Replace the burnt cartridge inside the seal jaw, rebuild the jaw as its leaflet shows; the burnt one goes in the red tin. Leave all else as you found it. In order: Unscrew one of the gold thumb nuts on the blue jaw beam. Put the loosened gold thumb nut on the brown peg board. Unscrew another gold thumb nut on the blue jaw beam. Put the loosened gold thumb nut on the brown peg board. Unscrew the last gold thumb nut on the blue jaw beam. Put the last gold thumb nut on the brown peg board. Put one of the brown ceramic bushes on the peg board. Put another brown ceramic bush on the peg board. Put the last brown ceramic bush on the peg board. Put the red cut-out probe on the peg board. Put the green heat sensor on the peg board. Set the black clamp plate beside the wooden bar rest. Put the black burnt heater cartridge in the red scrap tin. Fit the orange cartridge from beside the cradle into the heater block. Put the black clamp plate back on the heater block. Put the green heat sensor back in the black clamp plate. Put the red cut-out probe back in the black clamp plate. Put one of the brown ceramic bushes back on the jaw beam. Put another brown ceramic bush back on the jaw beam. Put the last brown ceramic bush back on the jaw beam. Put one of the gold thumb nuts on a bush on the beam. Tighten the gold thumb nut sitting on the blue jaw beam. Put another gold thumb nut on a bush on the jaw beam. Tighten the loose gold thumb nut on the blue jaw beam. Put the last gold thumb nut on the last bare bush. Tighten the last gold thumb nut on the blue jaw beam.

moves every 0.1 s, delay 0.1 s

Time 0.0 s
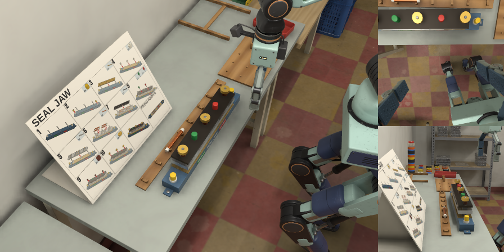C550 R546704450499600500524500597138e631613461

hold
B501499494
B503498480
B505495462
B506493449
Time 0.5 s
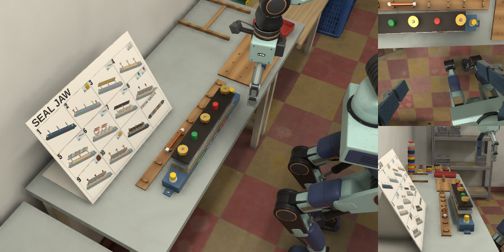C550 R545704455499600500528500596138e631613462

B507492442
B507493444
B506494451
B505496465
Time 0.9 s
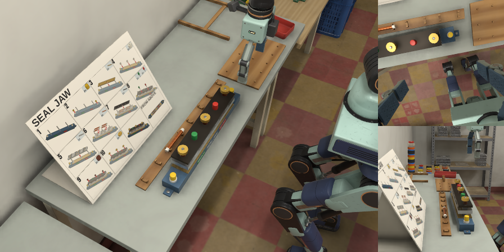C550 R544704476499600500544501590138e629613469

B502498485
hold
hold
hold
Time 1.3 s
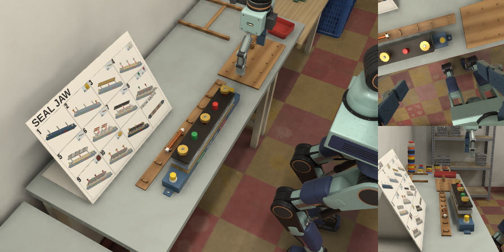C550 R544704481499600500547501588138e629613471

hold
hold
R496502500500512500500
R492504499500526499460
R488507499500538499460
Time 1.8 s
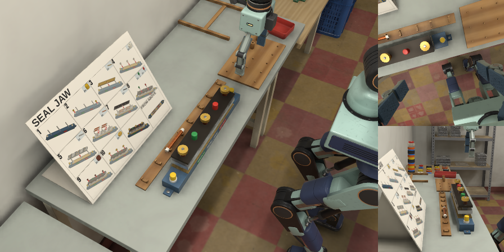C550 R543705481499600500558500581138e627613472

R486508499501546500460
R486509499501550500460
R485509498500551501460
R485509499500552501460
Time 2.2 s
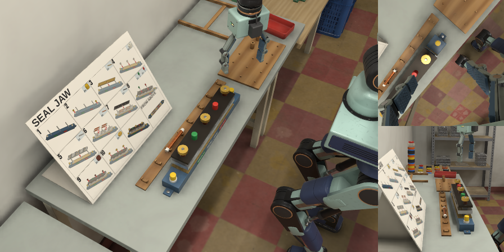C550 R538708481501600500594499534099e621614472

R486509499500553500460
R486509499501552500472
R487510498501551501500
R489511499501550501500
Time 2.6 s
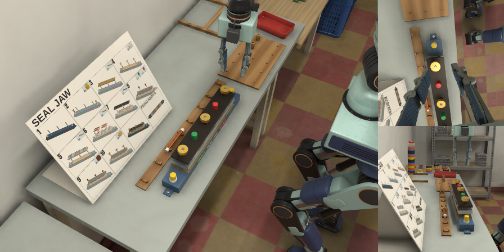C550 R531712480501600500590499456042e614615473

R492511499500549501500
R495510499500540501500
R498508500500528500500
R500510500500515500500
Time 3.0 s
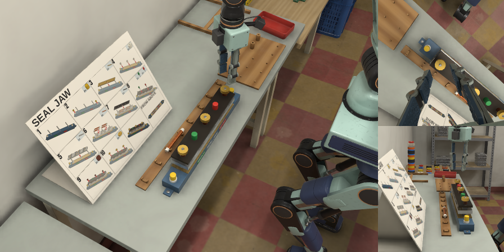C550 R527717480500600500536500407042e609617472

R500513500
R500509500
hold
hold
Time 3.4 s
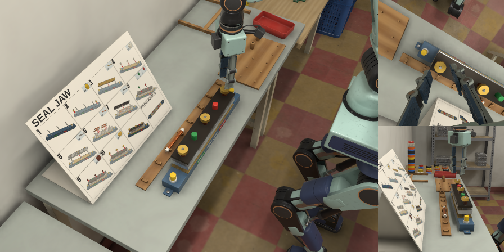C550 R527721480500600500527500404042e608617472

hold
R500508500
R500517501
R500519501
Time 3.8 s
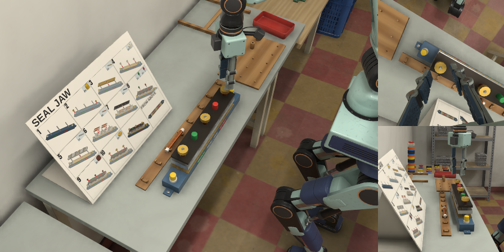C550 R527723480500600500528500404042e607618472

R499515501
R500514500
R500513500500500500477
hold
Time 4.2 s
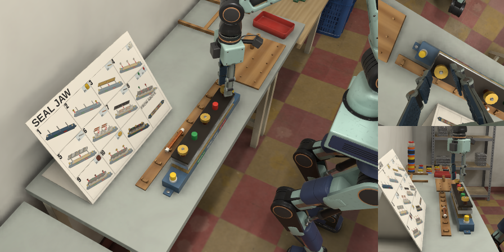C550 R527731480500600500528500404041e604619472

R500502500
hold
hold
hold
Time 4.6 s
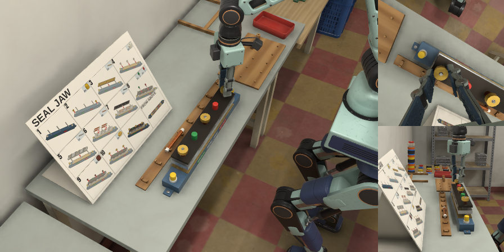C550 R527732480500600500528500404029e603619472

R500500500500496500500
R500500500500477500500
R500500500500456500500
R500500500500446500500
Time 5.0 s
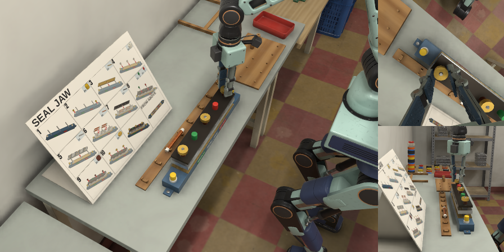C550 R527732480500600500558500419029e603619473

R500500500500444500500
R500500500500444500500
R500500500499443500500
R500500500499444500500
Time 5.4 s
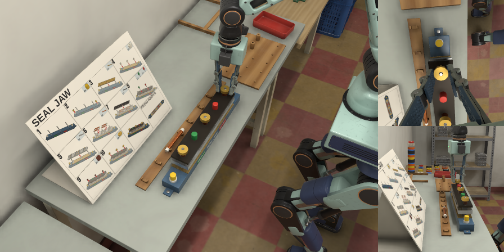C550 R527731480500600500598500480029e604619475

R500500500500445500500
R500500500500444500500
R500500500499444499500
R500500500499443499500
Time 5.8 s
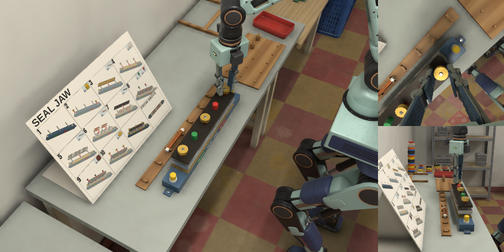C550 R527731480500600500573500568029e604619478

R500500500500445500500
R500500500500445500500
R500500500500444500500
R500500500500444500500
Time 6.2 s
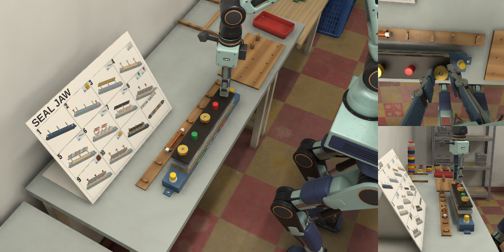C550 R527731480500600500509500600029e604619480

R500500500499444500500
R500500500499444500500
R500500500500443499500
R500500499500444499500
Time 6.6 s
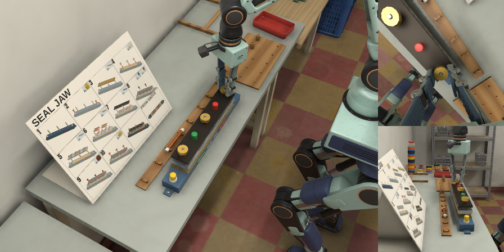C550 R527731480499600500431499573029e605620483

R500500500499444500500
R500500500499445500500
R500500499499444499500
R500500499500444499500e499504516
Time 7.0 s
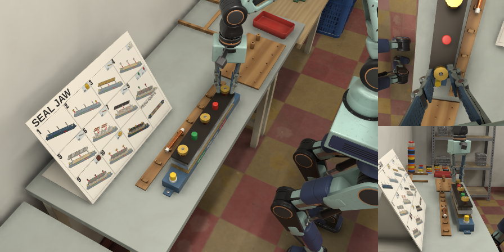C550 R527731480499600500401499486029e605621489

R500500499500445499500
R500500499499443499500
R500500499499443499500
R500500499500445500500
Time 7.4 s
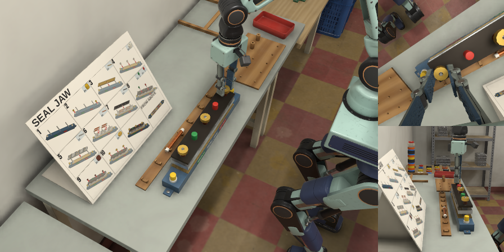C550 R527731480500600500444500417029e605622495

R500500499500448500500
R500500499500468500500
hold
hold
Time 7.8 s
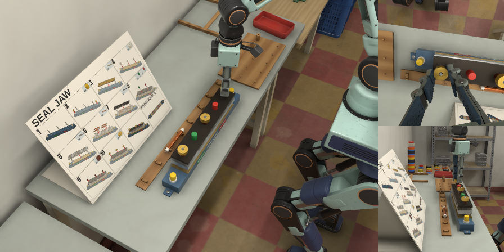C550 R527731480499600500491500400029e605624499

R500500499500500500500
R500500499500500500510
R500500499500500500508
hold
hold
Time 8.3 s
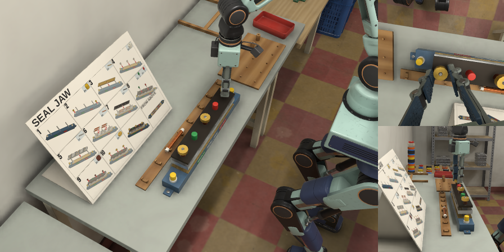C550 R527731480499600500491500400037e605624499

R500500501500504499500
R500500501500525500500
R500500501500547500500
R500500501500557500500
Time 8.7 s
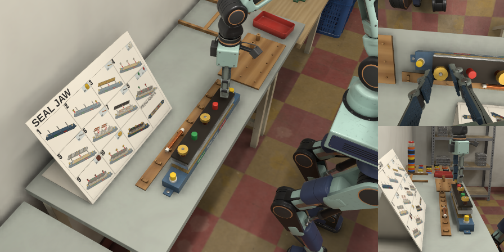C550 R527731480500600500475500403037e605623498

R499500500500559500500
R500500500501560500500
R500499500501559500500
R500500500500559500500
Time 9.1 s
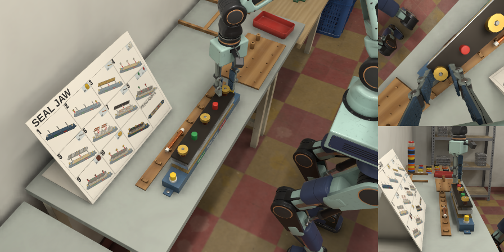C550 R527731480500600500405500468037e605621490

R500500500500559500500
R500500500501560500500
R500500500501560500500
R500500500500558500500
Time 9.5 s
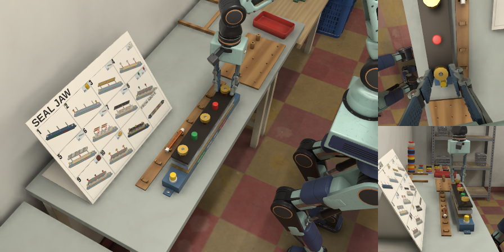C550 R527731480500600500411500545037e605620486

R500500501500559500500
R500500500501560500500
R500500499501559500500
R500500500500559500500
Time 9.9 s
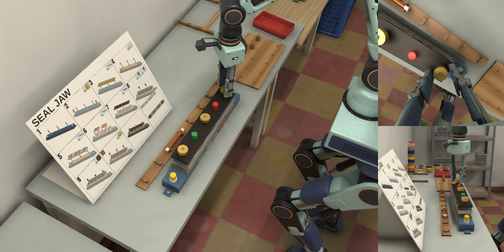C550 R527731480500600500478500598037e604620482

R500500500500559500500
R500500500501559500500
R500500500501560500500
R500500500500559500500
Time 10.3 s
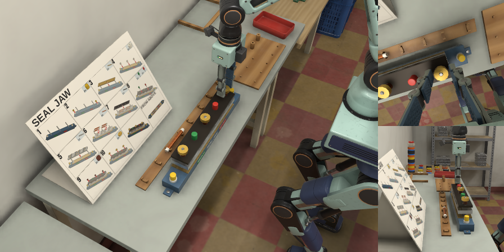C550 R527731480500600500563500578037e604619478

R500500500500560500500
R500500500501559500500
R500500500501558500500
R500500500500559501500
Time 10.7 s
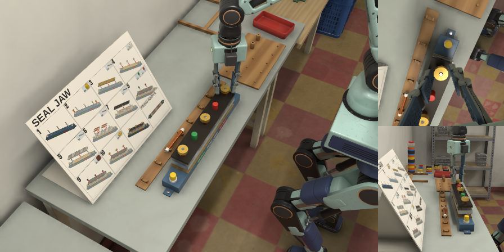C550 R527731480500600500600500500037e604619475

R500500500501560501500
R501500500501559500500
R500500500500557500500
R500500500500540500500
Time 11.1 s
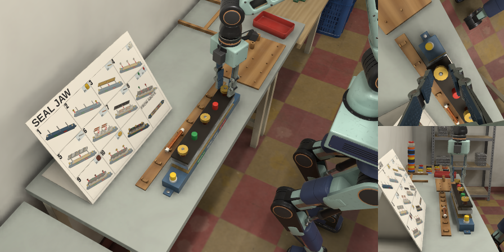C550 R527731480500600500552500415037e604619471

R500500500500522500500
R500500500500516500500
R500500501500515500500
R500500500500514500500
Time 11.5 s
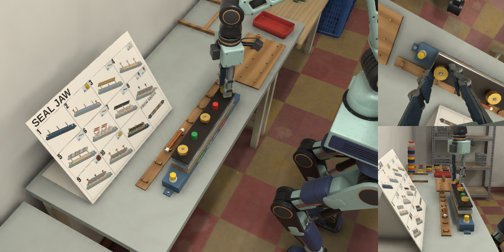C550 R527731480500600500521500402037e604619470

R500500499500514500500
R500500500500514500500
R500501500501513500482e497502483
R500500500501508500500
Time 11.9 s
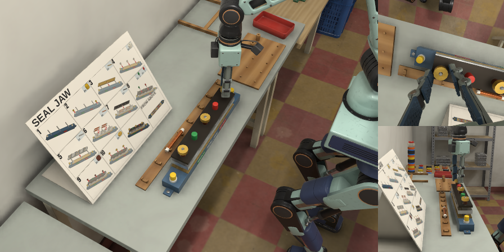C550 R527731480500600500496500400037e603619467

R500499498500503500500e499501490
hold
R500499500500497500500
R500499500500477500500
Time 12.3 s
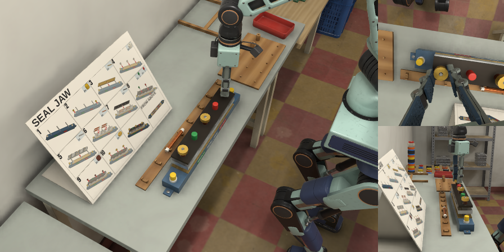C550 R527732480500600500492500400029e603620465

R500499500500454500500
R500499500500443500500
R500499500500442500500
R500499500499440500500
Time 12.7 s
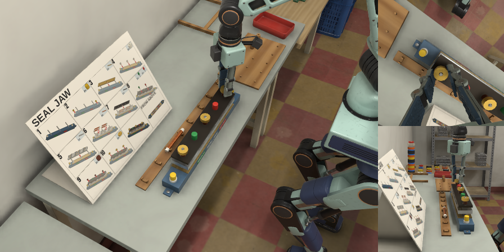C550 R527732480500600500555501417029e603619468

R500499500499440499500
R500499500499441499500
R500499500499441499500
R500499500499441500500
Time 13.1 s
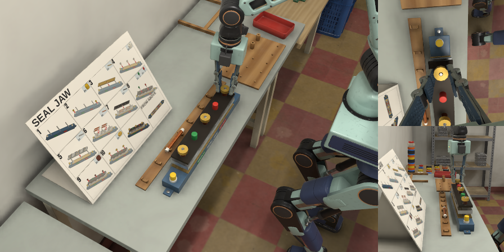C550 R527732480500600500598500481029e604619470

R500499500500441500500
R500499500500440499500
R500499500500440499500
R500499500499440499500
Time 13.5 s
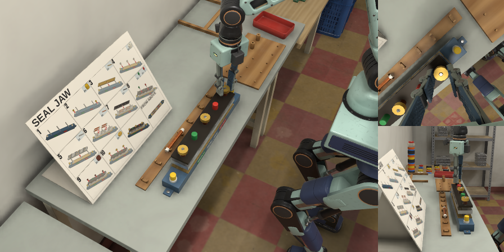C550 R527731480500600500576500564029e604619473

R500499500499441500500
R500499500500441500500
R500499500500442500500
R500499500499441500500
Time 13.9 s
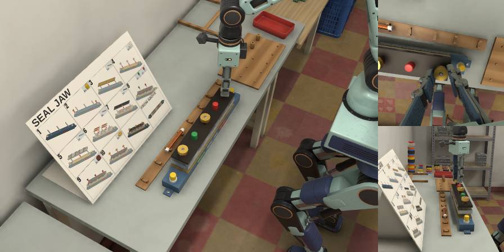C550 R527731480500600500497500600029e604619476

R500499500499440500500
R500499500499441500500
R500499500499441500500
R500499500500440499500
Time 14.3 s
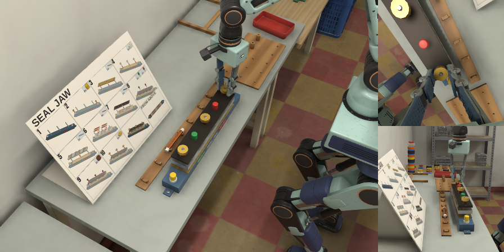C550 R527731480500600500420499560029e605619479

R500499500500441499500
R500499500499442500500
R500499500499441500500
R500498500500439500500
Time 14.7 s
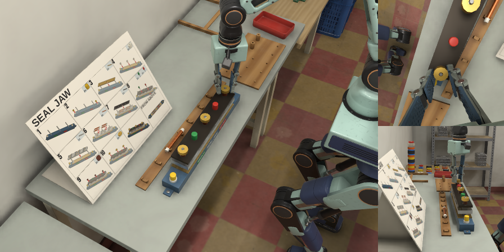C550 R527731480500600500403500476029e605620483

R500498500500440500500
R500499500500441500500
R500499500500443500500
R500499500500464499500
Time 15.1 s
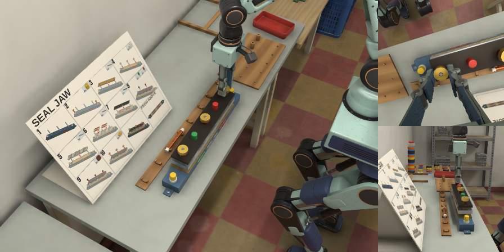C550 R527731480499600500469500405029e605620488

R500499500500486499500
R500499500500498500500
hold
R500499500500500500510
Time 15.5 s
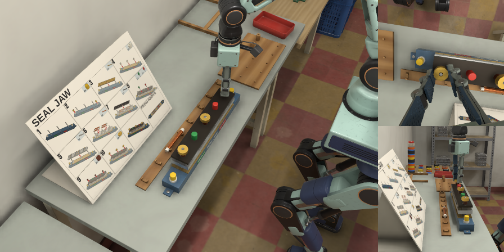C550 R527731480500600500491500400029e605621489

R500499500500500500508
hold
hold
R500500500500503500500
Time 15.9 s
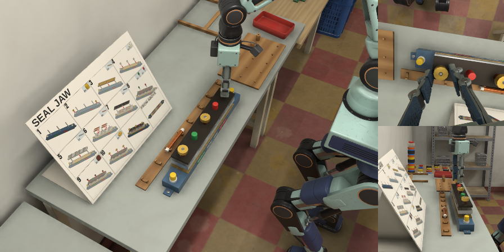C550 R527731480500600500491500400037e605621489

R500500500500523500500
R500500500500545500500
R500500500500557500500
R500500500501560500500
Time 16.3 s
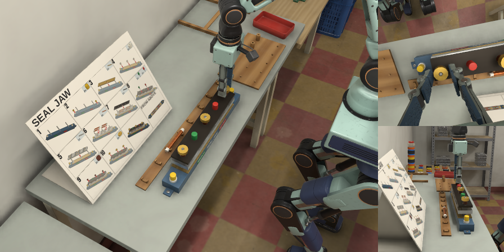C550 R527731480500600500439500421037e605620486

R500500500501559500500
R500500500500559500500
R500500500500558500500
R500500500501559500500
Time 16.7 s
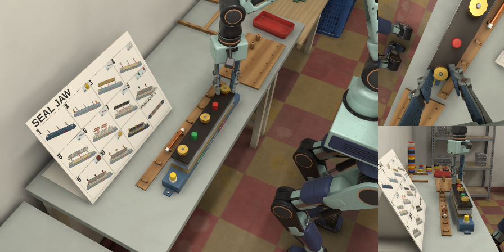C550 R527731480500600500400500497037e604620482

R500499500501560500500
R500499500501559500500
R500500500500559500500
R500501499500559500500
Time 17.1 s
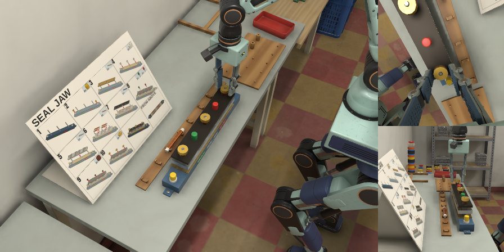C550 R527731480500600500428500569037e604619479

R500500500501560500500
R500500500501559500500
R500500500500560500500
R500500500500559500500
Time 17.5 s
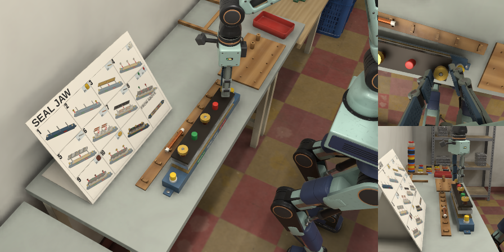C550 R527731480500600500510500600037e604619476

R500500500501559500500
R500500499501559500500
R500500500500559501500
R500500500500559501500
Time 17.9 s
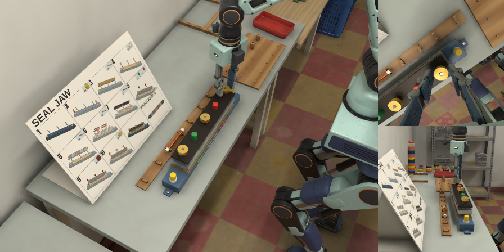C550 R527731480500600500584500555037e604619473

R501500500501559500500
R500500500501559500500
R500500500500559500500
R500500500500560500500
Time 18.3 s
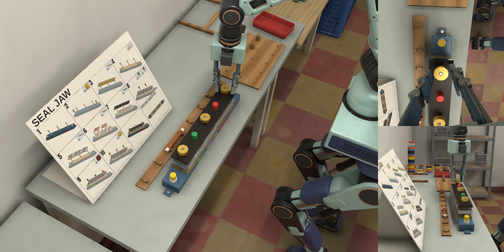C550 R527731480500600500595500468037e604619470

R500500500500559500500
R500500500501559500500
R500500500501558500500
R500500500500556500483
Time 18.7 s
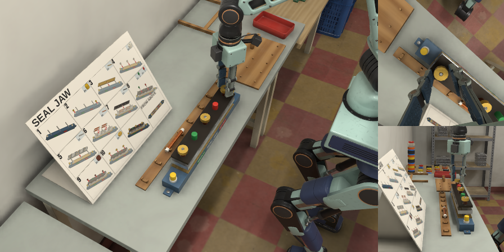C550 R527731480500600500535500406037e603619467

R500500500500537500500
R500500500500513500500
hold
R500500500501497500500
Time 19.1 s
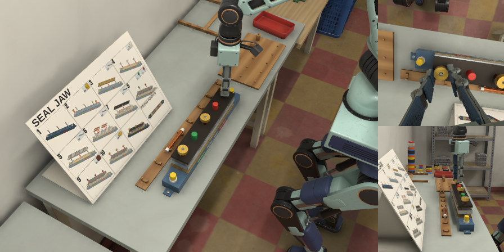C550 R527731480500600500491500400029e603619465

R500500500500478500500
R500500500500455500500
R500500500500443500500
R500500500499441500500
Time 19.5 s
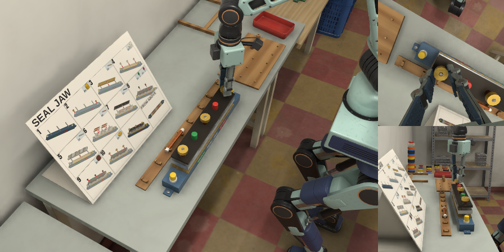C550 R527731480500600500536500407029e603619467

R500500500499441500500
R500500500499441500500
R500500500499441499500
R500500500499440499500
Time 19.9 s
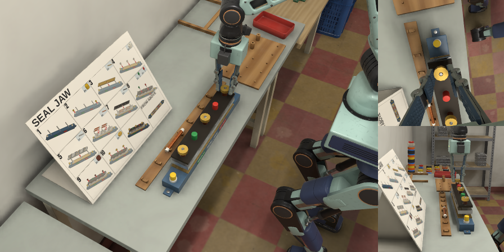C550 R527731480499600501596501470029e604619470

R500500500499441499500
R500500500499441499500
R500500500500441499500
R500500500500441500500
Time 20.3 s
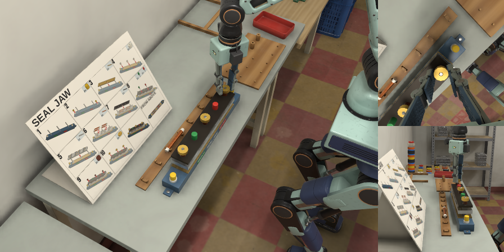C550 R527731480500600500576500565029e604619474

R500500500500441500500
R500500500500440499500
R500500500500441499500
R500500500500440500500
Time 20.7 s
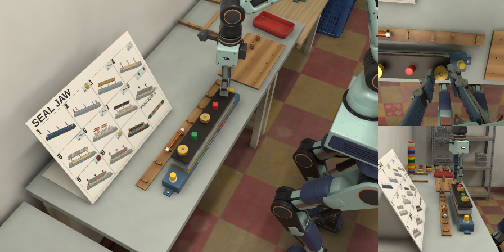C550 R527731480500600500508500600029e604619476

R500500500500440500500
R500500500500441500500
R500500500499440500500
R500500500499440499500
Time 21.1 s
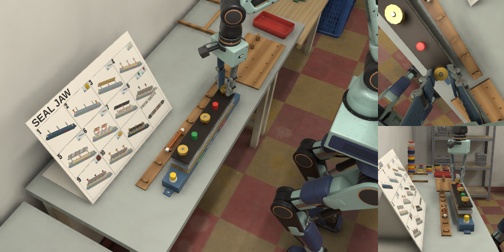C550 R527731480499600500427499568029e605619479

R500500500500441499500
R500500500500441500500e500500504
R500500501499442500500
R500500501499441499500
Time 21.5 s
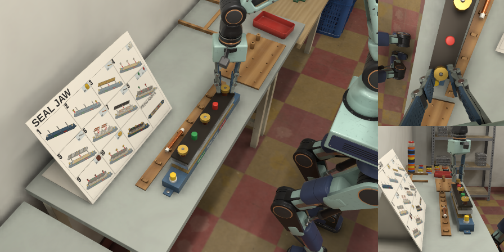C550 R527731480499600500401500486029e605619482

R500500500500440500500
R500500500500440500500
R500500500500440500500
R500500500500444500500
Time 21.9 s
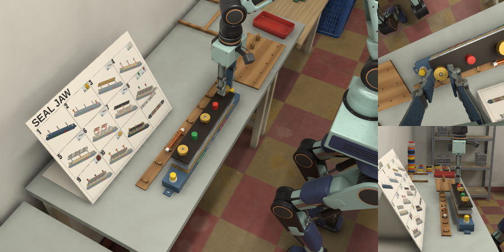C550 R527731480500600500459500409029e605620486

R500500500500463500500
R500500500500486500500
hold
hold
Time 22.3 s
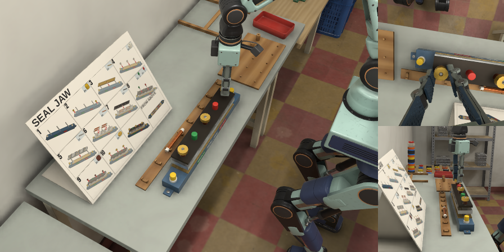C550 R527731480500600500492500400029e605620488

R500500500500500500510
R500500500500500500508
hold
hold
R500500500500512500500
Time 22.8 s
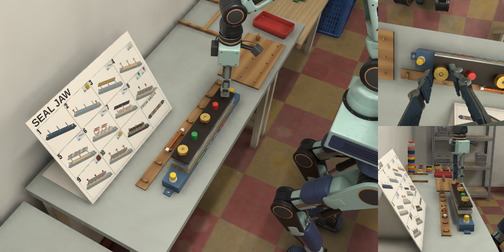C550 R527731480500600500492500400037e605620488

R500500500500535500500
R500500500500552500500
R500500500500558500500
R500500500500559500500
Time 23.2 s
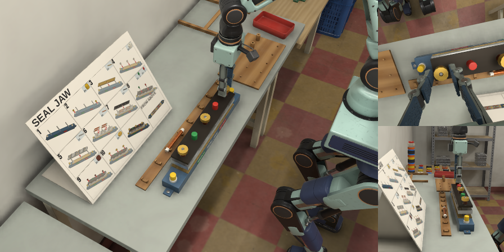C550 R527731480500600500448500415037e605620486

R500500500501559500500
R500500500501560500500
R500500500500560500500
R500500500500560500500
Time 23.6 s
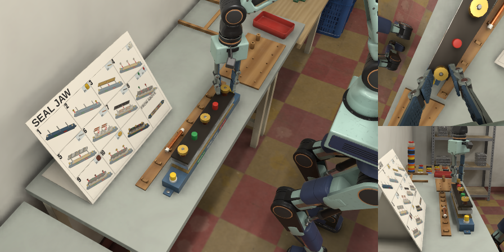C550 R527731480500600500401500486037e605619482

R500500500500559500500
R500500500500558500500
R500500500501560500500
R500500500501559500500
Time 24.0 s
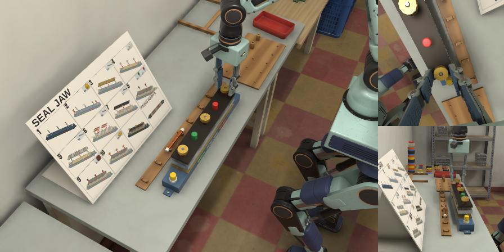C550 R527731480499600500436500577037e605619478

R500500500500560500500
R500500500500559500500
R500500500500559500500
R500500500500559500500
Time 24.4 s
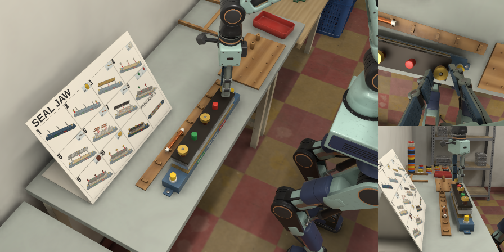C550 R527731480500600500520500598037e604619475

R500500500500560500500
R500500500501560500500
R500500500501560500500
R500500500500559500500
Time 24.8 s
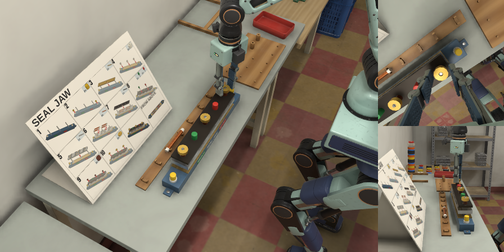C550 R527731480500600500589500545037e604619472

R500500500500560500500
R500500500501560500500
R500500500501558500500
R500500500500559501500
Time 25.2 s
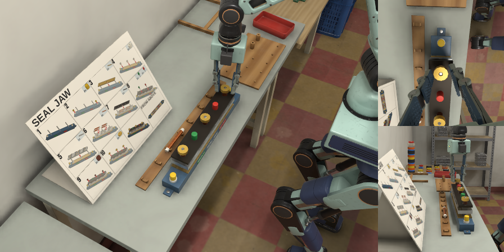C550 R527731480500600500595500469037e603619470

R500500500500559501500
R500500500501560500500
R500500500501558500500
R499500500500547500482
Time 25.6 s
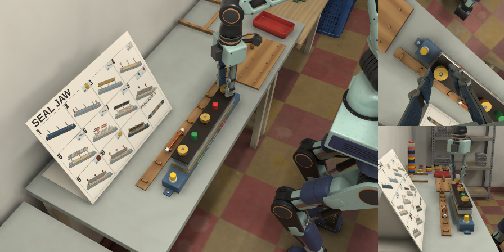C550 R527731480500600500523500403037e603619466

R500500500500524500500
R500500500
hold
R500500500500500500500
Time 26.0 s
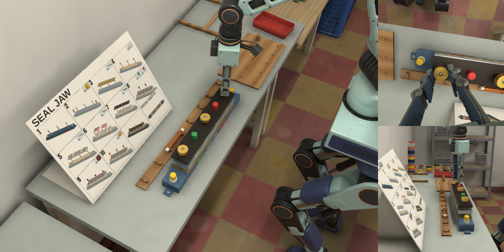C550 R527731480500600500491500400029e603619465

hold
R500500500500488500500
R500500500500465500500
R500500500500448500500
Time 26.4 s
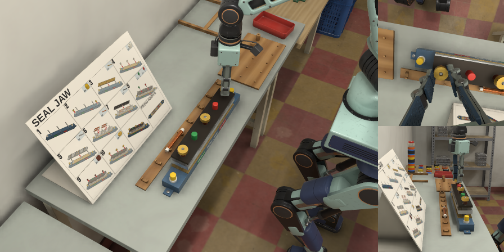C550 R527731480500600500498500400029e603619466

R500500500500443500500
R500500500499441500500
R500500500499441500500
R500500500500441500500
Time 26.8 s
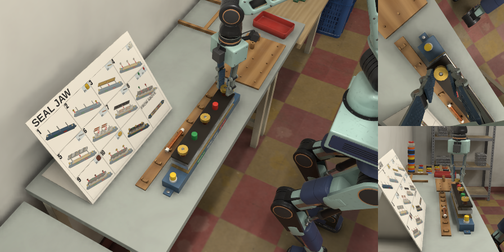C550 R527731480500600500573500432029e604619469

R500500500500441499500
R500500500499440499500
R500500500499442499500
R500500500500442499500
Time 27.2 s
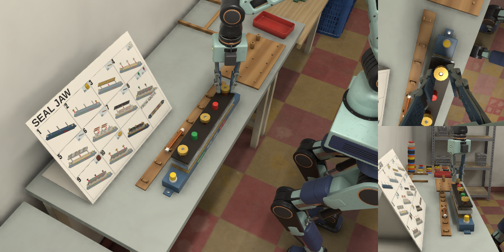C550 R527731480499600500599501515029e604619472

R500500500500440500500
R500500500500440499500
R500500500500441499500
R500500500499440499500
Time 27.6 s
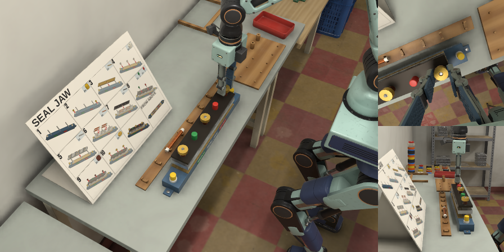C550 R527731480500600500551500586029e604619474

R500500500500441500500
R500500500500441500500
R500500500499442500500
R500500500499442500500
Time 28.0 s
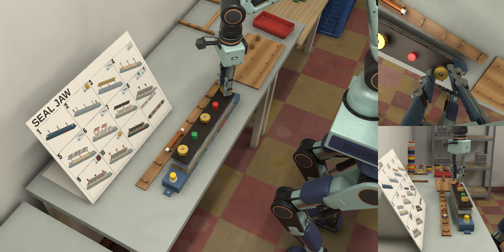C550 R527731480500600500454500589029e605619478

R500500500499440500500
R500500500500441499500
R500500500500441499500
R500500500499441499500e500501504
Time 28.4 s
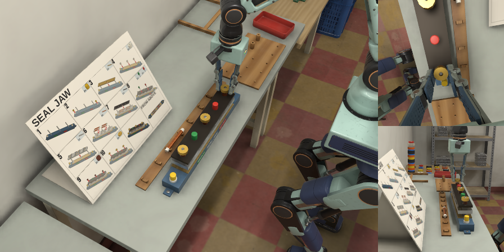C550 R527731480499600501405499530029e605619481

R500500500499441499500
R500500500500441499500
R500500500500441500500
R500500500500440500500
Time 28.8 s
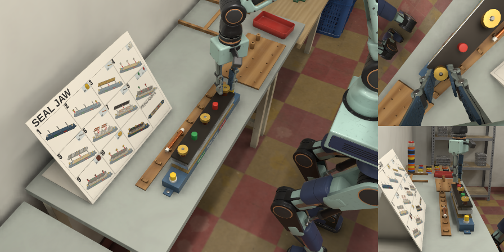C550 R527730480500600500417500444029e605619483

R500500500500441499500
R500500500500452499500
R500500500500475500500
hold
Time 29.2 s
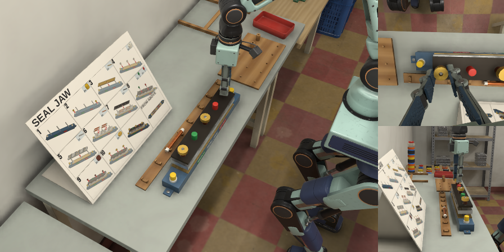C550 R527730480500600500490500401029e605620487

hold
R500500500500500500510
R500500500500500500508
hold
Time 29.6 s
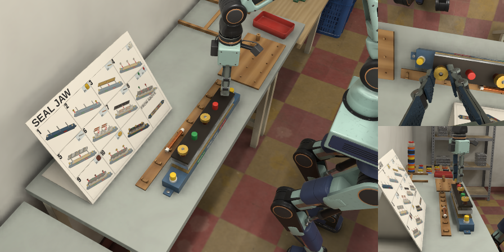C550 R527730480500600500492500400036e605620487

hold
R500500500500503500500
R500500500500520500500
R500500500500540500500
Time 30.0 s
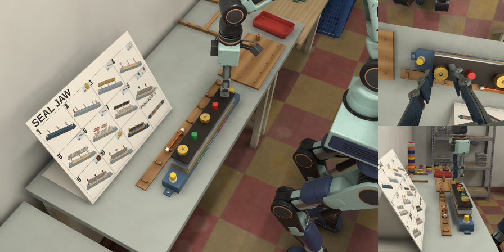C550 R527730480500600500490500400037e605620487

R500499500500550500500
R500500500500552500500
R500500500501552500500
R500500500501552500500
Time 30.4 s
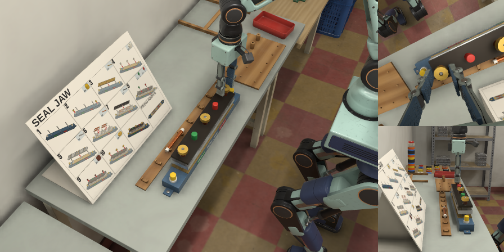C550 R527730480500600500430500429037e605620484

R500500500500552500500
R500500500500549500483
R500500500500532500500
R500500500500512500500
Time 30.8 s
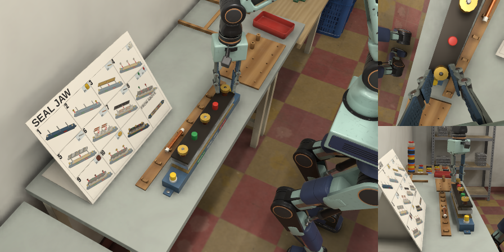C550 R527730480500600500400500504033e605619481

R500500500
hold
hold
R500500500500497500500
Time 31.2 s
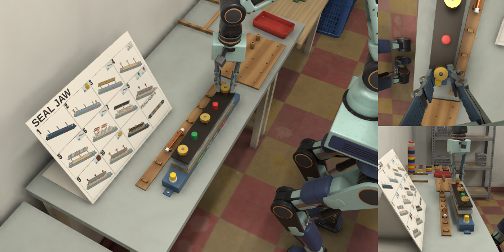C550 R527730480500600500400500509029e605619481

R500500500500480500500
R500499500500460500500
R500499500500451500500
R500499500500449500500
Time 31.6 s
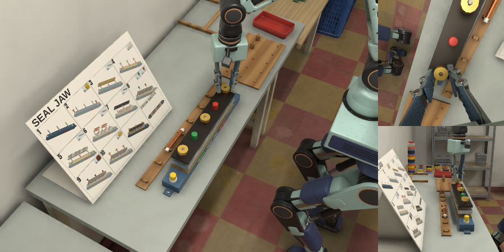C550 R527730480500600500402500478029e605619482

R500499500500449500500
R500499500500449500500
R500499500499448500500
R500499500499451500500
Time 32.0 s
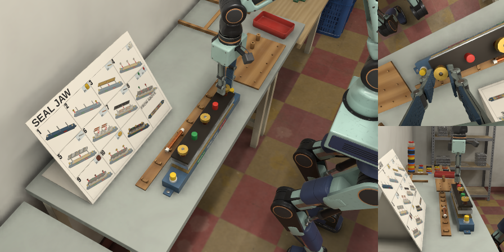C550 R527730480500600501446500416029e605620485

R500500500500467500500
R500500500
R500500500500498500500
hold
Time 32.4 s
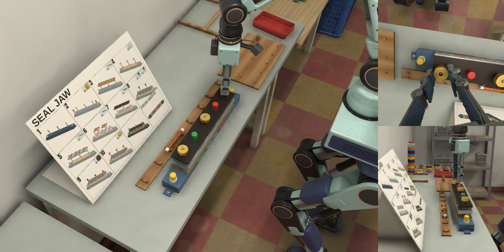C550 R527730480500600500491500400029e605620487

hold
R500491500
R500483501500503500500
R502480506500514500500
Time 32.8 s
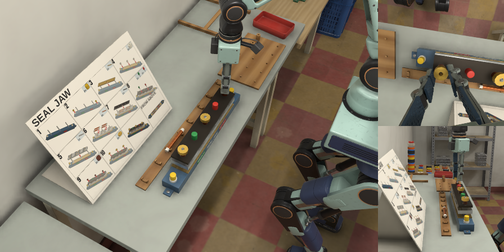C550 R527727480499600500491500400029e606620487

R504482514500526499500
R506486529500539500500
R509492543500548500500
R511497551500551500500
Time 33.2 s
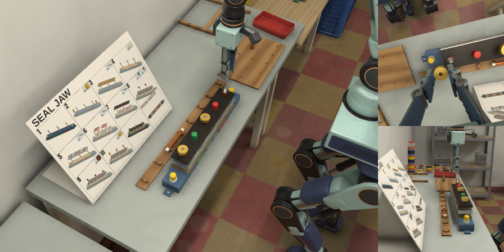C550 R529720490499600500448500415029e610618485

R512500554500553499500
R512502554501553499500
R511503552501553500500
R510508548501554500500
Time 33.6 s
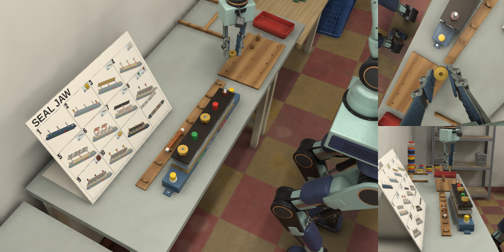C550 R535721516500600500401500489029e612618489

R510514545501555500500
R508521537501554500500
R507527531501556500500
R505534523501555499500
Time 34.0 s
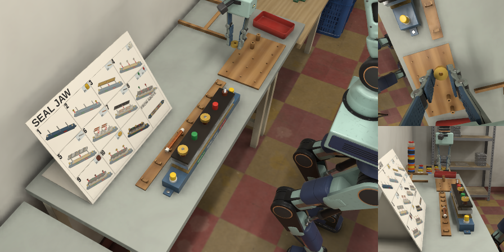C550 R538730533500600499426500567029e607621495

R503538516501552499500
R502538509501544500500
R501531504501533501500
R501523500501518500500
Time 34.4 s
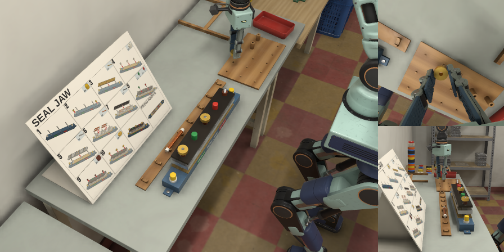C550 R539744538500600500478500597029e601625498

R500517499
R500509500
hold
R500499500500500501500
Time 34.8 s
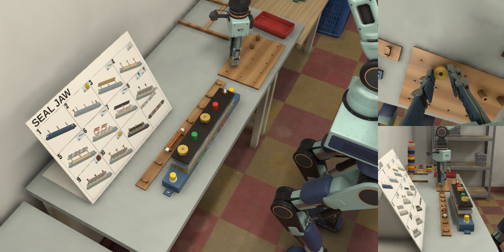C550 R539750538500600500488500599029e597627499

hold
R500500500
hold
R500501502
R500502503
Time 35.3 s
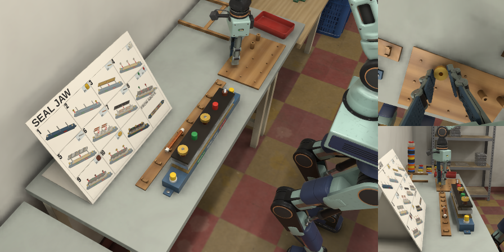C550 R539750538500600500488500599029e598627499

R500502504
R500502503
R500503502
R500504501
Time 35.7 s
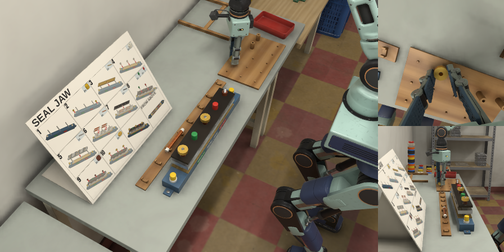C550 R539751539500600500488500599029e597628500

R500505500
R500505500
R500505500
R500504500
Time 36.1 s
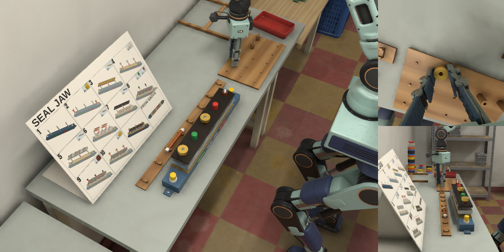C550 R539753540500600500488500599029e596629501

R500500500
hold
hold
hold
hold
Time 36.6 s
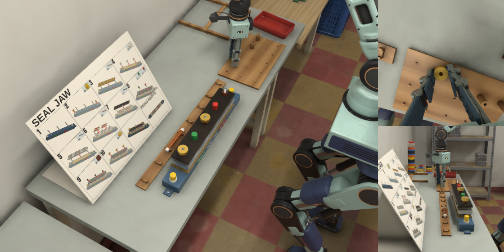C550 R539753540500600500488500599029e596629501

hold
R500500499500500500513
hold
hold
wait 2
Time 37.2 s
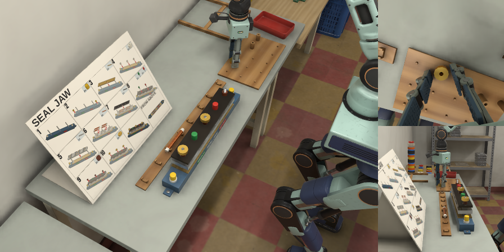C550 R539753539500600500488500599042e596629501

R500494500500501500500
R500485500500502500500
R500475500500509500500
R500468499500518500500
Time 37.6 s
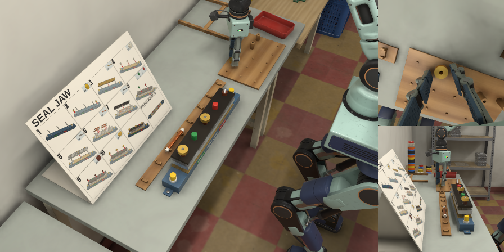C550 R539749539500600500491500600042e598626498

R498461494500528499500
R496454489500538499500
R493454480500544500500
R490459471500547500500
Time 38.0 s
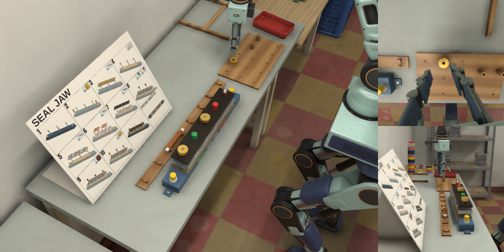C550 R538733537500600500530500595042e602623492

R487468461500548499500
R485478454500546499500
R484488451500543500500
R483495450500539500500
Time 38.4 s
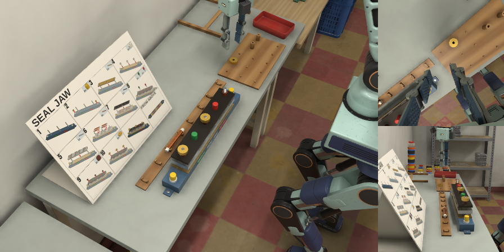C550 R533719520500600500585500553042e606619482

R483498450500536500500
R483500448500536500500
R484500448500536500500
R483500449499536500500
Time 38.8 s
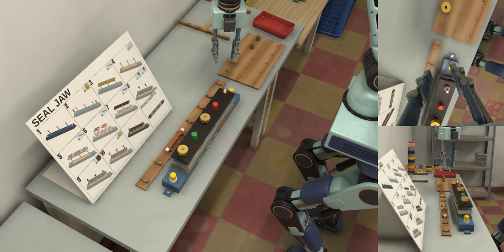C550 R525717495500600501600500492042e605619473

R483500448499536501500
R483501448500536501500
R484501449500535500500
R483500449500535500500
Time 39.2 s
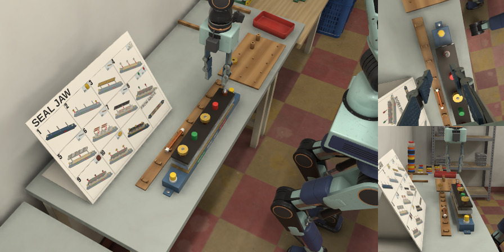C550 R519717475500600500585500447042e602620468

R485502455500533501500
R488505462500530501500
R491510474500525501500
R494515483499522500500
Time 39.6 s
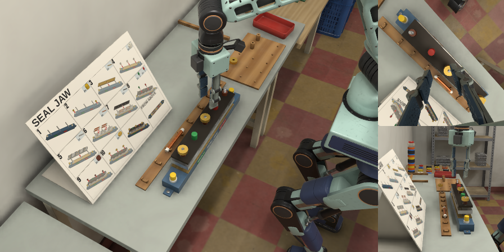C550 R512718455500600501549501413042e596623460

R497517491499515500500
R499516498
R500511500
hold
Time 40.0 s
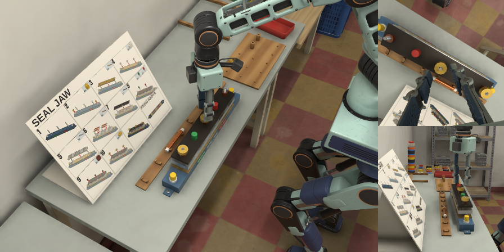C550 R511726450501600500529500404042e592626456

hold
hold
R501505501
R502510501
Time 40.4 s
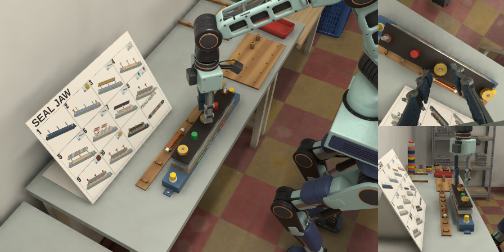C550 R511727450500600500529500404042e592626456

R501512500
R501511500500500501478
R500507500
R500502500
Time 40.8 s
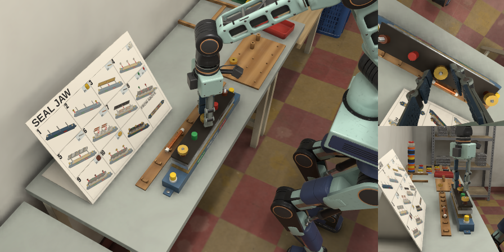C550 R511732450500600500529500404037e592626456

hold
hold
hold
R500500500500496500500
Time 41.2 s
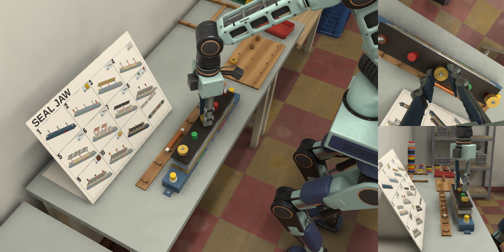C550 R511732450499600500529500404029e592626456

R500500500500476500500
R500500500500453499500
R500500500500443499500
R500500500499441500500
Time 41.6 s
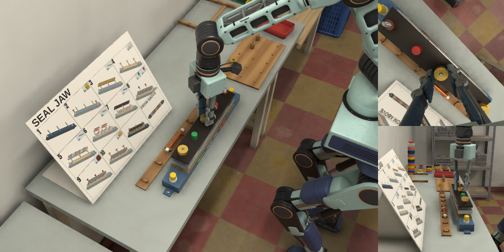C550 R511732450500600500560500420029e591626458

R500500500499442500500
R500500499499442499500
R500500499500442499500
R500500499500442499500
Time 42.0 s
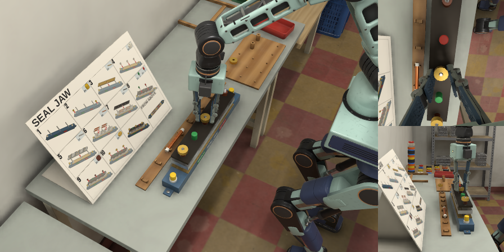C550 R511732450499600500600501495029e591626463

R500500500499442499500
R501500500499442499500
R501500500500442499500
R501500500500441499500
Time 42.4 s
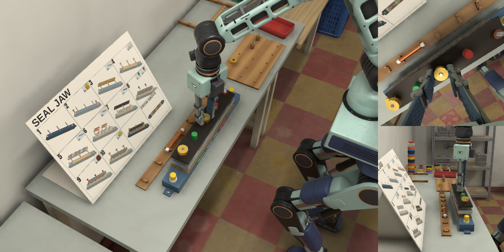C550 R511732450499600500559500581029e590626469

R501500500500441499500
R501500500500442499500
R501500500500443499500
R501500500500441499500
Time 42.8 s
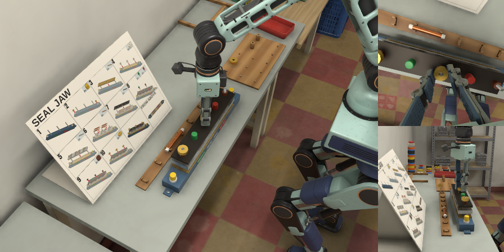C550 R511731450499600500475500597029e589627474

R501500500500442499500
R501500500500442499500
R501500500500443499500
R501500500499441499500
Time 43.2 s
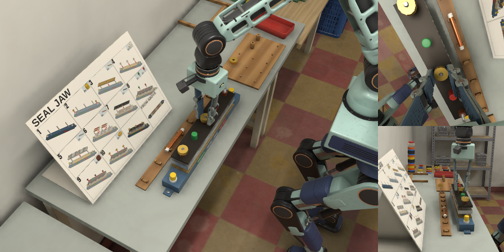C550 R511731450500600500415499553029e588628477

R501500500499443499500
R500500500499443499500
R500500500500442499500
R500500500500442499500e494508519
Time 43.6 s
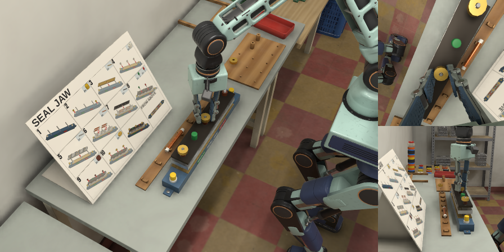C550 R511731450500600500409500458029e586630485

R500500500500442499500
R500500500499442499500
R500500500499443500500
R500500500500446500500
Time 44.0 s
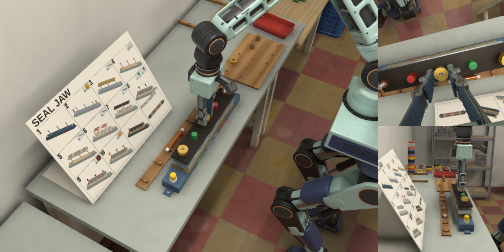C550 R511731451500600500465500406029e584633491

R500500500500466500500
hold
hold
R500500500500500500500
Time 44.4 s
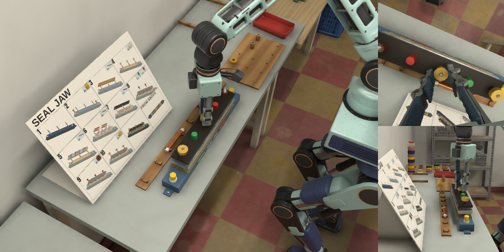C550 R511731451500600500515500401029e583636495

R500500500500500500510
R500500500500500500508
hold
hold
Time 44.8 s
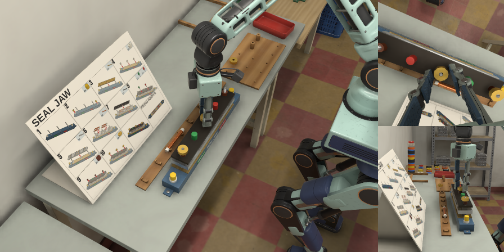C550 R511731451500600500515500401037e583636495

R500500500500504500500
R500500500500525500500
R500500500500547500500
R500500500500557500500
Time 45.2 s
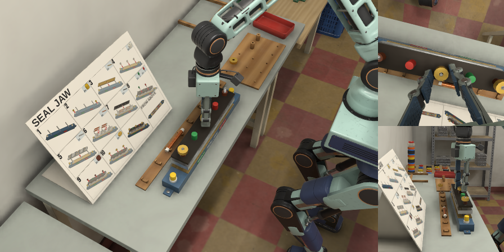C550 R511731451500600500480500402037e584634492

R500500500500560500500
R500500500500560500500
R500500500500559500500
R500499500501559500500
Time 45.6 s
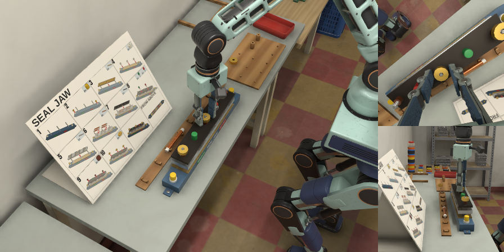C550 R511731451500600500416500446037e585631487

R500500500501560500500
R500500500501560500500
R500500500500558500500
R500499500500559501500
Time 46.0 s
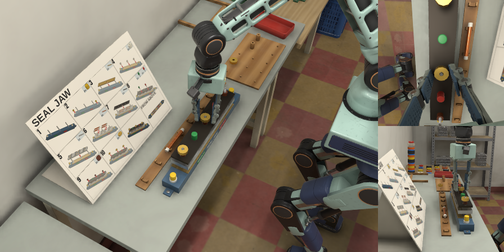C550 R511732451500600500405500532037e587628480

R500500500501559500500
R500500500501559500500
R500500500500559500500
R500500500500559500500
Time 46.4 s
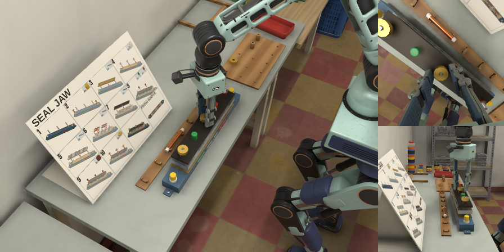C550 R511731450500600500476500597037e589626473

R500500500500559500500
R500500500501559500500
R500500500501559500500
R500500500500560500500
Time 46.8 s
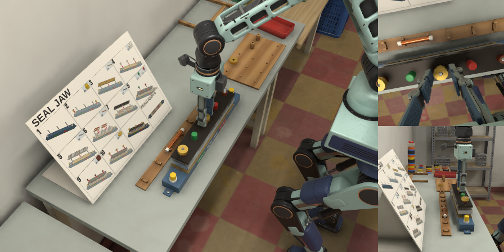C550 R511731450500600500551500586037e590626469

R500500500500560501500
R500500500501560500500
R500500500501558500500
R500500500500558500500
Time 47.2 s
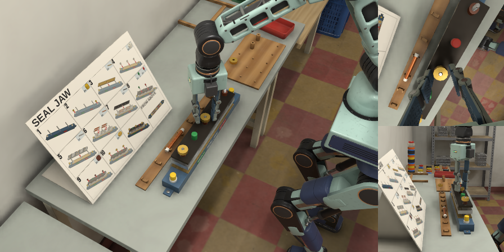C550 R511731450500600500599500512037e590626463

R500500500500559501500e502500493
R500500500501559500500
R500500500501559500500
R500500499500556500500
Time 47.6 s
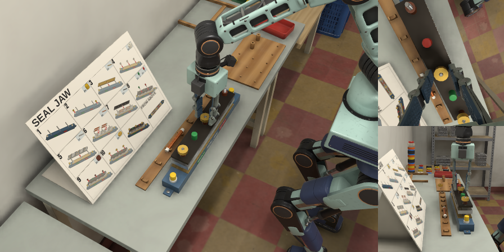C550 R511731450500600500564500423037e591626458

R500500500500552500482
R500500501501536500500e502501488
R500500500501516500500
hold
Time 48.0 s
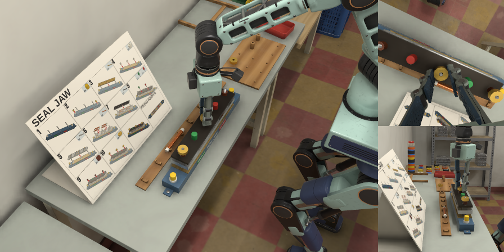C550 R511731450500600500516500401030e592627455

hold
R500500500500484500500
R500500500500460500500
R500500500499445500500
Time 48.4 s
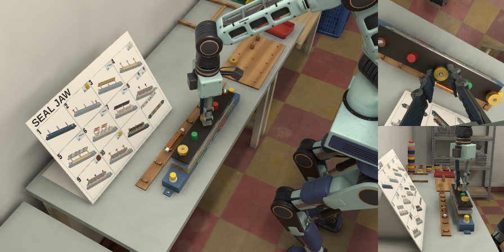C550 R511731450500600500542500409029e591626456

R500500500499441500500
R500500500499440500500
R500500500499440499500
R500500500499440499500
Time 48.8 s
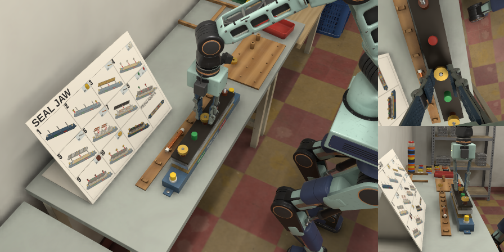C550 R511731450499600500594501465029e591626459

R500500500499440499500
R500500500500442499500
R501500500500442499500
R501500500500441499500
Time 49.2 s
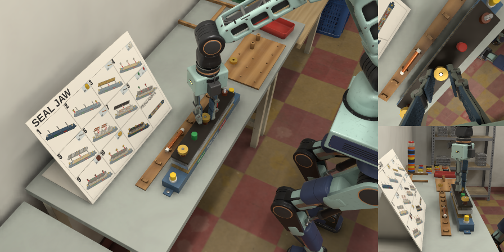C550 R511731450499600500586501552029e591626464

R501500500500441499500
R501500500500441499500
R501500500500441499500
R501500500500441499500
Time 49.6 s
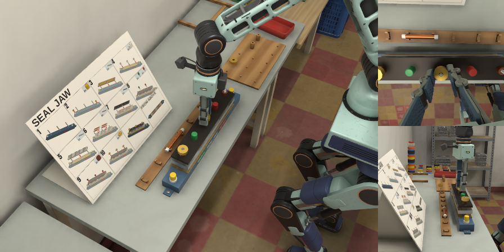C550 R511731450499600500501500600029e590626471

R501500500500441499500
R501500500500441499500
R501500500500441499500
R501500500500442499500
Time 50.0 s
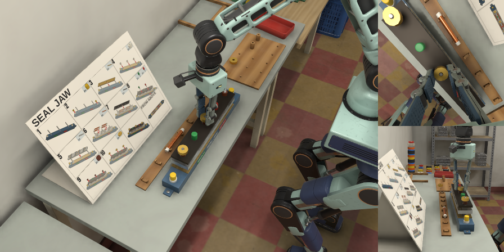C550 R511731450499600500431500572029e589627474

R501500500500440499500
R501500500500441499500
R501500501500441499500
R501500501499442499500
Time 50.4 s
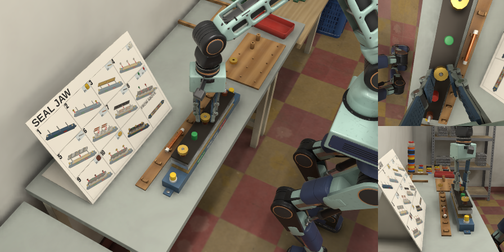C550 R511731450499600500400499490029e588628480

R501500501499441499500
R500500500500441499500
R500500500500441500500
R500500500500441499500
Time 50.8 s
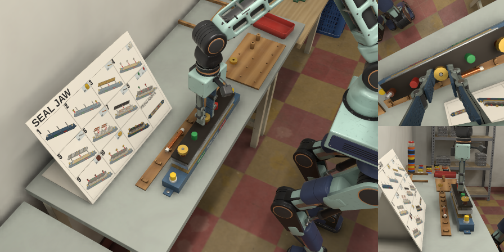C550 R511731451499600500445500417029e586630486

R500500500500440499500
R500500500500457500500
R500500500500482500500
hold
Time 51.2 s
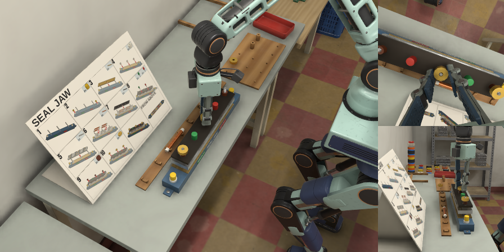C550 R511731451500600500514500401029e584634493

R500500500500499500500
hold
R500500500500500500510
R500500500500501500508
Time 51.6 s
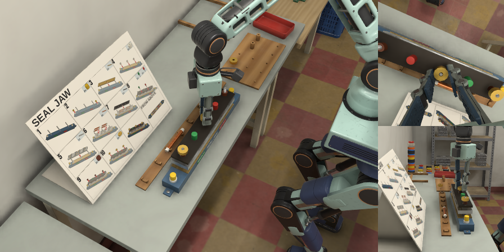C550 R511731451500600500516500401029e584634493

hold
hold
hold
R500500500500515500500
R500500500500539500500
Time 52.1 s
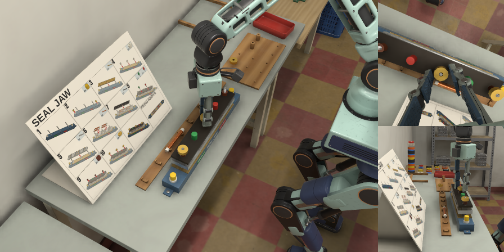C550 R511731451500600500515500401037e584634493

R500500499500555500500
R500500500500559500500
R500500500500559500500
R501500500501558500500
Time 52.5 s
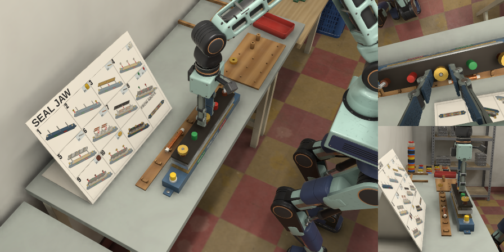C550 R511731451500600500436500423037e586630485

R500500500501558500500
R500500500501560501500
R500500500500559500500
R500499500500559500500
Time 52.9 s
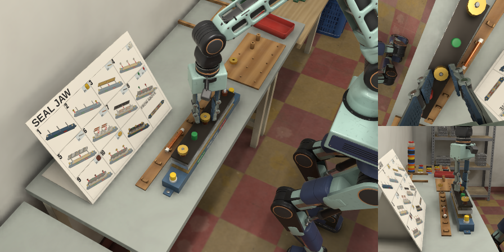C550 R511731451500600500400500490037e587628480

R500500500501559500500
R500500500501559500500
R500500500500559500500
R500500500500559501500
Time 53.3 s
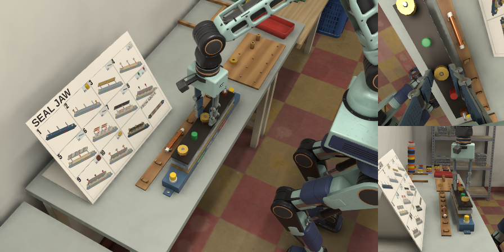C550 R511731450500600500439500579037e589627473

R500500500501559500500
R500500500501560500500
R500500500500559500500
R500500500500558500500
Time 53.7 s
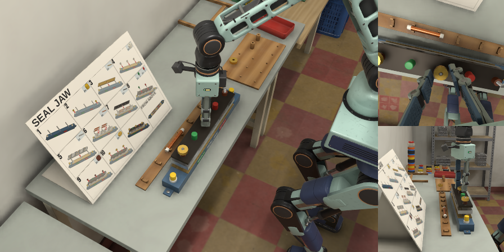C550 R511731451500600500513500599037e590626469

R500500500500559500500
R500500500501560500500
R500499500501560501500
R500500500501560501500
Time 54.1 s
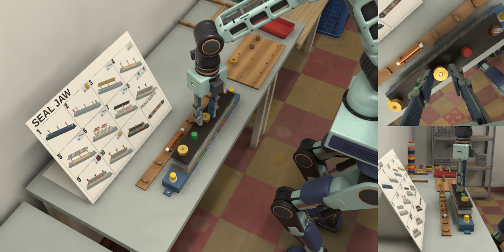C550 R511731451500600500585500553037e590626464

R500500500500558500500
R500500500500560500500
R500500500500560500500
R500500500501558500500
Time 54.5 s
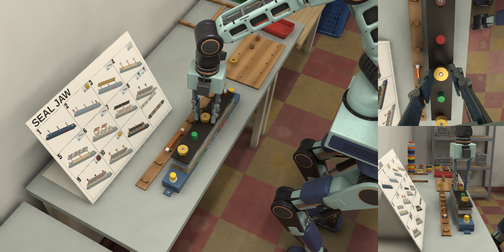C550 R511731450500600500594500465037e591626459

R500500500501558500500
R500500499501558501482
R500500500500543500500
R500500500500520500500
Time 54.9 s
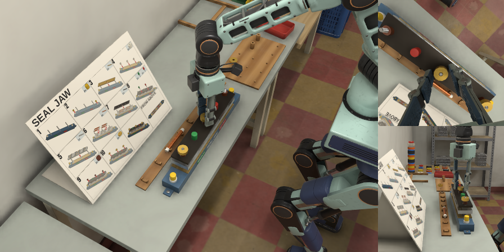C550 R511731450500600500533500405035e592626454

hold
hold
R500500500500484500500
R500500500500460500500
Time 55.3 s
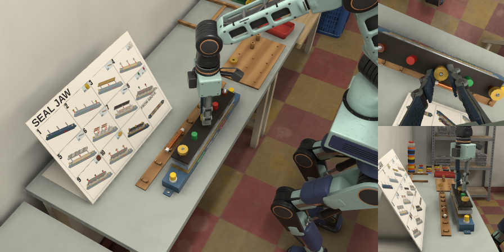C550 R511731450500600500515500401029e592627453

R500500500500446500500
R500500500500441500500
R500500500500441499500
R500500500500441499500
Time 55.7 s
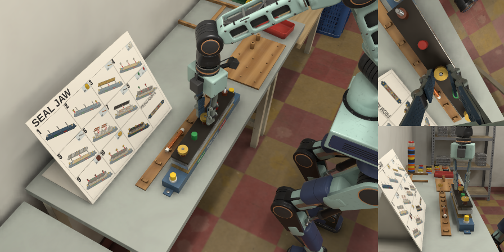C550 R511731450500600500584501446029e591626458

R500500500499441500500
R500500500499440499500
R500500500499441499500
R501501500499441499500
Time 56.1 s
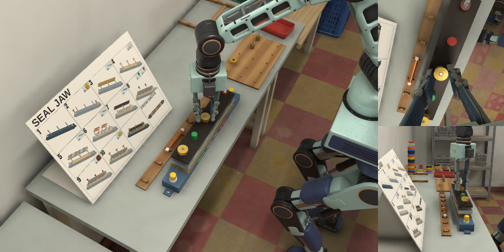C550 R511731450499600501595500531029e591626463

R501501500499440499500
R501501500500441499500
R501501500500441499500
R501501500500441499500
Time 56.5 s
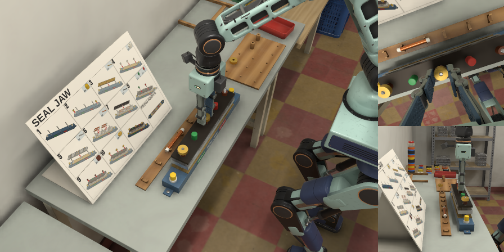C550 R511731450499600500534500594029e590626468

R501501500500442499500
R501501500500441499500
R501500500500440499500e496503516
R501500500500440499500
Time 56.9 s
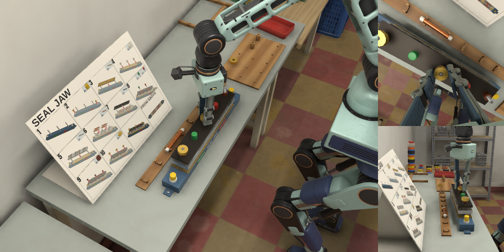C550 R511731450499600500459500591029e589626472

R501500500499441499500
R501500500499441500500
R501500500500441500500
R501500500500441499500
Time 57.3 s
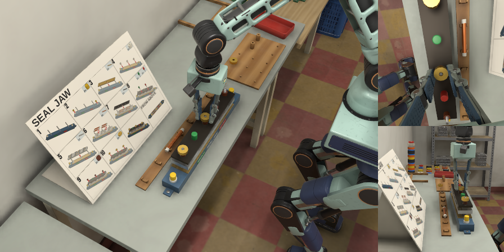C550 R511731450499600500403499524029e588628479

R501500500500441499500
R501500500499440499500
R501500500499441499500
R501500500500440499500
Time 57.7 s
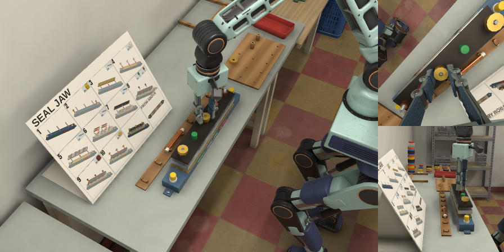C550 R511731451499600500420500439029e587630485

R501500500500442499500
R500500500500441499500
R500500500500457500500
R500500500500480500500
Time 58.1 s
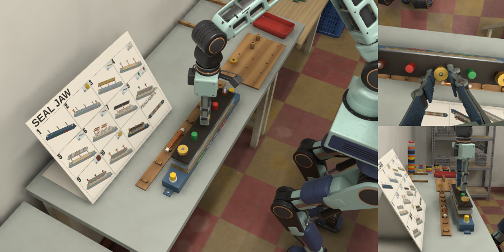C550 R511731451500600500506500400029e584634493

hold
hold
R500500500500501500510
R500500500500501500508
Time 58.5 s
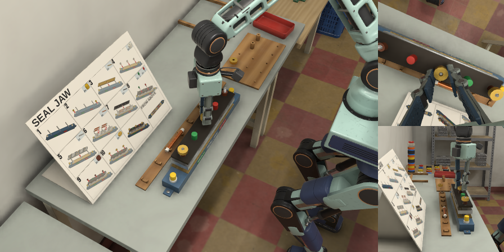C550 R511731451500600500516500401029e584634493

hold
hold
hold
R500500500500515500500
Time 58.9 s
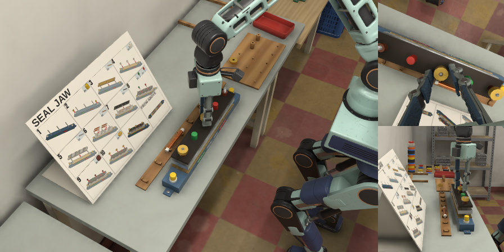C550 R511731451500600500515500401037e584634493

R500500500500539500500
R500500499500554500500
R500500500500559500500
R500500500500560500500
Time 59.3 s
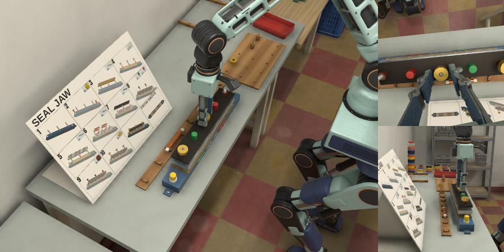C550 R511731451500600500456500410037e585632489

R501500500500559500500
R500500500501559500500
R500500500501559500500
R500500500500558500500
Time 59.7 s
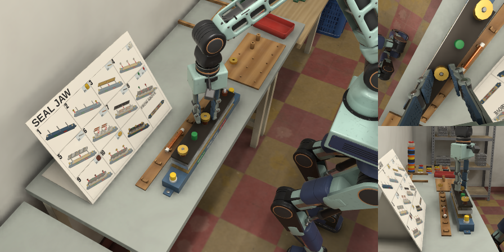C550 R511731451500600500402500480037e587629482

R500500500500558500500
R500500500501558500500
R500500500501559500500
R500499500501559501500
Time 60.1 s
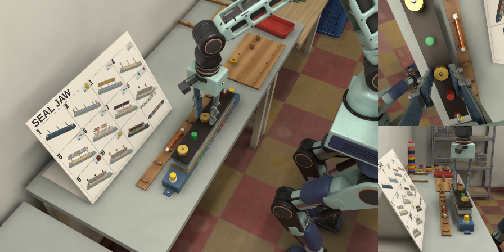C550 R511731450500600500423500563037e588627476

R500500500500558500500
R500500500500560500500
R500500500501559500500
R500500500501558500500
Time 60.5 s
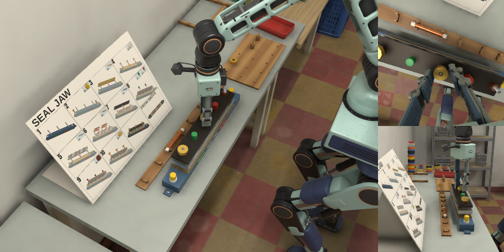C550 R511731451500600500501500600037e590626470

R500500500500559500500
R500500500500559501500
R500500500501559501500
R500500500501559500500
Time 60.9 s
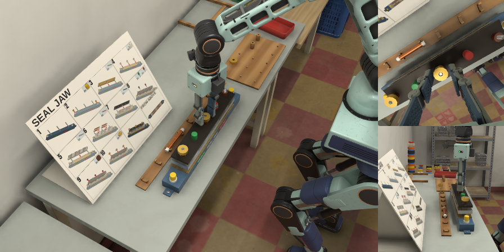C550 R511731450500600500579500562037e590626465

R500500500500560500500
R500500500500559500500
R500500500500559500500
R500500500501559500500
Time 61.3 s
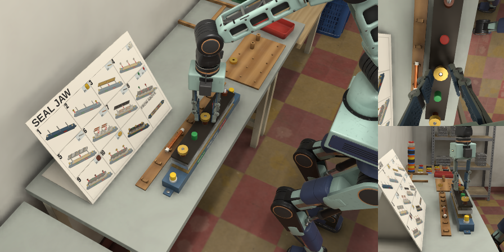C550 R511731450500600500597500477037e591626460

R500500500501559500500
R500500499501559501500
R500500500501559501483
R500500500500542500500
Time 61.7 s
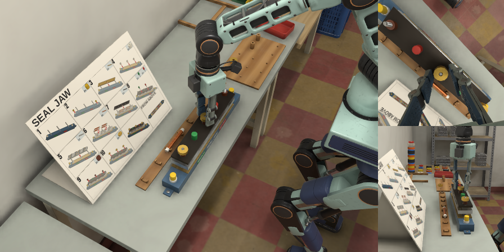C550 R511731450500600500542500409037e592626455

R500500500500520500500
hold
hold
hold
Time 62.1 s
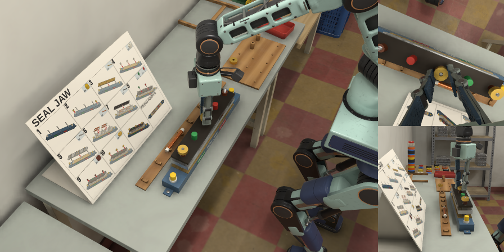C550 R511731450500600500515500401028e592627453

hold
R500500500500484500500
R500500500500460500500
R500500500500446500500
R500500500499440499500
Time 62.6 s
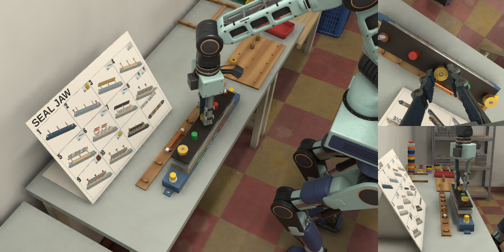C550 R511731450500600500541500409028e592626455

R500500500499441499500
R500500500500440500500
R500500500499441500500
R500500500499441499500
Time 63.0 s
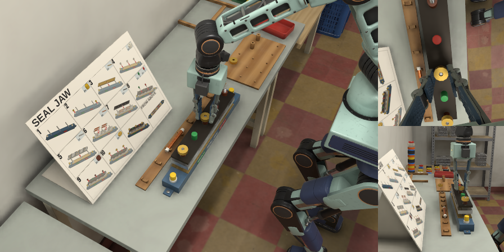C550 R511731450500600501597501477028e591626460

R501500500500441499500
R501500500500442500500
R501500500499442499500
R501500500499440499500
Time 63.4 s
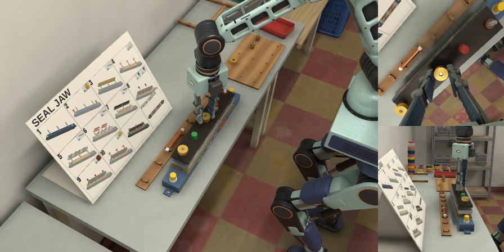C550 R511731450499600500580500561028e591625464

R500500500500441499500
R500500500500441499500
R500500500500441499500
R500500500500440500500
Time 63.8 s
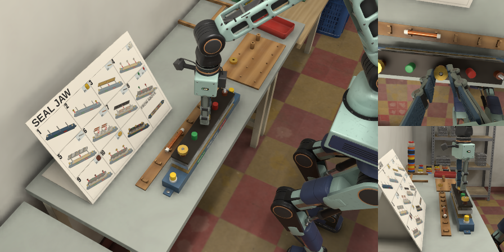C550 R511731450500600500491500600027e590626471

R500500500499441500500
R500500500500440499500
R500500500500440499500
R500500500499442499500e496504517
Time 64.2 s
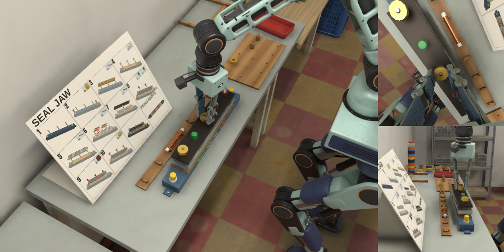C550 R511731451500600500422499563027e589627475

R501500500499441500500
R501500500499441499500
R501500500500441499500
R501500500499440499500
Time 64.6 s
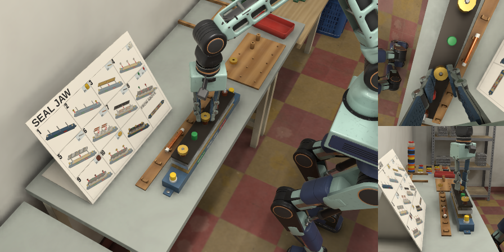C550 R511730451499600500405499469027e587629483

R501500500499440499500
R501500500500442499500
R501500500500441499500
R501500500500441499500
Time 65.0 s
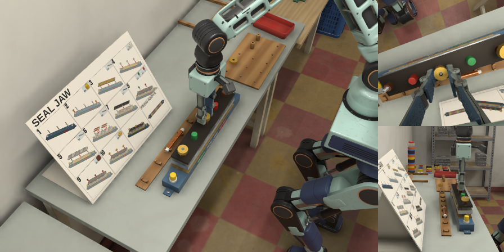C550 R511730451499600500465500406027e585632490

R501500500500456499500
R501500500500480499500
hold
hold
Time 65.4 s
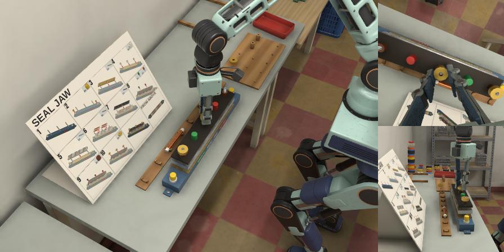C550 R511730451499600500515500401027e584633493

R501500500500500499510
hold
hold
hold
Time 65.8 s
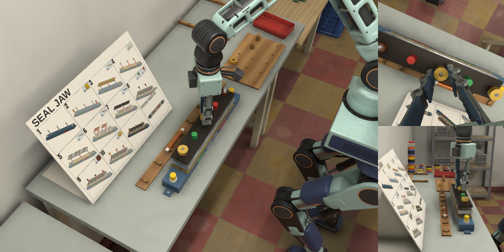C550 R511730451500600500516500401037e584634493

R499500500500505500500
R500500500500524500500
R500500500500543500500
R500500500501550500500
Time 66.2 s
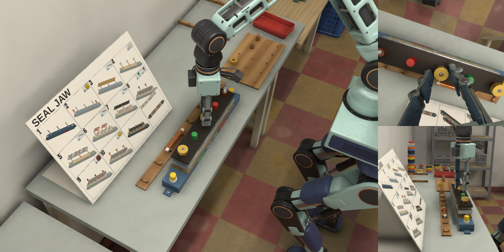C550 R511730451500600500500500400037e584633492

R500500500501552500500
R500500500500552500500
R500500500500547501482
R500500500501528500500
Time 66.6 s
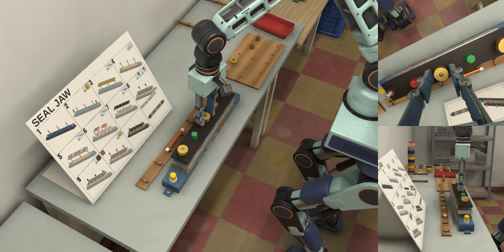C550 R511731451500600500424500435037e587629484

hold
R500500501500501500500
hold
hold
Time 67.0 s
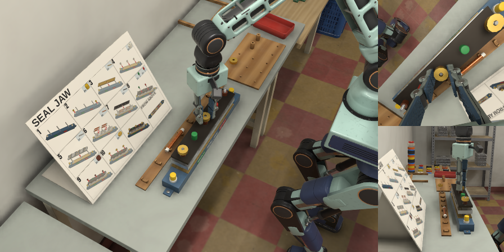C550 R511731450500600500414500448029e587629483

R500500501500495500500
R500499501500476500500
R500499501500457500500
R500499501500450500500
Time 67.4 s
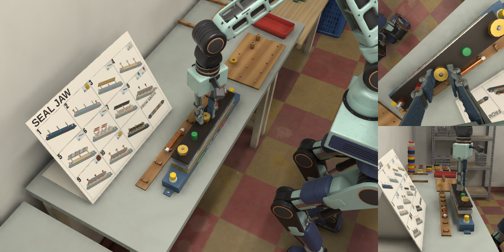C550 R511731450500600500429500429029e586630486

R500498501500448500500
R500498500500448500500
R500498500500454500500
R500500500499472499500
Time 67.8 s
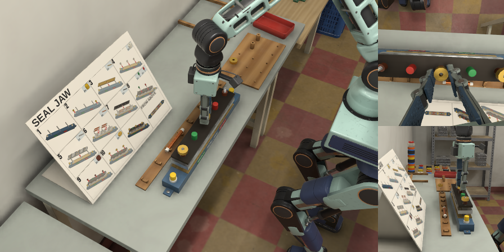C550 R511730451499600500491500400029e585632490

hold
R500500499500499500500
hold
R500498500
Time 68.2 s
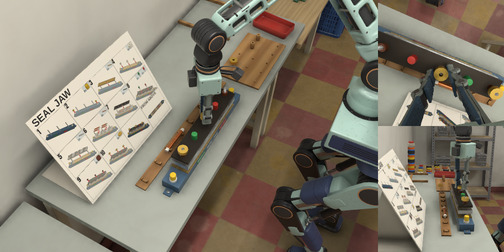C550 R511730451500600500515500401029e584633492

R500491500
R501484501500502500500
R504481505500511500500
R508482512500521500500
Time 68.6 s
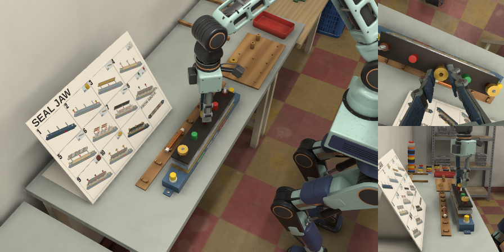C550 R511726451500600500514500401029e586632492

R516486524500530500500
R524492534500535500500
R528496540500538499500
R529499541500538499500
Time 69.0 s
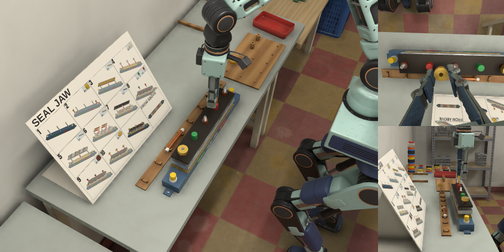C550 R520720463499600500465499406029e601622491

R529500542500537499500
R530500542500538499500
R530500543501539499500
R530500542501537499500
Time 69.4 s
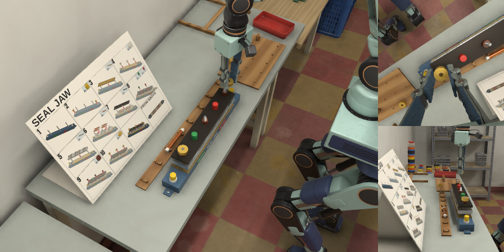C550 R531720479499600499424499435029e613617488

R529499542501537499500
R530499543500538499500
R529501542500538499500
R529504541501539499500
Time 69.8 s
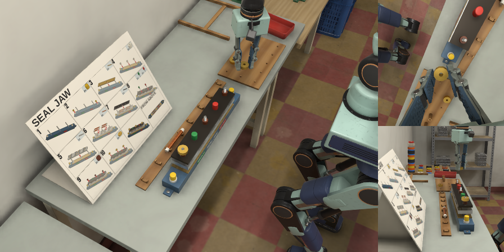C550 R545720500499600499400499495029e624614481

R529508542501543499500
R528514540501546500500
R524523534501547500500
R520531528501549499500
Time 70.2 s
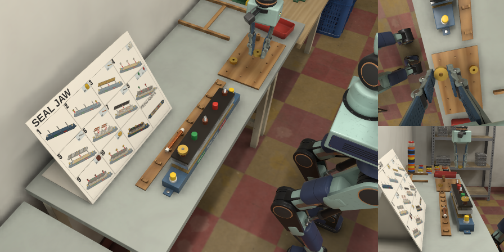C550 R556724516499600499413500550029e626613481

R514538520501547499500
R509542513501543500500
R505537506501533500500
R501527502500521500500e490507517
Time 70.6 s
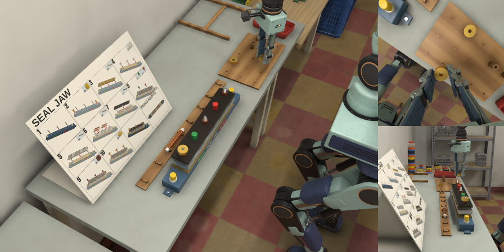C550 R563742526500600500473500596029e620616492

R500520500500510500500e493506514
R500514500
R500507499
R500502500
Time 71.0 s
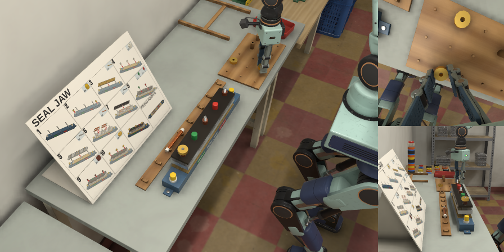C550 R563750526500600500486500599029e618618496

hold
hold
R500500500
R500502500
R499504500
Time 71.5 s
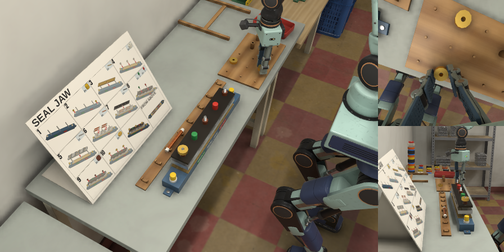C550 R563751527500600500486500599029e618619497

R499504500
R500504500
R500504500
R500505500
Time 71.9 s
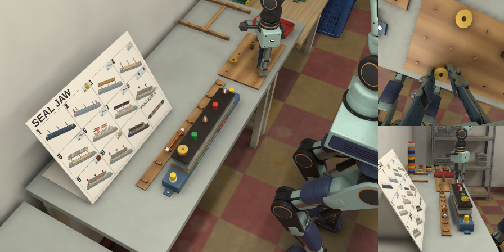C550 R563753527500600500486500599029e617619498

R500504500
R500504500
hold
R500500500
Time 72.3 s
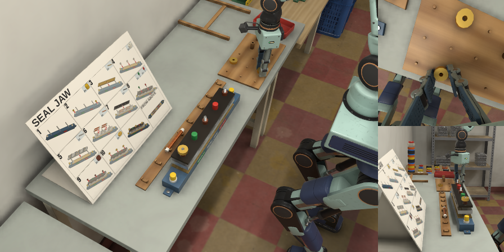C550 R563754527500600500486500599029e616620499

hold
hold
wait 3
R500500500500500500513
hold
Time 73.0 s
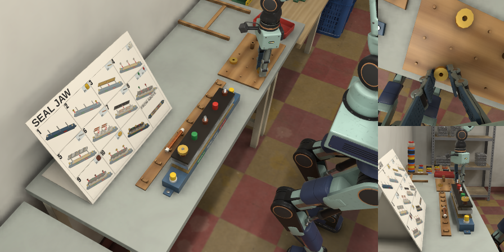C550 R563754527500600500486500599029e616620498

hold
hold
R500498500
R500490500500501500500
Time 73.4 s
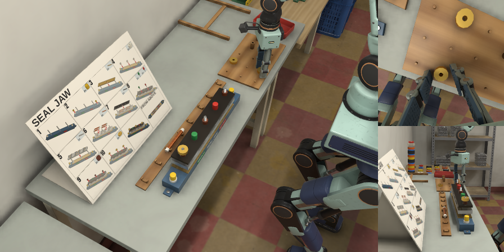C550 R563754527500600500486500599042e616620498

R500481500500504500500
R499473499500510500500
R498467498500517500500
R496458494500526500500
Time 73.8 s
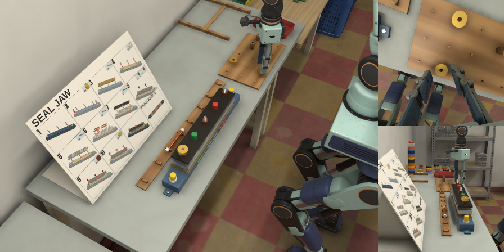C550 R563746526500600500494500600042e619617494

R492453488500532500500
R486454480500537499500
R481462472500539499500
R476472464500538499500
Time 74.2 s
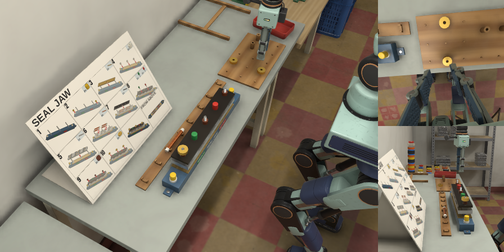C550 R560727521499600500538500592042e626614482

R473481459500536500500
R471490456500533500500
R471496456499530500500
R471500456499529500500
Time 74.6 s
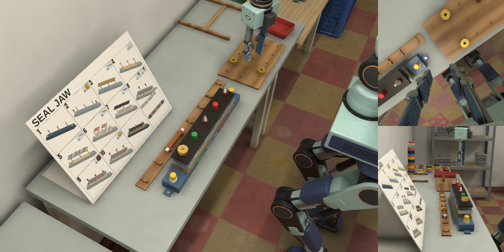C550 R548718504500600501581499559042e625613478

R470500455500529501500
R470500455500528501500
R471500456500528501500
R471501456499528501500
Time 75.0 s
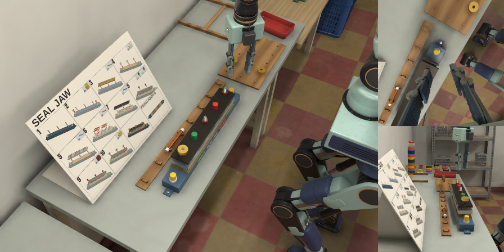C550 R536717484500600501598500519042e617615479

R471501455499528501500
R470500455500528501500
R470500455500528501500e469512495
R471500455500528501500
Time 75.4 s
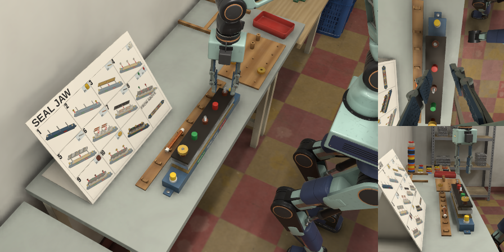C550 R523717464500600501597500477042e604619478

R471500455500529501500
R471501455500529501500
R470501455499529501500
R470501456499528501500
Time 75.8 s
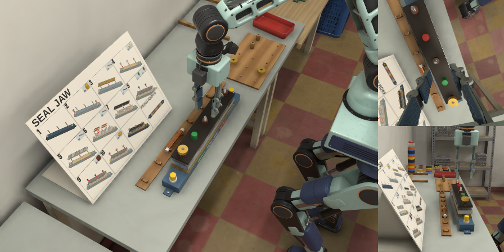C550 R510717444500600501579500438042e590626472

R473501459500526501500
R479504467500522501500e485517460
R485505478500517501500e498511451
R489506482500515501500e503511449
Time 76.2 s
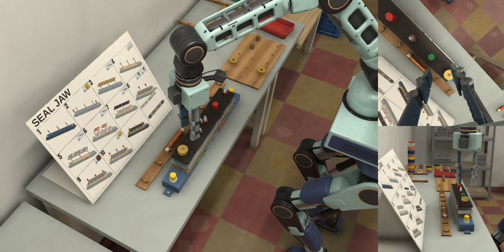C550 R498719426501600500547500412042e579636453

R491513487500515501500e503514450
R493516492500512501500e504514461
R496514498e502509479
R499511501500502501500e501503494
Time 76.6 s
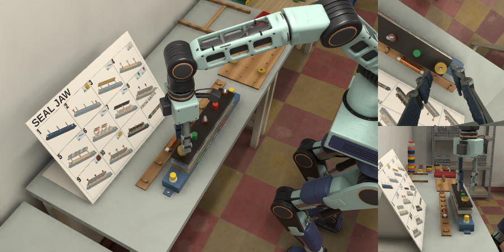C550 R495724420501600500530500405042e580641438

R500506501
R500502501
hold
hold
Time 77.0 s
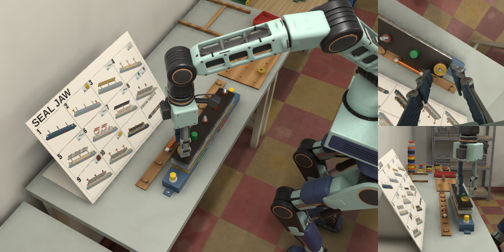C550 R495727420500600500529500404042e580642437

R501505501
R501510501
R501512501
R500511500500500500478
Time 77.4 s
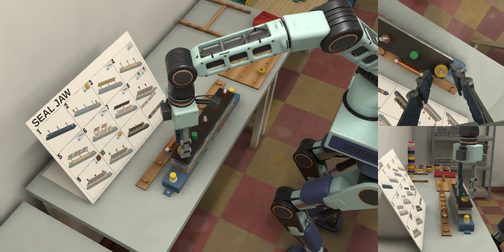C550 R495729421500600500529500404042e580642437

R500507500
hold
hold
hold
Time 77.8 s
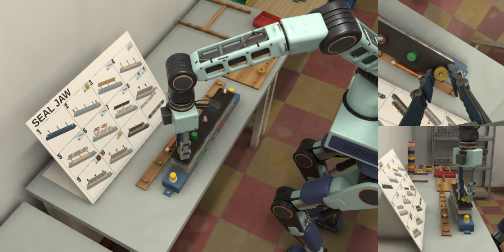C550 R495732421500600500529500404030e579643436

hold
R500499501501496500500
R500499500501477500500
R500499500500455500500
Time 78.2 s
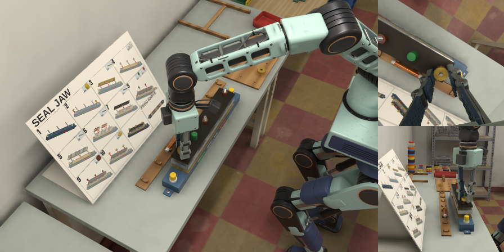C550 R495732421500600500531500405029e579643436

R500499501500446500500
R500499501500445500500
R500499501500444499500
R500499501500444499500
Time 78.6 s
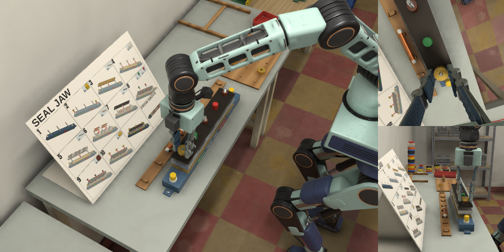C550 R495732420500600500587501451029e578642441

R500499501499444499500
R500499501499445499500
R500499501500444499500
R500499501500444499500
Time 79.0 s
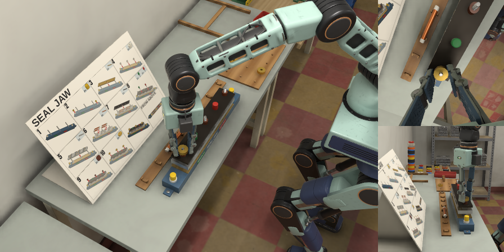C550 R495732421499600500595501532029e577641446

R500499501500445499500
R500499501500444499500
R500499501500445499500
R500499501500445499500
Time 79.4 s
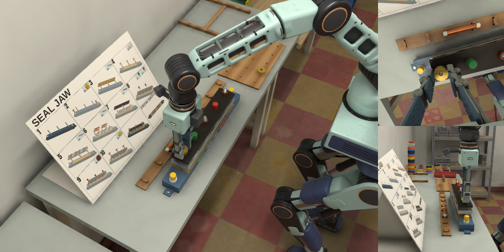C550 R495732421499600500529500596029e575641452

R500499500500444499500
R500499500500444499500
R500499500500444500500
R500499500500444500500
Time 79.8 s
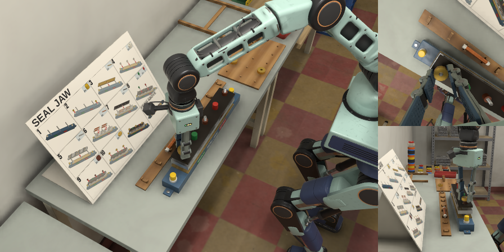C550 R495732421500600500448500586029e573641457

R500499500500443500500
R500499500500444499500
R500499500499445499500
R500499500499444499500
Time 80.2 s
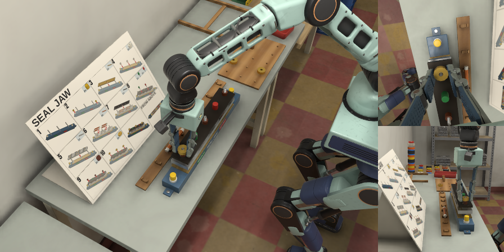C550 R495732421500600501401499517029e571643462

R500499500499445499500
R500499500500445499500
R500499500500444499500
R500499500500445499500
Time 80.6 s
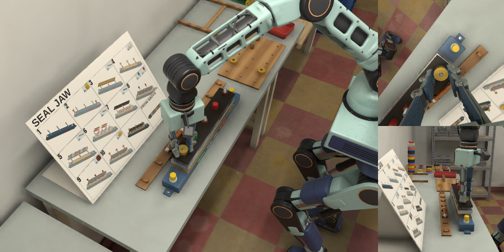C550 R495732421499600500422500438029e569645466

R500499500500444499500
R500499500500445499500
R500499500500445499500
R500499500500448500500
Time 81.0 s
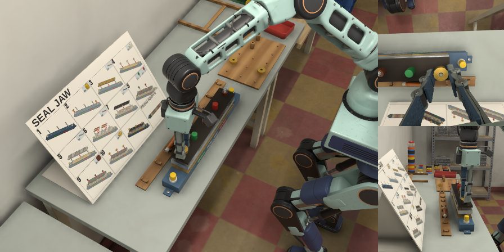C550 R495732421500600500494500400029e566648471

R500499500500469500500
R500499500500489500500
hold
hold
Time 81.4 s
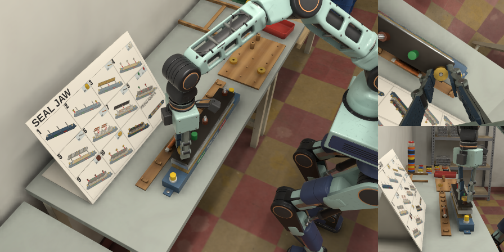C550 R495732421500600500532500405029e566648472

R500499500500500500510
R500499500500500500508
hold
hold
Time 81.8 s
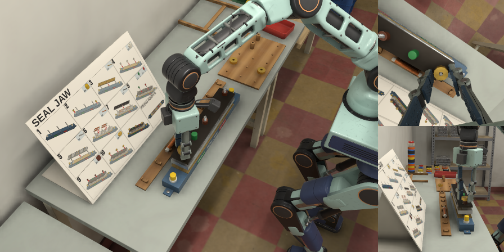C550 R495731421500600500533500405039e566648472

R501501500500504500500
R501501500500525500500
R501500500500547500500
R500499500500557500500
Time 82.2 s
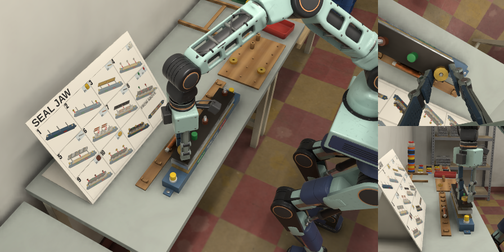C550 R495732421500600500517500401037e566648471

R500500500500559500500
R500500500500560500500
R500500500501560500500
R500500500501560500500
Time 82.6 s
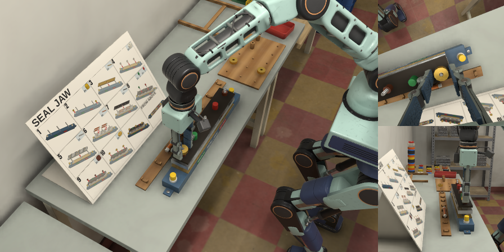C550 R495732421500600500435500424037e569645467

R500500500501560501500
R500499500500559501500
R500500500500559500500
R500500500500559500500
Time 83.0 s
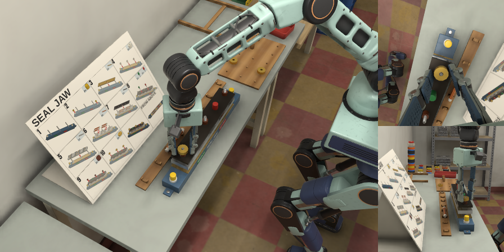C550 R495731421499600500400499504037e571642461

R500500500501558500500
R500500500501559500500
R500500500500559500500
R500500500500560501500
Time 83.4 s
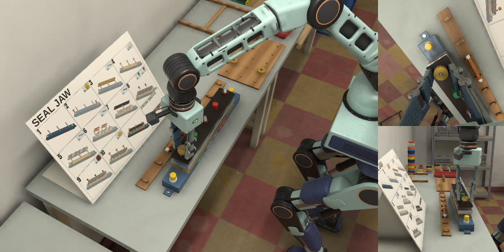C550 R495732421500600500440500580037e573642456

R500500500500560501500
R500500500500559500500
R500500500500560500500
R500500500501559500500
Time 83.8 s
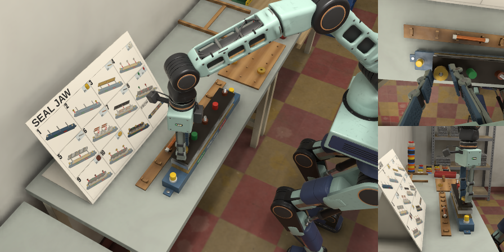C550 R495731421500600500536500593037e576641450

R500500500501559500500
R499500500500558501500
R499500500500560501500
R500499500500560500500
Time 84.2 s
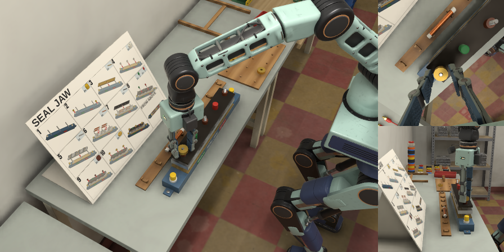C550 R495732421500600500595500530037e577641445

R500500500501560500500
R500500500501559500500
R500500500500558501500
R500500500500559501500
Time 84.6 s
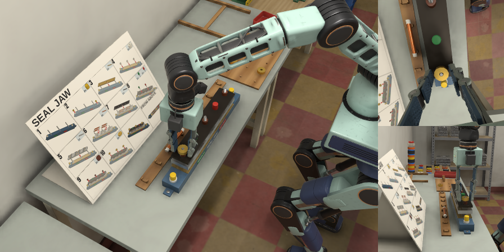C550 R495731421500600500589500454037e578642441

R500500500500555500483
R500501500501534500500
R500500500501513500500
hold
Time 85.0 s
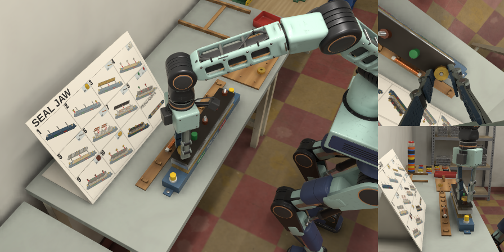C550 R495732420500600500533500406030e579643436

hold
hold
R500500501500495500500
R500500501500475500500
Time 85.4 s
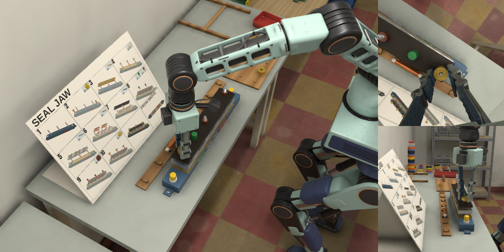C550 R495732420500600500533500406029e579643436

R500500501500453500500
R500500501499443499500
R500500501499442499500
R500500501500441499500
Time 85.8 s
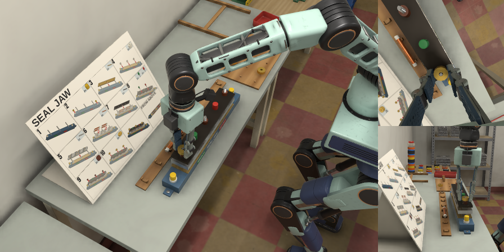C550 R495732420500600500580500440029e578642440

R500500501500440499500
R500500501499440499500
R500500501499441499500
R500500501500442499500
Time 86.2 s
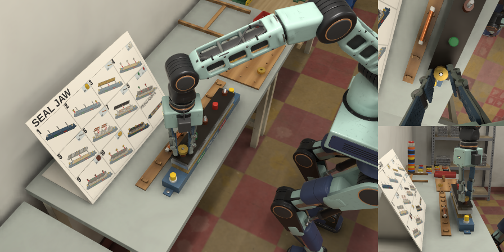C550 R495731421500600500593500536029e577641447

R500500501500441499500
R500500501500441499500
R500500501500441499500
R500500501500440499500
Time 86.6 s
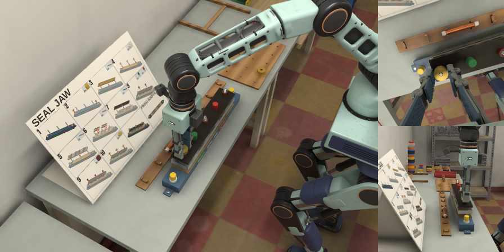C550 R495731421500600500541500591029e575641450

R500500501500441499500
R500500500500441499500
R500500500500442499500
R500500500499442499500
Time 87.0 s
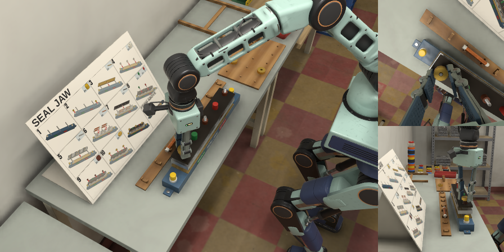C550 R495731421500600501445499583029e573642457

R500500500499440499500
R500500500499440499500
R500500500499441499500
R500499500499441499500
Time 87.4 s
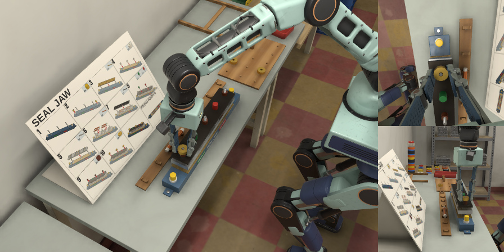C550 R495731421500600501400500509029e571643462

R501499500499440499500
R501499500500440499500
R501499500500441499500
R501499500500441499500
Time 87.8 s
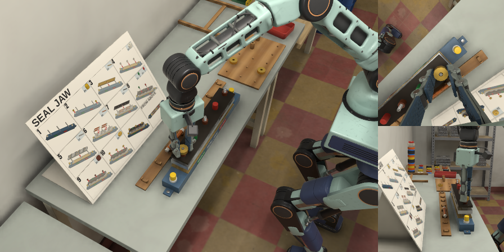C550 R495731421499600500423500436029e569644466

R501499500500440499500
R501499500500440499500
R501499500500444499500
R501499500500466499500
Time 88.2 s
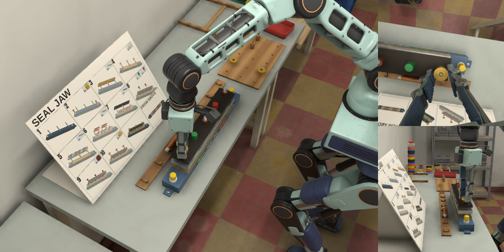C550 R495731421499600500513500401029e566648471

R501499500500488499500
hold
hold
R501499500500501500510
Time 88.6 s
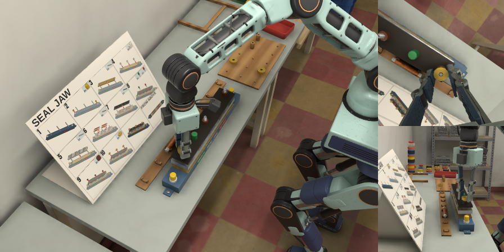C550 R495731421500600500533500406029e566648472

R501499500500501500508
hold
hold
R500501500500504500500
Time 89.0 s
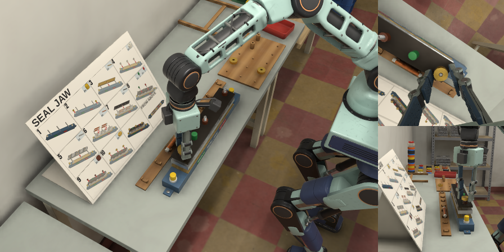C550 R495731421500600500532500405037e566648472

R500501500500524500500
R500500500500547500500
R500499500500557500500
R500499500500558501500
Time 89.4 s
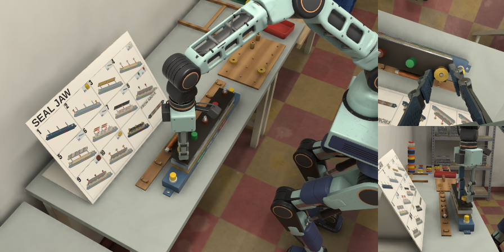C550 R495731421500600500496500400037e567647470

R500500500500560501500
R500500500500559500500
R500500500500559500500
R499500500501559500500
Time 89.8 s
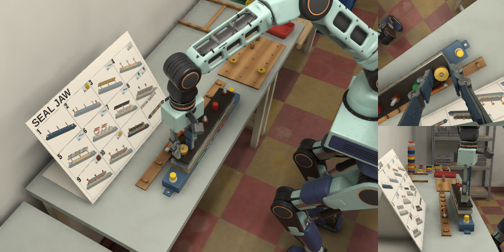C550 R495731421500600500419500441037e570644465

R500500500501559500500
R500500500500559500500
R500500500500560501500
R500500500501559500500
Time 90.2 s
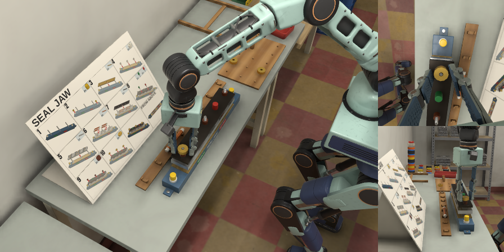C550 R495731421500600500403500526037e572642460

R500500500500559500500
R500500500500559500500
R500500500500560500500
R500500500501559500500
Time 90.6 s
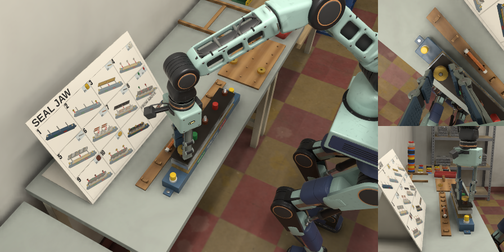C550 R495731421500600500460500592037e574641455

R500500500501559501500
R500500500500559501500
R500500500500560501500
R500500500500560500500
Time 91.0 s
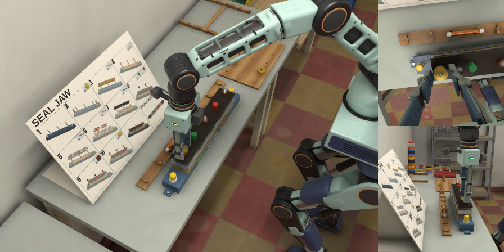C550 R495731421500600500557500583037e576640448

R500500500500558500500
R499500500501558500500
R500500500501558500500
R500500499500558501500
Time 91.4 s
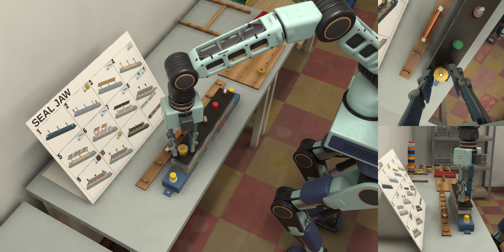C550 R495731421500600500598500518037e577641444

R500500500500559501500
R500500500501560500500
R500500500501560500500
R500500500500556501483
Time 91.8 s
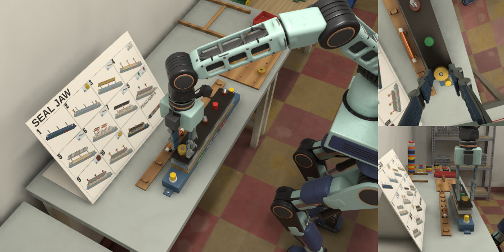C550 R495731421500600500568500427037e579642438

R500500500500534501500
hold
hold
hold
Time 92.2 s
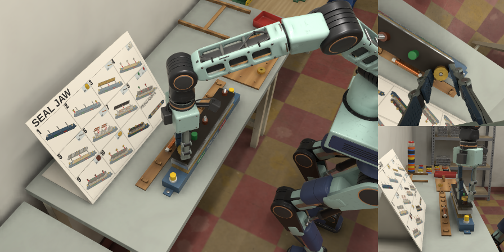C550 R495731420499600500532500405037e580643436

hold
hold
hold
R500500501500496500500
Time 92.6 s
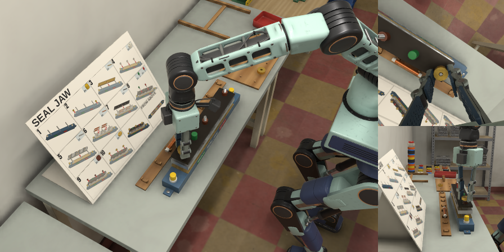C550 R495731421500600500533500406029e580643436

R500500501500475499500
R500500501500453499500
R500500501500443500500
R500500501499442500500
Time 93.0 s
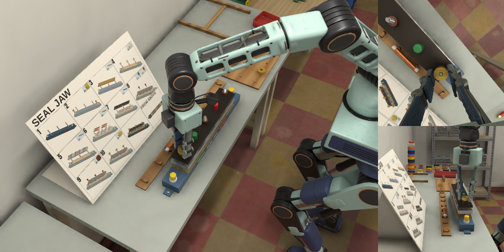C550 R495731420500600500565500424029e579642438

R500500501499440499500
R500500501500441499500
R500500501500442499500
R500500501500441499500
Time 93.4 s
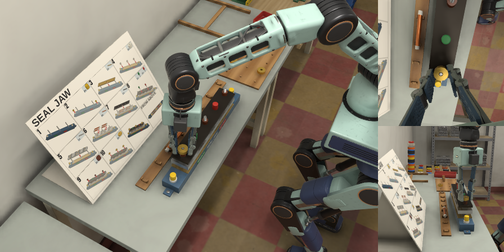C550 R495731420499600500599501514029e577641445

R500500501500441499500
R500500501500440499500
R500500501500440499500
R500500501500441499500
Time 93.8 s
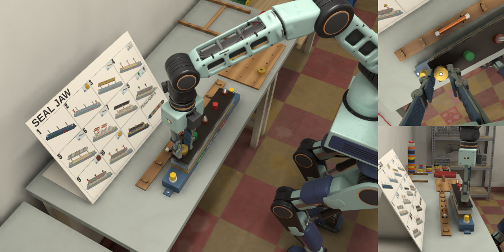C550 R495731421499600500560500580029e576640449

R500500501500441499500
R500500501500440499500
R500500500500441499500
R500500500500440499500
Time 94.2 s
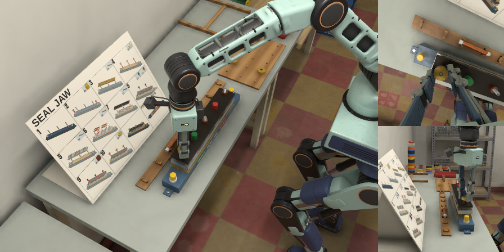C550 R495731421499600500476500597029e574641454

R500500500500441499500
R500500500500442499500
R500500500499441499500
R500500500499440499500
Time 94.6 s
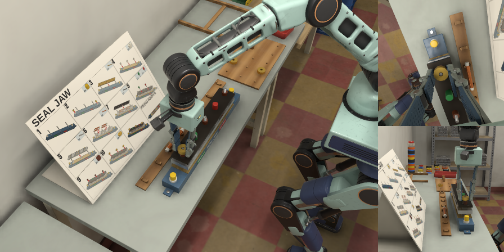C550 R495731421500600501409499542029e572642459

R500499500499440499500
R501499500500441499500
R501499500500440499500
R501499500500441499500
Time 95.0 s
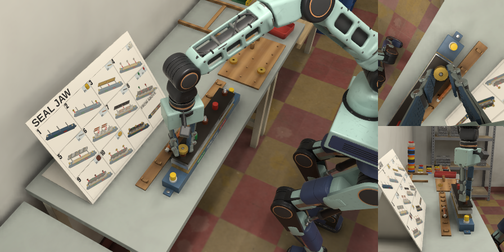C550 R495731421499600500411500454029e570644464

R501499500500441499500
R501499500500441499500
R501499500500440499500
R501499500500445499500
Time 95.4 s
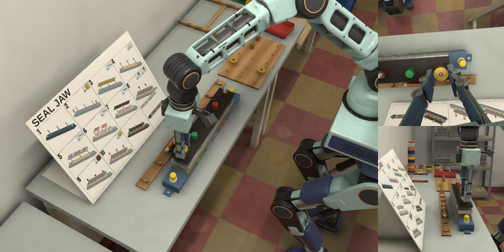C550 R495731421499600500480500402029e568646469

R501499500500466499500
R501499500500488499500
hold
hold
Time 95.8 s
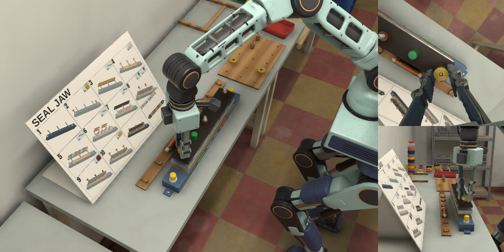C550 R495731421499600500533500406029e566648472

R501499500500501500510
R501499500500501500508
hold
hold
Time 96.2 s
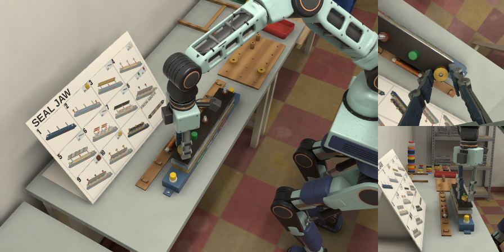C550 R495731421499600500533500405037e566648472

R500501500500504500500
R500501500500525500500
R500500500500547500500
R500499500500557500500
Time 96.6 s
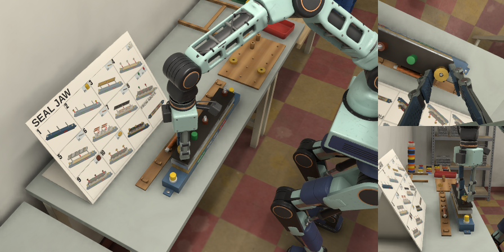C550 R495731421500600500507500400037e567647471

R500500500500558500500
R500500500500559500500
R500500500501560500500
R500500500501559500500
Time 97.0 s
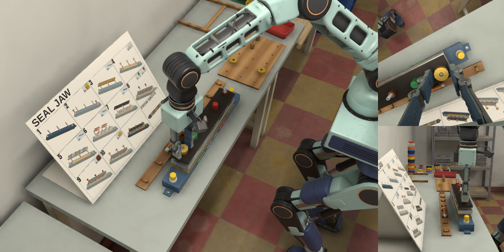C550 R495731421500600500427500432037e569644466

R499500500500559501500
R500500500500558501500
R500500500500559500500
R500500500500560500500
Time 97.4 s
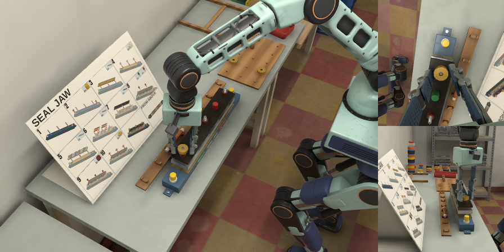C550 R495731421500600500401500514037e571642461

R500500500501559500500
R500500500501560500500
R500500500500559500500
R500500500500560500500
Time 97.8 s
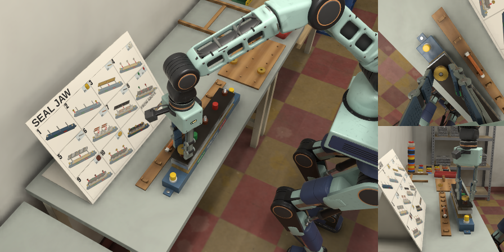C550 R495731421500600500449500586037e573641456

R500500500500560500500
R500500500501560501500
R500499500501559501500
R500499499500558501500
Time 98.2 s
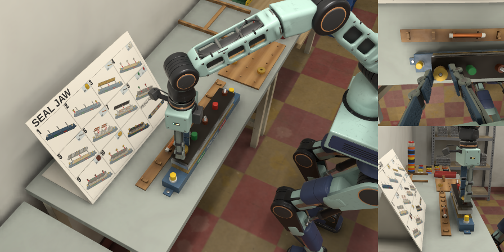C550 R495731421500600500546500589037e576641449

R500500500500559500500
R500500501500559500500
R499501500500559501500
R500500500501560501500
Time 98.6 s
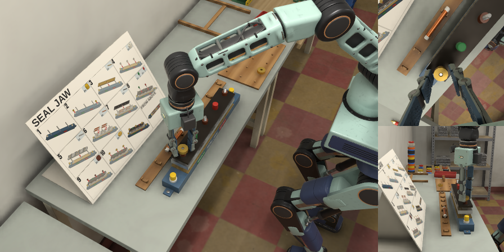C550 R495731421500600500598500519037e577641445

R500500500501559500500
R500500500500560500500
R500500500500559500500
R500500500500560501500
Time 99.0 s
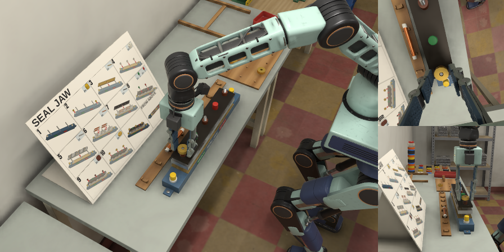C550 R495731421500600500576500435037e579642439

R500500499501555501483
R500500500501535500500
hold
hold
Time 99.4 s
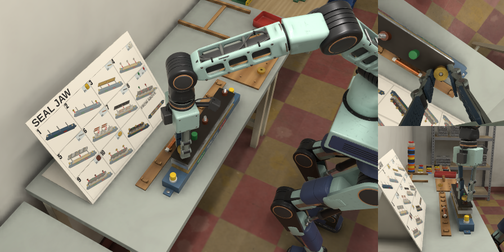C550 R495731421500600500532500405029e579643436

hold
hold
R500500500500496500500
R500500500500475500500
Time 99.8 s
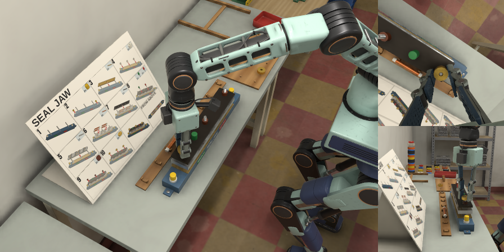C550 R495731421500600500533500406029e579643436

R500500501499453500500
R500500501499443500500
R500500501500442499500
R500500500500441499500
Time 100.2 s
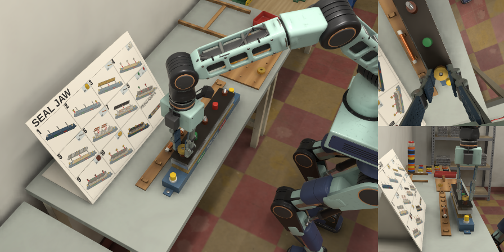C550 R495731421499600500586501449029e579641440

R500500501499441499500
R500500501499441499500
R500500501500440499500
R500500500500441499500
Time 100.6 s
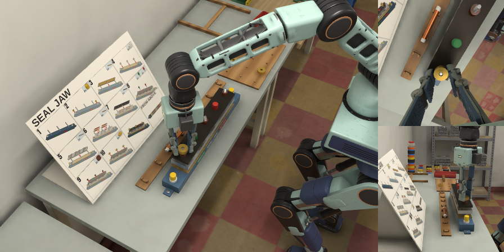C550 R495731421499600500589501545029e577640446

R500500501500440499500
R500500501500440499500
R500500501500441499500
R500500500500441499500
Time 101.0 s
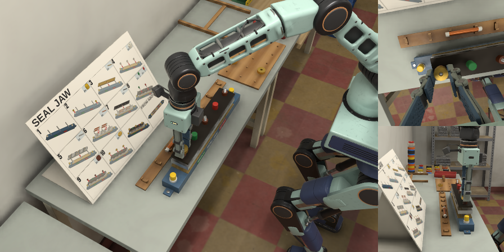C550 R495731421499600500520500598029e575640452

R500500500500440499500
R500500500500442499500
R500500500500441499500
R500500500500441499500
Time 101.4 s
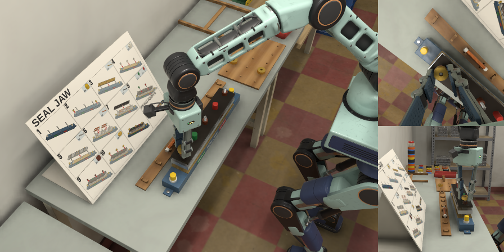C550 R495731421500600500444500583029e574641456

R500500500500442499500
R500500500499441499500
R500500500499441499500
R500500500499441499500
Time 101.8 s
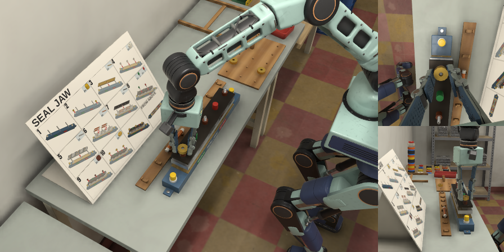C550 R495731421500600500400500508029e571642460

R501500500499441499500
R501500500499441499500
R501500500500442500500
R501500500500442500500
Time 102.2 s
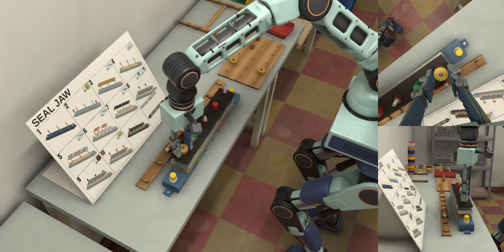C550 R495731421499600500439500421029e569644467

R501500500500440499500
R501500500500441499500
R501500500500444499500
R501500500500465499500
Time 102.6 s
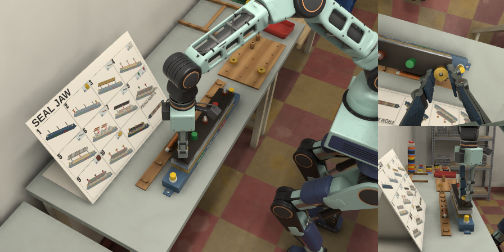C550 R495731421499600500513500401029e567647470

hold
hold
hold
R501500500500500500510
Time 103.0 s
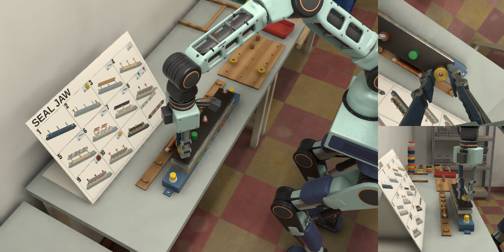C550 R495731421499600500533500405029e566648472

R501500500500500500508
hold
hold
R499500500500512500500
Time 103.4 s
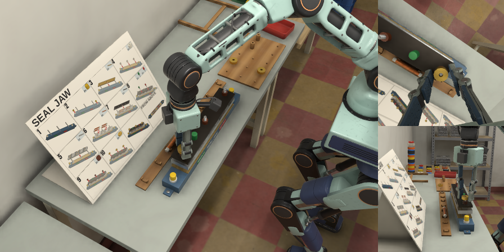C550 R495731421499600500533500406037e566648472

R500500500500533500500
R500500500500547500500
R500500500500551500500
R500500500500540500483
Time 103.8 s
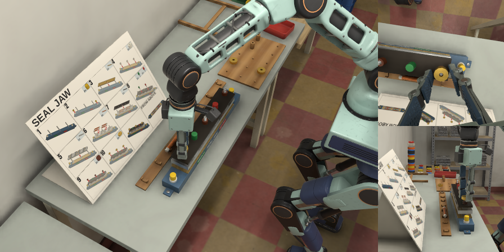C550 R495731421500600500482500402037e567646469

R500499500500519500500
R500500500500505500500
hold
hold
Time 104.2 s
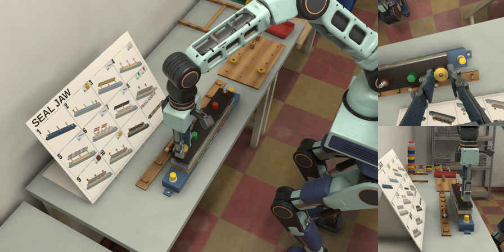C550 R495731421500600500456500410029e568645468

hold
R500500501500488500500
R500499501500467500500
R500499501500453500500
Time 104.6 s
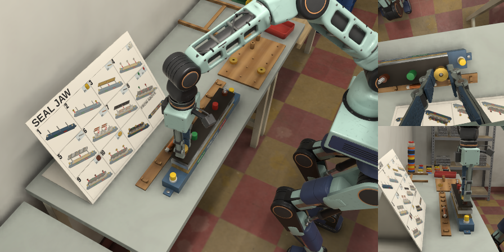C550 R495731421500600500469500405029e568645468

R500498500500449500500
R500499500500460500500
R500500500500480500500
R500500500
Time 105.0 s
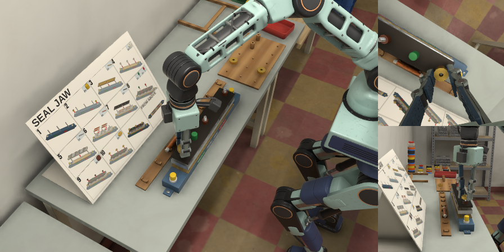C550 R495730421500600500533501405029e567647472

hold
hold
R500491500
R500483501500502500500
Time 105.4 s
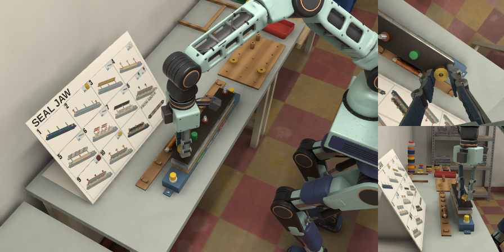C550 R495730421500600500533500406029e566648472

R503479506500510500500
R508481514500519500500
R515486529500527500500
R521492541500532499500
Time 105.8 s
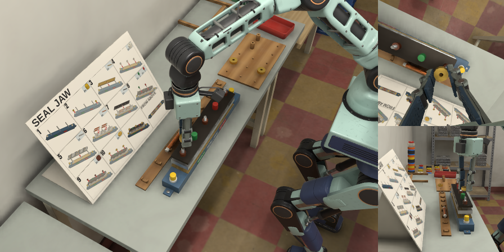C550 R499721428499600500507501400029e573640475

R524497548500534499500
R525499549500534500500
R525500550500534500500
R525499550500534499500
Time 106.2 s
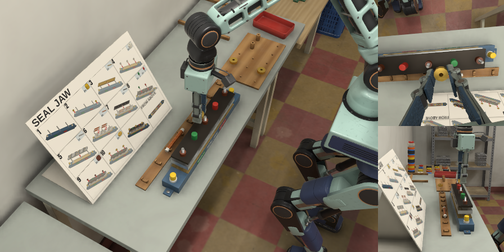C550 R509720449499600500457499410029e588628483

R525499550500534499500
R525499549500533499500
R525500548501533499500
R525500549501533499500
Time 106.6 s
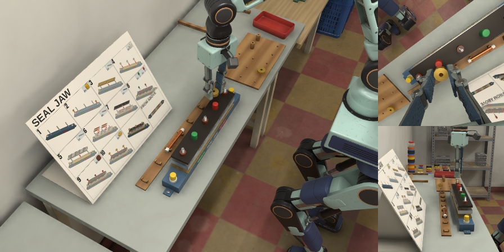C550 R520720471499600500418499443029e602621485

R525499549501534499500
R525499549500533500500
R525500550500534500500
R525500549501533499500
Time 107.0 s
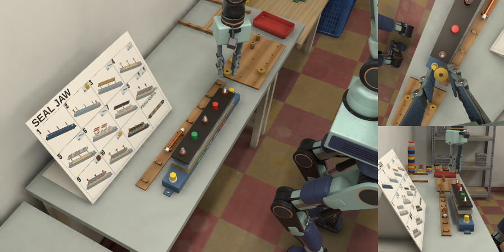C550 R530720490499600499401499485029e611618485

R524500548501533499500
R524502548501534499500
R525506550501537499500
R524512547500539500500
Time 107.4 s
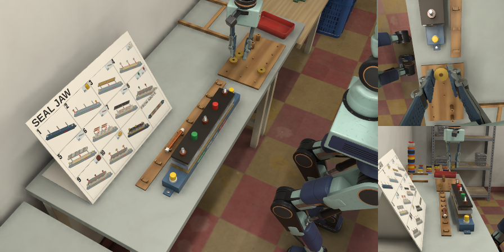C550 R540721512500600500407500536029e617616485

R521519542500541500500
R517526534501540500500
R513537526501540499500
R510544519501539499500
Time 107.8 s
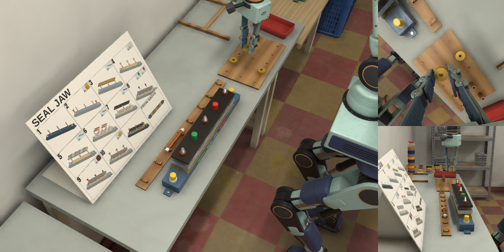C550 R549731529500600499446500584029e616617490

R505540510501532500500
R503533504501523500500
R501523500501511500500
R500517500
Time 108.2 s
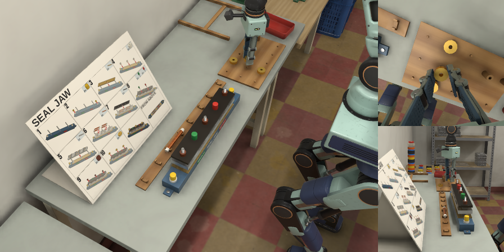C550 R551748533500600500486500599029e608622497

R500508500
hold
R500500499
hold
hold
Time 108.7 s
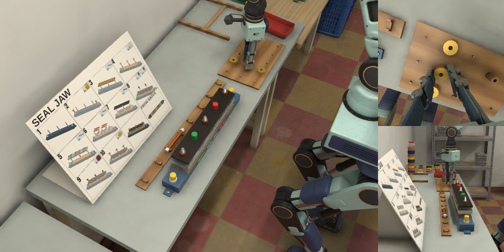C550 R551751533500600500486500599029e607623498

R500502500
R499504500
R500506499
R500506499
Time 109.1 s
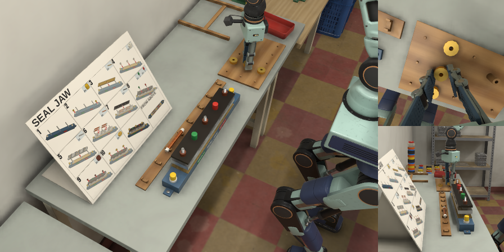C550 R551752533500600500486500599029e606623498

R500505500
R500504501
R500503500
R500500500
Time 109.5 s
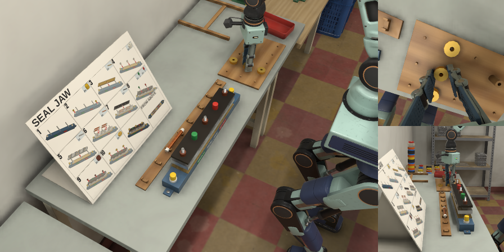C550 R551754533500600500486500599029e605624499

hold
hold
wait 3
R500500500500500500513
hold
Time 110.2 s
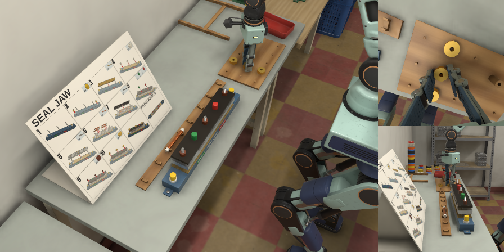C550 R551754533500600500486500599029e605624499

hold
hold
R500497500
R500488500
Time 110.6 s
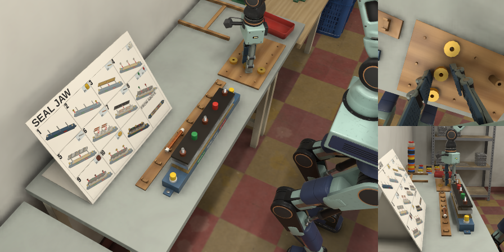C550 R551754533500600500486500599042e606623499

R499477500
R499466498
R498460494
R494456488
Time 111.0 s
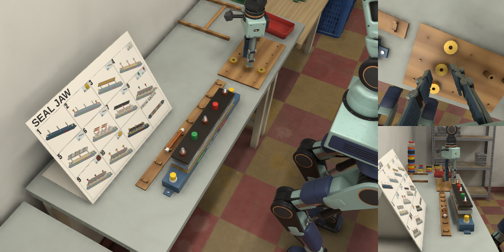C550 R551744533500600500486500599042e610621495

R490457480
R485464470
R482471462500500500488
R480482458
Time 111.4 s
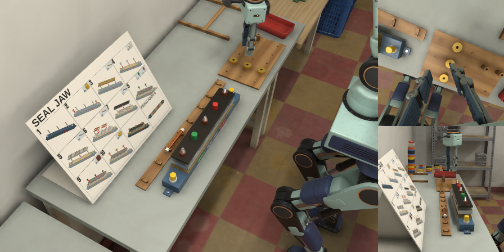C550 R547726524500600500486500599042e616616487

R479491456
R478496454
R478499454
R478501454
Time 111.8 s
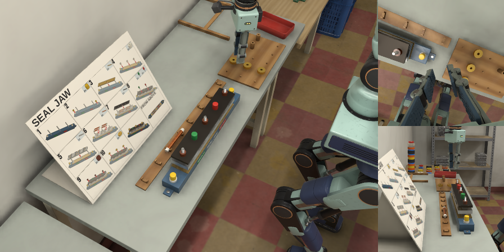C550 R537720502500600501486499599030e614616481

R479502455
R482505462
R487509472
R491514482
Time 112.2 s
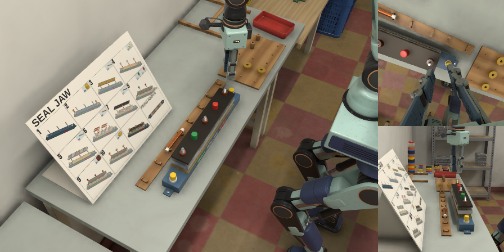C550 R529721485500600501486499599030e610617480

R495516490
R498516497
R500514499
R501509500
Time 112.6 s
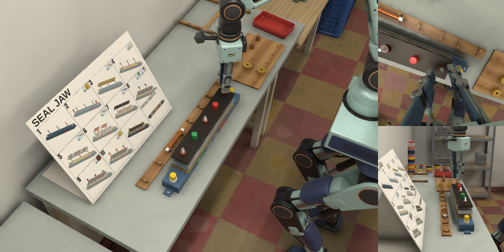C550 R526728480500600500486500599030e605619480

hold
hold
hold
R500504501
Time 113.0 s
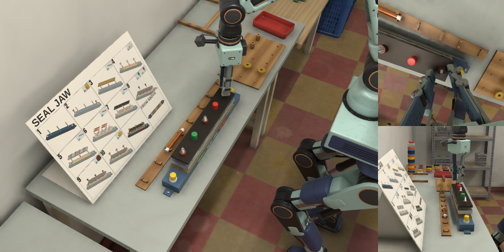C550 R527730480500600500486500599030e605619480

R501508501
R501510501
R501509500
R501506500
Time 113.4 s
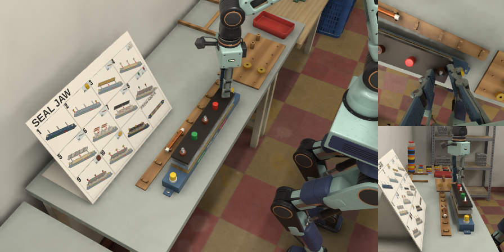C550 R527733480500600500486500599030e604620481

hold
R500500500
R500500500500500500480
hold
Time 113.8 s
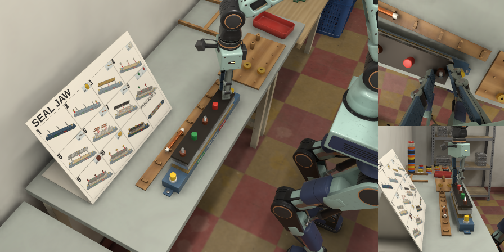C550 R527734480500600500486500599029e603620481

hold
hold
hold
hold
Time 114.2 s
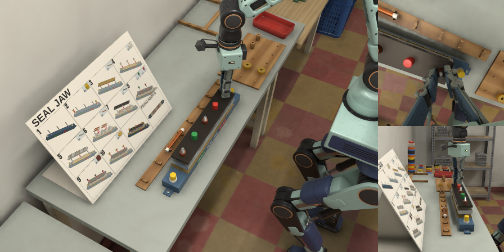C550 R527735480500600500486500599017e603620481

R500500500500500500492
hold
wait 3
R500492500
R500484500
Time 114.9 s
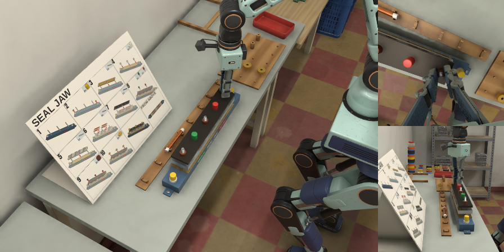C550 R527735480500600500486500599017e603620481

R500480500
R500481501
R500482507
R501483517
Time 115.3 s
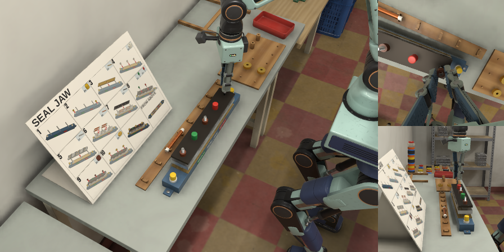C550 R527727480499600500486500599017e607618480

R504487531
R505493543
R506498549
R506501551
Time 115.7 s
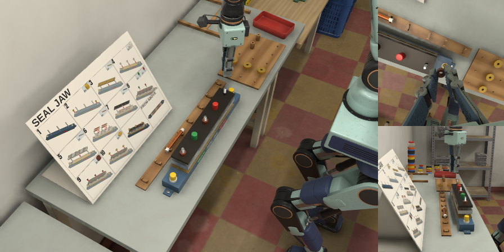C550 R528721493499600500486500599017e609618482

R506505550
R506512548
R505522543
R504532537
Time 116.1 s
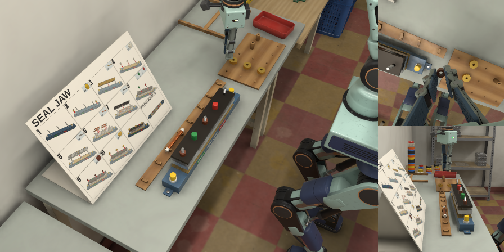C550 R531725517500600500486500599017e606621491

R503539526
R503542515
R501537506
R500529502
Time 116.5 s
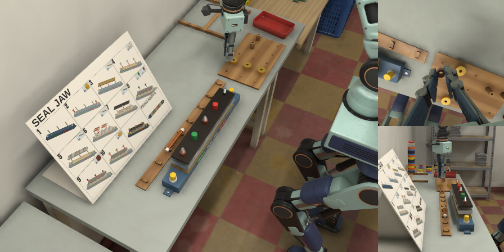C550 R532740527500600500486500599017e601624496

R500521500500500500500
R500515500
R501509500
hold
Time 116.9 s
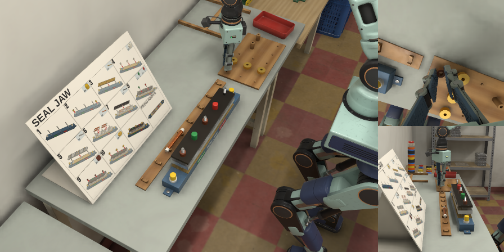C550 R532750528500600500486500599017e597628499

hold
hold
hold
R499502499
R499504499
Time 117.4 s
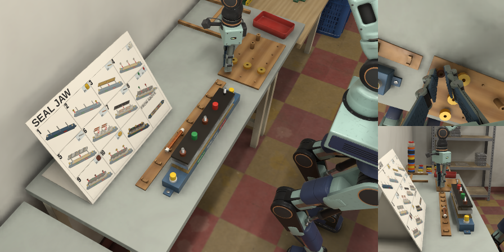C550 R533751528500600500486500599017e597628500

R500505500
R501506500
R500506500
R500505500
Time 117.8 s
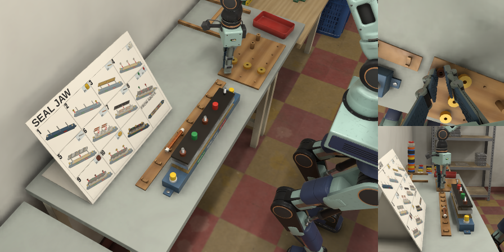C550 R532753527500600500486500599017e596629500

R500503500
R500500500
hold
hold
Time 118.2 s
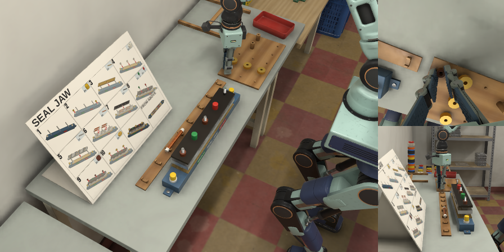C550 R532753527500600500486500599017e596629500

hold
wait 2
R500500500500500500513
hold
hold
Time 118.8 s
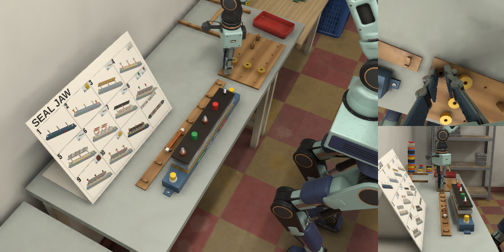C550 R532753527500600500486500599019e596629500

hold
hold
hold
R500494500
R500484500
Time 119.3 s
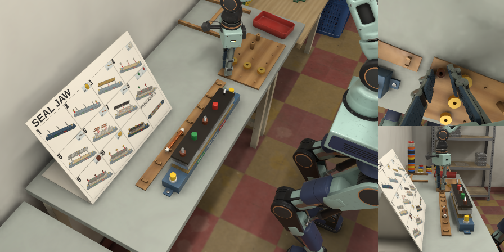C550 R533753527500600500486500599030e596629500

R499472499
R499463497
R497458491
R495457483
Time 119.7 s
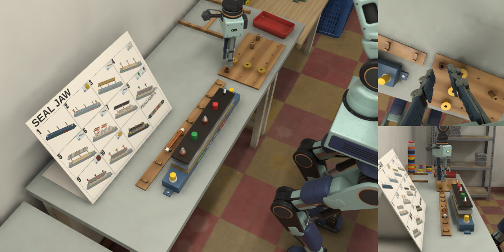C550 R532740526500600500486500599030e600625497

R492460473
R489467464
R487477458
R487486454
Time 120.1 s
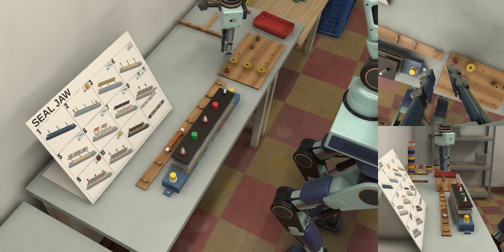C550 R528724513499600500486500599030e606620489

R486493451
R486497452
R485500451
R486501451500500500500
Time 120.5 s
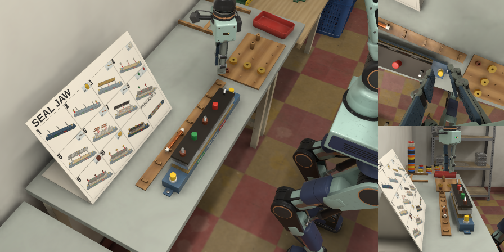C550 R522721489500600500486500599030e604620482

R485500450
R485500452
R486501452
R487501453
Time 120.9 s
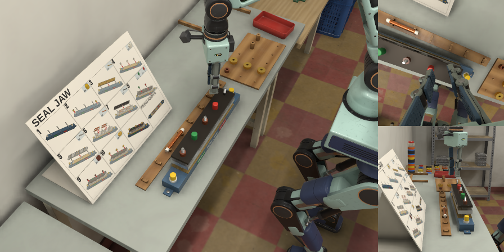C550 R516721470500600501486499599030e599621478

R488502457
R490506466
R493511477
R496515487
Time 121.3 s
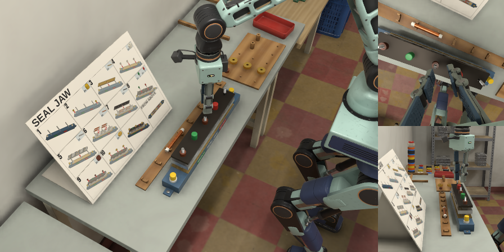C550 R511723452500600500486500599030e591625473

R498517494
R499517498
R500512500
hold
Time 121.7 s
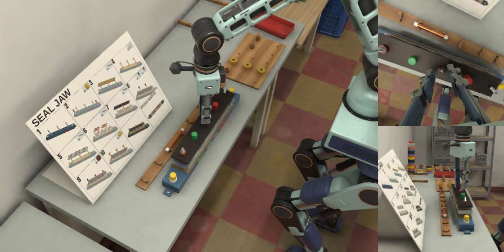C550 R510730450500600500486500599030e589627472

hold
hold
hold
R501505500
R502509500
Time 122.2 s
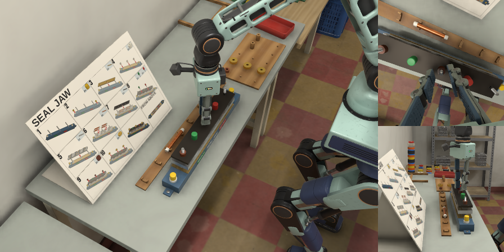C550 R510730450500600500486500599030e589627472

R501511500
R500510500
R500506500
hold
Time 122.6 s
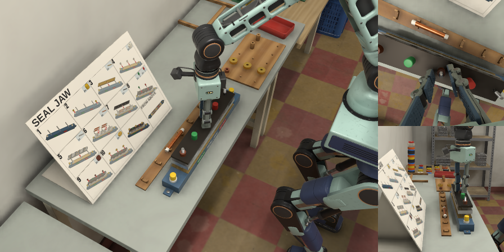C550 R511735450500600500486500599030e587628472

hold
R500500500500500500480
hold
hold
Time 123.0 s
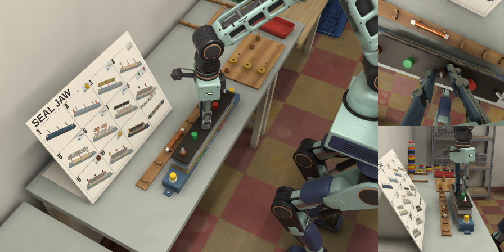C550 R511735450500600500486500599022e587628472

hold
hold
hold
R500500500500500500492
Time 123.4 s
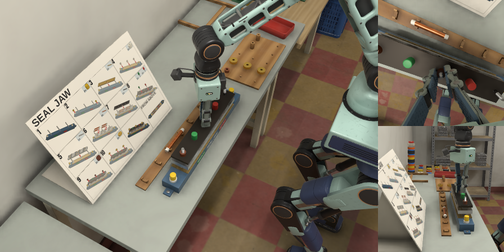C550 R511735450500600500486500599017e587628472

hold
hold
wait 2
R500492500
R500483500
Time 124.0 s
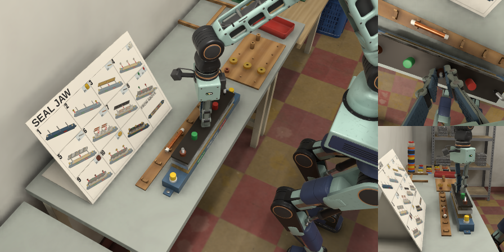C550 R511735450500600500486500599017e587628472

R500479500
R501480502
R506481509
R513482518
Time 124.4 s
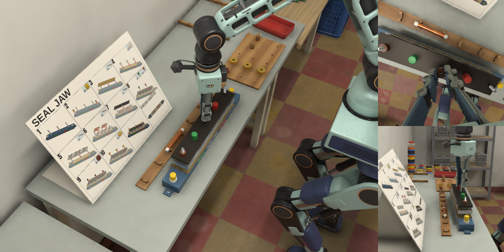C550 R511726451500600500486500599017e592625473

R522488530
R528494538
R531498543
R532500544
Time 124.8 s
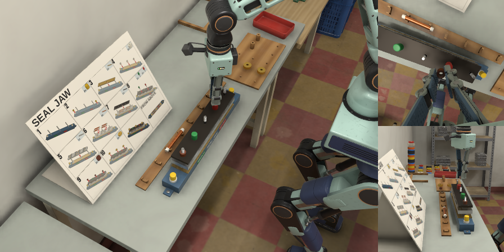C550 R520721463499600500486500599017e601620475

R532500544
R532500544
R532500544
R531501543
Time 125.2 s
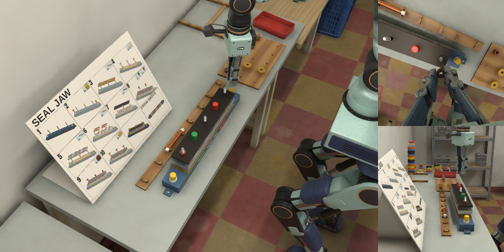C550 R534721482499600500486500599017e614616477

R532505544
R531510543
R528518539
R525526534
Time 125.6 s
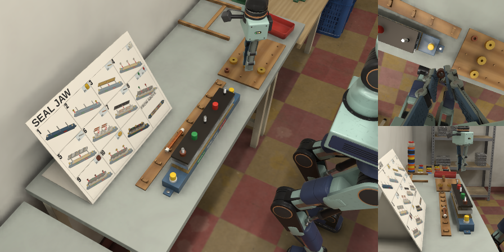C550 R547724501499600500486500599017e622614477

R519536526
R514543518
R507540510
R502531504
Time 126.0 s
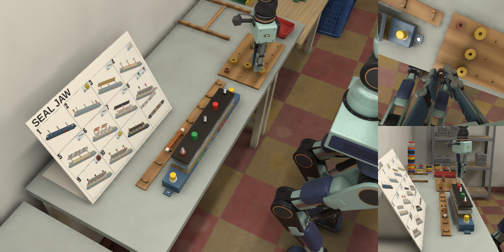C550 R556739513500600500486500599017e618615483

R501522501
R500516500
R501509499
hold
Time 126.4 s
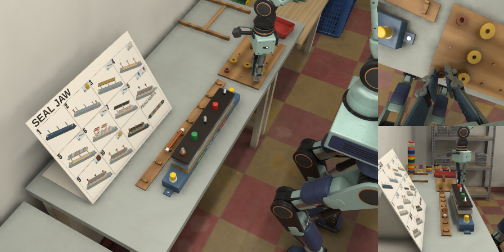C550 R557750514500600500486500599017e612618487

hold
hold
R499500500
R499502500
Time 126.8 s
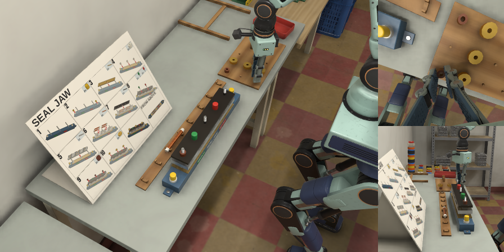C550 R557750514500600501486499599017e612618487

R499504500
R499504501
R500504501
R500504500
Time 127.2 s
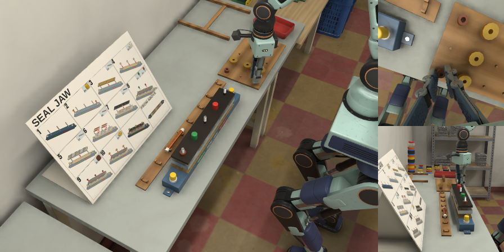C550 R556752515500600500486500599017e611618488

R500504500
R500504500
R500504500
hold
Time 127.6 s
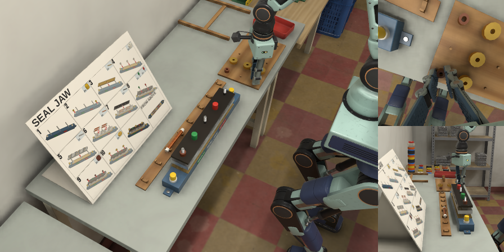C550 R556754514500600500486500599017e610619489

hold
R500500500
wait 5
R500500500499500500513
hold
hold
hold
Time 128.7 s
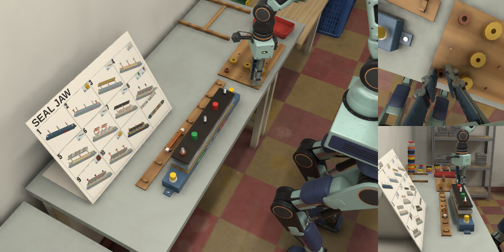C550 R556754514500600500486500599026e610619489

R500494500
R500483500
R499469499
R498459496
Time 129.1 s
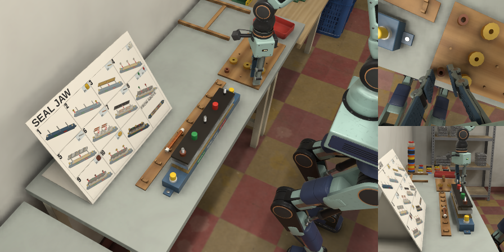C550 R556750514500600500486500599030e612618488

R494455490
R487454482
R481460473
R477469465
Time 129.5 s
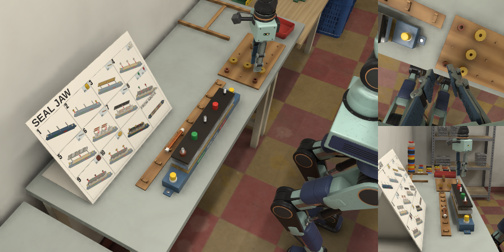C550 R554731510499600500486500599030e622614480

R473480460
R470489456500500500500
R469495455
R469498453
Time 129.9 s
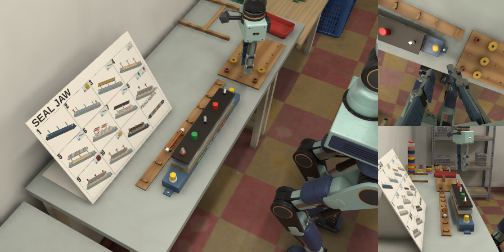C550 R541721490500600500486500599030e618615477

R469500454
R469501455
R469501455
R469500454
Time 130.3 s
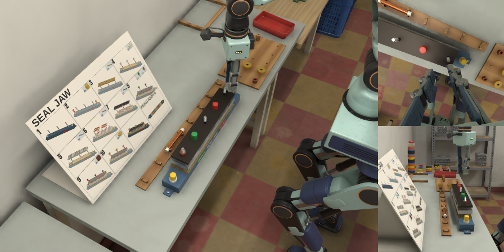C550 R529721473500600500486500599030e610617476

R470500454
R470500455500500501500
R470501455
R470501455
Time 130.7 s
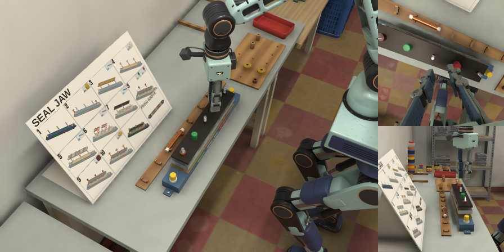C550 R515721452500600500487500599030e596623473

R470501455
R470500454
R473502459
R478505468
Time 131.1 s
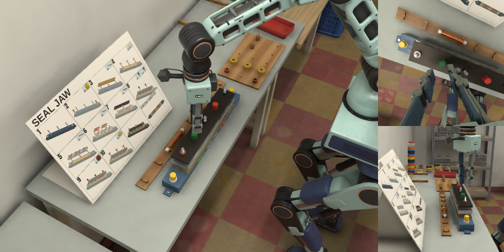C550 R501721430500600500486500599030e578635463

R484510478
R490516486
R495518493
R498517497
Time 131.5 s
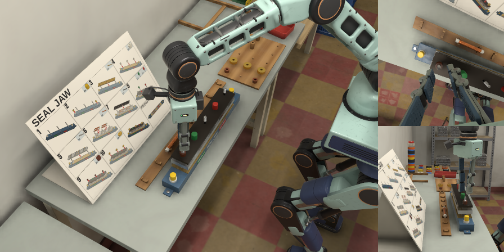C550 R495725421500600500487500599030e573641459

R500512500
hold
R500501501
hold
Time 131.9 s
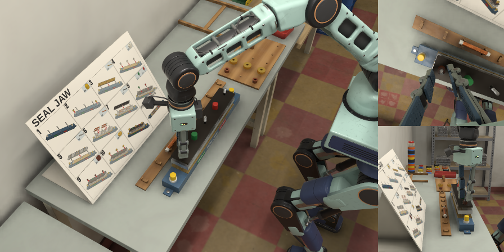C550 R495730421500600500486500599030e572642458

hold
R500504500
R501509500
R501511501
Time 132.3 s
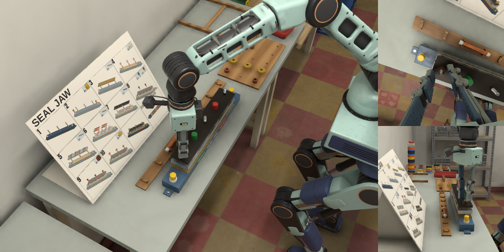C550 R495731421500600500486500599030e572642458

R500510501
R500506500
hold
hold
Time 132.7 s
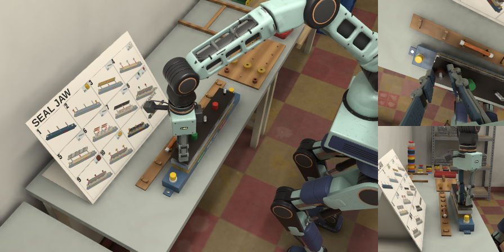C550 R495735421500600500487500599030e571643458

R500500500500500500480
hold
hold
hold
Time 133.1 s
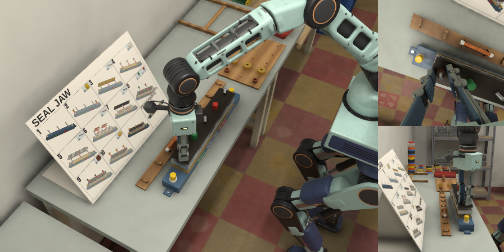C550 R495735421500600500487500599021e571643458

hold
hold
R500500500500500500492
hold
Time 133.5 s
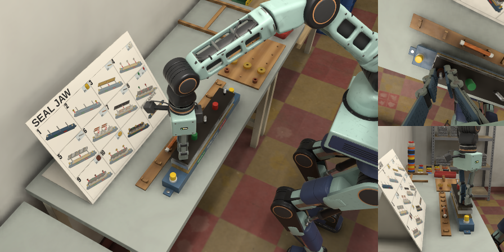C550 R495735421500600500487500599017e571643458

hold
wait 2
R500491500
R500483500
R500479500
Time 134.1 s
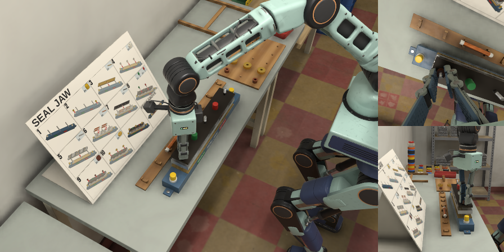C550 R495734421500600500487500599017e572642458

R500481501
R504481509
R510482519
R516487532
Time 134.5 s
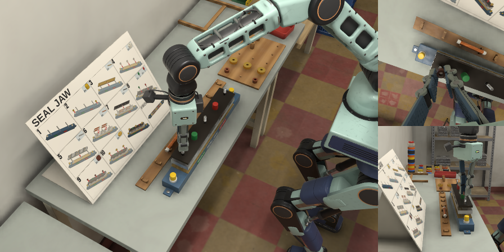C550 R496725422500600500487500599017e574640459

R521494542
R524498547500500499500
R524499548
R524500548
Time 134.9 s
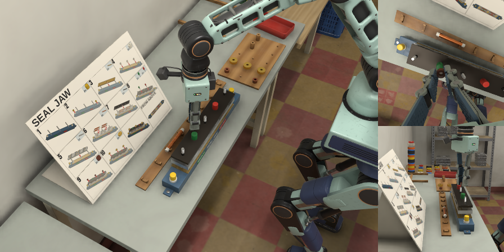C550 R504721439499600500486500599017e585630468

R525500549
R524500547
R524500547
R524500548
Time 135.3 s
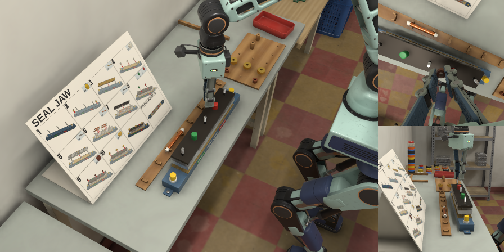C550 R516721463499600500486500599017e599621476

R524499548
R523499547
R524500547
R524501547
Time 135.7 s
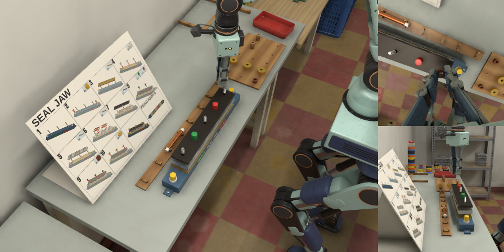C550 R525721482499600500486500599017e607618479

R523502547
R523505547
R523511546
R520519540
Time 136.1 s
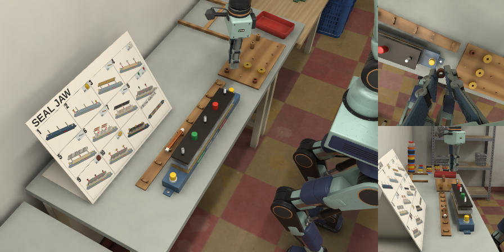C550 R535723503500600500486500599017e613617482

R518527535
R513535526
R510541518500500500500
R506539510
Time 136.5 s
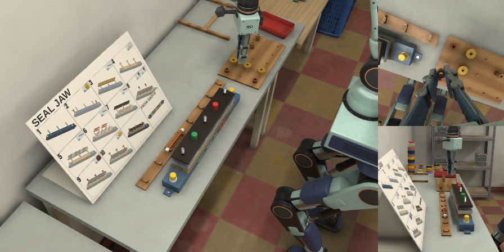C550 R543734518500600500486500599017e611618488

R502530504
R501522501
R500516500
R500509499
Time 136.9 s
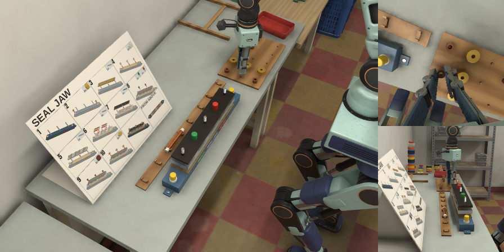C550 R544748521500600500486500599017e605622493

hold
hold
hold
R500501500
R500502500
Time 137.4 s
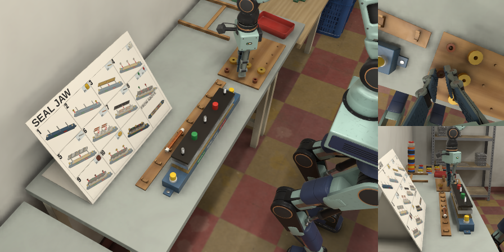C550 R544751521500600500486500599017e604622493

R500504500
R500504500
R500504500
R500504500
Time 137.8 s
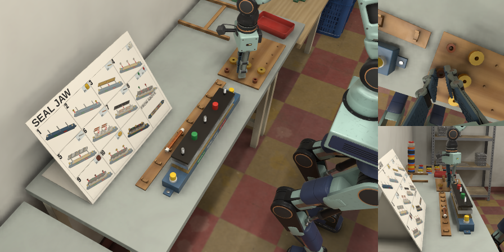C550 R544752521500600500486500599017e603623494

R500505500
R500505500
R500503500
hold
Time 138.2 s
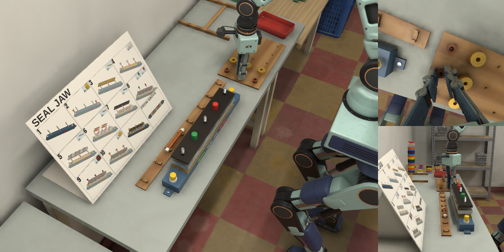C550 R544754521500600500486500599017e602623495

hold
R500501500500500500513
hold
hold
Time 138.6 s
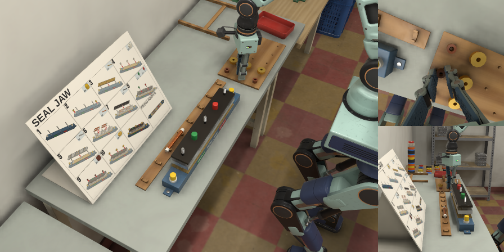C550 R544754521500600500486500599022e602623495

hold
R500495500
R500484500
R499470499
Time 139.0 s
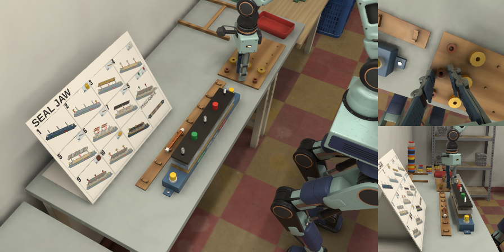C550 R544752521500600500486500599030e603623494

R498459498
R496454492
R493452485
R489457475
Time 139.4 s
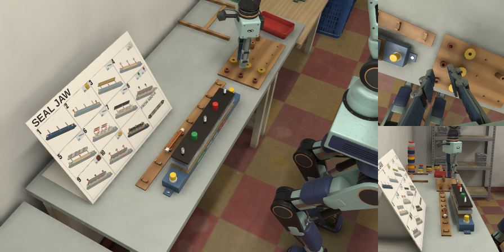C550 R543732517499600500486500599030e613617486

R484463466
R480474459
R478484455
R477492452
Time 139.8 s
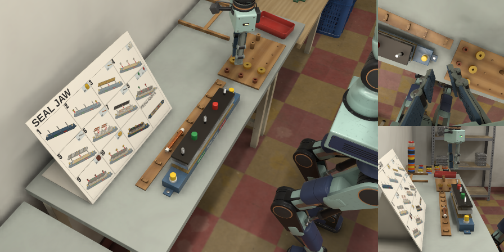C550 R536720503499600500486500599030e615616482

R477498452
R477500450
R477500452500500500500
R479502455
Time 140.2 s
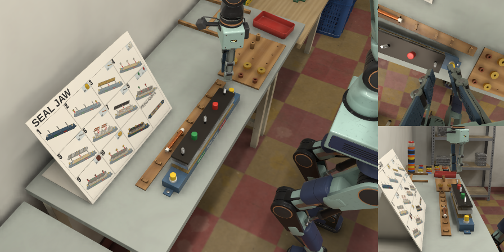C550 R525718479500600501487499599030e607618478

R482506461
R488510473
R492516483
R496518492
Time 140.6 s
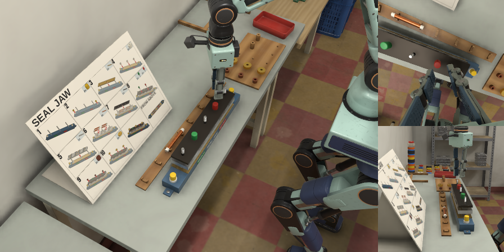C550 R519723466501600501487500599030e600621476

R499516498
R500512500
R500506500
hold
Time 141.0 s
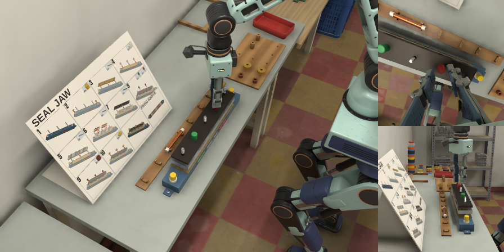C550 R519728465500600500487500599030e598622476

hold
hold
R500506500
R501512500
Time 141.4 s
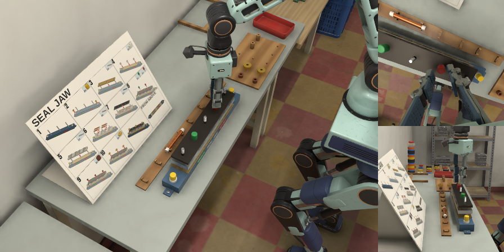C550 R519729465500600500486500599030e598622476

R501514500
R500513500
R500508500
hold
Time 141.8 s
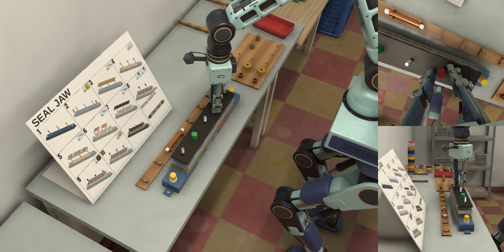C550 R519734465500600500486500599030e596623477

hold
R500500500500500500480
hold
hold
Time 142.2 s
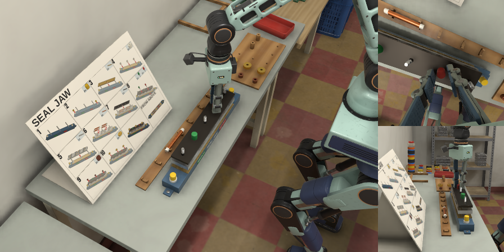C550 R519734465500600500486500599024e596623477

hold
hold
hold
R500500500500500500493
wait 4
R500491500
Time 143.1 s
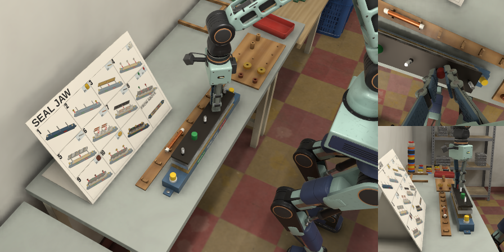C550 R519734465500600500486500599017e596623477

R500483500
R500479500
R500480501
R502477505
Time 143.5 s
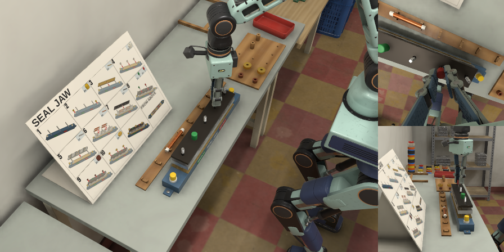C550 R519726465500600500486500599017e599621476

R505474512
R511479525
R516486538
R520494546
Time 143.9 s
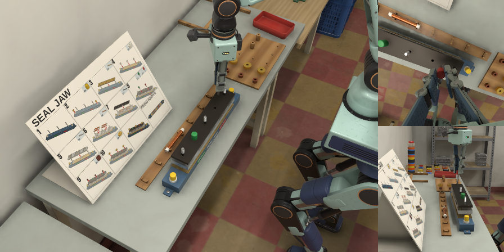C550 R523717476500600500486500599017e607618478

R521498549
R521500549
R521500550
R521500550
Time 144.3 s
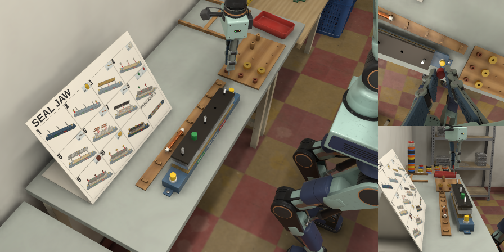C550 R531717495500600500486500599017e612617480

R522500551
R522500550
R522500550
R521500550
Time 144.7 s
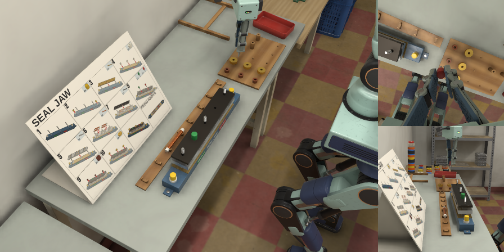C550 R541717517500600500486500599017e616616483

R521500549
R521500549500501500500
R521500550
R521501550
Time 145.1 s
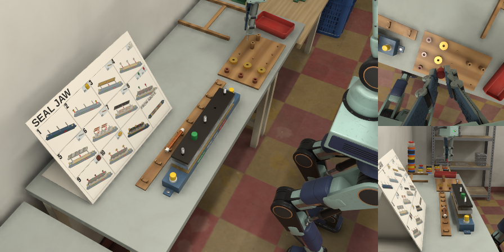C550 R550716539500600499487500599017e616617488

R521503549
R521507549
R520513546e498509525
R517522540
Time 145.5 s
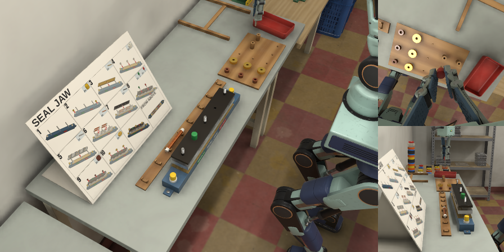C550 R559719561500600499487501599017e615620497

R513528531
R508529519
R504528508
R501523502
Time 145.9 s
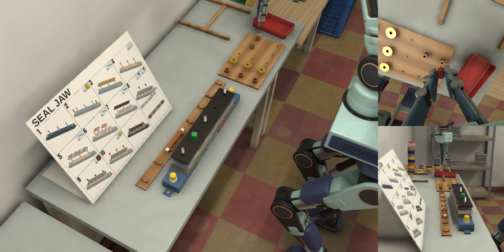C550 R564731572500600500487500599017e613625508

R500516500
R500509499
hold
hold
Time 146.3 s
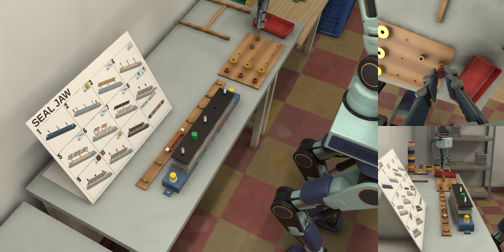C550 R565737573500600500487500599017e611626510

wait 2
R500501500
R501503500
R501505500
R501505501
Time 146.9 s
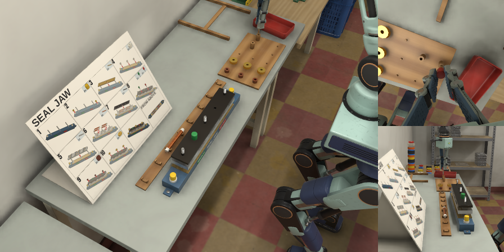C550 R565738573500600500487500599017e611626510

R501505500
R500505500
R500506500
R500506500
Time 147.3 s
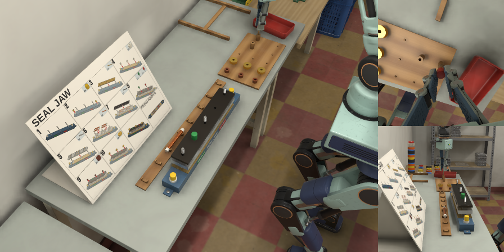C550 R565740573500600500487500599017e611627511

R500506500
R500505500
R500505500
R500505500
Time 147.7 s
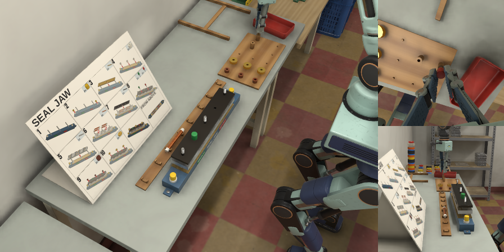C550 R565743573500600500487500599017e610628512

R500505500
R500505500
R500505500
R500505500
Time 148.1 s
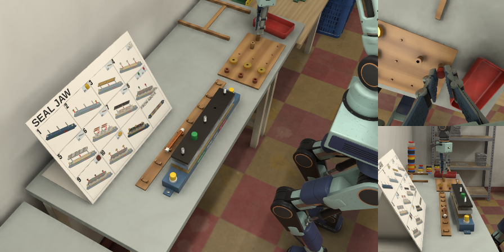C550 R565745573500600500487500599017e610628513

R500504500
hold
hold
R500502500500500500513
hold
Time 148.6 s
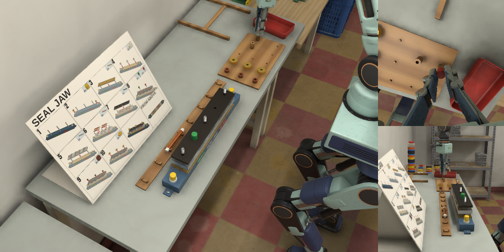C550 R565746573500600500487500599017e609629513

hold
hold
R500493500
R500483500
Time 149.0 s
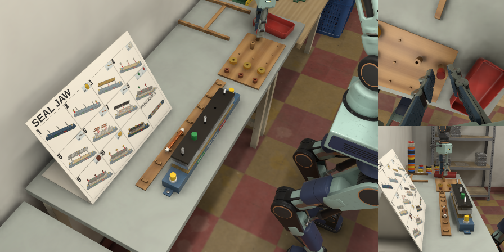C550 R565746573500600500487500599030e609629513

R499471498
R497462495
R493459486
R488460474
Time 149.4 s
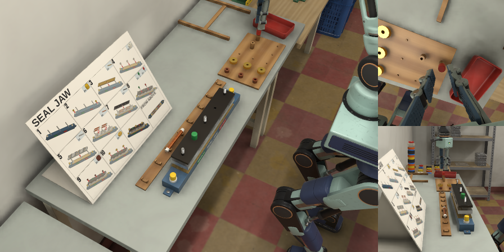C550 R564732571500600501487499599030e613624506

R483467464
R481478457
R479488453
R477494451
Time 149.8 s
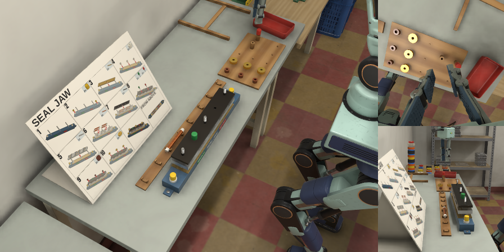C550 R557720554500600501487499599030e616619495

R477498451
R477499450
R477499450
R477500450
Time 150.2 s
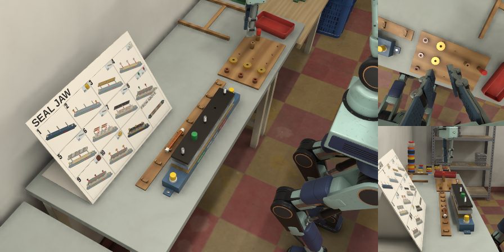C550 R548719535500600501487499599030e616617489

R477501450
R478500450
R478500451
R477500450
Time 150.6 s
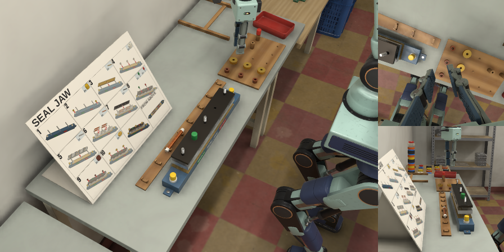C550 R538719513500600501487499599030e614616484

R476500450
R477500451
R477500450
R477500450500499500500
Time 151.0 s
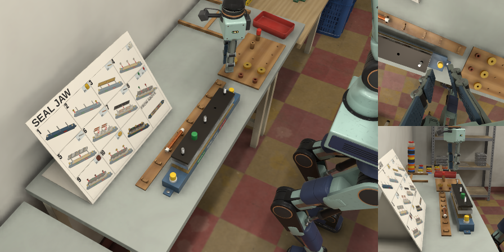C550 R528718491500600500487500599030e609618481

R477500450
R477501450
R477500450
R477500449
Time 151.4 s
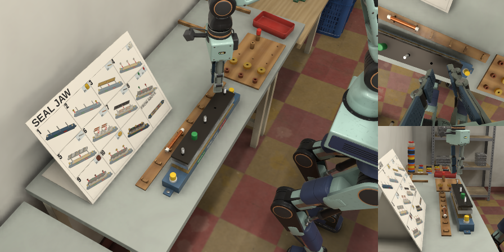C550 R517719466501600501486500599030e598622476

R477501451
R478501452
R480502458
R485505466
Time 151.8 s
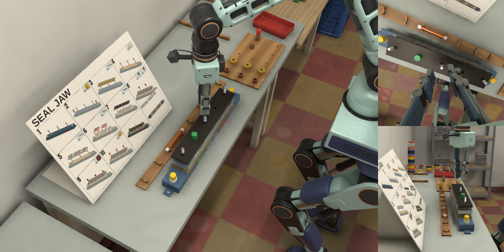C550 R507719445501600500486500599030e587628469

R490510478
R493515486
R496518493
R499517497
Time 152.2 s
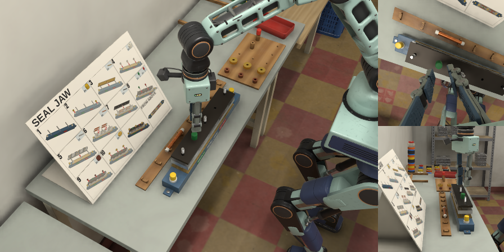C550 R503723436501600500486500599030e582632467

R500512500
hold
hold
hold
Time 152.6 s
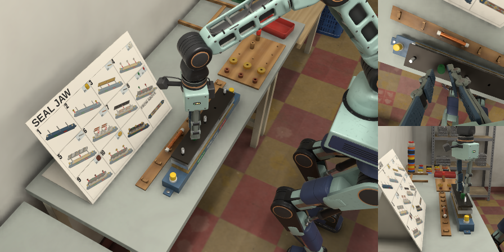C550 R503728435500600500486500599030e581633466

hold
R501506500
R501512500
R500515501
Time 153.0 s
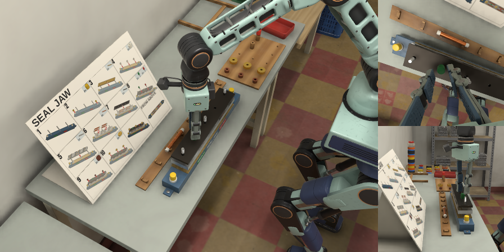C550 R503730436500600500486500599030e581633466

R500514501
R500508500
hold
hold
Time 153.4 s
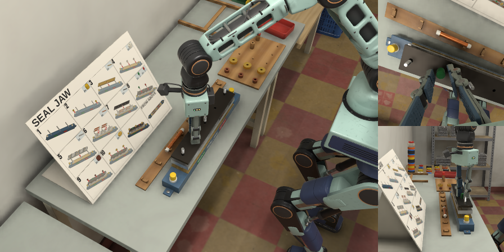C550 R503734436500600500486500599030e579634466

R500500500500500500480
hold
hold
hold
hold
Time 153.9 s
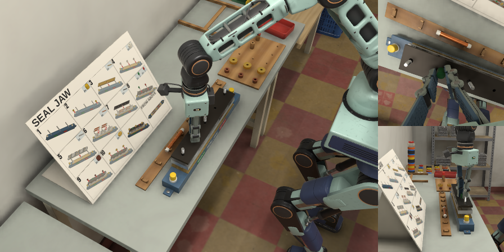C550 R503734436500600500486500599017e579634466

hold
R500500500500500500493
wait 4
R500492500
R500484500
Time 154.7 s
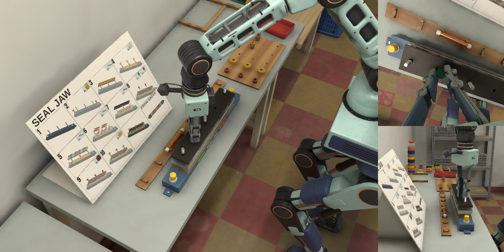C550 R503734436500600500486500599017e579634466

R500479500
R500479501
R502477504
R505475510
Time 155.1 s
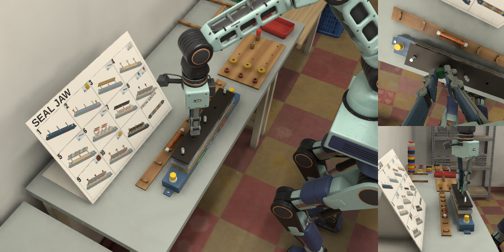C550 R503725436500600500486500599017e582632466

R510478523
R516485536
R520493544
R521498548
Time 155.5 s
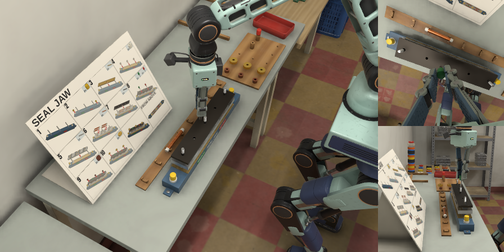C550 R508717448500600500486500599017e589627470

R522500549
R523500550
R522499548
R522500549
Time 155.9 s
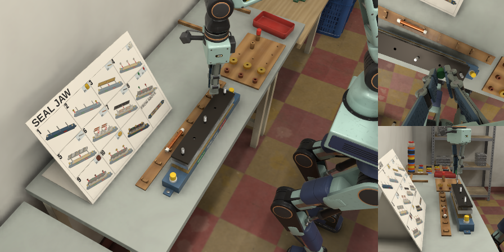C550 R518717469500600500486500599017e600621476

R522500549
R522500549
R522500548
R522500548
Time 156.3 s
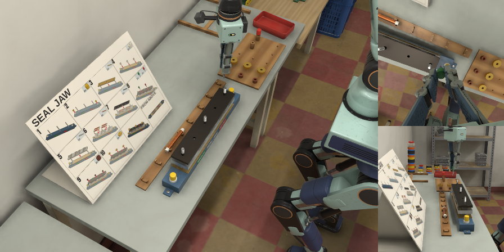C550 R528717491500600500486500599017e609618480

R522499548
R523500550
R521500549500500500500
R522500549
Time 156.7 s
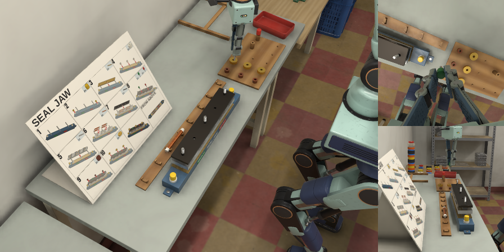C550 R538717515500600500486500599017e615616484

R522500548
R521500547
R521501549
R522504549
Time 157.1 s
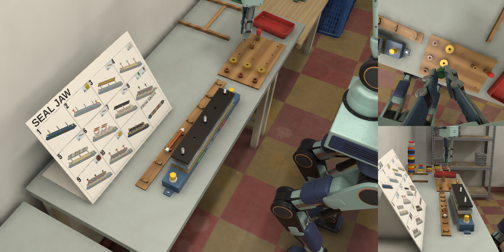C550 R547717534500600500486500599017e616617488

R521509546
R520514543
R516521536
R513528530
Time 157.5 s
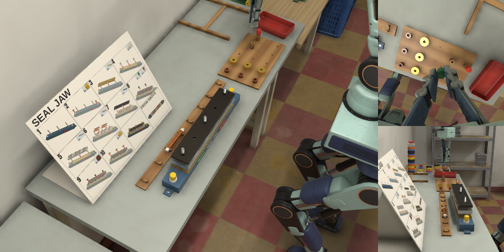C550 R556723555500600499486500599017e614620498

R508530518
R504528508
R501522501
R500516500
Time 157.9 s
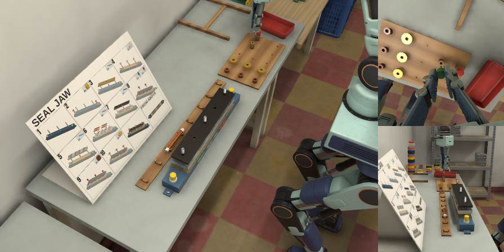C550 R559734561500600500486500599017e611623503

R500509500
hold
hold
hold
R499502499
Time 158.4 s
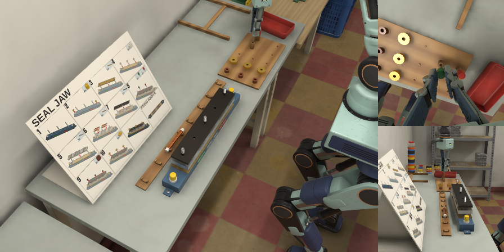C550 R559737561500600500486500599017e610624504

R499504499
R499505499
R500505500
R500505500
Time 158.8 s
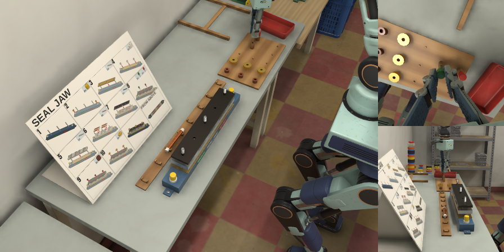C550 R558739560500600500486500599017e609624504

R500505500
R500505500
R500505500
R500505500
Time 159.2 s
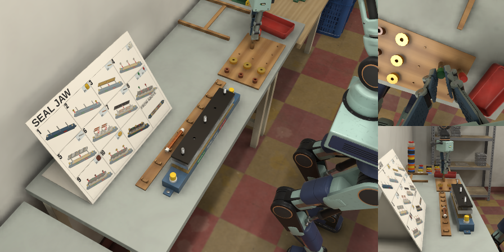C550 R558741560500600500486500599017e609625505

R500505500
R500505499
R500506499
R500506500
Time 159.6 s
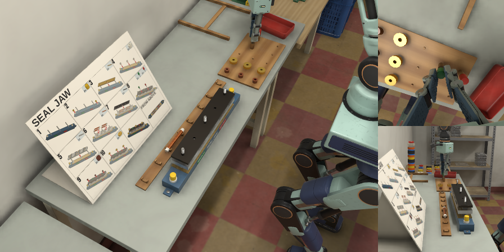C550 R558743560500600501486499599017e608625506

R500505500
R500505500
R500505500
hold
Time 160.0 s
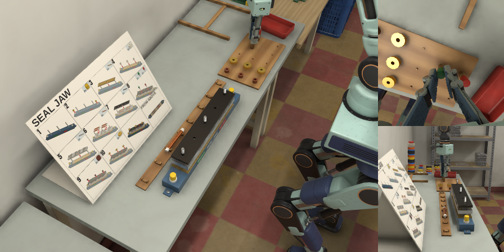C550 R558746560500600500486500599017e607626507

R500500500
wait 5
R500500500500500500513
hold
hold
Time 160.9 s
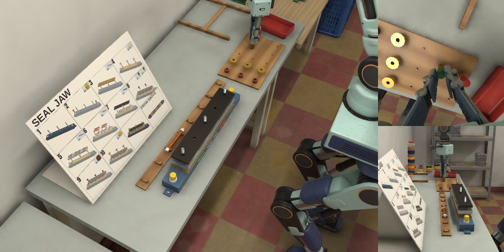C550 R558746560500600500486500599019e607626507

hold
R500498500
R500489500
R499479499500499500500
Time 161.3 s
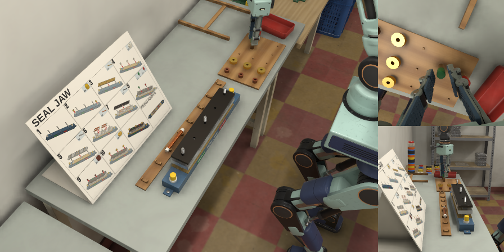C550 R558745560500600500486500599030e607626507

R498471497500496500500
R496466492500492500500
R492464480499489500500
R486467468499488500500
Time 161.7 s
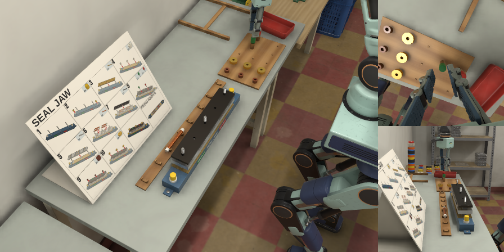C550 R557732558500600501478499598030e612621500

R482476459500487499500
R481486454500488499540
R479493452499489500540
R479496451499489500540
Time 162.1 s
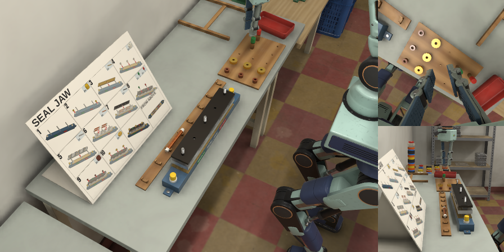C550 R549722539500600501460499592033e615618491

R479499452500490500534
R479500451500490500500
R479500452499490500500
R479500452499490500500
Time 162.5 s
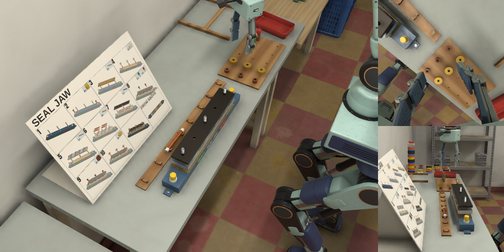C550 R540722517500600501446499584072e614617485

R478500451499490500500
R479501451499490500500
R478501451500490500500
R478500451500490500500
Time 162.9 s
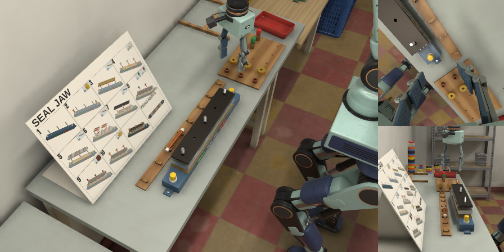C550 R532722498500600500435500576072e611617483

R478500451499490501500
R479500453499490501500
R479500451499490500500
R479501452500490500500
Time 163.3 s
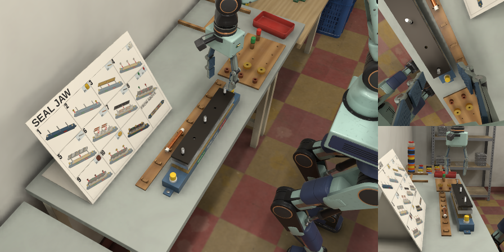C550 R522722477500600500424500565072e604620480

R480502455500491501500
R482503459499491501500
R486507468499492500500
R490511478500494500500
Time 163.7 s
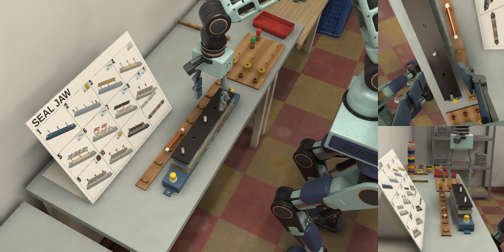C550 R514722457500600500416500554072e594624477

R495515488500496501500
R498516495499497501500
R500516499
R500514500
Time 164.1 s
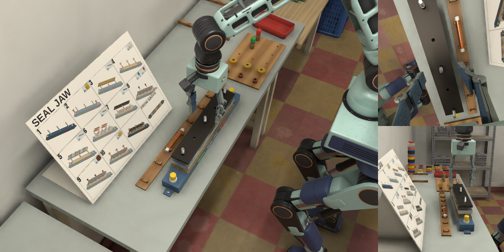C550 R511728450500600500412500548072e589627475

R500508500
R500502500
hold
hold
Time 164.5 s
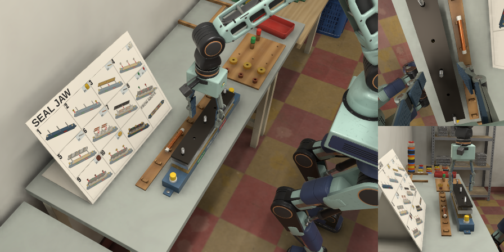C550 R511732450500600500412500547072e588628475

R500505501
R500511501
R500513501
R500511500
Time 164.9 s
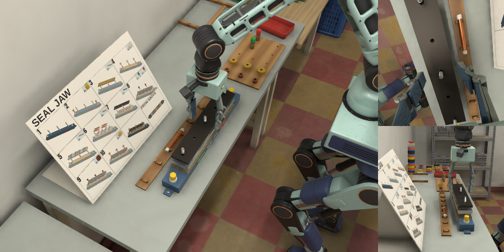C550 R511736450500600500412500547072e587629476

R500507500
hold
hold
R500499500500500500474
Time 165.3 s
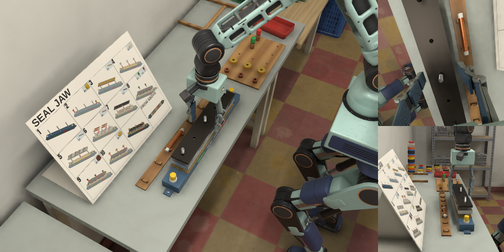C550 R511738450500600500412500547072e586629476

hold
R500500500
hold
hold
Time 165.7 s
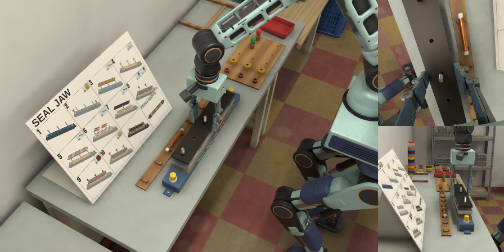C550 R511738450500600500412500547056e586629476

hold
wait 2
R500493500
R500485500
R500480500
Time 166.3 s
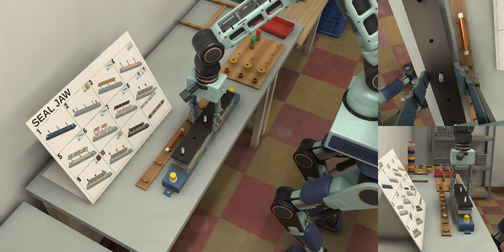C550 R511737451500600500412500547056e586629476

R500479500
R500479501
R500479503
R503482514
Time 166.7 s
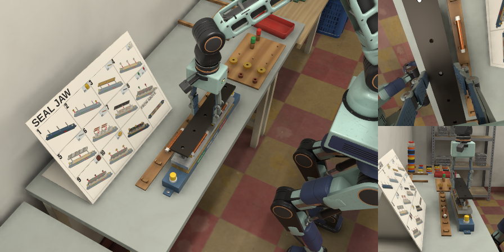C550 R511728451500600500412500548056e589627475

R506484528
R509489543
R510495551
R510498552
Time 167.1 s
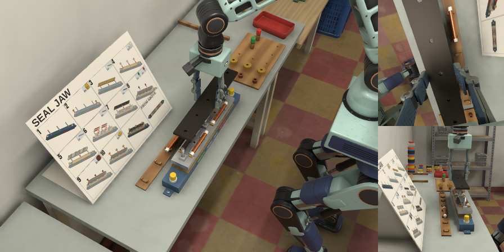C550 R513722462500600500412500547056e595624479

R511499552
R511499553
R511499555
R510499553
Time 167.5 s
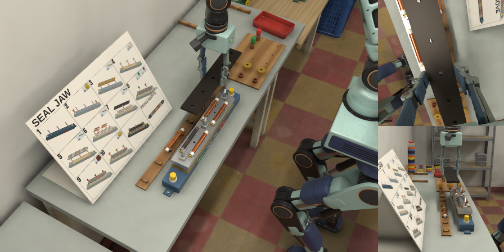C550 R518722486500600500412500547056e601622485

R510499552
R511499554
R511498554
R511499554500501500500
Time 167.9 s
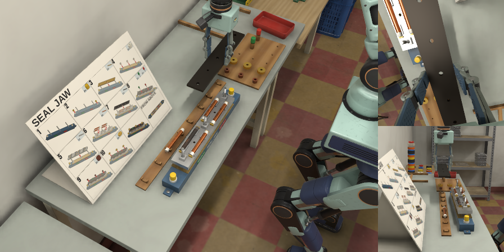C550 R523722512500600500412500547056e603622493

R510499553
R511499554
R511499553
R511499553
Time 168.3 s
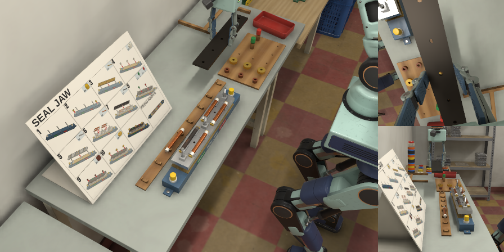C550 R527722533500600499412500548056e603625500

R510499553
R510499553
R510499553
R511499553
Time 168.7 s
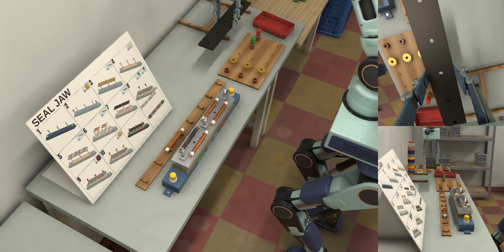C550 R531722557500600499412500548056e602630510

R510500553
R510504553
R510509552
R509515546
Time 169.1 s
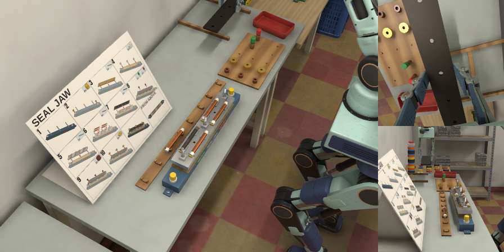C550 R537723583500600499412501548056e599643525

R507522538
R506531530
R504539523
R502537513
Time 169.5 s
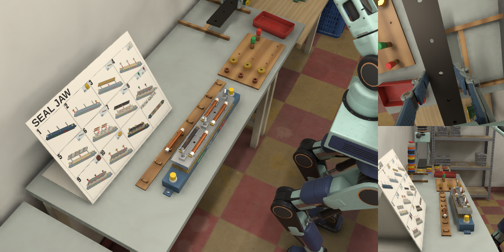C550 R539733598500600499412500548056e597652533

R501531505
R500522500
R500515499
R500508499
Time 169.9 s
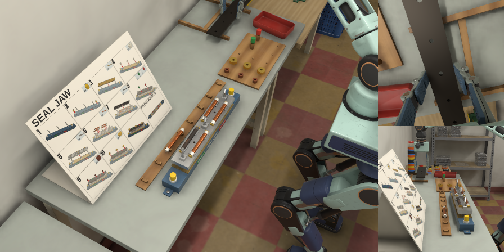C550 R540747602500600500412500548056e596658537

hold
hold
hold
hold
R500500500
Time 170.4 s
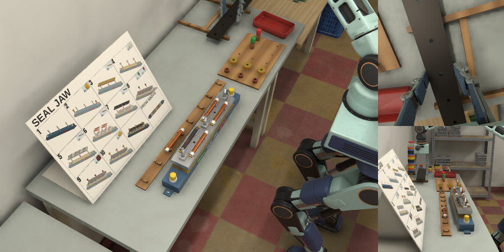C550 R540749601500600500412500548056e596659537

R500502500
R500504500
R501504500
R501504500
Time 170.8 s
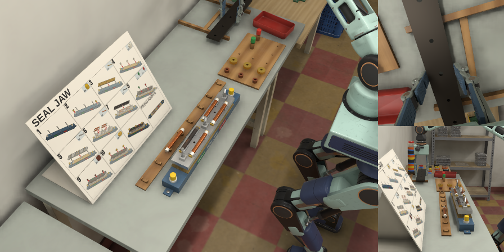C550 R540751602500600500412500548056e596659537

R500504500
R500504499
R500504499
R500504499
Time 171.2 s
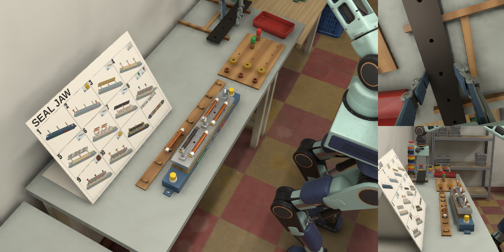C550 R540753601500600500412500548056e596660537

R500499500
hold
hold
hold
hold
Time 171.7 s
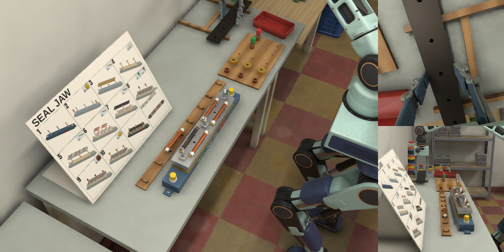C550 R540753602500600500412500548056e596660537

hold
R500499500500500500514
R500500500
hold
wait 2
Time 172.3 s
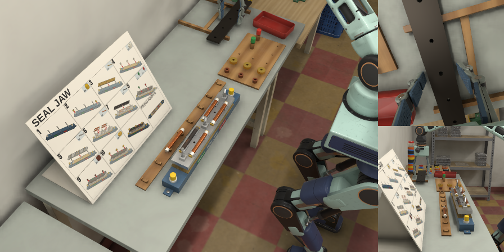C550 R540753602500600501412500548070e596660537

R501493499
R500481499
R499468497
R498458493
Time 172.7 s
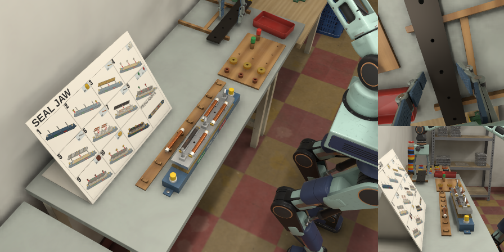C550 R540749601500600501412500548070e596658537

R496454484
R493456473
R490466462
R488475453499500500460
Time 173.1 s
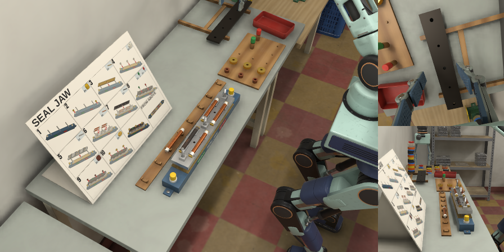C550 R538728592500600501412499548070e599645527

R488486449499500500460
R487493447499500499460
R486498446500500499462
R487499447
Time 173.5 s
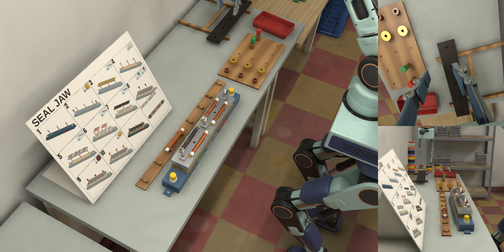C550 R533723573500600500412499548044e600636518

R487499446
R486500446
R487500447
R487500447
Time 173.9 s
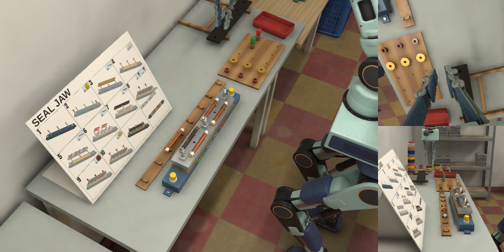C550 R527723549500600501412499548019e600629506

R487500447
R487500447
R487499447
R486500447
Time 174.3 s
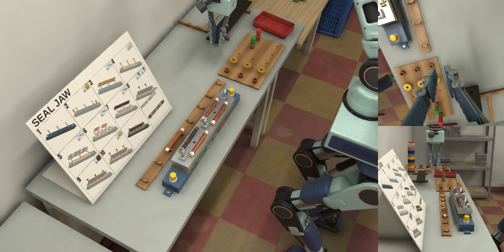C550 R521723525500600501412500548019e600625497

R486500447
R486500447
R487500447
R487500447
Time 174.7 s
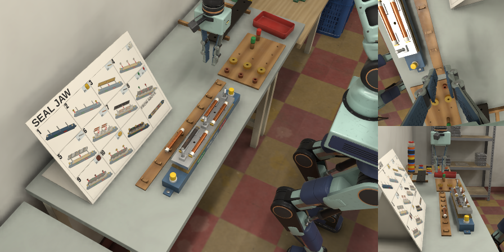C550 R515723499500600501412500548019e597624488

R486500446
R486500448
R486500447
R487500446
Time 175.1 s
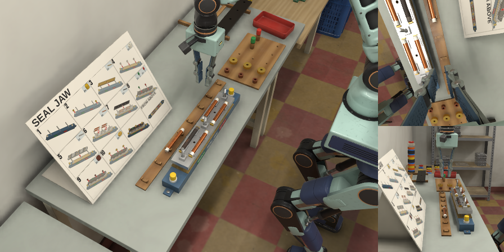C550 R509723478500600501412500548019e593626483

R486500446
R486501446500499501500
R487502450
R489503458
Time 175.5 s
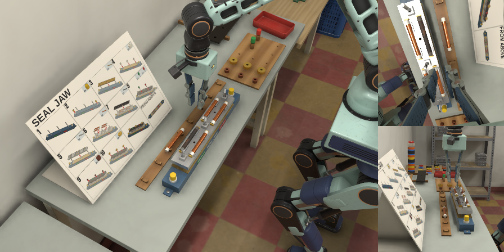C550 R504723454500600501412500548019e585629475

R491507466
R494512477
R496515486
R499517495
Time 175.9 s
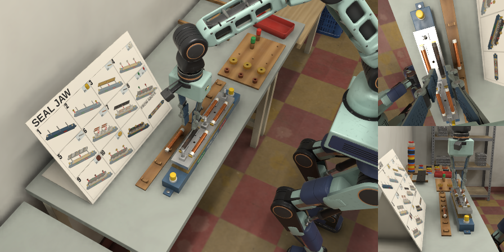C550 R500726439500600501412500547019e579634469

R500516499
R500516500
R500511500
hold
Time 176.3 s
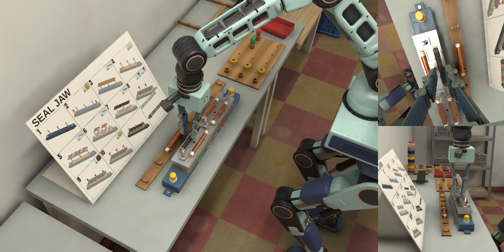C550 R499733437500600500412500547019e577636469

R500500501
hold
hold
R500503500
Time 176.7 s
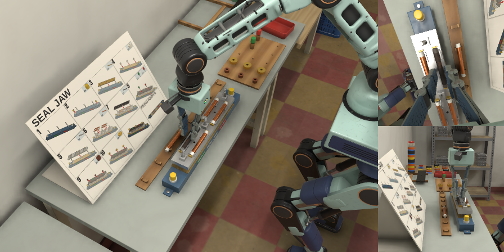C550 R499734438500600500412500547019e577636469

R500508500
R500512500
R500513500
R500509500
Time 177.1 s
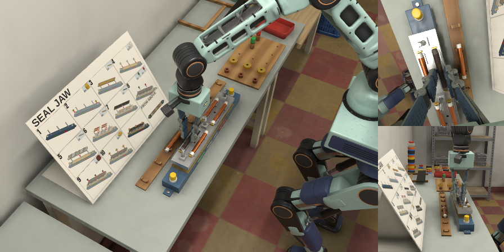C550 R499738438500600500412500547019e576637469

hold
hold
R501500499500500500487
hold
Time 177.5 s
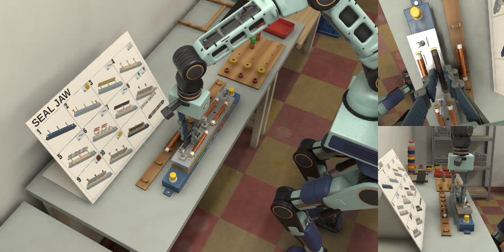C550 R499740438500600500412500547019e575638469

R500500500
hold
hold
hold
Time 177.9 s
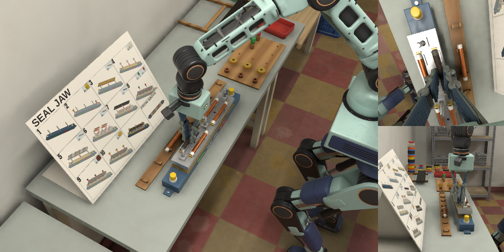C550 R499740438500600500412500547011e575638469

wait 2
R500491500
R500482500
R500478500
R500478501500501499500
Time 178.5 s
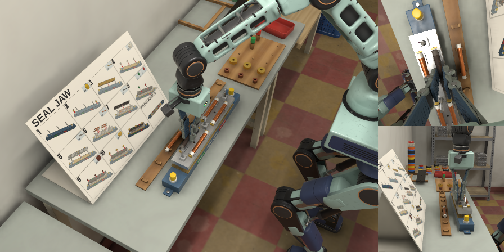C550 R499736438499600500412499547011e577636469

R503477506500505500500
R508479515500509500500
R515485528500512500500
R521491540500514499500
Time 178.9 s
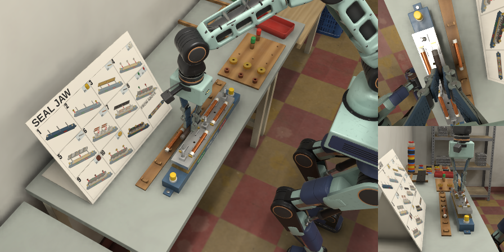C550 R501727440499600500415499553011e581633470

R526496546500514499500
R527498549500514500500
R527500548500513500500
R526500547500513499500
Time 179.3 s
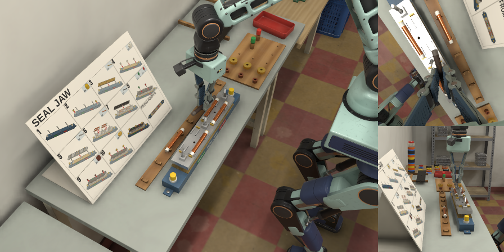C550 R513724463499600500431499572011e596623477

R526500548501514499500
R526499548500514499500
R526499547500513499500
R526500547501513499500
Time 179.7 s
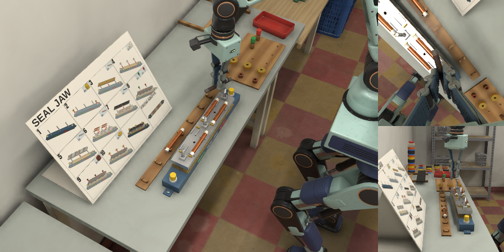C550 R524724484499600499447500585011e606619480

R526500547501514499500
R526500548500514500500
R526500547500513500500
R526500547501513499500
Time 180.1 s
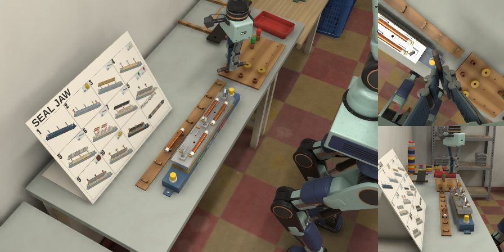C550 R534724502499600499463500593011e612617482

R526500548501514499500
R525499547500514500500
R526499547500514500500
R526500547501513499500
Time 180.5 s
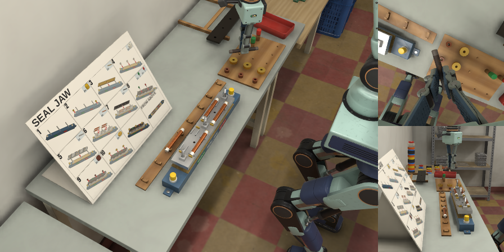C550 R546724523500600499483501599011e615616485

R526500548501513499500
R526500548501514500500
R526500547500514500500
R526500548500514500500
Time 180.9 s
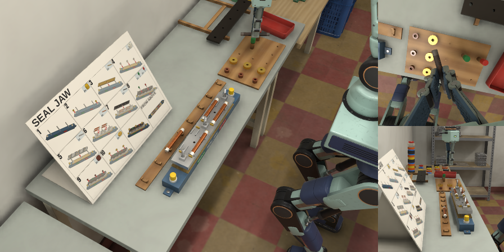C550 R557724544500600500504500600011e616617491

R525500547501513500500
R525500547501513500500
R526502548501514499500
R526505548501515499500
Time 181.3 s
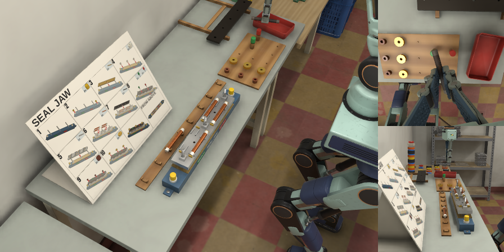C550 R568724565500600499524501597011e615620499

R524509544501515500500
R522514540501515500500
R518523534501516500500
R514530526501515500500
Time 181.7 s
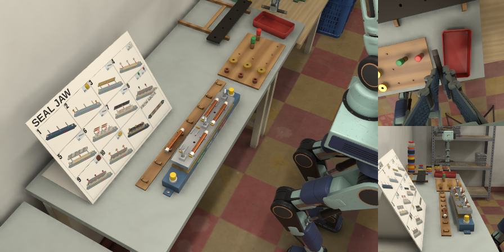C550 R580729587500600499548500587011e612628514

R509531516501512500500
R504529508501509500500
R501522501501505500500
R500516499
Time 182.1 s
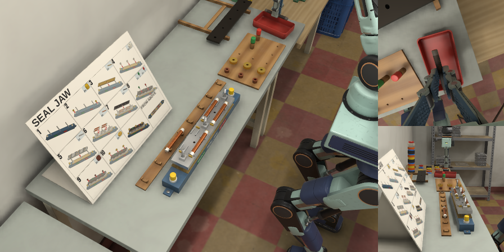C550 R583741593500600500562500579011e610632519

R500508499
R500503500
hold
hold
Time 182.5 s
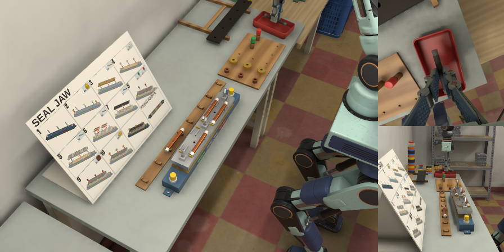C550 R583746593500600500563500578011e609633520

hold
R499501501500498500500
R498502503500495500500
R498504503500495500500
R499504502500497500500
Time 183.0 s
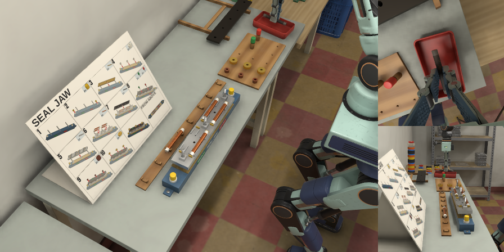C550 R583746594500600500559500581011e609634521

R500504501500498500500
R500505500
R500505500
R500505500
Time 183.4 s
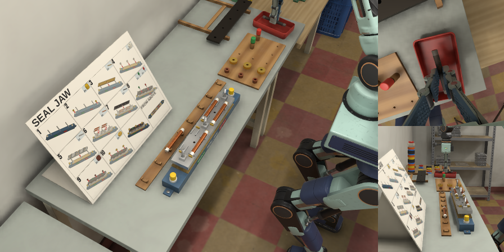C550 R583749594500600500557500582011e608635522

R500505500
R500505500
R500505499
R500506499
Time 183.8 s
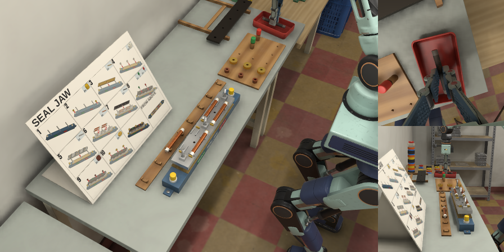C550 R583751594500600500557500582011e608636523

R499506500
R499505501
R500504500
R500504500
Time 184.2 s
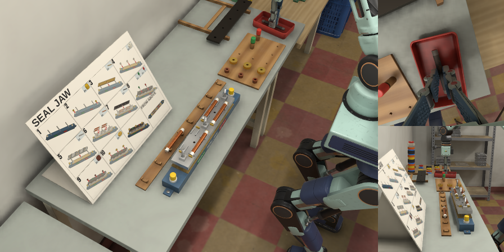C550 R582753594500600500557500582011e608637524

R500505500
R500505500
hold
R500500500
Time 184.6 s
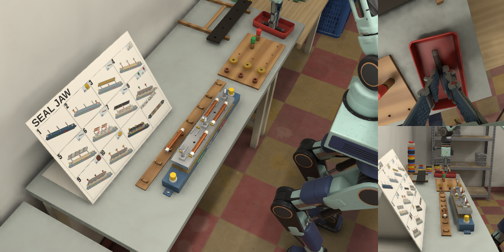C550 R582755594500600500557500582011e607637525

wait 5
R500500500500500500511
hold
hold
hold
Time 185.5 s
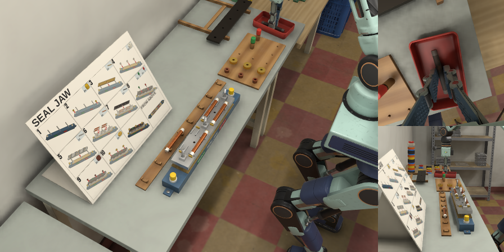C550 R582755594500600500557500582020e607637524

R500496500
R500486500
R500477500
R500474500500498500500
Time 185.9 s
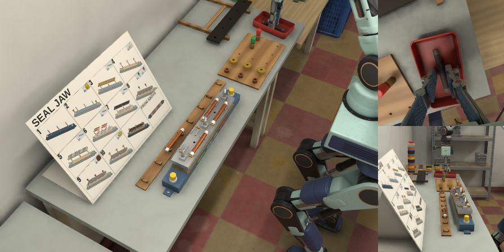C550 R583752594500600500557500582022e608636523

R499472497500495500500
R495465493500491500500
R490460485500487500500
R483464474499484500500
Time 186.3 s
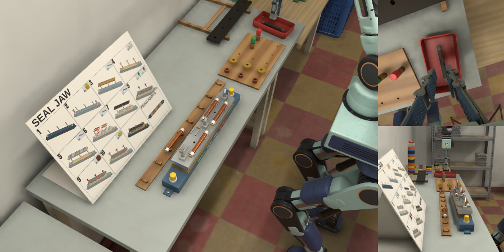C550 R582739592500600501551500586022e611631518

R477472464499483500506
R472481458500484499500
R471490456500486499500
R471496455499486500500
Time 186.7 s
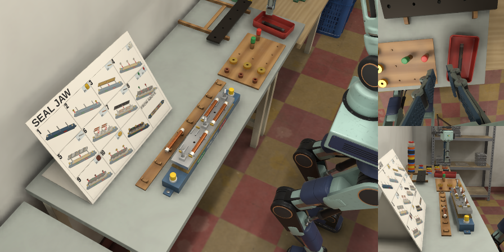C550 R571726575500600501526499597028e613623504

R471499455499487500500
R471499455499487500500
R470500454499487500500
R470500454499488500500
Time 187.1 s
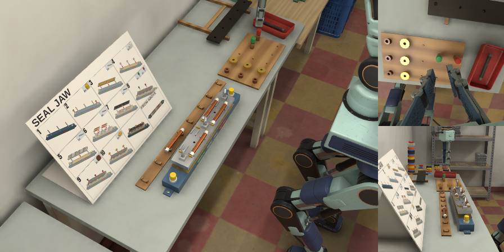C550 R558725555500600501506499600028e613620496

R471500455499488500500
R470500455500487500500
R471500454500487500500
R471500455499487501500
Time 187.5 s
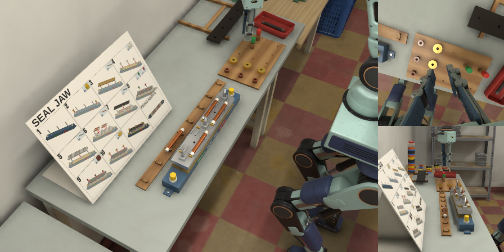C550 R545725535501600501487499599028e611619490

R471500456499488501500
R470500455499488500500
R469500454500487500500
R470501454500487500500
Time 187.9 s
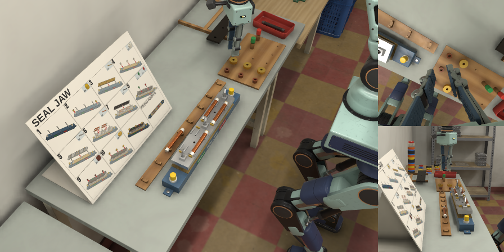C550 R532725515500600500468500595028e606620487

R471500455499487500500
R471500455499487500500
R470500455500488501500
R471500455500488501500
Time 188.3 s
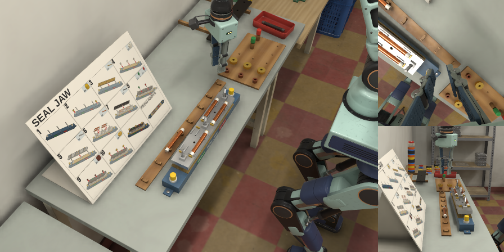C550 R519725495501600500450500587028e598623484

R471500455499487501500
R470501454499487500500
R471501455500488500500
R469500453500487501500
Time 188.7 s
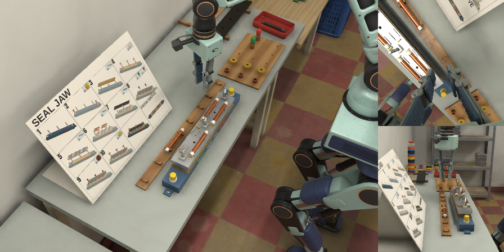C550 R506725475501600500434500575028e587628480

R470500456500487501500
R471501456499488501500
R475504462499489500500
R481507470500490500500
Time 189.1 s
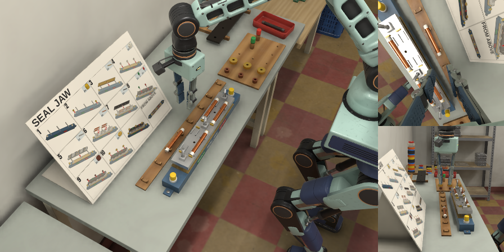C550 R494725455500600500421500562028e575638474

R486512479500492501500
R491517486499492501500
R495519492499494501500
R498519497500497501500
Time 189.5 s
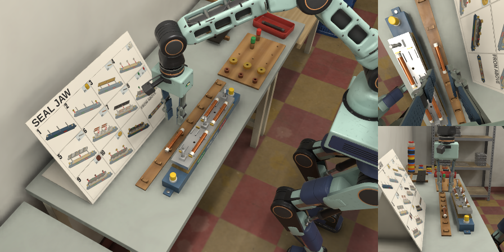C550 R488730447501600500415500552028e571642471

R500514500
R500507501
hold
hold
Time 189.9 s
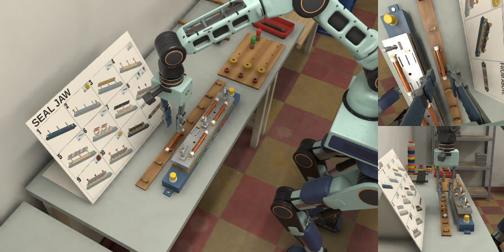C550 R488736446500600500413500550028e569644471

R500506501500499500500
R500514501500498500493
R499521501500498500500
R499524500
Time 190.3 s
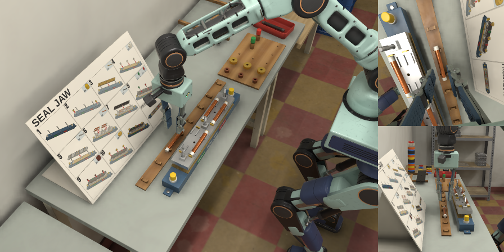C550 R488739447500600500413500549027e569645471

R500523500
R501520500
R500516500
R500513500
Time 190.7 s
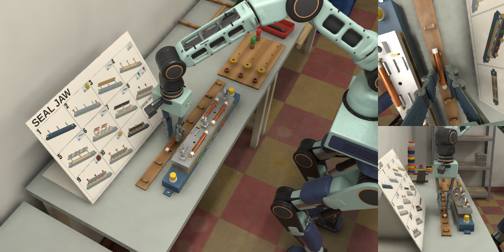C550 R488749447500600500412500548021e566648471

R500507500
hold
hold
R500500500500500500486
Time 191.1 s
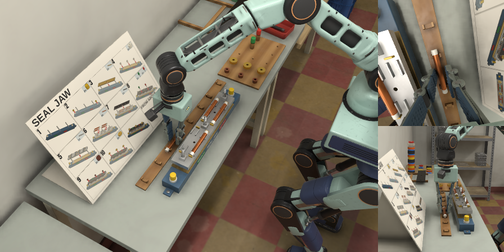C550 R488752447500600500412500548021e565649471

hold
hold
hold
hold
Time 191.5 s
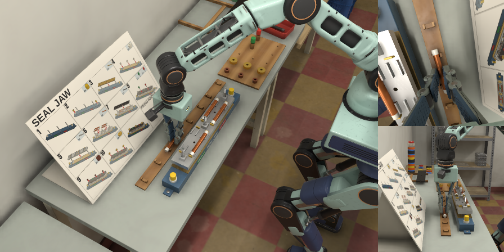C550 R488753447500600500412500548011e565649471

hold
R500500500500500500495
hold
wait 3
R500489500
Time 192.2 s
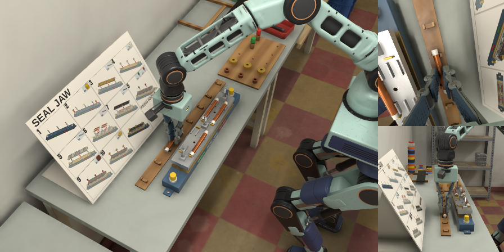C550 R488753447500600500412500548011e565649471

R500479500
R500473500
R500474500
R500468499
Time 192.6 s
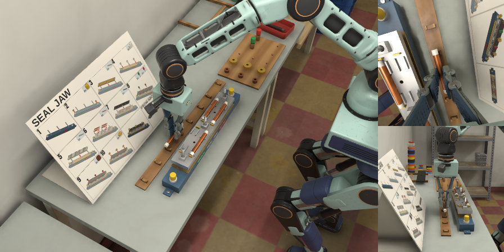C550 R488744447500600500412500548011e568646471

R502463498
R506462495
R512467491
R520479485
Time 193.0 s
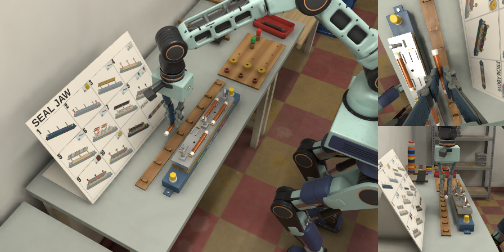C550 R490728445500600500412500548011e573640470

R525494481
R521508483
R514516488
R506518495
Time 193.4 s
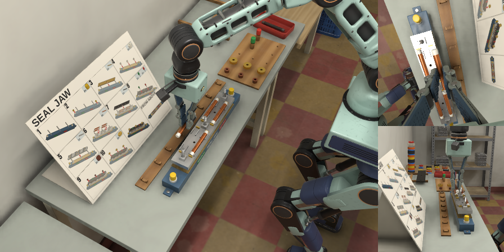C550 R498726439499600501412499548011e578635469

R501516499
R500516500
R500514500
R501508500
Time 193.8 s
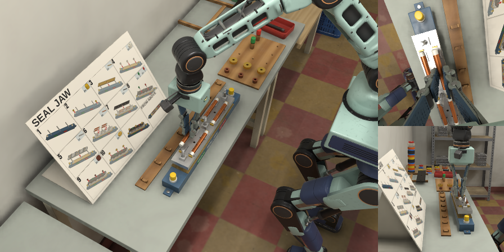C550 R499734437500600500412500548011e577636468

hold
hold
R499499501500499500500
hold
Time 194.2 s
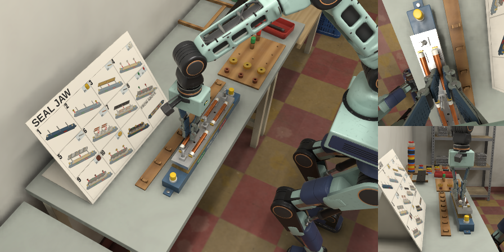C550 R500736437500600500412500548011e576637468

R500500500
hold
R501502500
R500504500
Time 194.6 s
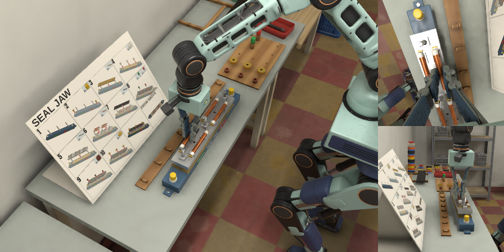C550 R500736438500600500412500547011e576637468

R500505500
R500506500
R501505500
R500505500
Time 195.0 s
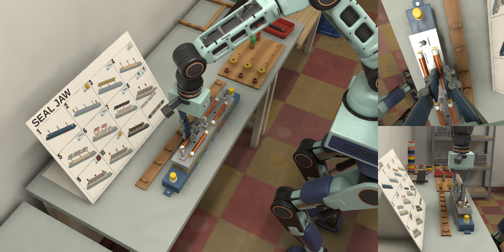C550 R500738438500600500412500547011e576637468

R500505500
R500505500
R501503500
R500500500
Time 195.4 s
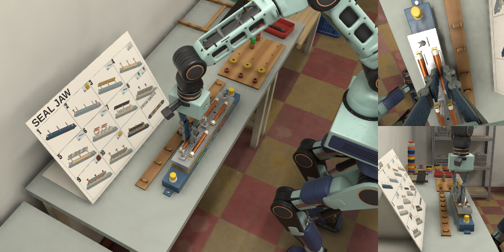C550 R500740438500600500412500547011e575638468

hold
hold
hold
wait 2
R501500500500500500510
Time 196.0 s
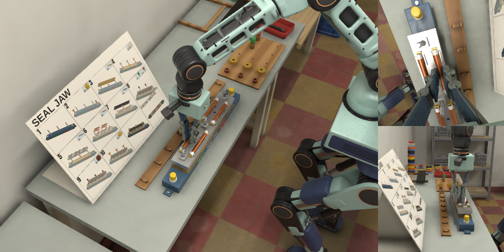C550 R500740438500600500412500547011e575638468

R501500500500500500508
R500500500
hold
R500494500
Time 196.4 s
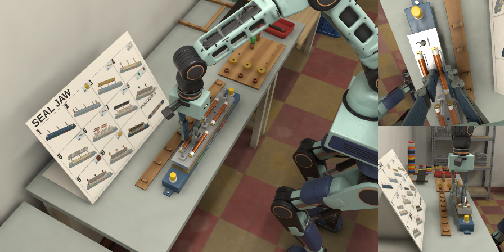C550 R500740438500600500412500547019e575637468

R500484500
R500476501
R500473502
R502476510
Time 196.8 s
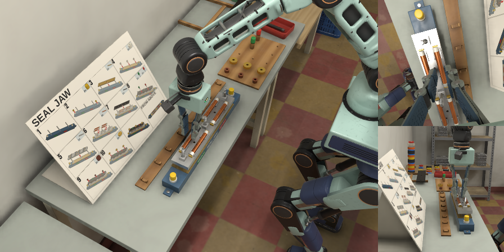C550 R500732438500600500412500547019e577636468

R506481523
R510487538500500500540
R512494548500500500540
R513499552500500499540
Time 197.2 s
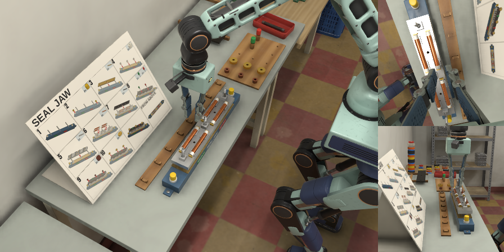C550 R504725453499600500412499547032e585629475

R513500552500501499540
R513500553500501500528
R513500552500500500500
R513500552
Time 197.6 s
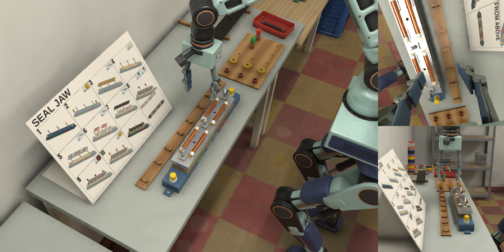C550 R508725473499600500412499548073e591627481

R514500553
R514500553
R514500554
R513499552
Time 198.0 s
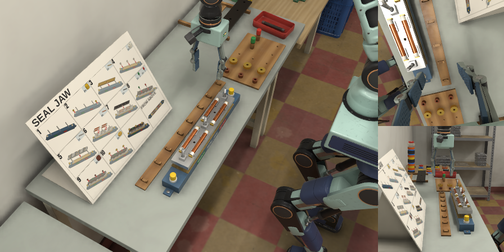C550 R514725497500600500412500548073e596625488

R513500552
R513500553
R513500552
R513500552
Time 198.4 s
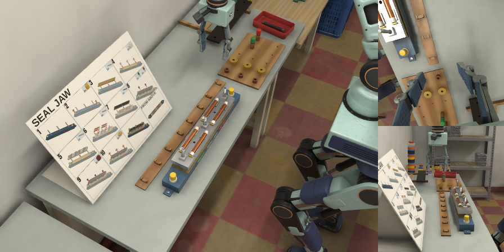C550 R520725520500600500412500548073e599625495

R513500553
R513501553
R513500552500500500500
R513500552
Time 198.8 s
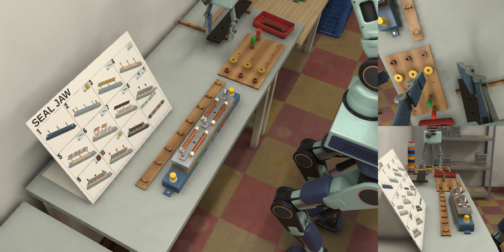C550 R526725546500600500412500548073e600629506

R513500552
R513501553
R512501552
R513502553
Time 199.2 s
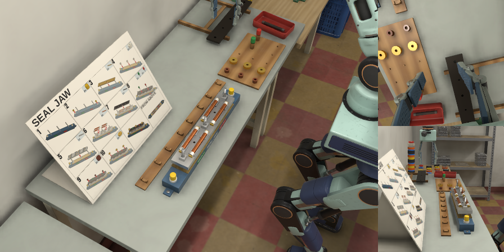C550 R531725566500600500412500548073e600633513

R513503552
R513508550501501500500
R511513545
R509521540
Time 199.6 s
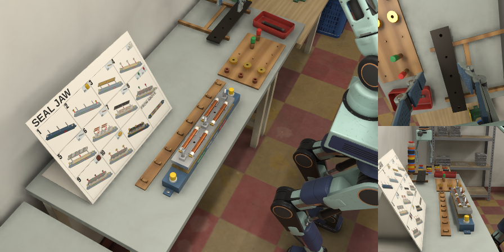C550 R537727588500600500412500548073e598643525

R508529533
R506533523
R503531512
R501526504
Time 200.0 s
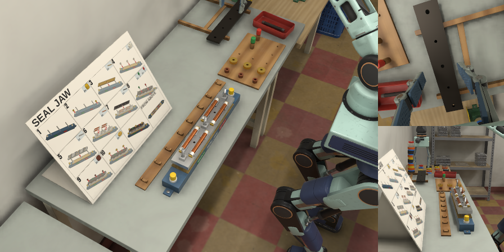C550 R540741601500600500412500548073e596656536

R501521501
R500513500
hold
hold
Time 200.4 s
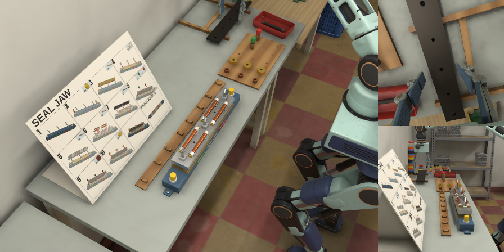C550 R540748601500600500412500548073e596658536

hold
hold
R499505501
R499511501
R499514500
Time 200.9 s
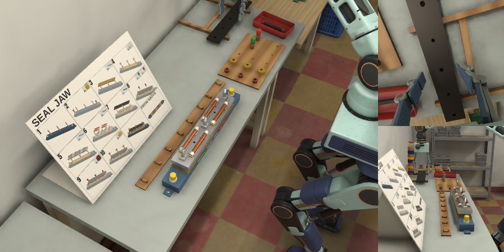C550 R540748601500600500412500548073e596658536

R500511500
R500507500
hold
hold
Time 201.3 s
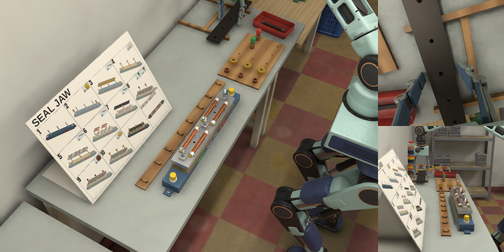C550 R540753601500600500412500548073e596660537

R500499500500499500474
hold
R500500500
hold
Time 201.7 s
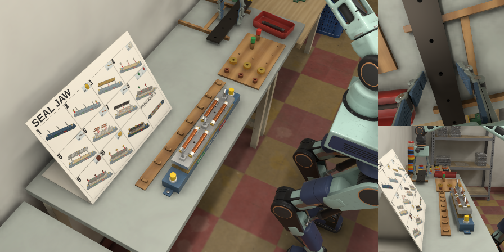C550 R540753601500600500412500548065e596660537

hold
hold
hold
hold
R500492500
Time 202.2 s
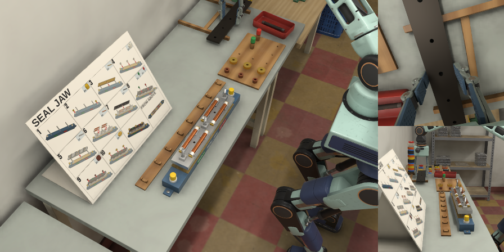C550 R540753601500600500412500548056e596660537

R500483500
R499470499
R499460497
R498452491
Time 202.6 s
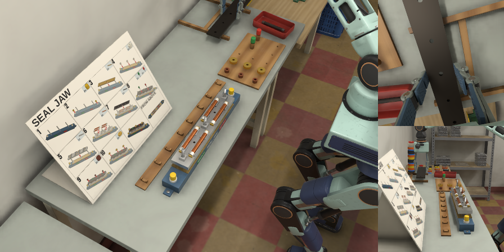C550 R540744601500600500412500548056e596658536

R497450484
R495454474
R494461464
R492473456
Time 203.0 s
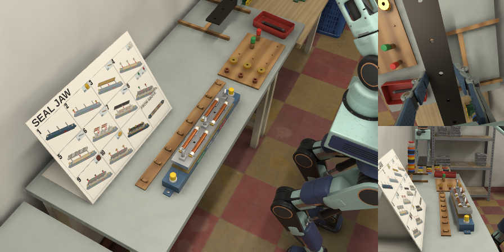C550 R538724592500600501412499548056e598648530

R490481450
R490490448499500500500
R490495446
R490498446
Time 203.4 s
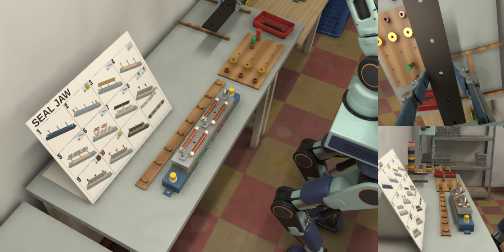C550 R533718567500600501412499548056e602632514

R490498446
R490498446
R490499447
R490499447
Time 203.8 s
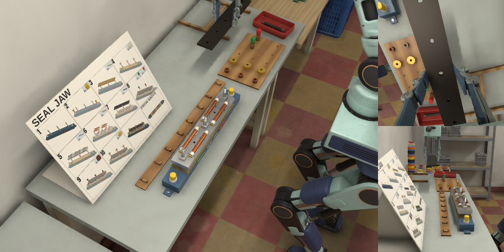C550 R529718547500600501412499548056e603627505

R490498447
R489498446
R490499447
R490499447
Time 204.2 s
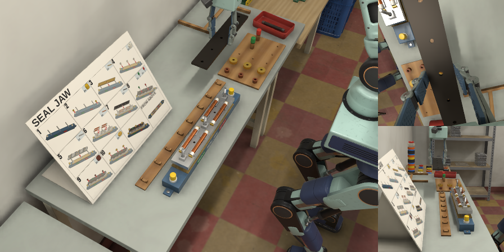C550 R525718523500600500412500548056e604623496

R490499447
R490498447
R490499446
R490499447
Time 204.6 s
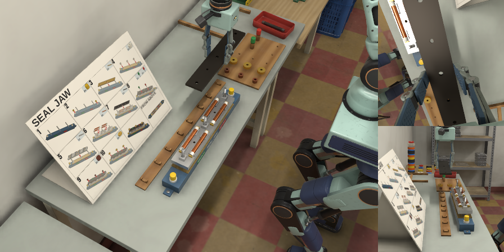C550 R520718497500600500412500548056e603621487

R489499446
R489499446
R489499447
R490499448
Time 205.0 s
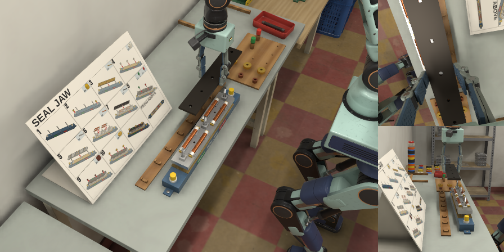C550 R516718476500600500412500548056e600621482

R490499449
R492502459
R494505468
R496510477
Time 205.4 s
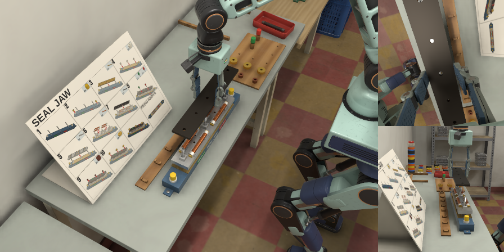C550 R512719454500600500412500548056e593624476

R498515485
R499516494
R500514499500500500500
R500507500
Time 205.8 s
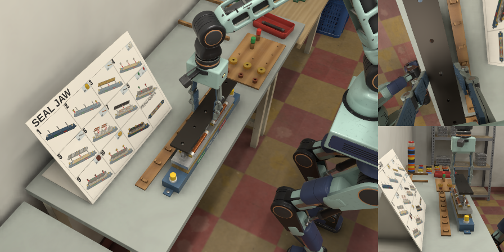C550 R511726450500600500412500548056e590626475

hold
hold
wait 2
R500501501500499500500
R500503501
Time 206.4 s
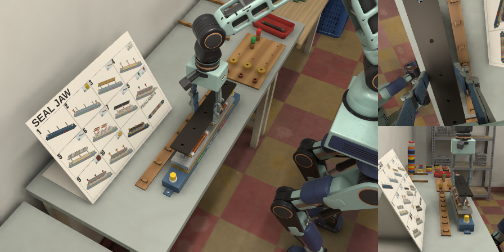C550 R511727450500600500412500548056e590626475

R500505500
R500504500
R501504500
R501504500
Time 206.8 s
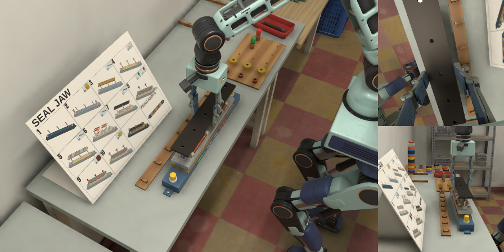C550 R511729451500600500412500547056e589627475

R500504500
R500504500
R500504500
R500504500
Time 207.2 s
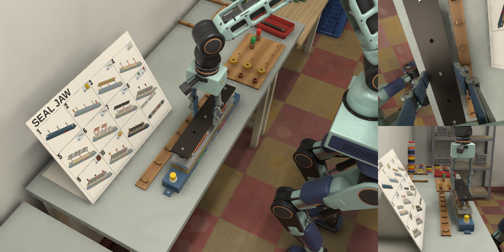C550 R511732450500600500412500547056e588628475

R500504500
R500504500
R501504500
R501504500
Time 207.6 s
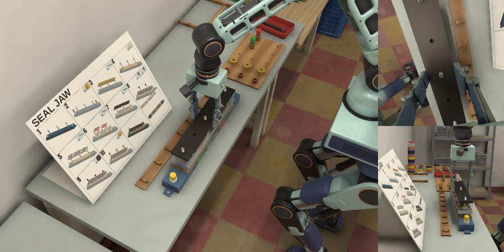C550 R511734450500600500412500547056e587628475

R500504500
R500504500
R500504500
R500504500
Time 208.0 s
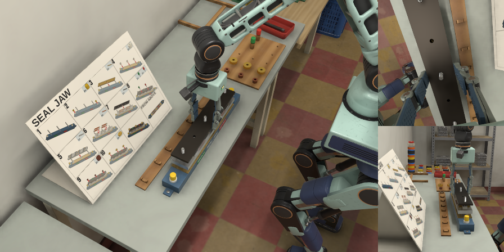C550 R511736450500600500412500547056e587629475

R500504500
R501503500
R501502500
hold
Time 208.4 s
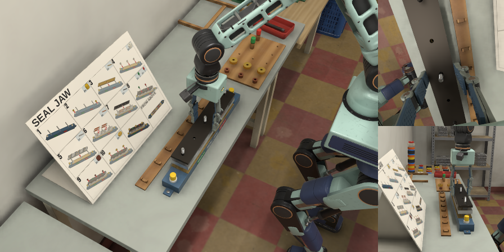C550 R511738450500600500412500547056e586629475

hold
R500499500
hold
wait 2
R500500500500500500514
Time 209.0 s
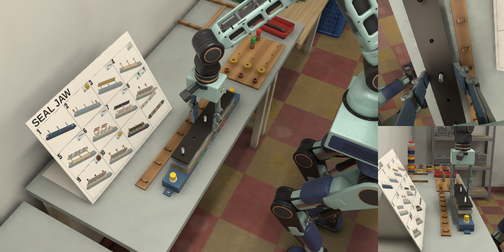C550 R511738450500600500412500547056e586629475

hold
hold
hold
hold
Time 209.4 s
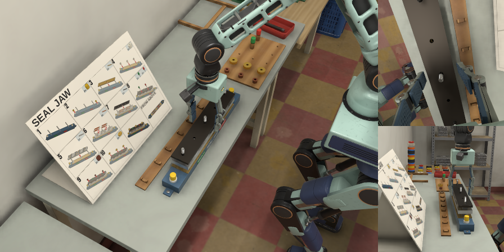C550 R511738450500600500412500547070e586629475

R500493500
R500484500
R501479500
R501479501500501500500
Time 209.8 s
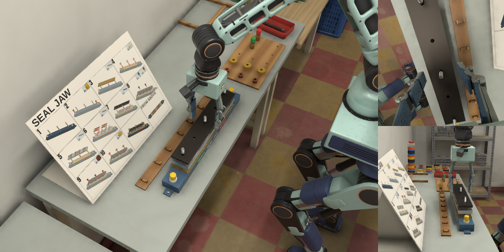C550 R511733450500600500412500547070e587628475

R503480509500504500500
R507482519500507500500
R514488531500509500500
R518494541500510500460
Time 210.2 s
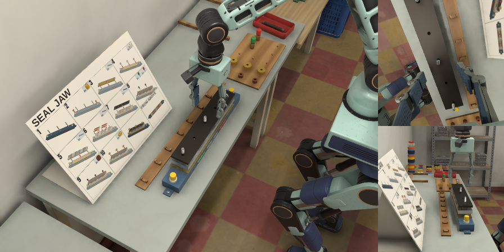C550 R513725456499600500415500553070e593625476

R521498547500510499500
R521499548500510499500
R521500549500511500500
R521500549501511500500
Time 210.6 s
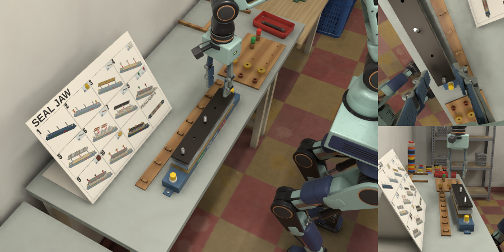C550 R522724477499600500425500566046e602620480

R521500548501510499500
R521500547500510499500
R522500549500511500500
R521500548500511500500
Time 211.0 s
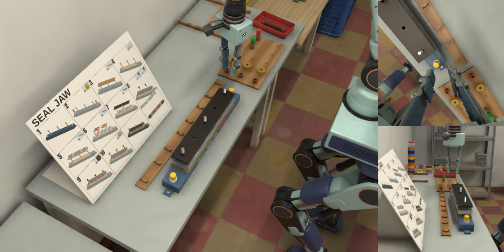C550 R533724500499600499438500578030e611617483

R521500549501510499500
R520500547501510499500
R521500548501511500500
R521500548500510500500
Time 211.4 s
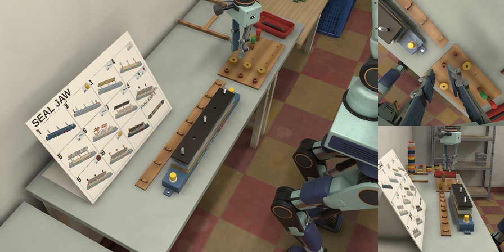C550 R542724522499600500452500587030e614617487

R520500547500510499500
R521501549501511499500
R520504547501511500500
R521507547500511500500
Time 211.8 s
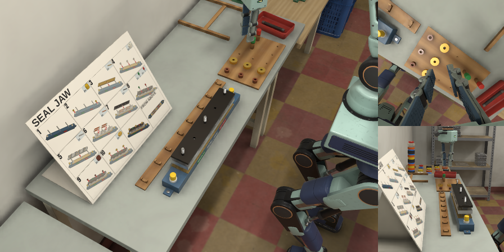C550 R551725543500600500466500594030e614619494

R519513544500512500500
R517519538501512500500
R511523526501510500500
R506524513501507500500
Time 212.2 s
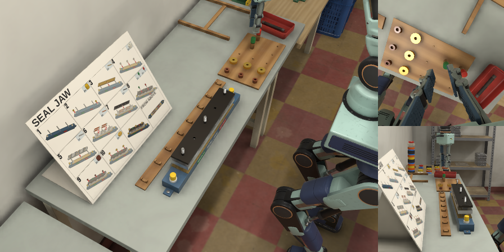C550 R558732559500600499482501598030e611623502

R502521505501504500500
R500517501501502500500
R500510500
hold
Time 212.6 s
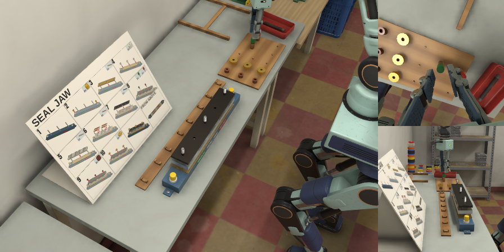C550 R558739561500600500487500599030e609624505

hold
hold
R500506499
R500512499
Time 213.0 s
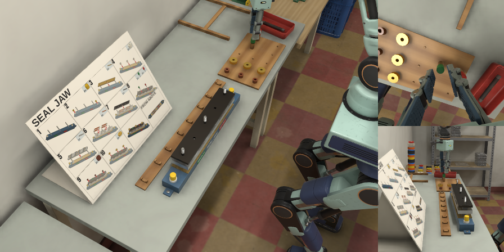C550 R558740561500600500487500599030e609624505

R500515499
R500513499
R500508500
R500503500
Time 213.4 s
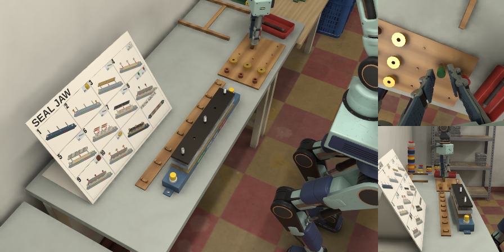C550 R558746560500600500487500599030e607626507

hold
R500500500500500500480
hold
hold
hold
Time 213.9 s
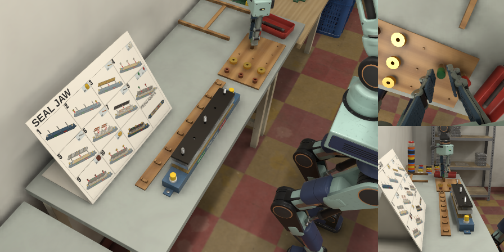C550 R558746560500600500487500599024e607626507

hold
hold
R500500500500500500492
hold
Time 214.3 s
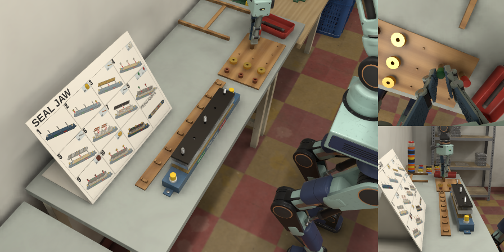C550 R558746560500600500487500599017e607626507

hold
R500491500
R500483500
R500479500
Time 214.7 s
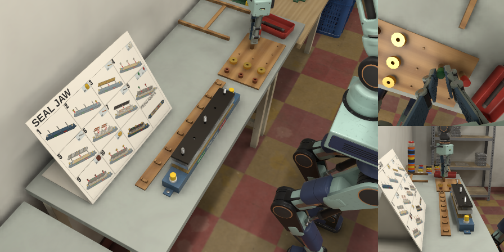C550 R558743560500600500487500599017e608625506

R500478500
R498471497
R496464492
R491461481
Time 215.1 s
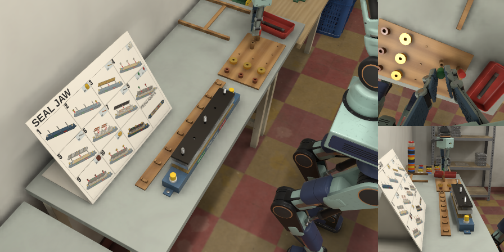C550 R558732559499600500487500599017e612622500

R487464471
R482472462
R480482456
R479491453
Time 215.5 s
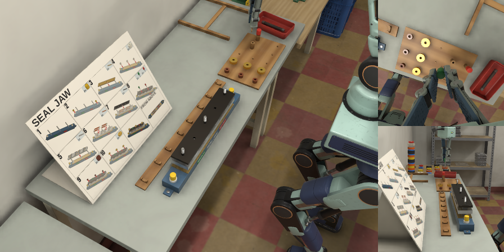C550 R553718548500600500487500599017e615618493

R478496451
R478499451
R478500451
R478500451
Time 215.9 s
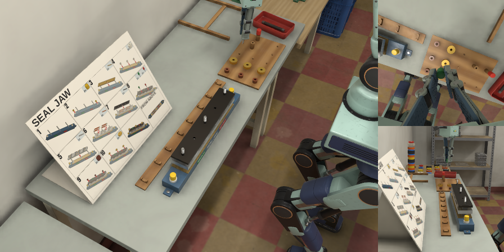C550 R543716527500600500487500599017e616617486

R478500450
R478500452500500500500
R478500452
R478500451
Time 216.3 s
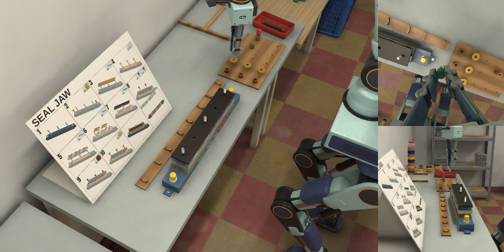C550 R534716505500600501487499599017e613616482

R478500452
R478500452
R478500452
R478500452
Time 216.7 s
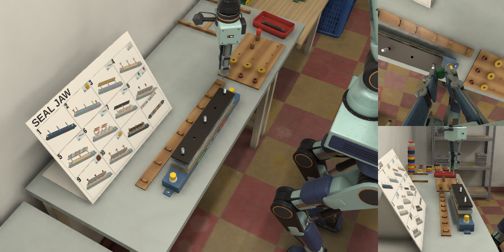C550 R524716483500600500487500599017e607618479

R478500451
R478500451
R478500452
R478501452
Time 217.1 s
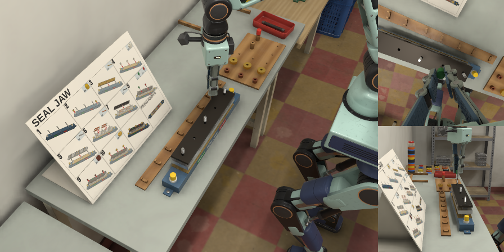C550 R514716459501600500487500599017e595623473

R479502453
R483504462
R487506471
R491511480
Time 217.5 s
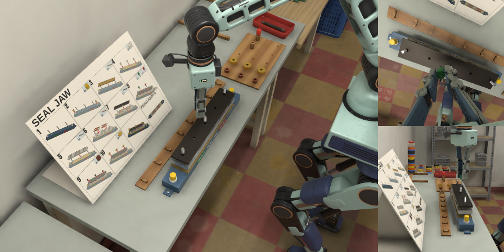C550 R505717440501600500487500599017e586629467

R494516487
R497517494
R499514498
R500508500
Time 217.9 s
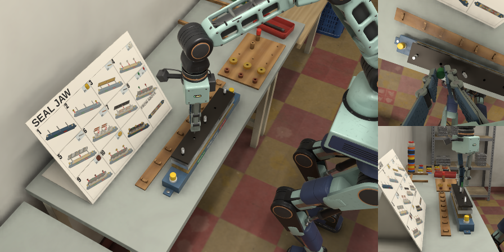C550 R503723436500600500487500599017e583631466

hold
hold
R500500500
R500501500
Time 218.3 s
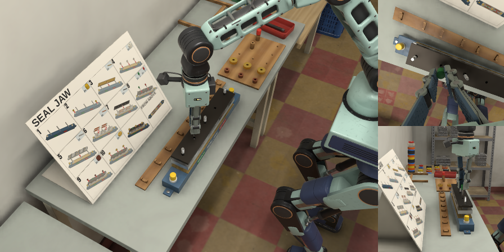C550 R503725436500600500487500599017e582632466

R500502500
R500504500
R500505500
R500505500
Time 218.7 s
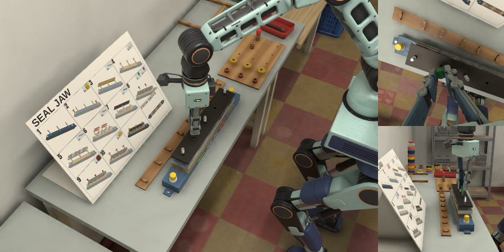C550 R503726436500600500487500599017e582632466

R500505500
R500505500
R500505500
R500505500
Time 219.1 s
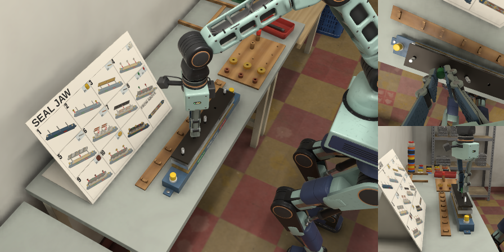C550 R503728436500600500487500599017e581632466

R500505500
R500505500
R500505500
R500505500
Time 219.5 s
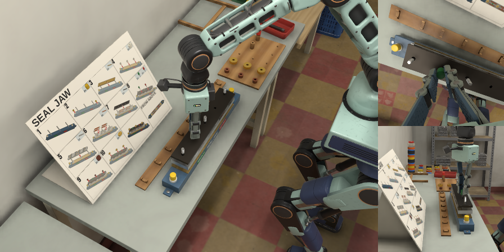C550 R503731436500600500487500599017e581633466

R500505500
R500505500
R500505500
R500505500
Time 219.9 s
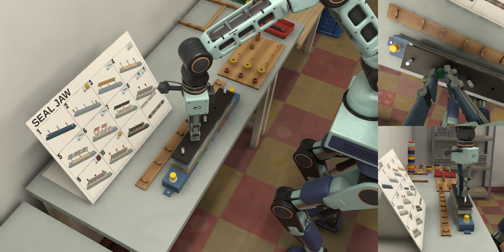C550 R503733435500600500487500599017e580633466

R500505501
R500505501
hold
hold
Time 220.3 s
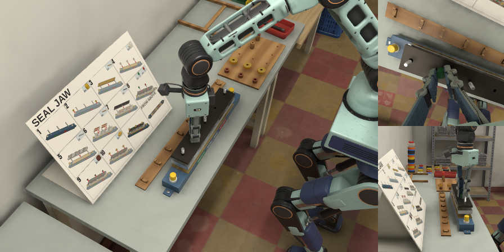C550 R503734436500600499487500599017e580634466

R500502500501500500513
hold
hold
hold
R500498500
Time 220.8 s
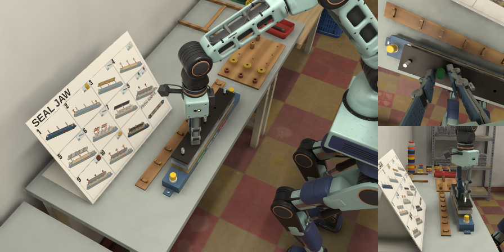C550 R503735436500600500487500599030e580634465

R500489500
R501479502
R505477511
R509482522
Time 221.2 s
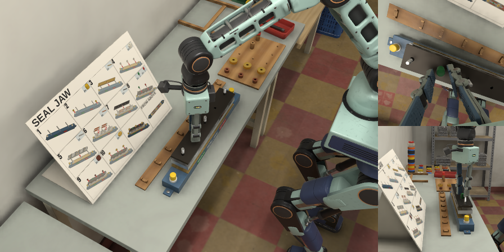C550 R503730436500600500487500599030e581633466

R516489535
R521495544
R523498549
R522500549
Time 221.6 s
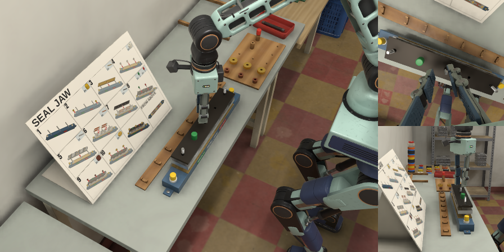C550 R511725453499600500486500599030e593624473

R522500549
R523500549500500499500
R523500549
R523500550
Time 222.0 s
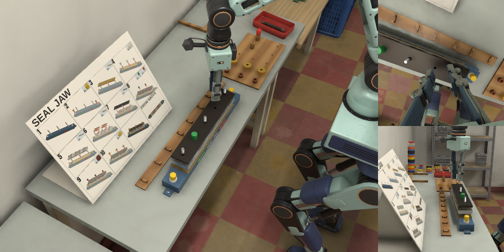C550 R519725472499600500486500599030e601621477

R523500550
R523500550
R522500549
R522499549
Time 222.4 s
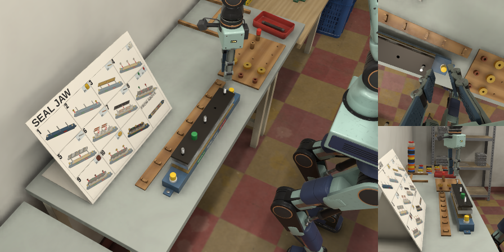C550 R531725497500600500486500599030e610618482

R523500549
R523500550500500500500
R522500550
R522500550
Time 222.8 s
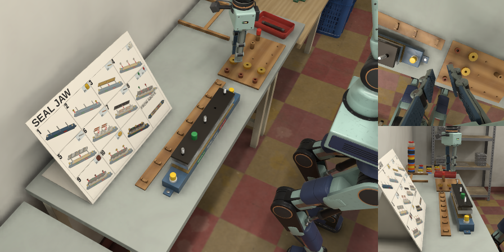C550 R541725519499600500486500599030e613617487

R522500548
R523500549
R523500550
R523501550
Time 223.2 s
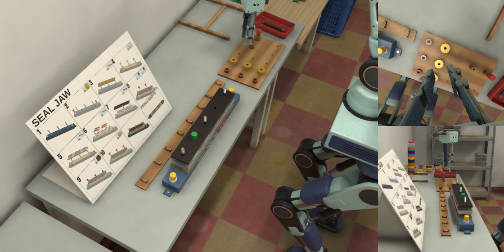C550 R549725538500600500486500599030e614618491

R522503549
R522506548
R520512545
R518517539
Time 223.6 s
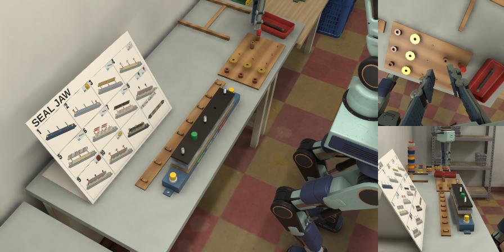C550 R559726560500600500486500599030e613621500

R512522526
R507524515
R502521505
R500516501
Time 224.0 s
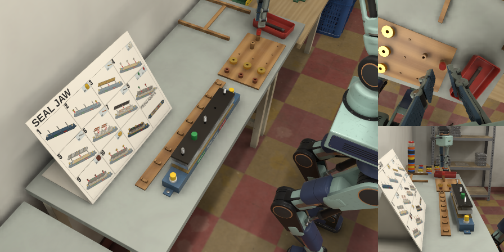C550 R565735572500600500486500599030e611626509

R499508500
hold
hold
R500500499
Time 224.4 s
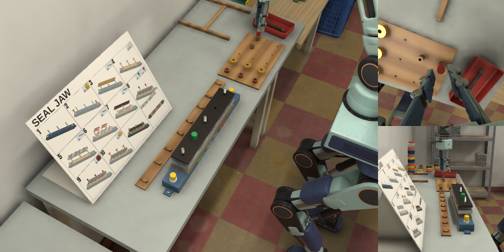C550 R565739573500600500486500599030e610627511

R500501499
R501506500
R501512500
R501514500
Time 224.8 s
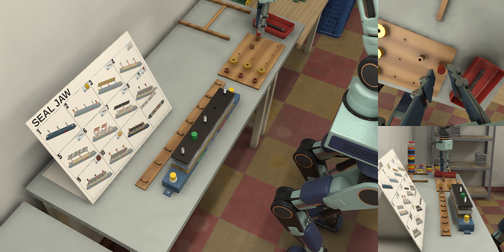C550 R565741573500600500486500599030e610627511

R500513500
R500508500
R500503500
hold
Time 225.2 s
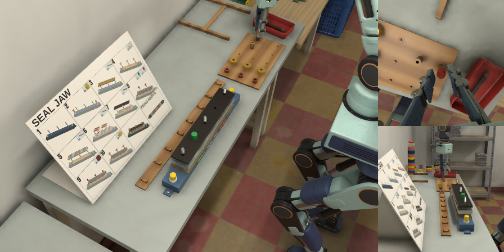C550 R565746573500600500486500599030e609629513

R500500500500500500480
hold
hold
hold
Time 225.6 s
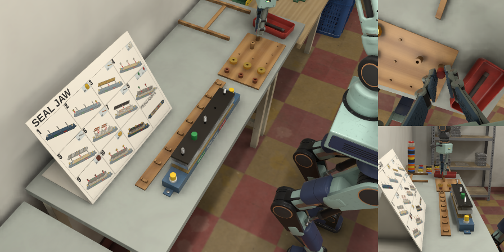C550 R565746573500600500486500599017e609629513

hold
hold
R500500500500500500493
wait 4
R500491500
R500483500
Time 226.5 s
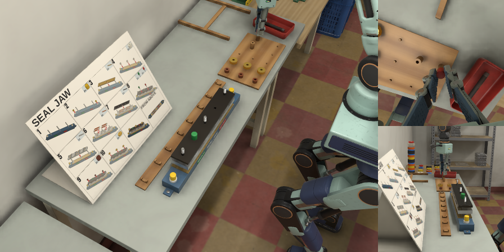C550 R565746573500600500486500599017e609629513

R500478500
R499476500
R498470497
R496463491
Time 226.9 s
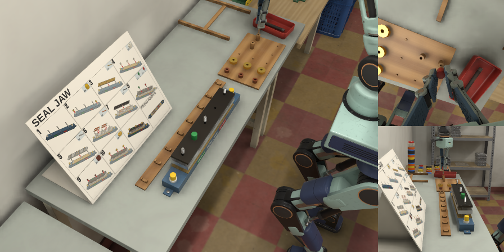C550 R565733572500600500486499599017e612625508

R491461479
R486465468
R482474459
R481483454
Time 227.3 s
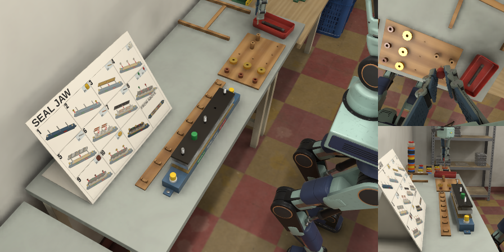C550 R560719562500600501486499599017e615621500

R479491451
R478496451
R478499450
R479500450
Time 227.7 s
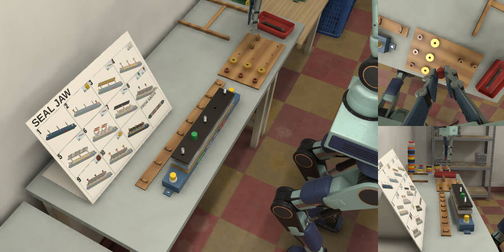C550 R550716537500600501486499599017e617617488

R478500450
R477500449
R479501450
R479500450
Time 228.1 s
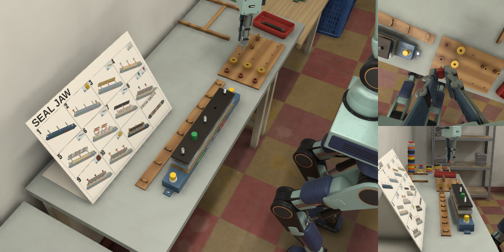C550 R542716518500600501486499599017e617616484

R478500450
R478500451
R478500450
R479500450
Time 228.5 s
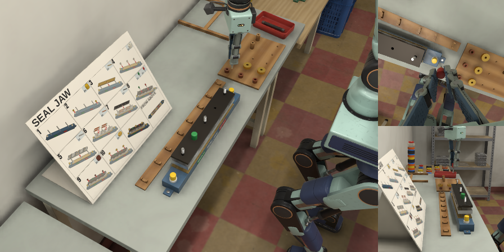C550 R531716493500600500486500599017e613616480

R478500450
R479501453
R482503460
R486506467
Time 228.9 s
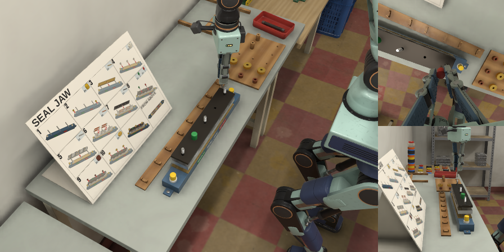C550 R523716474500600500486500599017e607618478

R490511477
R494516486
R497517494
R499515499500500500500
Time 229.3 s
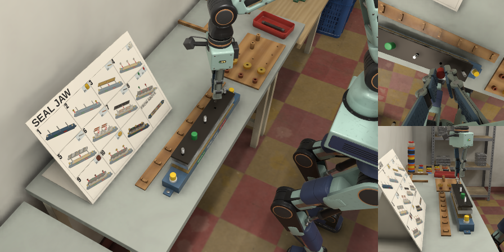C550 R519722465500600500486500599017e601620476

R500508500
hold
hold
R500500500
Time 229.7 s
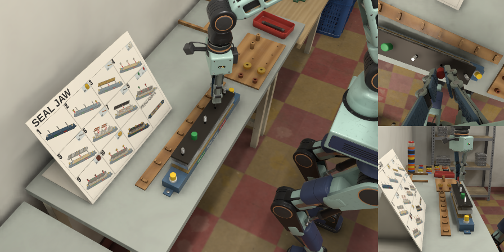C550 R519725465500600500486500599017e599621476

R500501500
R500503501
R499505501
R499506500
R500506500
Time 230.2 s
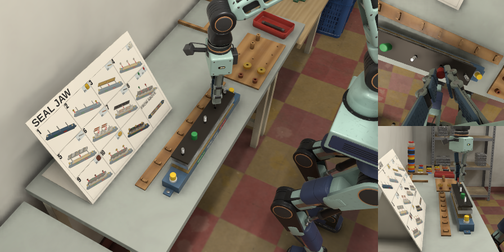C550 R519726465500600500486500599017e599621476

R501505500
R500505500
R500505500
R500505500
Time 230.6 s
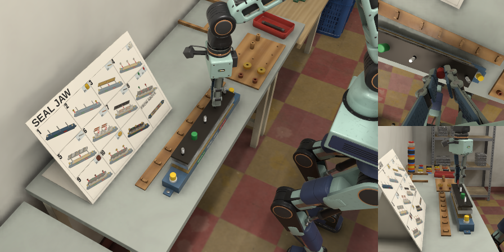C550 R519729465500600500486500599017e598622476

R500505500
R500506500
R500506500
R500506500
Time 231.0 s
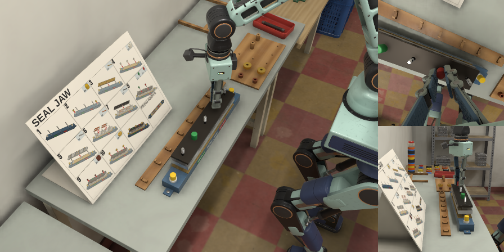C550 R519731465500600500486500599017e597623477

R500506500
R500506500
R500505500
R500505500
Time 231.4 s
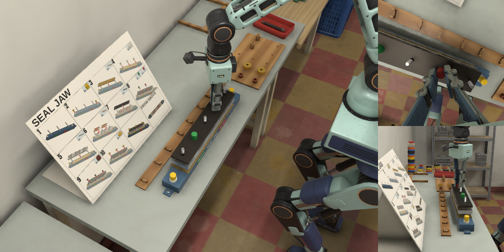C550 R519734465500600500486500599017e596623477

hold
hold
R500502500500500500513
hold
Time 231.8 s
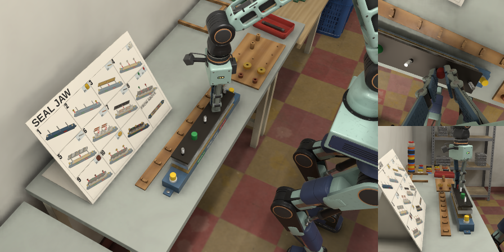C550 R519735465500600500486500599017e596623477

hold
hold
R500498500
R500488500
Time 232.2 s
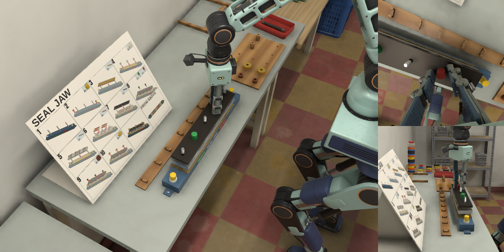C550 R519735465500600500486500599030e595623477

R501479502
R505477511
R510482523
R517489536
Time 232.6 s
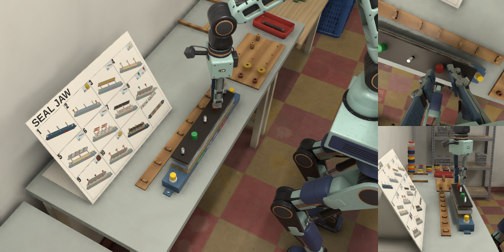C550 R520727468500600500486500599030e601620477

R522495545
R523499549
R523500550
R524502550
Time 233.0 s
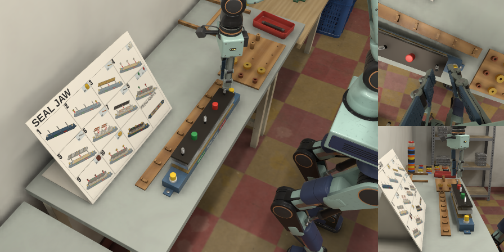C550 R528725485499600500486500599030e608618480

R524504550
R523511547
R521518544
R518529538
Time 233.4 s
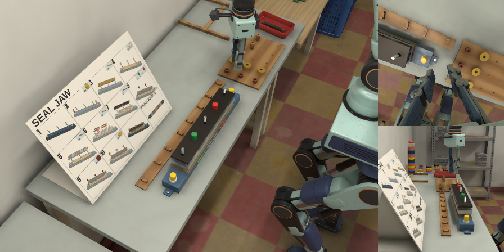C550 R539727507500600500486500599030e613617483

R514537529
R508537517
R504532507
R501523501e491506511
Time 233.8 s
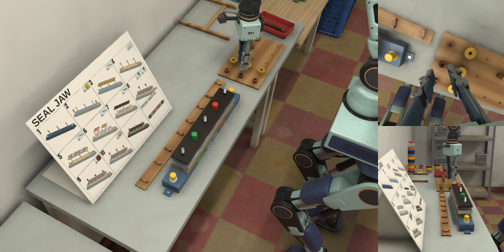C550 R545742521500600500486501599030e609620491

R500517499
R500509500
hold
hold
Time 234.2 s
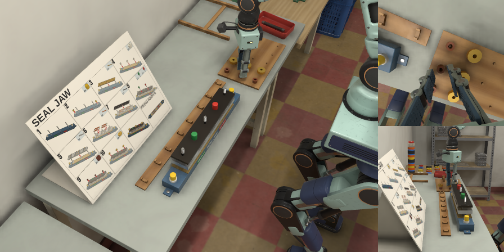C550 R545750521500600500486500599030e605622494

hold
R498504500
R498508500
R498510500
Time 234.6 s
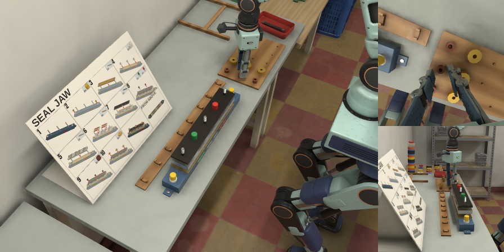C550 R545751521500600500486500599030e604622495

R499509499
R500506499
hold
hold
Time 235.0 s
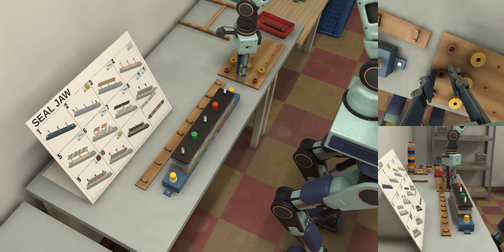C550 R544754521500600500486500599030e603623496

R500499500500500500480
hold
hold
hold
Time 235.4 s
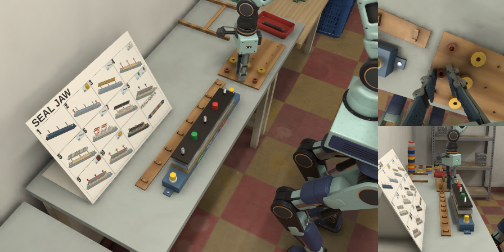C550 R544754521500600500486500599019e603623495

hold
hold
R500500500500500500492
hold
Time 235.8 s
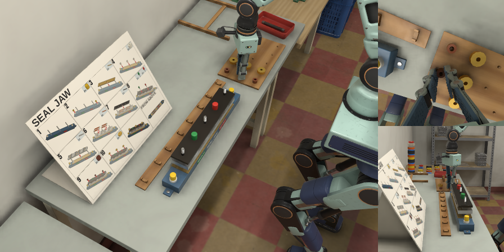C550 R544754521500600500486500599017e603623495

hold
R500491500
R500480500
R499468500
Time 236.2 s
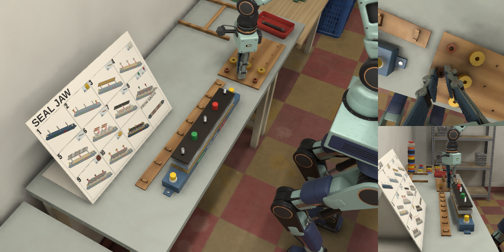C550 R544751521500600500486500599017e604623495

R498460498
R496455492
R493453486
R489457478
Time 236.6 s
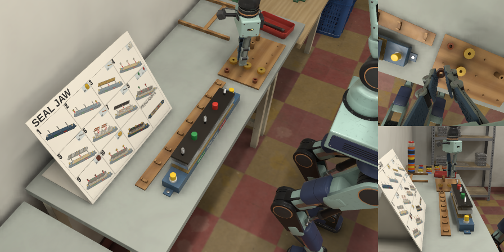C550 R543733518500600501486499599017e611618489

R485464470
R480472462
R478481457
R477491455
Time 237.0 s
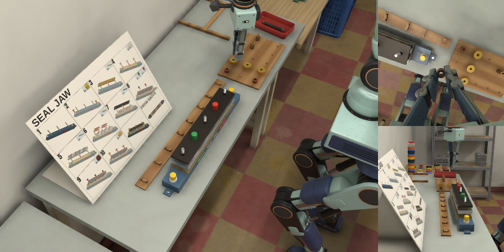C550 R536718504500600501486499599017e615616482

R477497455
R476500454
R476500453
R477500453
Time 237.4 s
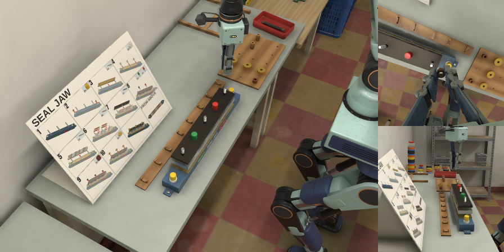C550 R526717484501600501486500599017e610617480

R477500454
R477501454
R477501454
R476500453
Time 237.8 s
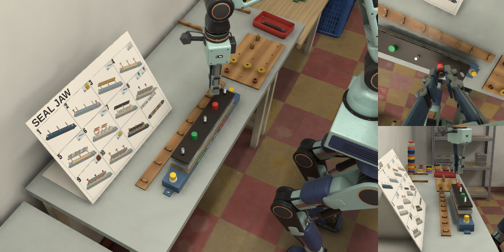C550 R515717461501600500486500599017e597622476

R476500454
R477500454500500501500
R477500453
R477501454
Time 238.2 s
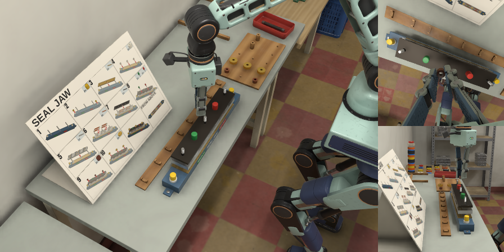C550 R506716443501600501487500599017e588627471

R478502456
R481504462
R486507472
R490512482
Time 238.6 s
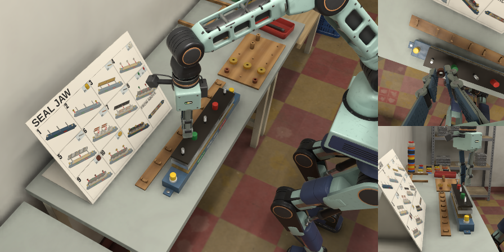C550 R497718425501600501487500599017e577636462

R494516489
R497517495
R499514499
R500508500
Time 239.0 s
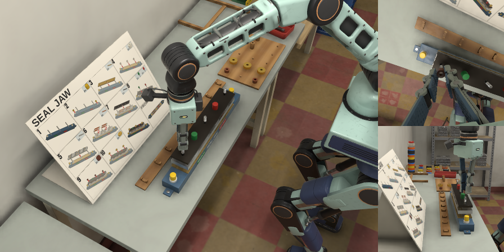C550 R495724421500600500487500599017e573641459

hold
hold
hold
R500501500
R500503500
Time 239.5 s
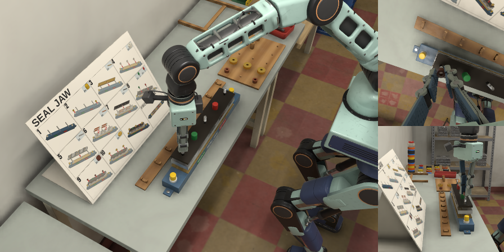C550 R495726421500600500487500599017e573641459

R500505500
R500506500
R500505500
R500505500
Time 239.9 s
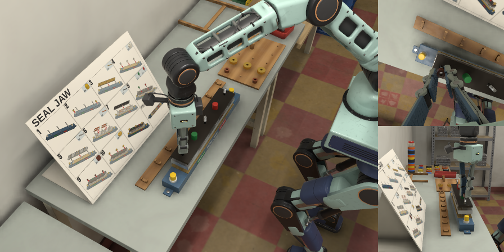C550 R495728421500600500487500599017e572641459

R500506500
R500506500
R500505500
R500505500
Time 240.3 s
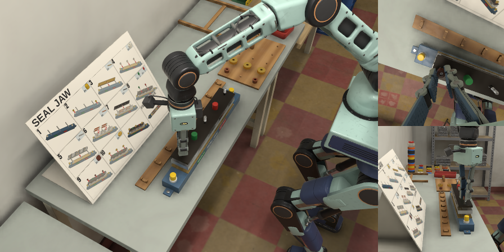C550 R495730421500600500487500599017e572642459

R500505500
R500505500
R500505500
R500505500
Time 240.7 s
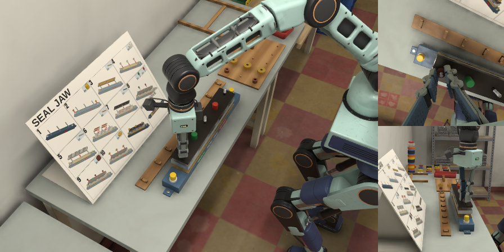C550 R495732421500600500487500599017e572642459

R500506500
R500508500
R500500500
hold
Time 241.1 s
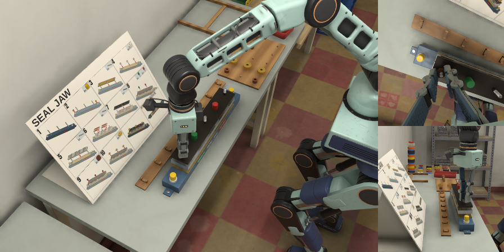C550 R495733421500600500487500599017e571642459

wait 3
R500500500
hold
R500501500
hold
hold
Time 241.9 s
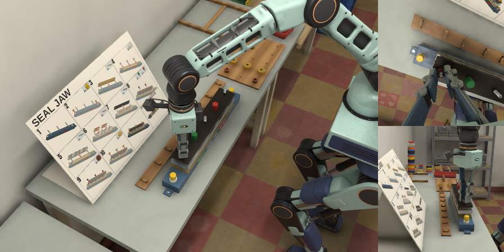C550 R495733421500600500487500599017e571643459

hold
R501500499
hold
R501500500
R500500501
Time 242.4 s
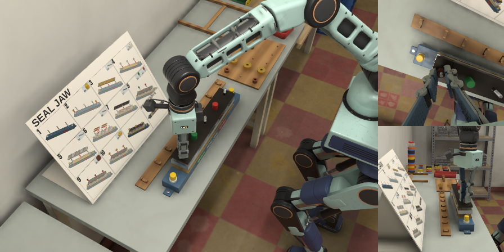C550 R495733421500600500487500599017e572642459

hold
R499500501
hold
R499500500
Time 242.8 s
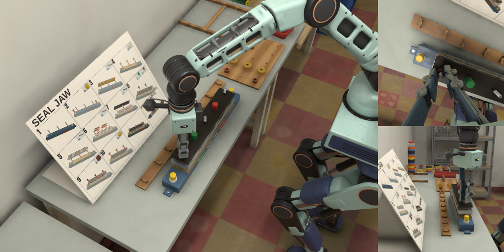C550 R495733421500600500487500599017e571642459

R499500499
R499501499
R500503500
R501505500
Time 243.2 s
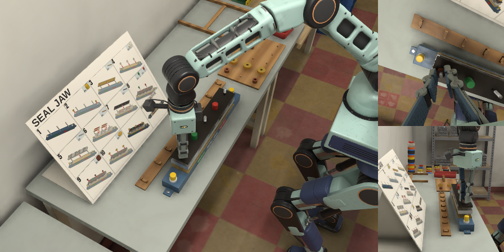C550 R495733421500600500487500599017e571643459

R501505500
R500504500
hold
hold
R500501500500500500513
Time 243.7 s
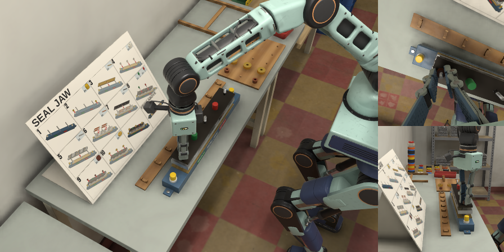C550 R495735421500600500487500599017e571643459

hold
R500501500
hold
R500496500
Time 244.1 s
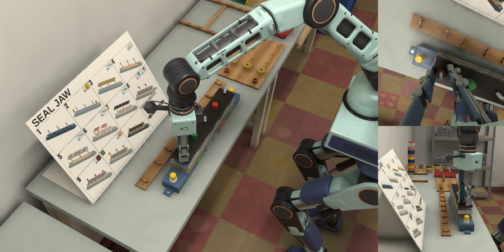C550 R495735421500600500487500599030e571643459

R500485500
R501476501
R502474503
R507479512
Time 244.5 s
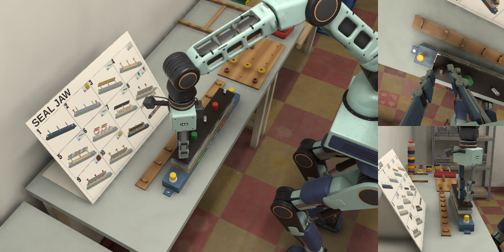C550 R495728421500600500486500599030e573640459

R516485525
R525490537
R529495544
R530499545
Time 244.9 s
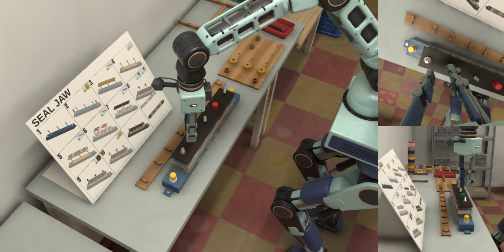C550 R503722433499600500486500599030e584630467

R531500547
R531500545
R531500546
R531500546
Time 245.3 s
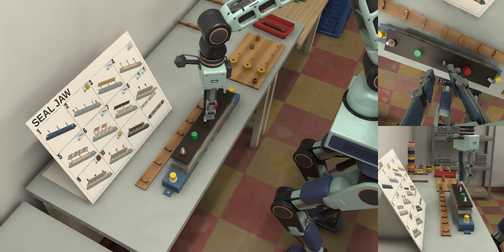C550 R515722451499600500486500599030e596623473

R530499546
R531499546
R531500546
R530500545
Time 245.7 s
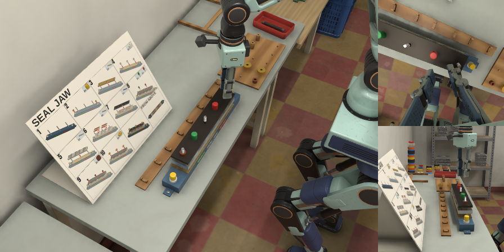C550 R528722472499600500486500599030e610617476

R531500546
R530501545500500499500
R530505545
R528510543
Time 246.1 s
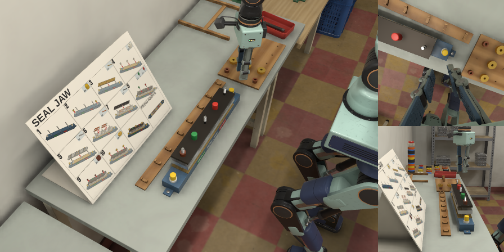C550 R542722492499600500486500599030e620614477

R527517540
R523526533
R518537526
R512541518
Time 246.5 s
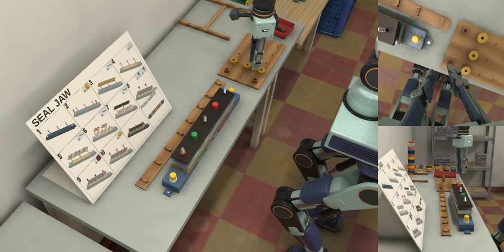C550 R553730509499600499486500599030e622614479

R506536509
R502528503
R501522500
R500514500
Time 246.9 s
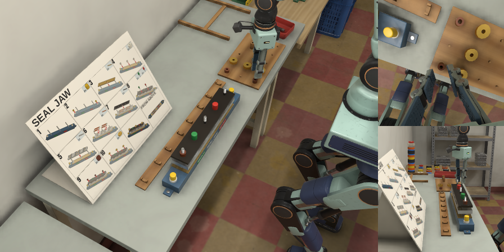C550 R557747514500600500486500599030e614617486

R500506499
hold
hold
hold
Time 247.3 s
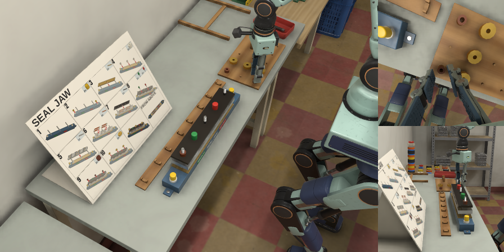C550 R557749514500600500486500599030e613617487

R500504501
R499509501
R499511501
R500509500
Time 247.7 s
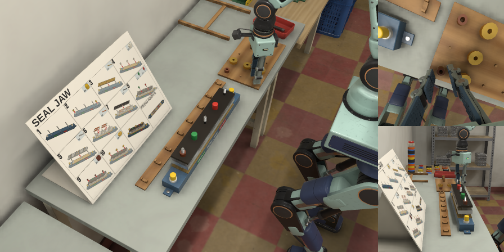C550 R556752514500600500486500599030e612618488

R501505500
R500502500
hold
R500500500500500500480
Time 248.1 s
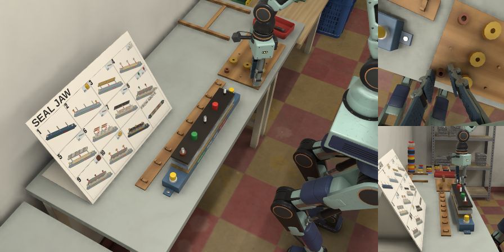C550 R557754514500600500486500599030e610619489

hold
hold
hold
hold
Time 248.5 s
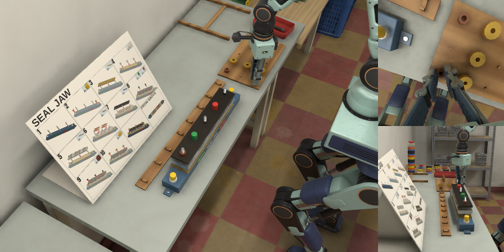C550 R557754514500600500486500599017e610619489

hold
R499500500500500500492
hold
R500500500
hold
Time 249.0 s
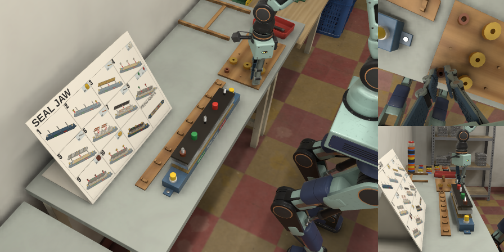C550 R556754515500600500486500599017e610619489

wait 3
R500490500
R500479500
R499468499
R498460497
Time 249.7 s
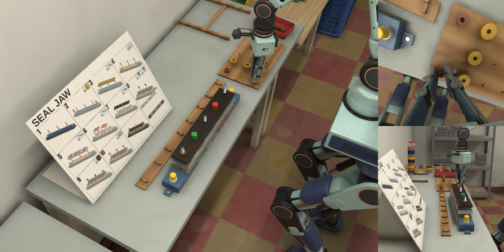C550 R556748514500600500487500599017e615616485

R495454493
R491453488
R485458480
R480464472
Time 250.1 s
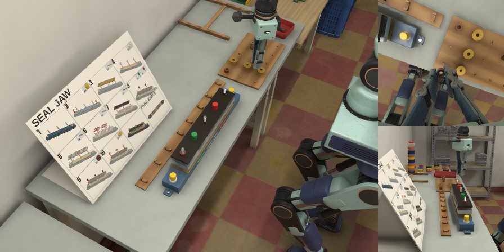C550 R554730511499600501486499599017e622614479

R475473465
R472482462
R469491459
R469496458
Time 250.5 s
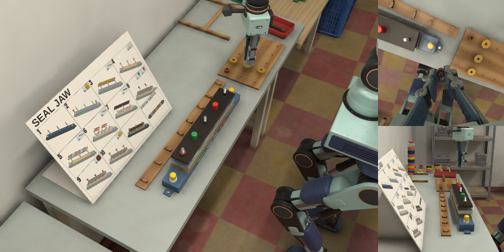C550 R544717497500600501486499599017e623614476

R469499457
R469500458
R469501457
R470501457
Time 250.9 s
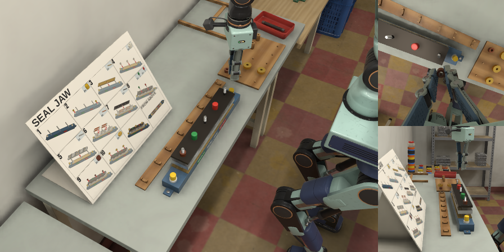C550 R531716479500600500486500599017e613616477

R470500458
R471501460
R474504465
R480507473
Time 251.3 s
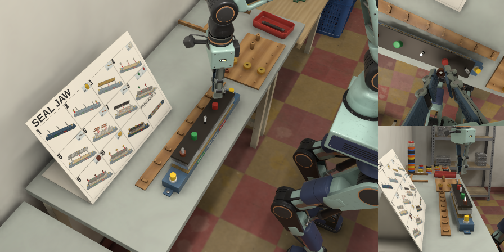C550 R518717460501600500486500599017e600621475

R487511481
R492516489
R496517495
R499515499
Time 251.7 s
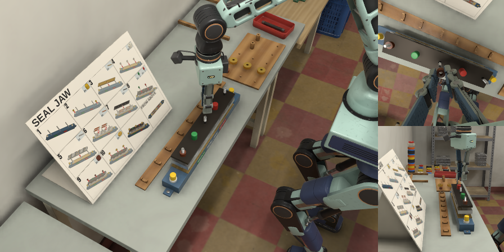C550 R511721451500600500486500599017e592625473

R501508500
hold
hold
R500500501
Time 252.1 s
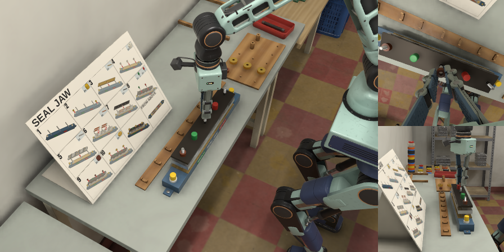C550 R511725450500600500486500599017e591626473

hold
hold
R500501500
R500504500
R499505500
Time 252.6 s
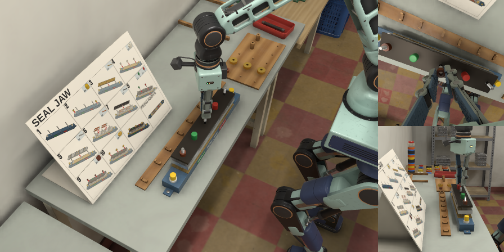C550 R511726451500600500486500599017e591626473

R499506499
R500505499
R500505500
R500506500
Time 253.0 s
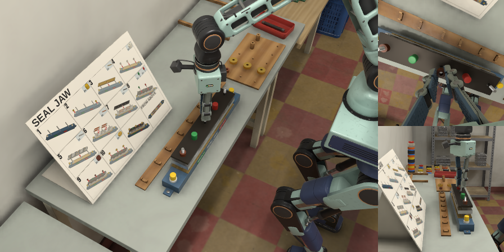C550 R511728450500600500486500599017e590626473

R500506500
R500506500
R500506500
R500505500
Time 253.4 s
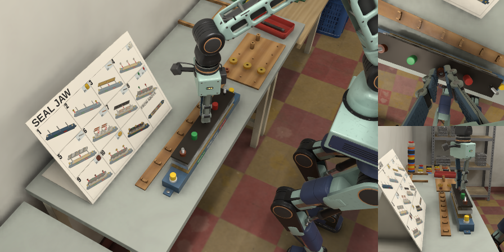C550 R511730450500600500486500599017e589627473

R500505500
R500505500
R500506500
R500506500
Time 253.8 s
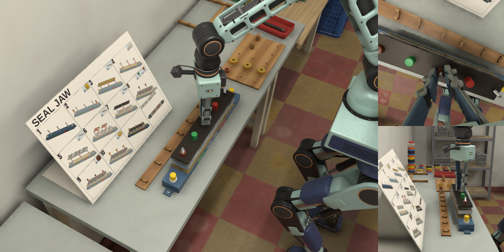C550 R511733450500600500486500599017e588627473

R500500500
hold
hold
hold
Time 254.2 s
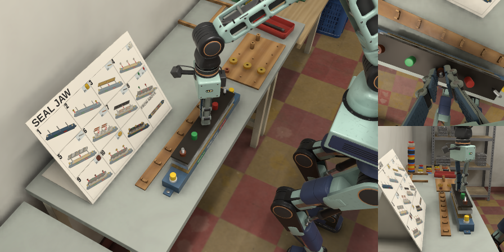C550 R511733450500600500486500599017e588627473

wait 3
R500501500
R499501500
hold
hold
R500502499
R501502499
R501502500
hold
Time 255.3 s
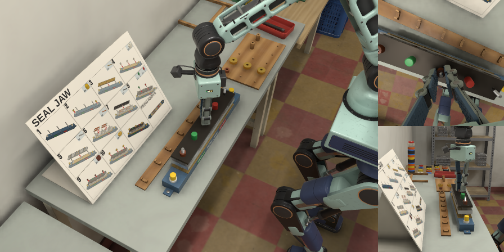C550 R511733450500600500486500599017e588627473

R500500501
R499499501
hold
R499500500
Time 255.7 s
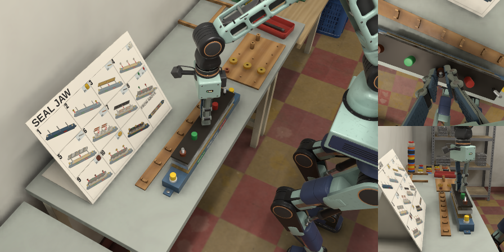C550 R511733451500600500486500599017e588627473

R499500499
R499501499
R500502500
R500504500
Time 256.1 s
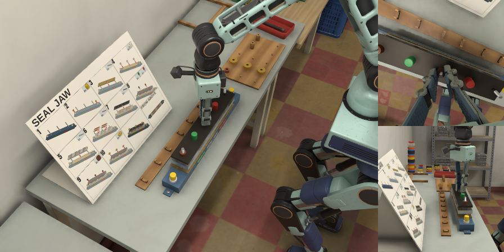C550 R511733450500600500486500599017e588627473

R500506500
R500506500
hold
hold
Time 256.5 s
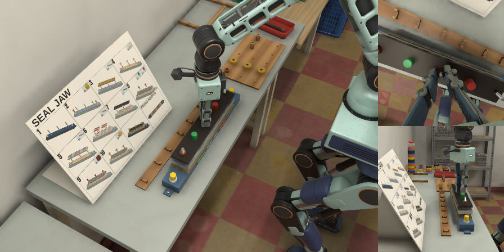C550 R511735450500600500486500599017e588628473

R500500500
hold
hold
hold
R500500500500500500513
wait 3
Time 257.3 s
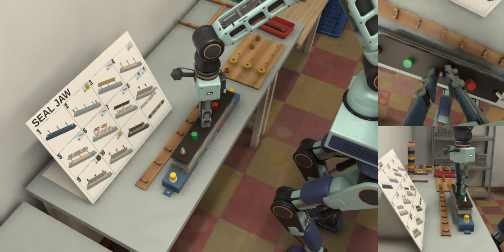C550 R511735450500600500486500599025e587628473

R500499500
R500492500
R500483500
R500477502
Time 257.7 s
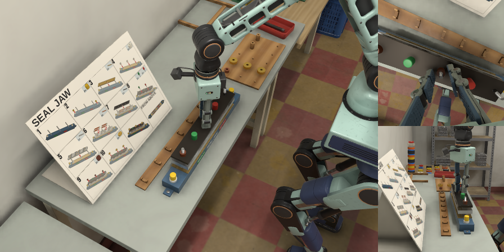C550 R511733450500600500486500599030e588627473

R501477505
R505481517
R509486530
R512493541
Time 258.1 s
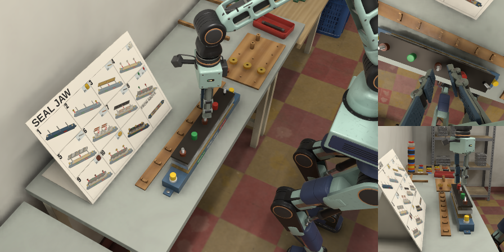C550 R512724454500600500486500599030e593625474

R513498547
R514500550
R514500551
R514499550
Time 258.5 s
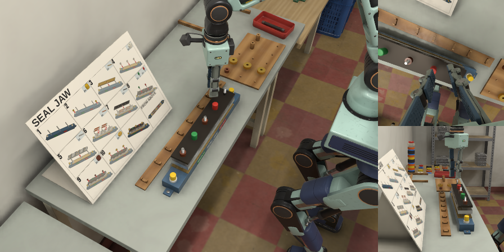C550 R518722477499600500486500599030e601621480

R514500549
R514500549
R514501549
R514504550
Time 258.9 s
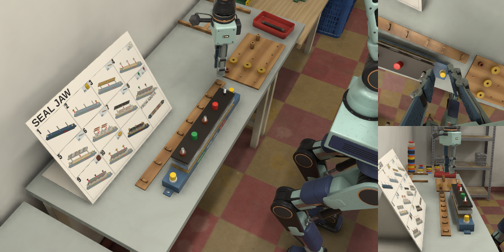C550 R524722498500600500486500599030e605620485

R514509549
R513517545
R512525541
R508533530
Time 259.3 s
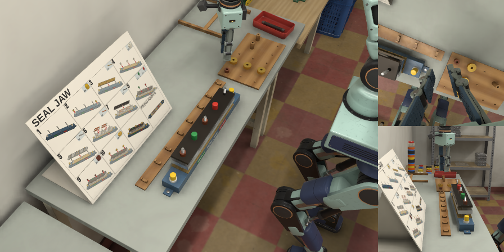C550 R529726517500600500486500599030e605621490

R506540521
R504537511
R502528505
R500521501
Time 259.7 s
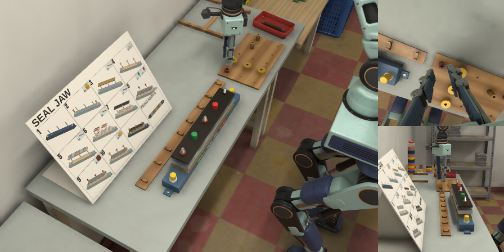C550 R532742527500600499486501599030e600625497

R499516500
R500509500
hold
hold
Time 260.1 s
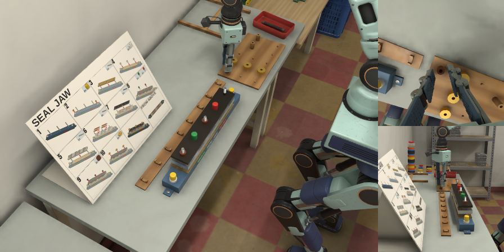C550 R532749528500600500486500599030e597627499

hold
R500504499
R501509499
R501511500
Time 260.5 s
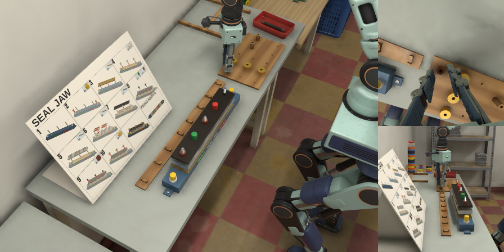C550 R532750527500600500486500599030e597627499

R500509500
R500505500
hold
R500500500
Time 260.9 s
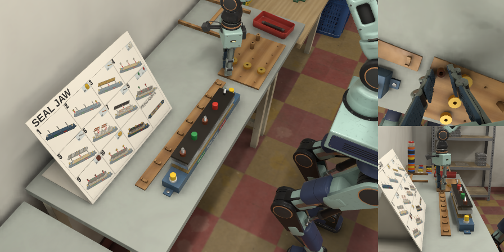C550 R533754527500600500486500599030e596629500

R500500500500500500480
hold
hold
hold
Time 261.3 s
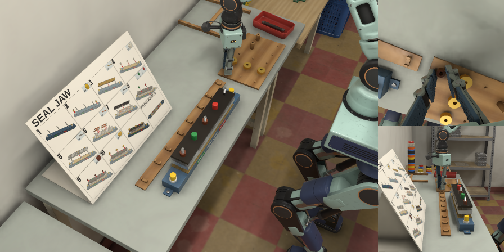C550 R533754527500600500486500599018e596629500

hold
hold
R500500500500500500492
hold
hold
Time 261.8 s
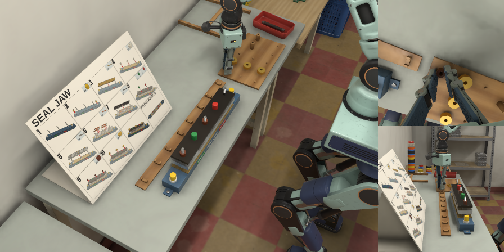C550 R533754527500600500486500599017e596629500

hold
hold
R500490500
R499478500
R500466499
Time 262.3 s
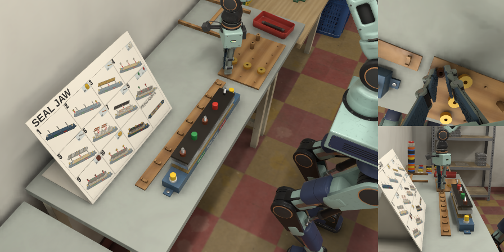C550 R532751527500600500486500599017e597627499

R500458497
R499452492
R498451485
R496456475
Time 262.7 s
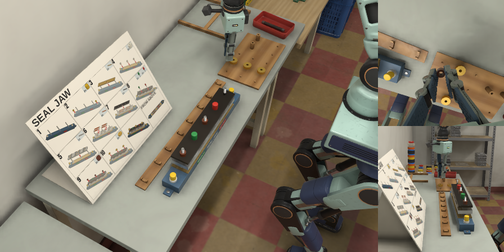C550 R532732525499600500486499599017e606621492

R495463465
R495476457
R494485451
R494494448
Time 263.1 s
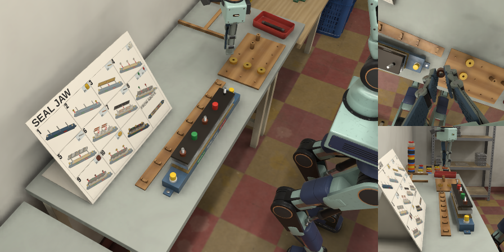C550 R530717509500600501486499599017e610618484

R494499447
R494503452
R495507460
R497513472
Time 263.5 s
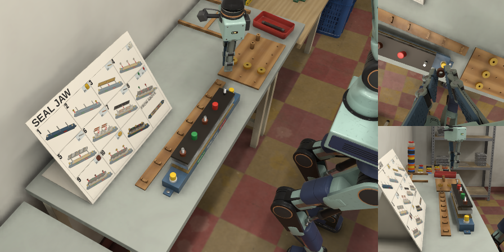C550 R528717487500600501486499599017e610617479

R498517482
R499517492
R500515498
R500509500
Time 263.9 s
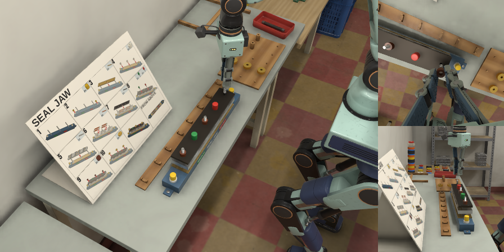C550 R527723480500600500486500599017e607618479

hold
hold
hold
R500502501
R500504501
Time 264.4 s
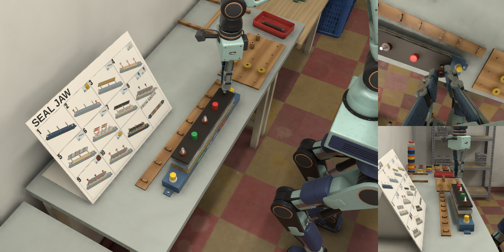C550 R527726480500600500486500599017e607618479

R501506500
R501506500
R500505500
R500505500
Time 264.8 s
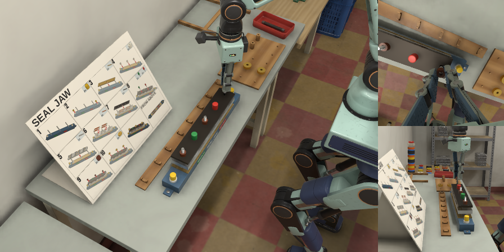C550 R527728480500600500486500599017e606619480

R500505500
R500505500
R500505500
R500506500
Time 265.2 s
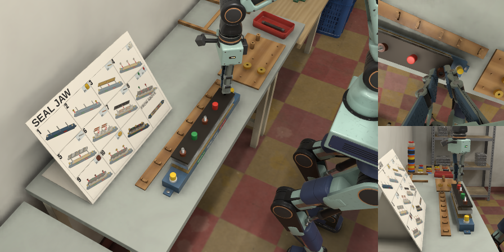C550 R527730480500600500486500599017e605619480

R500506500
R500505500
R500505500
R500505500
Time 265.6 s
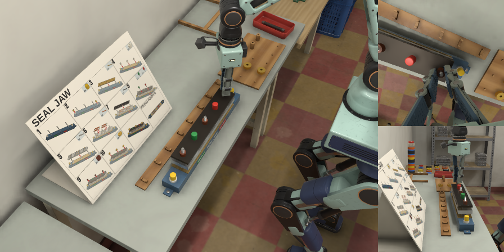C550 R527733480500600500486500599017e604620480

R500507500
R500500500
hold
hold
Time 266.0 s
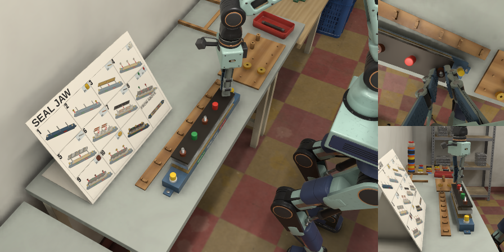C550 R527733480500600500486500599017e604620480

hold
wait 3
R499501501
R499502500
hold
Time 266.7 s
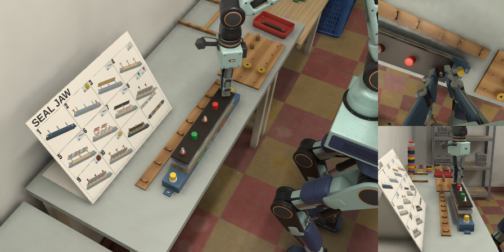C550 R527733480500600500486500599017e604620480

R500500499
R501500499
hold
R501500500
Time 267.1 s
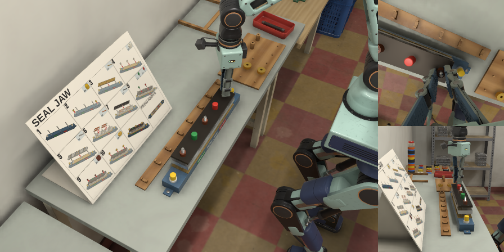C550 R527733480500600500486500599017e604620480

hold
R500500501
hold
R499500501
R499500500
R499500499
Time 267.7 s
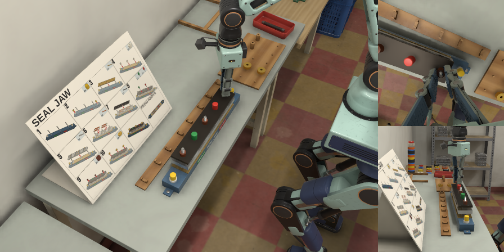C550 R527733480500600500486500599017e603620480

hold
R500502500
R501505500
R501506500
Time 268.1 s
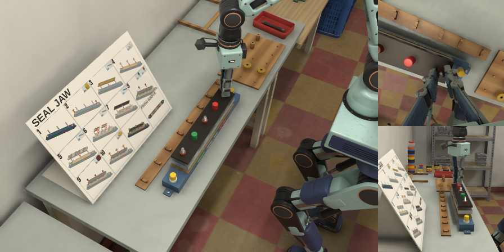C550 R527734480500600500486500599017e603620480

R500504500
R500502500
hold
hold
R500500500
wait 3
R500500500500500500513
hold
hold
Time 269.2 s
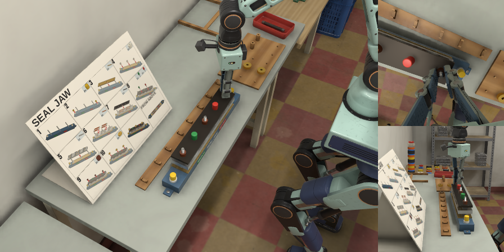C550 R527735480500600500486500599017e603620481

hold
hold
hold
R500497500
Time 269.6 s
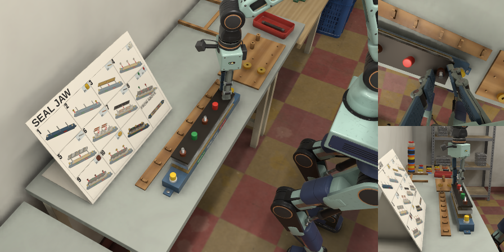C550 R527735480500600500486500599030e603620481

R500489500
R500481501
R501477502
R505478507
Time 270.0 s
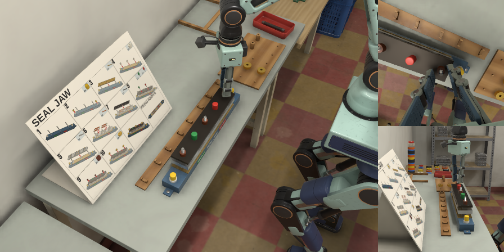C550 R527730480500600500486500599030e605619480

R514482517
R522488528500501500512
R528494536
R531499539
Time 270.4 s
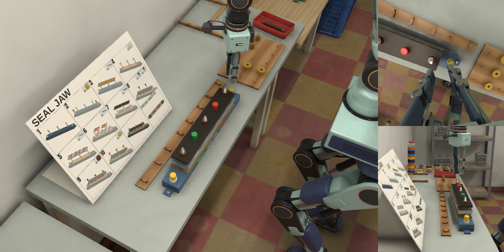C550 R533722488499600500487500599032e613616479

R533500541
R533501542
R532504540
R531510539
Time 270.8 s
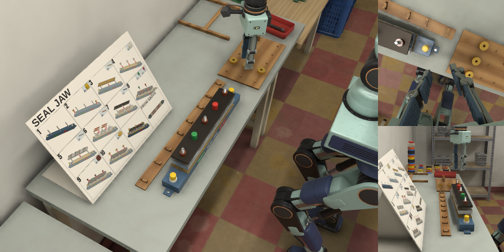C550 R549722508499600500487500599042e623614479

R529517537
R527526533
R520535525
R513539517
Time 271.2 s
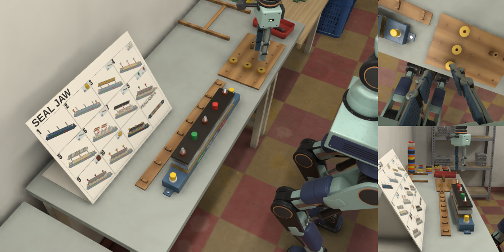C550 R560729522499600500487500599042e623614481

R507535509
R503528503
R501520500
R500514499500499500500
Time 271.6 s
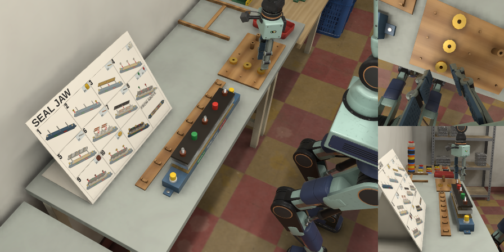C550 R563746527500600500487500599042e616617489

R500507500
hold
hold
R499504500
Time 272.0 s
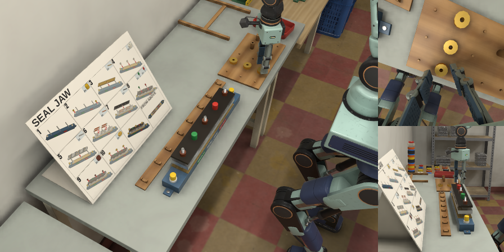C550 R563749526500600500486500599042e615617490

R499510500
R500512500
R501511500
R500506500
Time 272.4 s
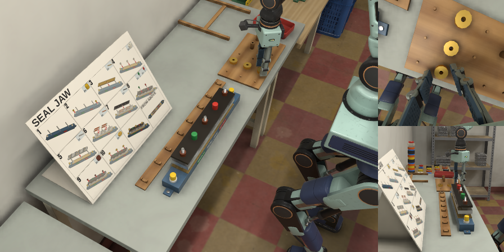C550 R563752527500600500486500599042e612619492

R500502500
hold
R500500500500500500478
hold
hold
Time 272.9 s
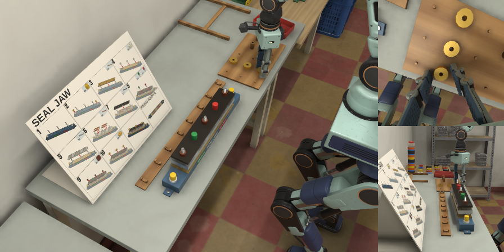C550 R563754527500600500486500599042e612619493

hold
hold
hold
hold
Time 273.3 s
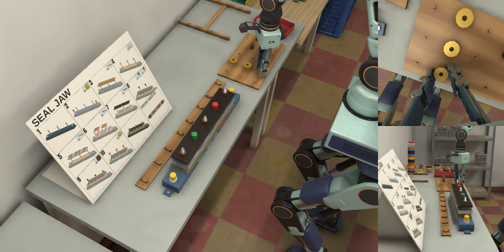C550 R563754527500600500486500599029e612619493

hold
R500492500500498500500
R500482500500493500500
R500471500500484500500
R499462499500474500500
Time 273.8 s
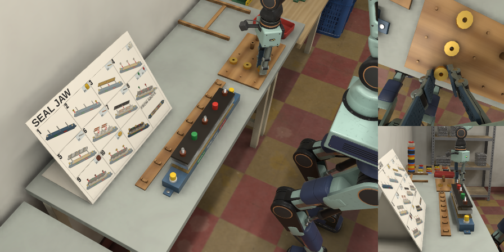C550 R563750527500600500482500598029e614618491

R495455494500465500500
R492453488500458500500
R486455480500452499500
R480461473499450499500
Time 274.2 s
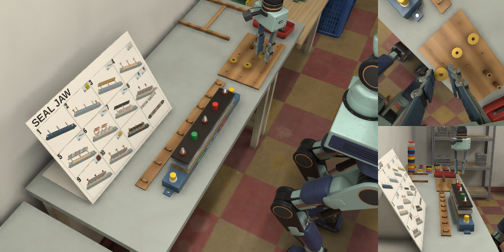C550 R561731524499600501436499577029e624614482

R475471466499451499500
R472481460499453500500
R470489457499456500500
R469495456499460500500
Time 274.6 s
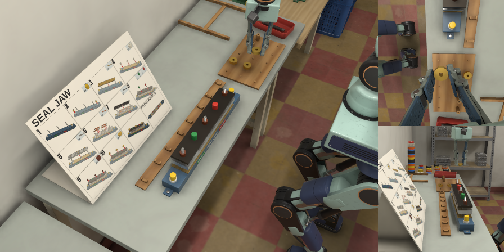C550 R551718509500600501401500514029e626613477

R468499456499462500500
R468500455499462500500
R469501455499463501500
R470501456499464501500
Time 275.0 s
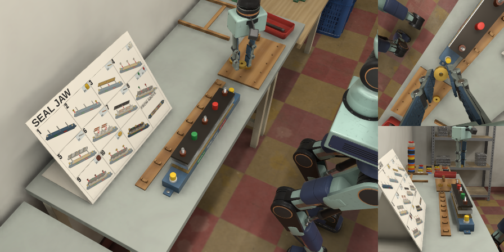C550 R536716487501600501414501449029e616615480

R469500456499463501500
R469500456500463501500
R470500457500464501500
R471501458499465500500
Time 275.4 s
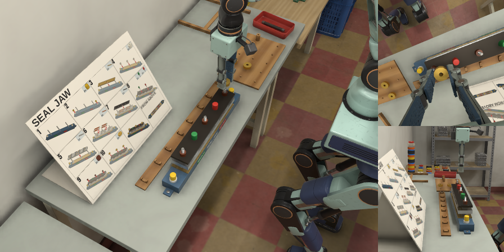C550 R523716468500600501455501411029e603620481

R474503464499468500500
R479507472499472501500
R486511480499475501500
R492516488500480501500
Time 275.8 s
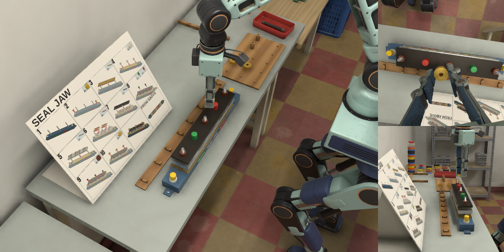C550 R512719453500600500501500400029e591626482

R496517495500489501500
R499514498
R501509500
R500503500500500500500
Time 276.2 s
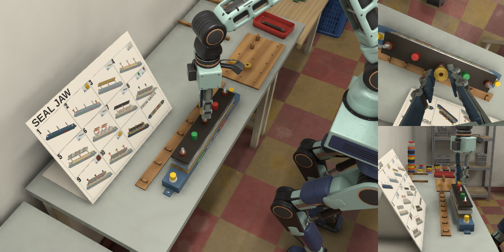C550 R511725451500600500515501401029e589628482

hold
hold
hold
R501502500
R501504500
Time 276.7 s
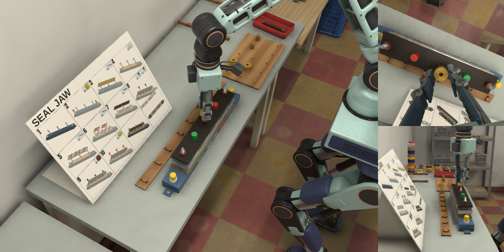C550 R511725451500600500515501401029e588628482

R501505500
R501505500
R500505500
R500505500
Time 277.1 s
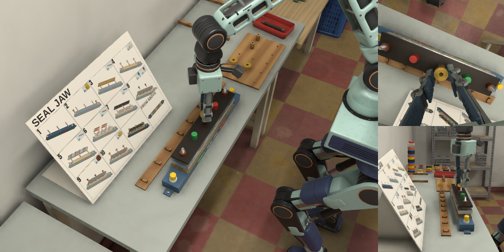C550 R511728451500600501515501401029e588629483

R500505500
R500505500
R500505500
R500505500
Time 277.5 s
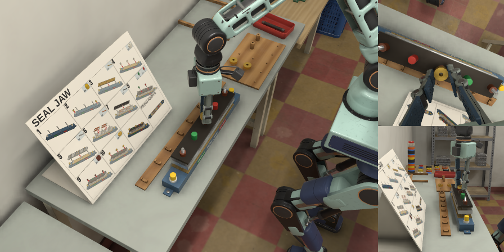C550 R511730451500600501515501401029e587629483

R500500500
hold
hold
hold
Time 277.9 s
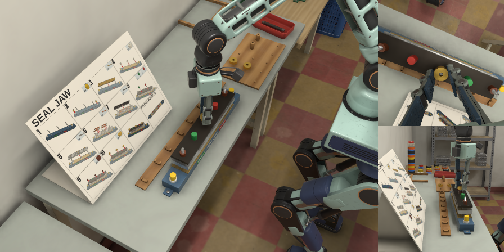C550 R511730451500600500515500401029e587629483

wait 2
R500500500500525500500
R500500500500550500500
R500500500500558500500
R500500500500560500500
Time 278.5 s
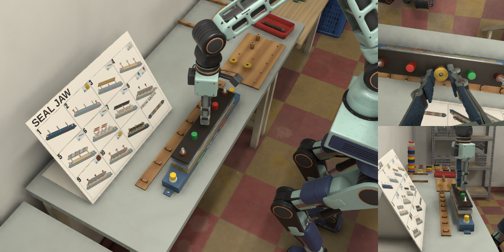C550 R511730450500600500479500402029e587628480

R500500501501559500500
R500500501501559500500
R500500501501560500500
R500500501501559500500
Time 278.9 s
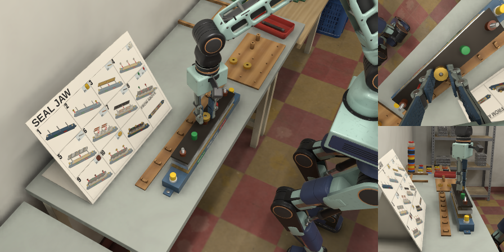C550 R511730450500600500410500456029e589627475

R500500501501560500500
R500500501501559500500
R500500501501559500500
R500500501501560500500
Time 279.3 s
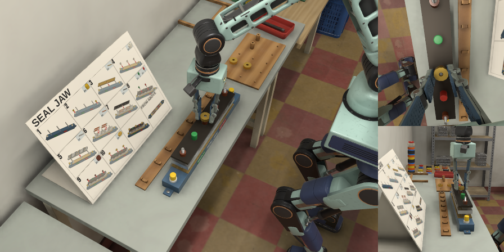C550 R511730450500600499409500542029e590626470

R501500501501560500500
R501500501501559500500
R501500500501558500500
R501500500501560500500
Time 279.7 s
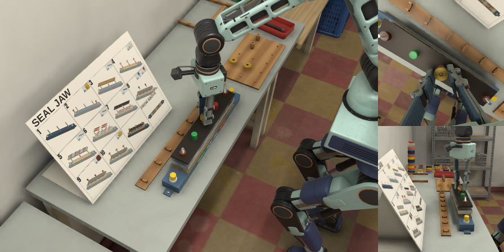C550 R511730450500600499476501597029e591626465

R501500500501559500500
R501500500501560499500
R501501500501560499500
R501501500501559500500
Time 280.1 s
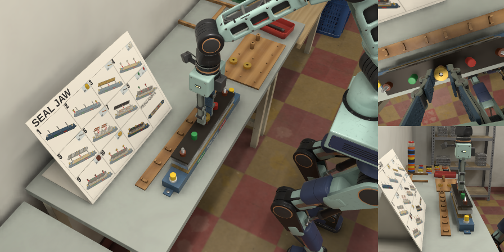C550 R511731451499600499561501579029e591626461

R500501500501559500500
R500501499501559499500e500503484
R500501499501559500500
R500501499501558500500
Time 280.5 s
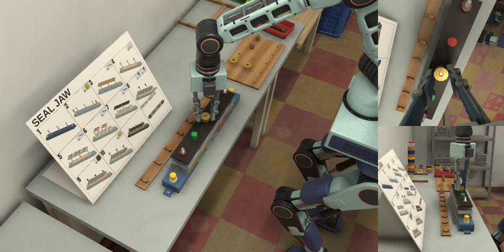C550 R511731451500600500600500500029e592626455

R500501499500559500500
R500501500500559500500
R500501500501559500500
R499501500501555500510
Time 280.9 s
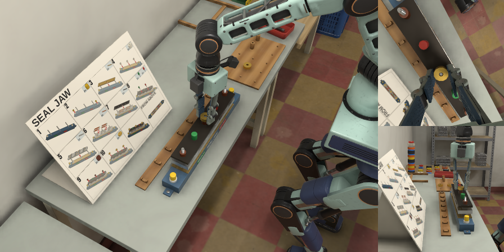C550 R511731450500600500563500423029e592627450

R499501500500534500508
R500500500
hold
R500500500501496500500
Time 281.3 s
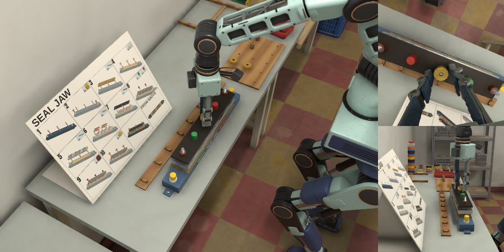C550 R511731450500600500515500401037e592628446

R500500500500475500500
R500500500500452500500
R500500501500442500500
R500500500499441500500
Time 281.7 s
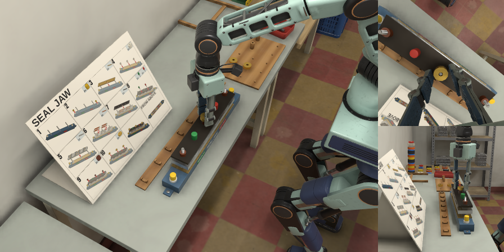C550 R511731450500600500550500413037e592628449

R499500500499441500500
R500500500500441500500
R500500500500442500500
R500500500499441499500
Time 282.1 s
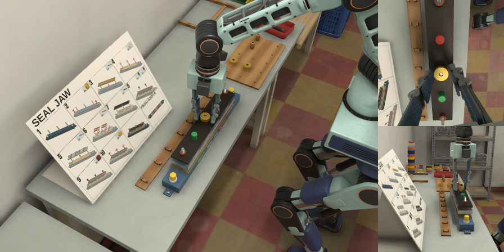C550 R511731450500600500600500496037e592626456

R500500500499441499500
R500500500500442500500
R500500500500442500500
R500500500499441500500e499500508
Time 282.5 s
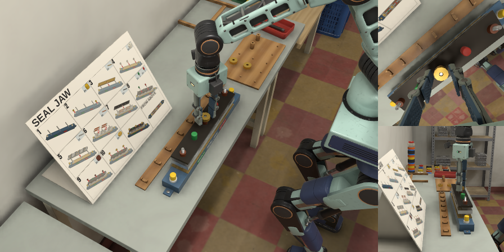C550 R511731450500600500574500567037e591626460

R500500500499441499500
R501500500500440499500
R500500501500442500500
R500500500499441500500
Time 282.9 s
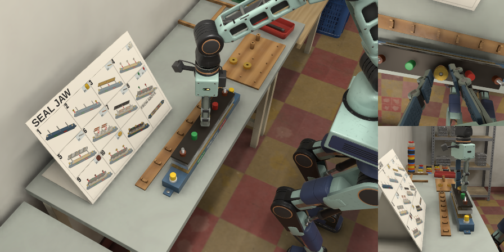C550 R511731450500600500493500600037e590626464

R500500500499441500500
R500500500500441500500
R500500500500441500500
R500500500500440500500
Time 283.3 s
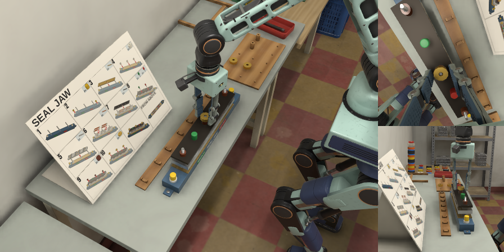C550 R511731450500600500412500547037e590626470

R500500500500441500500
R500500500500441499500
R500500500500442499500
R500501500499441500500
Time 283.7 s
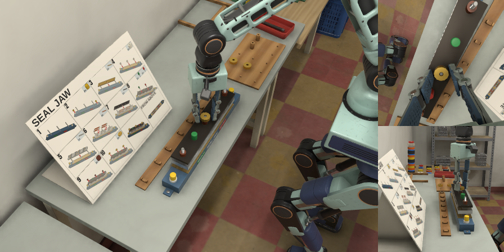C550 R511731451500600501408500461037e588627475

R500500500499440500500
R500500500499440500500
R500500500500441500500
R500500500500445500482e497503510
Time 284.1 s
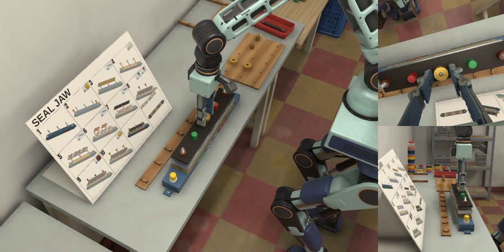C550 R511731451500600500463500407037e587628480

R500500500500467500500
R500500500500489500500
hold
hold
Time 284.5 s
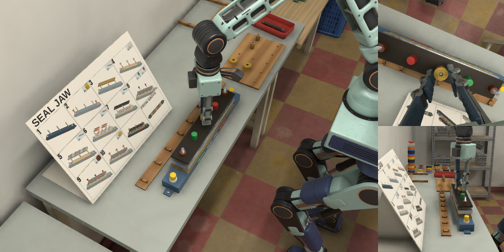C550 R511731451500600500515500401029e587629483

hold
hold
hold
R500501500500525500500
R500501500500550500500
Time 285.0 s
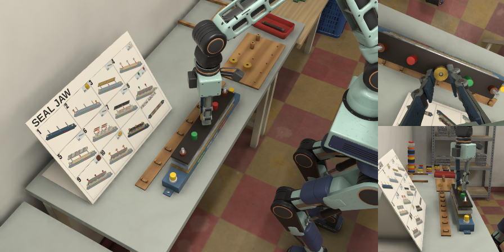C550 R511731451500600500501500400028e587629482

R500501500500559500500
R500501500500559500500
R500501500501559500500
R500501500501560500500
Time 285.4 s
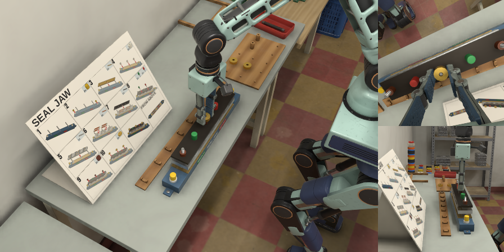C550 R511731450500600500430500428028e588628478

R500501500500560500500
R500501500500558500500
R500501500501559500500
R500500500501560500500
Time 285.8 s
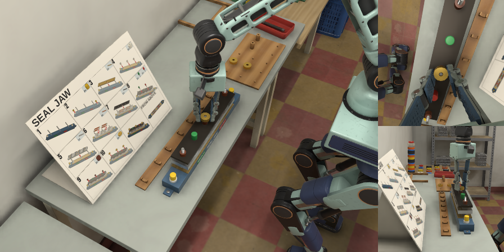C550 R511731450500600500401500510028e589627473

R500500500500559500500
R500500500500560500500
R500500500501560500500
R500500500501558500500
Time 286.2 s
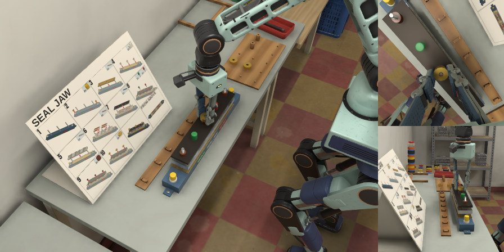C550 R511731450500600500446500584028e590626468

R500500500500559500500
R500500500501559500500
R500500500501559500500
R500500500501559501500
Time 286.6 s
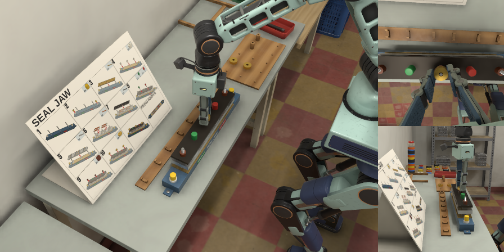C550 R511731450500600500542500591028e591626462

R500500500501560501500
R500500500501559500500
R500500500500559500500e502502485
R500500500500560500500
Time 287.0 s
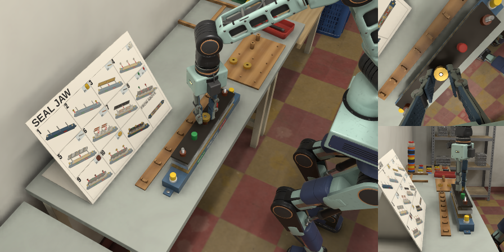C550 R511731450500600500594500534028e591626458

R500500500501560500500
R500500500501559500500
R500500500501559500500
R500500500501559501500
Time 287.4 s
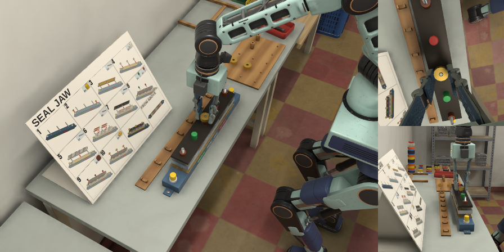C550 R511731450500600500585500447027e592627452

R500499500501558501500
R500499500501554500510
R500499500501534500500
hold
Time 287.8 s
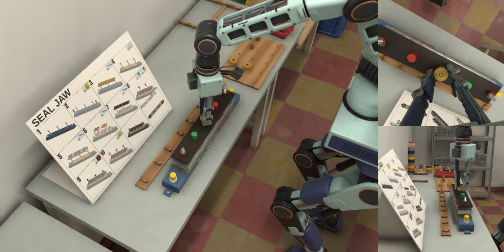C550 R511731450500600500517500401034e592629446

hold
R500501500500496500500
R500501500500475500500
R500500500500453500500
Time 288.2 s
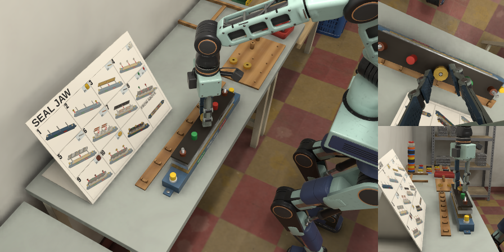C550 R511731450500600500531500405037e592628447

R500500500500443500500
R500500500500440500500
R500500500499440500500
R500500500499442499500
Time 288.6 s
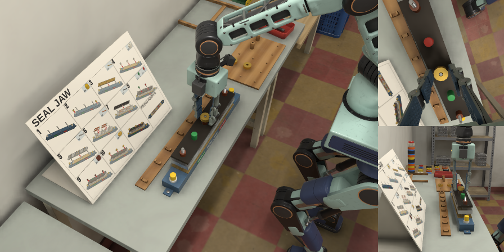C550 R511731450500600500588500453037e592627451

R500500500500441499500
R500500500500441500500
R500500500499440500500
R500500501499441500500
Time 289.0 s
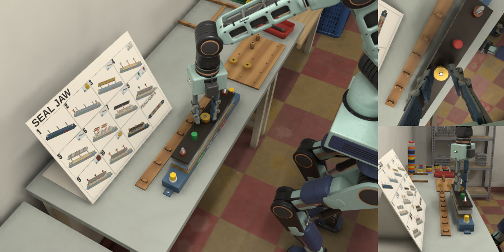C550 R511731450500600500586500550037e591626458

R500500500500442500500
R500500500500440499500
R500500500500441499500
R500500500499440499500
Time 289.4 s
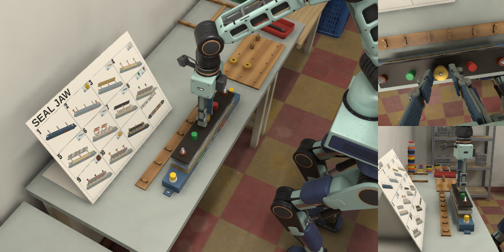C550 R511731450500600501526499596037e591626462

R501500500499441500500e499499508
R500500500499441500500
R500500500500441500500
R500500501500441500500
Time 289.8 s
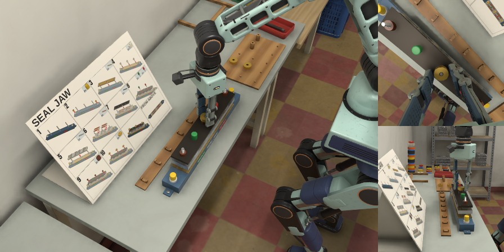C550 R511731450500600500432500573037e590626467

R500500500500442500500
R500500500500441499500
R500500500500441499500
R500500500499441500500
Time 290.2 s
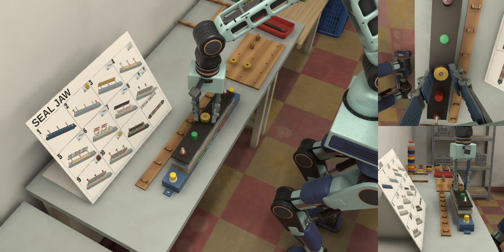C550 R511731451500600501400500504037e589626471

R500500500499441500500
R500500500500441500500
R500500500500442500500
R500500500499441499500
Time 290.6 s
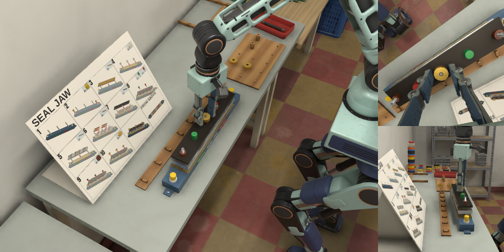C550 R511731451500600500443500418037e588628478

R500501500499440499500
R500501500500444500482
R500500500500467500500
R500500500500489500500
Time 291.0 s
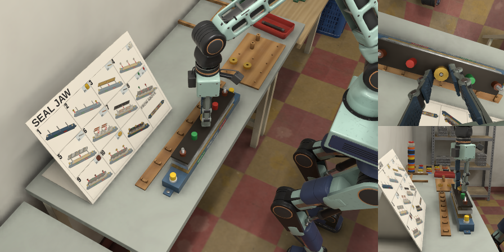C550 R511731451500600500513500401029e586630484

hold
hold
hold
R500499500500500500500
hold
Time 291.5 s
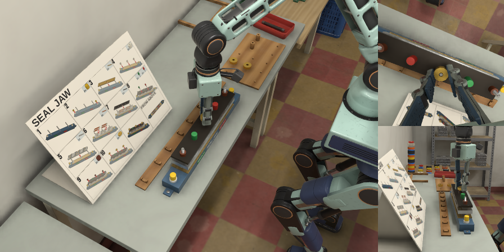C550 R511731451500600500515500401027e586630484

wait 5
R500499500500525500500
R500499500500550500500
R500499500500559500500
R500499500500558500500
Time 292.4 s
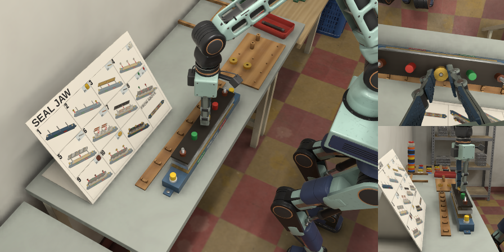C550 R511731451500600500478500402027e587629481

R500499500501559500500
R500499501501560500500
R500499501501559500500
R500499501501559500500
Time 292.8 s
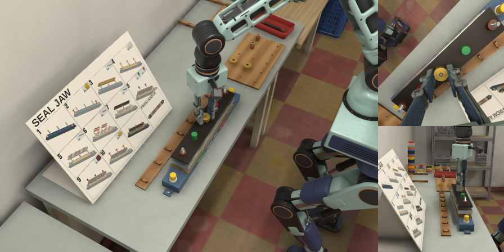C550 R511731450500600499410500456027e588627476

R500499501501559500500
R500499500502558500500
R500499500502559500500e503499483
R500499501501559500500
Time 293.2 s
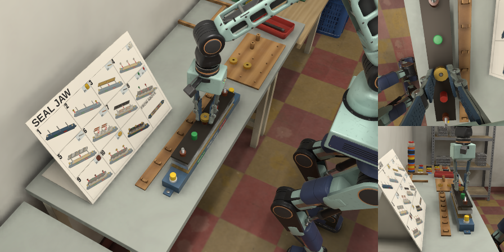C550 R511731450500600499410500543027e589626471

R501499501501560500500
R501499500501559500500
R501499500501558500500
R501499500501559500500
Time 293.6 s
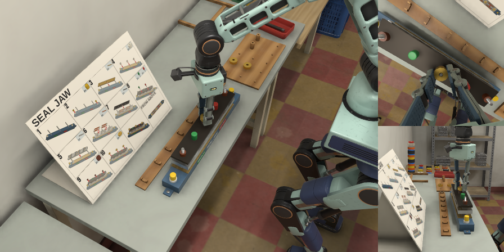C550 R511731450500600499488501599027e591626464

R501499500501559500500
R501499500501560500500
R500499500501560499500
R500499500501559499500
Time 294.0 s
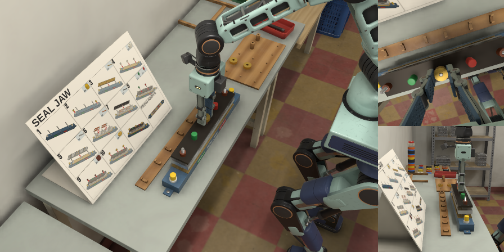C550 R511731450499600499570501571027e591626459

R500499500501559499500
R500499500501558499500
R500498499501559500500
R500498499501560500500
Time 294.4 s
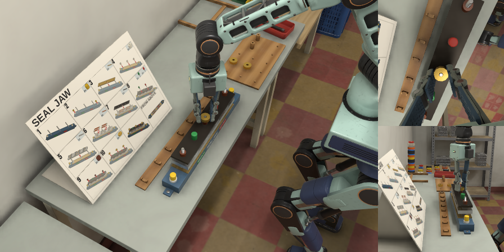C550 R511732450500600499600500501027e592626455

R500498499501560500500
R500498500501558500500
R500498500501559500500e501504482
R500498500501555500510
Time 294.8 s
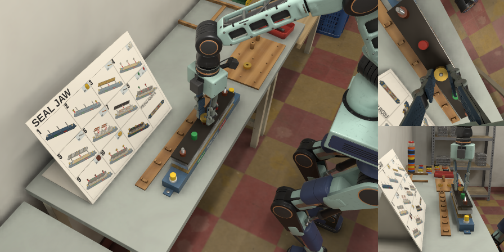C550 R511732450500600500563500422027e592627450

R500498500501535500500
hold
hold
R500501500500496500500
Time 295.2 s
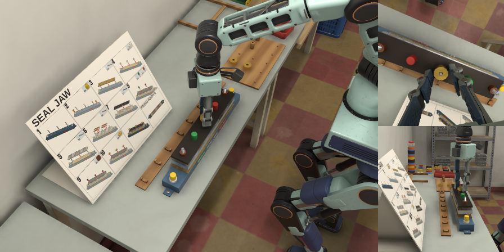C550 R511731450500600500515500401037e593628445

R500501500500475500500
R500500500500453499500
R500500500500442499500
R500500500499441500500
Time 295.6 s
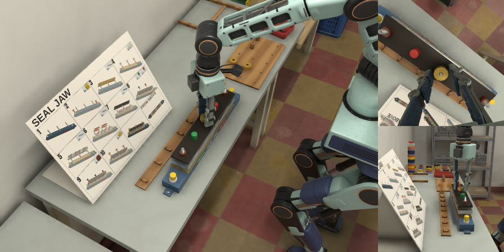C550 R511731450500600500550500413037e592628448

R500500500499441500500
R500500500500441500500
R500500500500442500500
R500500500499440499500
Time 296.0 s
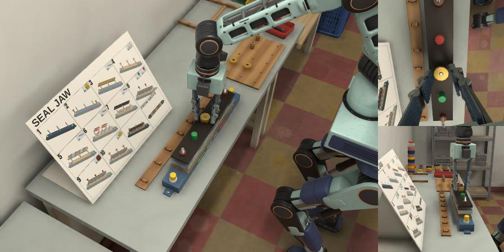C550 R511731450500600500599500484037e592627454

R500500501499441499500
R500500500500442500500
R501500500500441500500
R500500500499440500500
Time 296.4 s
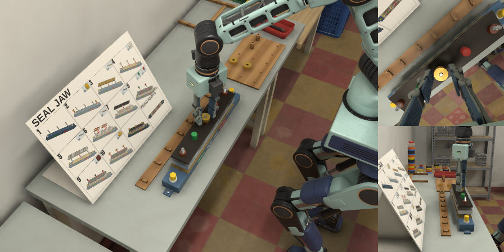C550 R511731450500600500574500567037e591626459

R500500500499441499500
R500500500500442499500
R500500500500441500500
R500500500499440500500
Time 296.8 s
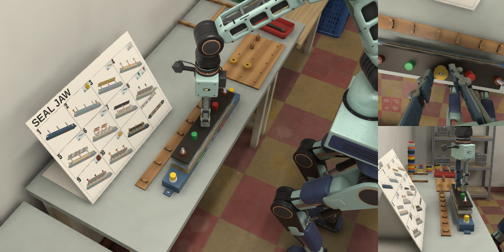C550 R511731450500600500493500600037e590626464

R500500500499441500500
R500500500500442500500
R500500500500441500500e498501507
R500500500500441499500
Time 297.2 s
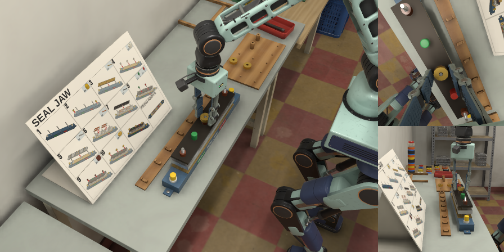C550 R511731450500600500412500547037e590626470

R500500500500441499500
R500500501499440500500
R500500500499441500500
R500500500500442500500
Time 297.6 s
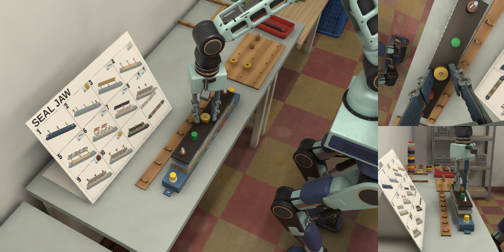C550 R511731451500600500408500461037e588627475

R500500500500440500500
R500500500499440500500
R500501500499441499500
R500500500500445500483
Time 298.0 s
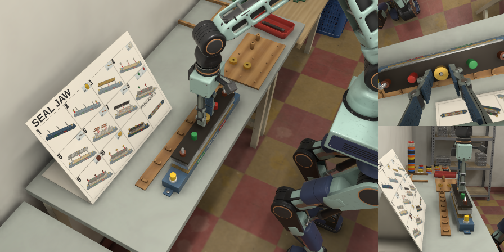C550 R511731451500600500463500407037e587628480

R500500500500466500500
R500500500500489500500
hold
hold
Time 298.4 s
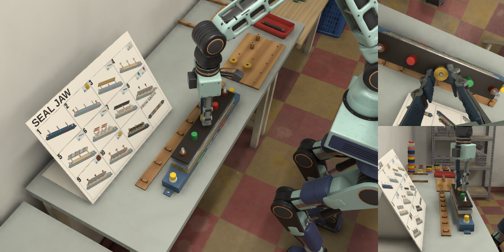C550 R511731451500600500515500401028e586630484

hold
hold
hold
R500500500500525500500
R500501500500550500500
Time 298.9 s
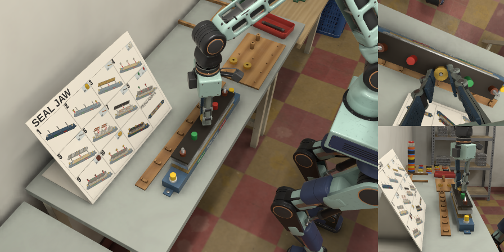C550 R511731451500600500500500400028e587629483

R500501500500558500500
R500501500501558500500
R500501500501560500490
R500501501501560500500
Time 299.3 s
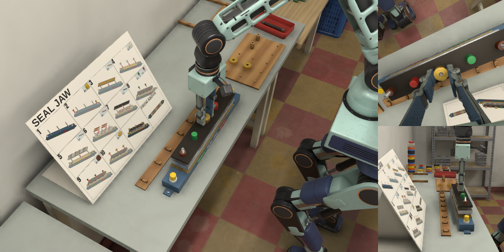C550 R511731450500600500430500428028e588628478

R500501501501560500500
R500501501501558500500
R500500500501559500500
R500500500501560500500
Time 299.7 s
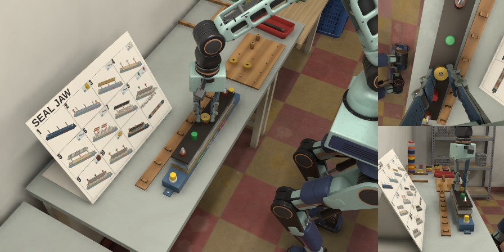C550 R511731451500600500400500509027e589627473

R500500500501560500500
R500500500501559500500
R500500500501558500500
R500500500501560500500
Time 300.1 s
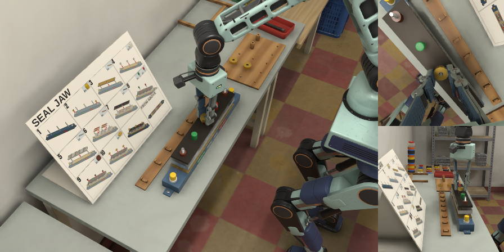C550 R511731450500600500455500589027e590626467

R500500500501560500500
R500500500501559500500
R500500500501559500500e502500484
R500500500501560500500
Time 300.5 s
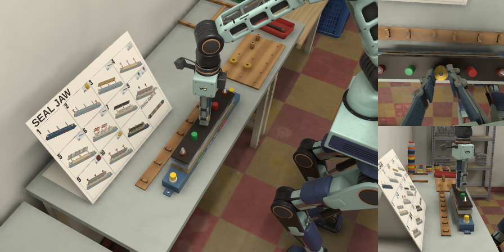C550 R511731450500600499542501591027e591626461

R500500500501560500500
R500500500501560499500
R500500500501559499500
R500500500501559499500
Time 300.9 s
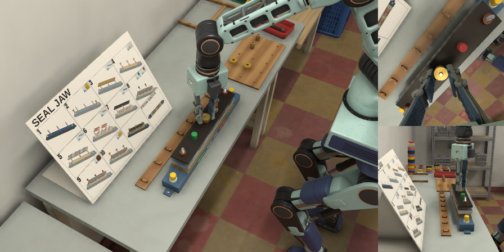C550 R511731450499600499594501534027e591626457

R500500500501559499500
R500500500501560500500
R500500500501560500500
R500500500501559500500
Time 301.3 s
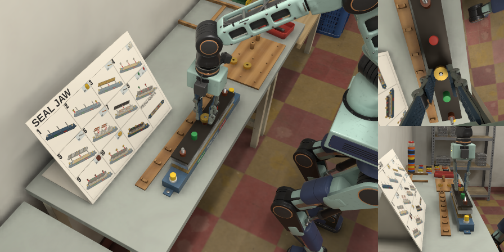C550 R511731450500600500585500448027e592627452

R500500500501559500500
R500500500501556500510
R500500500501535500500
hold
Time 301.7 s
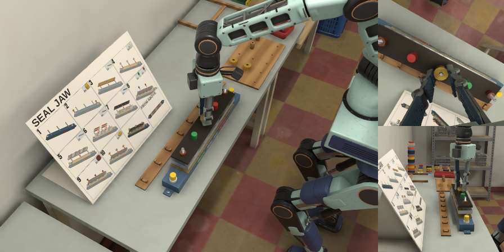C550 R511731450500600500519500402030e592628447

hold
R500500500500496500500
R500500500500477500500
R500500500500456500500
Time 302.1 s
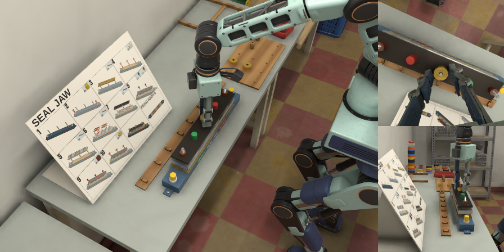C550 R511732450500600500529500404037e592628447

R500500500500445500500
R500500500500445499500
R500500500500446499500
R500500500499444500500
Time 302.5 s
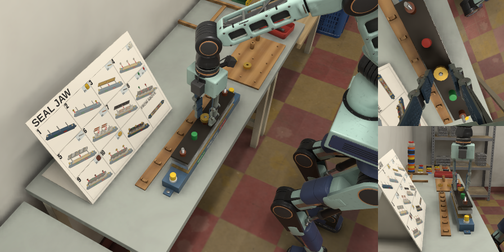C550 R511732450500600501590500456037e592627452

R500500501499444500500
R500500501499445500500
R500500499500445499500
R500500500500448499482
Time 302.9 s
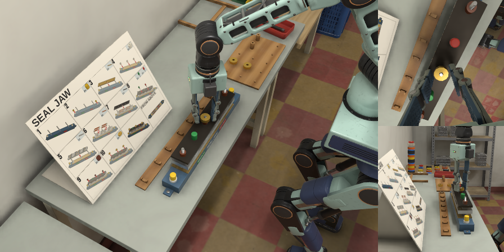C550 R511731450500600500592500538037e591626457

R500500500500468500500
hold
R501500499499499500500
hold
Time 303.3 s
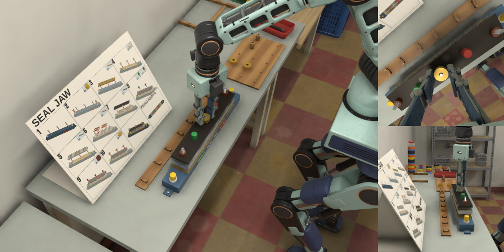C550 R511732451500600501578500563029e591626459

hold
R501500499500503500500
R501500499500515500500
R501500499500528500500
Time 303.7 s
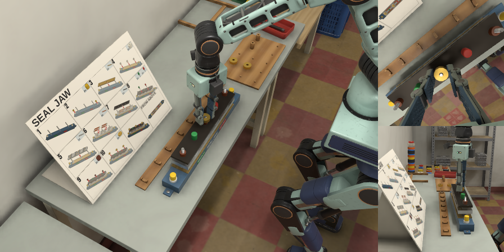C550 R511732451500600500583500555029e591626459

R501500499500534500500e502501489
R501500499500534500500
R500500499500527500500
R500500499500522500500
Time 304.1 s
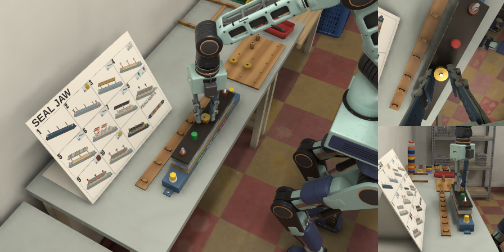C550 R511732451500600500599500513029e591627455

R500500499500519500500
R500500499500517500500
R500500499501513500500
R500500499501510500500
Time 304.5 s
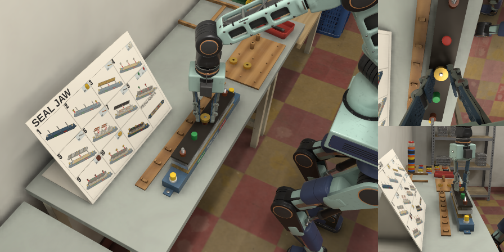C550 R511732450500600500600500491029e591627454

R500500500500507500500
R500500500499506500500
R500500500500507500500
R500500500500507500500
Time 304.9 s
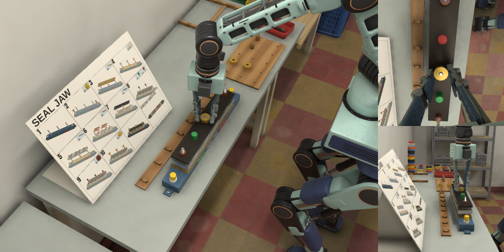C550 R511732450500600500598500481029e592627453

R500500500500506500500
R500500501500506500500
R500500500500506500500
R500500500500506500500
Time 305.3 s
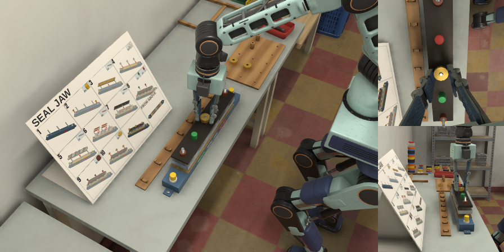C550 R511732450500600500596500472028e592627453

R500500500500506500500
R500500500500507500500
R500500500500511500500
R500499500500515500500
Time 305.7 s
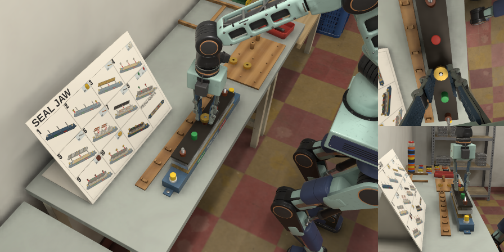C550 R511732450500600500592500462028e592627452

R500499500500516500500
R500499500500517500500
R500499500500518500500
R500500500500496500500
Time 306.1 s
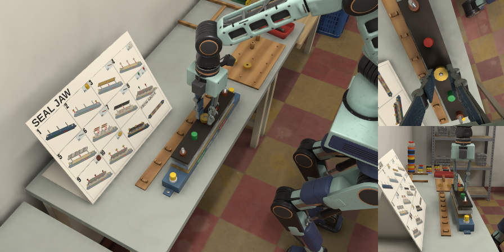C550 R511732450500600500581500441027e592627451

hold
R500500500500494500500
hold
hold
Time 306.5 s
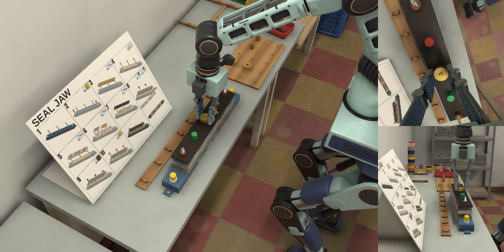C550 R511732450500600500584500446027e592627451

R500500500500499500515
R500498500
R500490500
R501482501500497500500
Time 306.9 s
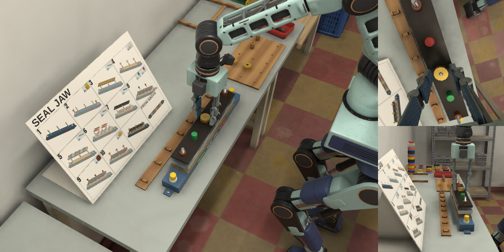C550 R511731450500600500584500446042e592627451

R504480508500490500500
R508482517500482500500
R515487531500475500500
R521493541500471499500
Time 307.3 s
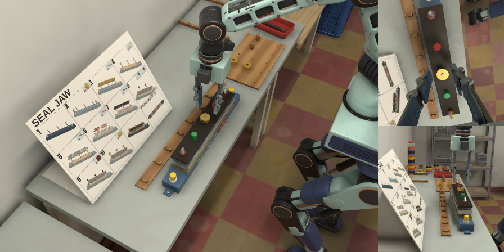C550 R514723456499600500593501464042e596624454

R524498547500470499500
R523499548500471499500
R524499549500471500500
R525500550500470500500
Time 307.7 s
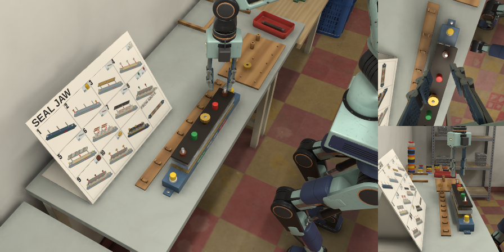C550 R525722479499600500599501514042e606618466

R524500549500470499500
R524500549500470499500
R524500549500470499500
R525501549500469500500
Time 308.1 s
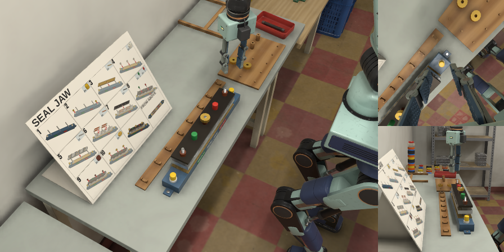C550 R534722498500600499586501551042e610617471

R524504548500468500500
R523507547501467500500
R521515545501465500500
R520523540501463499500
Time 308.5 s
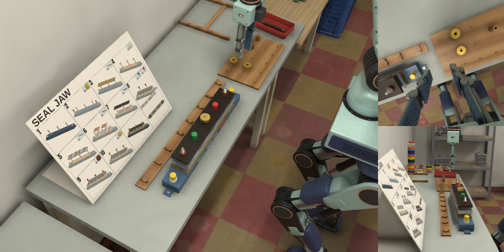C550 R545724519499600499552501585042e612616477

R516533533501462499500
R512540524500463500500
R507539513500470500500
R503532505501480500500
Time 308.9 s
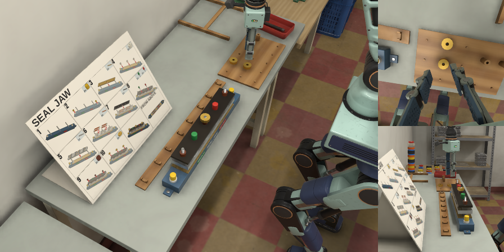C550 R551739532500600499500501600042e607619485

R500524500501489501500e487506503
R500517500e490505501
R500508500e496502501
hold
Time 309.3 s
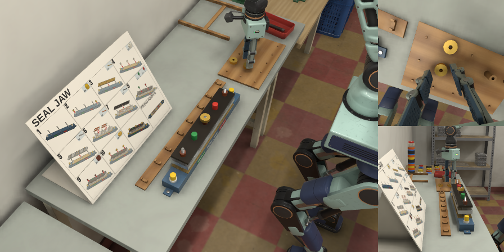C550 R551749533500600500486500599042e601622487

hold
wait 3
R500501500
hold
hold
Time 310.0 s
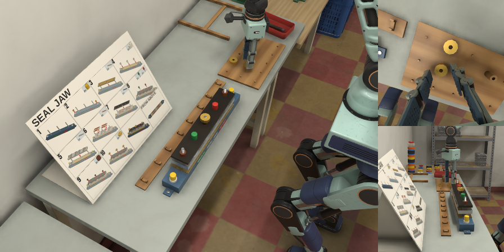C550 R551749533500600500486500599042e601622488

hold
R500505500
R500509500500500499500
R500511500
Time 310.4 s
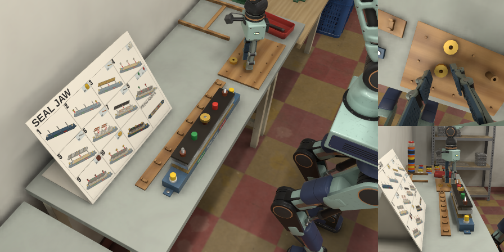C550 R551750533500600500487500599042e600622488

R500510500
R500506500
hold
R500500500
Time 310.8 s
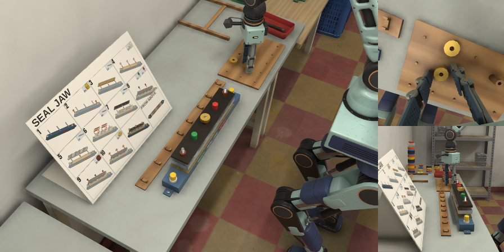C550 R551754533501600500486500599042e598624489

R500500500500500500477
hold
hold
hold
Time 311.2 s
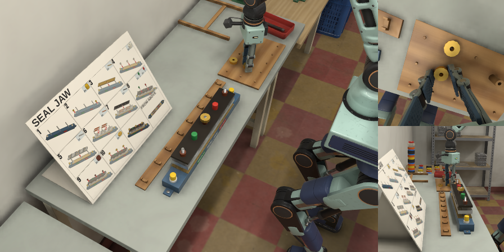C550 R551754533501600500486500599030e598624489

hold
hold
hold
hold
R500492500500498500500
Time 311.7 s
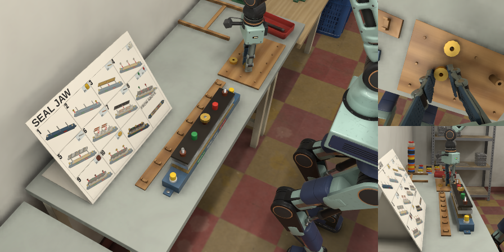C550 R551754533501600500486500599029e598624489

R500482500500494500500
R500471500500487500500
R499463498500479500500
R496455494500470500500
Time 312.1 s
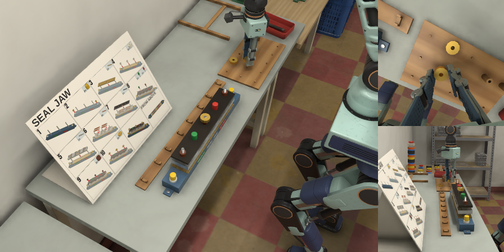C550 R551745533500600500472500596029e602621488

R493451488499464500500
R489455479499460500500
R485461471499458500500
R481470463500458499500
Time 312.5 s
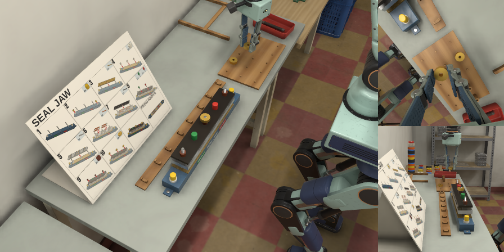C550 R547723524500600500421499561029e615616482

R478480457500460499500
R476490454499463500500
R476496453499467500500
R476499452499468500500
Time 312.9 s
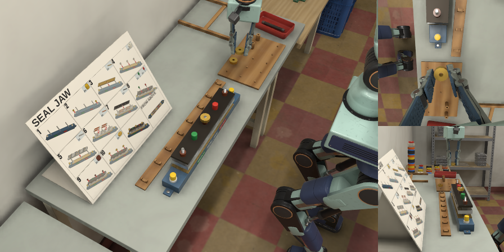C550 R538717507500600501401500514029e615615479

R476500453499469500500
R476500454499470500500
R476500453499470500500
R476500452499469501500
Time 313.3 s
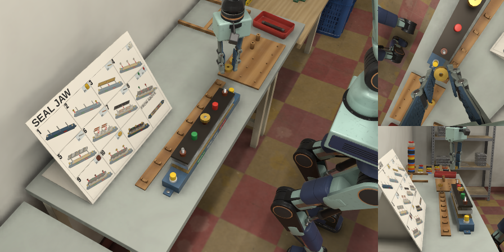C550 R526717483501600500408501462029e608617476

R476500453499470501500
R476500453499470501500
R476500453499469500500e478510490
R476500453500469500500
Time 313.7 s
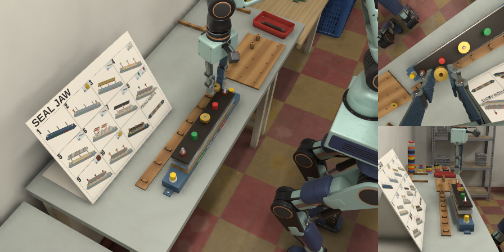C550 R517717465501600500431501428029e601620474

R476501452500470501500
R476501452499470501500
R476500453499469500500
R475500453499469500500
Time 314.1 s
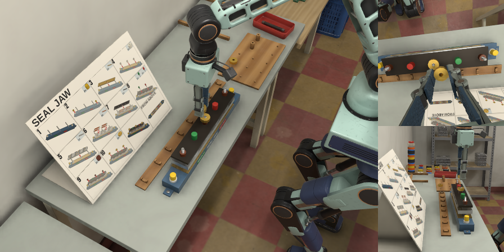C550 R507717444501600501471501404029e590626469

R477501455499470501500
R481504462499474501500
R486506471499478501500
R490512480499481500500
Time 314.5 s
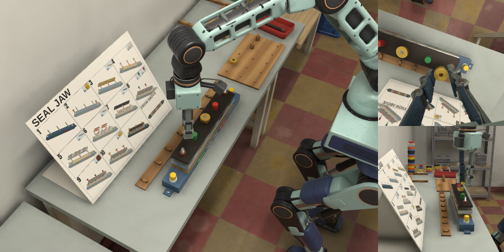C550 R498718426501600500513500401029e577636463

R493516487500484500500
R496517494500490501500
R499514499
R501508501499500500500
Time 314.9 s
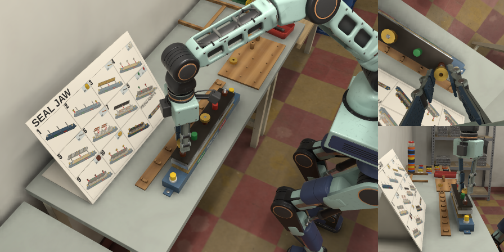C550 R495724421500600501533501406029e572641461

hold
R500500500
hold
hold
R501502500
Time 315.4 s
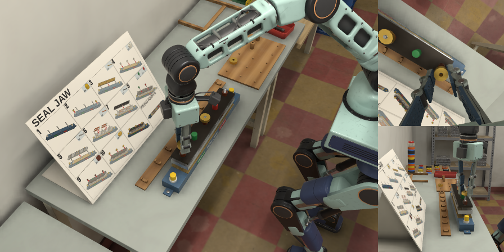C550 R495726421500600500533500405029e572642461

R501504500
R500505500
R500505500
R500505500
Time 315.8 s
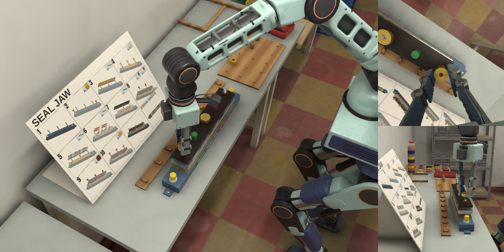C550 R495728421500600500532500405029e572642461

R500505500
R500505500
R500505500
R500505500
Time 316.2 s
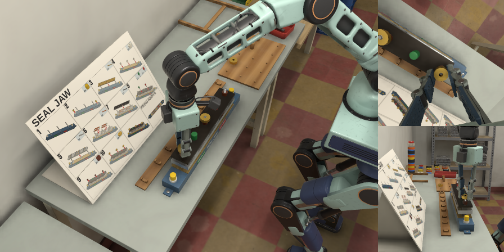C550 R495730421500600500532500405029e571642461

R501504500
R501504500
R500500500
hold
hold
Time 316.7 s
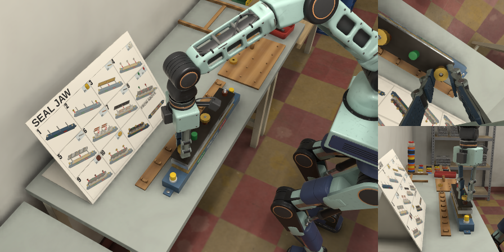C550 R495731421500600500532500405029e571642461

hold
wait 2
R500500500500525500500
R500500500501550500500
R500500500501557500500
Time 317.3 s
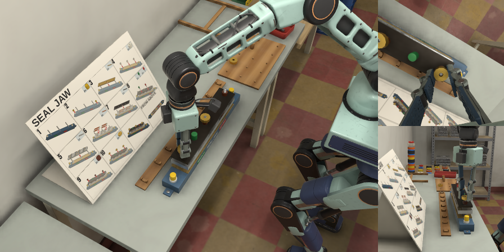C550 R495731421500600500507500400029e572642459

R500500500501558501500
R500500500502559501500
R500500500501559500500
R500500500501560500500
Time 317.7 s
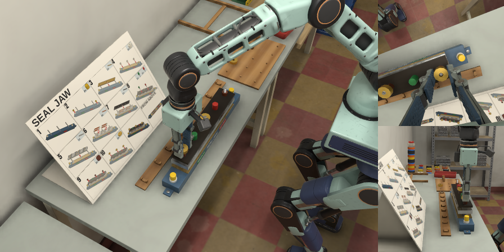C550 R495731421500600500436500423029e573641456

R500500501501559500500
R500500501501560500500
R500500501501559500500e505500485
R501500501501560500500
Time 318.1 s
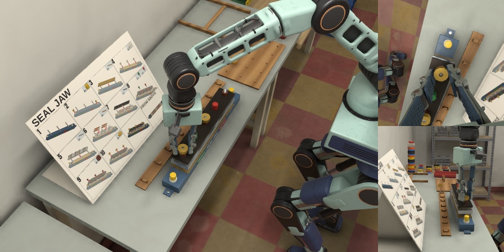C550 R495731420500600500400500503029e575641451

R501500501501558500500
R501500501501560500500
R501500501502560500500
R501500500502559500500
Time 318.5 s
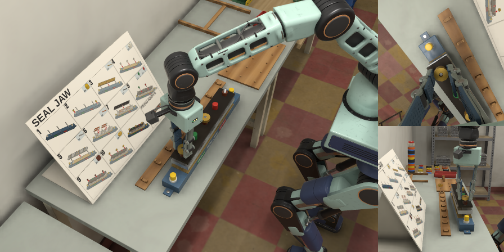C550 R495731421500600499440500580029e577641446

R501500500501558500500
R501500500501560501500
R501500500501560501500e505503484
R501500500501559500500
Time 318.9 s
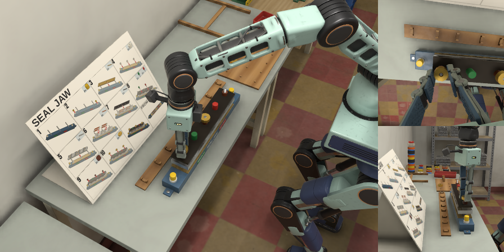C550 R495731421500600500526500597029e578641441

R501500500501559500500
R501500500501558500500
R500500499501559500500
R500500499501559500500
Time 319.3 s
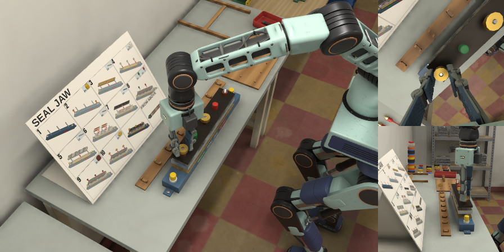C550 R495731421500600500592500540029e580643435

R500500499501559500500
R500500499501560501500
R500500499501558501500e503507485
R499500499501559501500
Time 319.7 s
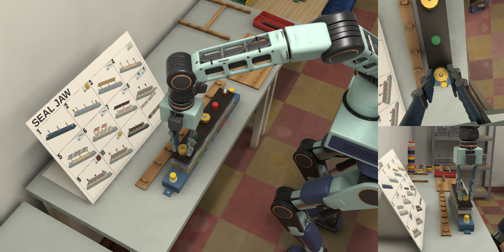C550 R495731421500600500588500453029e581645430

R499500499500556501510
R499500499500535501508
hold
hold
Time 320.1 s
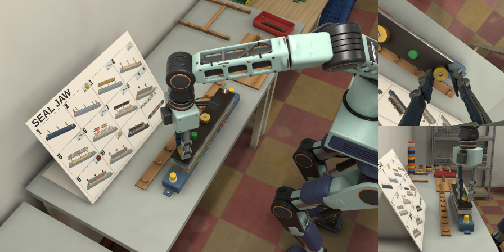C550 R495731420500600500532500405037e581648425

R500500501501496500500
R500500501500475500500
R500500500500452500500
R500500501500443500500
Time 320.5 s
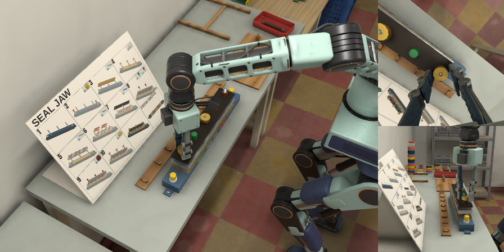C550 R495731420500600500556500417037e581647428

R500500500500441499500e498495510
R500500500499440499500
R500500500499440500500
R500500501500441500500
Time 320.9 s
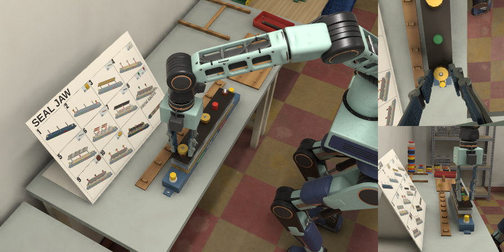C550 R495731420500600500600500492037e580644433

R501500500500442499500
R500500500499440499500
R500500501499441500500e498497510
R500500500500441500500
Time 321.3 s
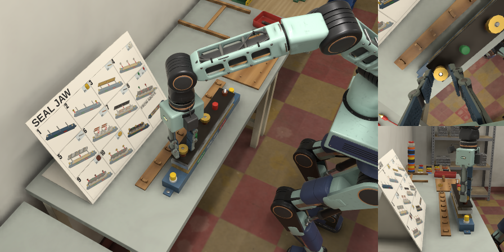C550 R495731421500600500569500572037e579642438

R501500499500440500500
R500500500499441499500
R500500501500441499500
R500501500500440500500
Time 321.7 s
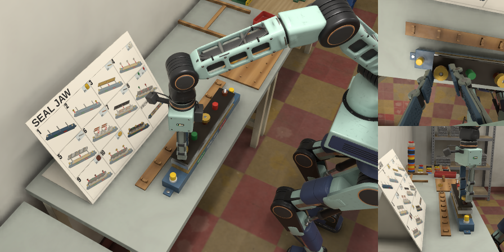C550 R495731421500600500487500599037e578641443

R500500500499440500500
R500500500499441499500
R500500500500442499500e496500508
R500500500500442500500
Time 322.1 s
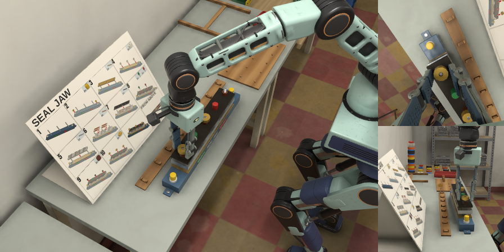C550 R495731421500600500420500560037e576641448

R500500500500441500500
R500500501500441500500
R500500500499440499500
R500500500499441499500
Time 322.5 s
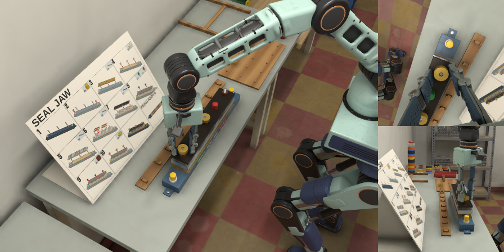C550 R495731421500600501403500475037e575641452

R500500500500441500500
R501500500500441500500
R500500500499442499500e497502509
R500501500499441499500
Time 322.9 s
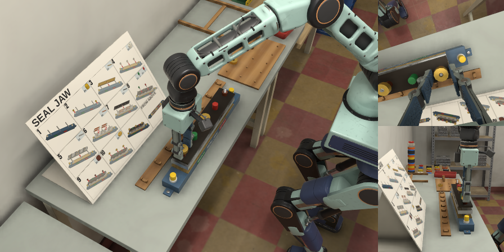C550 R495731421500600500470500405037e572642458

R500500499500445500483
R500500500500465500500
hold
hold
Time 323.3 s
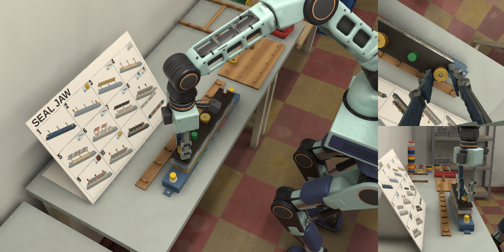C550 R495731421500600501531501405030e571642461

R500500500500500500500
hold
hold
hold
R500500500500525500500
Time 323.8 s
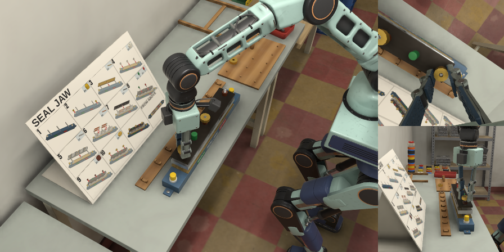C550 R495731421500600500533500406029e571642461

R500500500500550500500
R500500500500559501500
R500500500500559501500
R500500500501560500500
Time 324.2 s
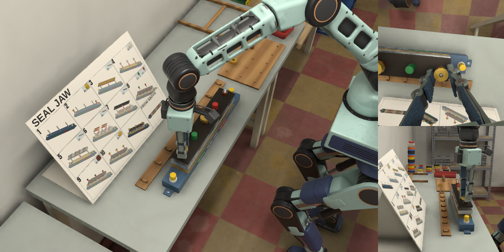C550 R495731421500600500475500403029e572642458

R500500500501560500500
R500500501501559500500
R500500501501559500500
R500500501501559500500
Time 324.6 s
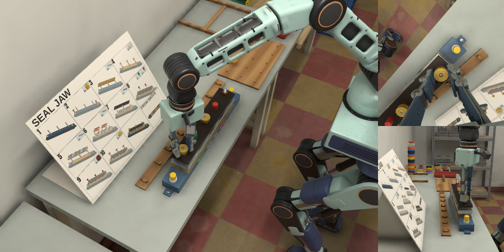C550 R495731420500600500409500460029e574641454

R500500501501559500500e505500484
R501500501501559500500
R501500501501559500500
R501500501501559500500
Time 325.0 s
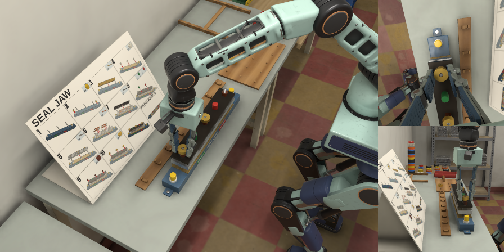C550 R495731420500600499411500546029e576640448

R501500501501560500500
R501500501501560500500
R501500500501559500500
R501500500501559499500
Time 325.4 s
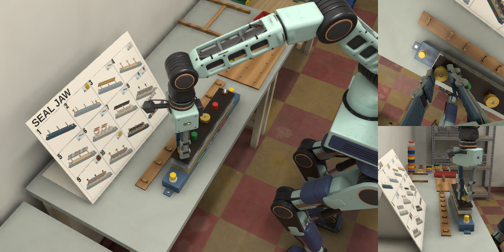C550 R495731421499600499481501598029e578641443

R501500500501559499500
R501500500501559500500e504505484
R501500499501560500500
R501500499502559500500
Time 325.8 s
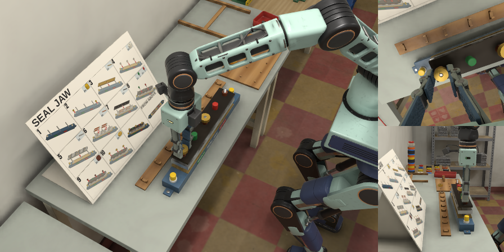C550 R495731421500600499565501576029e579642438

R501500499501558500500
R500500499501558500500
R500500499501560500500
R500500499500559500500
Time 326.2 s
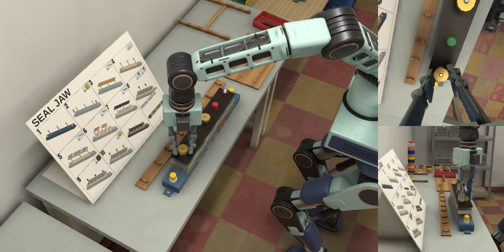C550 R495731421500600500600500496029e580644432

R499500499500559500500
R499500499500559501500e502508485
R499500499501555501510
R499499499501534500508
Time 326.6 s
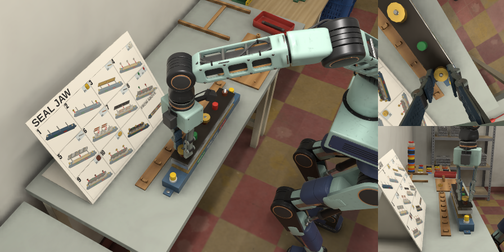C550 R495732421500600500560500420029e581647427

R499499499500512500500
hold
R500501501500496501500
R500501501500474500500
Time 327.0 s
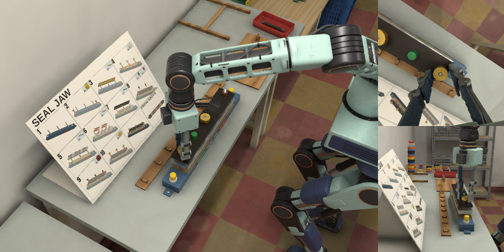C550 R495731420500600500532500405037e581648425

R500500500500452500500
R499499500500442500500
R500500500500441500500
R500500500500440500500
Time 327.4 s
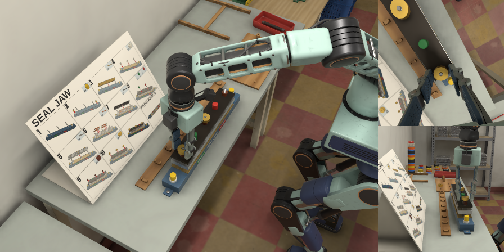C550 R495731420500600500579500439037e581646429

R500500501500441499500e498495510
R501500501500441499500
R500500499499440499500
R500500500499441500500
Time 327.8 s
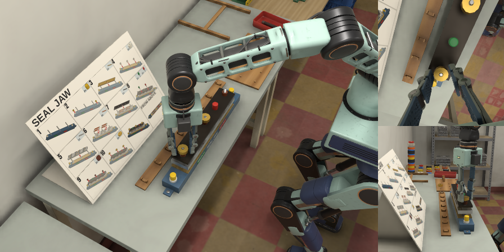C550 R495732421500600501597500525037e580644434

R500500500499441500500
R501500500500442499500
R500500500500441499500e497499510
R500500500500440499500
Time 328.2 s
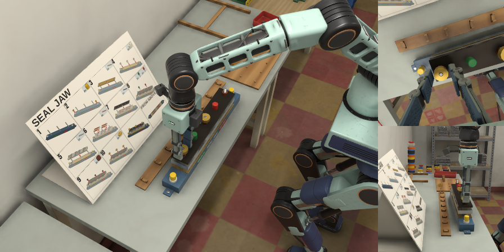C550 R495731421500600500542500591037e579642440

R500500500499440500500
R500500501499441500500
R500500500500440500500
R500500499500441499500
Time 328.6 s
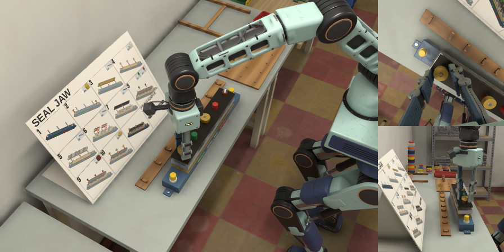C550 R495731421500600500445500584037e577641446

R500500500500441499500e496501509
R500500501499441500500
R500500500499440500500
R500500500500441500500
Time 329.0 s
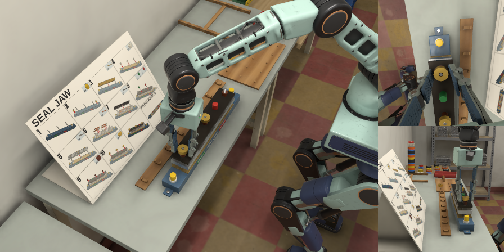C550 R495731421500600500400500508037e575641451

R500501500500442499500
R500500500500442499500
R500500500499442500500
R501500500499441500500
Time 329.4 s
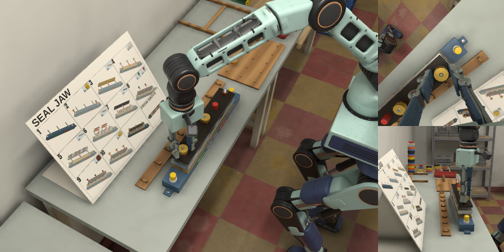C550 R495731421500600500432500427037e573641457

R501500500500442500500e497501508
R500500500500441500500
R500500500500444499483
R500500501500466499500
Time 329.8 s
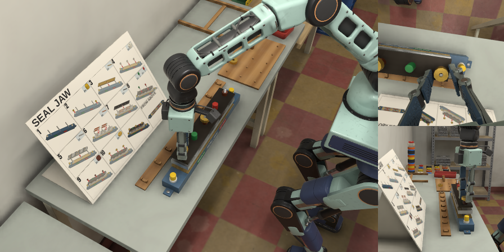C550 R495731421500600500503500400037e572642460

R500500499499488500500
hold
hold
hold
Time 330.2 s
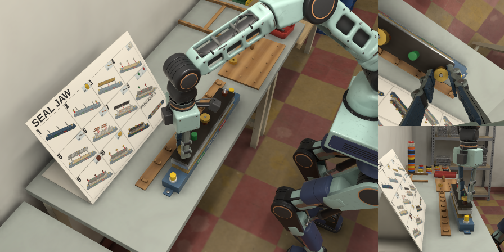C550 R495731421500600500533500406028e571643462

hold
hold
R500500500500525500500
R500500500500550500500
R500500500500559500500
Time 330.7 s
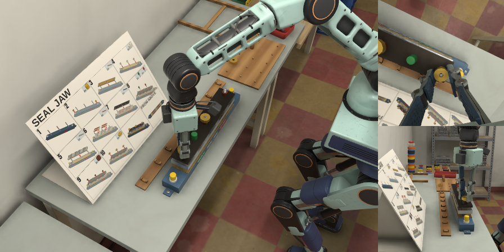C550 R495731421500600500496500400028e572642460

R500500500501559500500
R500500500501560500500
R500500500501559500500
R500500501501559500500e505499484
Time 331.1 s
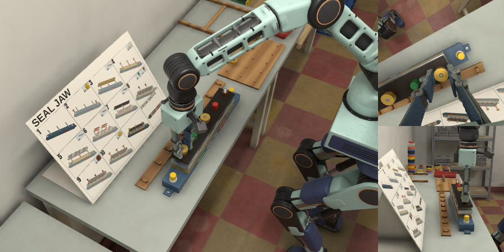C550 R495731421500600499420500440028e574641455

R500500501501560500500
R500500501501559500500
R500500500501558500500
R500500500501559500500
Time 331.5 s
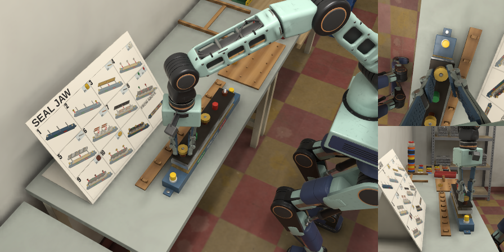C550 R495732421500600499401500515027e575641451

R501500500501559500500
R501500501501559500500
R501500500501558500500
R501500500501559500500
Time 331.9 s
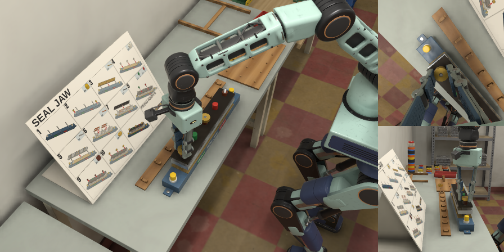C550 R495732421500600499460501592027e577641445

R501500500501558500500
R501500500501558500500e503504484
R501500500501560499500
R501500500501559499500
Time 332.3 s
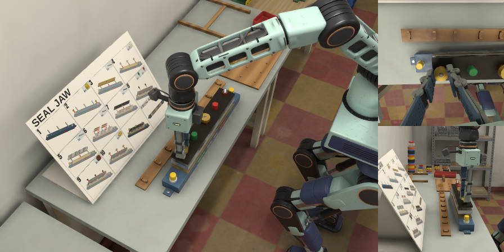C550 R495732421499600499536501593027e579641441

R501500500501559500500
R500500499501559500500
R500500499501560500500
R500500499501558500500
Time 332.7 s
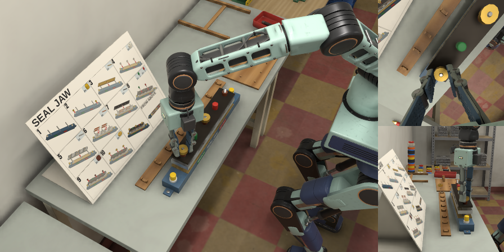C550 R495732421500600499595501530027e580643435

R500500499501560500500e502508484
R500500499501560500500
R500500499501559500500
R499500499501558500500
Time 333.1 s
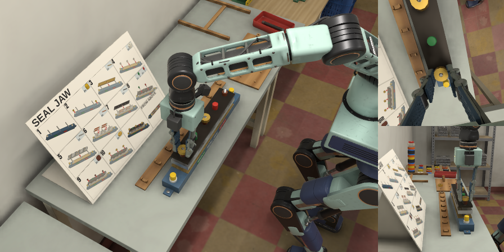C550 R495732421500600500582500443027e581646429

R499499499501554500510
R499499499501535500500
hold
hold
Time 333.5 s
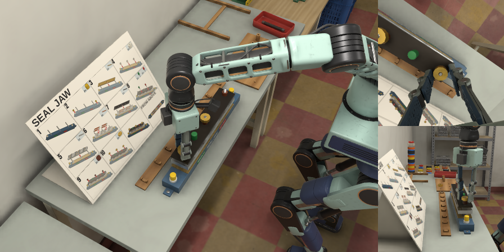C550 R495732420500600500533500405037e581648425

R500501501500496500500
R500501501500475500500
R500500501500452500500e499494507
R500499500499443500500
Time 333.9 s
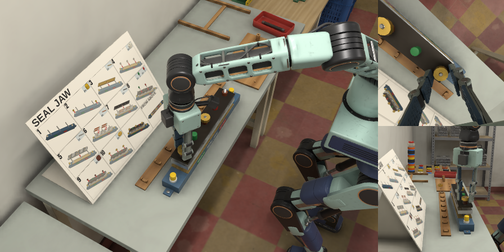C550 R495732420500600500564500423037e581647427

R500500500499441499500
R500501501500441499500
R500500500500441500500
R500499500499440500500
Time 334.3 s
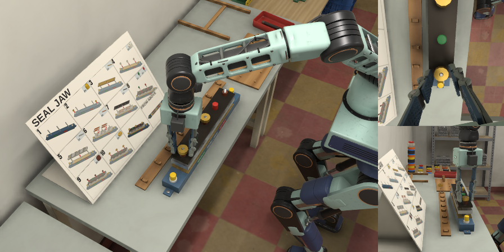C550 R495732421500600500600500491037e580645431

R500500500499440500500
R500500500500441500500e498497509
R501500500500441499500
R500500500500441499500
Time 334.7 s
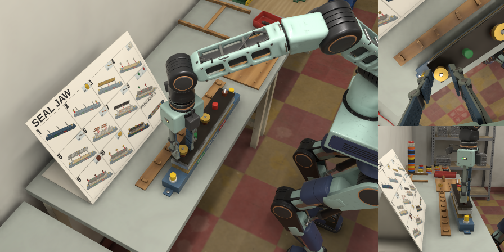C550 R495732420500600500560500580037e579643438

R500500501499442500500
R501500500499441500500
R500500500500440499500
R500500500500441499500
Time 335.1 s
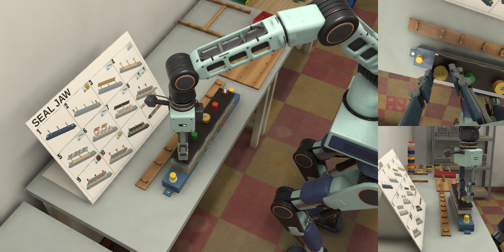C550 R495732421500600500487500599037e578641442

R500500500500440500500e497498509
R500500500499440500500
R500500499499442499500
R500500500500442499500
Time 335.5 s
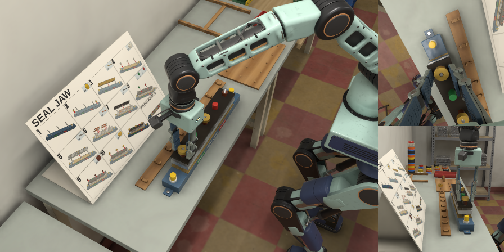C550 R495732421500600500414500550037e576641447

R500500500500441500500
R500500500499441500500
R500500501499440500500
R500500500500440500500e497501509
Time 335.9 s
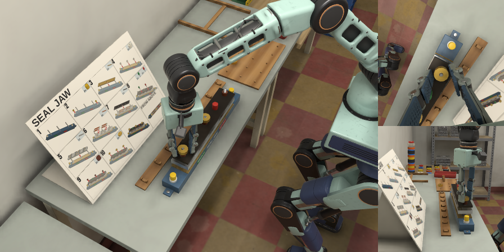C550 R495732421500600500406500465037e574641453

R500500500500441500500
R500500500500441499500
R500501501500441499500
R500501500499441500500
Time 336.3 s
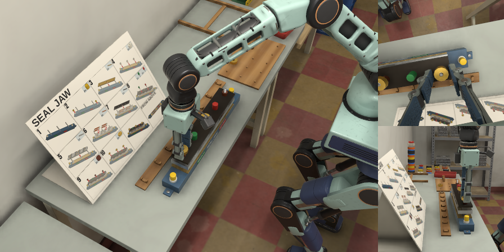C550 R495732421500600501470501405037e573642457

R501500500499446500483
R501499500500466500500
R500500499500489500500
hold
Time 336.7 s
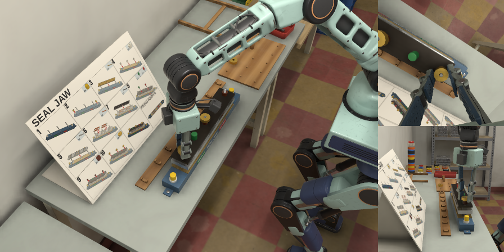C550 R495732421500600500532501405029e571643462

hold
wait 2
R500500500500500500490
hold
hold
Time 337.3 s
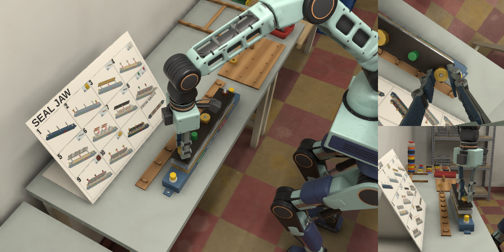C550 R495732421500600500532500405028e571643462

hold
hold
R500500500500525500500
R500500500500550500500
R500500500500558500500e505496486
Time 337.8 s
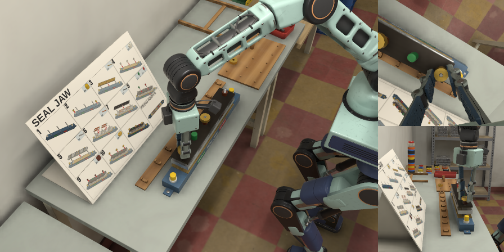C550 R495732421500600500518500402028e571643461

R500500500500559500500
R500500500501560500500
R500500500501560500500
R500500501501558500500
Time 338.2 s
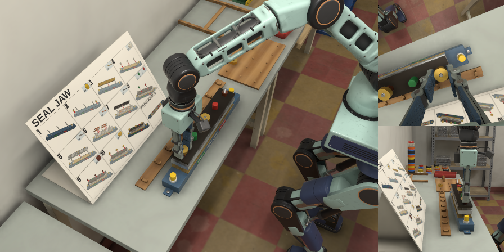C550 R495732421500600499434500425028e573641456

R500500501501559500500
R500500501501560500500
R500500501501560500500
R501500501501559500500
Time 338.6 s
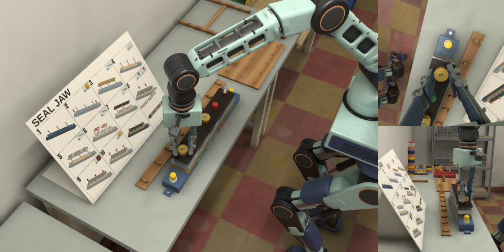C550 R495732420500600499400500504028e575641451

R501500501501559500500e505501484
R501500501501560500500
R500500500501558500500
R500500500501559500500
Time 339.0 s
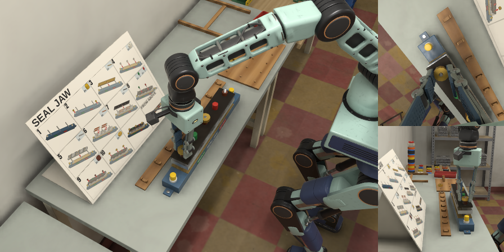C550 R495732421500600499450500587027e577641444

R500500500501559500500
R500500500501558500500
R500500500501559500500
R500500500501560500500
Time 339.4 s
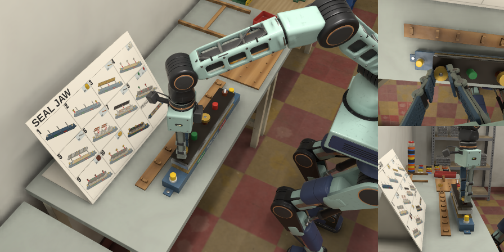C550 R495732421500600499525501597027e578642441

R500500500501560500500
R500500500501558500500e503506484
R500500500501559500500
R500500500501560500500
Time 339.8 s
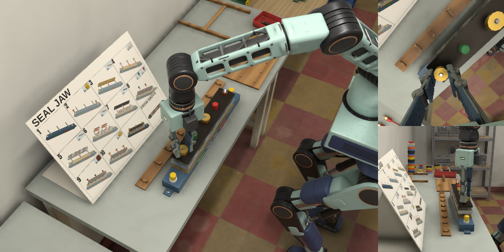C550 R495732421499600499591501541027e580643435

R500500500501560500500
R500500500501559500500
R500500500501560500500
R500500500501559500500
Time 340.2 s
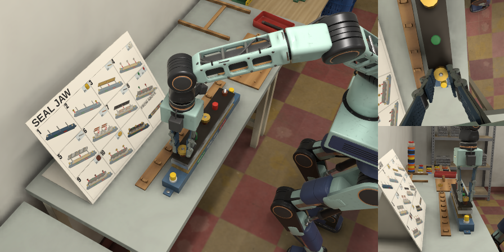C550 R495732421500600500588500453027e581646430

R499499500501554500510
R499499500501534500500
R500500500501512500500
hold
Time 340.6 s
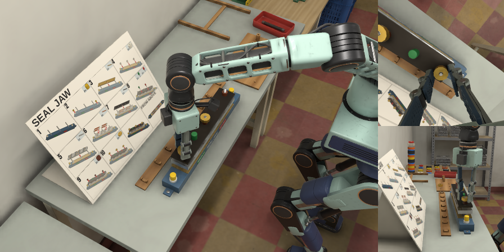C550 R495732420500600500534500406037e581648426

R500501500500496500500e501501497
R500500500500476500500
R500500500500455500500
R500500500499447500500
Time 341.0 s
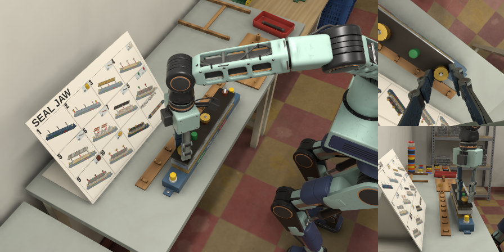C550 R495732420500600500547500412037e581648425

R500500500499445499500
R500500500500444499500
R500500500500446500500
R500500500499446500500
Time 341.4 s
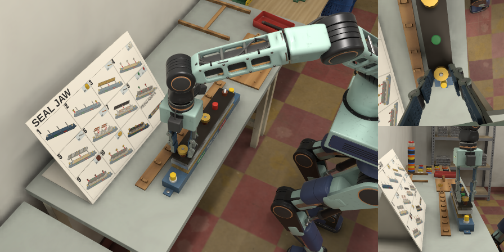C550 R495732420500600500597500474037e580645431

R501500500499445500500e499496509
R500500501500445500500
R501500500500448500483
R500500500500468499500
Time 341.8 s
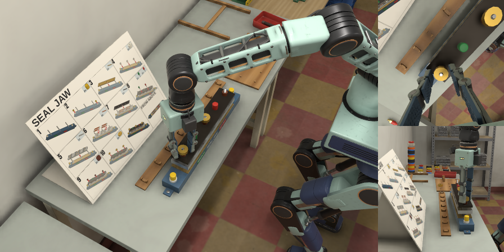C550 R495732420500600500584500554037e580643435

R500500500500489499500
hold
R500500500
hold
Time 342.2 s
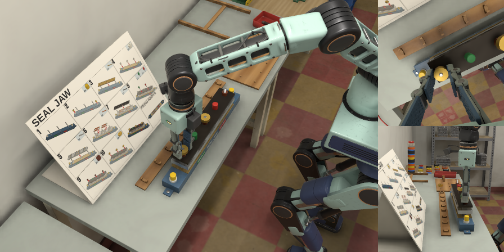C550 R495732421500600500565500576029e579643437

R500500500500503500500
R500500500500515500500
R500500500500527500500
R500500500500533501500
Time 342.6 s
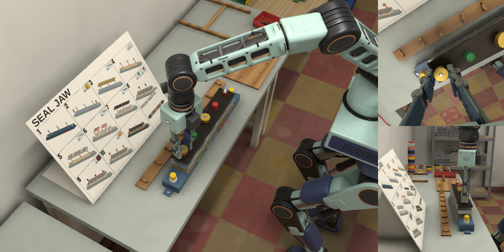C550 R495732421500600500576500565029e579643436

R500500500500533501500
R500500500500527500500
R500500500500520500500
R500500500500518500500
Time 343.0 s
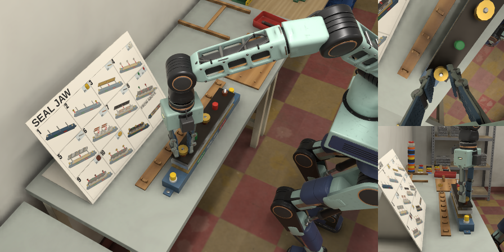C550 R495732421500600500597500526029e580644434

R500500500500518500500
R500500500500518500500
R500500500501517500500
R500500500501517500500
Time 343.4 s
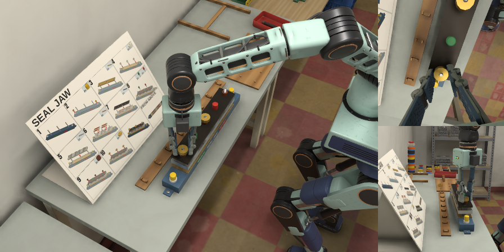C550 R495732421500600500600500499029e580645432

R500500500500517500500
R500500500500513500500
R500500500500508500500
R500500500500506501500
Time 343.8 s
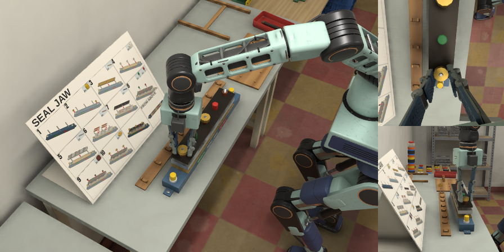C550 R495732421500600500598500480028e580645432

R500500500500506501500
R500499500500505500490
R500499500500506500500
R500499500500510500500
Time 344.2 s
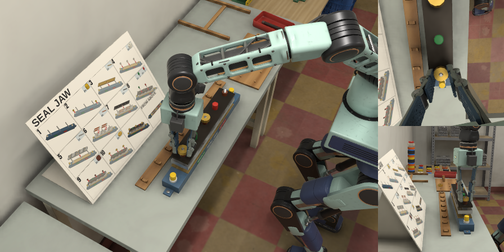C550 R495732420500600500595500470027e581645431

R500500500500515500500e500504493
R500499500500518500500
R500499500500517500500
R500500500500500500500
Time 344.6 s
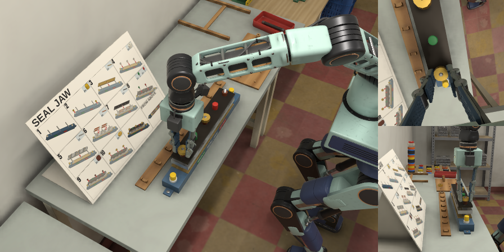C550 R495732420500600500587500450027e581646429

hold
hold
hold
hold
R500500500500499500515
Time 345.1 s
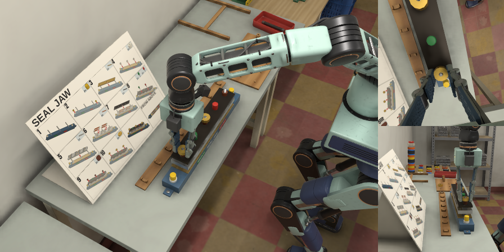C550 R495732420500600500588500452027e581646429

hold
R500498500
R500490500
R501482502500498500500
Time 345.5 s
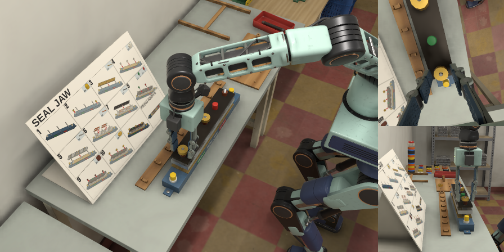C550 R495731420500600500588500453042e581646429

R503479508500492500500
R506482517500486500500
R512488531500482500500
R517493543500479500500
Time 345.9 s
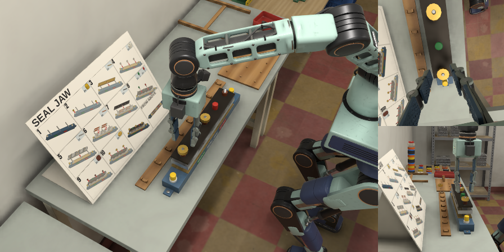C550 R497723426500600500594500467042e583642432

R519497549500478499500
R519499551500478499500
R519500551500478500500
R520500552500477500500
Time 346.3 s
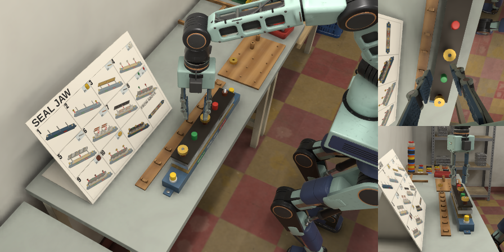C550 R505722448500600499600500500042e589632443

R519500550501478499500e510488520
R519500550501478499500e509490519
R519499550500478499500e509490521
R520499552500478500500
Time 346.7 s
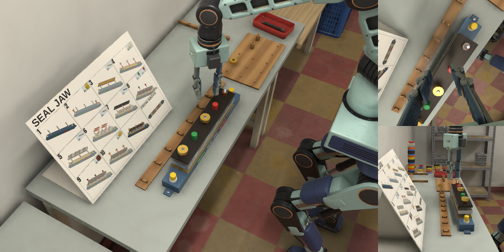C550 R513722470500600500594500533042e595625453

R519500551500478500500
R519500550501478499500
R519500550501478499500
R519500551500478500500
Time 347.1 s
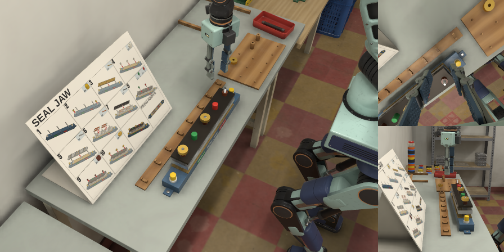C550 R522722493500600500578500562042e599622463

R519500552500477500500
R518501550500477500500
R519504550501476500500
R519508550501475500500
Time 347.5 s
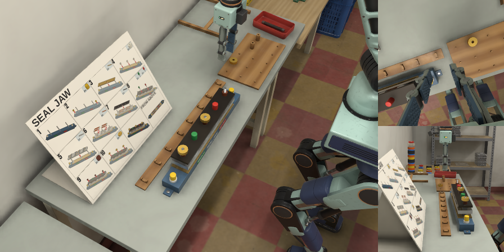C550 R530722515499600499552501585042e600621472

R517514546500474499500e491506517
R514521540500474500500e488508516
R512532532501473500500
R510539524501473500500
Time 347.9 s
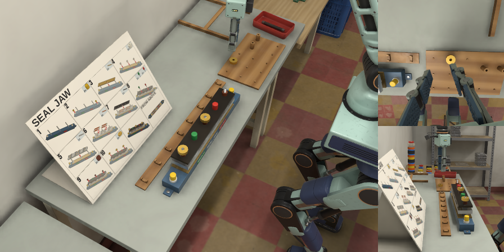C550 R537730534500600499515501599042e597623480

R505537513501479500500
R502531505501486500500
R500523501501492500500
R500516500
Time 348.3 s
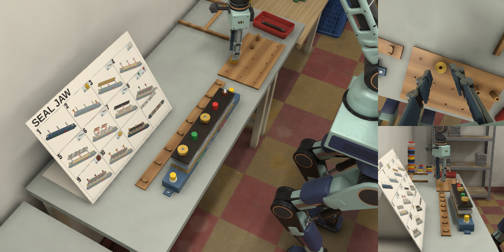C550 R539745539500600500487500599042e591627487

R501508500
hold
hold
R499500500
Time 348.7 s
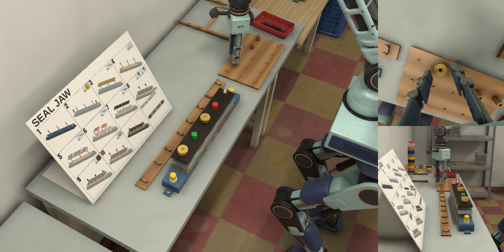C550 R539749540500600500486500599042e589629488

R500501500
R500505499
R500509499499500501500
R499511500
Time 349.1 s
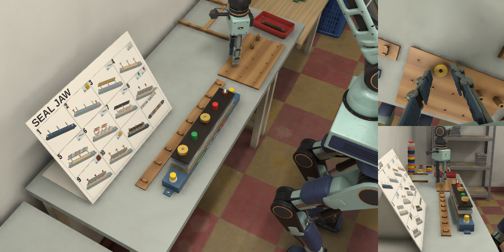C550 R539750539500600500486500599042e589629488

R499511500500500500500
hold
R500502500
hold
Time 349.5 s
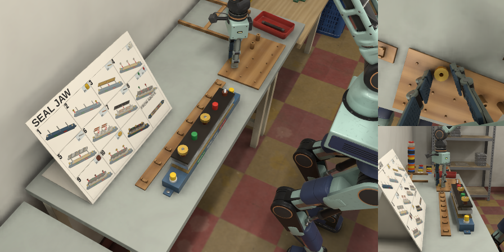C550 R539754539500600500486500599042e587630489

R501500500500500500478
hold
R500500500
hold
hold
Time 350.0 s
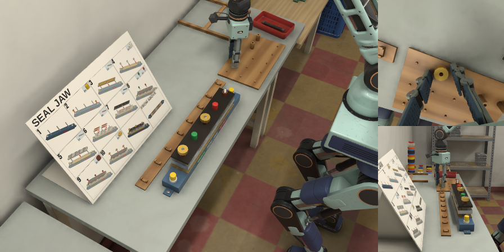C550 R539754539500600500486500599042e587630489

hold
hold
hold
hold
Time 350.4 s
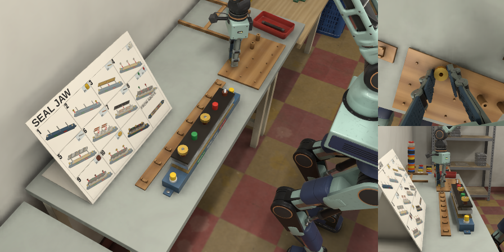C550 R539754539500600500486500599029e587630489

hold
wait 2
R500492500500497500500
R500483500500493500500
R500473500500483500500
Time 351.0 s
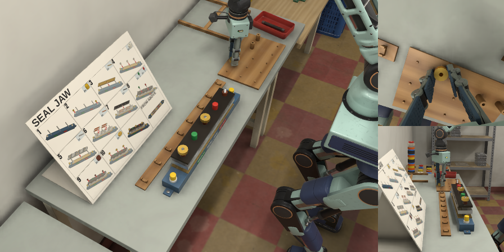C550 R539751539500600500483500599029e588630489

R500466499500472500500
R498458494499461500500
R497455489499454500500
R497459483500451500500
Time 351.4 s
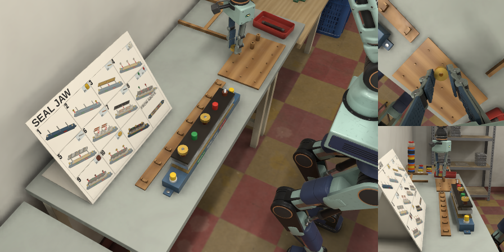C550 R538735538499600500439500579029e596624488

R495464477500449500500
R494470469500449500500
R492477463499449499500
R491485457499450499500e510495487
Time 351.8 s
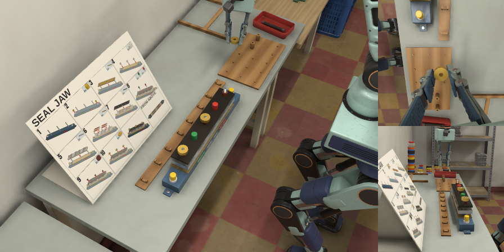C550 R536719524500600500400500504029e608618483

R490491453499452500500e508495486
R490495451499454500500
R490498451500456500500
R490501451500458500500
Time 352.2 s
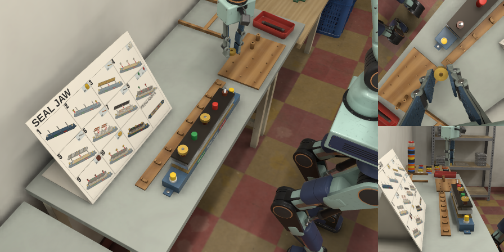C550 R532716505500600500417500444029e610617479

R490501452499459500500
R491503459499462500500
R493506468499467500500
R496509480499476500500
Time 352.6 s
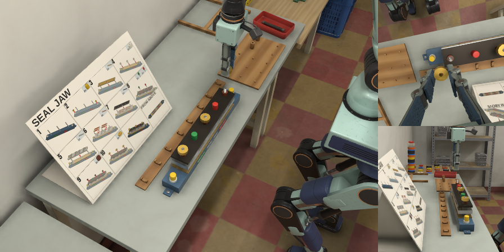C550 R528718485500600501464501407029e610617476

R498511490499484500500e497502511
R499511494499487500500e497504523
R499510497499490501500e498504522
R499512498e497503512
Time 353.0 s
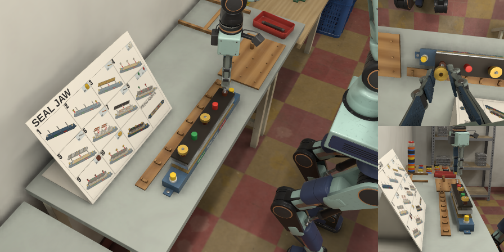C550 R527723481500600500490500401029e608618482

R500510499
R500505499500500500500
hold
hold
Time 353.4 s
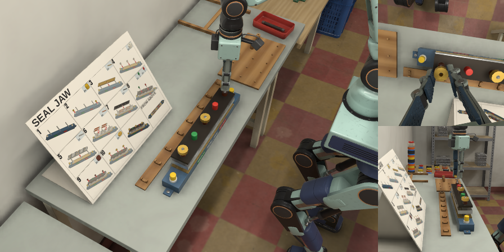C550 R527726480500600500491500400029e607619483

hold
R500501500
R501503500
R501505500
R501505500
R500506500
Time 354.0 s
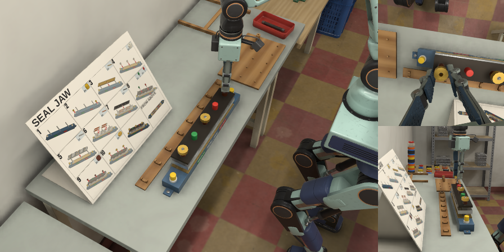C550 R527727480500600500491500400029e607619484

R500506500
R500505500
R500505500
R500505500
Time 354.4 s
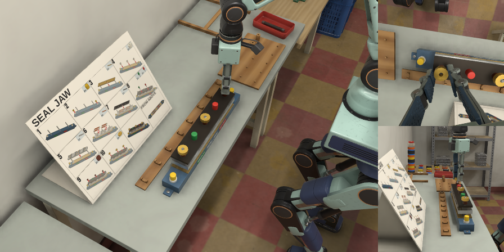C550 R527730480500600500491500400029e606620484

R500505500
R500500500
hold
hold
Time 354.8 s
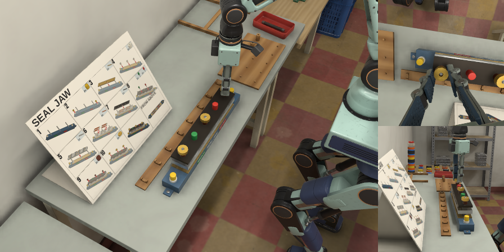C550 R527731480499600500491500400029e605620484

hold
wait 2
R500500500500525500500
R500500500500550500500
R500500500501558499500
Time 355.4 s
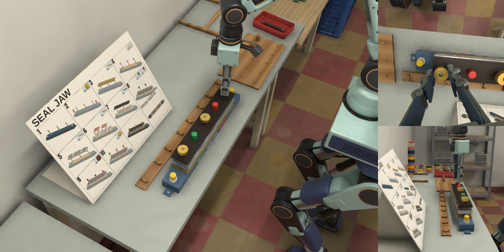C550 R527731480499600500466500406029e605619483

R500500500501559499500
R500500500501558500500
R500500500501560500500
R500500500501559500500
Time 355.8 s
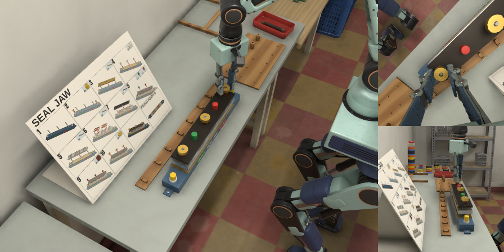C550 R527731480500600500405500468029e605619480

R500500500501559500500
R500500501500560500500
R500500501500559500500
R501500500501560500500
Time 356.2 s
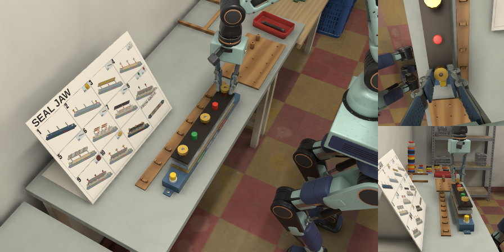C550 R527731480500600500410500543029e605619477

R501500500501559500500
R501500500500559500500
R501500500500559500500
R501500500501560500500
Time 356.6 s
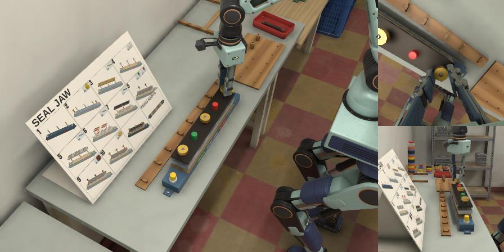C550 R527731480500600500478500597028e604619475

R501500500501560500500
R501500500501559500500
R501500500500559500500
R501500499500560500500
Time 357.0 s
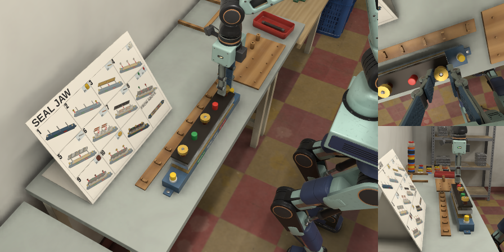C550 R527731480500600500562500578028e604619472

R501500499501560500500
R500500499501559500500
R500500499500558500500
R500500499500559500500
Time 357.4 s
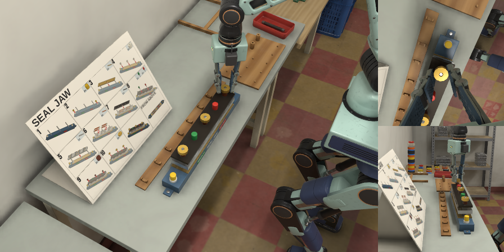C550 R527731480500600501600500499028e604619469

R500500499500559500500
R500500499500558500500
R500500499501560500500
R500500499501560500500e499501488
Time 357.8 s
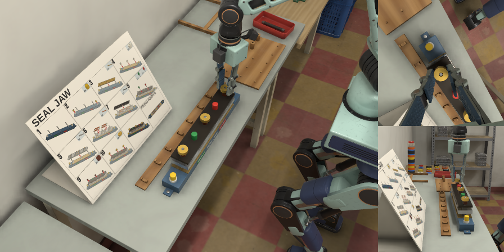C550 R527731480500600500553500415028e603620465

R500500499500555501510
R500500499500535501508
R500500500501512500500
hold
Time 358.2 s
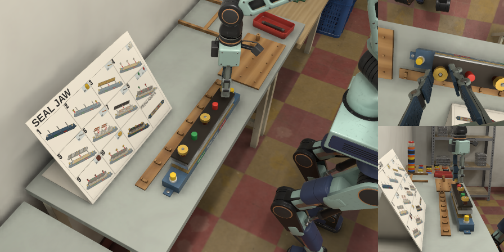C550 R527731480499600499491499400037e603620462

R500500500500495500500
R500500500500474500500
R500500501500453500500
R499500501500443500500
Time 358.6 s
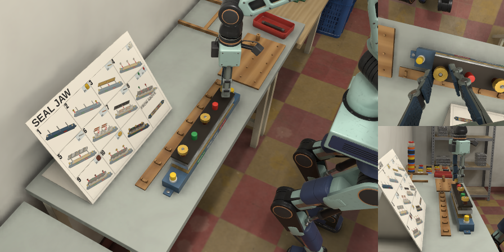C550 R527731480500600500517500401037e603620464

R500500500499441500500
R500500500499442500500
R500500500500441500500
R500500500500440500500
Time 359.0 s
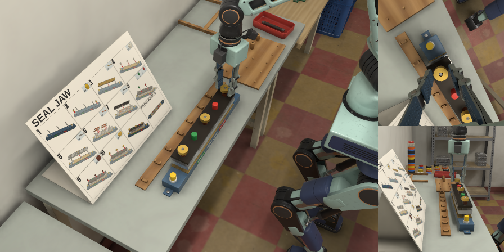C550 R527731480500600500587500450037e603619467

R500500500500440500500
R500500500500440500500
R501500500500440499500
R500500500499440499500
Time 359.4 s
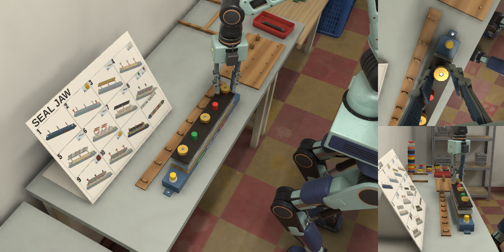C550 R527731480499600500596501527037e604619470

R500500500499442500500
R500500500499440500500
R500500500500441500500
R500501500500442500500
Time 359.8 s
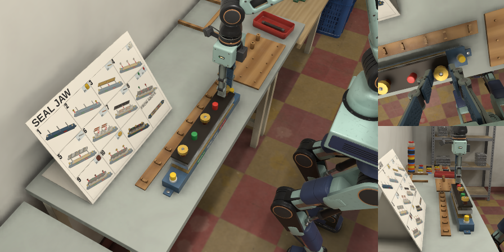C550 R527731480500600500538500593037e604619473

R500500500500441500500
R500500500500441500500
R500500500499441500500
R500500500500442500500
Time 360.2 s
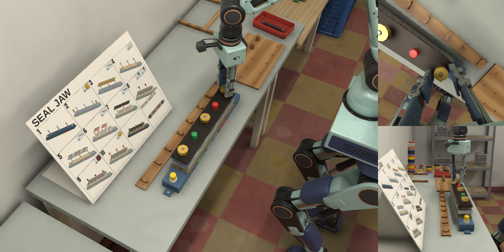C550 R527731480500600500443500582037e604619477

R500500500500440500500
R500500500500441500500
R500500500500441500500
R500500500500441500500e500501504
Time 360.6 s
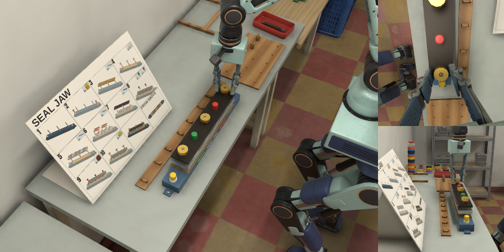C550 R527731480500600500401499517037e605619479

R500500500500441499500
R500500500499441500500
R500500500499440500500
R500500500500440500500
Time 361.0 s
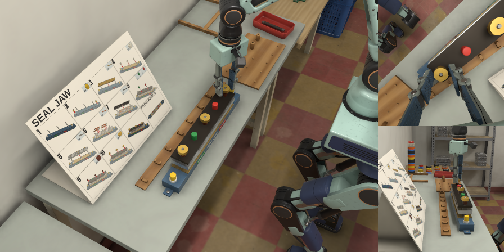C550 R527731480500600500433500426037e605620483

R500500500500446500483
R500500500500466500500
R500500500
hold
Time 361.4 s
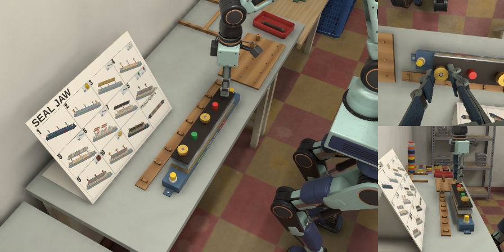C550 R527731480500600500490500401029e605620485

hold
hold
hold
hold
R500500500500525500500
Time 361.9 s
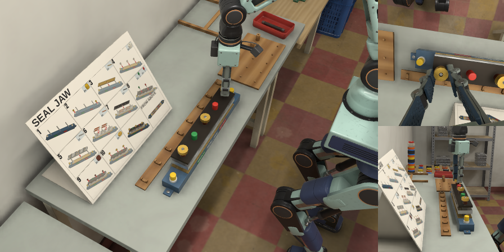C550 R527731480500600500491500400029e605620485

R500500500500550500500
R500500500500558500500
R500500500500558500500
R500500500501558500500
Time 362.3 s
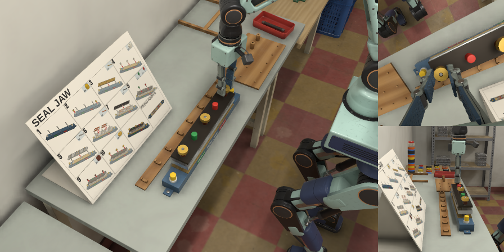C550 R527731480500600500429500430029e605620483

R500500500501560500500
R500500500500560500500
R500500500500558500500
R500500500501560500500
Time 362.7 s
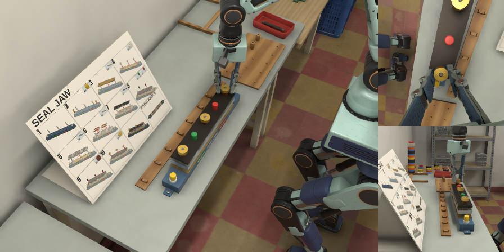C550 R527731480500600500401500511029e605619479

R500500500501560500500
R500500500500560500500
R500500500500560500500
R500500500501559500500
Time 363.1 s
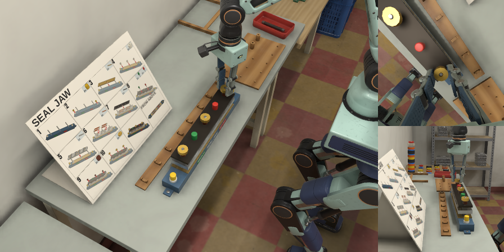C550 R527731480500600500447500585029e604619476

R501500500500560500500
R501500500500560500500
R501500500501558500500
R500500500500558500500
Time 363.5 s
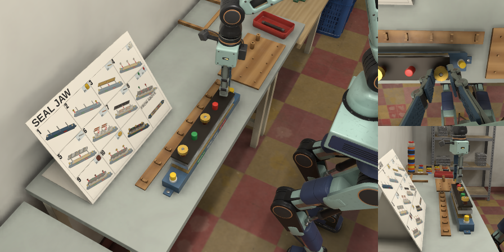C550 R527731480500600500534500594029e604619474

R500500500500559500500
R500500499501559499500
R500500499500560500500
R500500499500559500500e499500489
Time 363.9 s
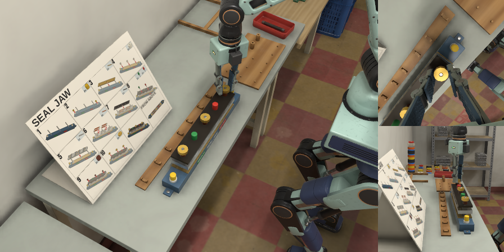C550 R527731480500600500595500532029e604619471

R500500499501559500500
R500500499501558500500
R500500499500560500500
R500500499500560500500
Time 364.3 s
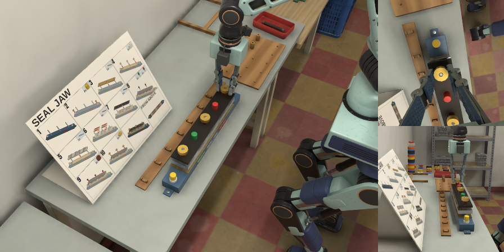C550 R527731480500600500578500437029e603619466

R500500499500559500500
R500500499500559500500
R500500499500554500510
R500500500500534500508
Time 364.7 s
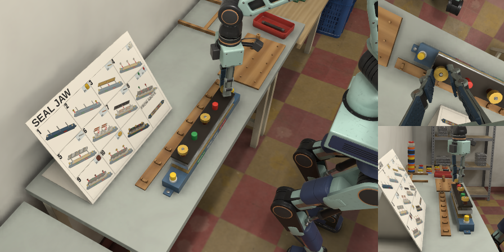C550 R527731480500600500511500401029e603620463

R500500500500512500500
hold
R500500500501496500500
R500500500500475500500
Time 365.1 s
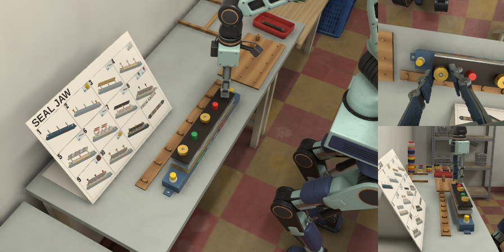C550 R527731480500600500493500400037e602620462

R500500500500452500500
R500500501500443500500
R500500500500441500500
R500500500499440500500
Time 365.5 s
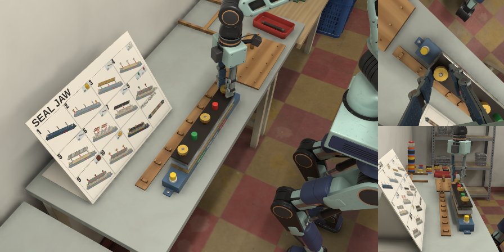C550 R527732480500600500557500418037e603620464

R500499500499441500500
R500499500500441500500
R500500500500440500500
R500501500499442499500
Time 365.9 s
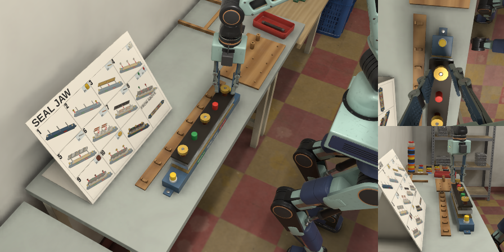C550 R527731480499600500600501506037e604619469

R500500501500442499500
R500500500500442500500
R500500500499442500500
R500500500499442500500
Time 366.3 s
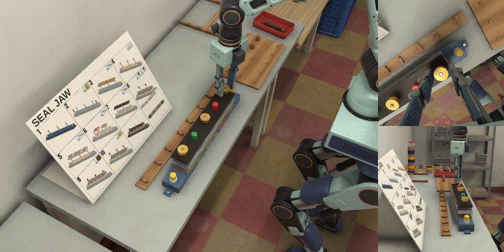C550 R527731480500600500567500574037e604619471

R500500500500440500500
R500500500500440500500
R500500500499440500500
R500500500499441500500
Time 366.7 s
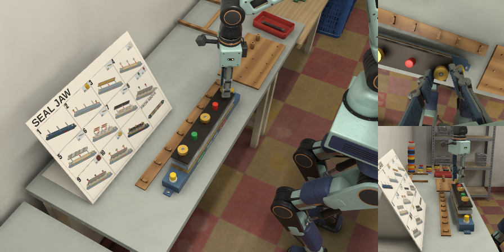C550 R527731480500600500473500596037e604619475

R500500500500441500500
R500500500500441500500
R500500500500440500500
R500500500500441500500
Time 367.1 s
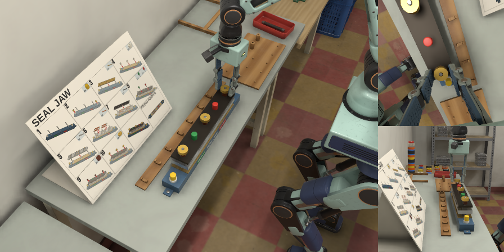C550 R527731480500600500408500538037e604619478

R500500500500441500500
R500500500500441500500e500501504
R500500500500441500500
R500500499499440500500
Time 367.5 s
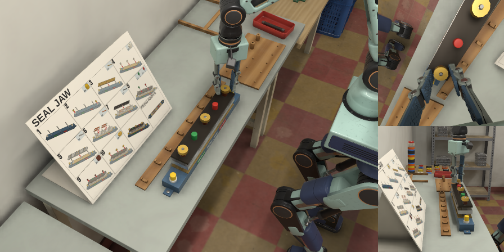C550 R527731480500600500412500453037e605620481

R500500500499440500500
R500500501500442500500
R500500500500444500483
R500500500500466500500
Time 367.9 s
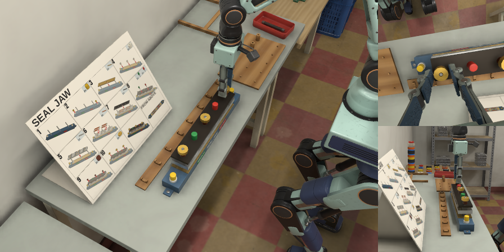C550 R527731480500600500480500402036e605620485

R500500500500488500500
R500500500500498500500
hold
hold
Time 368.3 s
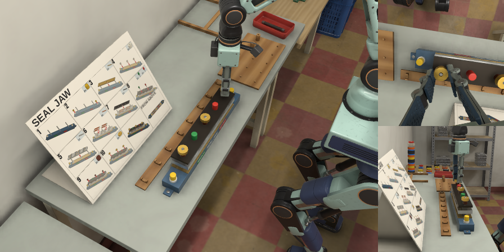C550 R527731480500600500491500400028e605620485

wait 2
R500500500500525500500
R500500500500550500500
R500500500500559500500
R500500500501558500500
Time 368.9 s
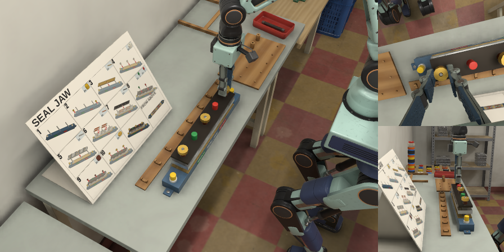C550 R527731480500600500446500416028e605620484

R500500500501559500500
R500500500501559500500
R500500500500560500500
R500500500500559500500
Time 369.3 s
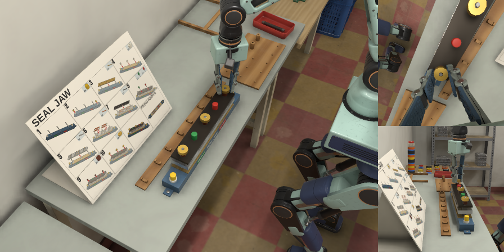C550 R527731480500600500400500490028e605619480

R500500500500558500500
R500500500500559500500
R500500500500559500500
R500500500500558500500
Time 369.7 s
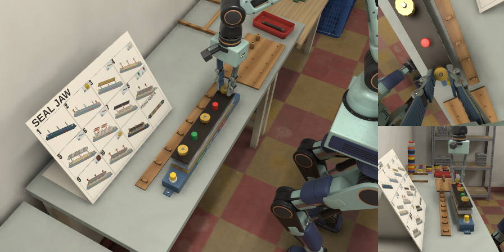C550 R527732480499600500430500571027e604619477

R500500500501560499500
R500500500501559499500
R500500500500560500500
R500500500500559500500
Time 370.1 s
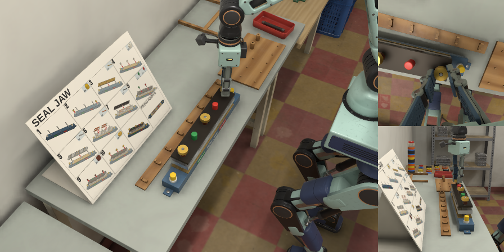C550 R527732480500600500512500599027e604619474

R500500500501559500500
R500500500501560500500
R500500500501560500500
R500500500501559500500
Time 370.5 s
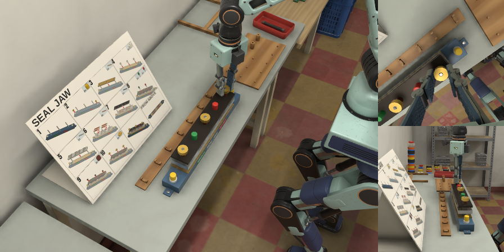C550 R527732480500600499591501542027e604619471

R500500500501559500500
R500500500501559500500e498501489
R500500500501560499500
R500500500501558499500
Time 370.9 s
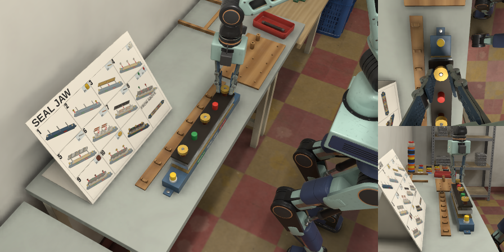C550 R527732480499600499594500466027e603619468

R500500500501559500500
R500500500501560500500
R500500500501559500500
R500500500501555500510
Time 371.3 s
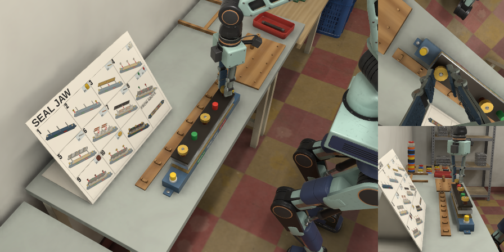C550 R527732480499600500521500402027e603620463

R500500500500533500500
R500500499500512500500
hold
R500500500501496500500
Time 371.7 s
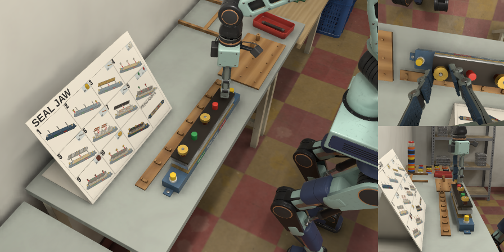C550 R527732480500600500491500400037e602620462

R500500500500475500500
R500500500500453500500
R500500501500442500500
R500500500500441500500
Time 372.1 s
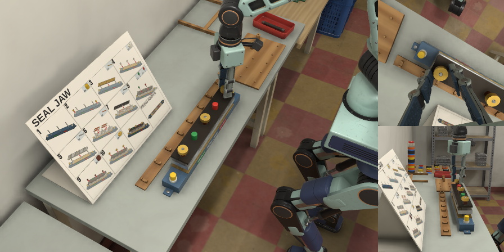C550 R527732480499600500538500408037e603620464

R500500500500442500500
R500500500500440499500
R500500500499440499500
R500500500499440500500
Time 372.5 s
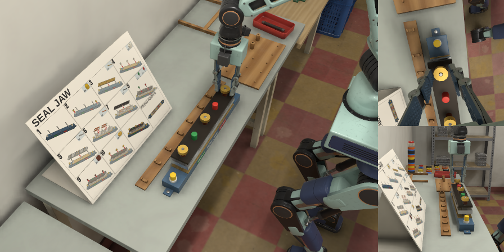C550 R527732480500600500596500472037e603619467

R500499500499441500500
R500499500500442500500
R500500500500440500500
R501500500500440500500
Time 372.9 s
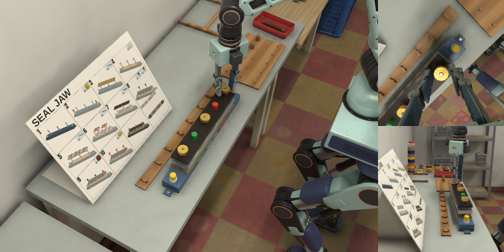C550 R527732480500600500582500558037e603619471

R500501500499442500500
R500501500499442500500
R500500500500441500500
R500500500500440500500
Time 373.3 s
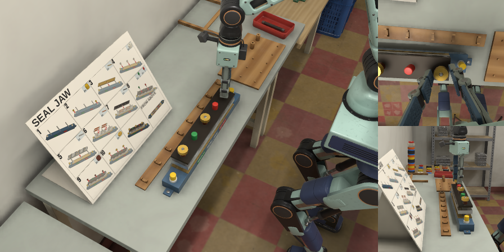C550 R527732480499600500506500600037e604619474

R500500500500441500500
R500500500500442500500
R500500500500442500500
R500500500500440499500
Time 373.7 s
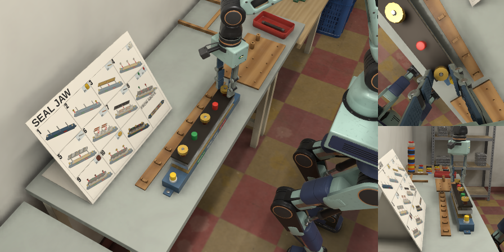C550 R527732480499600500419499558037e604619478

R500500500500441499500
R500500500499441500500e500500504
R500500500499441500500
R500500500500440500500
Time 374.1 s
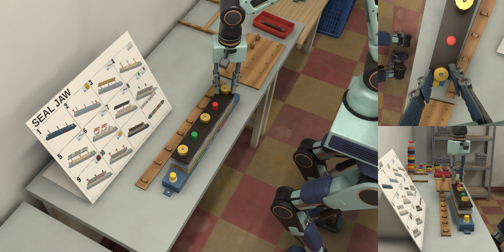C550 R527732480500600500401500484037e604619480

R500500500500441500500
R500500500499440500500
R500500500499441500500
R500500500499445500483
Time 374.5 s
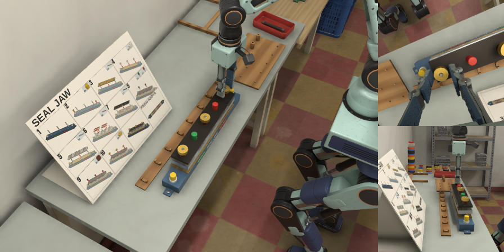C550 R527732480500600500452500412037e604620483

R500500500500467500500
R500500500500489501500
R500500500
R500500500500500500500
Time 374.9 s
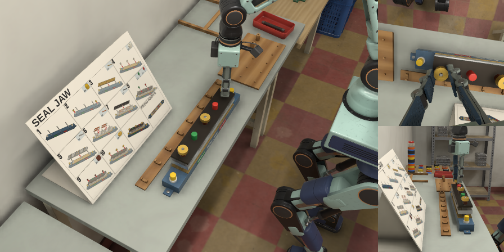C550 R527732480499600500491500400028e605620485

hold
hold
hold
R500500500500525500500
R500500500500550500500
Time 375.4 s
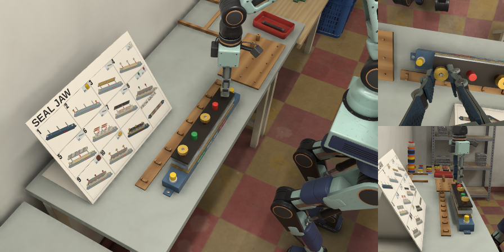C550 R527732480500600500486500401028e605620485

R500500500500559500500
R500500500500558500500
R500500500501559500500
R500500500501559500500
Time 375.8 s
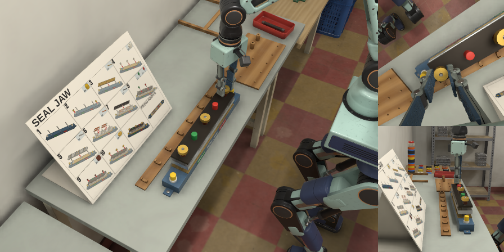C550 R527732480500600500421499439028e604620482

R500500500500559500500
R500500500500559500500
R500500500500559500500
R500500500500558500500
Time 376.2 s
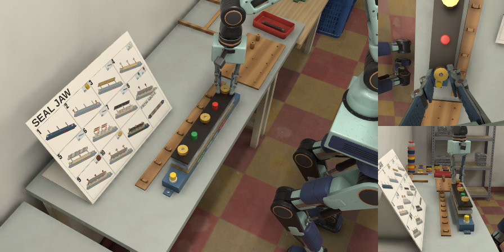C550 R527732480499600500403499524028e604619479

R500500500500558499500
R500500500500560499500
R501500500501560500500
R501500500501559500500
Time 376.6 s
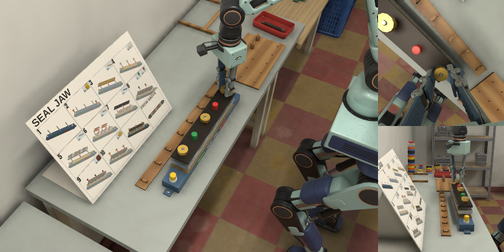C550 R527732480500600500458500591028e604619476

R501500500500560500500
R501500500500560500500
R501500500500559500500
R501500500500560500500
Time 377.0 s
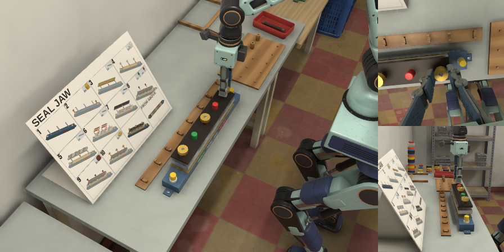C550 R527732480499600500544500590028e604619473

R500500499500559500500
R500500499500559500500
R500500499500559500500
R500500499500560500500
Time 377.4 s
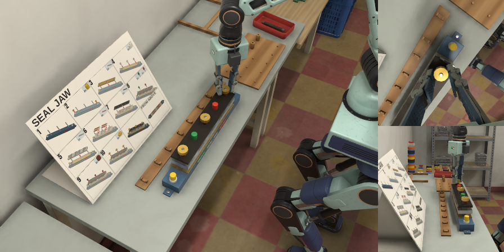C550 R527732480499600500598501522028e603619470

R500500499501559500500
R500500499501560499500e498502488
R500500499500559500500
R500500499500558500500
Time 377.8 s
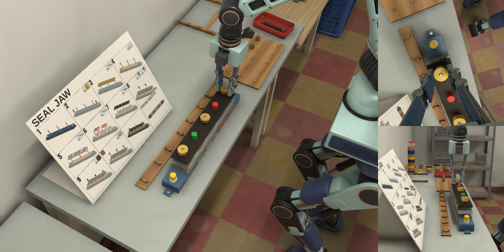C550 R527732480500600500577500436028e603620466

R500500499500560500500
R500500499500555500510
R500500500500534500509
R500500500501513500500
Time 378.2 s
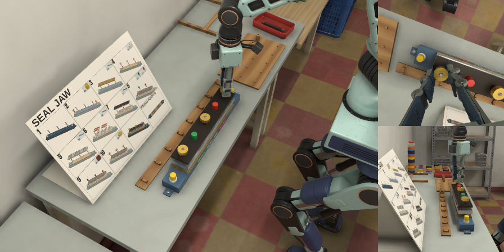C550 R527732480500600500502500400030e602620462

hold
R500500500500496500500
R500500500500476500500
R500500500500455500500
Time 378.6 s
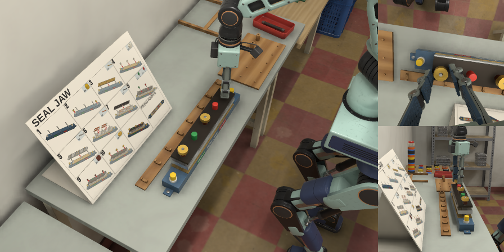C550 R527732480500600500493500400037e602620462

R500500500499447500500
R500500500499445500500
R500499500500444500500
R500500501500444500500
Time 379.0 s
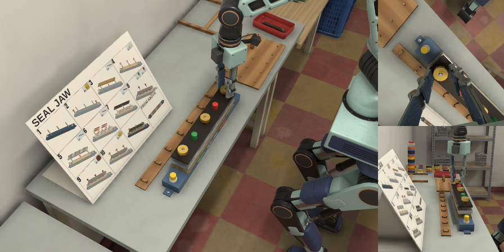C550 R527732480500600500562500421037e603620465

R500500500499446500500
R500500500500445500500
R500500500500445500500
R500500500500450500482
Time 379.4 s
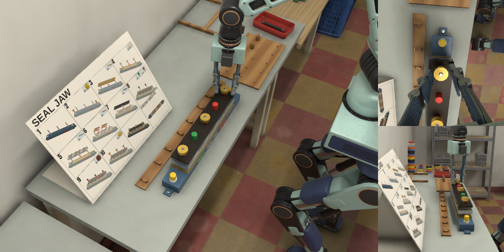C550 R527732480499600500600501495037e603619469

R500500500499468500500
R500500500500489500500
hold
R500500500500500500500
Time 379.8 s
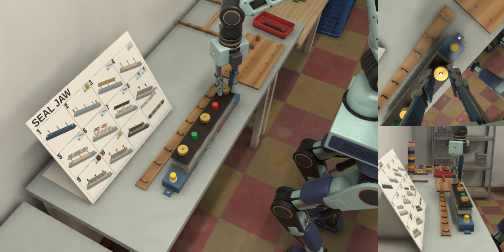C550 R527732480499600500591501542029e604619470

hold
R500500500500502500500
R500500500500515500500
R500500500500528500500
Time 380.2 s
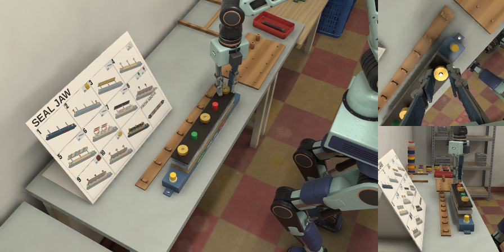C550 R527732480499600500592501538028e604619470

R500500500500533500500
R500500500500533500500
R500500500500527500500
R500500500500521500500
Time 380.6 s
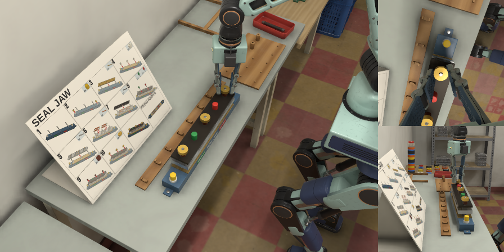C550 R527732480499600500600501496028e603619469

R500500500500518500500
R500500500500517500500
R500500500500517500500
R500500500500517500500
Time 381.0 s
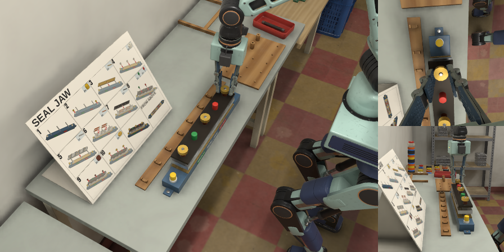C550 R527732480499600500594500465028e603620468

R500500500500517500500
R500500500500517500500
R501500500500517499500
R501500500500517499500
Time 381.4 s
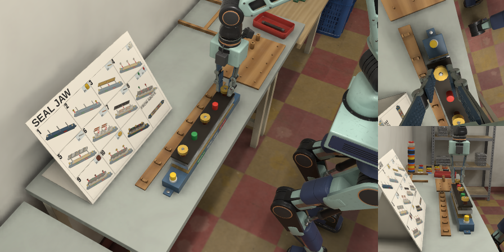C550 R527732480499600500581500441027e603620467

R501500500500517500500
R501500500500517500500
R501500500500517500500
R501500500500517499500
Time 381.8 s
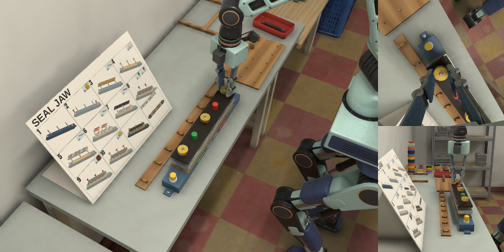C550 R527732480499600500566500425027e603620466

R501500500500511499500
hold
R500500500500500500500
hold
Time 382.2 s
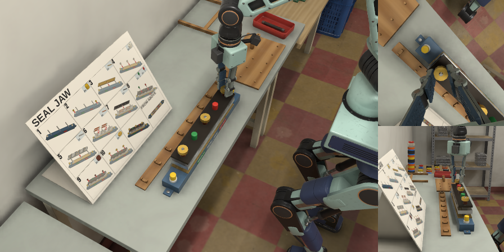C550 R527732480500600500554500416027e603620465

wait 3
R500500500500499500515
R500498500
R500489500
R500477500
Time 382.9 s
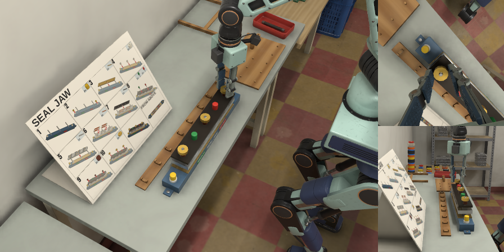C550 R527732480500600500555500416041e603620465

R502466500500496500500
R505461499500489500500
R511462499500474500500
R519468498500460499528
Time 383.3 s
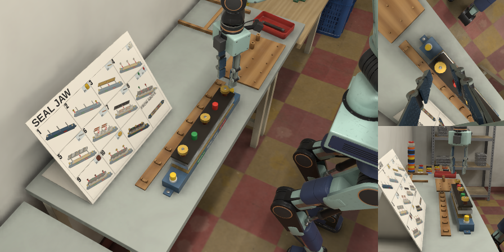C550 R528719480499600500561500421042e610617467

R523476498500452499500
R523482498500450499500
R519487499500458499500
R514491498500469499500
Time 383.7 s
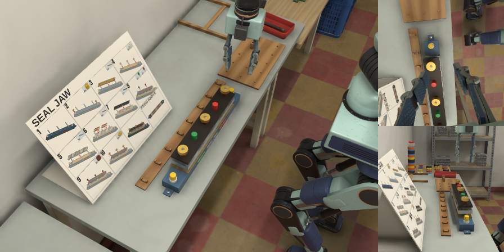C550 R538706479499600500599501485069e624614470

R508496499500484499500
hold
hold
R499500500499500500500
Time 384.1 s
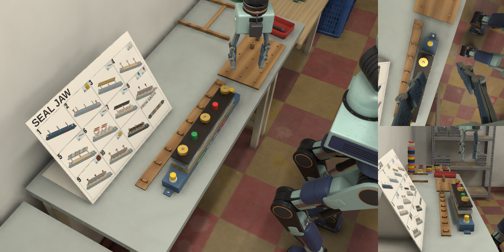C550 R541705479500600501600500506070e626613470

hold
hold
hold
hold
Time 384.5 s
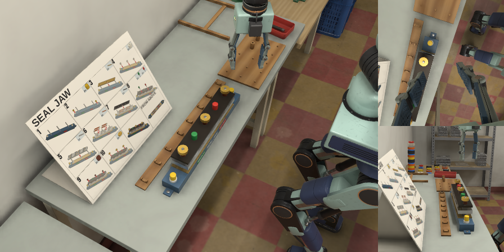C550 R541705479500600500600500506070e626613470

hold
hold
hold
hold
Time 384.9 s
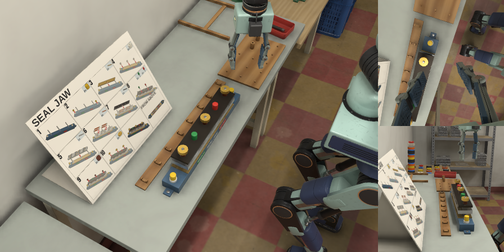C550 R541705479500600500600500506070e626613470

hold
hold
hold
hold
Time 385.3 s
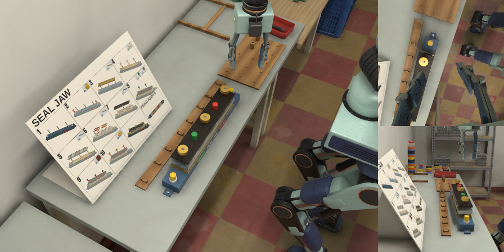C550 R541705479500600500600500506070e626613470

done
